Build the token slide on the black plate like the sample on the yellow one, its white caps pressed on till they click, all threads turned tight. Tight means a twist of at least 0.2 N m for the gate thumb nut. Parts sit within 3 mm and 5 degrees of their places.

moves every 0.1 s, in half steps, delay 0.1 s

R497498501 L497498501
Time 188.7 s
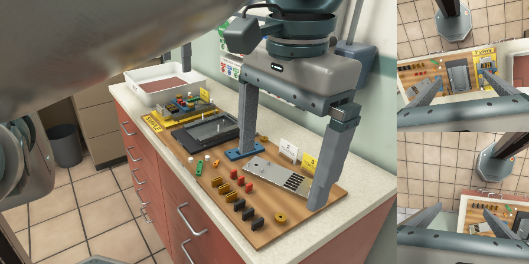C533 R527565321500600500451500587128e479497251 L481561441500600500451500587128e421507500

B501496500
B503485500
B505470500
B507457500
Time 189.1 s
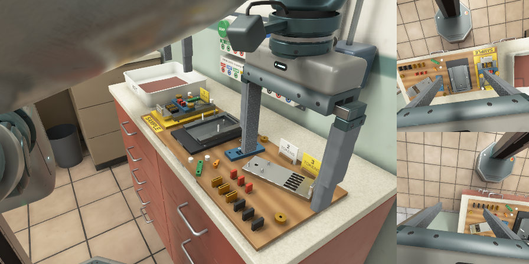C533 R528564319500600500451500587128e480497249 L483561439500600499451501587128e423507498

B509447500
B510443500
B510443500
B509448500
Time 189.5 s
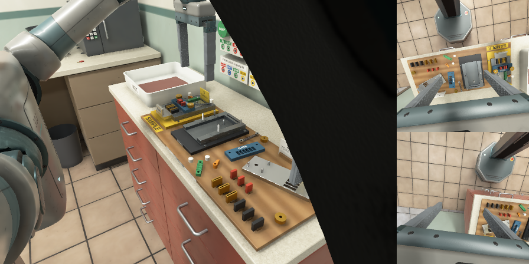C533 R544565300499600500451500587128e494498232 L499561420500600500451500587128e436507481

B507457500
B505469500
B503484500
hold
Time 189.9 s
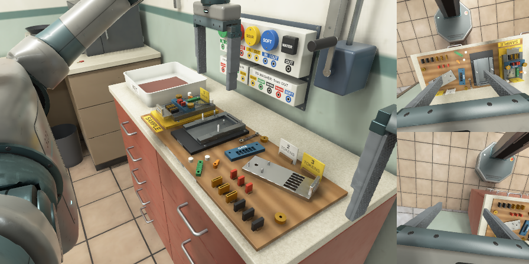C533 R555565287499600500451499587128e506497218 L509561406499600500451499587128e448507467

hold
hold
hold
hold
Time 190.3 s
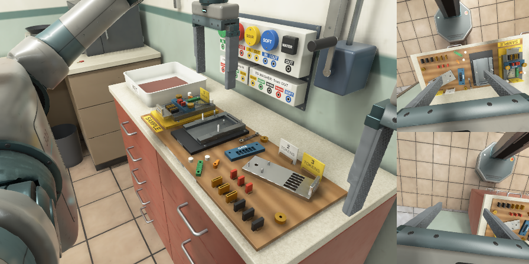C533 R554564288500600500451500587128e506497217 L508561408500600500451500587128e448507466

R500500496
hold
hold
hold
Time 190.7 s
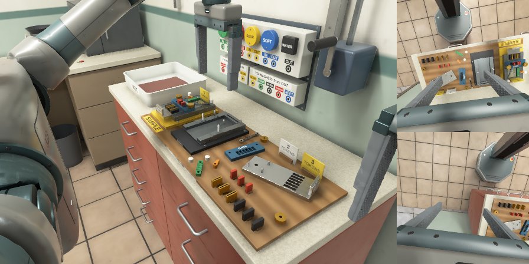C533 R555565287500600500451500587128e506498217 L509561407500600500451500587128e449507466

hold
hold
L501500498500496500460
L511510492500476500460
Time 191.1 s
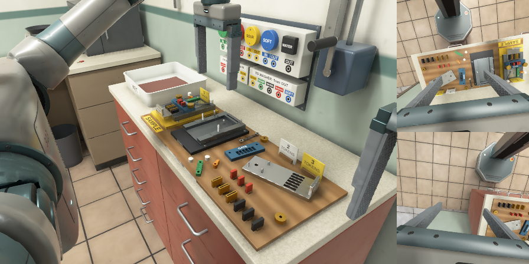C533 R554565287500600500451500587128e506497217 L509561407500600500451500587128e449507466

L525520484500452500460
L539532473500426500500
L549538467501412498500e538490459
L553542465501406498500e540490455
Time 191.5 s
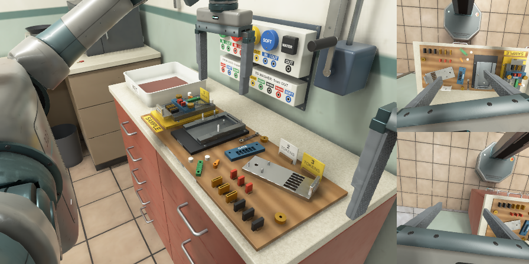C533 R554565287500600500451500587128e506497217 L514565404499600500427499568120e452507463

L555542466499404497460e541490454
L553542465499404497460
L555542466499404497460
L555542466501404498460
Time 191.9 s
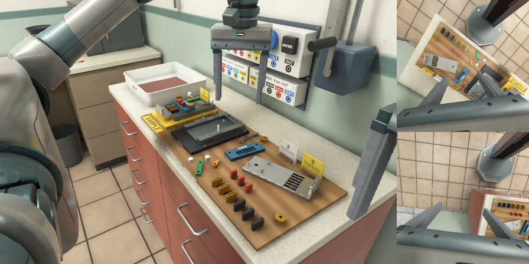C533 R555565287500600500451500587128e506497217 L524572398499600500402499518088e459505455

L555544466501402498500
L553544465501402498461e543500441
L554542463499402497500e542500438
L553542465499404497500e542504438
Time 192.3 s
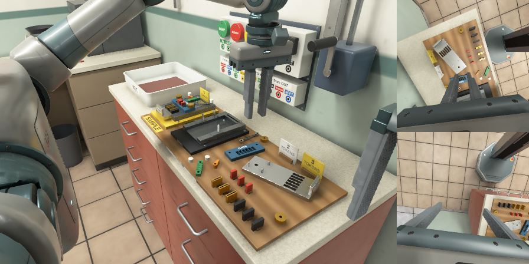C533 R555565287500600500451500587128e506497217 L532579393499600501405499468025e467505446

L555542466499404497500e545508438
L555544466501404498500
L555544466501402498500
L556544464501402498500
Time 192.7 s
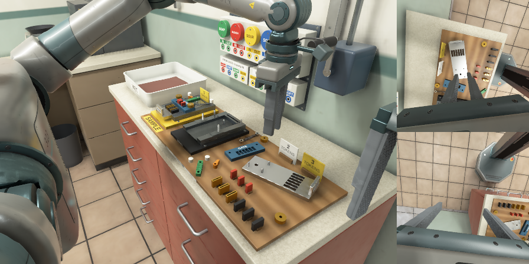C533 R555565287500600500451500587128e506497217 L543588386499600500444500417026e474506435

L553542465499402497500
L553542465499404497500
L553544465499404497500
L555546466501404498500
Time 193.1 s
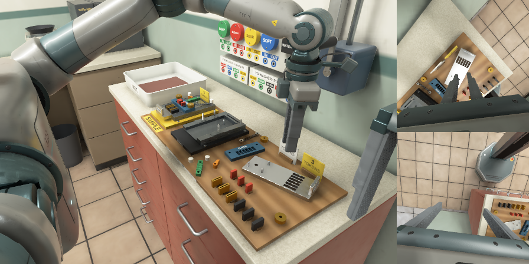C533 R555565287500600500451500587128e506497217 L553596379499600500498500400026e481509424

L556546464501404498500
L552544466501406498500e540560433
L546542468501412498500e537568443
L538538475500426500500e530570457
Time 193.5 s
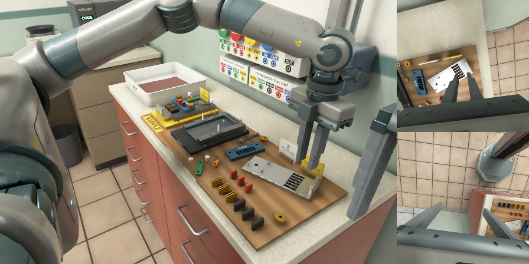C533 R555565287500600500451500587128e506497217 L563604373499600500552501415026e487516412

L531532480499444497500e525558466
L517520489499466497500e517538477
Le509520487
L498500499
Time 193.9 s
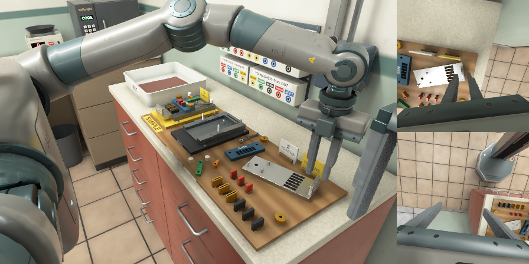C533 R555565287500600500451500587128e506497217 L568609370500600500575500434026e492526406

L496498500500500500500
L497498501500500500500
L497498501
hold
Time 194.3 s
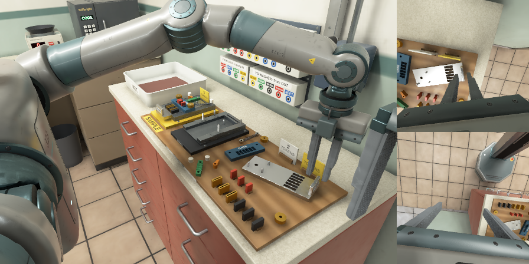C533 R554565287500600500451500587128e506497217 L568609370500600500577500436026e492526406

hold
hold
L494496503
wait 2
L496496500
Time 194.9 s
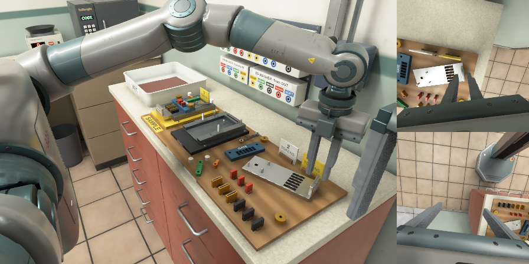C533 R555565287500600500451500587128e506497217 L568609370500600500577500436026e492526406

L496496500
hold
hold
L497522501
L497544501
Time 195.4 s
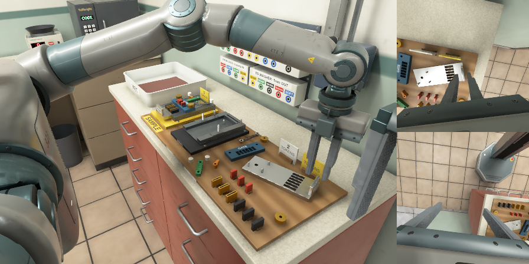C533 R555565287500600500451500587128e506497217 L568609370500600500577500436026e492526406

L496560500e513552505
L496558500e512552507
L497538501
L497518501
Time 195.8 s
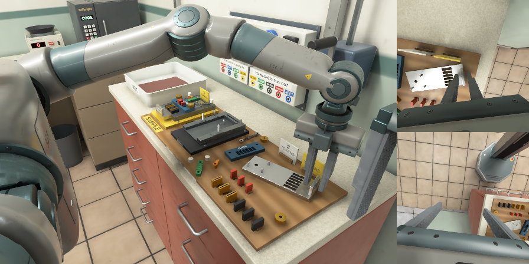C533 R555565287500600500451500587128e506497217 L568619370499600500577500436026e493531407

hold
hold
hold
hold
L496498503500500500474
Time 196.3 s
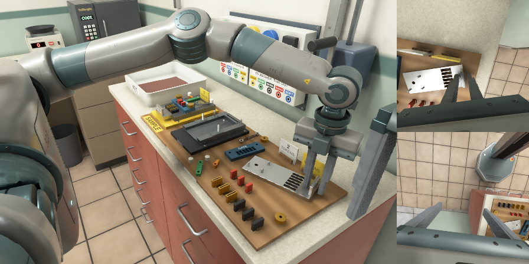C533 R554565287500600500451500587128e506497217 L568620370500600500577500436026e493533408

hold
hold
hold
L494484503500502500500
L487458507500506500500
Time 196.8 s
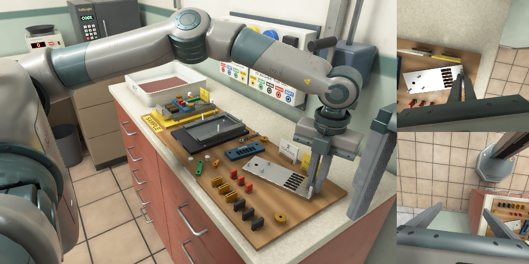C533 R555565287500600500451500587128e506497217 L568620370500600500577500436008e493533408

L469442515500516500500
L444446529502530501500
L426458537502540501500
L417468544502546501500
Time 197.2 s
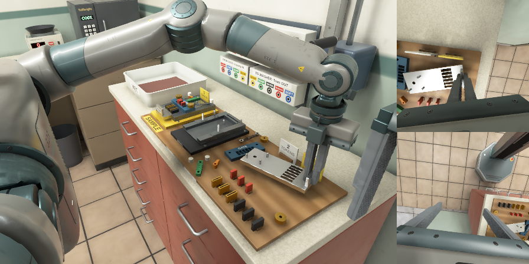C533 R555565287500600500451500587128e506497217 L564614372501600499571499430008e490527414

L415472545501548503500
L414476547503548504500
L416476548503548504500
L417476549503548504500
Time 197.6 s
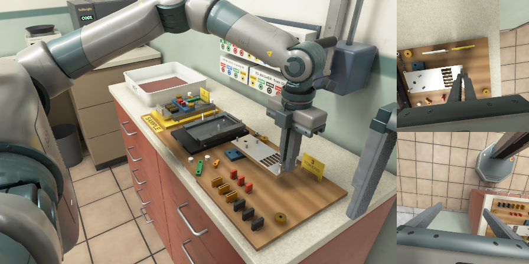C533 R554565287500600500451500587128e506497217 L552610379501600499552499414008e483519429

L417476549503548504500
L418476552501548503500
L418478552502548501500
L420478553502548501500e448484563
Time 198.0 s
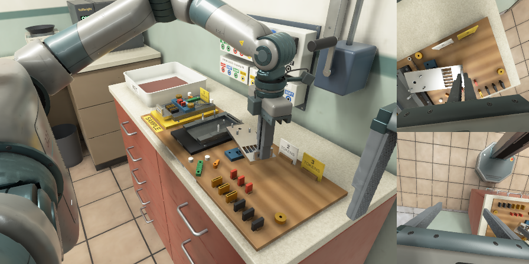C533 R555565287500600500451500587128e506497217 L539606387501600499525499403008e474514442

L420478553504548502500e448484559
L422480553504546502500e447488558
L422482553504546502500e444494558
L422482556502548501500e441498559
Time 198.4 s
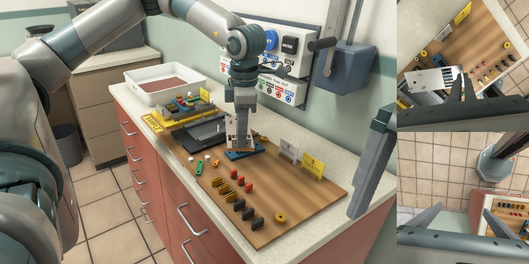C533 R555565287500600500451500587128e506497217 L525603395501600499496499400008e464512454

L422482556502548501500e438500560
L424482557502548501500e437504559
L424486557502548501500e434504556
L426486558503548499500
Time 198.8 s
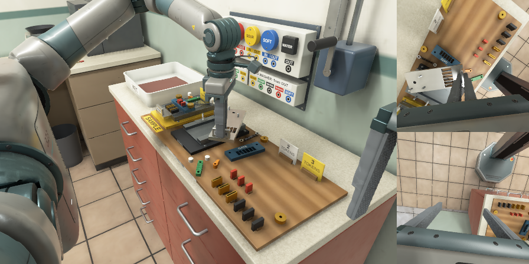C533 R555565287500600500451500587128e506497217 L511601406500600499465499406008e453512466

L425488560503548499500
L425490560504546500500
L427496561503546499500
L429500562503548499500
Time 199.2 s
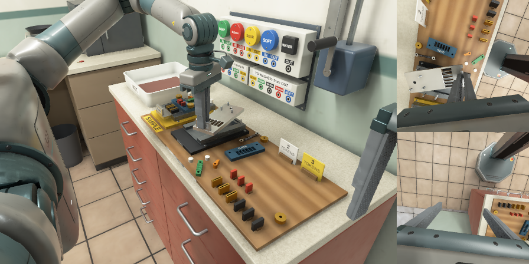C533 R555565287500600500451500587128e506498217 L498599416500600499439499421008e440514476

L431508561503546499500e425528546
L433522557502544501500e431528540
L446536546503534499500
L466550530503522499500
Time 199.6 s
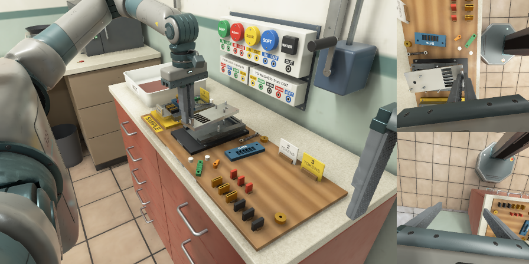C533 R554565287500600500451500587128e506498217 L488600425500600499422500438008e426518484

L484544512
L494528503
hold
L498498499
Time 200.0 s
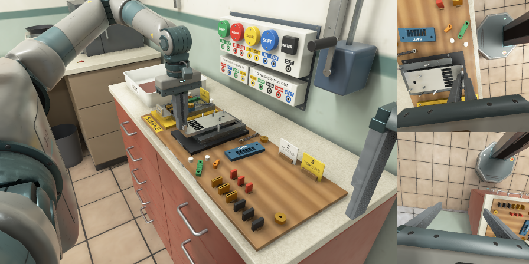C533 R555565287500600500451500587128e506497217 L483609430499600500414499449008e423523487

hold
hold
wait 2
L500498500
hold
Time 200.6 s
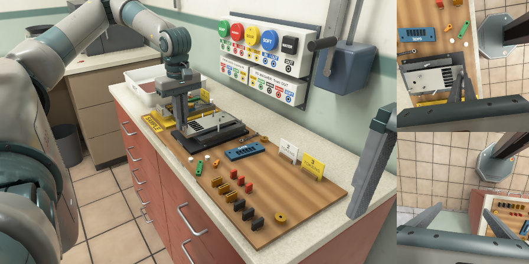C533 R554565287500600500451500587128e506497217 L483609430500600500414500448008e423523487

L500498500
hold
hold
hold
L498496499502500496500
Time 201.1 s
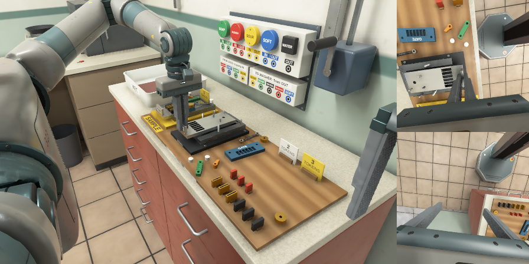C533 R555565287500600500451500587128e506497217 L483609430499600500414499449008e423524487

hold
L500496500503500495500
L500500500
L500506500
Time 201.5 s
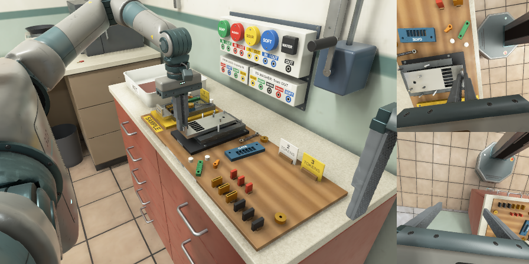C533 R554565287500600500451500587128e506497217 L483609430500600501414500449008e423524487

L498510499
L498510499
L498510499
L497510501
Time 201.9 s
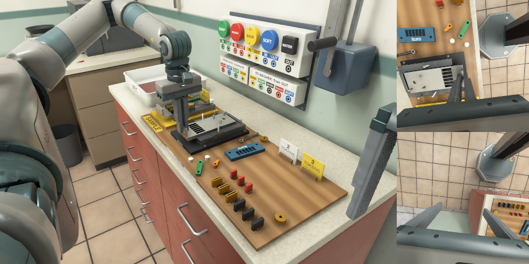C533 R555565287500600500451500587128e506497217 L483612430501600501414501449008e424525487

L497512501
L497508501
hold
hold
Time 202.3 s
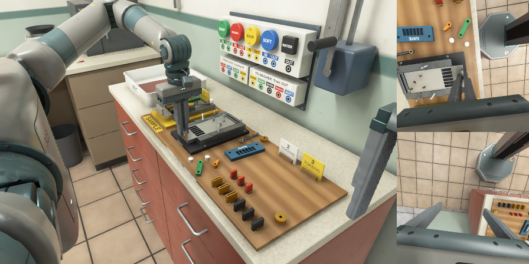C533 R554565287500600500451500587128e506497217 L483614430501600501414501449008e424526488

L497500501502500501530
hold
hold
hold
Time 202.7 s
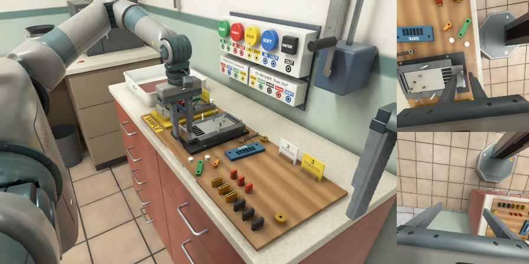C533 R554565287500600500451500587128e506497217 L483614430500600501414501449038e425526488

L497496501
L498468499
L500436496e491462491
L515422467e518448475
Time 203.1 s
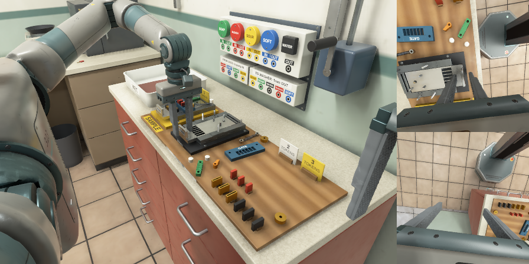C533 R555565287500600500451500587128e506497217 L483613430500600501414501449038e425526487

L533428434e554444458
L550454402e595456442
L559476384e615468430
L561494376e622478420
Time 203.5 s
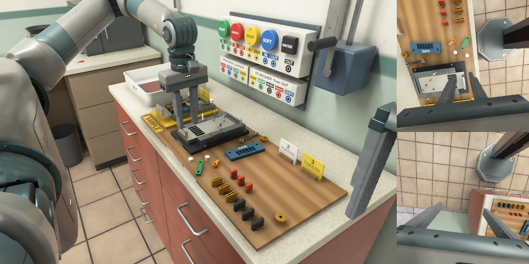C533 R554565287500600500451500587128e506497217 L489601418501600502414501449038e432517481

L561504376498500499500e618486415
L560508378e611492410
L560514378e608500408
L560518378498500499500e604508403
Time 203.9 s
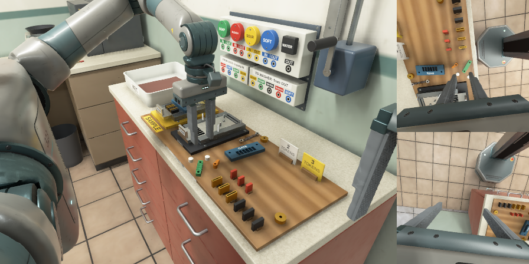C533 R555565287500600500451500587128e506497217 L500601397500600502414501448038e452513467

L560522378e599514399
L559528380e591518397
L559532382498500499500e585524396
L556538387
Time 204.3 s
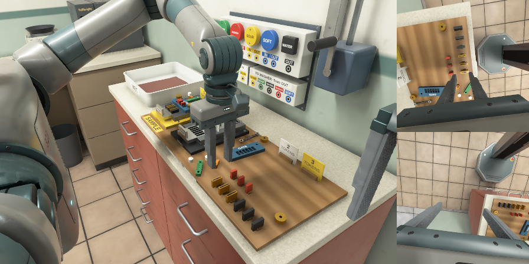C533 R555565287500600500451500587128e506497217 L510605379500600501414500448038e469514449

L553542397
L541544418
L528544443
L514532469
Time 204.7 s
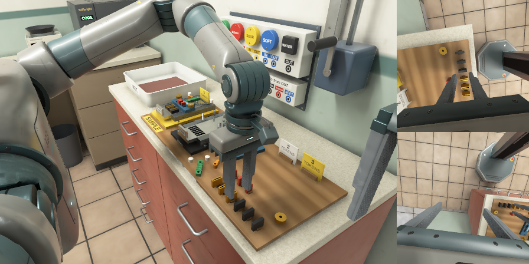C533 R555565287500600500451500587128e506497217 L519612361499600501414500448038e482520432

hold
hold
hold
hold
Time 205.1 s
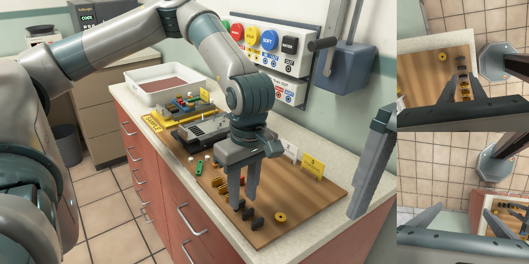C533 R554565287500600500451500587128e506497217 L522616357500600501414500448038e485523428

L497508501498500499500
L497516501
L496522503
L497520501
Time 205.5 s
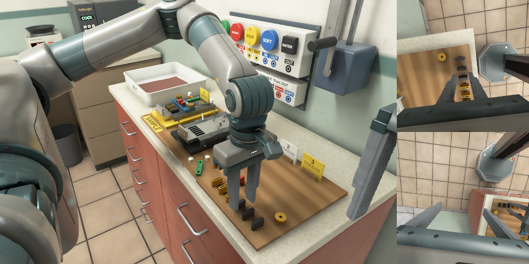C533 R555565287500600500451500587128e506497217 L522618357500600500414500448038e485524429

L497514501
hold
hold
hold
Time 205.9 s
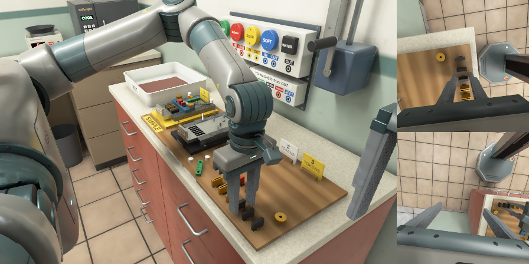C533 R555565287500600500451500587128e506497217 L522621357500600500414500448038e485526429

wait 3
L495496502
hold
hold
L497498501
hold
hold
L497500501500500500485
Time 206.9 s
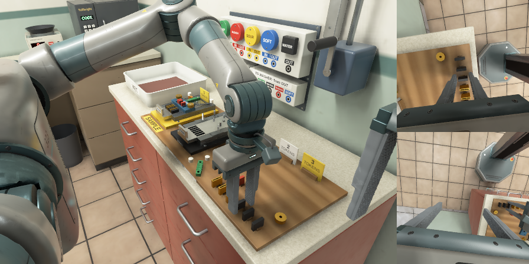C533 R555565287500600500451500587128e506497217 L521620357500600500414500448038e485525429

hold
L497498501
hold
L497480501500500500493
L496448503500500500504
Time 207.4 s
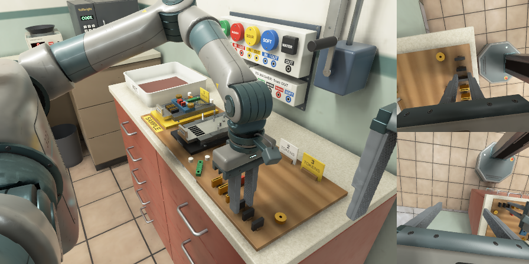C533 R555565287500600500451500587128e506497217 L521620357500600500414500448029e485525429

L488432527
L472442569e457462563
L458464609e440472595
L451478630e429482612
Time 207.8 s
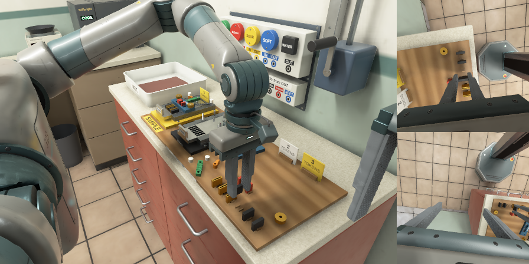C533 R555565287500600500451500587128e506497217 L519611363500600500414500448029e482520433

L448484636e424494613
L449484634e418494608
L449486634
L449486634
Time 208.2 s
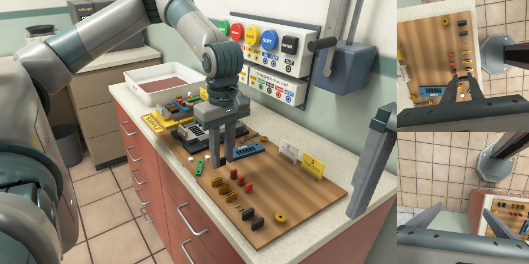C533 R555565287500600500451500587128e506497217 L511608386501600499414500448029e468517453

L449488634
L449490634e397508590
L446492635e395512582
L448494636e392514576
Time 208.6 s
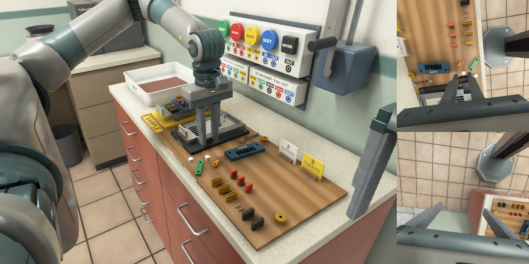C533 R554565287500600500451500587128e506497217 L504607406500600499414500448029e451518470

L448500631e393522570
L451506626e397526561
L458516609e416528548
L467526584
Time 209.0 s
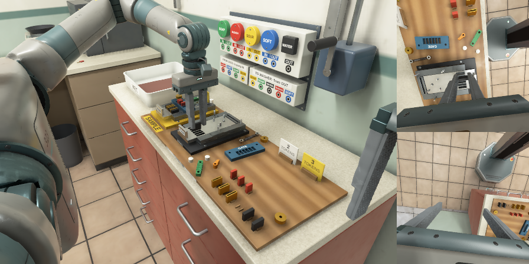C533 R554565287500600500451500587128e506498217 L495607429500600499414500448029e432521483

L478526554
L488518527
hold
hold
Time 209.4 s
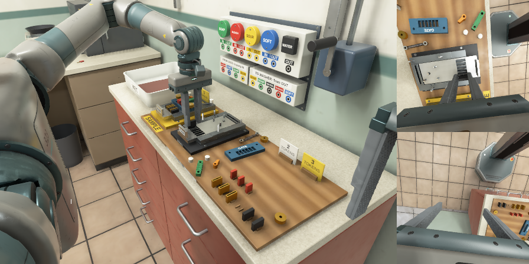C533 R554565287500600500451500587128e506497217 L491611440500600500414500448029e423526488

hold
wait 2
L498500499
hold
L498504499
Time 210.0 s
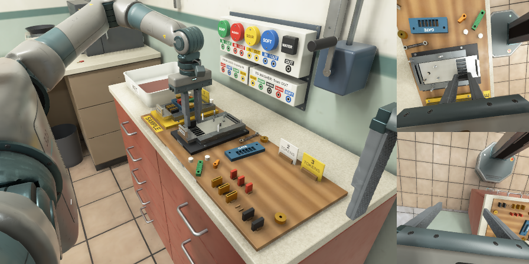C533 R554565287500600500451500587128e506497217 L491611440500600500414500448029e423526488

L498508499
L497512501
L497514501
L497514501
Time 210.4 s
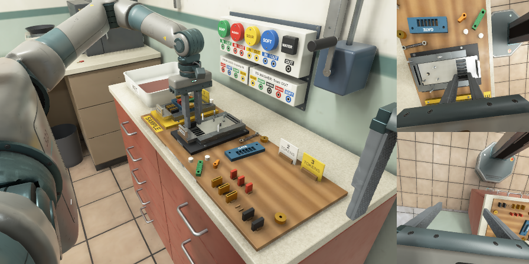C533 R554565287500600500451500587128e506497217 L491612440500600500414500448029e423526488

L498512499
hold
hold
hold
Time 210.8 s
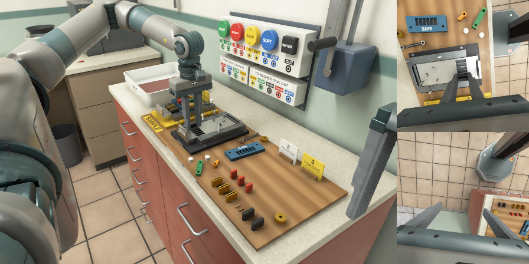C533 R554565287500600500451500587128e506497217 L491614440500600500414500448029e424527488

L497498501
hold
hold
hold
L498498499500500500510
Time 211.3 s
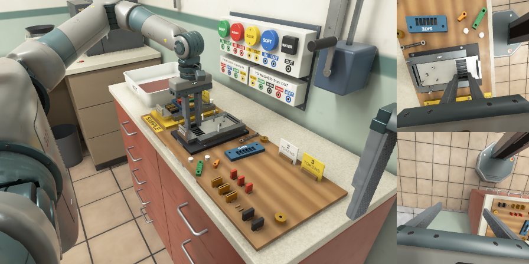C533 R555565287500600500451500587128e506497217 L491614440500600500414500448029e423528489

L498498499500500500509
hold
hold
L497492501
L498466499
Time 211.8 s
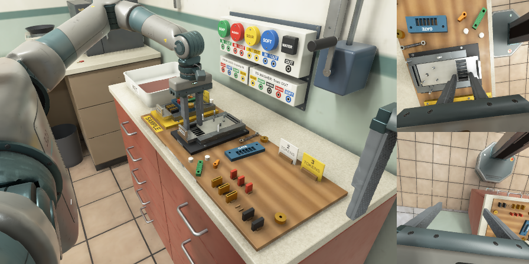C533 R554565287500600500451500587128e506497217 L491614440500600500414500448038e424527488

L500444487
L511440454
L520454420e561460462
L530478393
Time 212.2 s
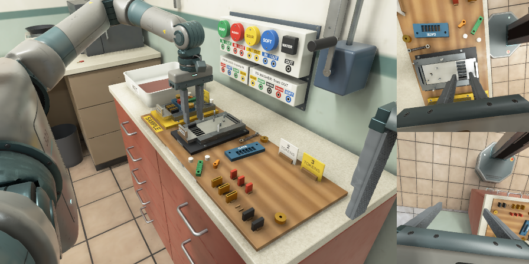C533 R554565287500600500451500587128e506497217 L492606436500600500414500448038e424524487

L532496381
L533508379
L530514380e600488435
L531520383
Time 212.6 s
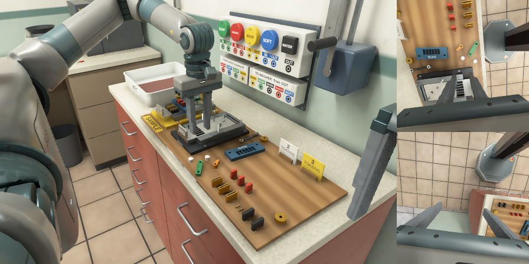C533 R555565287500600500451500587128e506497217 L498605416500600500414500448038e440519478

L531524383
L531528383
L530528384
L528530392e583510422
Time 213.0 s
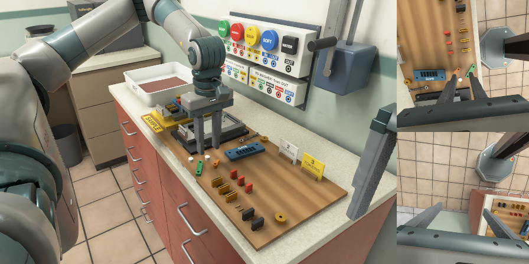C533 R555565287500600500451500587128e506497217 L504610396499600501414500448038e457518466

L524530404
L518528424
L512524443
L508514468
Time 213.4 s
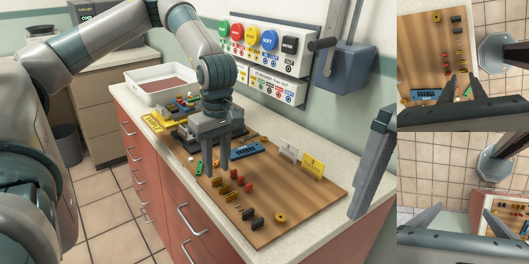C533 R555565287500600500451500587128e506497217 L508615380499600500414500448038e470520453

hold
hold
hold
hold
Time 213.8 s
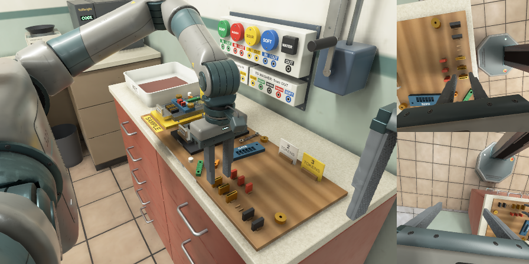C533 R555565287500600500451500587128e506497217 L509616377500600500414500448038e473522449

L496506500
L496516500
L496522500
L497520501
L497514501
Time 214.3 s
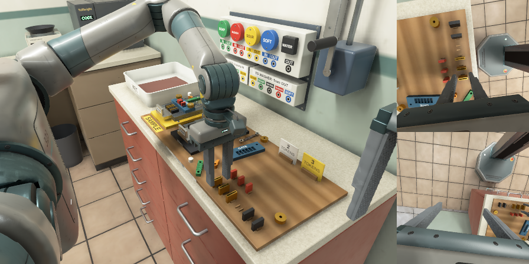C533 R555565287500600500451500587128e506497217 L509618377500600500414500448038e473523449

hold
hold
hold
L497498501498500499485
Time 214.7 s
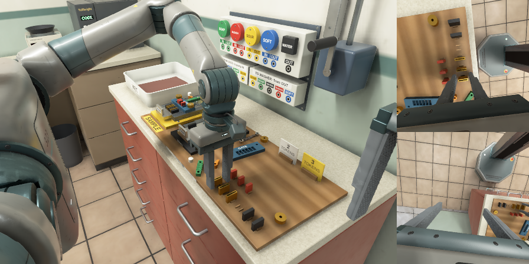C533 R555565287500600500451500587128e506497217 L509620377500600500414500448038e474524449

hold
hold
hold
L497494501501500498493
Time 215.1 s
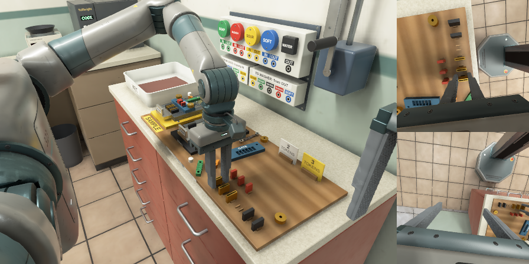C533 R555565287500600500451500587128e506497217 L509620377500600499414500448029e474524450

L496470507501500498504
L494444520
L484436555500500500500
L473448590e432474568
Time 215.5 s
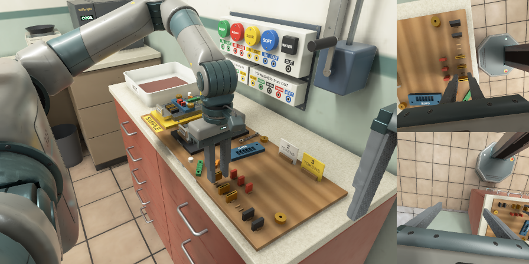C533 R555565287500600500451500587128e506497217 L509617378501600500414500448029e472522451

L465464617e415486586
L461474629e406490588
L462478631e406504583
L461480629e400506581
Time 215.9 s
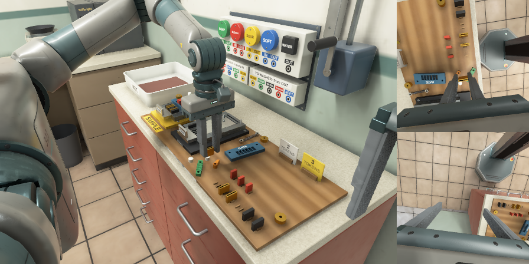C533 R554565287500600500451500587128e506497217 L504609396501600499414500448029e458518464

L463484630e401514574
L461488629502500501500e400514569
L463492625e404518560
L465498617e412520551
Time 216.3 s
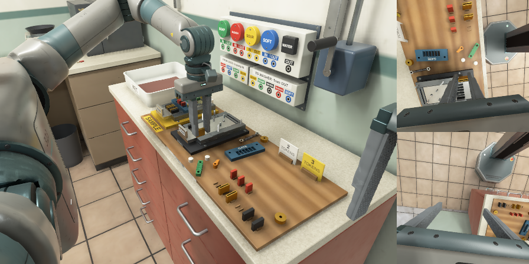C533 R555565287500600500451500587128e506497217 L497606420501600499414500449029e440520478

L471506598
L477514574502500501500
L486512543
hold
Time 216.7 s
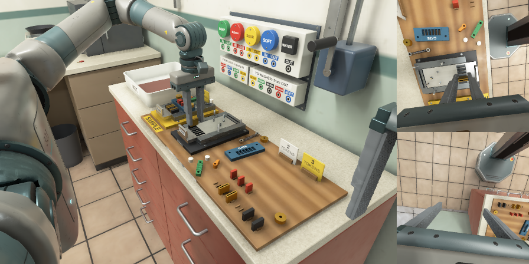C533 R554565287500600500451500587128e506497217 L493608437500600499414500449029e426523486

hold
hold
hold
L497498501
L497500501
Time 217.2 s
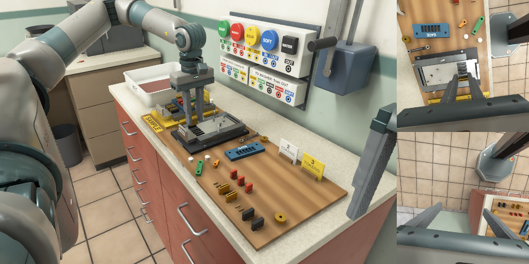C533 R555565287500600500451500587128e506497217 L493608438500600500414500449029e425524487

L497506501
L497510501
L497512501
L497512501
L497512501
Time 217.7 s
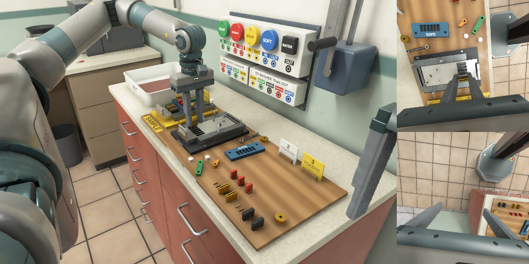C533 R554565287500600500451500587128e506497217 L493610438500600500414500449029e425525487

L497514501
L497514501
L497514501
L498512499
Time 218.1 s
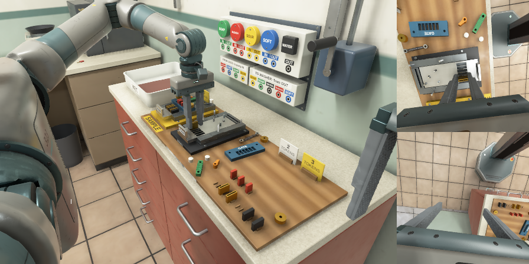C533 R554565287500600500451500587128e506497217 L493612438500600500414500449029e426527487

L498512499
L498510499
hold
L497502501
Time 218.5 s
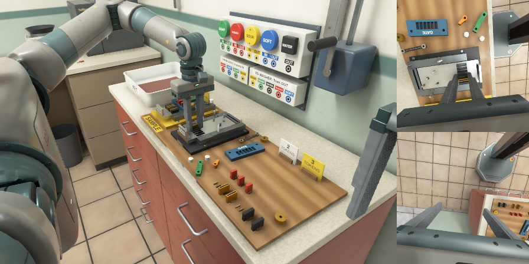C533 R554565287500600500451500587128e506497217 L493615438500600500414500448029e426528488

hold
hold
L497500501500500500510
L497500501500500500506
hold
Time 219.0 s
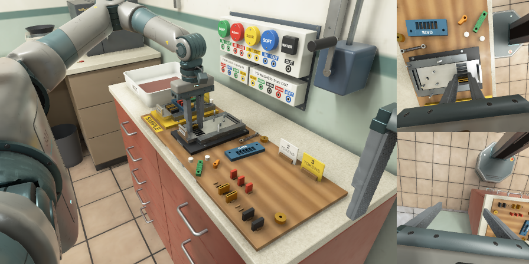C533 R554565287500600500451500587128e506497217 L493615438500600500414500449037e426528488

hold
L499484497
L499456493
L508434472e511460483
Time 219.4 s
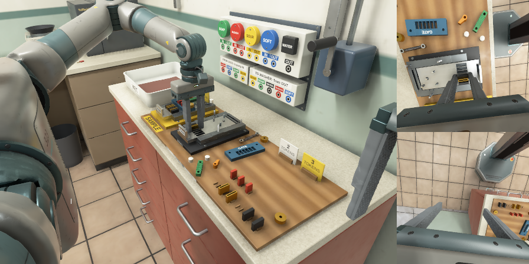C533 R554565287500600500451500587128e506497217 L493615438500600500414500448035e426528488

L517434439e539452469
L526450405e570454454
L533474382500500500500e594468443
L537494375e602476436
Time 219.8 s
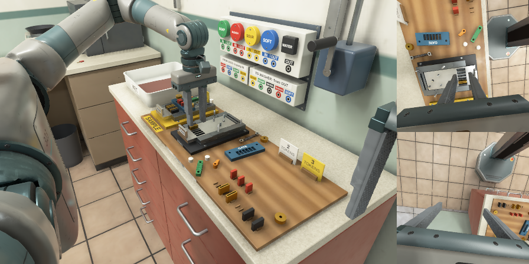C533 R554564287500600500451500587128e506497217 L495605430500600500414500449035e431521483

L537506375e605486431
L535514374e603492426
L535520376e600500422
L535526376e599506417
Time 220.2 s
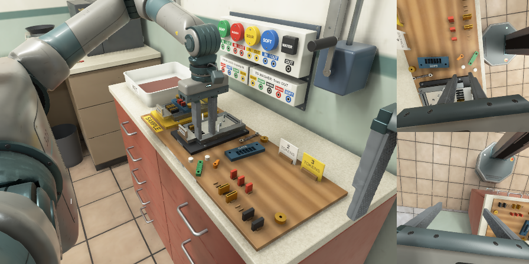C533 R555565287500600500451500587128e506497217 L501605411500600500414500448035e449517471

L535528376e596510413
L534530380e590514412
L531532387e582520414
L528532401e568522423
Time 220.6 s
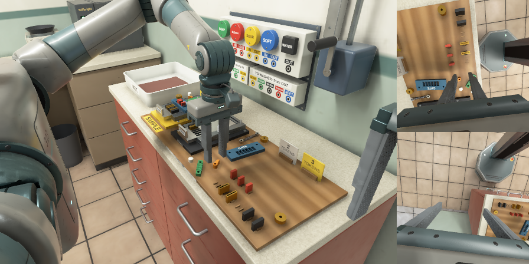C533 R555565287500600500451500587128e506497217 L508610387500600500414500448035e466518456

L520532420e554522436
L514524444e538518454
L506514472e519512476
hold
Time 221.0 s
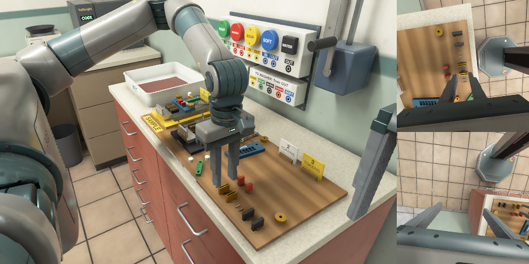C533 R555565287500600500451500587128e506497217 L513615372500600500414500448035e476521444

L498500499
L497498501498500499500
hold
L497500501500500500503
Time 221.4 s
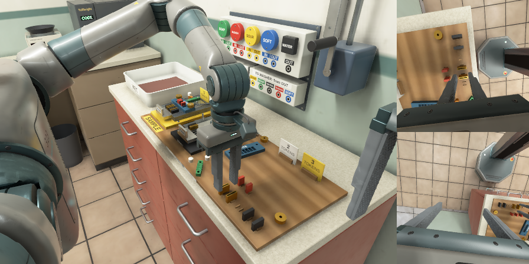C533 R554565287500600500451500587128e506497217 L513616371500600500414500448035e477521443

L497506501
L497516501
L497520501
L497522501
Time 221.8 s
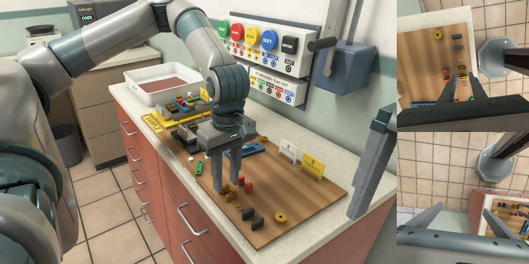C533 R555565287500600500451500587128e506497217 L513617371500600500414500448038e477522443

hold
hold
hold
hold
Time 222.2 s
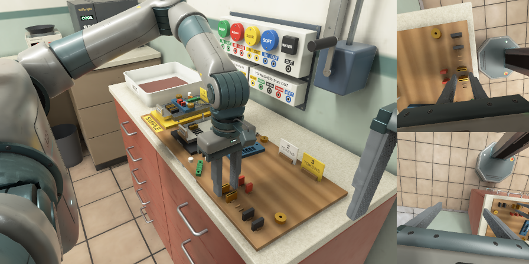C533 R555565287500600500451500587128e506497217 L513620371500600500414500448038e478524443

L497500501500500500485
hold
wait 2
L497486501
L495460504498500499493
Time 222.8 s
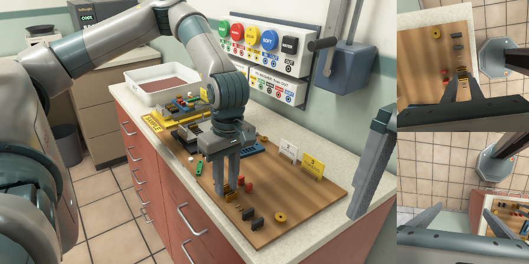C533 R555565287500600500451500587128e506497217 L513620371500600500414500448029e478524443

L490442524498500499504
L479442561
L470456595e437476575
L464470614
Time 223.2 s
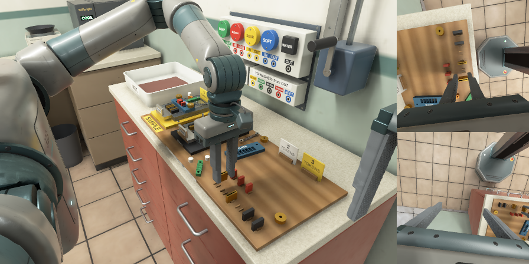C533 R555565287500600500451500587128e506497217 L512612376500600499414500448030e474520447

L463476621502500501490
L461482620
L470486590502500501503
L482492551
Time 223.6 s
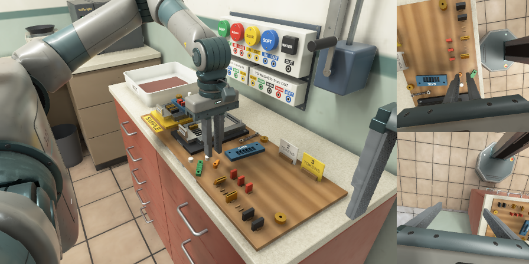C533 R554565287500600500451500587128e506497217 L506608396500600499414500448020e460518462

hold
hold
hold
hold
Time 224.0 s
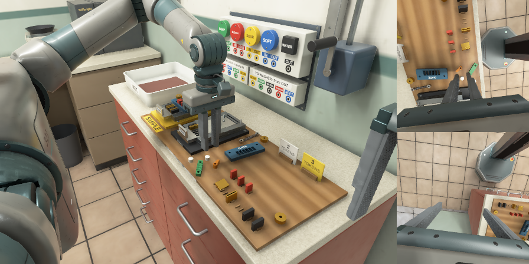C533 R555565287500600500451500587128e506497217 L505608400500600499414500449023e455519467

hold
L503500481512498507515
L510504460524498515500
L514506444533498522500
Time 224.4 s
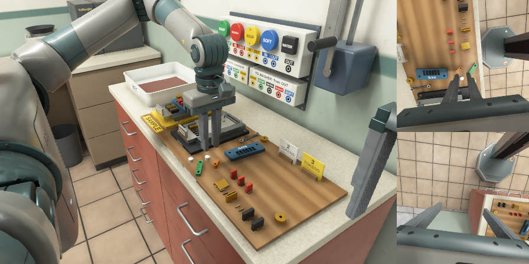C533 R554564288500600500451500587128e506497217 L505608399498600503415500448036e457518466

L515508442537498524500
L513510446538496522500
L512512452538496522500
L510512456538496522500
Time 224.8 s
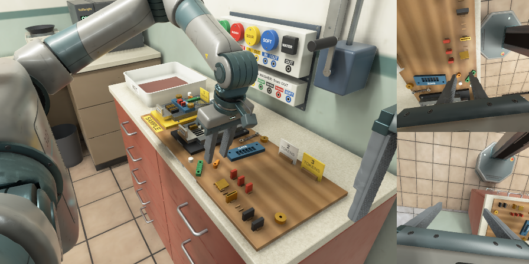C533 R555565287500600500451500587128e506497217 L508610389484596524416499446038e474515444

L509514457538498522500
L508514459538498522500
L508518464538498522500
L506520467535498523500
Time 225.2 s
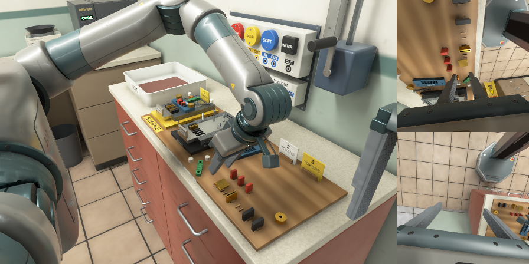C533 R555565287500600500451500587128e506497217 L510612382470585544417499445038e486519420

L506520472534498521500
L501512480524498515500
hold
hold
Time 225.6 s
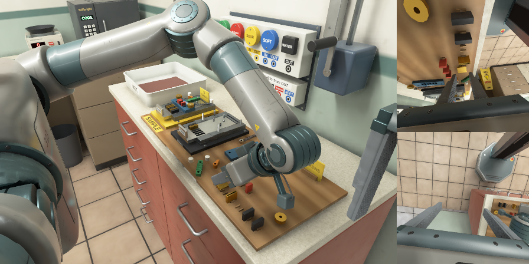C533 R555565287500600500451500587128e506497217 L511615378460572557418500443038e493528401

hold
L497500501
hold
hold
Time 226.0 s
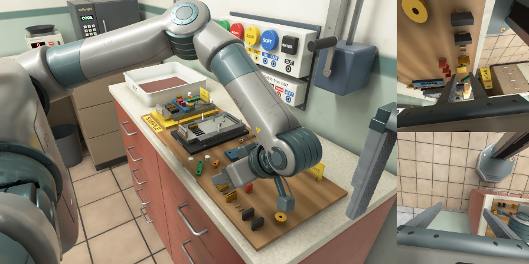C533 R554565287500600500451500587128e506497217 L511615377460571558418500443038e493529400

hold
hold
L498500499
hold
hold
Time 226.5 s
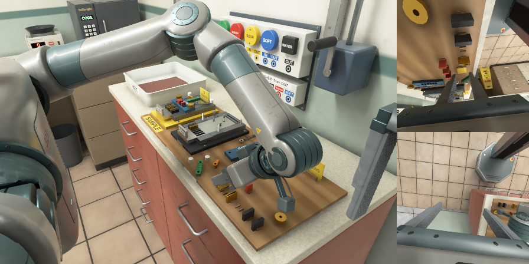C533 R554565287500600500451500587128e506497217 L511616377460571558418500443038e493529399

L497498501
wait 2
L497500501
L497506501
L497510501e503506490
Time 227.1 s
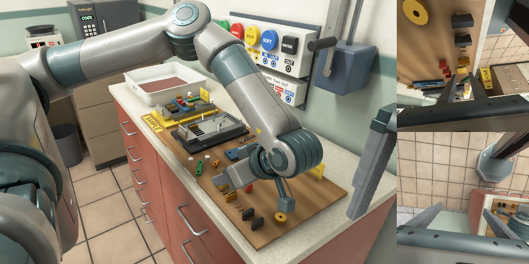C533 R555565287500600500451500587128e506497217 L511616377460571558418500443038e493529399

L496512503
L496512503
L496512503
L497514501
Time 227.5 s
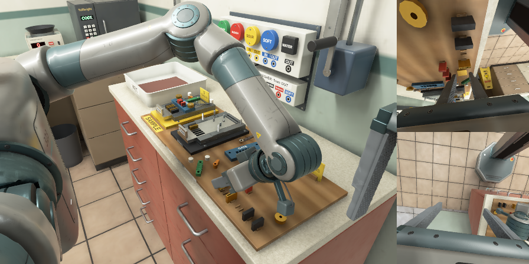C533 R555565287500600500451500587128e506497217 L511618377460571558418500443038e494529399

L497514501
L497514501
L497510501503500499500
L497506501
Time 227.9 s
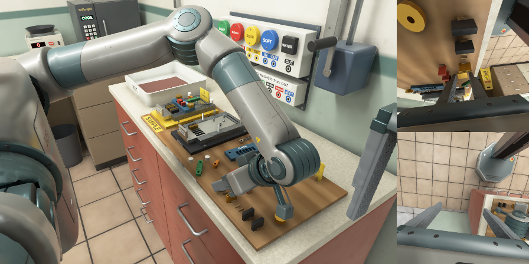C533 R555565287500600500451500587128e506497217 L511621377460571558418500443038e494531398

hold
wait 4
L496498503
hold
hold
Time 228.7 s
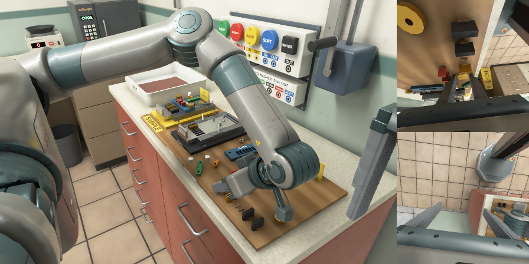C533 R555565287500600500451500587128e506497217 L511622377460570559418501443038e494532398

hold
L497496501498500499481
hold
hold
L497498501500500500500
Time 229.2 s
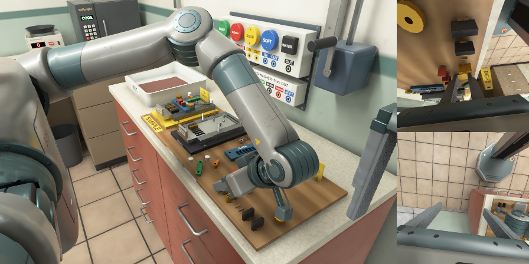C533 R555565287500600500451500587128e506497217 L511621377460571558418500443029e494532398

hold
L497488501
L498476499498500499500
L500462500489500494500
L504456500478500486500
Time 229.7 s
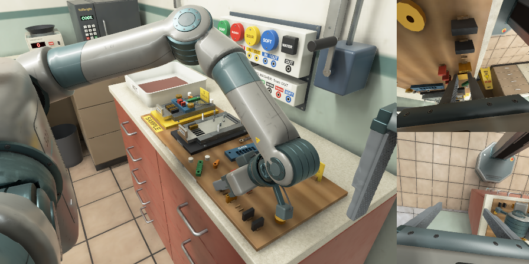C533 R555565287500600500451500587128e506497217 L511620377460571558418500443029e494531399

L509452500466500479500
L515454501461500475500
L522462501460500474500
L528474499460500474500
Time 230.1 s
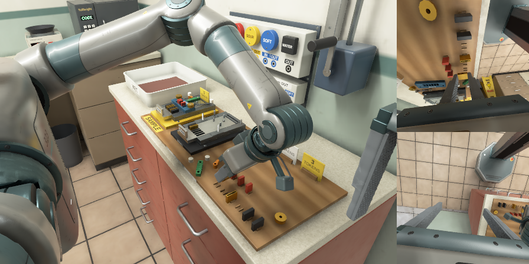C533 R555565287500600500451500587128e506497217 L513614377467581548417500444029e490522410

L538482500461500475500
L549488501461500475500
L560490502460502474500
L569492503460502474500
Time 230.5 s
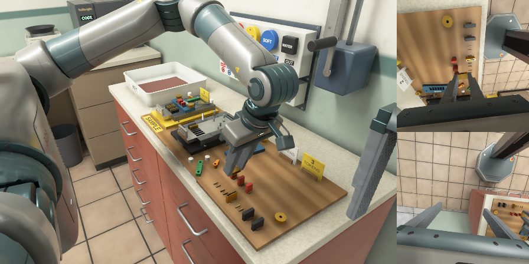C533 R555565287500600500451500587128e506497217 L520609377482595525417499444029e484518426

L575492504460502474500e474526574
L576492502460500474500
L574492501460500474500
L571494499460500474500
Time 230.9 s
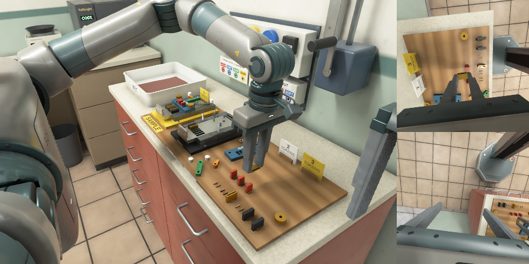C533 R555565287500600500451500587128e506497217 L532608378497600502416498445029e479522439

L564496500460500472500
L555496500460500472500
L543498496460500472500
L535500494460502474500
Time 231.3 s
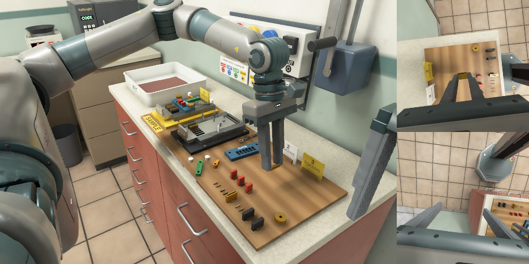C533 R555565287500600500451500587128e506497217 L544607377512597478416498446029e475530451

L527504492460502474500
L524506493460500474500
L519508494458500473500
L514510496460500474500
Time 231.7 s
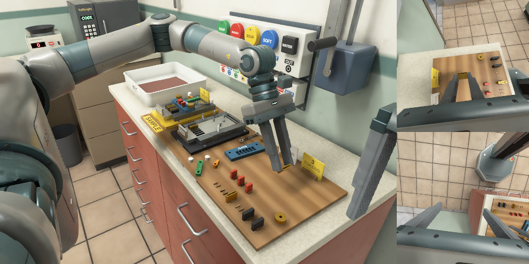C533 R554565287500600500451500587128e506497217 L549608376524588459415498447029e469543462

L508512498460500474500
L503514499460500474500
L500518500460502474500
L498522499460502474500
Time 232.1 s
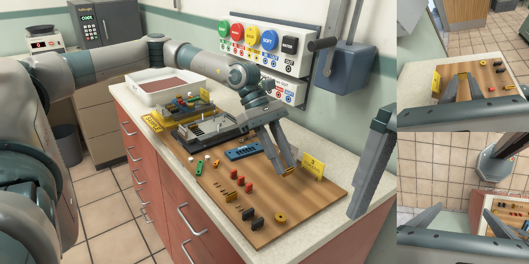C533 R555565287500600500451500587128e506497217 L552610375536571440415498447029e461559471

L498526499458502473500
L499528502460500474500
L498522504470498480500
hold
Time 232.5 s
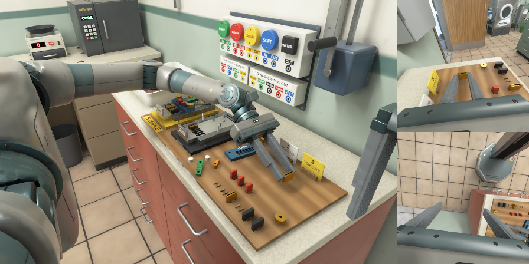C533 R555565287500600500451500587128e506497217 L552615375545545423414499449029e451582474

hold
hold
hold
hold
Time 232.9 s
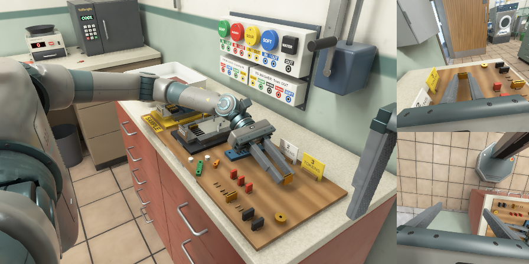C533 R555565287500600500451500587128e506497217 L552617375548537421415500448029e447590474

L498500499
L499504497505500503500
L501508494509500505500e522470498
L501510494512500507500
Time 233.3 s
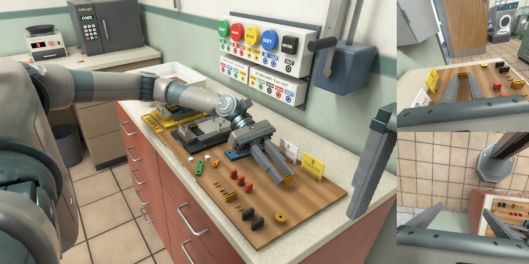C533 R555565287500600500451500587128e506497217 L553617375548538421415499448029e448590474

L501512494514500508500
L501512494515500510500
L500512496512500507500
L499510497509500505500
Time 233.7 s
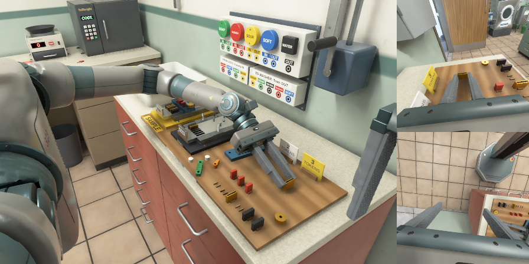C533 R555565287500600500451500587128e506497217 L553619374546546424415500448029e452582473

L498508499504500502500
L497504501
hold
hold
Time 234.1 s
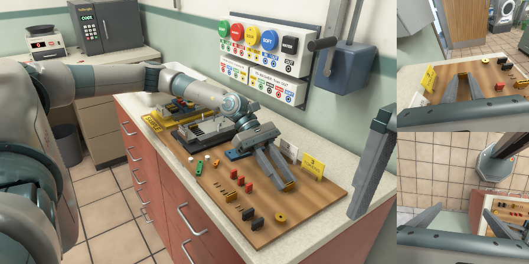C533 R555565287500600500451500587128e506497217 L554621373545550426415500448029e454580473

L497498501500500500510
hold
hold
hold
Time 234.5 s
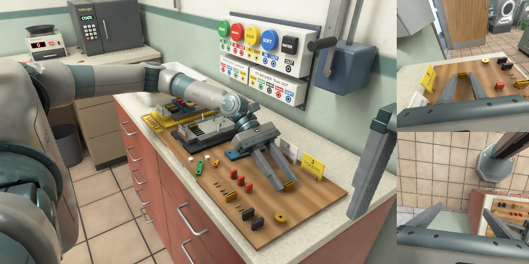C533 R555565287500600500451500587128e506497217 L554621374545550426415500448039e454581473

hold
L498496499511500506500
L498492499522500514500
L499490497533500520500
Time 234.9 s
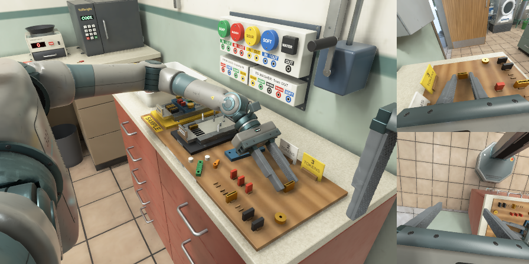C533 R554565287500600500451500587128e506497217 L554621373544553427415500448039e454579473

L499490497538500522500
L498494499540500523500
L498494499540500523500
L498496499538500522500
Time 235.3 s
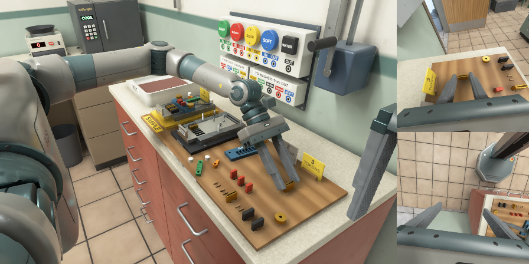C533 R555565287500600500451500587128e506497217 L554620373536572441415500448039e463563468

L499496497538500522500
L500498496538500522500
L500496496538500522500
L500498496538500522500
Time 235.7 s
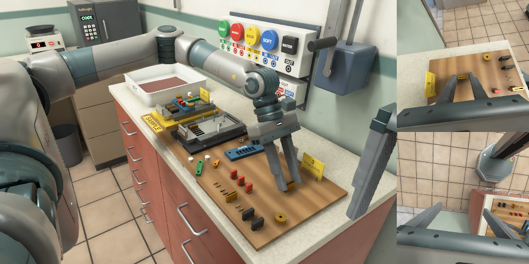C533 R555565287500600500451500587128e506497217 L554620372525587458415499448039e473549458

L499496497539500521500
L498498499539500521500
L498498499538500522500
L498500499538500522500
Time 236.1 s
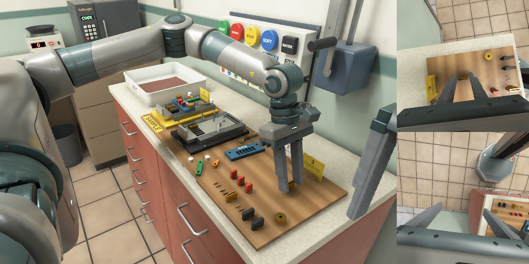C533 R555565287500600500451500587128e506497217 L555620372513597479415500448039e482540443

L498502499536500522500
L497500501528500515500
hold
hold
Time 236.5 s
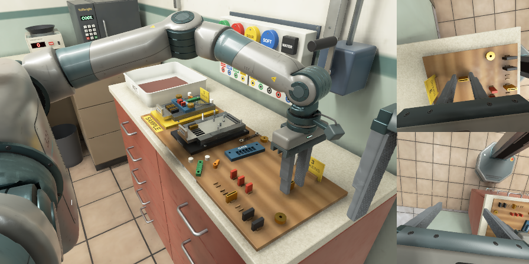C533 R555565287500600500451500587128e506497217 L555620371501600498415500448039e489536427

hold
hold
hold
L498498499
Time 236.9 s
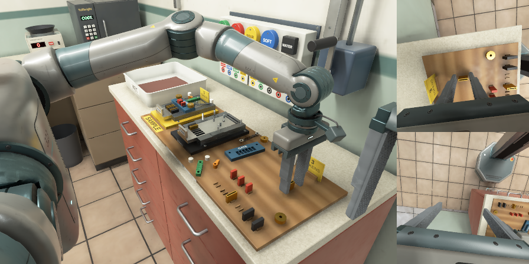C533 R554565287500600500451500587128e506497217 L555620372501600499415500448039e489536425

L498498499
L498498499
hold
hold
L497498501500500500484
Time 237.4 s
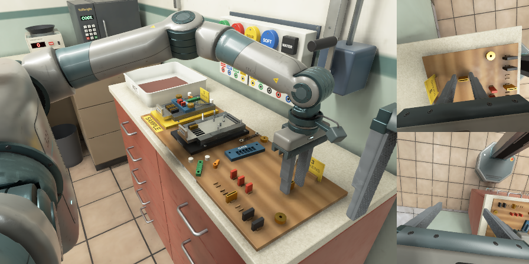C533 R555565287500600500451500587128e506497217 L555620371501600499415500448039e489536425

hold
hold
hold
L494482503500500500493e499488497
L489452508500500500504e491468504
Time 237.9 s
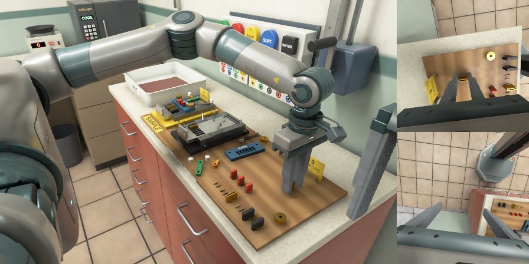C533 R555565287500600500451500587128e506497217 L555620371500600500415500448029e489536425

L472434526
L446438555
L420456582
L405470597
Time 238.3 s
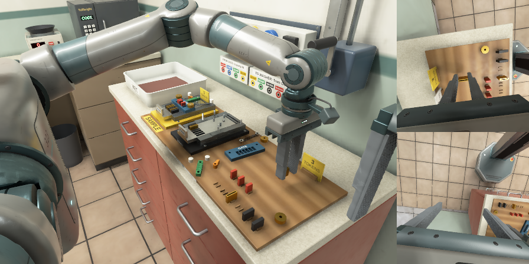C533 R555565287500600500451500587128e506497217 L550611377501600500415501448029e486529430

L401480601
L402486599
L402488599e421482598
L402490599e415484595
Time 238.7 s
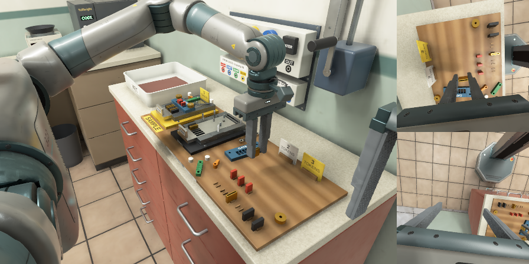C533 R554565287500600500451500587128e506497217 L534608394501600499415501448029e474524450

L401492601e410488593
L400494603e406494588
L400496603501502503500e401500583
L401498601e397504579
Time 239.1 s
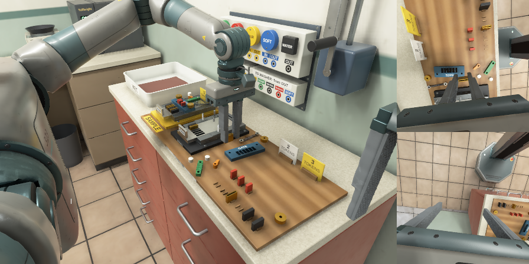C533 R554565287500600500451500587128e506497217 L517607411501600499415501448029e458521466

L404498599e395506573
L409500594e396510567
L419502584e405512556
L432508568
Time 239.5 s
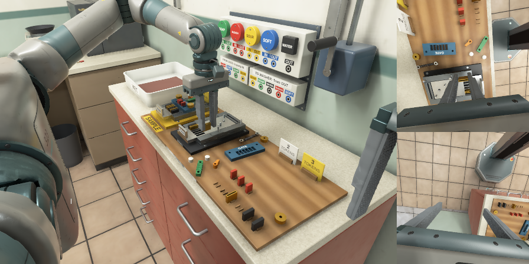C533 R554565287500600500451500587128e506497217 L501607428501600500414500449029e439521480

L452508547
hold
L489500508
hold
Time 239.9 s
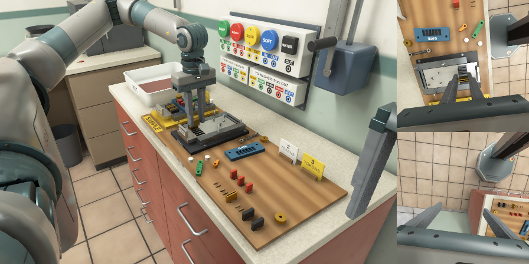C533 R554565287500600500451500587128e506497217 L494608436500600500414500449029e427524486

hold
hold
L497500501
L499504502
L500508500
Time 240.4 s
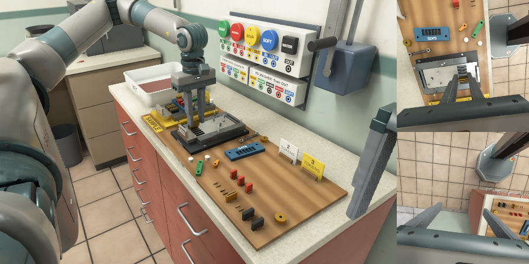C533 R554565287500600500451500587128e506497217 L494608435500600500414500449029e427524486

L500512500
L498512499
L497512501
L496512500
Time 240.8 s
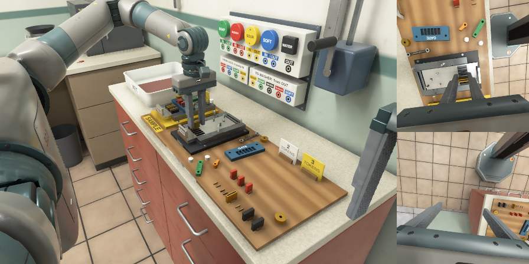C533 R555565287500600500451500587128e506497217 L494610435500600500414500449029e428525486

L497514501
L498514499
L498514499
L498512499
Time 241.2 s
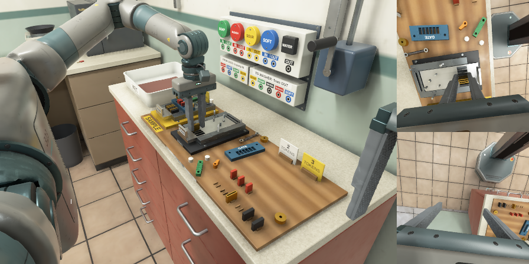C533 R554565287500600500451500587128e506497217 L494613435500600500414500449029e428526486

L497512501
L497508501
hold
hold
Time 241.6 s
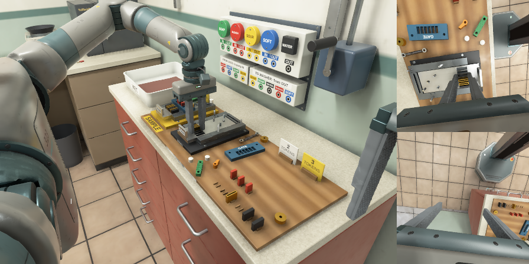C533 R554565287500600500451500587128e506497217 L494615435500600500414500449029e429527486

hold
hold
L497500501500500500510
L497500501500500500509
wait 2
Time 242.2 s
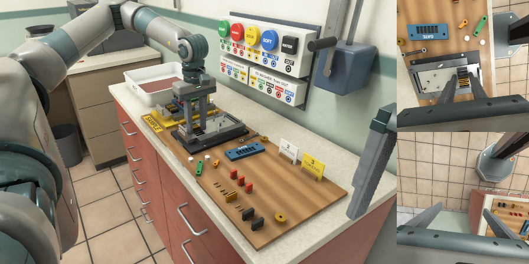C533 R555565287500600500451500587128e506497217 L494615436500600500414500449038e429528486

L498488499
L499458497
L505438482e505462487
L518436446e537456470
L529454411e570460454
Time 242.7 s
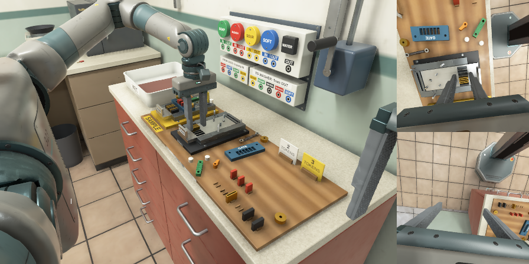C533 R555565287500600500451500587128e506497217 L494612435500600500414500449038e428525486

L540476387e593468441
L542492379
L543502378
L541506377
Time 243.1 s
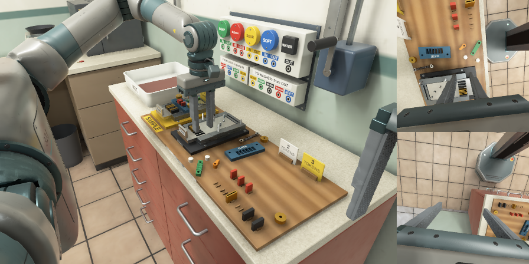C533 R555565287500600500451500587128e506497217 L501605418500600500414500449038e442518477

L542510379
L542512379e595500415
L542514379e590502412
L542516379e586504407
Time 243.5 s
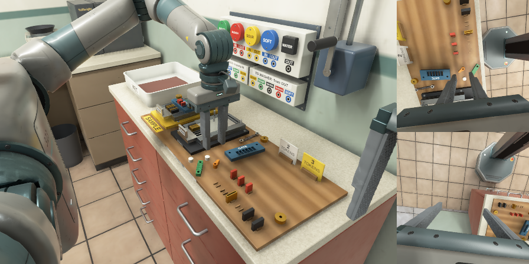C533 R555565287500600500451500587128e506497217 L508606397499600500414500449038e459518463

L541518381e580510405
L541520381e577516403
L541522381e571518400
L540522383
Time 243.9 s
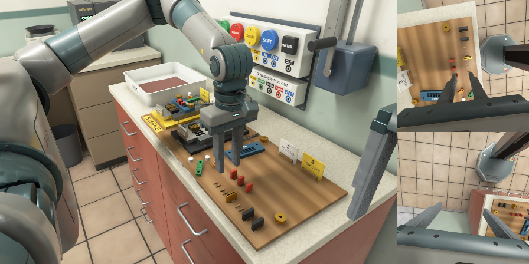C533 R555565287500600500451500587128e506497217 L515609379499600500414500449038e474518446

L538522391
L534522402
L526522421
L518518444
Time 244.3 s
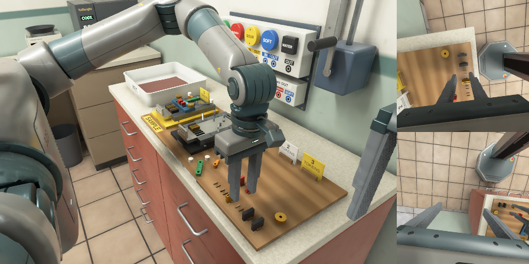C533 R555565287500600500451500587128e506497217 L523614357499600500414499449038e484522429

L510512469
L502504488
hold
hold
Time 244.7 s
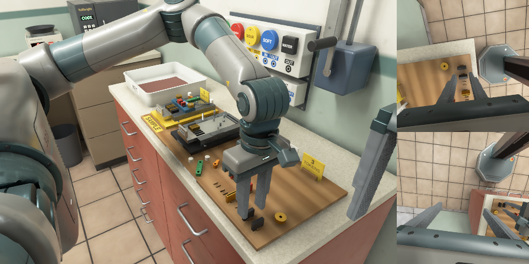C533 R555565287500600500451500587128e506497217 L526616350500600500414500449038e488524422

hold
L497508501
L497516501498498499500
L497522501
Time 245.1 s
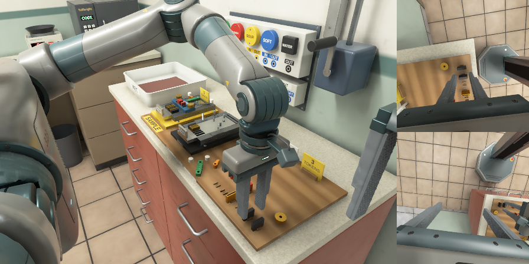C533 R554565287500600500451500587128e506497217 L526616350500600500414500449038e488525422

L497520501
L497512501500500500500
L497506501
hold
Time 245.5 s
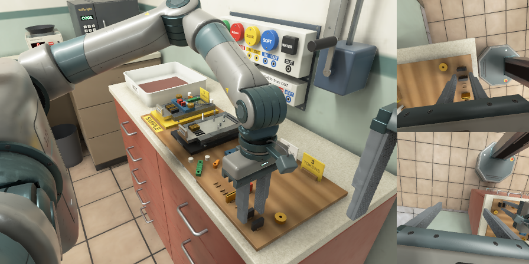C533 R555565287500600500451500587128e506497217 L526620350500600499415500448038e488527423

hold
hold
L497498501500500500485
hold
hold
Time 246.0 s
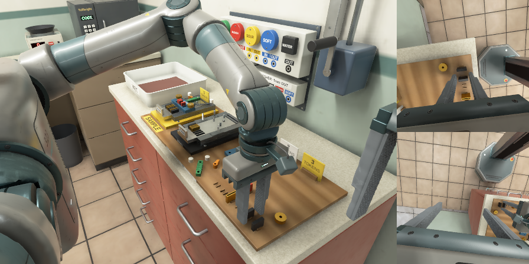C533 R555565287500600500451500587128e506497217 L526620350500600500414500448037e488527422

hold
L497492501
L494468506500500500493
L491440518500500500504
L478434554
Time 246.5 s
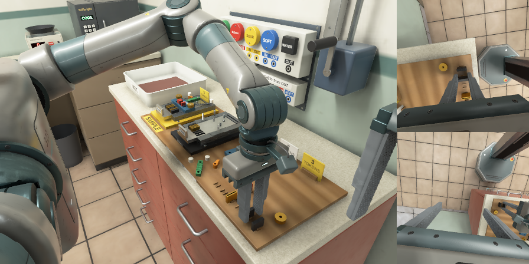C533 R555565287500600500451500587128e506497217 L526619350500600500414499448029e488526423

L465446592e452458581
L455466619e442470605
L452476628500500500500
L448484631
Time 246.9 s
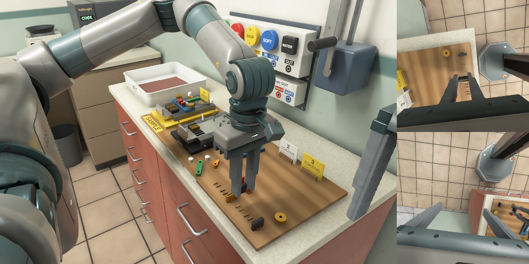C533 R554565287500600500451500587128e506497217 L521610362500600499414500448029e481519435

L449488629
L449490629
L449492629e416500598
L450494632e409502594
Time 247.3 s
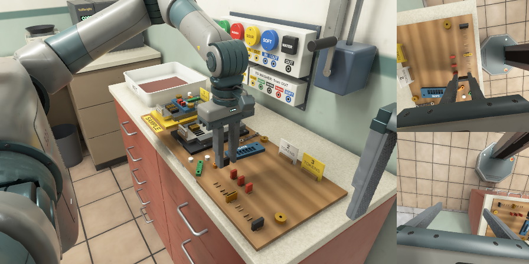C533 R555565287500600500451500587128e506497217 L514608382500600499414500448029e468518454

L450496632
L448496631
L449496629
L452500624e403516571
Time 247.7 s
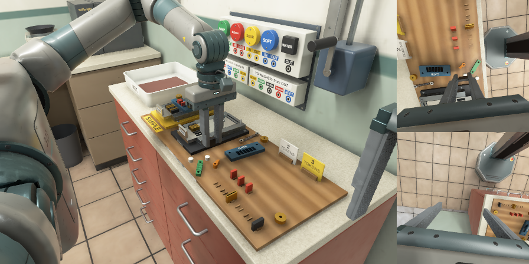C533 R554565287500600500451500587128e506497217 L505607407500600499414500448029e451519471

L456502617e409516560
L462506597e423516547
L469508576
L480508546
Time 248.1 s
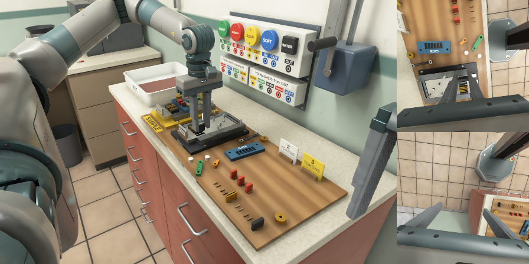C533 R554565287500600500451500587128e506497217 L498607425500600499414500448029e434522482

hold
hold
hold
hold
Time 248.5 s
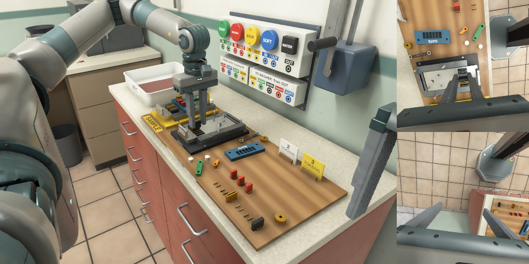C533 R554565287500600500451500587128e506497217 L495609433500600499414500448029e430524485

hold
L497500501
L497504501
L497510501
L498512499
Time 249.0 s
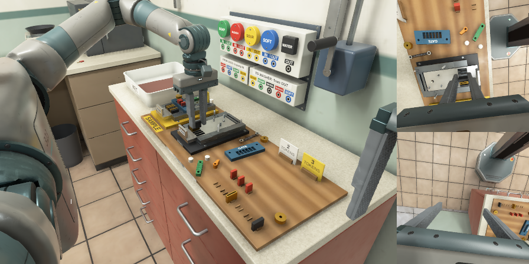C533 R554565287500600500451500587128e506497217 L495609433500600500414500448029e430524485

L498514499
L498514499
L497514501
L497512501
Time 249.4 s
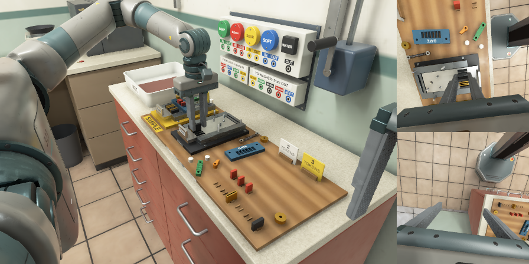C533 R555565287500600500451500587128e506497217 L495611433500600500414500448029e430525485

L497512501
L497514501
L497514501
L497510501
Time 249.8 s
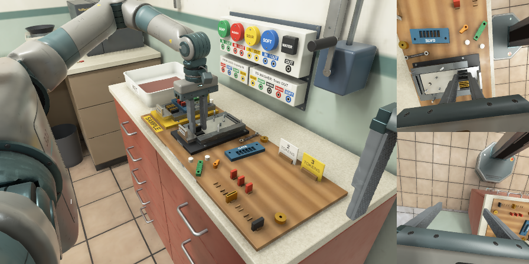C533 R554565287500600500451500587128e506497217 L495614433500600500414500448029e431526485

hold
hold
hold
hold
L497500501501500498510
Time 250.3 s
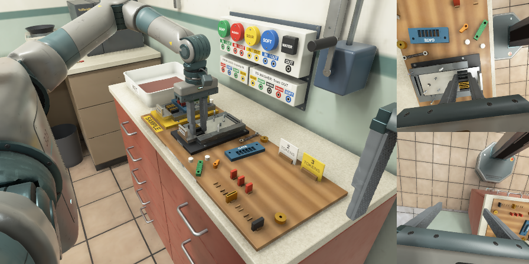C533 R554565287500600500451500587128e506497217 L495615433500600500414500448029e431527485

L497500501501500498506
hold
hold
L499482497
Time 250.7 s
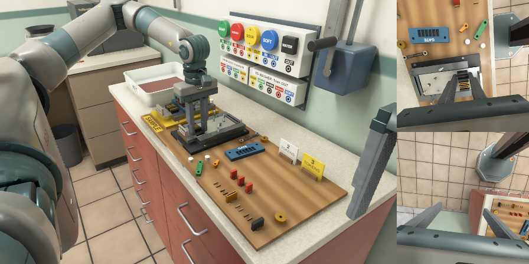C533 R554565287500600500451500587128e506497217 L495615433500600500414500448035e431527485

L500454491
L508442468e518462480
L520452429e553460460
L530474396e585468443
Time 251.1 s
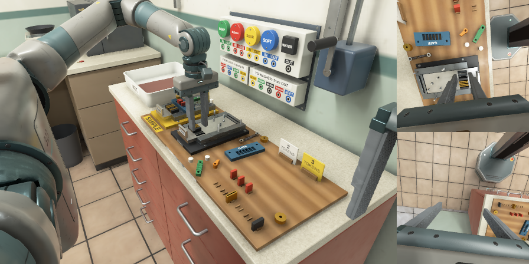C533 R554565287500600500451500587128e506497217 L496609430501600500414501448035e431524484

L538492378e604480433
L538504373e607488428
L536510372e605494422
L536514372e601498416
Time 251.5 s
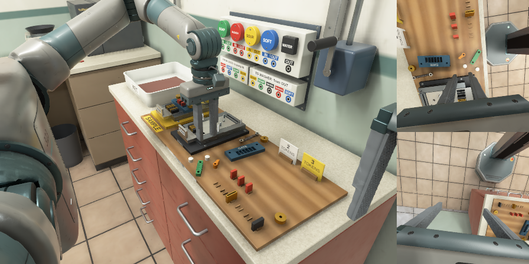C533 R555565287500600500451500587128e506497217 L503607410500600501414501448035e447519474

L535516374e597502411
L537516375e595506408
L537518375e589510405
L536520377e583514404
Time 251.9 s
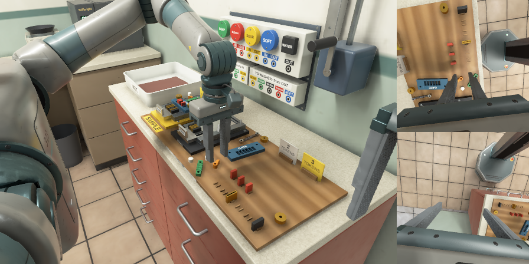C533 R555565287500600500451500587128e506497217 L510610388500600501414500448035e464518459

L533522384e573516405
L529522400498500499500e561518415
L523522419
L516518445
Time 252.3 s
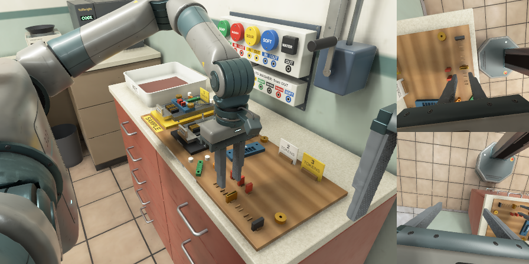C533 R555565287500600500451500587128e506497217 L516614369500600501414500448035e477520442

L506510472
hold
hold
L497498501
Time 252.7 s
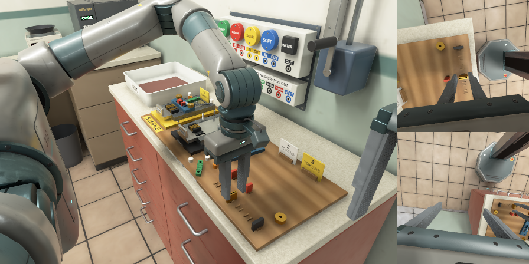C533 R555565287500600500451500587128e506497217 L517616364500600500414500448035e481522436

hold
L498500499500500500503
L497508501
L497516501
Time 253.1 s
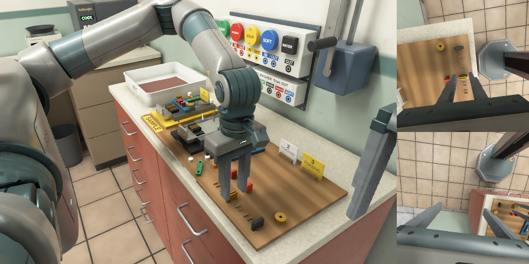C533 R555565287500600500451500587128e506497217 L517616363500600500414500448038e481522436

L496520503
L497520501
L497514501
hold
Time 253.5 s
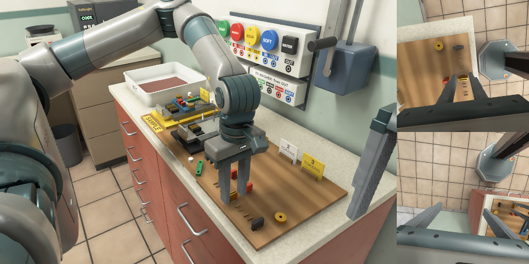C533 R555565287500600500451500587128e506497217 L517620364500600500414500448038e482524436

hold
hold
L497498501498500499485
hold
hold
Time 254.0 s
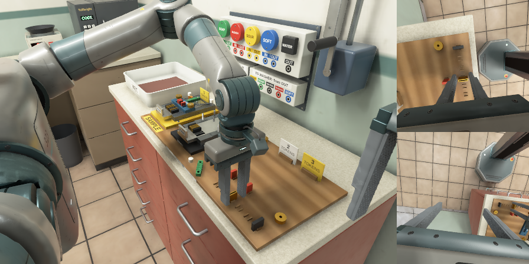C533 R555565287500600500451500587128e506497217 L517620364500600500414500448038e482525436

hold
L497492501
L495470504500500500493
L493446517500500500504
L483442550
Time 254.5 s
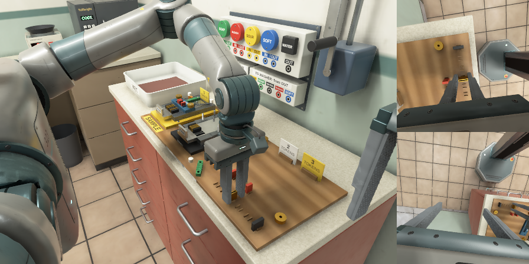C533 R555565287500600500451500587128e506497217 L517619364500600499414500448029e482524437

L471456584
L463470612e435480588
L460480622e428486593
L459484623502500501500e424494591
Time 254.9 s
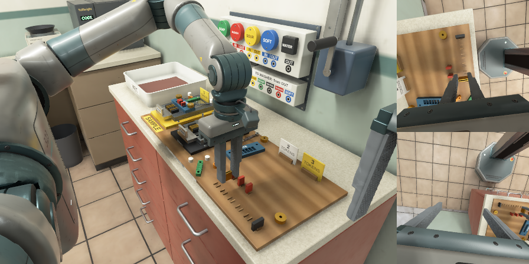C533 R555565287500600500451500587128e506497217 L515612373501600499414500448029e473520447

L460486622e423504590
L460488622e418504586
L459488623
L459490623
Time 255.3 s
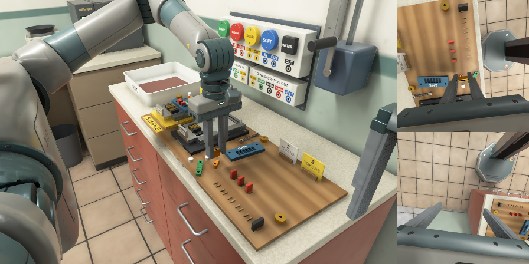C533 R555565287500600500451500587128e506497217 L508609396501600499414500448029e459519464

L460492622
L461494615
L464498606e420512553
L470502590
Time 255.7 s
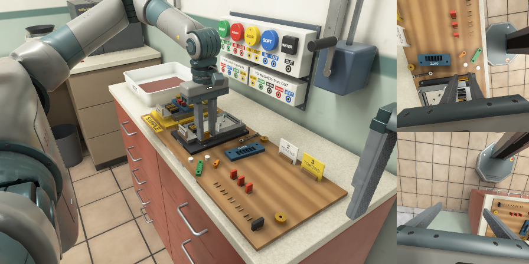C533 R554565287500600500451500587128e506497217 L501608417500600499414500448029e443521477

L476504571
L485504544
hold
hold
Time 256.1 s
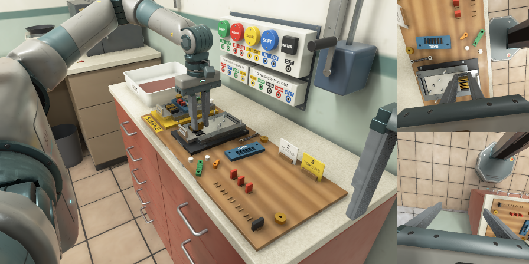C533 R554565287500600500451500587128e506497217 L497608430500600499414500448029e433523483

L498498499
hold
hold
hold
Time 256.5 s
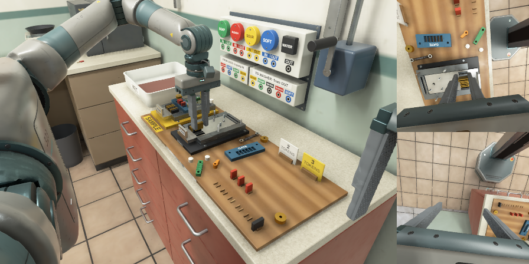C533 R555565287500600500451500587128e506497217 L497609431500600500414500448029e432523484

hold
L497502501
L497508501
L497512501
L497514501
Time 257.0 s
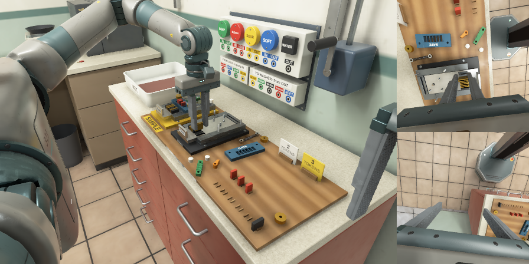C533 R555565287500600500451500587128e506497217 L497609431500600500414500448029e432523484

L497514501
L496514498
L498512499
L497512501
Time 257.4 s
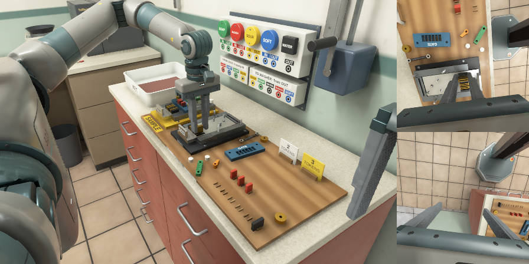C533 R555565287500600500451500587128e506497217 L497612431500600500414500448029e433525484

L497512501
L497512501
L497512501
L497508501
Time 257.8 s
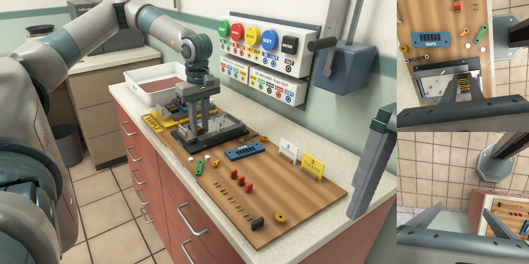C533 R555565287500600500451500587128e506497217 L497614431500600500414500448029e433526484

hold
hold
L497500501500502500510
L497500501500502500509
hold
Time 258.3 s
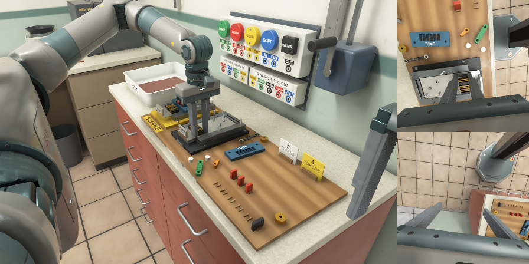C533 R554565287500600500451500587128e506497217 L497615431500600500414500449033e434527484

hold
L498494499
L498470495
L503446486e501466489
L516444452e531460471
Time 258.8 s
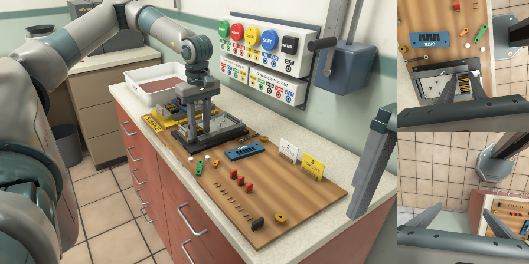C533 R555565287500600500451500587128e506497217 L497614431500600500414500449038e434527484

L529460416e567464452
L540482387e595478437
L544494379e601484429
L543502376e602490423
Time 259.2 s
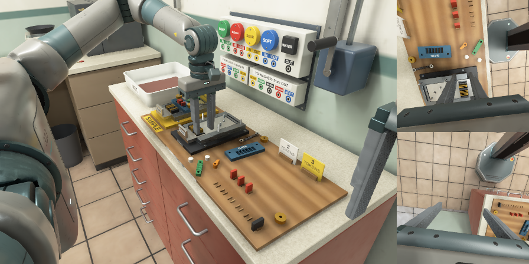C533 R554565287500600500451500587128e506497217 L501607419500600500414500449038e442520477

L543506378e598494418
L543508378e595500415
L543510378e591502410
L543510378e586506407
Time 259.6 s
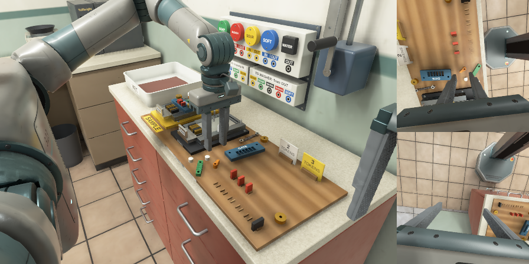C533 R555565287500600500451500587128e506497217 L509608398500600500414500449038e459518463

L542512379e581508403
L542512379e576512400
L542514379e572518398
L543514378e568520394
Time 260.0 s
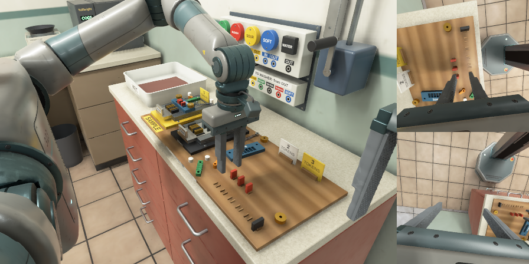C533 R555565287500600500451500587128e506497217 L517610377499600500414500449038e474519446

L543516380e562522392
L541518386e554524395
L538518395e545526402
L530518414e535526417
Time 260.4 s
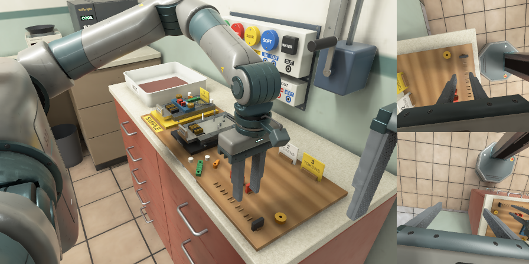C533 R555565287500600500451500587128e506497217 L525613356499600500414500449038e485522428

L521516434e525522436
L512510461
hold
L500500496498498499500
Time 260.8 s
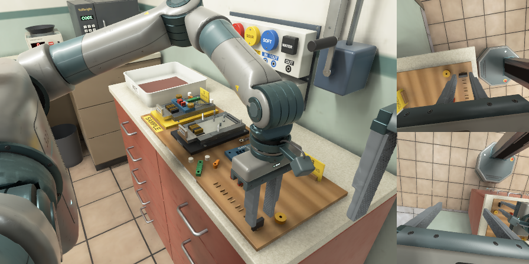C533 R555565287500600500451500587128e506497217 L529616344499600500414500449038e490526416

hold
hold
hold
L497504501
L496512500
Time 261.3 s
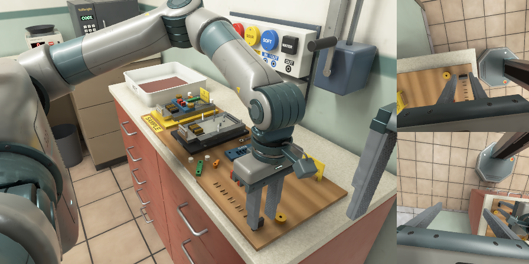C533 R555565287500600500451500587128e506497217 L530616343500600500414499448038e490526415

L496516500
L497516501
L497510501
hold
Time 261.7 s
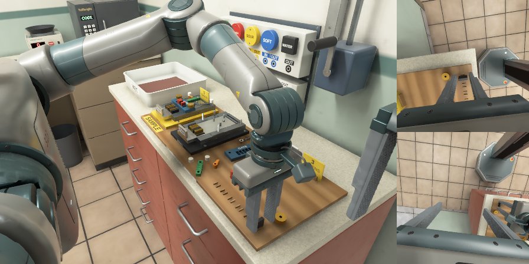C533 R555565287500600500451500587128e506497217 L530619343500600499414499448038e490527415

hold
L497498501
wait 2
L497498501500500500485
hold
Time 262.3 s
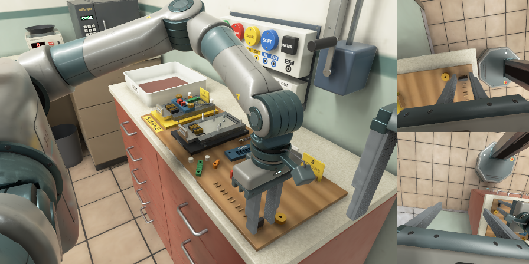C533 R555565287500600500451500587128e506497217 L530619343500600500414500448038e491528415

hold
hold
L496482503
L495456509501500498493
L486440531501500498504
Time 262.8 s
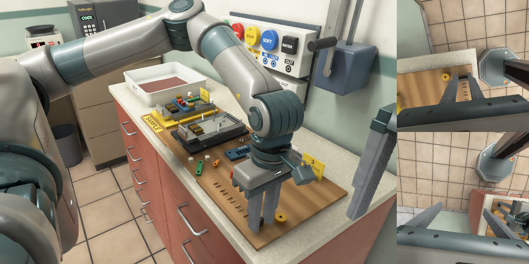C533 R555565287500600500451500587128e506497217 L530619343500600500414499448029e490528415

L473444567
L462458597
L456470617
L454476620e445478607
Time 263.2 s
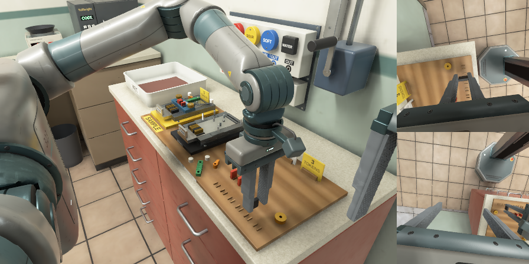C533 R554565287500600500451500587128e506497217 L527610352501600500414501448029e486521424

L452478620e441482602
L452480620e436484599
L452480620e431490599
L451484621e428496597
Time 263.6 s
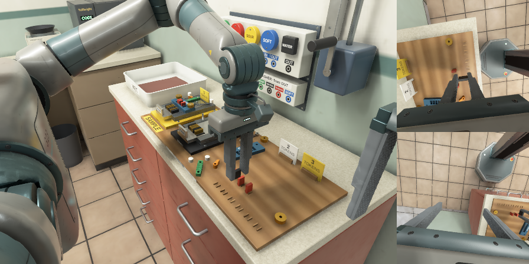C533 R555565287500600500451500587128e506497217 L519607372501600500414500448029e475518443

L451486621e424500596
L453488622e420504591
L453488622e415506586
L454492620e411506582
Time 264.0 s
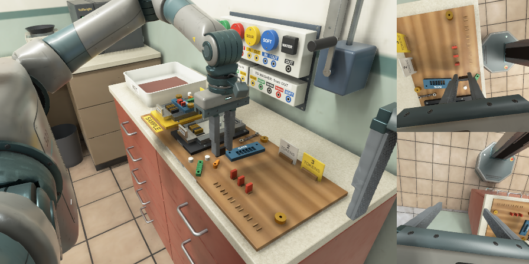C533 R555565287500600500451500587128e506497217 L511604393501600500414500448029e462517460

L454494620
L453500618
L456506612
L461516595
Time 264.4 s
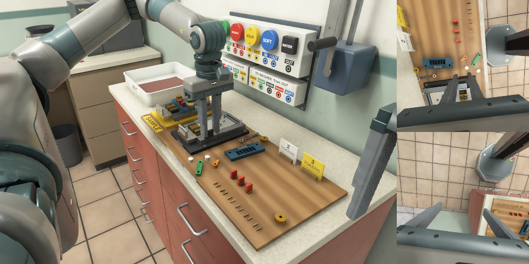C533 R554565287500600500451500587128e506497217 L504603414501600500414500448029e446518474

L471524571
L480524546
hold
L495506509
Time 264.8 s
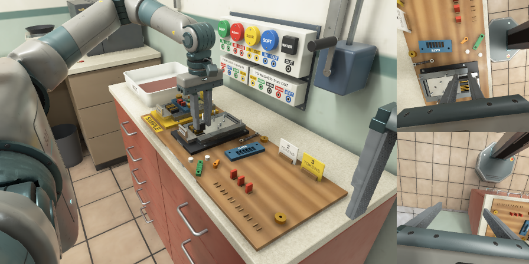C533 R554565287500600500451500587128e506497217 L499606427500600500414500448029e435523482

hold
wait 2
L497500501
L498506499
L496510498
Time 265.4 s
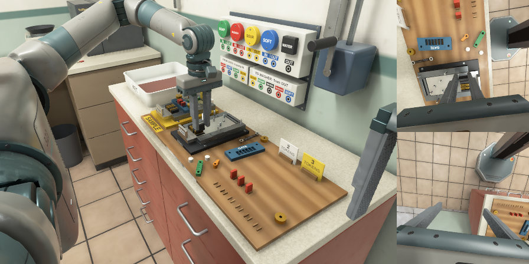C533 R555565287500600500451500587128e506497217 L498608429500600500414500448029e435524483

L496512498e505502498
L497512501
L497512501
L497514501
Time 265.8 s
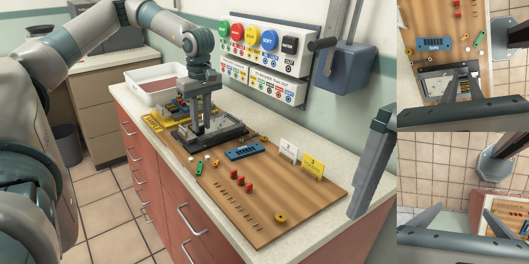C533 R555565287500600500451500587128e506497217 L498610428500600500414500448029e435524483

L497514501
L497514501
L497514501
L497512501
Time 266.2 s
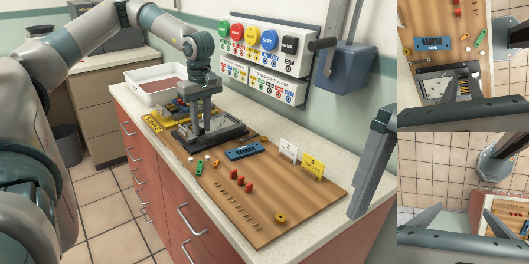C533 R555565287500600500451500587128e506497217 L498612428500600500414500448029e436526483

L497510501
hold
hold
hold
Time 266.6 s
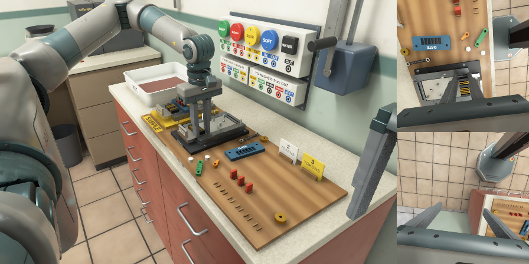C533 R554565287500600500451500587128e506497217 L498614428500600500414500448029e436527483

L497498501
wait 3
L497498501500500500510
L497498501500500500506
hold
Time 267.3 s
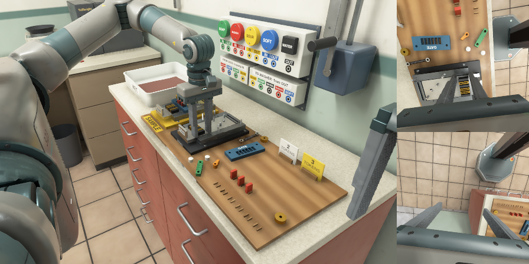C533 R555565287500600500451500587128e506497217 L498614428500600500414500448039e436527483

hold
L498494499
L497472494500504500500
L497456485500512500500
L495464463500524500500
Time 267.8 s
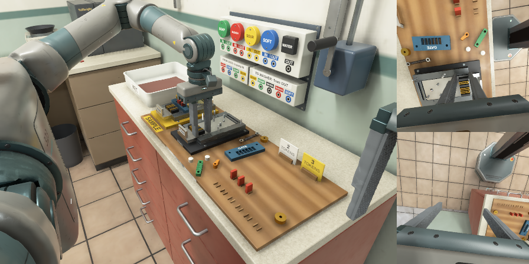C533 R555565287500600500451500587128e506497217 L498613428500600500414500449035e436526483

L496486444500536500500
L495508429500544500500
L494520426500548500500e551504473
L493526424500550500500
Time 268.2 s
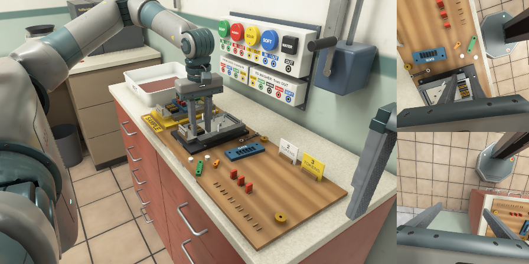C533 R554565287500600500451500587128e506497217 L498609420500600500406500465035e440524480

L494528426498548499500
L493530428498546499500
L495530434498542499500
L496530444500536500500
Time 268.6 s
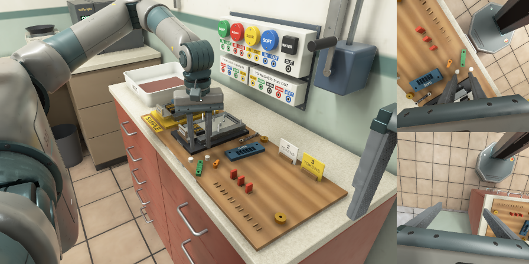C533 R555565287500600500451500587128e506497217 L497613409500600500401500490035e449526475

L494528456500528500500
L495520475500518500500
hold
hold
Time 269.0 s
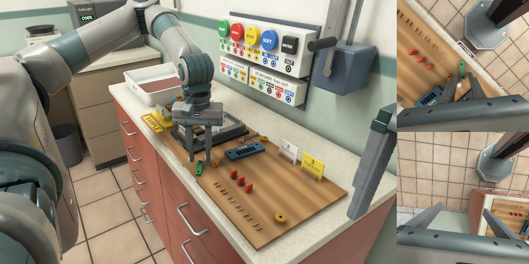C533 R555565287500600500451500587128e506497217 L497619399500600500401500512035e456529470

hold
hold
L497500501500500500487
L497506501
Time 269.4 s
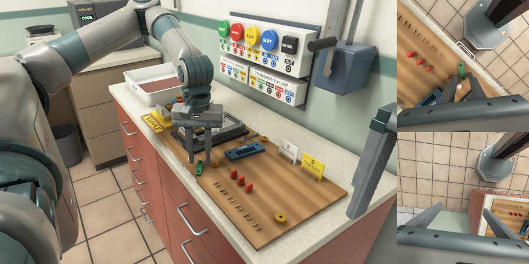C533 R554565287500600500451500587128e506497217 L497619399500600500401500513035e457529470

L497512501
L497516501
L499516502
L499512502
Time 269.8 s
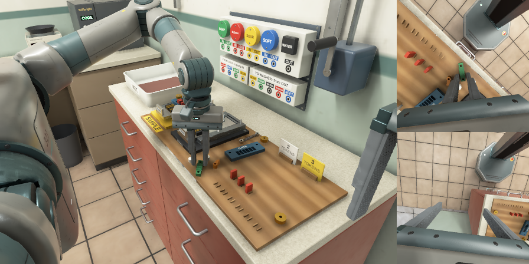C533 R555565287500600500451500587128e506497217 L497621399500600500401500513022e457530470

hold
hold
hold
L496498500498500499486
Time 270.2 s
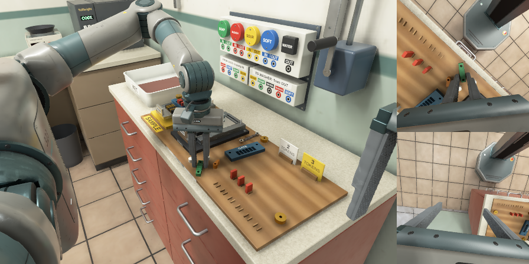C533 R555565287500600500451500587128e506497217 L497623399500600500401500513022e457532470

hold
L497498501
hold
L499494502500496500500
L501468514500484500500e487476502
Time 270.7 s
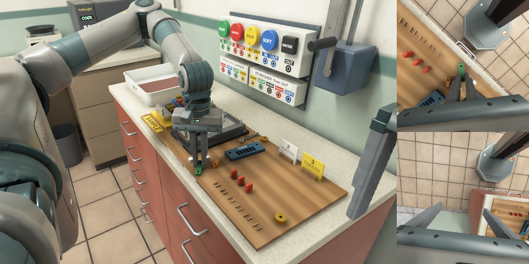C533 R554565287500600500451500587128e506497217 L497623399500600499401500513013e457532471

L505440530500466500504e473460508
L509428550500440500500e457450518
L513434566500422500500
L517446575500410500500
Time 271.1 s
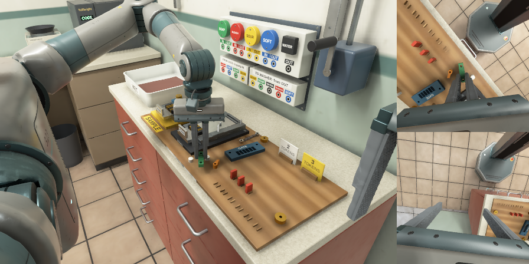C533 R555565287500600500451500587128e506497217 L498617402500600500400500501013e453526472

L519458578500404500500
L519468580502404501500
L519474580503404499500e459480517
L517478579503404499500e463482514
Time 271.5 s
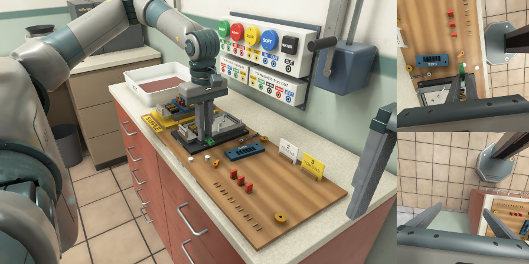C533 R555565287500600500451500587128e506497217 L501608416500600499417499444013e444522477

L517482579501404498500e466484513
L519486580500404500500e470490514
L519492580500404500500e476494512
L519496580500404500500e479496509
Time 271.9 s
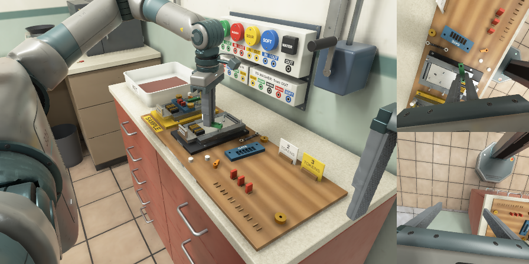C533 R554565287500600500451500587128e506497217 L505605429500600500461500408013e438519479

L517500579503406499500
L516508576503408499500
L514514571501414498500
L512526558501430498500
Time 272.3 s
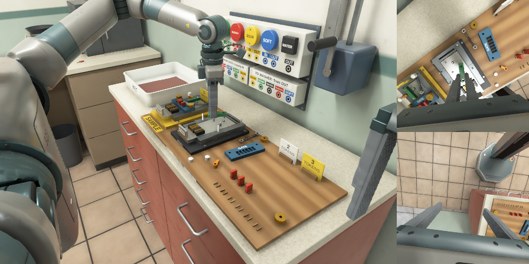C533 R555565287500600500451500587128e506497217 L508605443500600500517500401013e434518481

L510532544500448500500
L505526525500470500500
hold
L498500504501496498500
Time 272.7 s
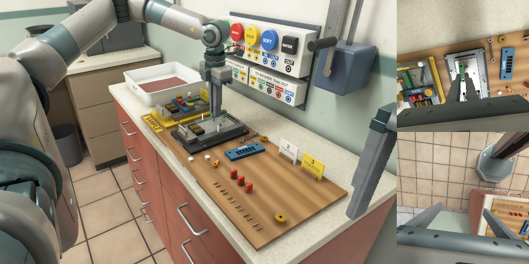C533 R554565287500600500451500587128e506497217 L511610451500600500550500413013e434521482

L497498501
hold
hold
hold
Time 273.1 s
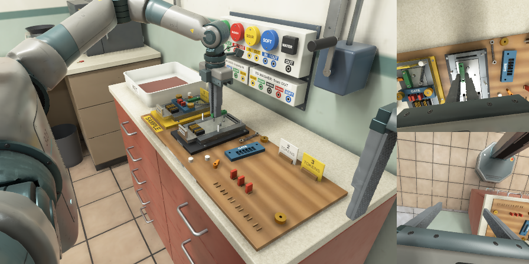C533 R554565287500600500451500587128e506497217 L511610452500600500551500414013e434521482

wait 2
L498500499501502503500
L498504499
L498510499
L497512501
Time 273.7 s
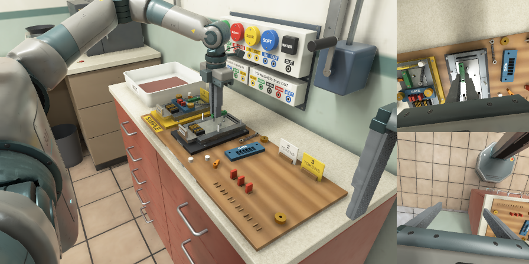C533 R554565287500600500451500587128e506497217 L511610452499600500551501414013e434521482

L497514501
L497514501
L497514501
L497512501
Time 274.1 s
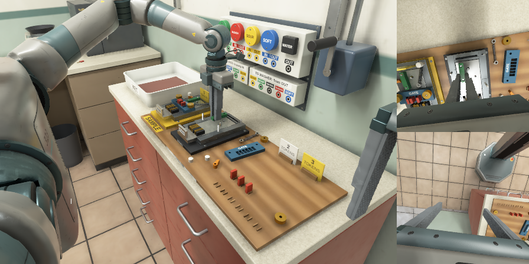C533 R554565287500600500451500587128e506497217 L511613452499600500550501414013e435523482

L497508501
hold
hold
hold
L498500499500500500510
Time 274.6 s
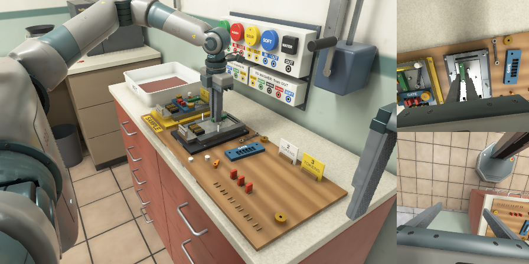C533 R554565287500600500451500587128e506497217 L511614452499600500550501414013e435524482

hold
hold
hold
L498496499
L497474494498498499500e498482495
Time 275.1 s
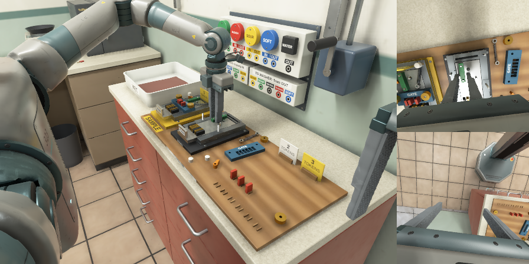C533 R554565287500600500451500587128e506497217 L511614452499600501550501414023e435524482

L496448482498494499500
L495432454500484500500
L492438421500476500500
L491462393500468500500
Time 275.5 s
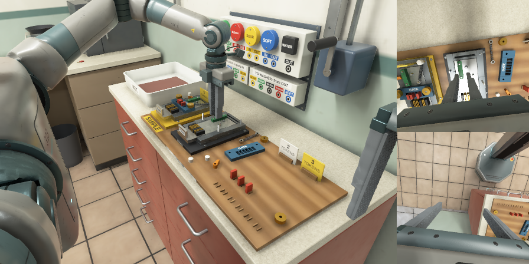C533 R555565287500600500451500587128e506497217 L511610450499600500552500415023e435519481

L492488383500464500500
L491512377500462500500
L490526379500460500500e561478449
L489536381498462499500e566484444
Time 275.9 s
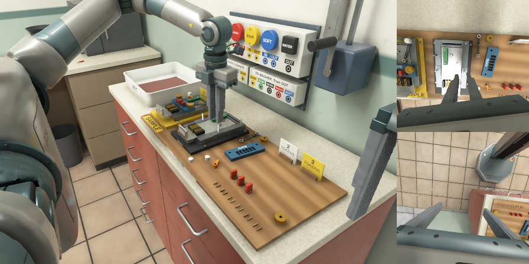C533 R555565287500600500451500587128e506497217 L510604430499600501569501428023e442513474

L490542383498462499500
L490546391498466499500
L492548400498468499500
L493546419498474499500
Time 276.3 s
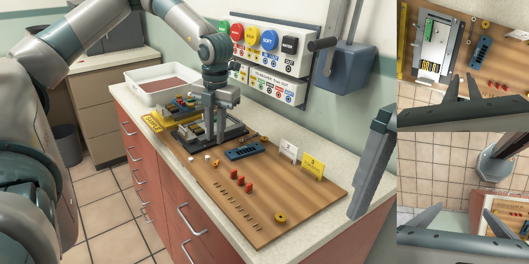C533 R555565287500600500451500587128e506497217 L508611410500600501584501445023e453510464

L494540438498480499500
L495526463
L495512484500494500500
L496502495
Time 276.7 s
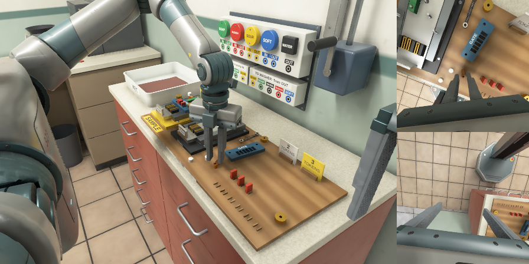C533 R555565287500600500451500587128e506497217 L508619398500600500590500456023e461511457

hold
hold
L499506502
L499514502
L499520502
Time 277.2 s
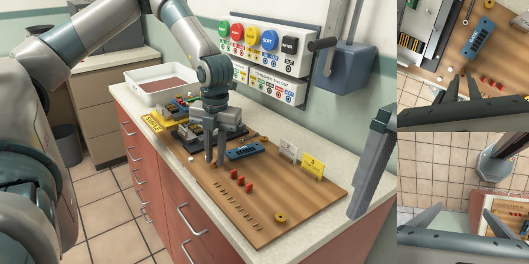C533 R554565287500600500451500587128e506497217 L508619397500600500590501457023e462511456

L497518501
L497512501
hold
hold
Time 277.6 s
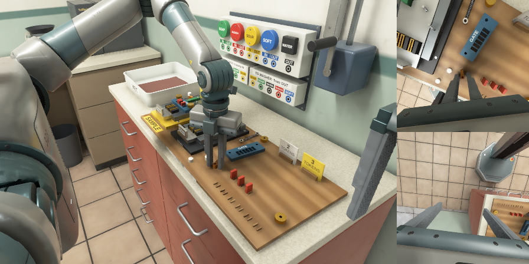C533 R555565287500600500451500587128e506497217 L508622397500600500590501457023e463513456

hold
L497500501500500500485
hold
hold
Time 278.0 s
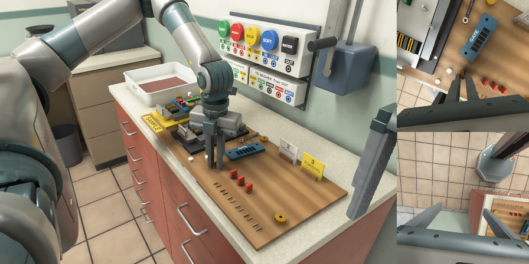C533 R555565287500600500451500587128e506497217 L508623397500600500590501457013e463514456

hold
L497494501498502499500
L497468510498510499500
L498440521500522500500
L498426546500542500500
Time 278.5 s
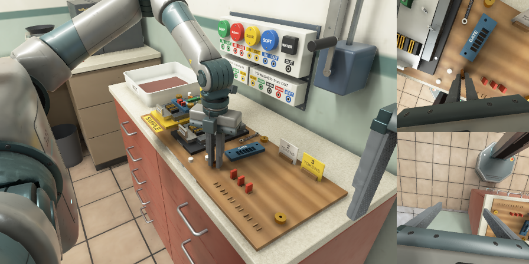C533 R555565287500600500451500587128e506497217 L508622398500600500590500456013e463513457

L499430565500562500500
L501446582500576500500e444506554
L501460587500582500500e447514553
L500472589500584500500e450520551
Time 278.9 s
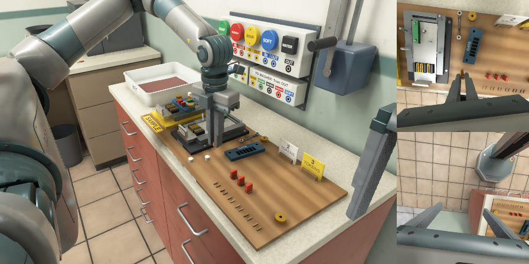C533 R554565287500600500451500587128e506497217 L508610407500600500572500430013e454511465

L501478587500586500500
L500482586501586498500
L499484588501584498500
L499488588501584498500
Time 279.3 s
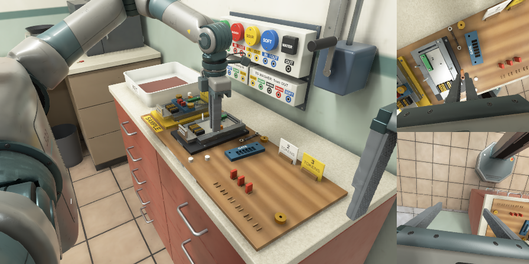C533 R555565287500600500451500587128e506497217 L509606424500600500523500403013e445515473

L499490588500584500500
L501494587500584500500e466528530
L501496587500584500500
L500500586501584498500
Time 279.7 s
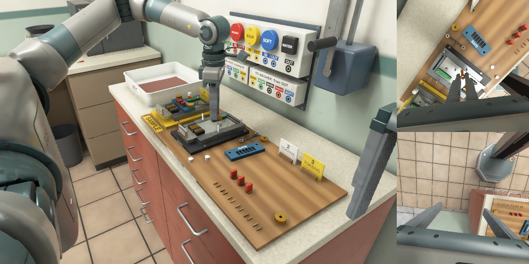C533 R554565287500600500451500587128e506497217 L509604437500600499480499402013e437521480

L500502586501584498500
L500504581501580498500
L500508577502576501500
L500514564502562501500e487520511
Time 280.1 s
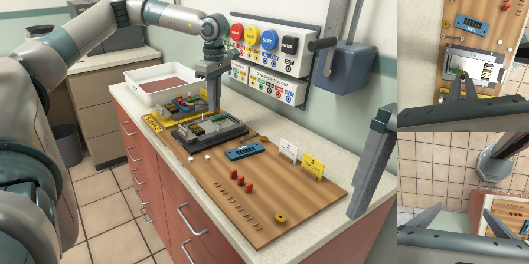C533 R554565287500600500451500587128e506497217 L510605453500600499432500427013e431526485

L499518549500548500500
L498514529501530498500
hold
hold
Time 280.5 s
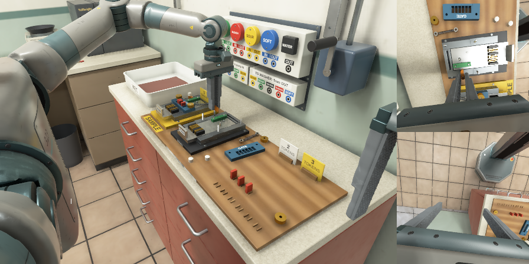C533 R555565287500600500451500587128e506497217 L510608461500600499415500448013e429529487

hold
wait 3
L497500501
L497502501
L497506501
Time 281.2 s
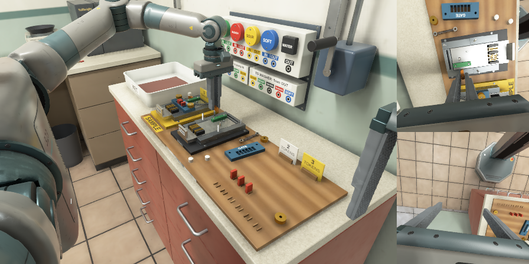C533 R554565287500600500451500587128e506497217 L510608461500600500414500449013e429529487

L497510501
L498512499
L498512499
L498512499
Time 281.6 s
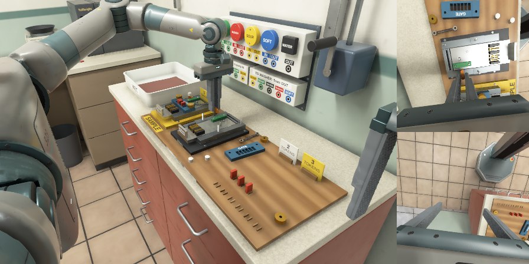C533 R554565287500600500451500587128e506497217 L510610461500600500414500449013e429530487

L496514498
L496514500
L497514501
L497512501
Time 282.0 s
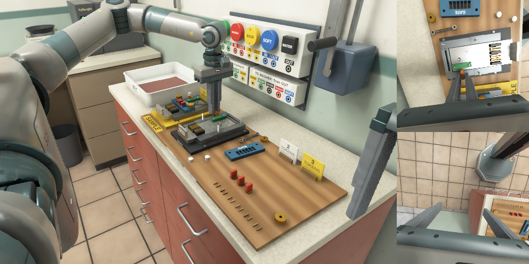C533 R554565287500600500451500587128e506497217 L510612461500600500414500449013e429531487

L498512499
L498508499
hold
hold
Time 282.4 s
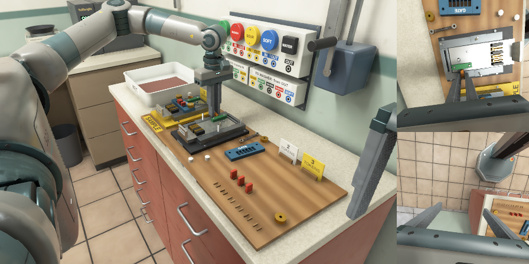C533 R554565287500600500451500587128e506497217 L510614461500600500414500449013e430533488

L497500501500498500540
L497500501499498502540
L497500501499500502540
hold
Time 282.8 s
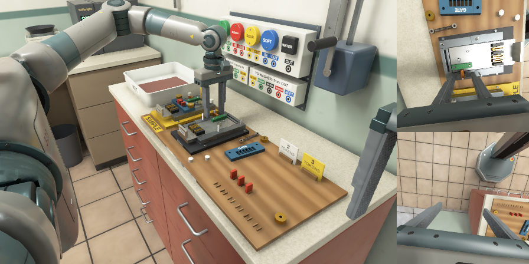C533 R554565287500600500451500587128e506497217 L510615461500600500415500448051e430533488

hold
hold
L498496499
L501478498
L506456494
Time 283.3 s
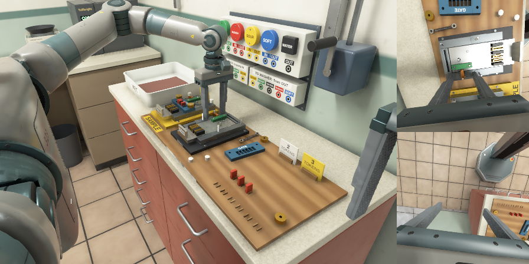C533 R554565287500600500451500587128e506497217 L510614461499600499414499448061e430533487

L526454473501498498500
L551470448501496498500
L572492425500494500500e589488452
L583504417500494500500
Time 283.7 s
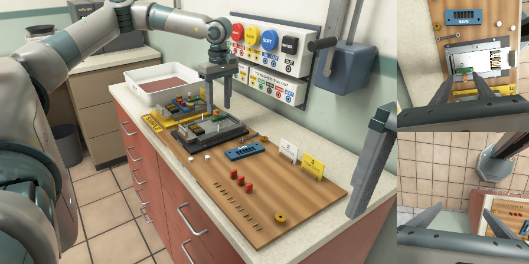C533 R554565287500600500451500587128e506497217 L515608456500600500415500447061e434530485

L584510415500494500500
L581516416
L574526424499496497500
L564536435501496498500
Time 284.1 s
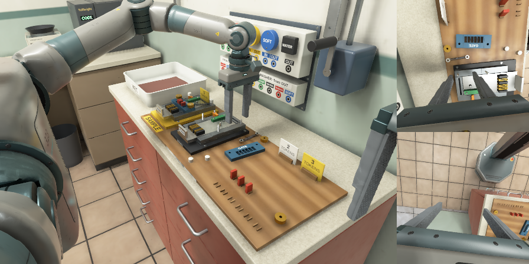C533 R555565287500600500451500587128e506497217 L528610443499600500417499445061e450529475

L545546454
L526548473500498500500
L510538490
L501520498
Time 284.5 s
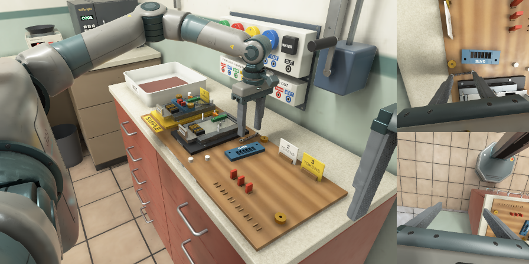C533 R555565287500600500451500587128e506497217 L538618434499600500418499443061e461534468

L497506501499500497500
hold
hold
hold
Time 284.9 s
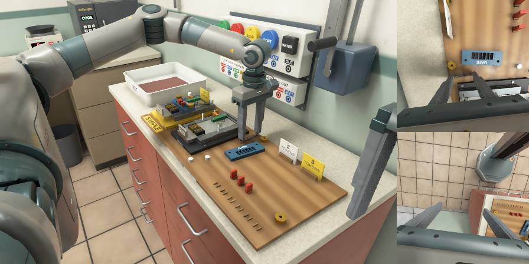C533 R554565287500600500451500587128e506497217 L538620434500600500418500443061e461536468

L497498501500500500533
hold
hold
hold
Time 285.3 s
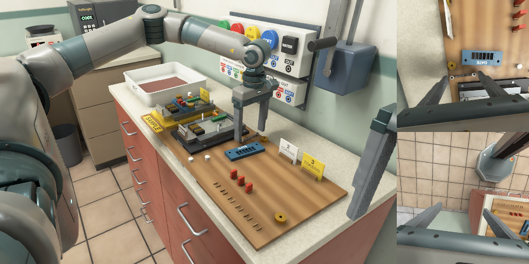C533 R555565287500600500451500587128e506497217 L538620434500600500418500443094e461536468

hold
L497502501
L497508501
L497512501
L497514501
L497512501
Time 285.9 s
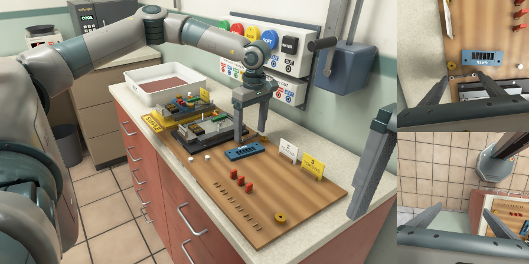C533 R555565287500600500451500587128e506497217 L538621434500600500418500443094e462536468

L498510499
L498506499
Le506496494
hold
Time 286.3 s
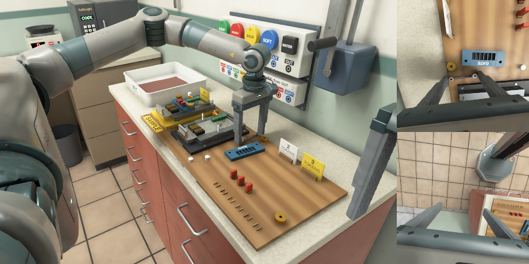C533 R555565287500600500451500587128e506497217 L538623434500600500418500443094e462538468

hold
hold
L496498503500500500486
hold
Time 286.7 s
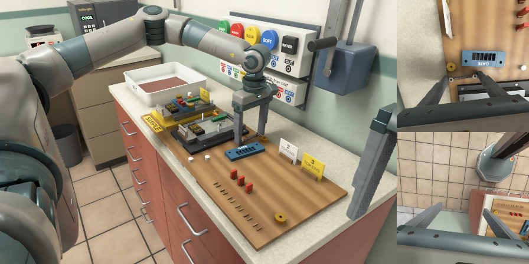C533 R555565287500600500451500587128e506497217 L538623434500600500418500443094e462537467

hold
hold
L497496501
L495474502500502500500
L488444505500508500500
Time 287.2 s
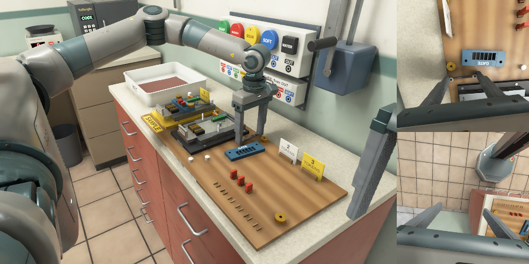C533 R555565287500600500451500587128e506497217 L538624434500600500418500443085e462537468

L476424515500520500500
L463424523500532500500
L454438527500540500500
L449454532500542500500
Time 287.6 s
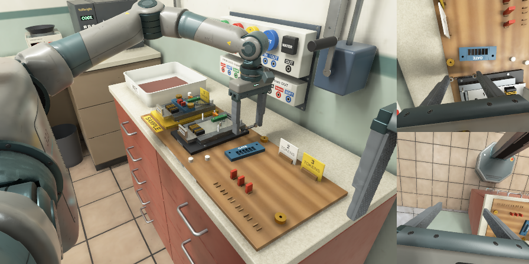C533 R555565287500600500451500587128e506497217 L535613436500600500413500451085e458531470

L450470530500542500500
L454484527499540502500
L460500524499534502500
L467512519499528502500
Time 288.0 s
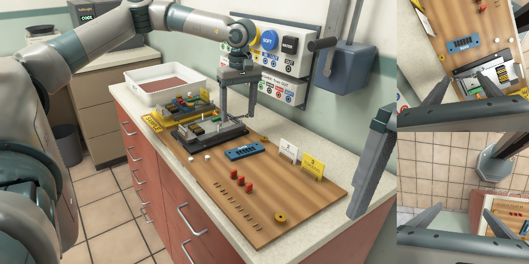C533 R554565287500600500451500587128e506497217 L527607441500600500403500474085e450529475

L480516512500518500500
hold
hold
L497498501
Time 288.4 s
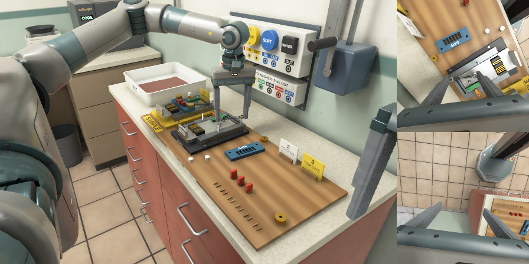C533 R555565287500600500451500587128e506497217 L524609443500600500401500487085e447531478

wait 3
L496500500
L496502500
L496506500
L497510501
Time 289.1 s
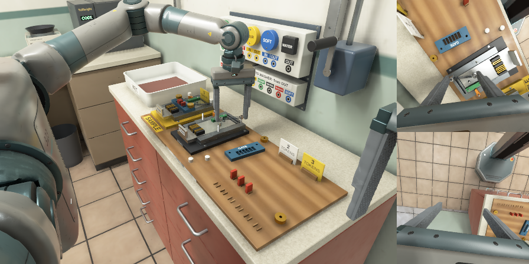C533 R555565287500600500451500587128e506497217 L523610443500600500401500487085e446531478

L497512501
L497514501
L496514500
L496514500
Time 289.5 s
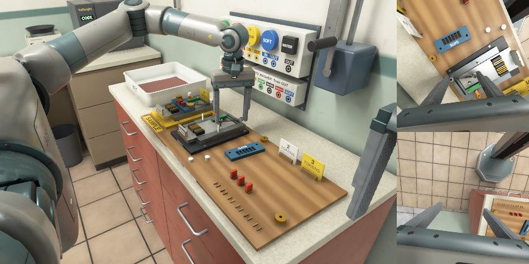C533 R555565287500600500451500587128e506497217 L523612443500600500401500487085e447532479

L497512501
L497512501
L497510501
hold
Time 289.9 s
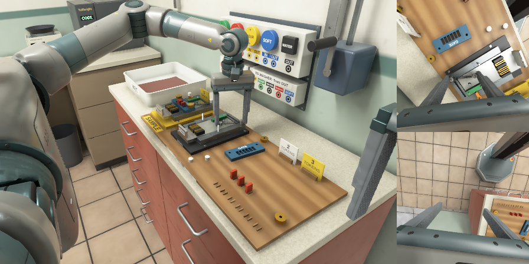C533 R555565287500600500451500587128e506497217 L523614443500600500401500487085e447533479

L497502501
hold
hold
L497500501500500500510
L497500501500500500506
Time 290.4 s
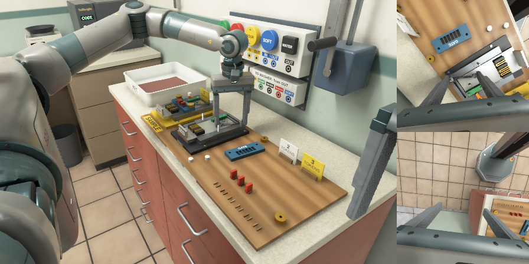C533 R554565287500600500451500587128e506497217 L523615443500600500401500487085e447534479

hold
hold
L498484499
L498456499e498474495
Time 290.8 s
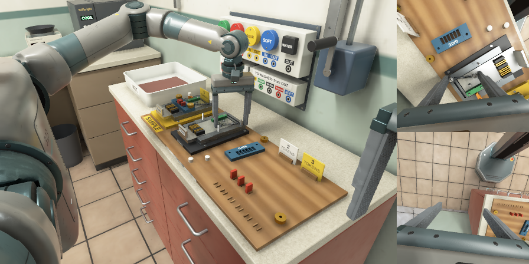C533 R555565287500600500451500587128e506497217 L523615443499600500401499487091e447534479

L490438488501492498500
L476440464500480500500
L461462441500468500500
L454486428500460500500
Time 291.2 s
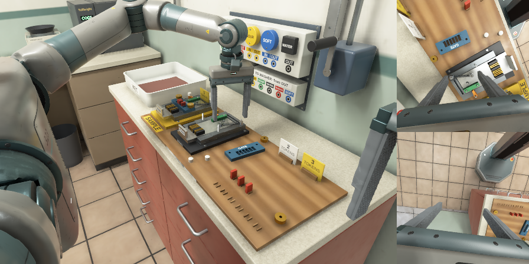C533 R554565287500600500451500587128e506497217 L521607440500600500402500481091e446529478

L453506423500458500500
L452520420500458500500
L452528420498458499500e515490485
L450532419498456499500
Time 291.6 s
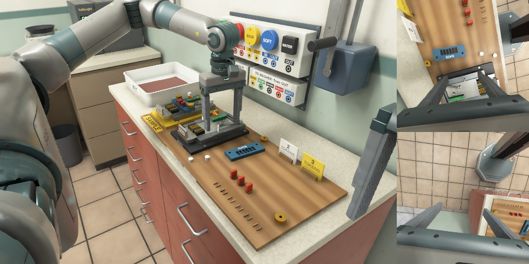C533 R554565287500600500451500587128e506497217 L515607428500600501408500460091e446525477

L450536424497458501500
L453538427499460502500
L460538435499466502500
L467536446500472500500
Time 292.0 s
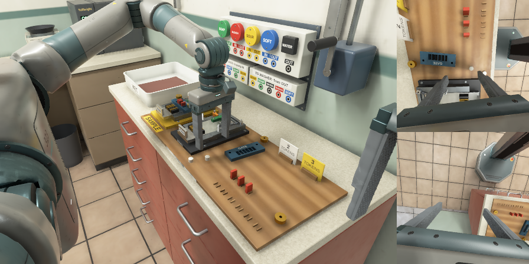C533 R554565287500600500451500587128e506497217 L506614413500600500423500437091e449524474

L476528464498480499500
L485516481498488499500
hold
hold
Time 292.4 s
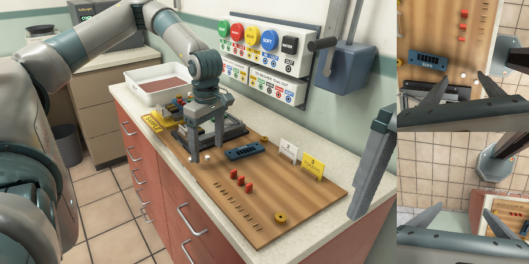C533 R555565287500600500451500587128e506497217 L503619407500600500431500428091e453525472

hold
hold
L497500501500500500460
L497502501500500500460
L496504500500500500460
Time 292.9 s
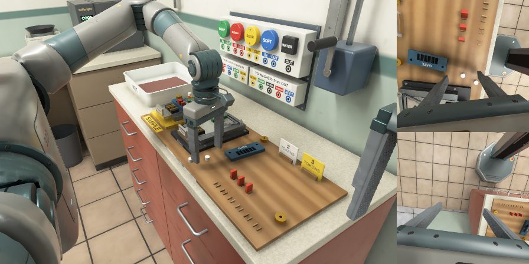C533 R555565287500600500451500587128e506497217 L502619407500600500431500428074e453526472

L496506500500500500466
L496512500
L497518501
L498520499
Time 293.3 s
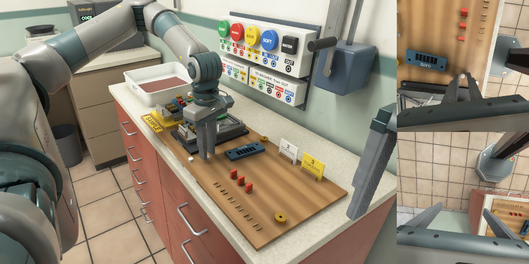C533 R555565287500600500451500587128e506497217 L502620407500600500431500428024e453526472

L498518499
hold
L497504501
hold
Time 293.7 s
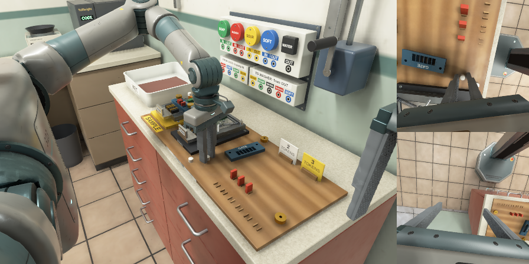C533 R555565287500600500451500587128e506497217 L502623407500600500431500428024e454529472

hold
L497498501500500500483
hold
hold
hold
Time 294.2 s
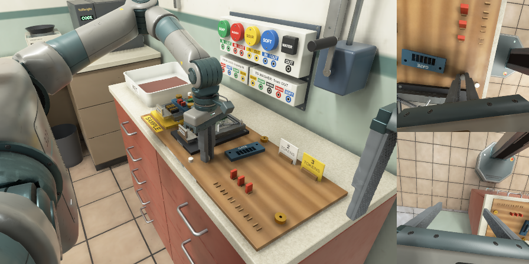C533 R555565287500600500451500587128e506497217 L502623407500600500431500428014e454529472

L499480506500498500500
L500450513500496500500e483468502
L504422536500486500500
L507412563500474500500
L508420591500462500500
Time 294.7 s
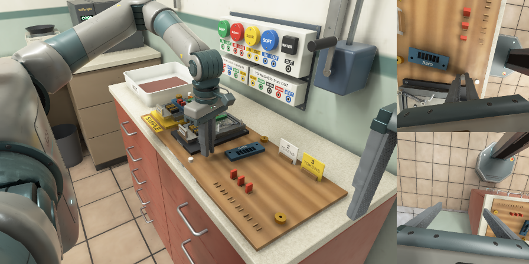C533 R555565287500600500451500587128e506497217 L503617409500600500433500426014e452524472

L512440606500456500500
L514462614500454500500
L515478617502452501500e451498528
L513488616503452499500e457502525
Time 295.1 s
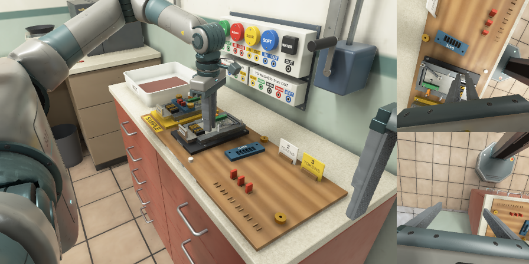C533 R554565287500600500451500587128e506497217 L505606426500600499452499412014e440521478

L513496616503452499500e461506522
L512504613503454499500e468516522
L512510609501456498500e474518518
L512516597501460498500e484518514
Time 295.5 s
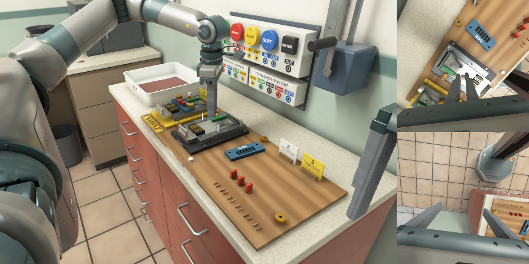C533 R555565287500600500451500587128e506497217 L508605443499600500476500403014e433522483

L508520579500466500500
L505516555502476501500
hold
L499502511
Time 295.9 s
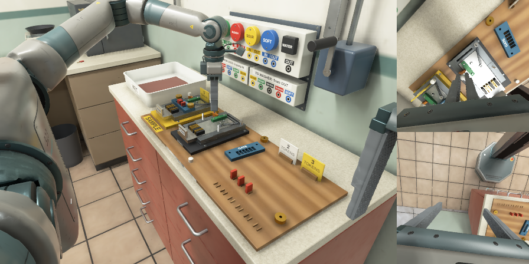C533 R554565287500600500451500587128e506497217 L510608460499600499500499400014e430524485

L499500502501500498500
hold
hold
hold
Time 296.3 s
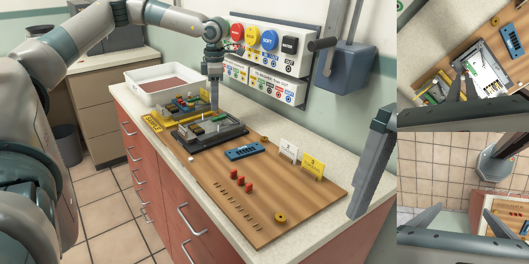C533 R554565287500600500451500587128e506497217 L510608461499600500502500400014e430525485

L498502499
L498508499
L497514501
L496518500
L496518500
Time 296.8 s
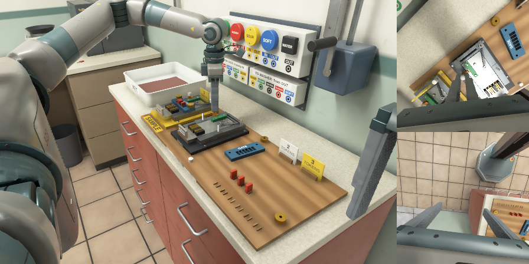C533 R554565287500600500451500587128e506497217 L510610461500600500502500400014e430525485

L497520501
L498518499
L497524501
L497530501498500499500
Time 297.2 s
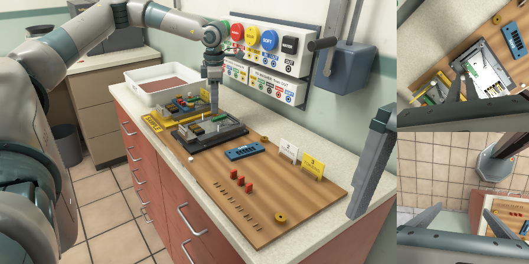C533 R554565287500600500451500587128e506497217 L510611461500600500502500400014e430526486

L497530501
L497526501
L497510501
L497496501
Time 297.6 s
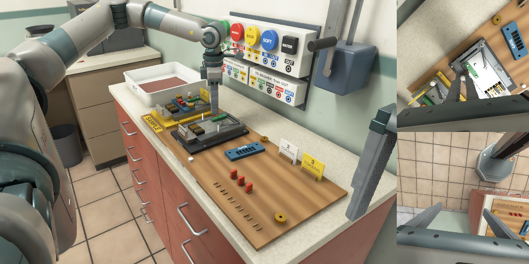C533 R554565287500600500451500587128e507497217 L510612461501600500502500400014e430527486

L497494501
hold
hold
hold
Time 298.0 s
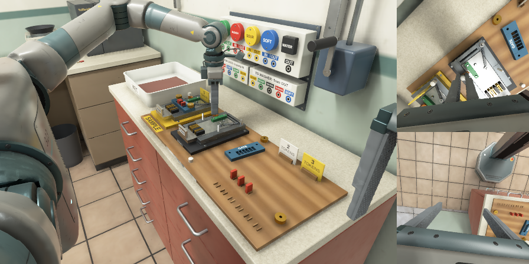C533 R555565287500600500451500587128e506497217 L510612461500600500502500400014e430527486

hold
hold
L497498501
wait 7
L497498501500500500510
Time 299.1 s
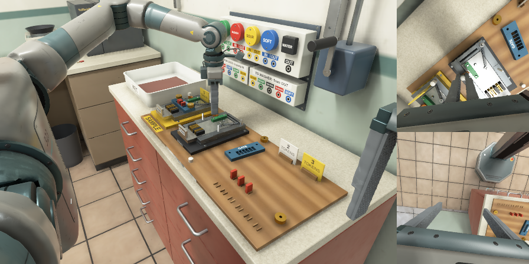C533 R555565287500600500451500587128e506497217 L510612461500600500502500400014e430527486

L497498501500500500506
hold
hold
L496492498
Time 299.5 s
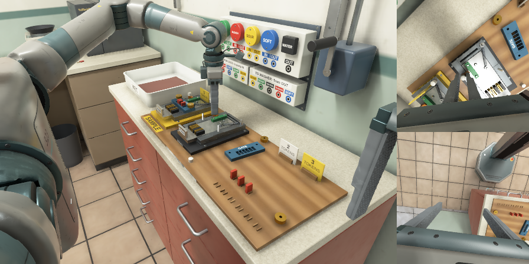C533 R554565287500600500451500587128e506497217 L510612461500600500502500400020e430527486

L496460495500498500500
L492432482500492500500
L480432448500478500500
L467456412500466500500
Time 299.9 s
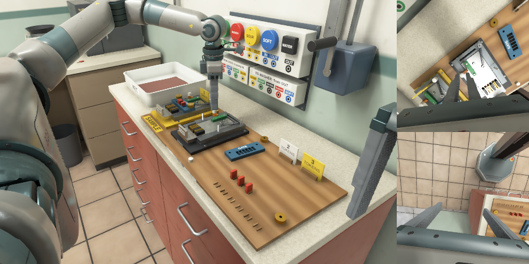C533 R555565287500600500451500587128e506497217 L510605460500600500505500400020e429525486

L457486389500456500500e512464482
L455508381500452500500e520468479
L453522380499450502500e528472477
L453530380499450502500
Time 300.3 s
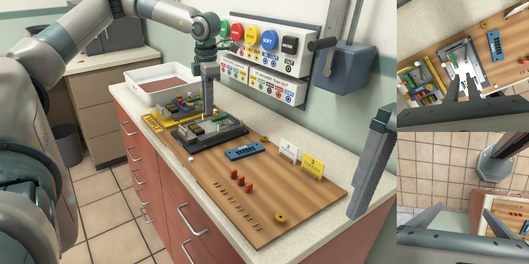C533 R554565287500600500451500587128e506497217 L504602444501600500526500403020e430518483

L451536379499452502500
L453540380499452502500
L456546383498454499500
L457548393498456499500
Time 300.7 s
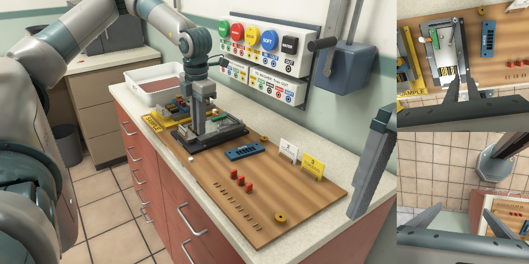C533 R554565287500600500451500587128e506497217 L495609421500600501555501417020e437514478

L465548413498464499500e558502463
L472544438497474501500e548506469
L484530466
L491514486497494501500
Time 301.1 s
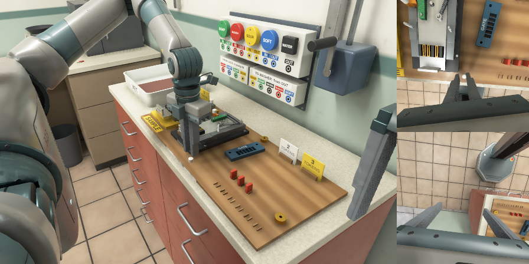C533 R555565287500600500451500587128e506497217 L490618406500600501571501429020e447514471

hold
hold
hold
L498500499500500500504
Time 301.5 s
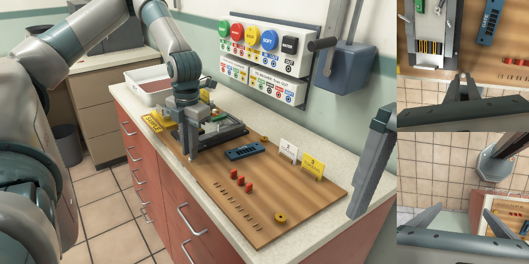C533 R554565287500600500451500587128e506497217 L490619406500600500572500430020e449514470

L498508499
L498518499
L497524501
L497522501
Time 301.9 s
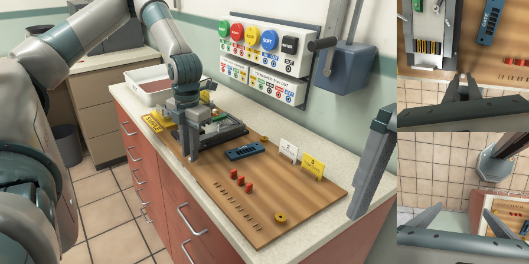C533 R555565287500600500451500587128e506497217 L490620405500600500572500430024e449515470

L497516501
hold
hold
hold
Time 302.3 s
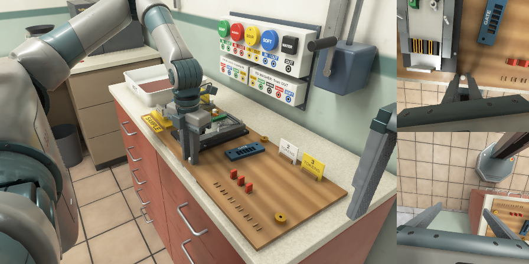C533 R555565287500600500451500587128e506497217 L490623405499600500572500430024e451517470

L497498501500500500483
hold
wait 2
L499492502
L505466507501496498500
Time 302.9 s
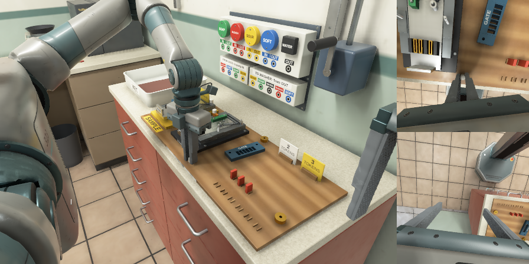C533 R555565287500600500451500587128e506497217 L490623405499600500572500430014e451517470

L514438516501490498500
L537422538500478500500
L559426559500466500500
L578440575500458500500e479482505
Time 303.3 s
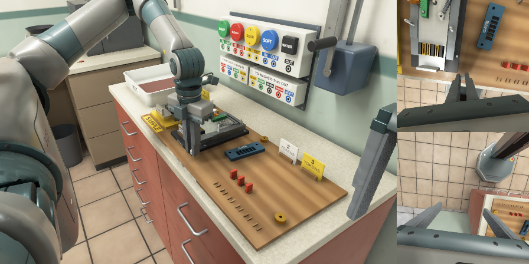C533 R555565287500600500451500587128e506497217 L493615408500600500575500434014e447513471

L586456582500454500500e493490501
L586470585501452498500
L586480585501452498500
L586488585501452498500
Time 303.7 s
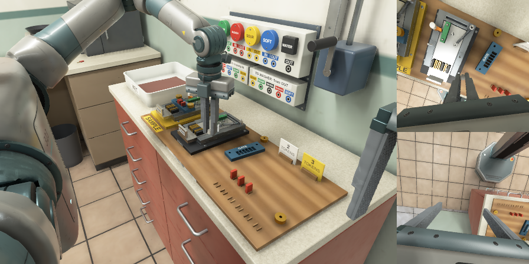C533 R555565287500600500451500587128e506497217 L507607421499600499590501456014e444511472

L586494585501452498500
L582500580503454499500
L578508575503458499500
L564516563503464499500
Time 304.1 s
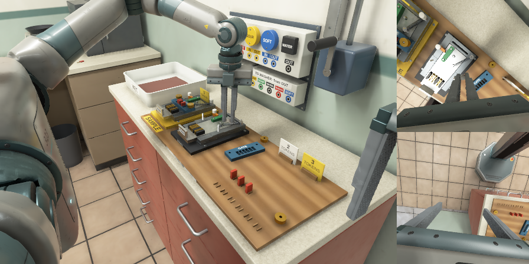C533 R555565287500600500451500587128e506497217 L522605435499600499599501483014e448514471

L547522548501472498500
L528518528
hold
L502502505501498498500
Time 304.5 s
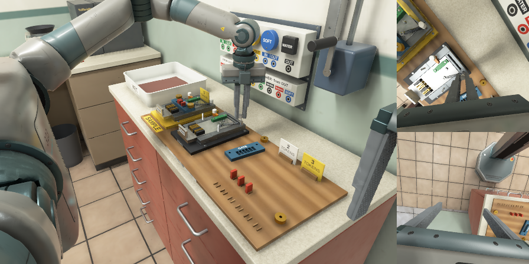C533 R555565287500600500451500587128e506497217 L532609444499600500600501501014e453519469

hold
hold
hold
L496500498
L496502498
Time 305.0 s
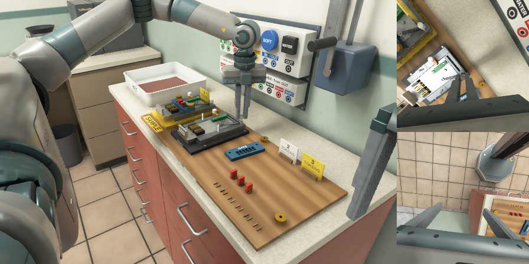C533 R555565287500600500451500587128e506497217 L532609445500600500600500502014e453519469

L496508498
L498514499
L498518499
L497518501
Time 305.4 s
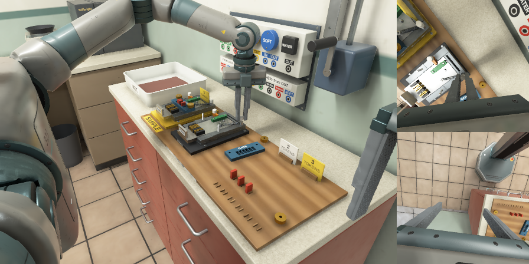C533 R554565287500600500451500587128e506497217 L532611444500600500600500502014e454520469

L497518501
L497518501
L497526501e509510496
L497530501
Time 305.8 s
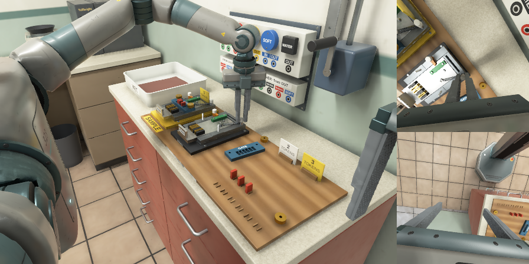C533 R554565287500600500451500587128e506497217 L532612444500600500600500502014e454521469

L497532501
L497528501
L497512501
L497496501
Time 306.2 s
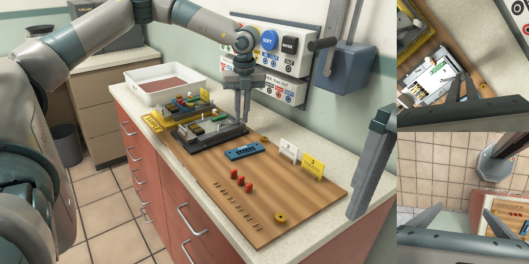C533 R554565287500600500451500587128e507497217 L532613445500600500600500502014e455520469

L497494501
hold
hold
hold
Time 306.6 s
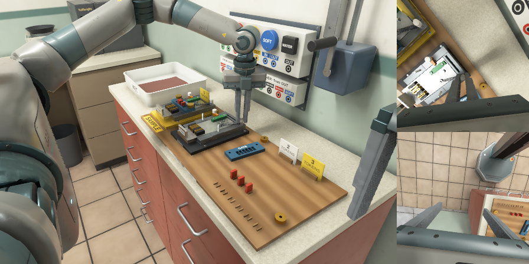C533 R555565287500600500451500587128e506497217 L532613445499600500600501502014e454520469

hold
hold
L497498501
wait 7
L497498501500500500540
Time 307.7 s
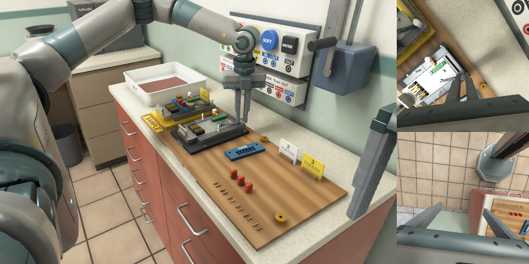C533 R555565287500600500451500587128e506497217 L532613445500600500600500502014e454520469

L497498501500500500540
L497498501500500500540
L497500501500500500540
L497500501500500500540
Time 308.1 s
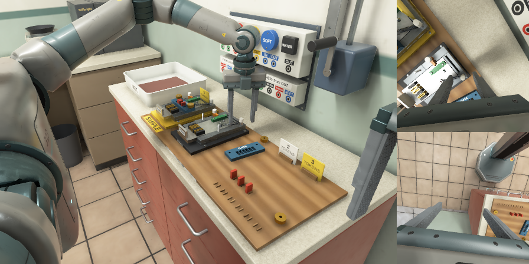C533 R555565287500600500451500587128e506497217 L532613445500600500600500502077e454520469

L496500500500500500515
hold
hold
L498492499
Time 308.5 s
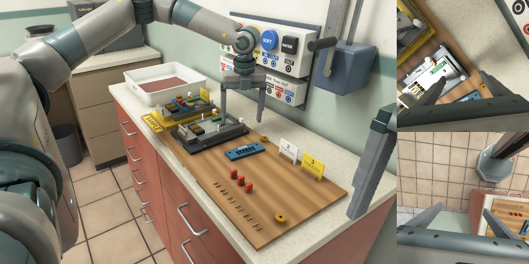C533 R555565287500600500451500587128e506497217 L532613445499600500600500502107e454520469

L497468496500498500500
L498452487500494500500
L498468458501482498500
L495502425500472500500
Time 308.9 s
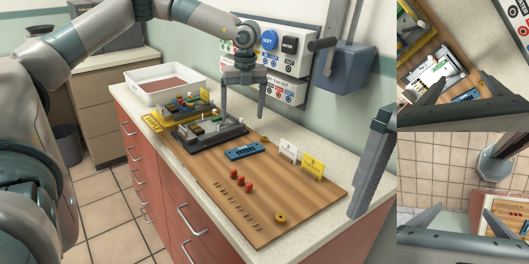C533 R555565287500600500451500587128e506497217 L532609444500600500600500503107e454518468

L495528402500464500500
L496536396500460500500
L495538402500462500500
L495536411498466499500
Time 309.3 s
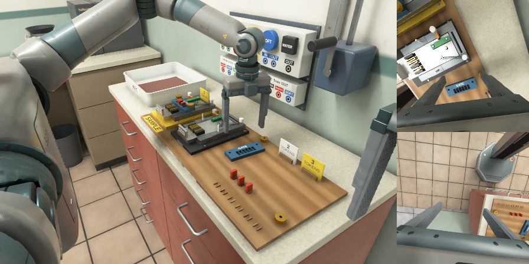C533 R555565287500600500451500587128e506497217 L532611430500600500598500522107e459515462

L495536429498472499500
L494532447498480499500
L495520470500488500500
hold
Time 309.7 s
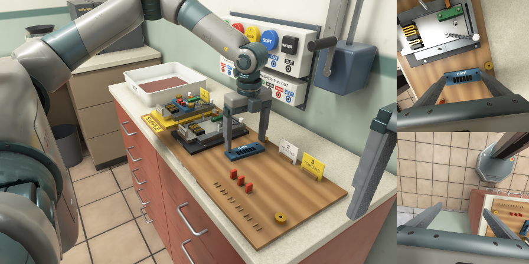C533 R555565287500600500451500587128e506497217 L532618415500600500592500540107e465515456

L497500496
hold
hold
L497502501498500499521
L497506501
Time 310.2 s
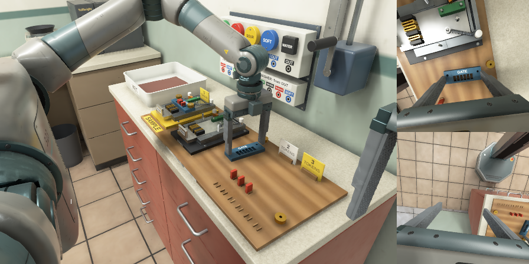C533 R554565287500600500451500587128e506497217 L532619414500600500591500541107e466516455

L497514501
L497518501
L497518501
L497514501
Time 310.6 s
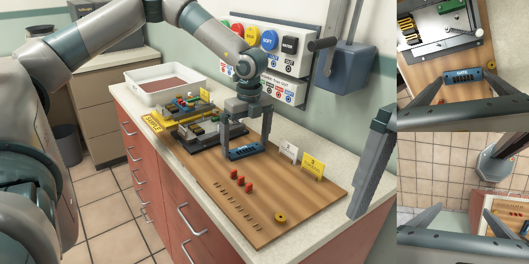C533 R555565287500600500451500587128e506497217 L532622414500600500591500541128e466517456

L497508501
hold
hold
hold
L497498501500500500482
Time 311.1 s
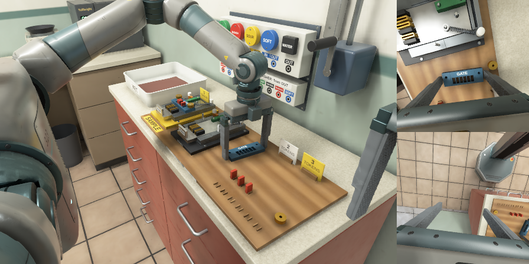C533 R555565287500600500451500587128e506497217 L532623414500600500591500541128e467518456

hold
hold
hold
L497492501
L493466505500506500500
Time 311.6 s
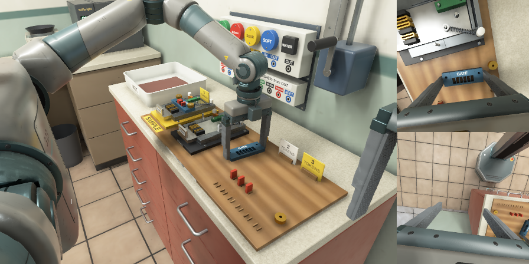C533 R555565287500600500451500587128e506497217 L532623414500600500591500541119e467518456

L487436511500514500500
L474414523500534500500
L462412534500554500500e449464532
L453428545500568500500
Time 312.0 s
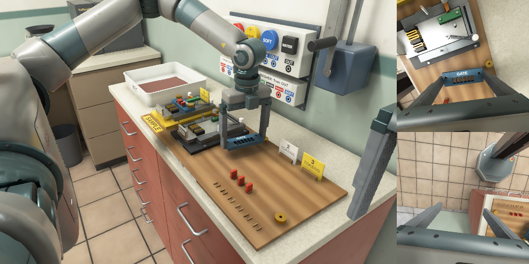C533 R555565287500600500451500587128e506497217 L530615416500600500594500534119e463514457

L449448550500572500500
L447468549500574500500
L449478550500574500500
L447486549500574500500
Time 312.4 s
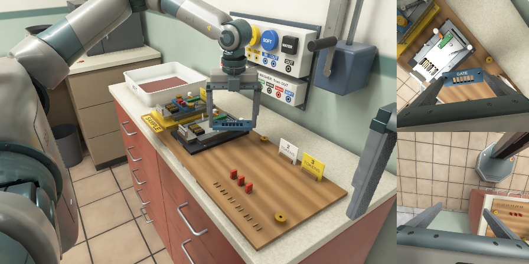C533 R554565287500600500451500587128e506497217 L521605425500600500599500488119e452511466

L448490551502574501500
L449496550502574501500
L447502549500574500500
L450508546500570500500e450522539
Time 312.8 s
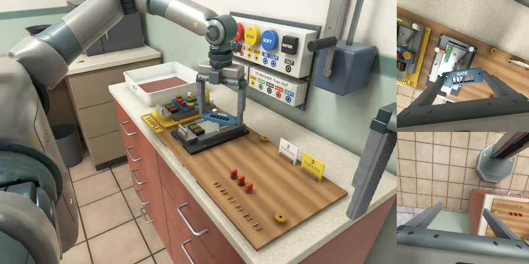C533 R554565287500600500451500587128e506497217 L514603432500600500587500451119e443514474

L452510543500566500500e455520533
L461512536500554500500
L469514529500542500500
L481512519500526500500
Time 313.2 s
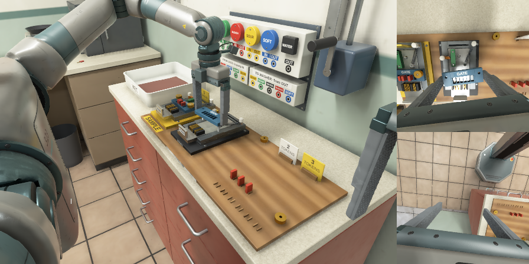C533 R554565287500600500451500587128e506497217 L505605440500600500559500419119e434517481

hold
L496500503
hold
hold
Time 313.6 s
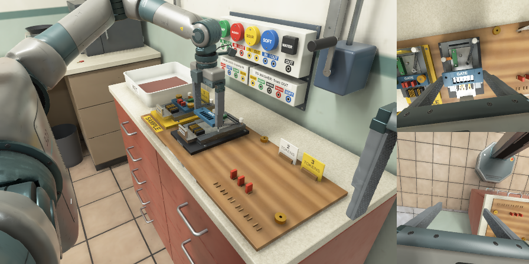C533 R555565287500600500451500587128e506497217 L504607442500600500552500415119e431519483

L498498499500500500500
hold
L498498499499500502500
L498500499498500504500
L497504501
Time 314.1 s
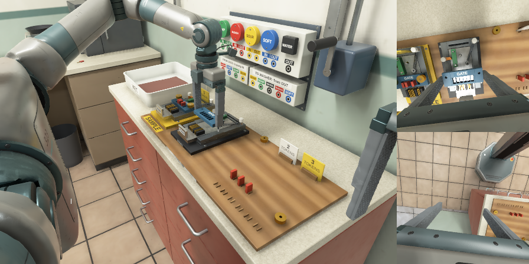C533 R554565287500600500451500587128e506497217 L504607442500600500552500415119e432519482

L497508501
L497512501
L496512500
L496514500
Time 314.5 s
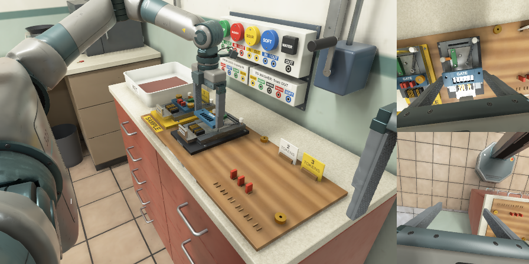C533 R555565287500600500451500587128e506497217 L504608442498600499552500415119e432520482

L497512501
L497512501
L498512499
L498514499
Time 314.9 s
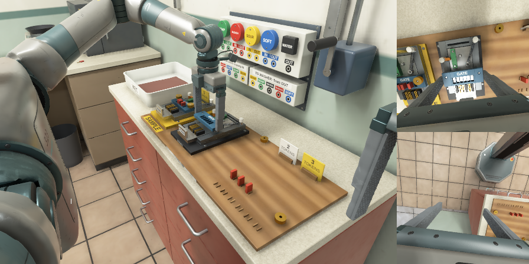C533 R554565287500600500451500587128e506497217 L504611442498600499552500414119e433521483

L497514501
L497514501
L497512501
hold
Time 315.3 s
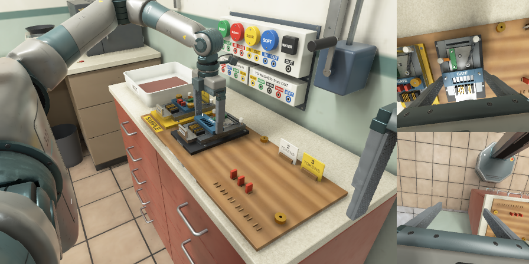C533 R555565287500600500451500587128e506497217 L504613442498600499552500415119e433523483

hold
hold
L497500501500500500510
L497500501500500500506
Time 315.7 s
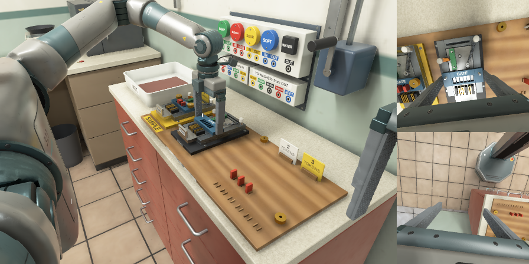C533 R554565287500600500451500587128e506497217 L504614442499600499552500415120e434523483

hold
hold
L498490499
L504462497
L516434495500496500500
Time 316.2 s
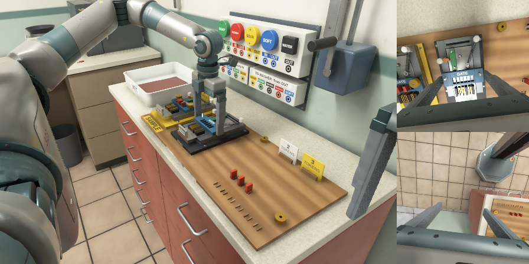C533 R555565287500600500451500587128e506497217 L504614442498600499552500415125e434523483

L553430485501490498500e541464465
L591444474501484498500
L621466465501480498500
L633484462501478498500
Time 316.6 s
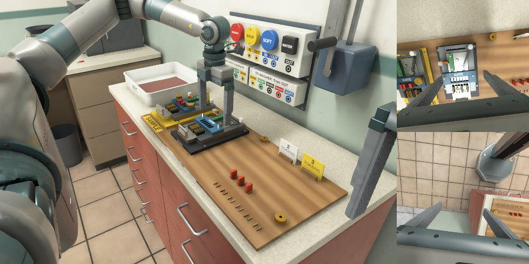C533 R554564287500600500451500587128e506497217 L512604440499600499556500417125e439518478

L636498461501478498500
L632508464501478498500
L620526466501480498500
L604542471502484496500
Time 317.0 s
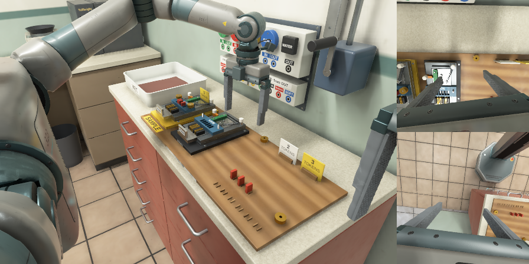C533 R555565287500600500451500587128e506497217 L535603433498600500566501425125e458520465

L569556480502488496500
L536560492
L510544498
hold
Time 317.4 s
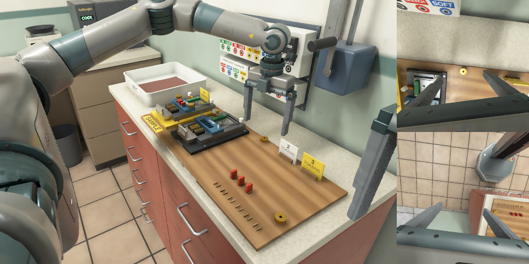C533 R555565287500600500451500587128e506497217 L549611429499600500572501431125e470527456

hold
hold
hold
L497498501500500500460
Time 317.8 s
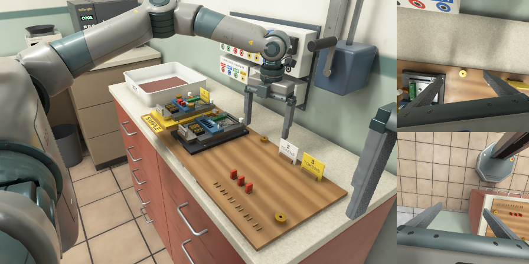C533 R554565287500600500451500587128e506497217 L549614429500600500572500431125e470528456

L496498503500500500460
L496498503500500500460
L497498501500500500460
L497498501500500500460
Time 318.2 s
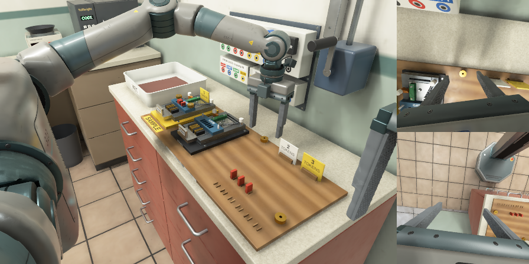C533 R555565287500600500451500587128e506497217 L549614429500600500572501431081e470528456

L498498499500500500485
L497498501
hold
hold
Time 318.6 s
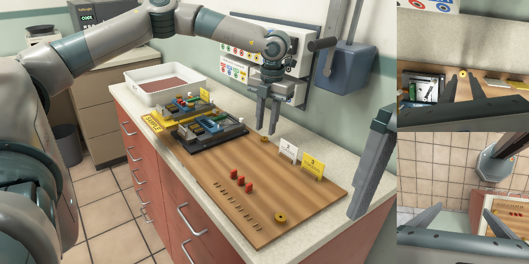C533 R555565287500600500451500587128e506497217 L550614429499600500572501431034e470529456

L497504501
L497516501
L497526501
L497532501
L497530501
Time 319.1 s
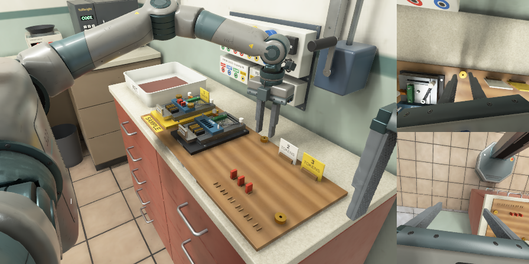C533 R555565287500600500451500587128e506497217 L550617429499600500572501431034e471530456

L497528501
L497524501
L497518501e506506494
L497512501e506504494
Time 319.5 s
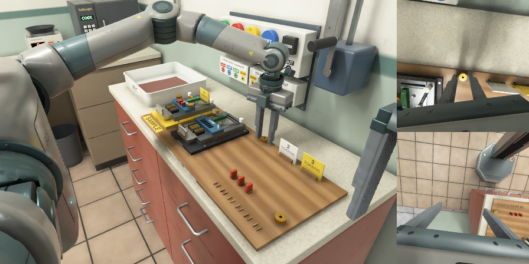C533 R555565287500600500451500587128e506497217 L550622430499600500572501431034e471533456

hold
hold
hold
L497498501500502500487
hold
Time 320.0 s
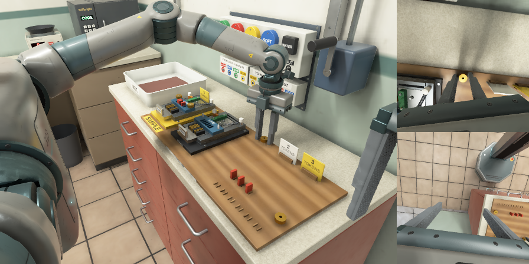C533 R555565287500600500451500587128e506497217 L550623430499600500572501431034e472533456

hold
hold
L496492500
L490466502501498498497
L480438508501494498500
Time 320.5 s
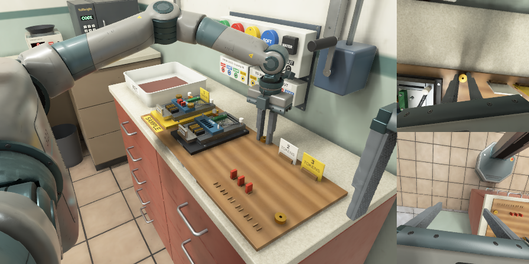C533 R555565287500600500451500587128e506497217 L549623430499600500572501430024e472533456

L457416520500488500500
L433414532498480499500
L411426543498474499500
L397444549497470501500
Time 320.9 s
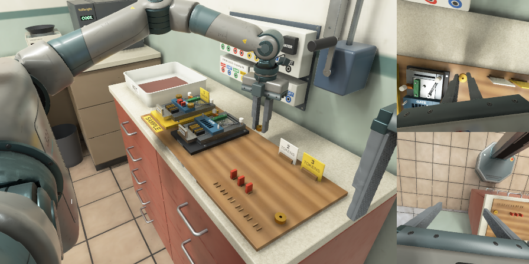C533 R555565287500600500451500587128e506497217 L544612432500600501576501435024e465525460

L388462553499468502500
L385476554499466502500
L382488555499466502500
L382498555499466502500e398482555
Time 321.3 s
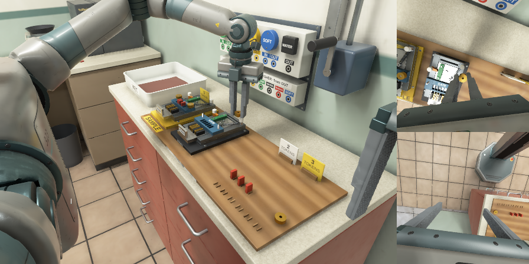C533 R554565287500600500451500587128e506497217 L526604441501600500586500450024e449517472

L388506553499468502500
L398510547499470502500
L416514539499476502500
L435516529499482502500
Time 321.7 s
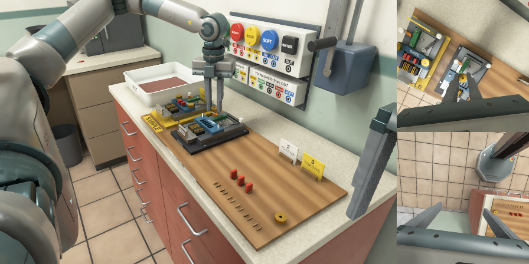C533 R554565287500600500451500587128e506497217 L508604450501600500595499467024e431515481

L462512516
L483506507502494501500
L495500502
hold
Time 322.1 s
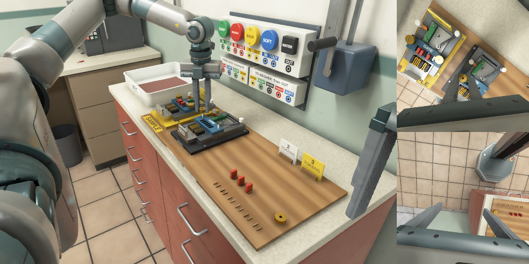C533 R554565287500600500451500587128e506497217 L500607454500600500597500475024e423516485

hold
hold
hold
L497500501
L497502501
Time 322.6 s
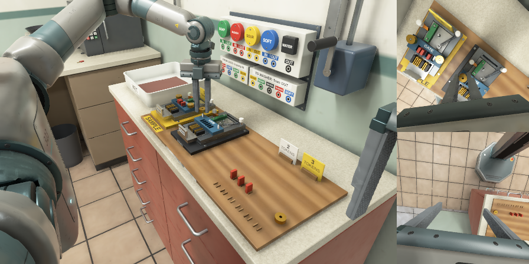C533 R554565287500600500451500587128e506497217 L499607454500600500597500476024e423516484

L497508501
L497510501
L498512499
L498512499
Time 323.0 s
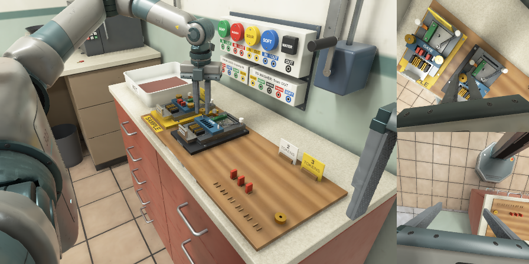C533 R554565287500600500451500587128e506497217 L499608454500600500597500476024e424516485

L497514501
L497510501
hold
hold
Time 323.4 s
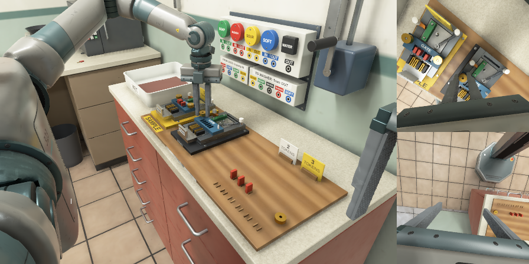C533 R555565287500600500451500587128e506497217 L499610454500600500597500476024e424517485

L497500501500514500490
L497500501500534500500
L497500501500570500500e500512504
L497500501500604500500
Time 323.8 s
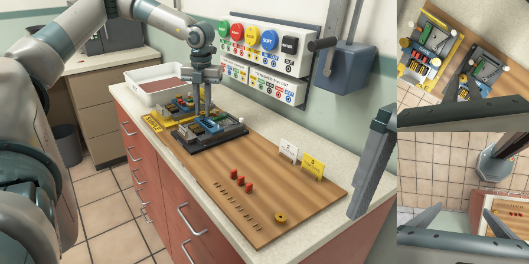C533 R554565287500600500451500587128e506497217 L500610454500600500594500465023e424518485

L497500501500626500500
L497500501500636500500e500524509
L497500501500638500500
L497500501500638500500
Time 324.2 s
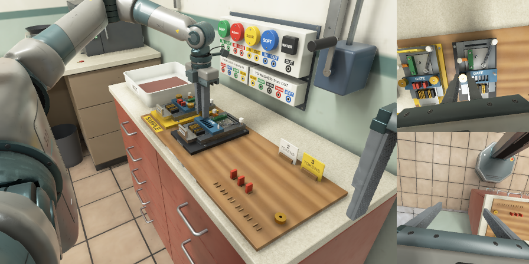C533 R555565287500600500451500587128e506497217 L500610454500600500555500417023e424521486

L497500501500638500500e498520508
L496500503500638500500
L496500503500638500500
L496500503500638500500e499520506
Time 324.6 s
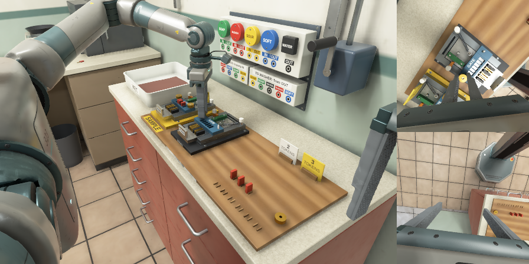C533 R555565287500600500451500587128e506497217 L500610453500600500467500406023e423525488

L496500503500638500500
L496500503500638500500
L496500503500638500500e500516504
L496500503501638498500
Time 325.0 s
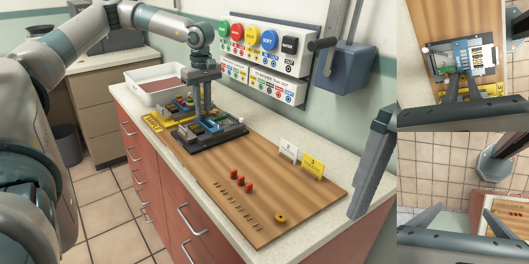C533 R555565287500600500451500587128e506497217 L500610453500600500409500459023e423528489

L496500503501638498500
L496500503500638500500e503516504
L496500503500638500500
L498500504500638500500
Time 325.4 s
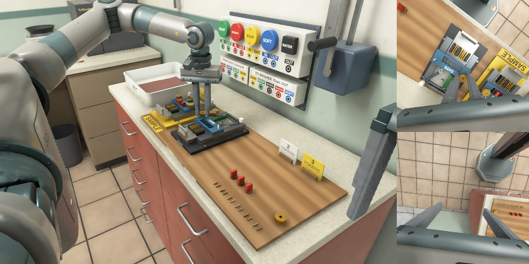C533 R555565287500600500451500587128e506497217 L499610453500600499408500539023e423531490

L498500504501638498500e504514502
L498500504501638498500
R497498501 L498500504501638498500
L499500502501630498500e504510500
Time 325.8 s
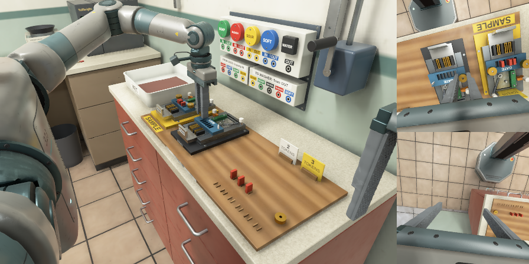C533 R554565287500600500451500587128e506497217 L499610453500600499456501590023e423533490

L499500502501592498500
L499500502501550498500
hold
hold
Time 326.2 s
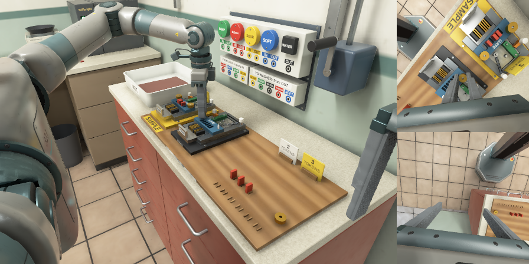C533 R554565287500600500451500587128e506497217 L499611454500600500514500599023e423534490

hold
hold
L497500501500484500511
L497500501500464500500
L499500502500428500500
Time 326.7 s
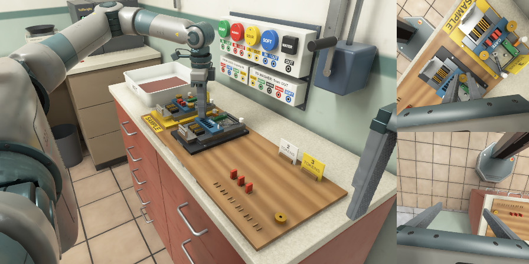C533 R554565287500600500451500587128e506497217 L499611454500600500515500599025e423534490

L498498499501394498500
L498498499501370498500e502486496
L498498499498362499500
L498498499498360499500
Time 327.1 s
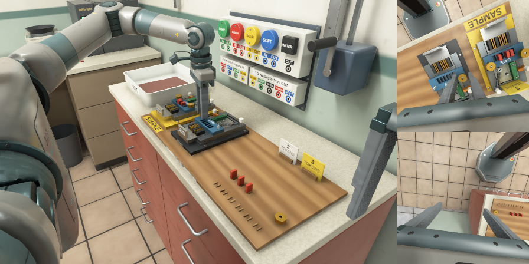C533 R555565287500600500451500587128e506497217 L499611454500600500462500592034e423534490

L498498499498358499500e502488496
L497498501500358500500
L497498501500358500500e503482495
L498498499500360500500
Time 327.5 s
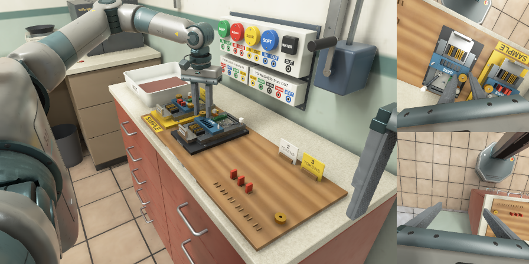C533 R554565287500600500451500587128e506497217 L499611454500600500406500534034e423531490

L498498499500360500500e503482495
L498500499498358499500
L497498501498358499500e504480493
L497498501500358500500
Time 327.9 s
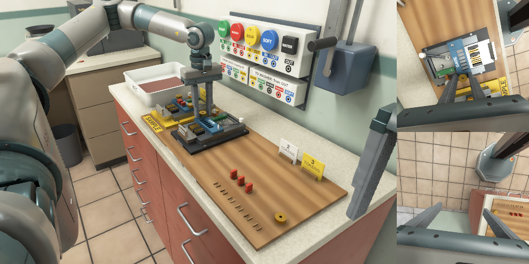C533 R555565287500600500451500587128e506497217 L500611454500600500412500453034e423528489

L497498501500358500500
L497498501500358500500
L497498501500360500500e504482493
L498498499500360500500
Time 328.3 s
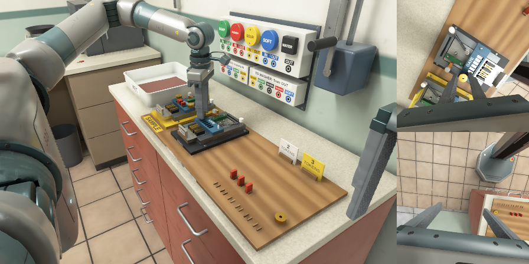C533 R555565287500600500451500587128e506497217 L499611454500600500476500403034e423525488

L498498499500360500500
L498498499500358500500e505478491
L497500501500358500500
L497500501500358500500e507474488
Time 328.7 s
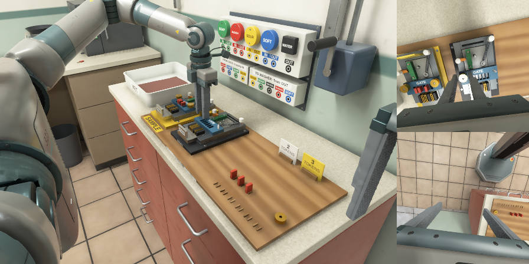C533 R555565287500600500451500587128e506497217 L500611454500600500556500417034e424522487

L497498501500358500500
L498498499500358500500
L498498499500360500500e507474488
L498498499500360500500
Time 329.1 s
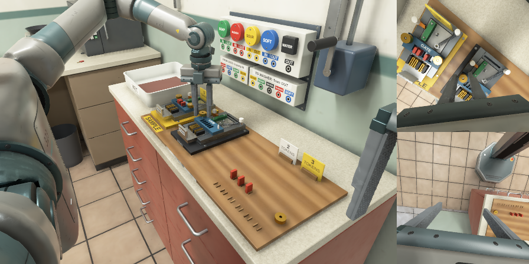C533 R555565287500600500451500587128e506497217 L499611454500600500599500486034e424517485

L496498500500366500500
L496498500500404500500
hold
L498498499500484500500
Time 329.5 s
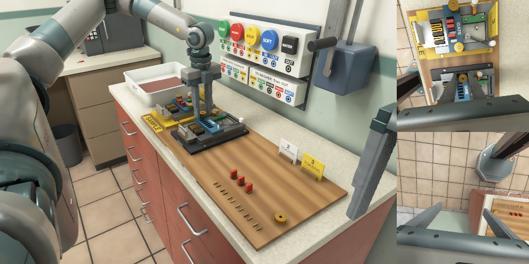C533 R555565287500600500451500587128e506497217 L499611454500600500581500559034e425513483

hold
hold
hold
L497498501500514500481
L497498501500534500500
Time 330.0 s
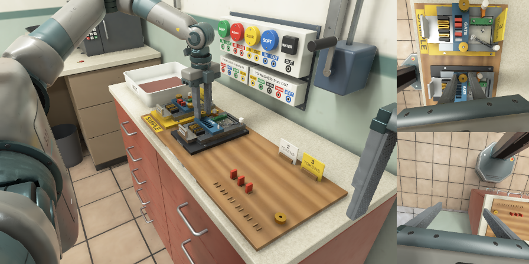C533 R555565287500600500451500587128e506497217 L499611454500600500576500565034e425513483

L497498501500572500500e502512505
L497498501500606500500
L497498501500630500500
L497498501500638500500e498528512
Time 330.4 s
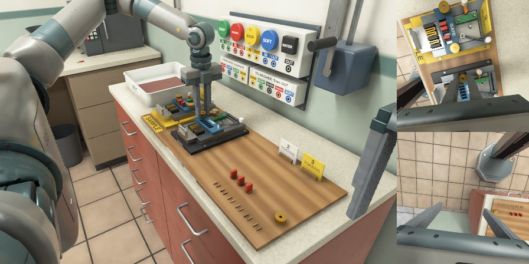C533 R555565287500600500451500587128e506497217 L499611454500600500594500534023e425515483

L497498501501640498500
L497498501501642498500
L497498501500642500500e500524509
L497498501500642500500
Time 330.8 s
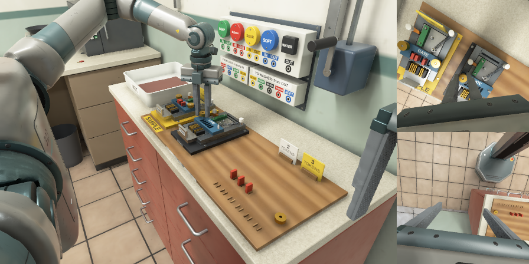C533 R555565287500600500451500587128e506497217 L500611454500600500589500455023e424519486

L497498501500642500500
L497498501500642500500e498522508
L497498501500640500500
L497498501500640500500
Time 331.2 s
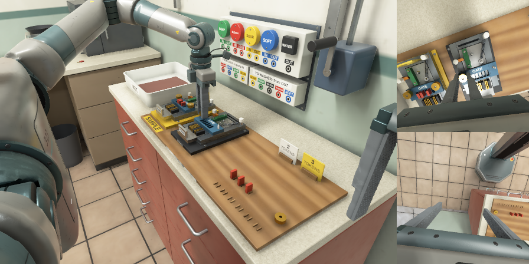C533 R555565287500600500451500587128e506497217 L500611454500600500525500403023e424523487

L496498503500642500500e499518506
L496498503500642500500
L496498503500642500500
L496498503500640500500e499520506
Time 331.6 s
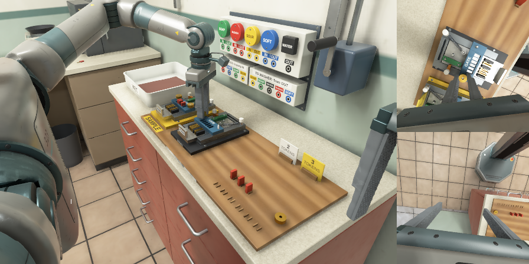C533 R555565287500600500451500587128e506497217 L500611453500600500445500416023e423526488

L496498503500640500500
L496498503500642500500e500514504
L496498503500642500500
L496498503500642500500
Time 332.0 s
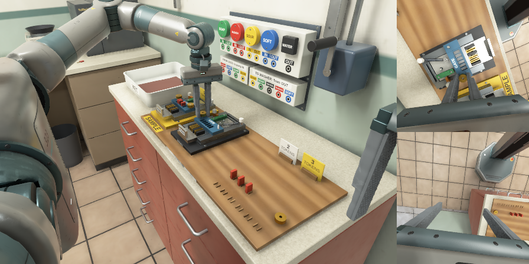C533 R555565287500600500451500587128e506497217 L499611453500600500401500484023e423530489

L496498503500640500500e504514502
L496498503500642500500
L498498504501642498500
L498498504501642498500e504514502
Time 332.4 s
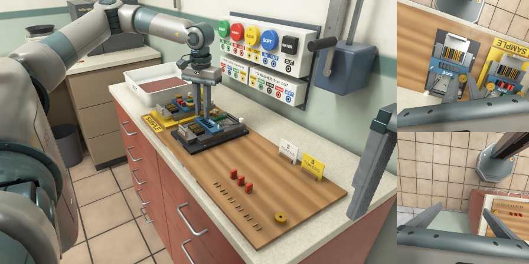C533 R555565287500600500451500587128e506497217 L499611453500600499422500563023e423532490

L499498502501640498500
L499498502501634498500
L499496502501594498500
L499496502500550500500
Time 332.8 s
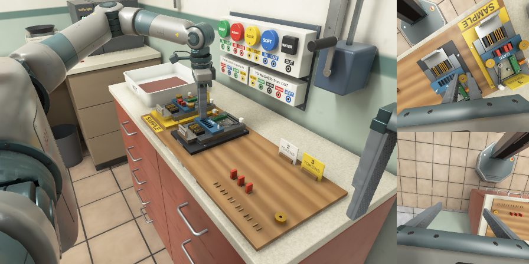C533 R554565287500600500451500587128e506497217 L499611454500600500494500600023e423535491

hold
hold
hold
L497496501501500498500
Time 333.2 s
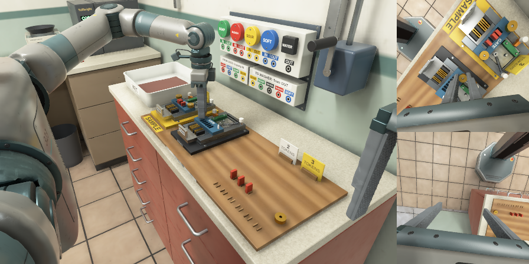C533 R554565287500600500451500587128e506497217 L499611454500600500516501599023e423536491

hold
hold
hold
L499498502500484500511e504492497
L499498502500464500500
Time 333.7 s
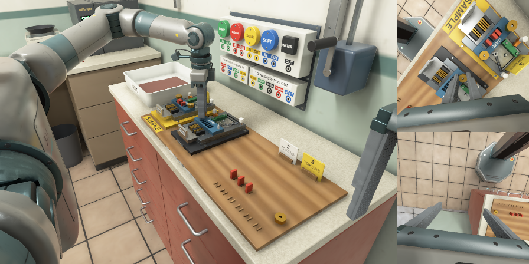C533 R555565287500600500451500587128e506497217 L499611454500600500516500599023e423536491

L497498501500428500500
L498500499500394500500
L498500499500370500500e502488496
L498500499500362500500
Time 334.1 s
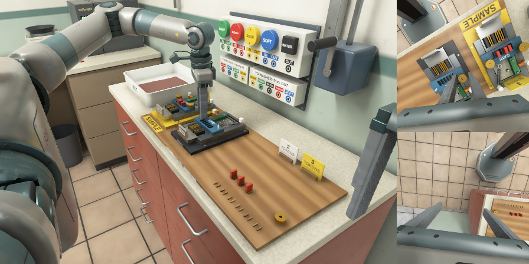C533 R554565287500600500451500587128e506497217 L499611454500600500471500596034e423534491

L498498499500360500500
L498498499500360500500e502486496
L498498499500358500500
L497498501500358500500e503482495
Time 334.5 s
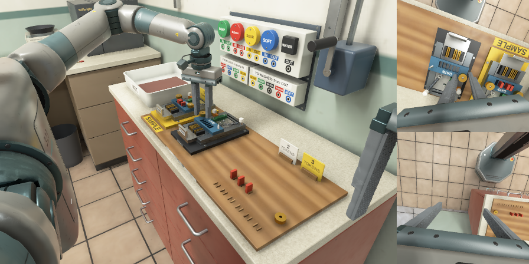C533 R554565287500600500451500587128e506497217 L500611454500600500410500544034e423532490

L496498500500358500500
L497498501501358498500
L498498499500358500500e503484495
L497498501498360499500
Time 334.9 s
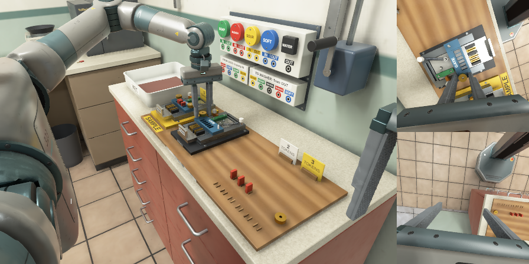C533 R554565287500600500451500587128e506497217 L499611454500600500407500462034e423529489

L497498501498360499500e504480493
L497498501500358500500
L498500499500358500500
L498498499500358500500e506480492
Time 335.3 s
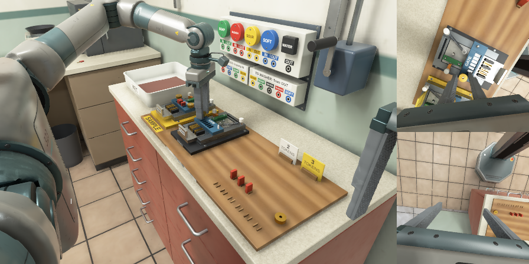C533 R554565287500600500451500587128e506497217 L499611454500600500466500406034e423526488

L498498499500360500500
L497498501500360500500
L497498501500358500500e506478489
L497498501500358500500
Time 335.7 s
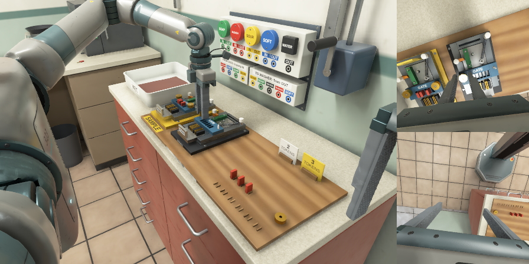C533 R555565287500600500451500587128e506497217 L499611454500600500547500412034e424523487

L498498499500358500500
L498498499500360500500
L498498499500360500500e508476489
L496498500500358500500
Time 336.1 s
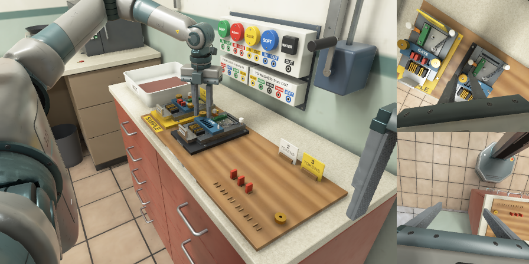C533 R554565287500600500451500587128e506497217 L500611454500600500594500466034e424519486

L497498501500358500500
L496500500500366500500e508474486
L498498499500406500500
L498498499500450500500
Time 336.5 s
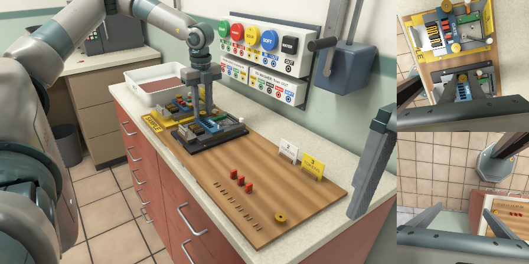C533 R554565287500600500451500587128e506497217 L499611454500600500584500554034e424515484

hold
hold
hold
hold
L497498501500514500481
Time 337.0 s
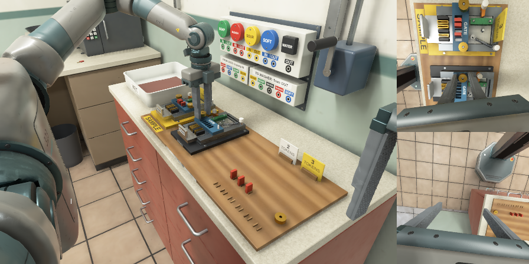C533 R555565287500600500451500587128e506497217 L499611454500600500576500565034e425513483

L497498501500534500500
L497498501500572500500
L497498501500606500500
L497500501500630500500e499524511
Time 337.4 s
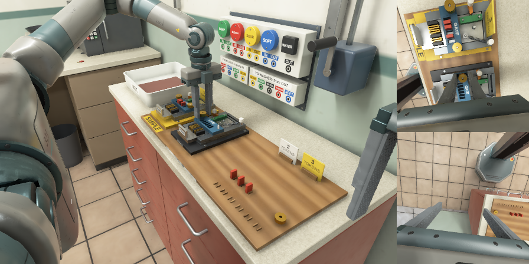C533 R555565287500600500451500587128e506497217 L499611454500600500587500550034e425514483

L497500501500638500500
L497500501500640500500
L497500501500642500500
L497500501500642500500e500524509
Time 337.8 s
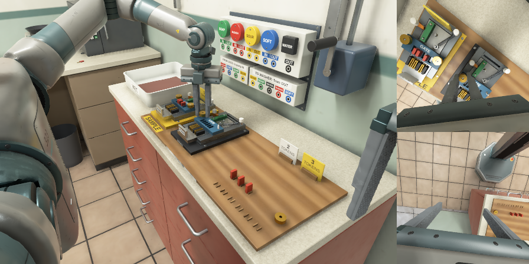C533 R555565287500600500451500587128e506497217 L500611454500600500593500464024e424519485

L497500501501642498500
L496500500501640498500
L496500500500640500500e501522507
L496500500500642500500
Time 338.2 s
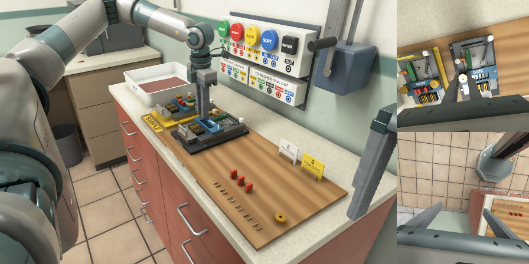C533 R555565287500600500451500587128e506497217 L500611454501600500545500411024e423523487

L496500500500642500500
L495500502500642500500e502520505
L496498503500642500500
L496498503500642500500
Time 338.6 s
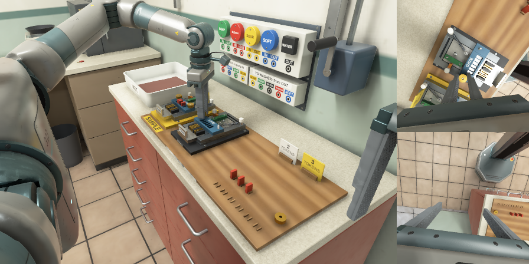C533 R555565287500600500451500587128e506497217 L500611453501600500454500411024e423526488

L496498503501640498500e503516504
L496498503501640498500
L496498503503640499500
L496498503503642499500e504514502
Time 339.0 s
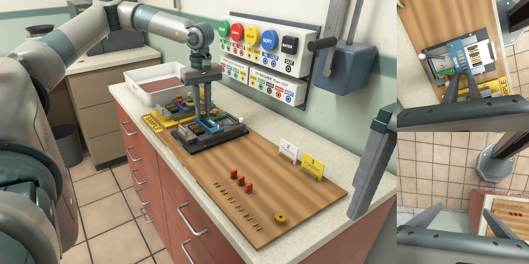C533 R555565287500600500451500587128e506497217 L500611453501600499403500474024e423529489

L496498503502642501500
L496498503500642500500
L496498503500642500500e504514502
L498498504500642500500
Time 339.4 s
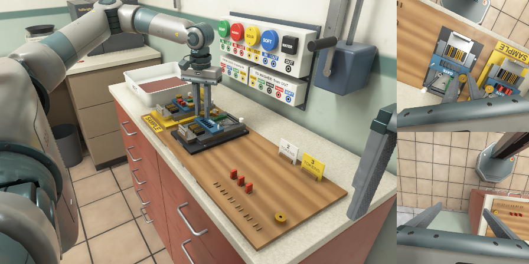C533 R555565287500600500451500587128e506497217 L499611453500600499416501554024e423532490

L498498504501642498500
L499498502501640498500e504514502
L499498502501634498500
L499498502501594498500
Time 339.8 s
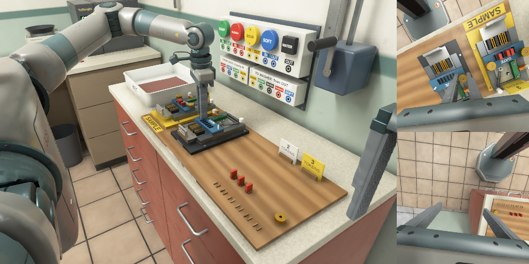C533 R555565287500600500451500587128e506497217 L499611454500600499474501597024e423535490

L499498502500550500500
hold
hold
hold
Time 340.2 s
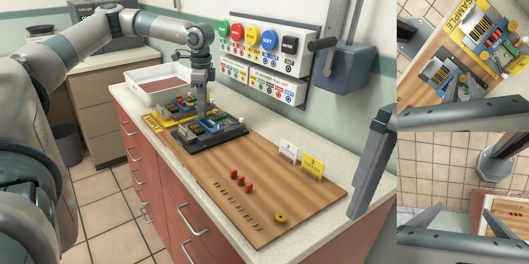C533 R554565287500600500451500587128e506497217 L499611454500600499516501599024e423536491

hold
L497498501501486498510
L499500502501466498500
L498500499500428500500e504492497
L498500499500394500500
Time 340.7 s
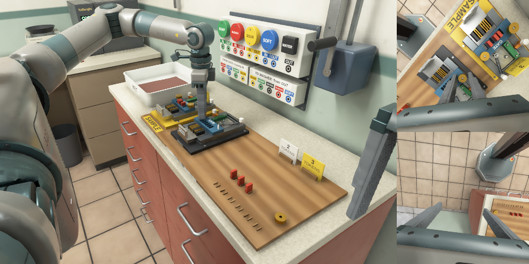C533 R555565287500600500451500587128e506497217 L499611454500600500509500600034e423536491

L498498499500370500500e505486496
L496498498500362500500
L498498499498358499500e503482495
L497498501498358499500
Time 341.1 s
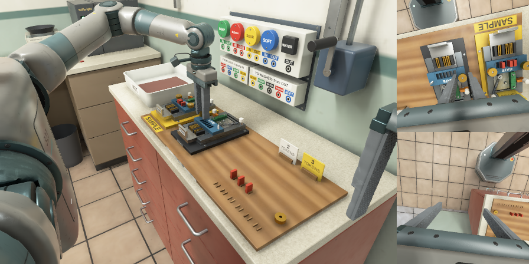C533 R554565287500600500451500587128e506497217 L499611454500600500444500583034e423534490

L497498501498358499500
L496498500500358500500e505488496
L498498499500358500500
L498498499500360500500e506482494
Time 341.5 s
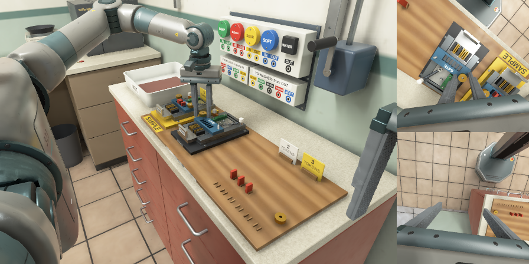C533 R554565287500600500451500587128e506497217 L499611454501600500403501524034e423531490

L498498499498360499500
L497498501498358499500
L497498501500358500500e503484495
L497498501500358500500
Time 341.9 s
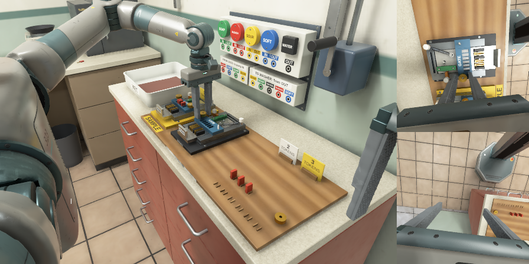C533 R555565287500600500451500587128e506497217 L499611454500600500423500436034e423528489

L498498499500360500500e507476490
L498500499500360500500
L498498499500358500500
L497498501500358500500e504482493
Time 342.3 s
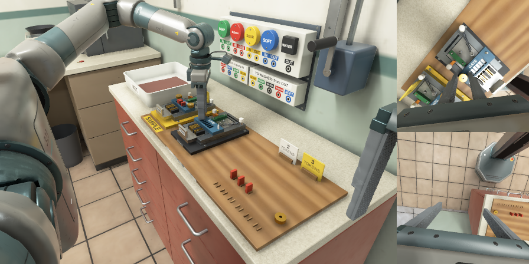C533 R555565287500600500451500587128e506497217 L499611454500600500496500400034e423525488

L497498501500358500500
L497498501500360500500e506476489
L498500499500358500500
L497498501500358500500
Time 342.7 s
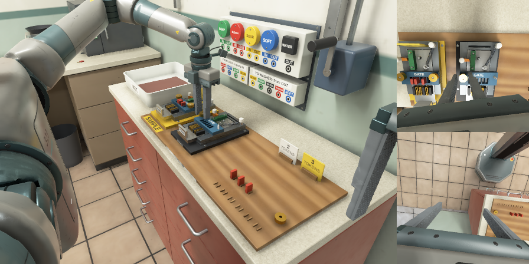C533 R554565287500600500451500587128e506497217 L499611454500600500572500431034e424522486

L497498501500358500500e506476489
L497498501500360500500
L498498499500360500500
L498498499500366500500
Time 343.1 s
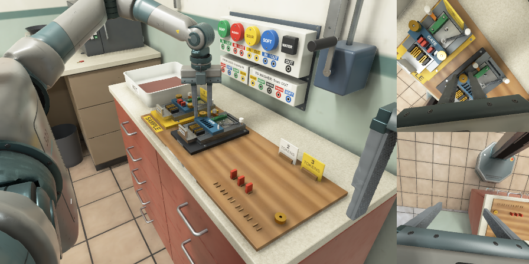C533 R555565287500600500451500587128e506497217 L499611454500600500600500507034e424517485

L498498499500404500500e506480489
hold
L496498500500484500500
L497498501
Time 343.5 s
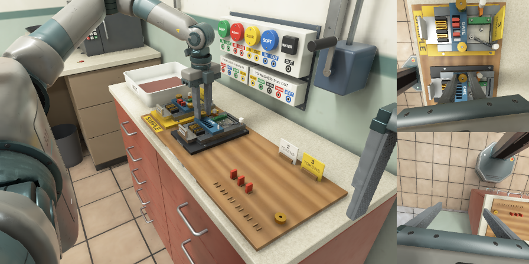C533 R555565287500600500451500587128e506497217 L499611454500600500579500562034e425514483

hold
hold
L498498499500514500481
L498498499500534500500
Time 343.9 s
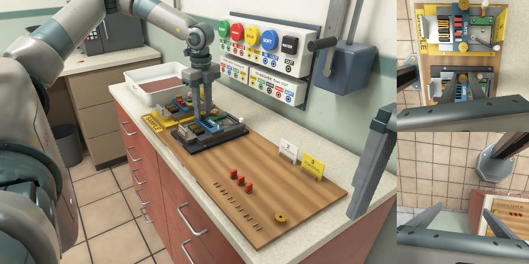C533 R554565287500600500451500587128e506497217 L499611454500600500577500564033e425514483

L497498501500572500500
L497498501501606498500
L497498501501630498500e499526511
L497498501500638500500
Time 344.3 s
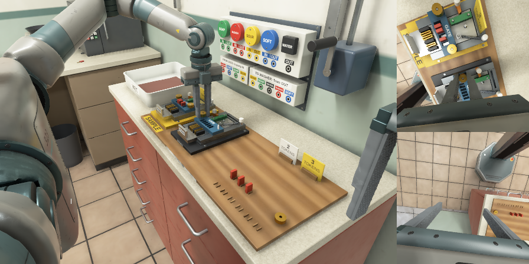C533 R555565287500600500451500587128e506497217 L499611454500600500594500534023e425516484

L497498501501640498500
L497498501501642498500e500524509
L497498501500642500500
L496498500500642500500
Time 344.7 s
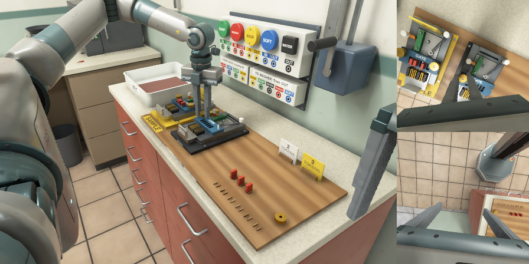C533 R555565287500600500451500587128e506497217 L500611454500600500589500455023e424520486

L496498500500642500500e501522507
L496498500500642500500
L496498500500642500500
L496498500500640500500e499520506
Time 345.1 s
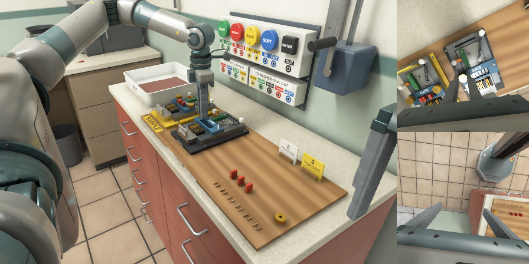C533 R555565287500600500451500587128e506497217 L500611454500600500515500401023e424524487

L495498502500640500500
L496498503500640500500
L496498503500642500500e499518506
L496498503501642498500
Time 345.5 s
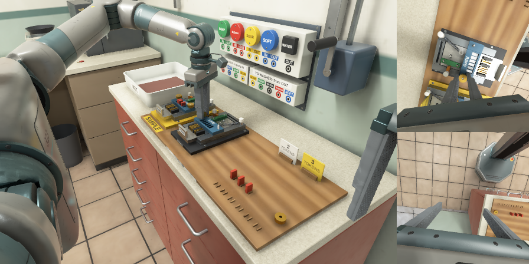C533 R555565287500600500451500587128e506497217 L500611453500600500437500422023e423528489

L496498503501642498500
L496498503501642498500e501514503
L496498503501642498500
L496498503501640498500
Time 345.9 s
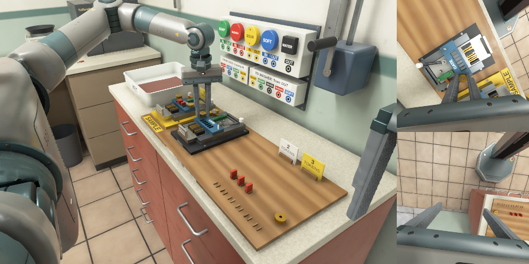C533 R555565287500600500451500587128e506497217 L499611453500600500400500495023e423531489

L498498504501640498500e501512503
L498498504501642498500
L498498504501642498500
L498498504501642498500
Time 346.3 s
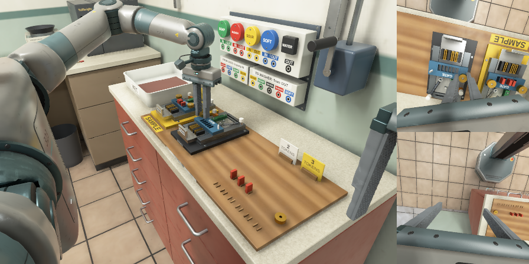C533 R554565287500600500451500587128e506497217 L499611453500600500429500571023e423533490

L498498504500640500500e504512502
L499498502500634500500
L499498502500594500500
L499498502500550500500
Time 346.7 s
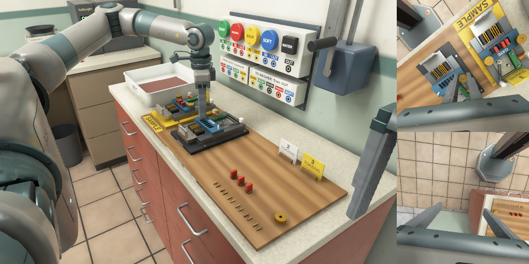C533 R554565287500600500451500587128e506497217 L499611454500600500502500600023e423535491

hold
hold
hold
L499498502500486500511
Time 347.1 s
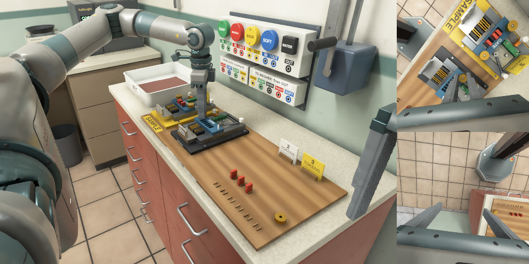C533 R554565287500600500451500587128e507497217 L499611454500600500516500599023e423536491

L499498502500466500500
L499500502500428500500e501492498
L498500499500394500500
L496498498500370500500
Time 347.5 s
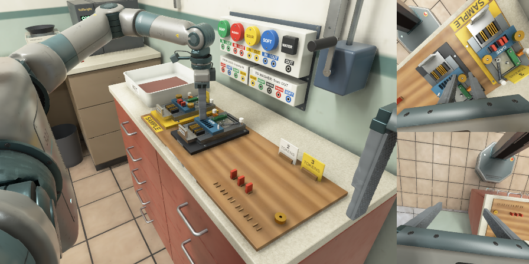C533 R555565287500600500451500587128e507497217 L499612454500600500490500600034e423535491

L496498498500362500500e502486496
L498498499498360499500
L498498499500358500500
L498498499500358500500e502486496
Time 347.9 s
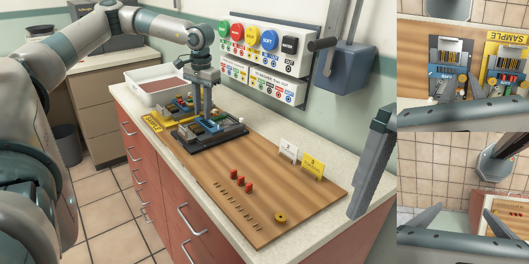C533 R554565287500600500451500587128e506497217 L499611454500600500428500570034e423533490

L498498499500358500500
L497498501500360500500e503482495
L497498501500360500500
L497498501500360500500
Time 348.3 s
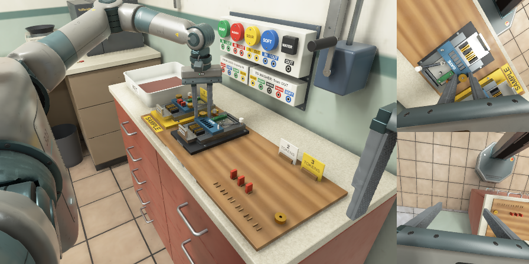C533 R555565287500600500451500587128e506497217 L499612454500600500400500493034e423531490

L497498501501358498500e503484495
L497500501501358498500
L498498499500358500500e504480493
L498498499498360499500
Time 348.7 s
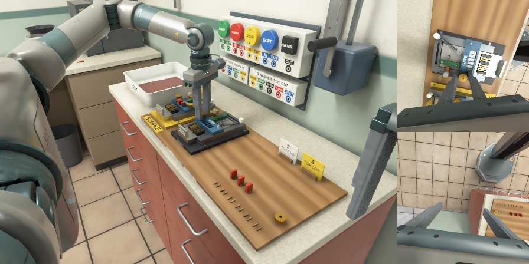C533 R555565287500600500451500587128e506497217 L499611454500600500447501415034e423528489

L497498501498360499500
L497498501500360500500e504480493
L497498501500358500500
L498498499500358500500
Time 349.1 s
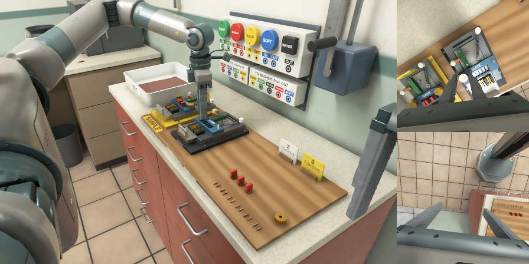C533 R554565287500600500451500587128e506497217 L499611454500600500527500404034e423525488

L498498499500358500500e507478490
L498498499500360500500
L497498501500360500500
L497498501500360500500e507476488
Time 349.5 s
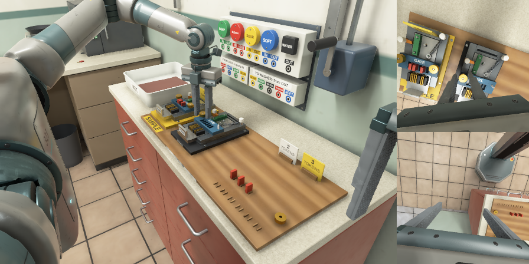C533 R555565287500600500451500587128e506497217 L499611454500600500589500455034e424521486

L498498499500358500500
L496498498500358500500
L498498499500366500500
L497500501500406500500e507482490
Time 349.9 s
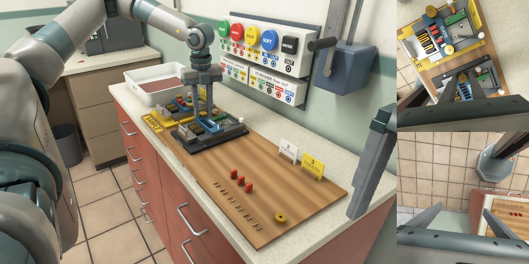C533 R555565287500600500451500587128e506497217 L499611454500600500593500536034e424517484

L497498501500450500500
hold
hold
hold
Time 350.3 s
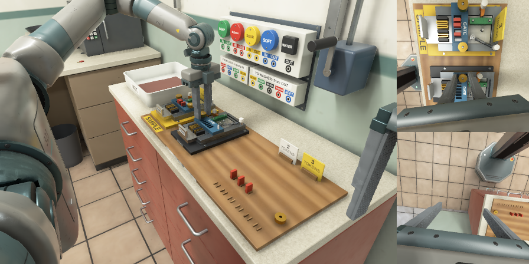C533 R555565287500600500451500587128e506497217 L499611454500600500577500564034e425514483

hold
L497500501500516500481
L497500501500534500500
L497500501500570500500
L497500501500602500500
L497500501500626500500e499524511
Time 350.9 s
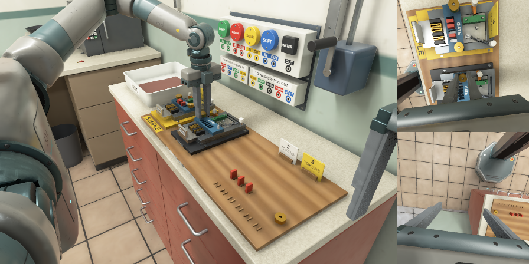C533 R554565287500600500451500587128e506497217 L499611454500600500587500549023e425515484

L497500501500634500490
L497500501500636500500
L497500501500636500500
L497500501500636500500e501522507
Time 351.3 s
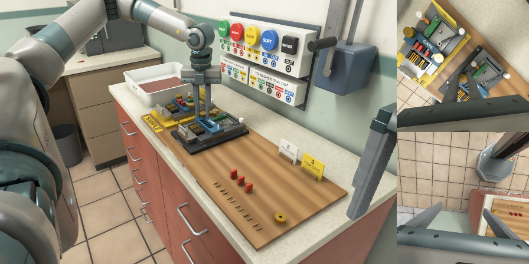C533 R555565287500600500451500587128e506497217 L500611454500600500597500475023e424520486

L497498501500636500500
L497498501500636500500
L496498500500636500500e499518506
L496498500500636500500
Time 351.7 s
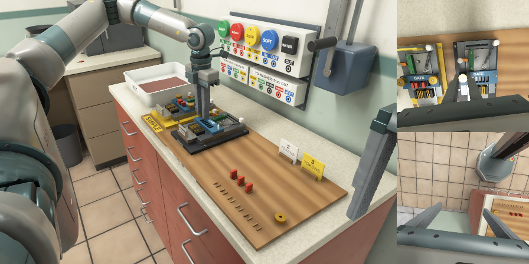C533 R555565287500600500451500587128e506497217 L500611454500600500549500413023e424523487

L496498500500638500500
L497498501501638498500e499520506
L496498503501636498500
L496498503501636498500
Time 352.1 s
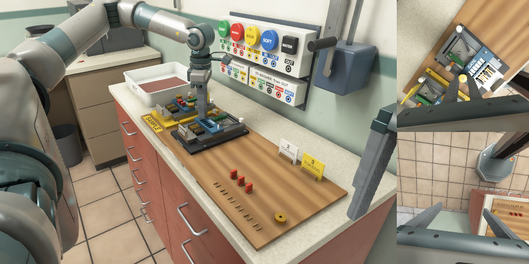C533 R555565287500600500451500587128e506497217 L500611454500600500481500402023e423527488

L496498503500630500500e500516504
L496498503500604500500
L496498503501572498500
L496498503501550498500
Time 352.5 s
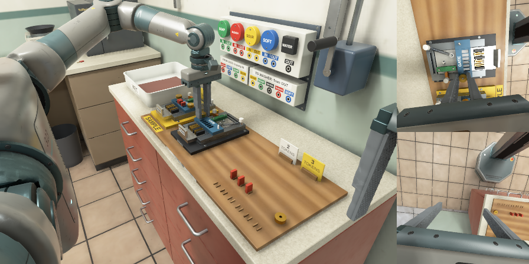C533 R555565287500600500451500587128e506497217 L500611453500600500417500444023e423529489

L496498503500540500500
L496498503500538500500
L496498503501536498500
L496498503501536498500
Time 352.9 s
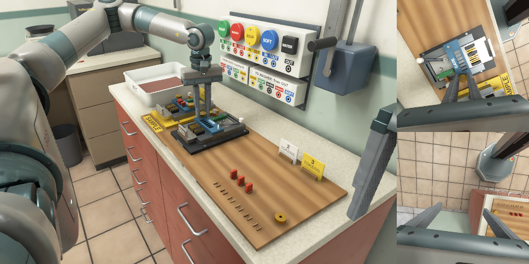C533 R555565287500600500451500587128e506497217 L500611453500600500403500476023e423531489

L496498503501536498500
L496498503501536498500e503500499
L496498503501536498500
L496498503501536498500
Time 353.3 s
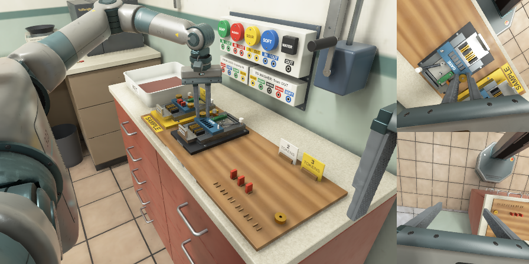C533 R555565287500600500451500587128e506497217 L499611453500600500400500498023e423531490

L498498504501536498500
L498498504501536498500
L498498504501536498500
L498498504501538498500
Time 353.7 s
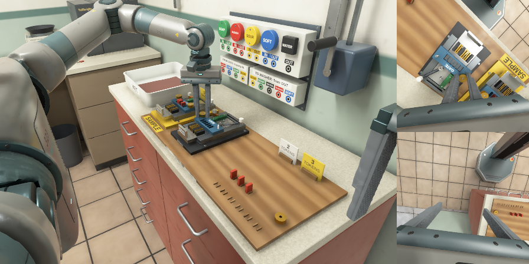C533 R555565287500600500451500587128e506497217 L499612453500600500402500519023e423532490

L498498504500536500500
L498498504500530500500
L498498504500522500500
L498498504501516498500
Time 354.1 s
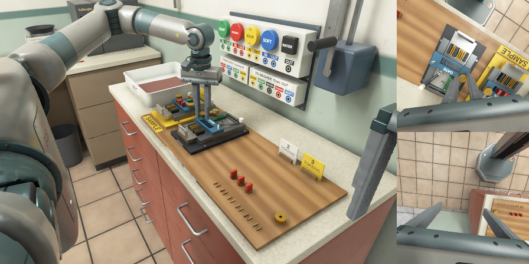C533 R555565287500600500451500587128e506497217 L499612453500600499408500538023e423533490

L498498504501514498500e501494498
L497498501500498500500
hold
hold
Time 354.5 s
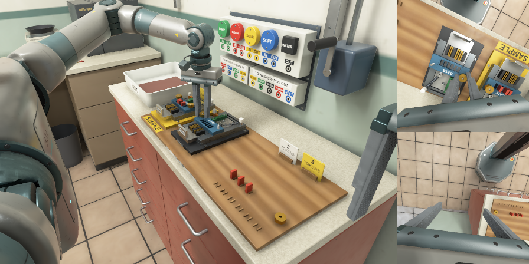C533 R555565287500600500451500587128e506497217 L499612453500600499410500545023e423532490

hold
hold
L497498501500496500512
hold
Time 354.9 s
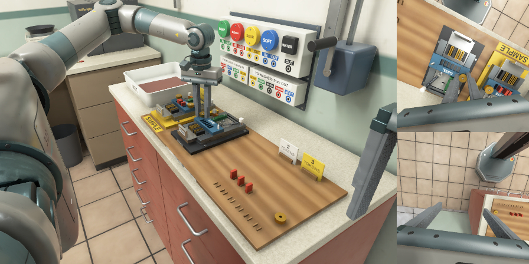C533 R555565287500600500451500587128e506497217 L499612453500600499410500543023e423532490

hold
hold
L498486499
L499456497
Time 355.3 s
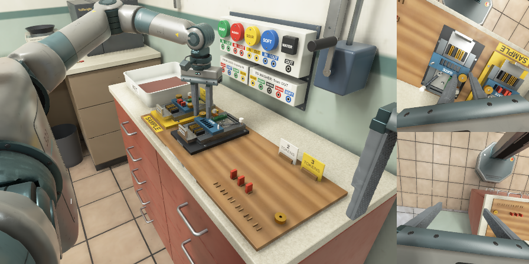C533 R554565287500600500451500587128e506497217 L499611454500600499409500541035e423532490

L505438482500494500500
L519454447500478500500
L534482411500464500500
L543506389500454500500
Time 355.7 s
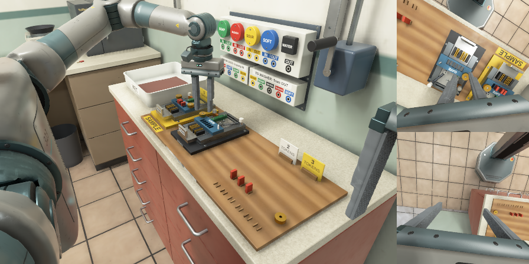C533 R554565287500600500451500587128e506497217 L501604449500600499406500535035e424528488

L547514382500452500500
L547514382500452500500
L545514381500452500500e596486440
L545514381501452498500e595484433
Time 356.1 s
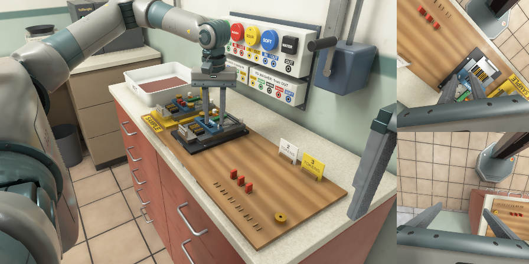C533 R555565287500600500451500587128e506497217 L510606429499600500400499507035e440526481

L545514381499452497500e593486427
L547514382498450499500e591490422
L546514384498450499500
L546514384500450500500
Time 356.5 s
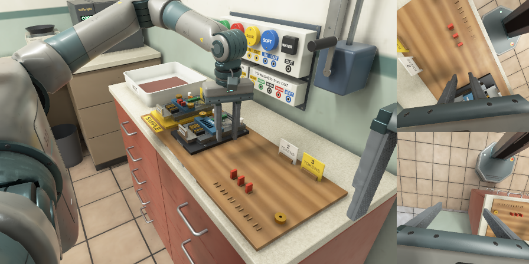C533 R555565287500600500451500587128e506497217 L517608411500600500402500482035e456523468

L544514383501452498500
L545514381499452497500
L545516381499452497500
L546516384498452499500
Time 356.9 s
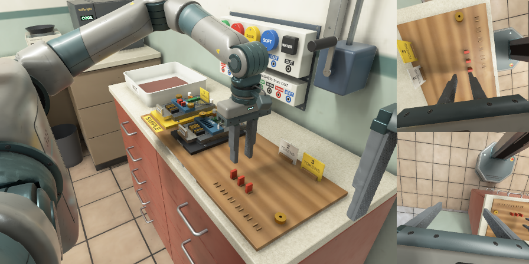C533 R555565287500600500451500587128e506497217 L526612388500600500413500451035e471523453

L546516384498452499500e564504393
L546516384498452499500e560506387
L543516385501452498500e555510384
L541518388501454498500e550520389
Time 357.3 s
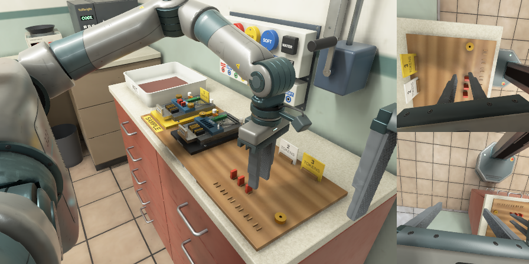C533 R555565287500600500451500587128e506497217 L535615368499600500430499428035e482523435

L537518400501458498500e540522399
L532518419498466499500e532522415
L522514442498476499500e522520437
L512508468499486497500
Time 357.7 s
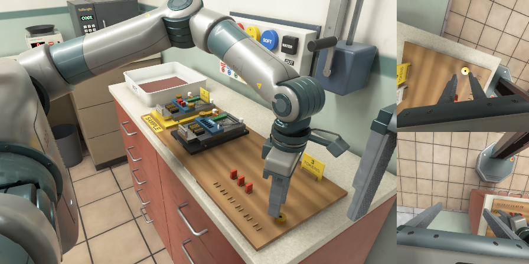C533 R555565287500600500451500587128e506497217 L541618352499600500449500414035e490526417

L503502486
hold
hold
hold
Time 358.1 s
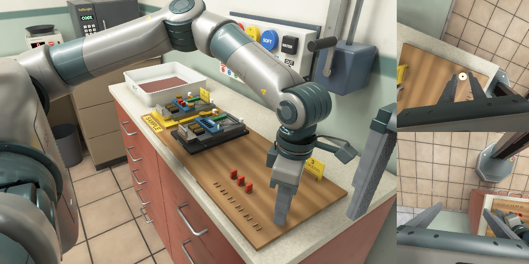C533 R554565287500600500451500587128e506497217 L542619349500600500453500412035e491527412

L497506501500502500500
L496516503498504499500
L496524503
L496522503
L497514501
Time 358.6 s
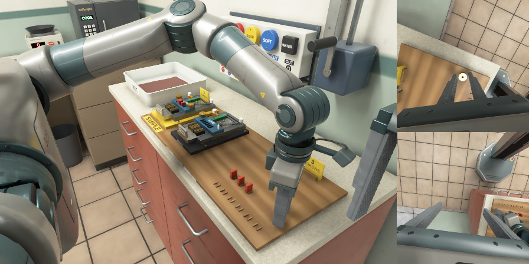C533 R555565287500600500451500587128e506497217 L542621349500600500452500412035e491529413

hold
hold
hold
L497498501500500500486
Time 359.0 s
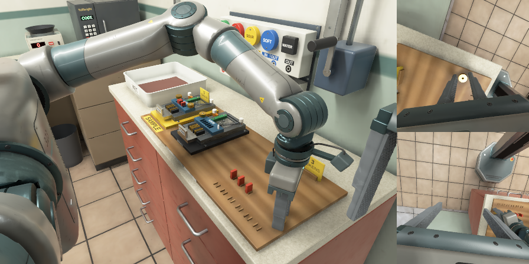C533 R555565287500600500451500587128e506497217 L542623349500600500452500413035e492530413

hold
hold
hold
L496494503
L492476514500494500496
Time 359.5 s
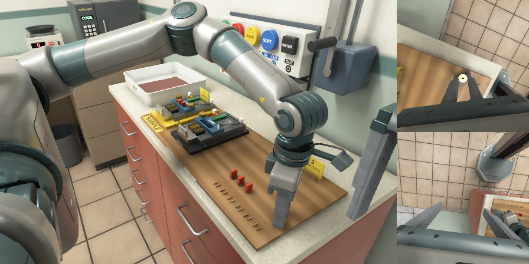C533 R555565287500600500451500587128e506497217 L542623349500600500452500413025e492530413

L487456529500486500500
L479450552500472500500
L470458573500462500500
L466468586500454500500
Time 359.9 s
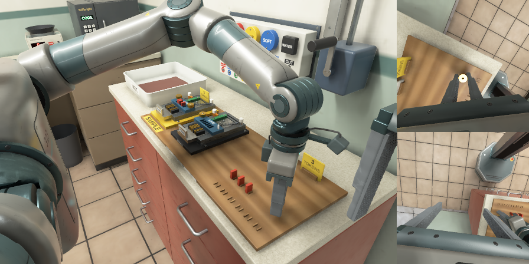C533 R555565287500600500451500587128e506497217 L540617354500600500461500408025e489526417

L465476592500452500500
L465478592501450503500
L463480591501450503500
L464478589500450500500e455466562
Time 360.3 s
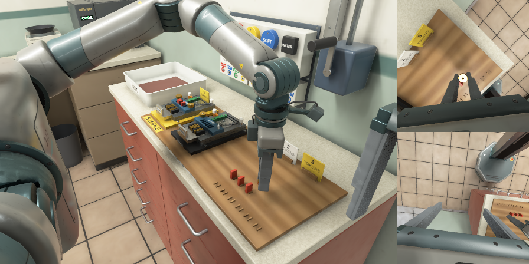C533 R555565287500600500451500587128e506497217 L535613370500600500488500401025e483519430

L463480591500452500500e451466562
L465480592500452500500
L465482592500452500500
L465482592502452501500
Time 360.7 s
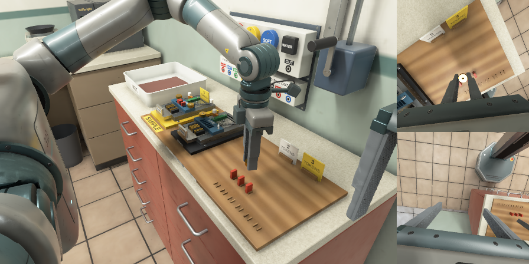C533 R555565287500600500451500587128e506497217 L530611383500600499514499401025e474513442

L465484592502452501500
L463484591501450503500
L465484592500450500500
L465486592500450500500
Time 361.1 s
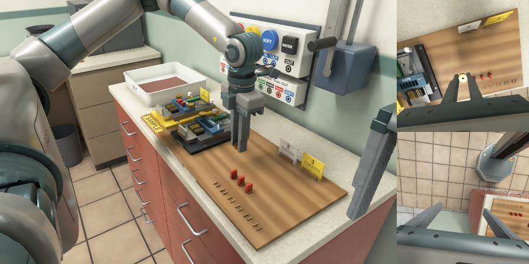C533 R555565287500600500451500587128e506497217 L524608401500600500545500411025e465509452

L465486590500452500500
L464490589502452501500e445486543
L465490590502452501500e444486541
L465492588502454501500e448490538
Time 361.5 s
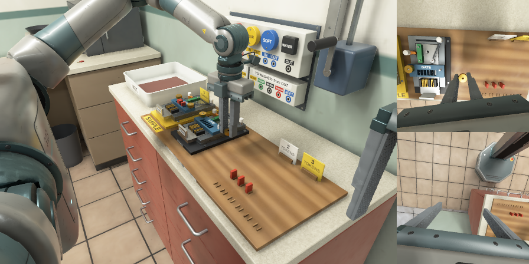C533 R555565287500600500451500587128e506497217 L518606417500600500569500428025e454507461

L467496582500456500500e451496537
L472502569500464500500e462500529
L478508554500472500500
L486508531
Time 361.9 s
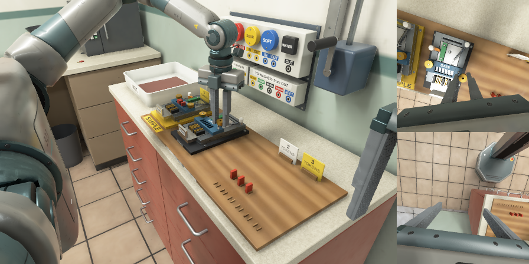C533 R554565287500600500451500587128e506497217 L513606430500600500585500447025e445505468

L492504514502492501500
hold
L497498501
hold
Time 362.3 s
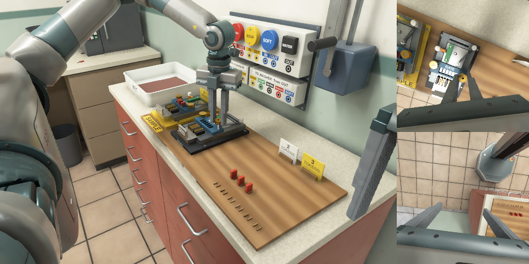C533 R555565287500600500451500587128e506497217 L512607433500600500587501451025e443505469

hold
hold
hold
L497502501
L497506501
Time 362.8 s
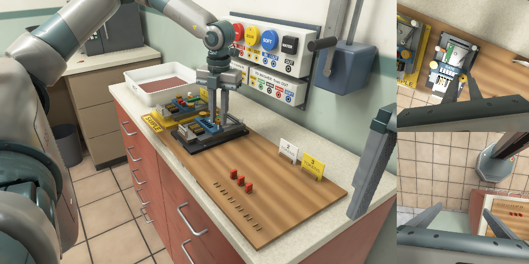C533 R555565287500600500451500587128e506497217 L512607433500600501587501451025e443505469

L497510501e505518507
L497512501e506524510
L497514501e505526512
L497514501e506524510
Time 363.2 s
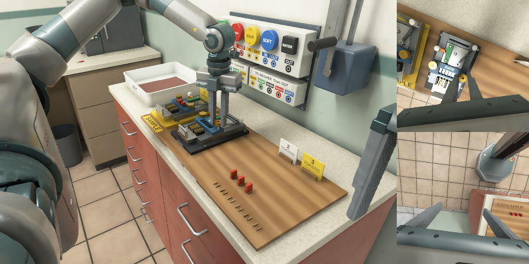C533 R555565287500600500451500587128e506497217 L512609433500600501587501451025e443507470

L497512501e503522511
hold
L497502501
hold
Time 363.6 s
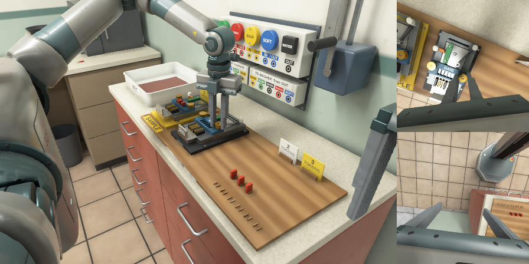C533 R555565287500600500451500587128e506497217 L512610433500600500587500451025e444510472

hold
L497502501500514500490
L497502501500534500500
L497502501500570500500
L497502501500600500500
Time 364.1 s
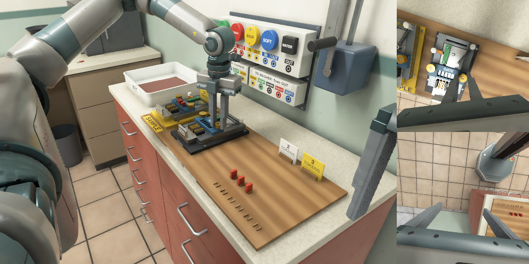C533 R555565287500600500451500587128e506497217 L512610433500600501581501442024e444511472

L497502501500622500500e501532514
L497502501499632502500
L497502501499636502500
L497502501499636502500e502532513
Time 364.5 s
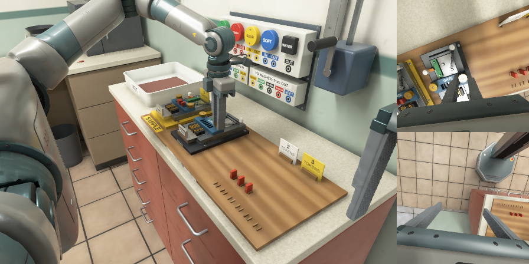C533 R555565287500600500451500587128e506497217 L512610433500600500534501406024e443516475

L497502501500636500500
L497502501500634500500
L497502501498634499500e501528512
L496502503499634502500
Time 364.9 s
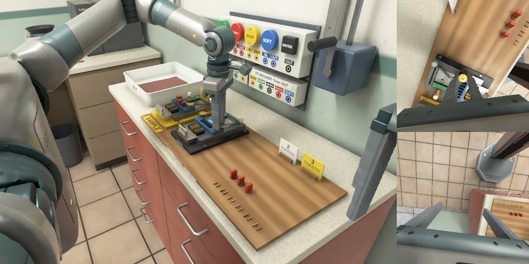C533 R555565287500600500451500587128e506497217 L512610433500600501448501414024e443521477

L496502503499636502500
L496502503499636502500
L498502504499636502500e501524507
L498500504499636502500
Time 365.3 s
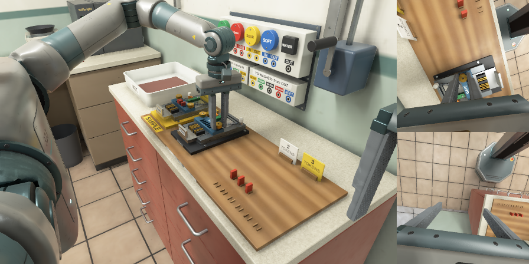C533 R555565287500600500451500587128e506497217 L512610432500600500403500477024e443525479

L498500504500636500500
L498500504500634500500
L499500502500634500500e505520503
L499500502500634500500
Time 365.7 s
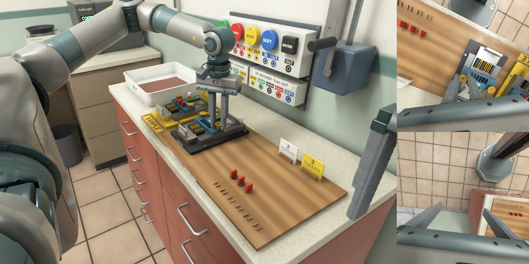C533 R555565287500600500451500587128e506497217 L512611432500600500415500553024e443529480

L499500502500636500500
L499500502500636500500e503518504
L499500502500636500500
L499500502500628500500
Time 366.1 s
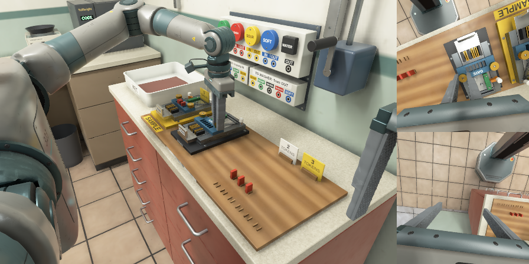C533 R555565287500600500451500587128e506497217 L512611433499600500478500598024e443532481

L499500502500592500500
hold
hold
hold
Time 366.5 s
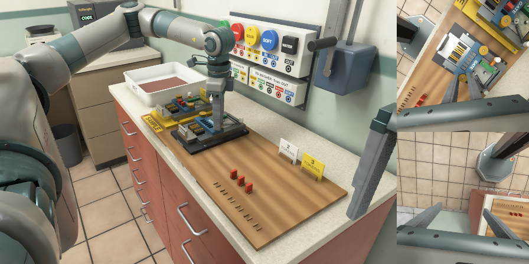C533 R554565287500600500451500587128e506497217 L512611433499600501526500597024e443534481

hold
L499502502500486500510
L499502502500466500500e501494498
L499502502500428500500
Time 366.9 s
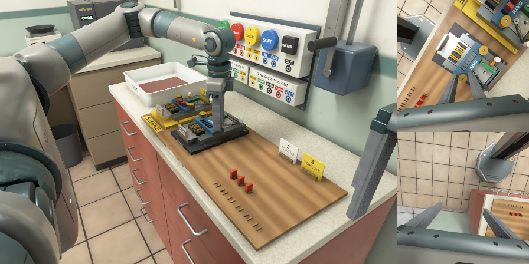C533 R554565287500600500451500587128e506497217 L512611433499600501526500597034e443534481

L497498501501394498500
L496496500501372498500e500482496
L496498500501362498500
L498498499501360498500
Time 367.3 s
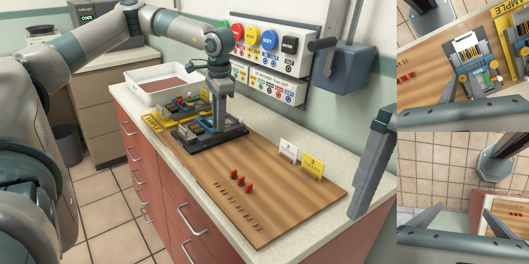C533 R555565287500600500451500587128e506497217 L512611433500600501464499593034e443532481

L497498501498358499500e501482494
L497498501498358499500
L497498501498358499500
L497498501501360498500e502478492
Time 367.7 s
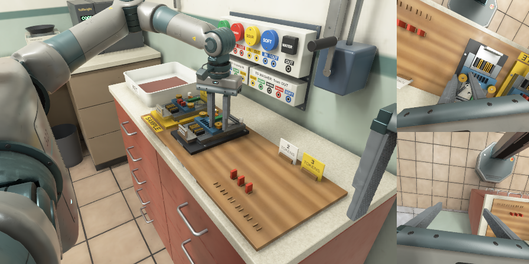C533 R555565287500600500451500587128e506497217 L512611433499600500411499545034e443529480

L497498501500360500500
L498498499500360500500
L497498501500358500500e504476488
L497500501501358498500
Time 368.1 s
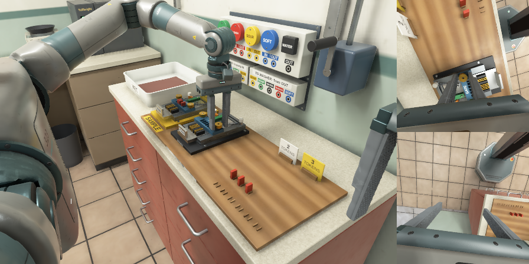C533 R555565287500600500451500587128e506497217 L512611433499600500411499455034e443525479

L497498501501358498500
L497498501501358498500e504474488
L497498501500358500500
L497498501500360500500
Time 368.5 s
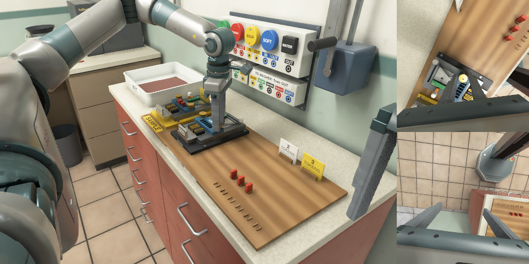C533 R555565287500600500451500587128e506497217 L512611433500600500474500403034e443521477

L498498499500360500500e504470484
L497498501501360498500
L497498501501358498500
L497498501501358498500
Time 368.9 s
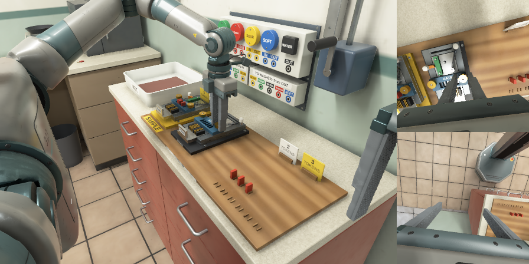C533 R555565287500600500451500587128e506497217 L512611433500600500554500416034e443515474

L497498501500358500500e508468477
L497498501500358500500
L497498501500358500500
L497498501500360500500
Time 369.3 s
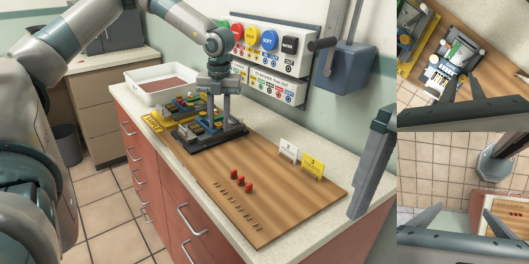C533 R555565287500600500451500587128e506497217 L512611433500600500599500484034e444510471

L497498501500368500500e512462470
L497498501500406500500
L497498501500450500500
hold
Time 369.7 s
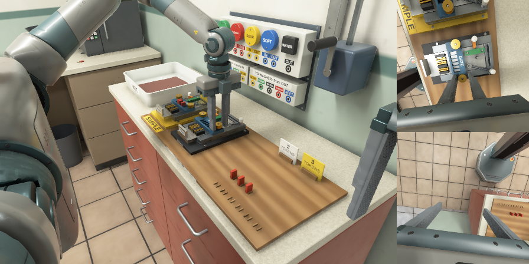C533 R555565287500600500451500587128e506497217 L512611433500600500586500551034e445503466

L497500501500496500500
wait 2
L496498500
L496498500500508500481
L497498501500522500500
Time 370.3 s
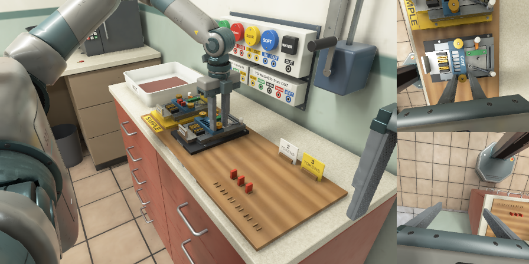C533 R555565287500600500451500587128e506497217 L512611433500600500584500555034e445502466

L497498501500552500500e499530520
L499498502500590500500e496556537
L499498502500620500500
L499498502500636500500
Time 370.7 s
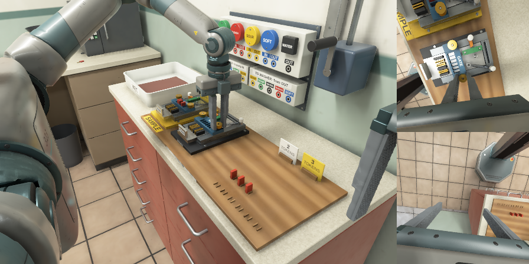C533 R555565287500600500451500587128e506497217 L512611433499600500595501531023e445506469

L497498501500640500500
L497498501500640500500
L497498501500640500500e498532517
L497498501499642502500
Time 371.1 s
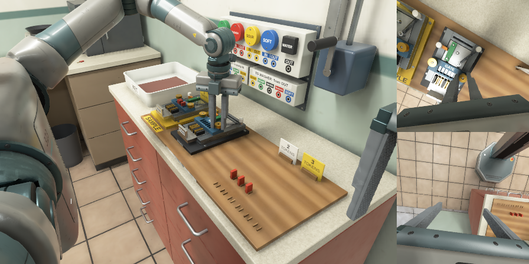C533 R555565287500600500451500587128e506497217 L512611433500600501588501453023e444515474

L497498501499642502500
L497498501499642502500
L497498501500642500500e501528512
L497498501498642499500
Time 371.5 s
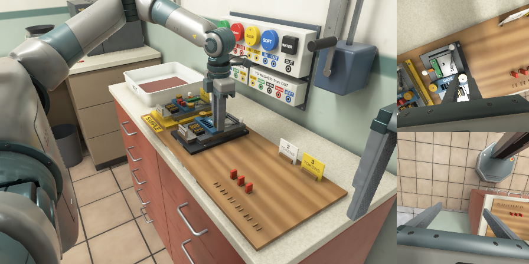C533 R555565287500600500451500587128e506497217 L512611433499600501524501403023e443520477

L497498501499640502500
L497498501499640502500e502526508
L497498501499640502500
L497498501499642502500
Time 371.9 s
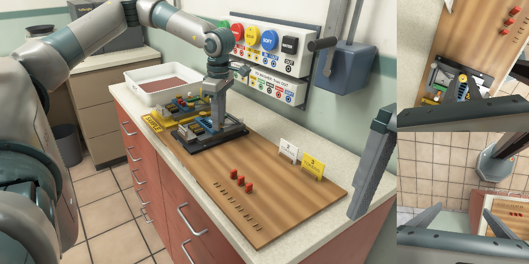C533 R555565287500600500451500587128e506497217 L512611433500600501444501417023e443524478

L497498501499642502500e502522505
L497498501499642502500
L499498502499642502500
L499498502499642502500e504524505
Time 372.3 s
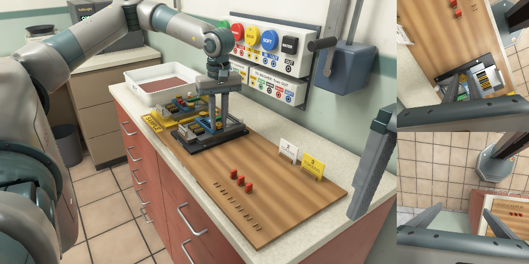C533 R555565287500600500451500587128e506497217 L512611433500600501401500486023e443528480

L499498502499642502500
L499498502500642500500e504516502
L499498502500640500500
L499498502500640500500
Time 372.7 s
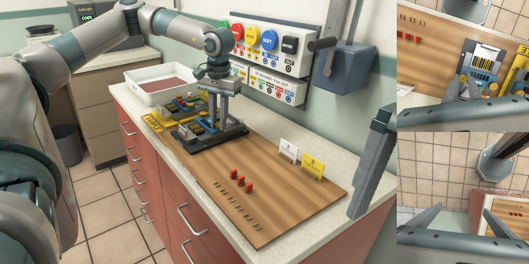C533 R554565287500600500451500587128e506497217 L512611433500600500424500565023e443532481

L499498502500640500500e504516502
L499498502500642500500
L499498502500618500500
L499498502500572500500
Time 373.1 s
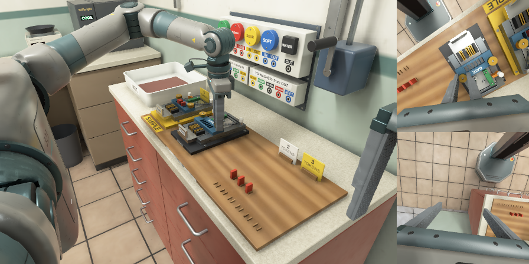C533 R555565287500600500451500587128e506497217 L512611433500600500496500600023e443535481

hold
L499496502500508500500
hold
hold
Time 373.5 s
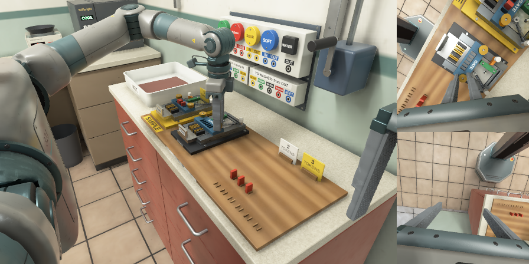C533 R554565287500600500451500587128e506497217 L512611433500600500528500596023e443536482

L497498501500500500500
hold
hold
hold
L497498501500500500500
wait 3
L497498501500498500511
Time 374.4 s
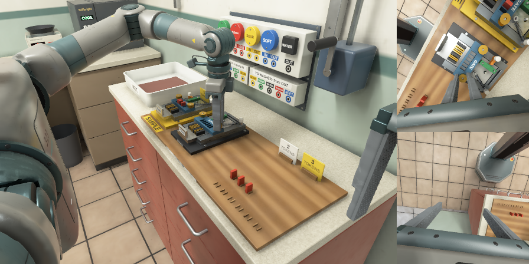C533 R555565287500600500451500587128e506497217 L512611433500600500529500596023e443536482

L497498501500484500500
L497500501500464500500
L497500501500428500500
L497498501500394500500e502490496
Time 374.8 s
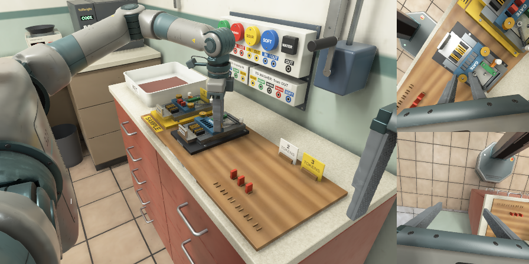C533 R555565287500600500451500587128e506497217 L512611433500600500517500599034e443536482

L497498501500370500500
L497498501500362500500
L497498501501360498500e503484495
L497498501501358498500
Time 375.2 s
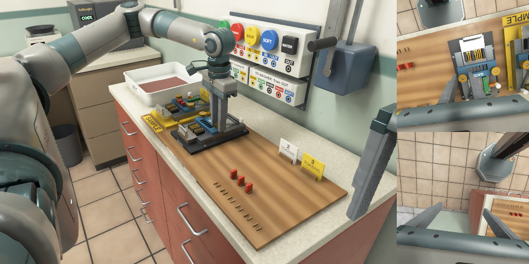C533 R555565287500600500451500587128e506497217 L512611433499600500446499584034e443534481

L497498501501358498500e501478494
L498498499500358500500
L497498501500360500500
L497498501500358500500e501480494
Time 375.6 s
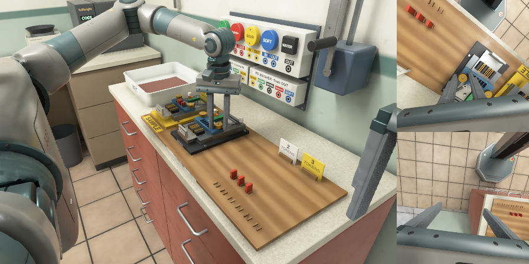C533 R555565287500600500451500587128e506497217 L512611433499600501401499516034e443531480

L497500501501358498500
L497498501501358498500
L498498499501360498500
L498498499501360498500e502478492
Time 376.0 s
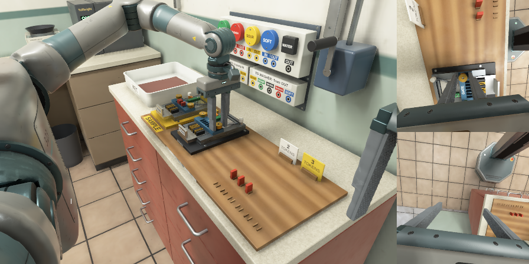C533 R555565287500600500451500587128e506497217 L512611433499600501422500437034e443527479

L497498501501358498500
L497498501501358498500
L497498501500358500500e500476491
L497498501500360500500
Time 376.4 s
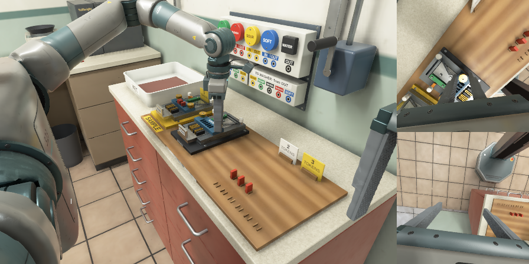C533 R555565287500600500451500587128e506497217 L512611433500600501495501400034e443523478

L497498501501360498500
L497498501501358498500e503470486
L497498501501358498500
L497498501500358500500
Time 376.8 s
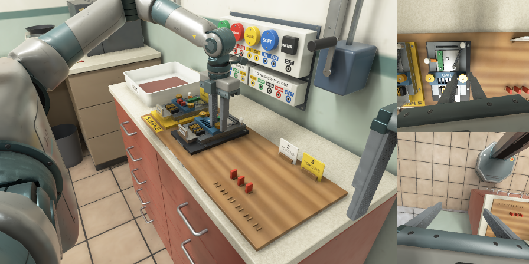C533 R555565287500600500451500587128e506497217 L512611433500600500571501429034e443519476

L497498501500360500500
L497498501500358500500e506468480
L497498501501358498500
L497498501501366498500
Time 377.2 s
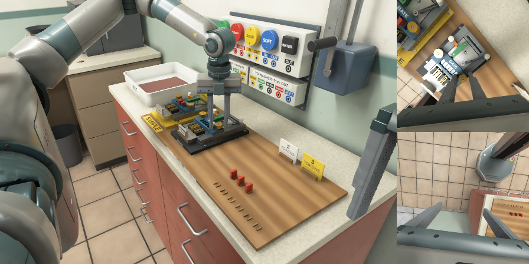C533 R555565287500600500451500587128e506497217 L512611433499600500600501505034e444514473

L497498501501406498500
L497498501500450500500
hold
hold
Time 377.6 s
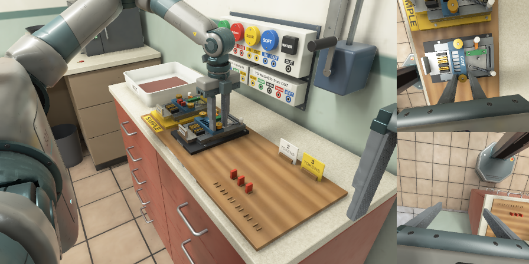C533 R555565287500600500451500587128e506497217 L512611433500600500584500554034e444509471

hold
hold
L497498501500516500481
L497498501500534500500
L497500501500572500500
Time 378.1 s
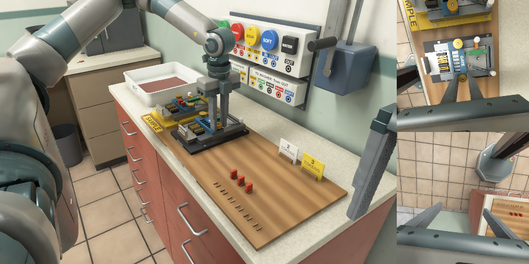C533 R555565287500600500451500587128e506497217 L512611433499600500586500551023e444509470

L497500501500606500500e500526513
L497500501500630500500
L497498501500638500500
L497498501500640500490
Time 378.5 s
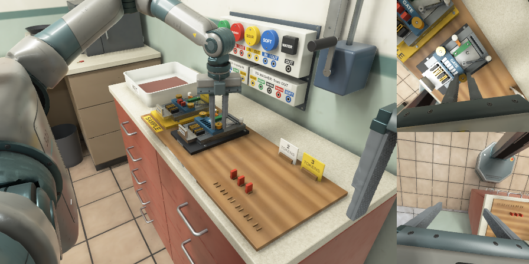C533 R555565287500600500451500587128e506497217 L512611433500600501600500492023e444512473

L497498501499642502500e500534516
L497498501499642502500
L497498501499642502500
L497498501499640502500e503530511
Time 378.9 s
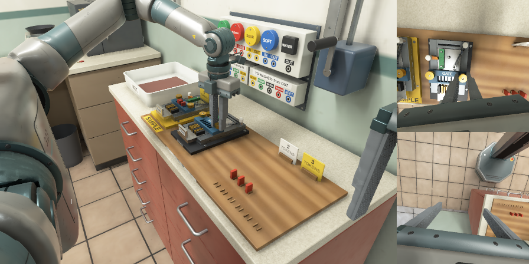C533 R555565287500600500451500587128e506497217 L512611433500600501561500421023e443518476

L497498501499640502500
L497498501499642502500
L497498501500642500500e502526508
L497498501500642500500
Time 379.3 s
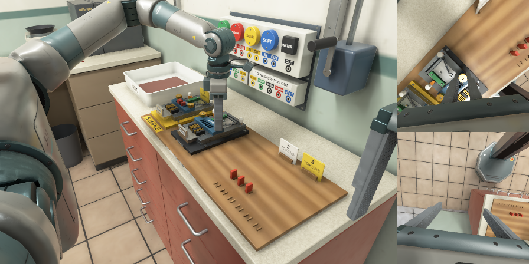C533 R555565287500600500451500587128e506497217 L512611433500600500482500402023e443523478

L497498501500642500500
L496498503499642502500e501524507
L496498503499642502500
L496498503499640502500
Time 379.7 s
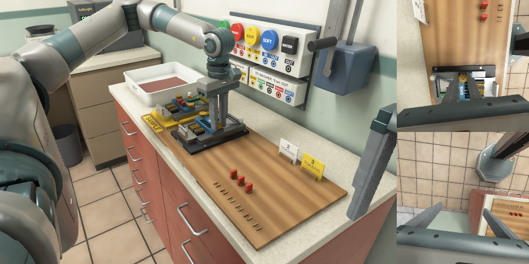C533 R555565287500600500451500587128e506497217 L512611433500600500415500447023e443527479

L496498503499640502500e505522503
L498498504499642502500
L499498502499642502500e504516502
L499498502500642500500
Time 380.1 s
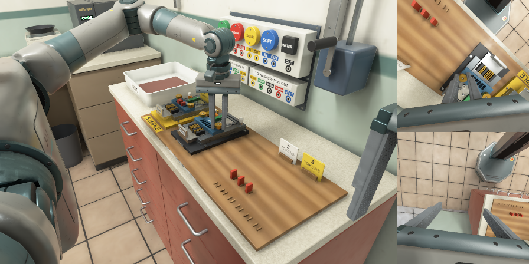C533 R555565287500600500451500587128e506497217 L512611433500600500404500528023e443531481

L499498502500640500500
L498498504500640500500e504516502
L499498502500642500500
L499498502500642500500
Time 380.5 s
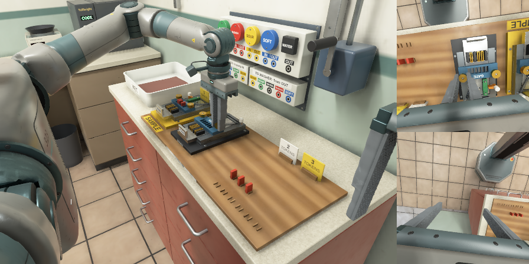C533 R555565287500600500451500587128e506497217 L512611433500600500447500585023e443534481

L499498502500634500500
L499498502500594500500e505508498
L499498502502550501500
hold
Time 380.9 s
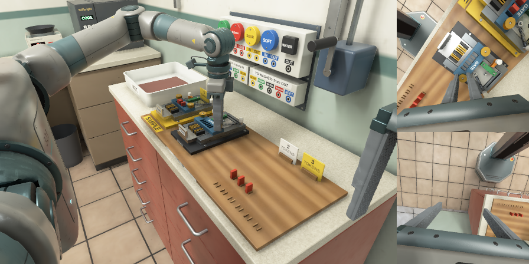C533 R554565287500600500451500587128e506497217 L512611433500600500524500597023e443537482

hold
hold
L499498502500486500511
L499500502500466500500
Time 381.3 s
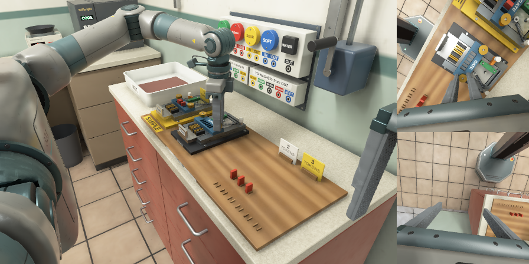C533 R554565287500600500451500587128e506497217 L512611433500600500528500596023e443536482

L497500501500428500500
L496500500502392501500
L496498500501370498500e503484495
L497498501501362498500
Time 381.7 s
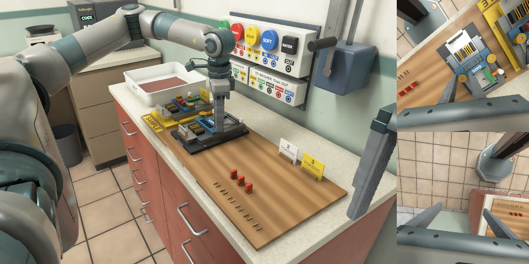C533 R555565287500600500451500587128e506497217 L512611433499600500484500599034e443536482

L497498501501360498500
L497498501500358500500e504482493
L497498501500358500500
L497498501500358500500
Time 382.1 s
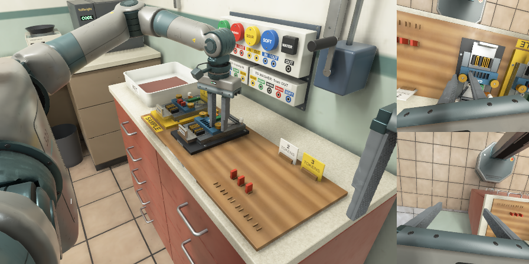C533 R555565287500600500451500587128e506497217 L512612433499600501416499555034e443533481

L498498499501358498500e500482496
L497498501501358498500
L497498501501358498500
L497498501500360500500e501480494
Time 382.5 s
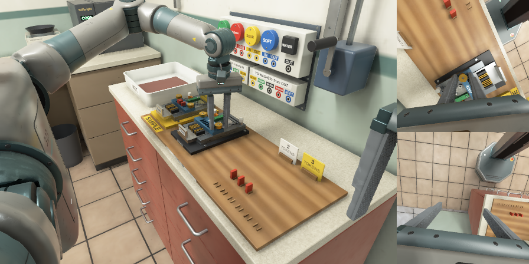C533 R555565287500600500451500587128e506497217 L512611433499600501403500474034e443529480

L497498501501360498500
L497498501501360498500
L498498499501358498500e502480492
L497498501501358498500
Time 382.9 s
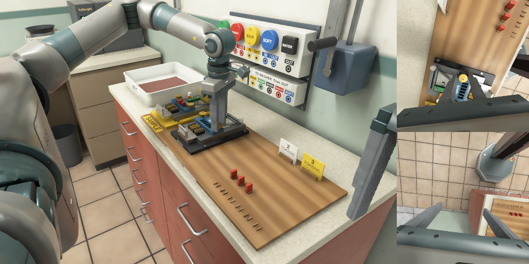C533 R555565287500600500451500587128e506497217 L512611433499600501454500411034e443526479

L497498501499358497500e501474489
L497498501501358498500
L497498501500358500500
L497498501500360500500e505474487
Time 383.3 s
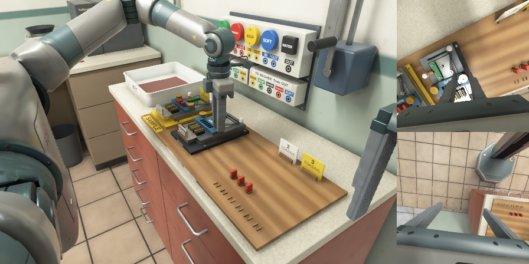C533 R555565287500600500451500587128e506497217 L512611433500600501536501407034e443521477

L497498501500360500500
L498498499501360498500
L497498501501358498500e505470482
L496500500501358498500
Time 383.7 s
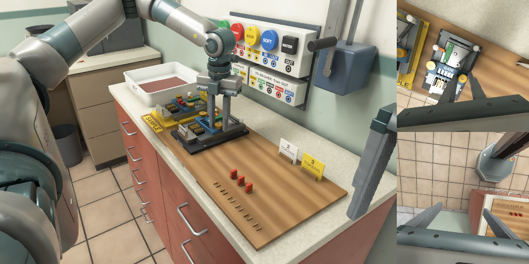C533 R555565287500600500451500587128e506497217 L512611433500600500593501464034e444517475

L497498501501358498500
L497498501500366500500
L497498501500406500500
L497498501500450500500
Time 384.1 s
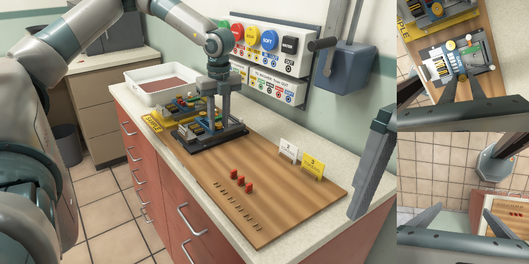C533 R555565287500600500451500587128e506497217 L512611433500600500590500543034e444511472

hold
hold
hold
hold
L497500501500514500481e503502499
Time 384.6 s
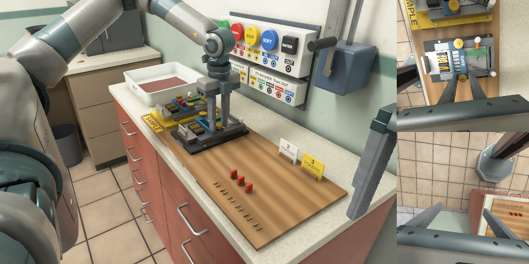C533 R555565287500600500451500587128e506497217 L512611433500600501584500555034e444510471

L497500501500534500500
L497498501500572500500
L497498501500606500500
L497498501500630500500
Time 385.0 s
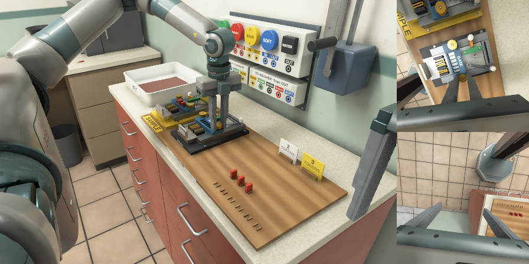C533 R554565287500600500451500587128e506497217 L512611433500600501592500539023e444511472

L497498501500638500500e500534518
L497498501499640502500
L497498501499642502500
L497498501499642502500e502532513
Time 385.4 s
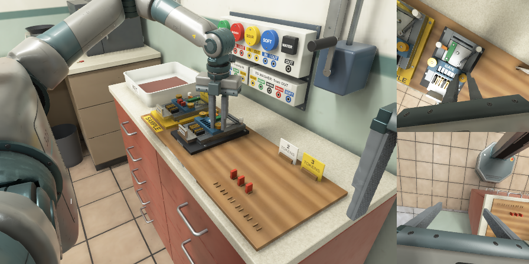C533 R555565287500600500451500587128e506497217 L512611433500600501588500453023e443516475

L497498501499642502500
L497498501499640502500
L497498501499640502500e502528510
L497498501499642502500
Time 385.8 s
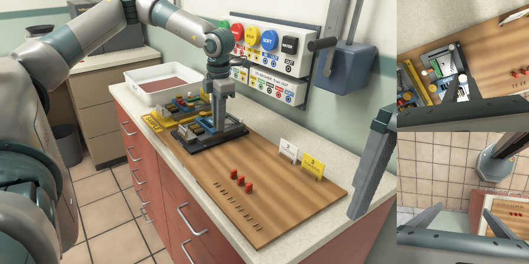C533 R555565287500600500451500587128e506497217 L512611433500600501524501403023e443522477

L497498501499642502500
L497498501500642500500e503526506
L497498501500642500500
L497498501500642500500e502520505
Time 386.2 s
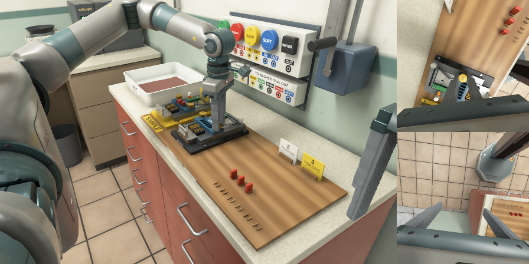C533 R555565287500600500451500587128e506497217 L512611433500600501444500417023e443526479

L497498501499642502500
L497498501499642502500
L497498501499642502500e503520504
L497498501499640502500
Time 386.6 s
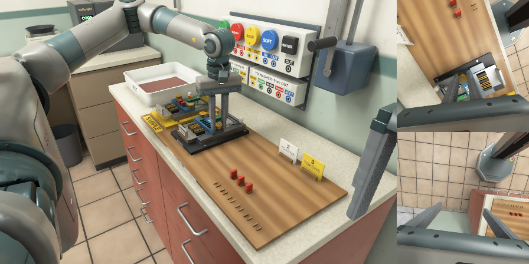C533 R555565287500600500451500587128e506497217 L512611433500600501401500487023e443530480

L497498501499640502500
L497498501499640502500e503518504
L497498501499642502500
L497498501499642502500
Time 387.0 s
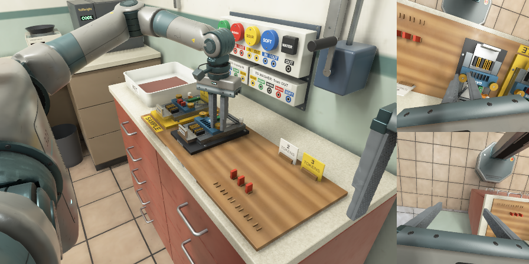C533 R555565287500600500451500587128e506497217 L512612433500600500417500556023e443533481

L497498501499642502500e504516502
L497498501500642500500
L497498501500634500500
L497498501500594500500
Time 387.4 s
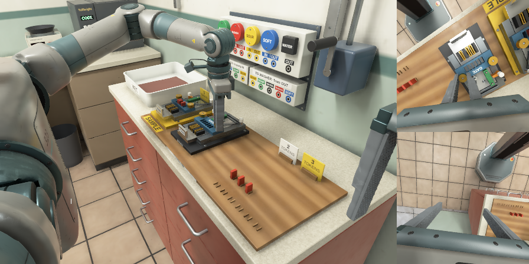C533 R555565287500600500451500587128e506497217 L512612433500600500486500599023e443536482

L497498501500550500500
hold
hold
hold
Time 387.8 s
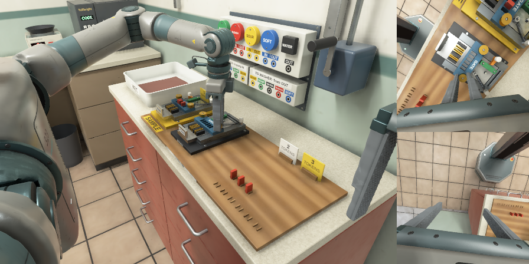C533 R555565287500600500451500587128e506497217 L512612433500600500528500596023e443537482

hold
L497498501502486501511
L497500501502466501500
L497500501500428500500e502488496
L497500501501394498500
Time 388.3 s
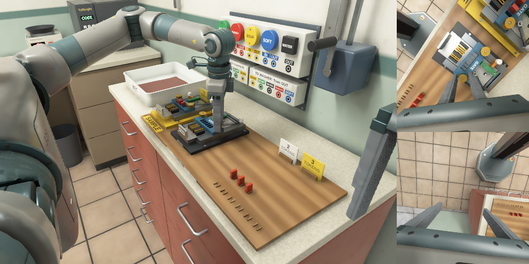C533 R555565287500600500451500587128e506497217 L512612433499600501517500599034e443537482

L497498501501370498500
L497498501500362500500
L497498501500360500500e503484495
L497498501500360500500
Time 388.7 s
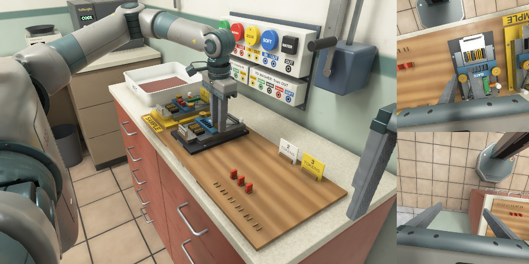C533 R555565287500600500451500587128e506497217 L512612433499600501445499584034e443535481

L497498501501358498500
L497498501501358498500e500484496
L497498501501358498500
L497498501501358498500e501480494
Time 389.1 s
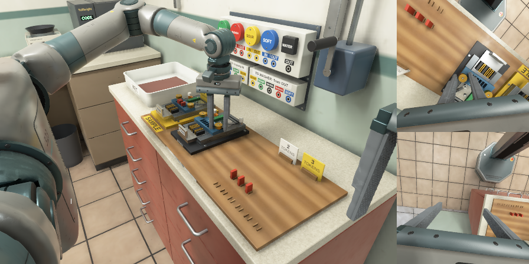C533 R555565287500600500451500587128e506497217 L512612433499600501403499526034e443532481

L497498501499358497500
L498498499499360497500e501480494
L497498501500360500500
L497498501500360500500
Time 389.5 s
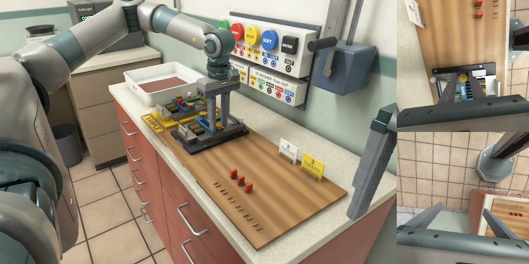C533 R555565287500600500451500587128e506497217 L512612433500600500422500437034e443528480

L497498501500358500500e503478490
L497498501501358498500
L497498501501358498500
L496498500501358498500e504476488
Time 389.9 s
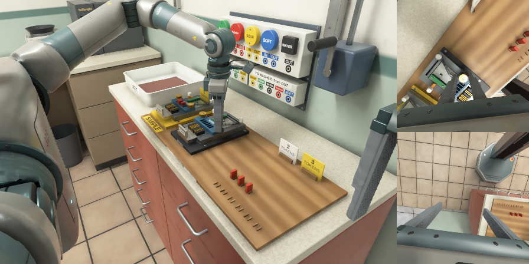C533 R555565287500600500451500587128e506497217 L512612433500600500495500400034e443524478

L497498501501358498500
L497498501500360500500
L497498501500360500500e506472485
L498498499500360500500
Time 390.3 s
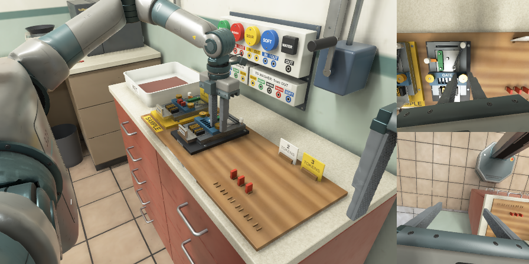C533 R555565287500600500451500587128e506497217 L512612433500600500571501429034e443520477

L497498501501358498500
L497498501501358498500
L497498501501358498500e506468480
L497498501500366500500
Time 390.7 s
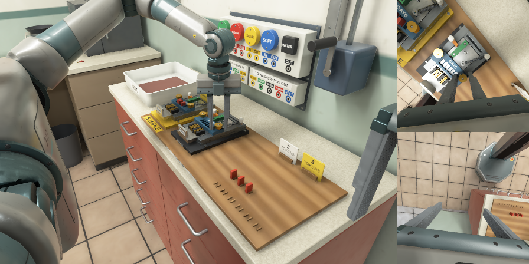C533 R555565287500600500451500587128e506497217 L512612433500600500600500505034e444515474

L498498499500406500500
L497498501500450500500
hold
hold
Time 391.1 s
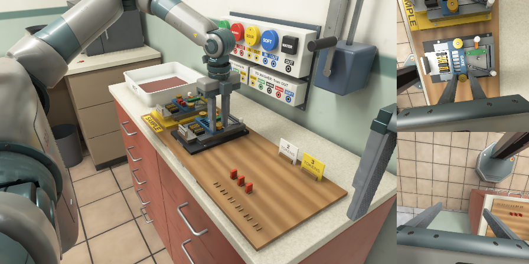C533 R555565287500600500451500587128e506497217 L512612433500600500584500554034e444511471

hold
hold
L497498501500514500481
L497498501500534500500
L499498502500570500500
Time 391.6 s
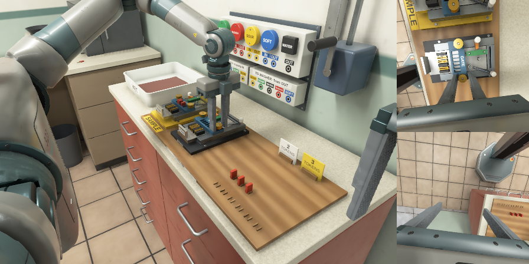C533 R555565287500600500451500587128e506497217 L512612433499600500585500553024e444511471

L497498501500604500500e500526513
L497498501500628500500
L497498501500636500500
L497498501499638502500e501532514
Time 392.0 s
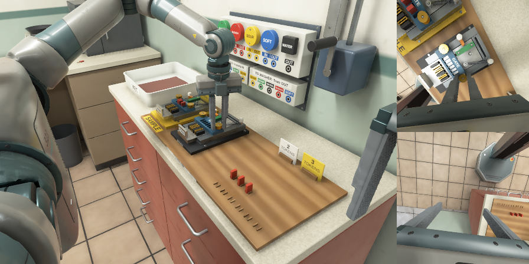C533 R555565287500600500451500587128e506497217 L512612433500600501599500514023e444514474

L497498501499638502500
L497498501499638502500
L497498501499638502500e501530512
L497498501499638502500
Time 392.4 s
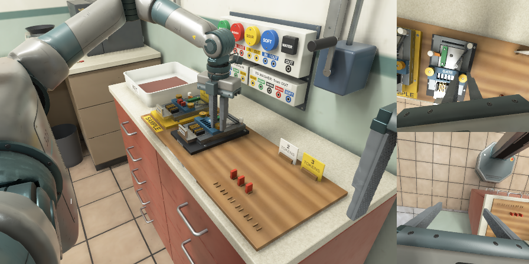C533 R555565287500600500451500587128e506497217 L512612433500600501571501430023e443520476

L497498501499638502500
L497498501499638502500e502526508
L497498501499638502500
L497498501500638500500
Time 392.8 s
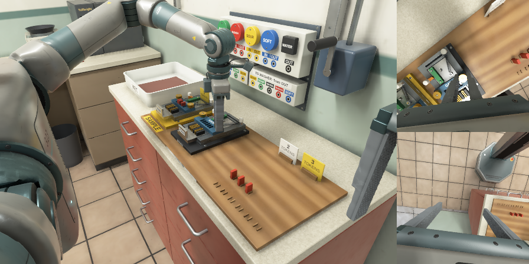C533 R555565287500600500451500587128e506497217 L512612433500600500508500400023e443524478

L496498503500638500500e501522507
L496498503500640500500
L496498503499634502500
L496498503499606502500
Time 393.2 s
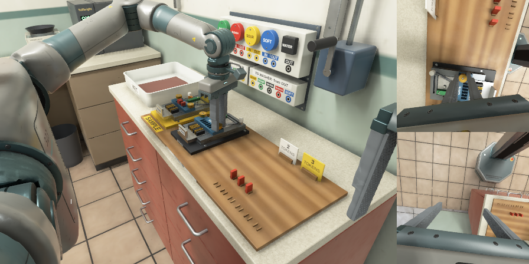C533 R555565287500600500451500587128e506497217 L512612433500600501425500434023e443528479

L496498503499574502500
L496498503500550500500e503504499
L496498503500540500500
L498498504500538500500
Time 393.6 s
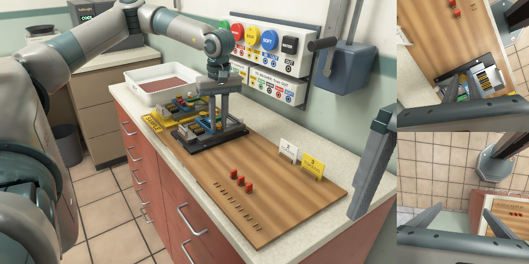C533 R555565287500600500451500587128e506497217 L512612433500600501402500480023e443531480

L498498504500538500500
L498498504499538502500
L498498504499538502500
L498498504500538500500
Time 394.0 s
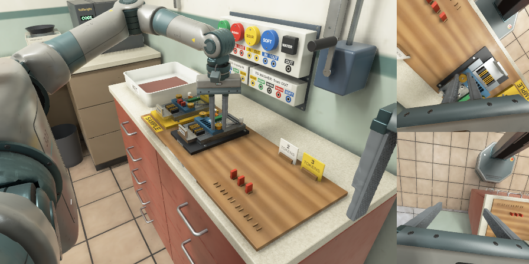C533 R554565287500600500451500587128e506497217 L512612433500600500400500503023e443531481

L498498504500538500500
L498498504500538500500
L498498504500538500500
L498498504500538500500e504500497
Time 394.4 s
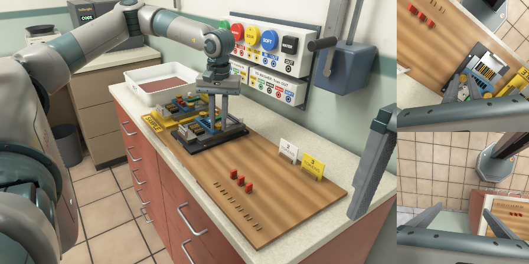C533 R555565287500600500451500587128e506497217 L512612433500600500403500526023e443533481

L498498504500538500500
L498498504500538500500
L499498502500538500500
L497498501500530500500
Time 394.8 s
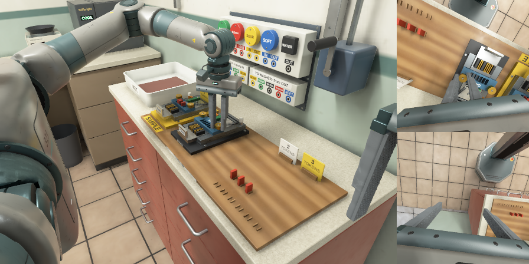C533 R555565287500600500451500587128e506497217 L512612433500600500411500546023e443533481

L497498501500524500500
L497498501500492500500
hold
hold
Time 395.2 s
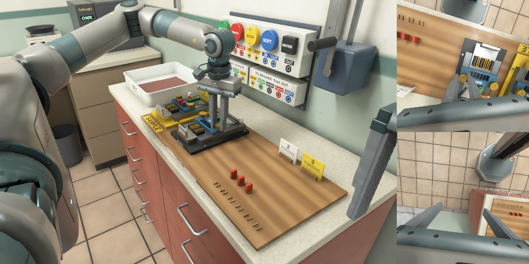C533 R555565287500600500451500587128e506497217 L512612433499600500418500557023e443533481

hold
hold
L497498501500496500510
L497498501500496500508
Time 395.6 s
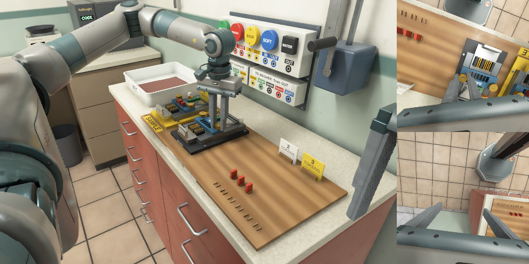C533 R555565287500600500451500587128e506497217 L512612433499600500415499553023e443533481

hold
hold
L496480498
L498448495500496500500
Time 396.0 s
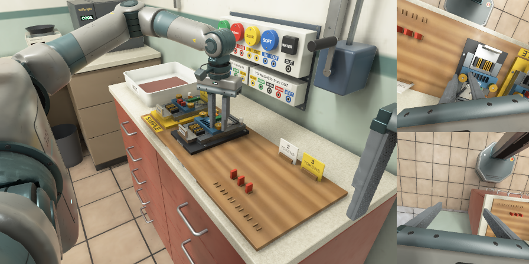C533 R555565287500600500451500587128e506497217 L512612433499600500414499551031e443533481

L501432480500486500500
L504442459501472498500
L507468440500460500500e532468470
L510490430500454500500
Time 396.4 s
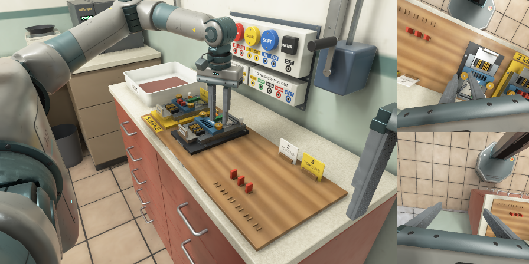C533 R554565287500600500451500587128e506497217 L513603430499600500411500545031e444529479

L511504429500452500500
L510512426500452500500
L509514428501452498500
L509518428499450497500
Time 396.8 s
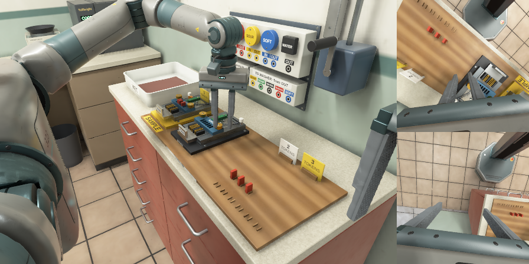C533 R555565287500600500451500587128e506497217 L515603418499600500402499519031e451525473

L509520428499450497500
L509522428498450499500e550496454
L509524428498452499500e549494451
L509526428500452500500
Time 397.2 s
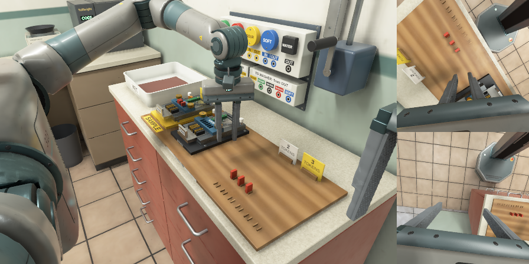C533 R555565287500600500451500587128e506497217 L517606405500600500401500489031e459524466

L508528430500452500500
L509530432500454500500
L507530440498458499500
L506528451498466499500
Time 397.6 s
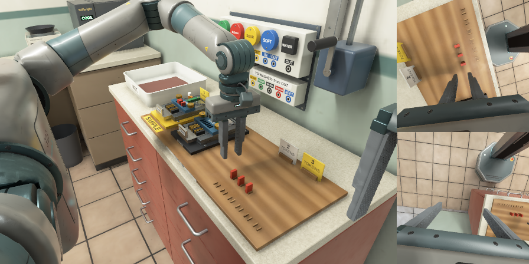C533 R555565287500600500451500587128e506497217 L519611393499600501408500462031e467523457

L504522468499476497500
L500512482
hold
hold
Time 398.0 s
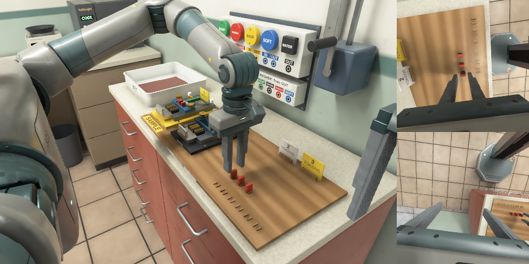C533 R555565287500600500451500587128e506497217 L520616386500600500415500447031e472525452

hold
L497508501499502502495
L496518503499504502500
L496524503
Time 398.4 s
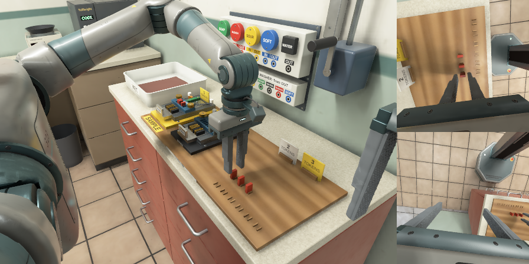C533 R555565287500600500451500587128e506497217 L520616386500600500415500447026e472525452

L497522501
L497514501
hold
hold
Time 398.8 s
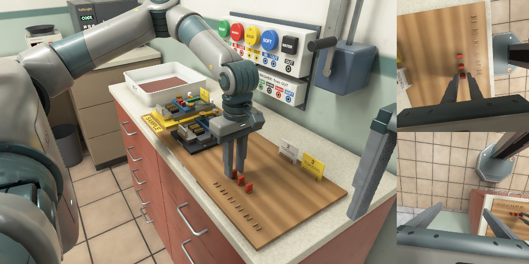C533 R555565287500600500451500587128e506497217 L520620386499600500414499448026e473528452

hold
L497498501500502500485
hold
hold
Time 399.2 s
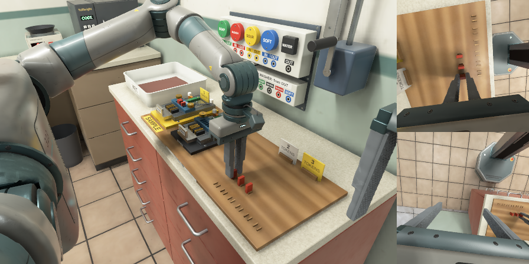C533 R555565287500600500451500587128e506497217 L520620386499600500414499449017e473528452

hold
L497492501
L495464504500500500493
L493432512500500500504
L483416545e456452531
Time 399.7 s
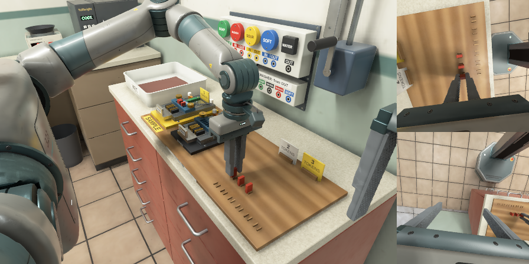C533 R555565287500600500451500587128e506497217 L520617386499600500414499449017e473527452

L471420580
L461438611
L456454626
L455468632
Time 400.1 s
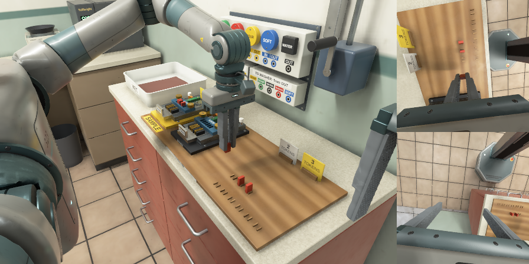C533 R554565287500600500451500587128e506497217 L515605400500600500414500449017e463520461

L455478632e404502578
L454486634e402506573
L454492634e403512566
L454504629e408522562
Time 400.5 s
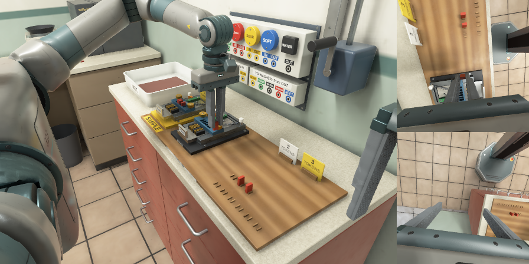C533 R555565287500600500451500587128e506497217 L508601422500600499414499449017e446520475

L458514618e418526552
L466528593
L476534566
L485528537
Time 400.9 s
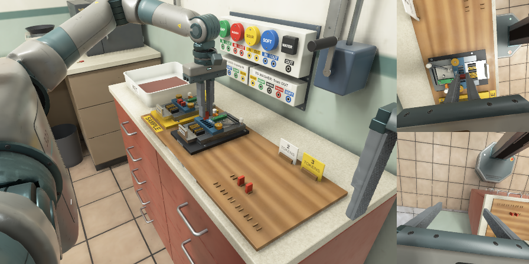C533 R554565287500600500451500587128e506498217 L502603440499600499414499449017e431524484

L493514517501500498500
hold
hold
hold
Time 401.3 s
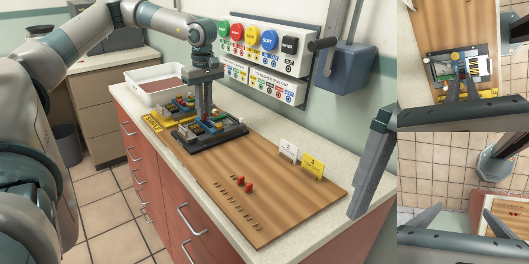C533 R555565287500600500451500587128e506498217 L501607445500600500414500449017e427526487

L498498499
hold
L499498497
hold
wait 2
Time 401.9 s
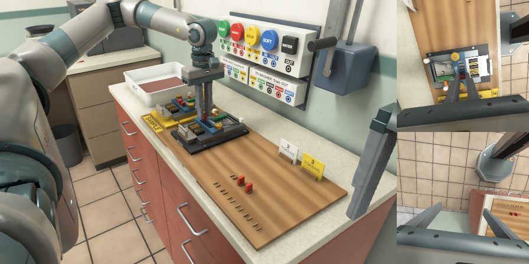C533 R555565287500600500451500587128e506498217 L501607445500600500414500449017e428526486

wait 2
L497500501
L497504501
L497508501
L497512501
L497512501
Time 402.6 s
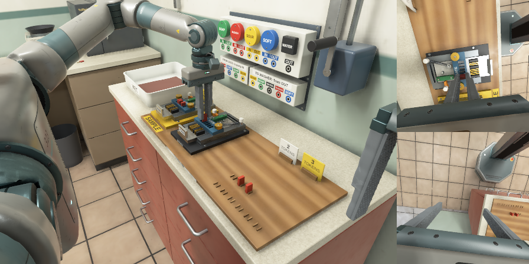C533 R555565287500600500451500587128e506498217 L501608445500600500414500449017e428527487

L497512501
L498516499
L498514499
L498512499
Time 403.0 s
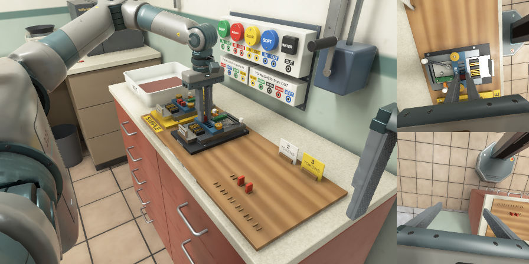C533 R554565287500600500451500587128e506498217 L501610445500600500414500449017e428528487

hold
hold
hold
L498498499500500500510
L498498499500500500509
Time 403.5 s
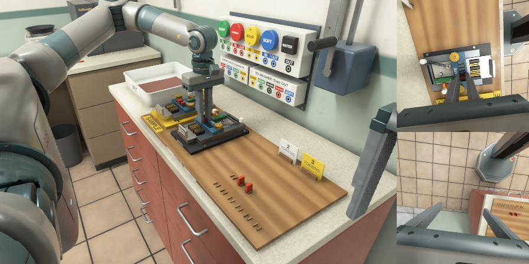C533 R554565287500600500451500587128e506498217 L501612445500600500414500449017e429529487

hold
hold
L497496501
L497472496
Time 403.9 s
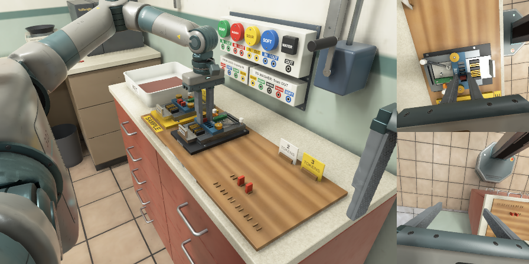C533 R555565287500600500451500587128e506498217 L501612445500600500414500449026e429529487

L501446489
L513444455e527464478
L528464418e558466463
L537488388e585476450
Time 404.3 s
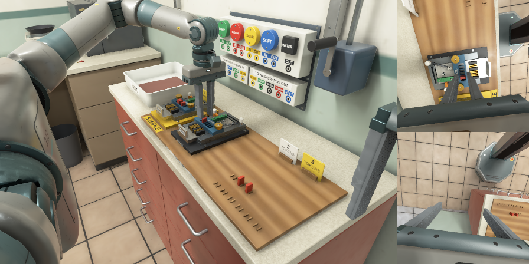C533 R554565287500600500451500587128e506497217 L502604441500600500414500449026e429526486

L543504378e596486443
L543512376e599492437
L541516377e599498433
L541520377e597502429
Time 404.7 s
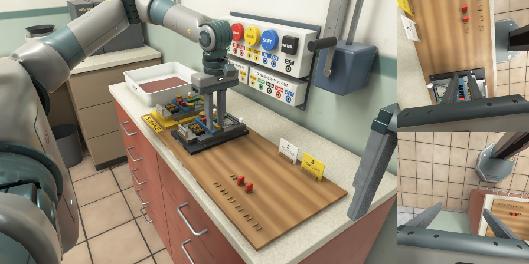C533 R555565287500600500451500587128e506497217 L510605420499600501414500449026e445522476

L541522377e594508425
L542524379e591508419
L542526379
L539526385
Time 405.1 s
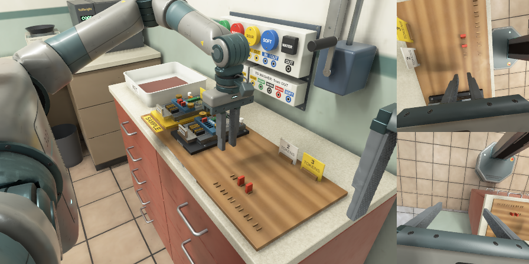C533 R555565287500600500451500587128e506497217 L516609402499600501414500449026e461522463

L534526394
L529524411
L523524431
L514516457
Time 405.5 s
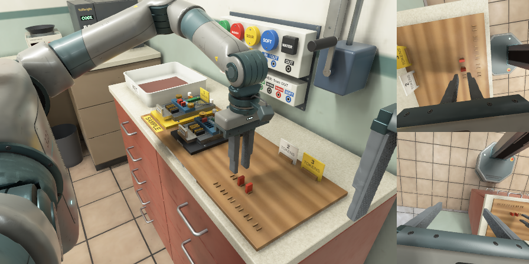C533 R555565287500600500451500587128e506497217 L524614381499600501414500449026e474524449

hold
hold
hold
hold
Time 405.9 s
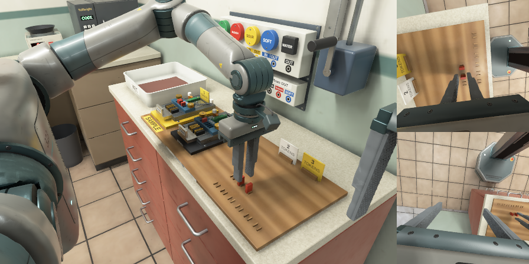C533 R555565287500600500451500587128e506497217 L525616377499600500414500449026e478526444

hold
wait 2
L496500503
hold
hold
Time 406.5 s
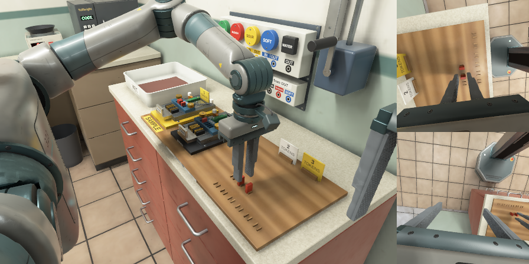C533 R555565287500600500451500587128e506497217 L525616378500600500414500449026e478526445

L496498503
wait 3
L497506501
L496516500
L496524500
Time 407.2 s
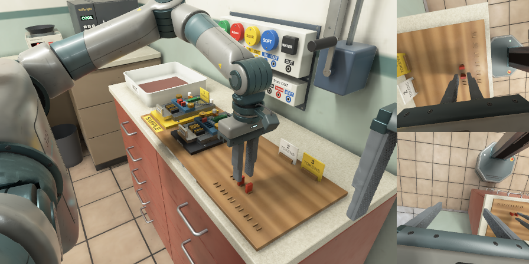C533 R555565287500600500451500587128e506497217 L525616378500600500414500449026e477526445

L497522501
L497514501
hold
hold
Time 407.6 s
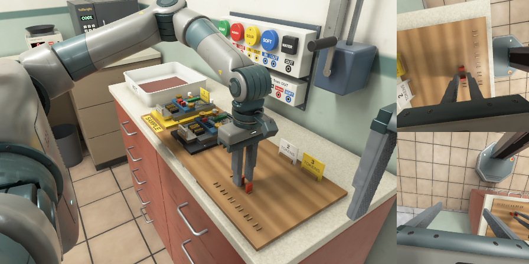C533 R555565287500600500451500587128e506497217 L525620378500600500414500449026e478529445

hold
L497498501500498500485
hold
hold
hold
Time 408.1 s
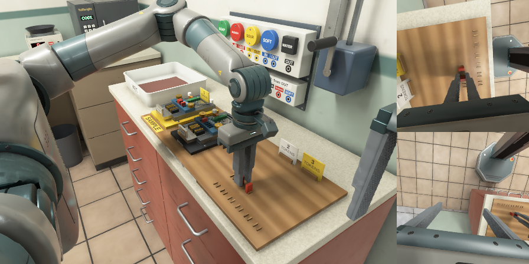C533 R555565287500600500451500587128e506497217 L525620378499600500414500448017e478529445

L497494501
L497470505499500497493
L493444517499500497504e483468511
L483430545e463460535
L471434575e448464554
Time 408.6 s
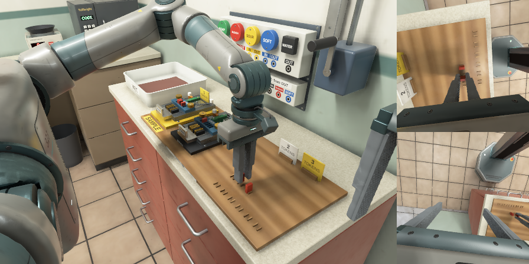C533 R555565287500600500451500587128e506497217 L525616379500600500415500448017e477526446

L463446600499500502500e434474573
L459458612e426482579
L457466615
L456474617
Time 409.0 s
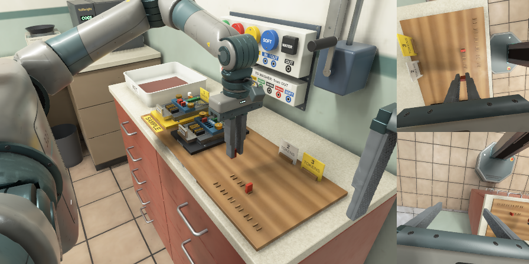C533 R554565287500600500451500587128e506497217 L520606393500600499414500448017e466521458

L456478617502500501500
L455482619
L455486619e415506566
L456490617e412508562
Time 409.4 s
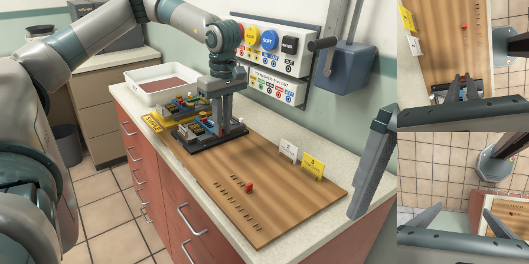C533 R555565287500600500451500587128e506497217 L514603411500600499414500448017e451521471

L459496612e420510553
L461502604
L469510583
L475514564
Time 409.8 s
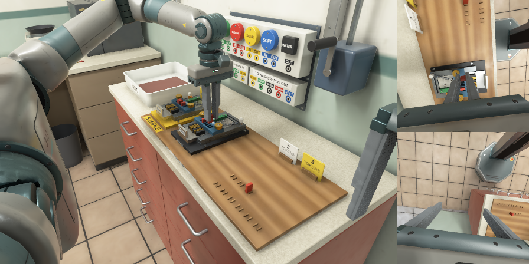C533 R554565287500600500451500587128e506498217 L506602430500600500414500448017e437522481

L485514537
hold
hold
hold
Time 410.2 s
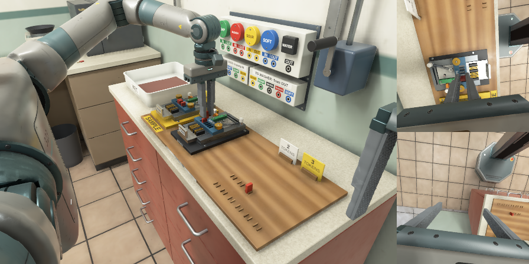C533 R554565287500600500451500587128e506497217 L503604441500600500414500448017e431525485

hold
L497498501
L497500501
L497504501
L497510501
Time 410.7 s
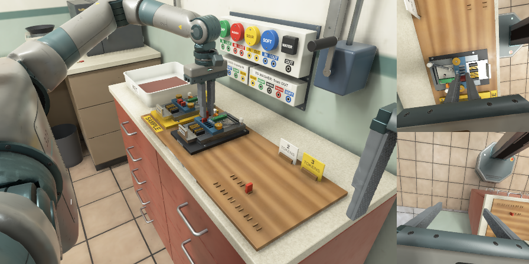C533 R555565287500600500451500587128e506497217 L503604441500600500414500448017e431525485

L497514501
L497514501
L497512501
L497512501
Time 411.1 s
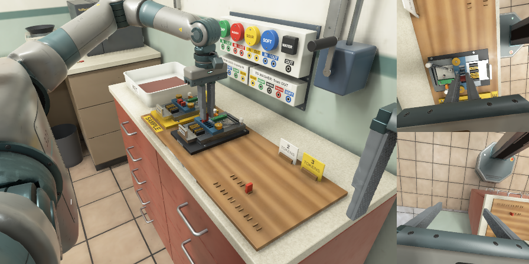C533 R555565287500600500451500587128e506497217 L503606441500600500414500448017e431526485

L497512501
L498514499
L498514499
L498514499498500499500
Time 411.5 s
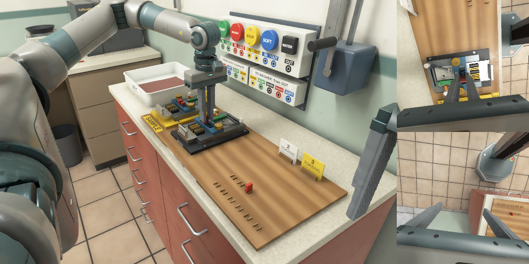C533 R555565287500600500451500587128e506497217 L503609441500600500414500448017e431527485

L497512501
L497510501
hold
hold
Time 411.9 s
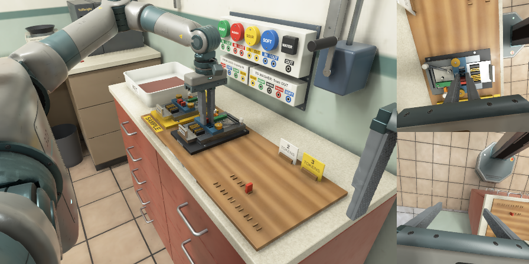C533 R555565287500600500451500587128e506497217 L503611441500600499415500448017e431529486

hold
L498498499500500500510
L497498501500500500506
hold
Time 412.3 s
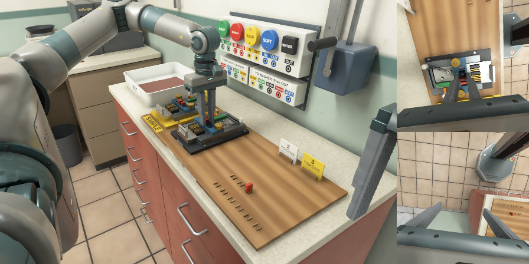C533 R555565287500600500451500587128e506497217 L503612441500600499414500448027e431529486

hold
hold
L498472499
L499442497e498468492
L512442465e520462479
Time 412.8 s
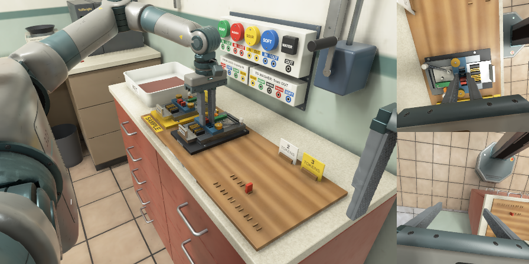C533 R555565287500600500451500587128e506497217 L503611441500600499415499448023e431529486

L524470425e556470464
L536500390
L543514376
L545520372
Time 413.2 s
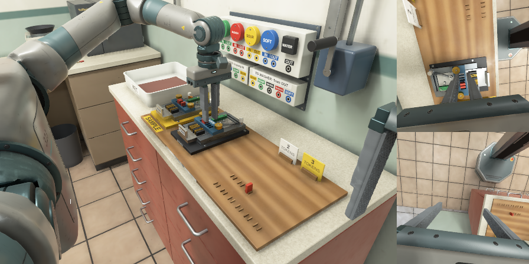C533 R554565287500600500451500587128e506497217 L506604431500600499414500448023e438523481

L545518372e603498426
L544518371501500498500
L543518373
L543522373
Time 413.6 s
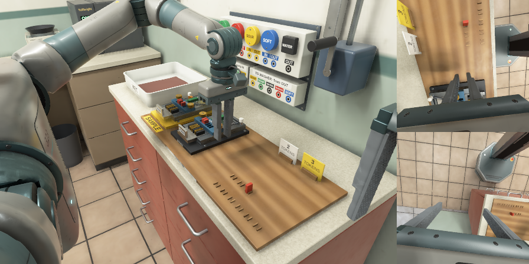C533 R555565287500600500451500587128e506497217 L515608409499600500415500448023e456522468

L544522374
L543522378e579510406
L539520385
L531520403
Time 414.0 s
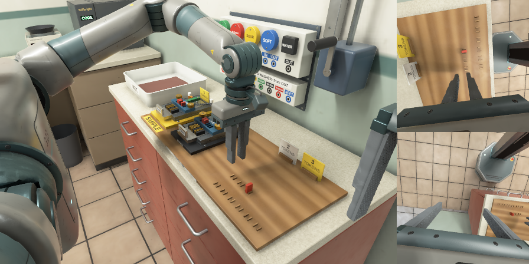C533 R555565287500600500451500587128e506497217 L523612388500600501415500448023e472524452

L525520423
L516516452
hold
hold
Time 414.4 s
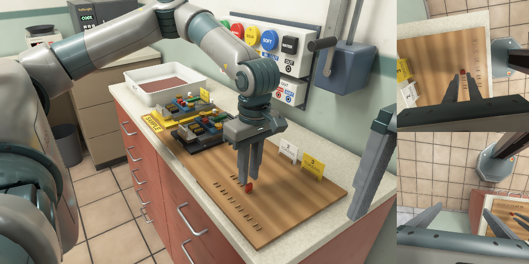C533 R555565287500600500451500587128e506497217 L527615374499600501414500448023e480526440

hold
hold
hold
L497506501500500500503
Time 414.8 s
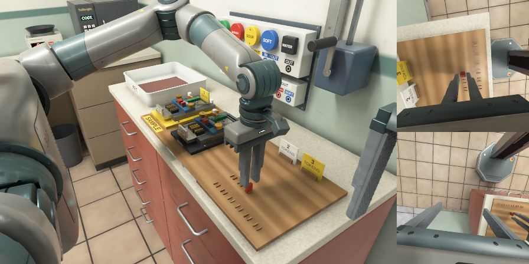C533 R554565287500600500451500587128e506497217 L528616372500600500414500448023e481527440

L497516501
L497522501
L497520501
L497512501
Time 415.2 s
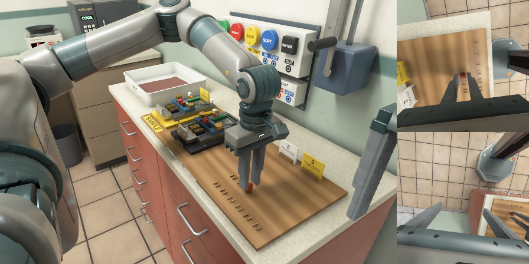C533 R555565287500600500451500587128e506497217 L528618372500600500414500448026e481528440

L497506501
hold
hold
hold
L497498501498500499485
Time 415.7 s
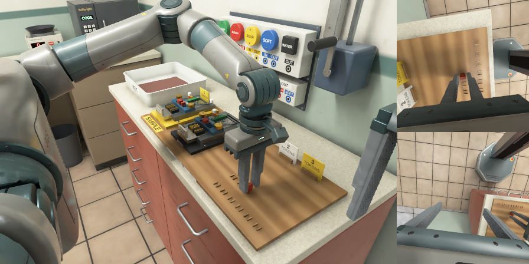C533 R555565287500600500451500587128e506497217 L528620372500600500414500448026e481529439

hold
hold
hold
L497492501500500500493
L494468506500500500504
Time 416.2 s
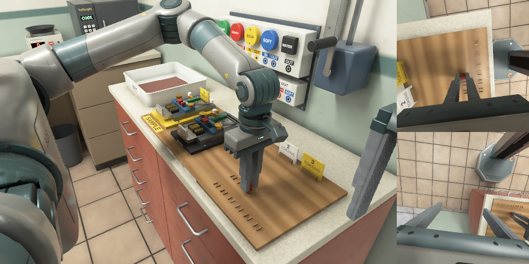C533 R555565287500600500451500587128e506497217 L528620372500600500414500448017e481529440

L491442518
L480434550
L467442584
L459456612e433474584
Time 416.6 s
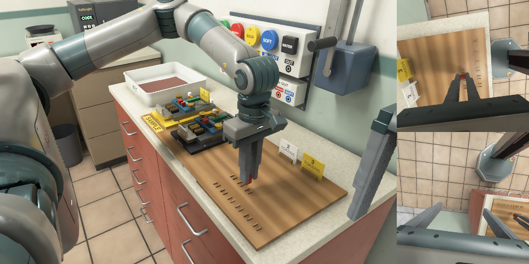C533 R555565287500600500451500587128e506497217 L527613375500600500414500448017e478525443

L455462623
L452468624
L453470622
L453474622
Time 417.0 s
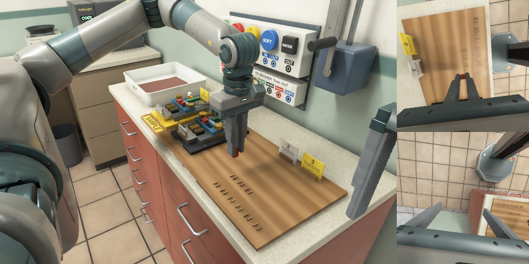C533 R554565287500600500451500587128e506497217 L521607392501600499414500448017e465521459

L452476624
L451482626e410500570
L454486625
L455496619
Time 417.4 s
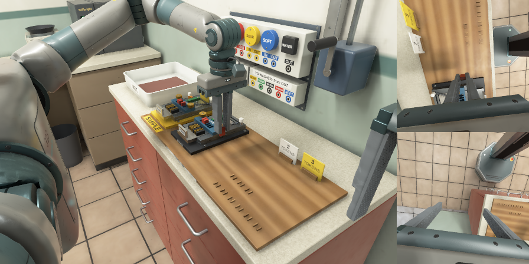C533 R555565287500600500451500587128e506497217 L513602416500600499414500448017e450521473

L459506607
L468524581
L479536552
L490532524
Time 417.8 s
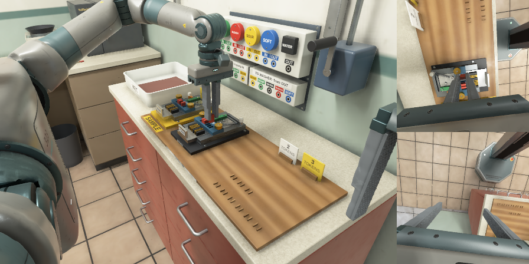C533 R554565287500600500451500587128e506497217 L506603435500600499414500448017e436524482

L495516509
hold
hold
hold
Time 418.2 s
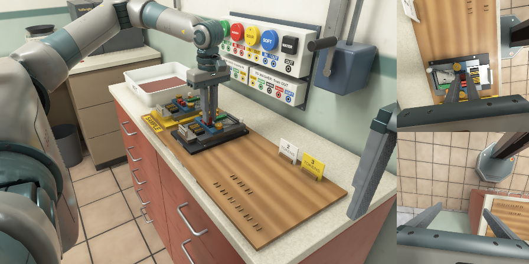C533 R555565287500600500451500587128e506497217 L505607438500600500414500448017e434527484

hold
L497500501
hold
L497504501
L498508499
L498512499
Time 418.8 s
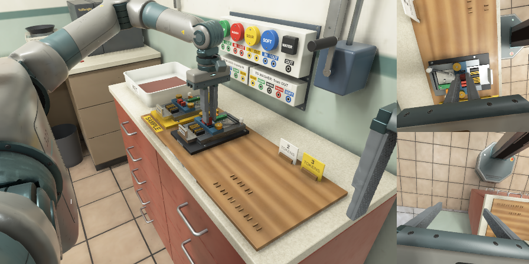C533 R555565287500600500451500587128e506497217 L505607438500600500414500448017e434527484

L498514499
L497512501
L497512501
L497512501
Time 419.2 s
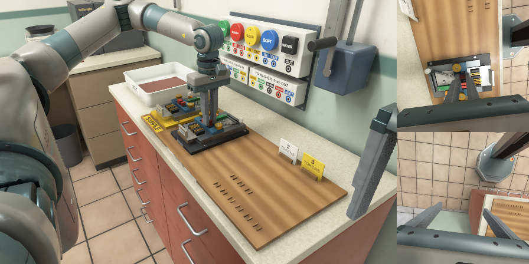C533 R555565287500600500451500587128e506497217 L505610438500600500414500448017e435528484

L497512501
hold
hold
hold
L497500501500500500510
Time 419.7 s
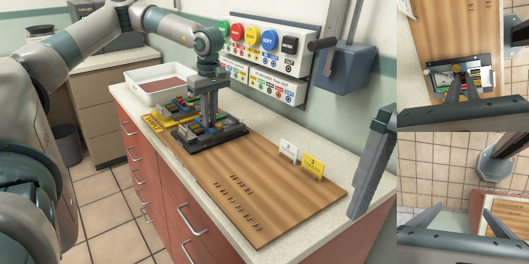C533 R554565287500600500451500587128e506497217 L505612438500600500414500448017e435529484

L497500501500500500506
hold
hold
L497486496e503486495
L499458493
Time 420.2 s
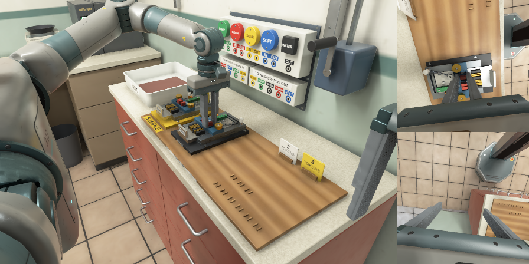C533 R555565287500600500451500587128e506497217 L505612438500600500414500448023e435529484

L508440472
L522444437
L537466404
L551482387
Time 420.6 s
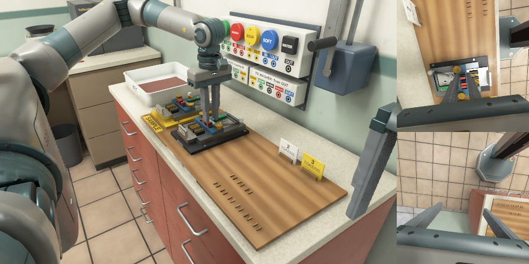C533 R554565287500600500451500587128e506497217 L506605435500600500414500448023e437524482

L561492385e601484425
L566496388e600488419
L574498395e598494414
L582500401
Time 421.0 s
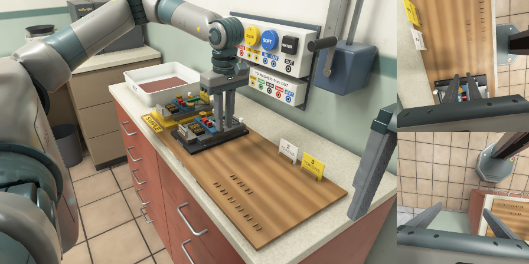C533 R555565287500600500451500587128e506497217 L517602414499600500415500448023e453521470

L591504410
L598506418
L605508427
L609506436
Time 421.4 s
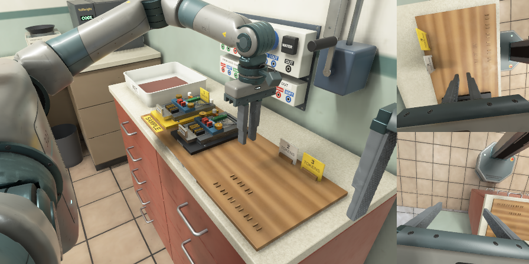C533 R555565287500600500451500587128e506497217 L532603398499600500414499448023e469522454

L615508446
L619510455
L621510465
L615512475
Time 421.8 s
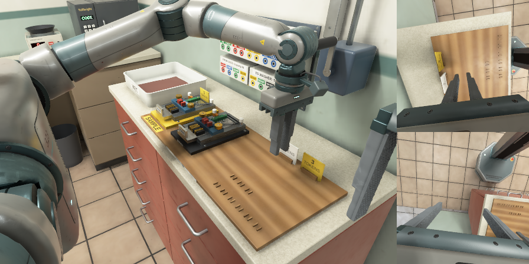C533 R555565287500600500451500587128e506497217 L549604389499600500415499448023e483528437

L603512485
L583514492
L558512497
L531506501
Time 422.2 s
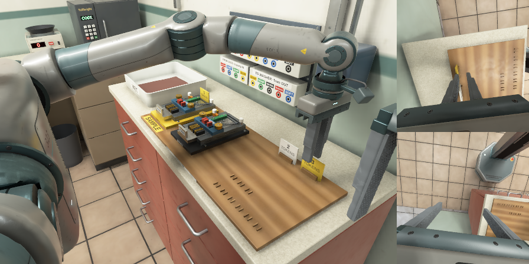C533 R555565287500600500451500587128e506497217 L570607383499600499415498448023e492536417

hold
hold
hold
hold
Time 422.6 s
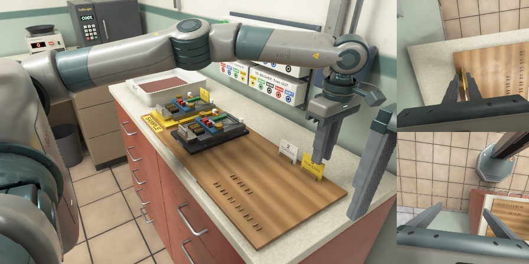C533 R555565287500600500451500587128e506497217 L575608383500600500414499448023e494539411

L496512503500500500495
L495524504
L495534504
L496532503
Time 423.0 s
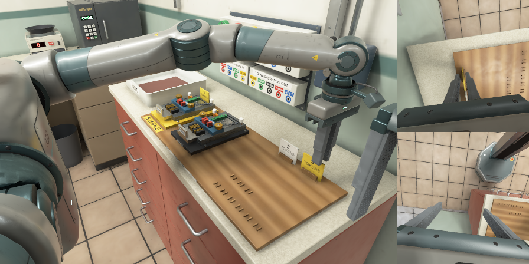C533 R555565287500600500451500587128e506497217 L575610383500600500414500448018e494540411

L495522502
hold
hold
hold
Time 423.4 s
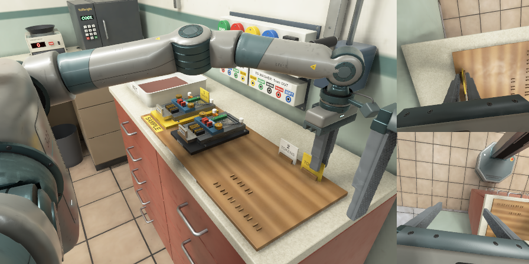C533 R555565287500600500451500587128e506497217 L575614384500600500414499448018e494542412

L497498501501500498482
hold
hold
L496498500500500500500
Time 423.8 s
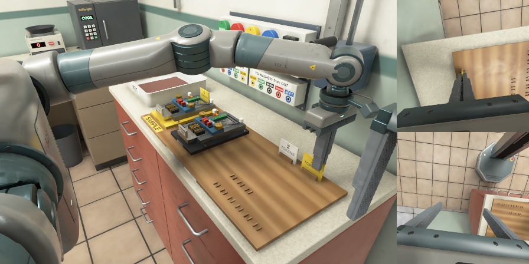C533 R555565287500600500451500587128e506497217 L575614384500600500414500448003e494542412

L495492502
L493466501
L486438501
L459428505
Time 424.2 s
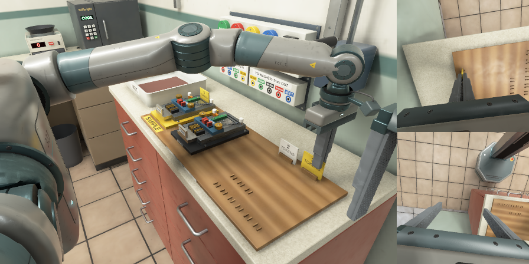C533 R555565287500600500451500587128e506497217 L575612384500600500414500448003e494541412

L427438509e467438575
L399450514e455438601
L382460521e445440607
L376466529e439446606
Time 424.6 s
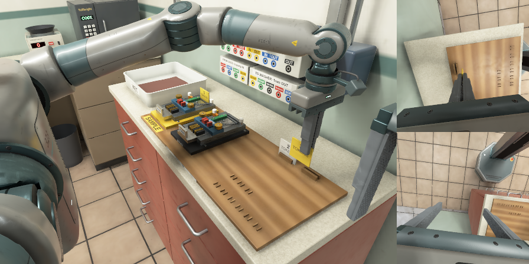C533 R555565287500600500451500587128e506497217 L565603385501600501414501448003e489531424

L373470539
L378474551
L382478564
L392482579
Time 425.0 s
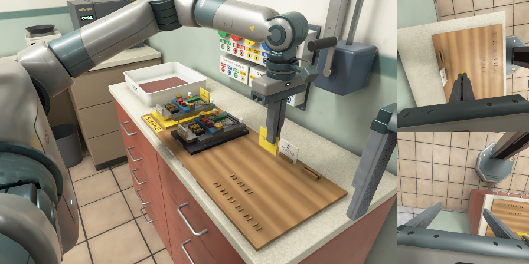C533 R555565287500600500451500587128e506497217 L543597392501600500414501448003e477521443

L404486591
L421490605
L440492617
L458498625e428508571
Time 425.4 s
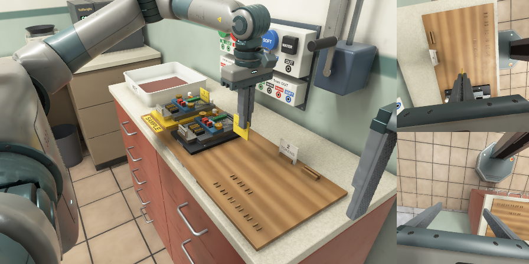C533 R554565287500600500451500587128e506497217 L527594408501600500414501448003e463518460

L474502629
L490508629
L504512629
L513520625
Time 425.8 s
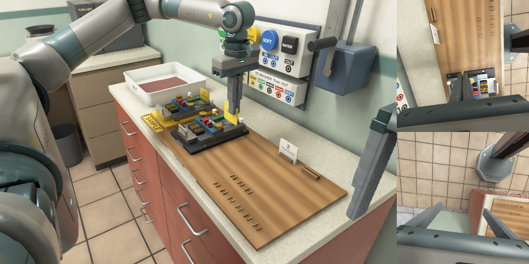C533 R554565287500600500451500587128e506497217 L524595430500600499414500448003e451521471

L518528616
L516536593
L513540566
L507534538
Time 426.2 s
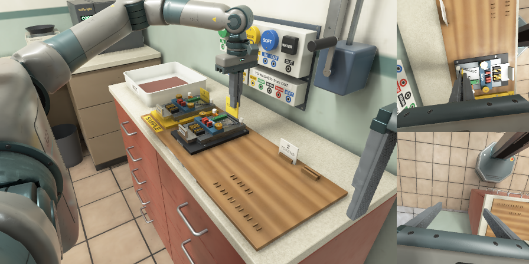C533 R555565287500600500451500587128e506497217 L527600448500600499414499448003e447527477

hold
L499506506
hold
hold
hold
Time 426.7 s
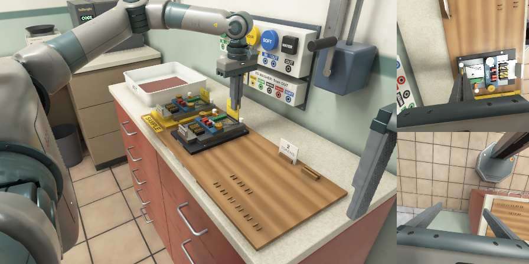C533 R555565287500600500451500587128e506497217 L528604452500600500414500448003e447530478

L497500501
L497502501
L497506501
L497510501
L497512501
L497512501
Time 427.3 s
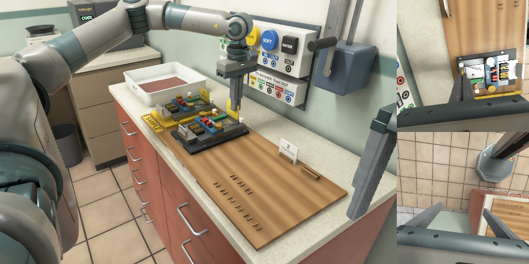C533 R555565287500600500451500587128e506497217 L528605452500600500414500448003e447530478

L497512501
L497512501501502498500
L497512501
L497508501
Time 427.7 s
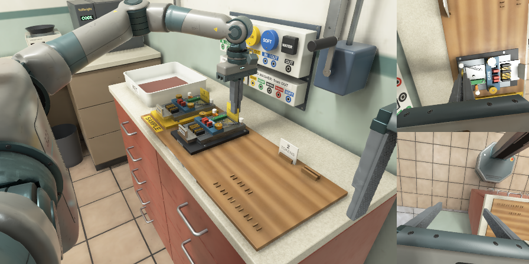C533 R555565287500600500451500587128e506497217 L528608452500600500414500448003e447531478

L497504501500500500500
hold
hold
hold
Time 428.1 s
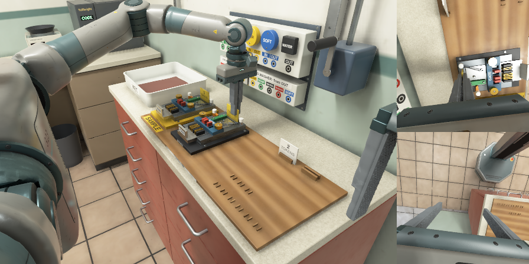C533 R555565287500600500451500587128e506497217 L528609452500600500414500449003e447532478

L497498501500500500537
hold
hold
hold
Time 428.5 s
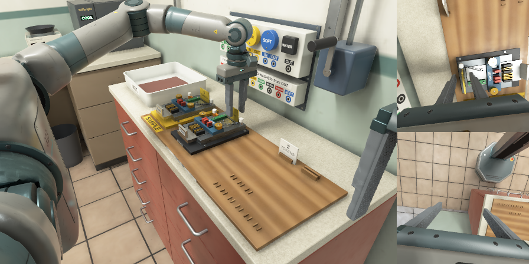C533 R555565287500600500451500587128e506497217 L528609452500600500414500449040e447532478

L496480500e503486495
L496450500
L479424509
L449418523
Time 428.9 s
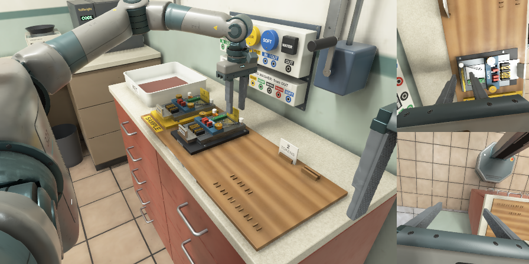C533 R555565287500600500451500587128e506497217 L528604452500600500414500449040e447530478

L418428543
L396446555
L384458561
L381468561e386492544
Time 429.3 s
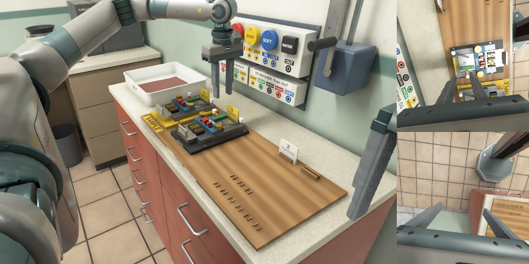C533 R554565287500600500451500587128e506497217 L514593459501600501414501449040e435524483

L379472560
L379476560
L382480560
L388484558
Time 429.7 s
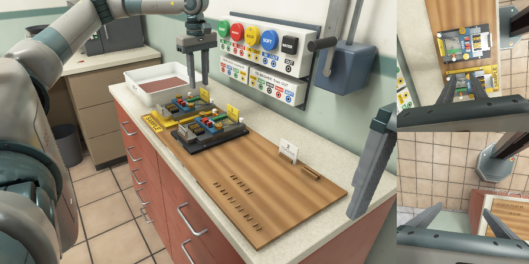C533 R554565287500600500451500587128e506497217 L494588469501600500414501449040e414524490

L400490551
L418496540
L442500528e447510506
L467500514
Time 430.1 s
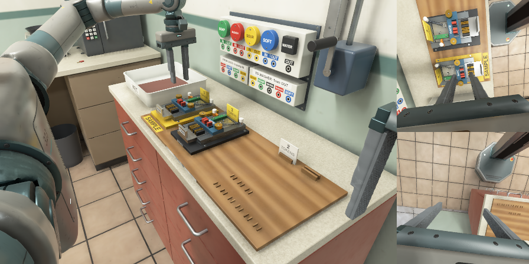C533 R554565287500600500451500587128e506497217 L479587477501600500414501449040e396528494

hold
hold
hold
hold
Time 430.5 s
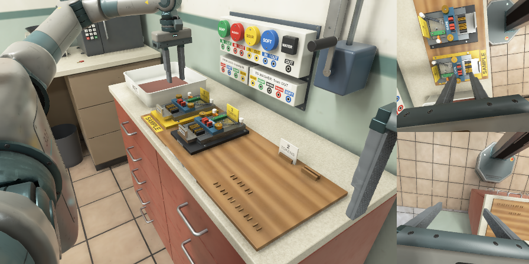C533 R554565287500600500451500587128e506497217 L476587479500600500414500449040e392528494

hold
hold
hold
hold
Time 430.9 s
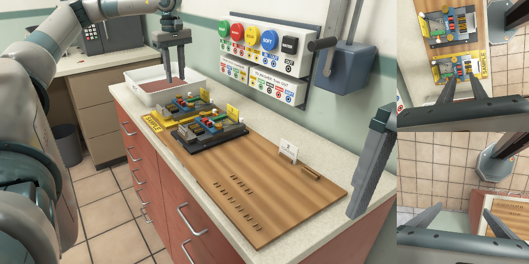C533 R554565287500600500451500587128e506497217 L475587479500600500414500449040e392528494

hold
hold
hold
hold
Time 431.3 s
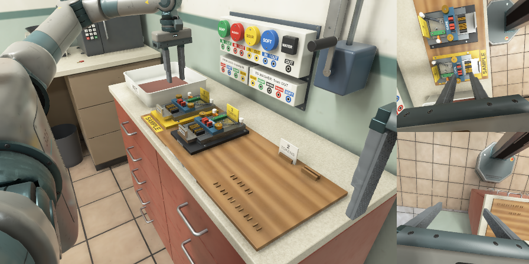C533 R554565287500600500451500587128e506497217 L476587479500600500414500449040e392528494

done
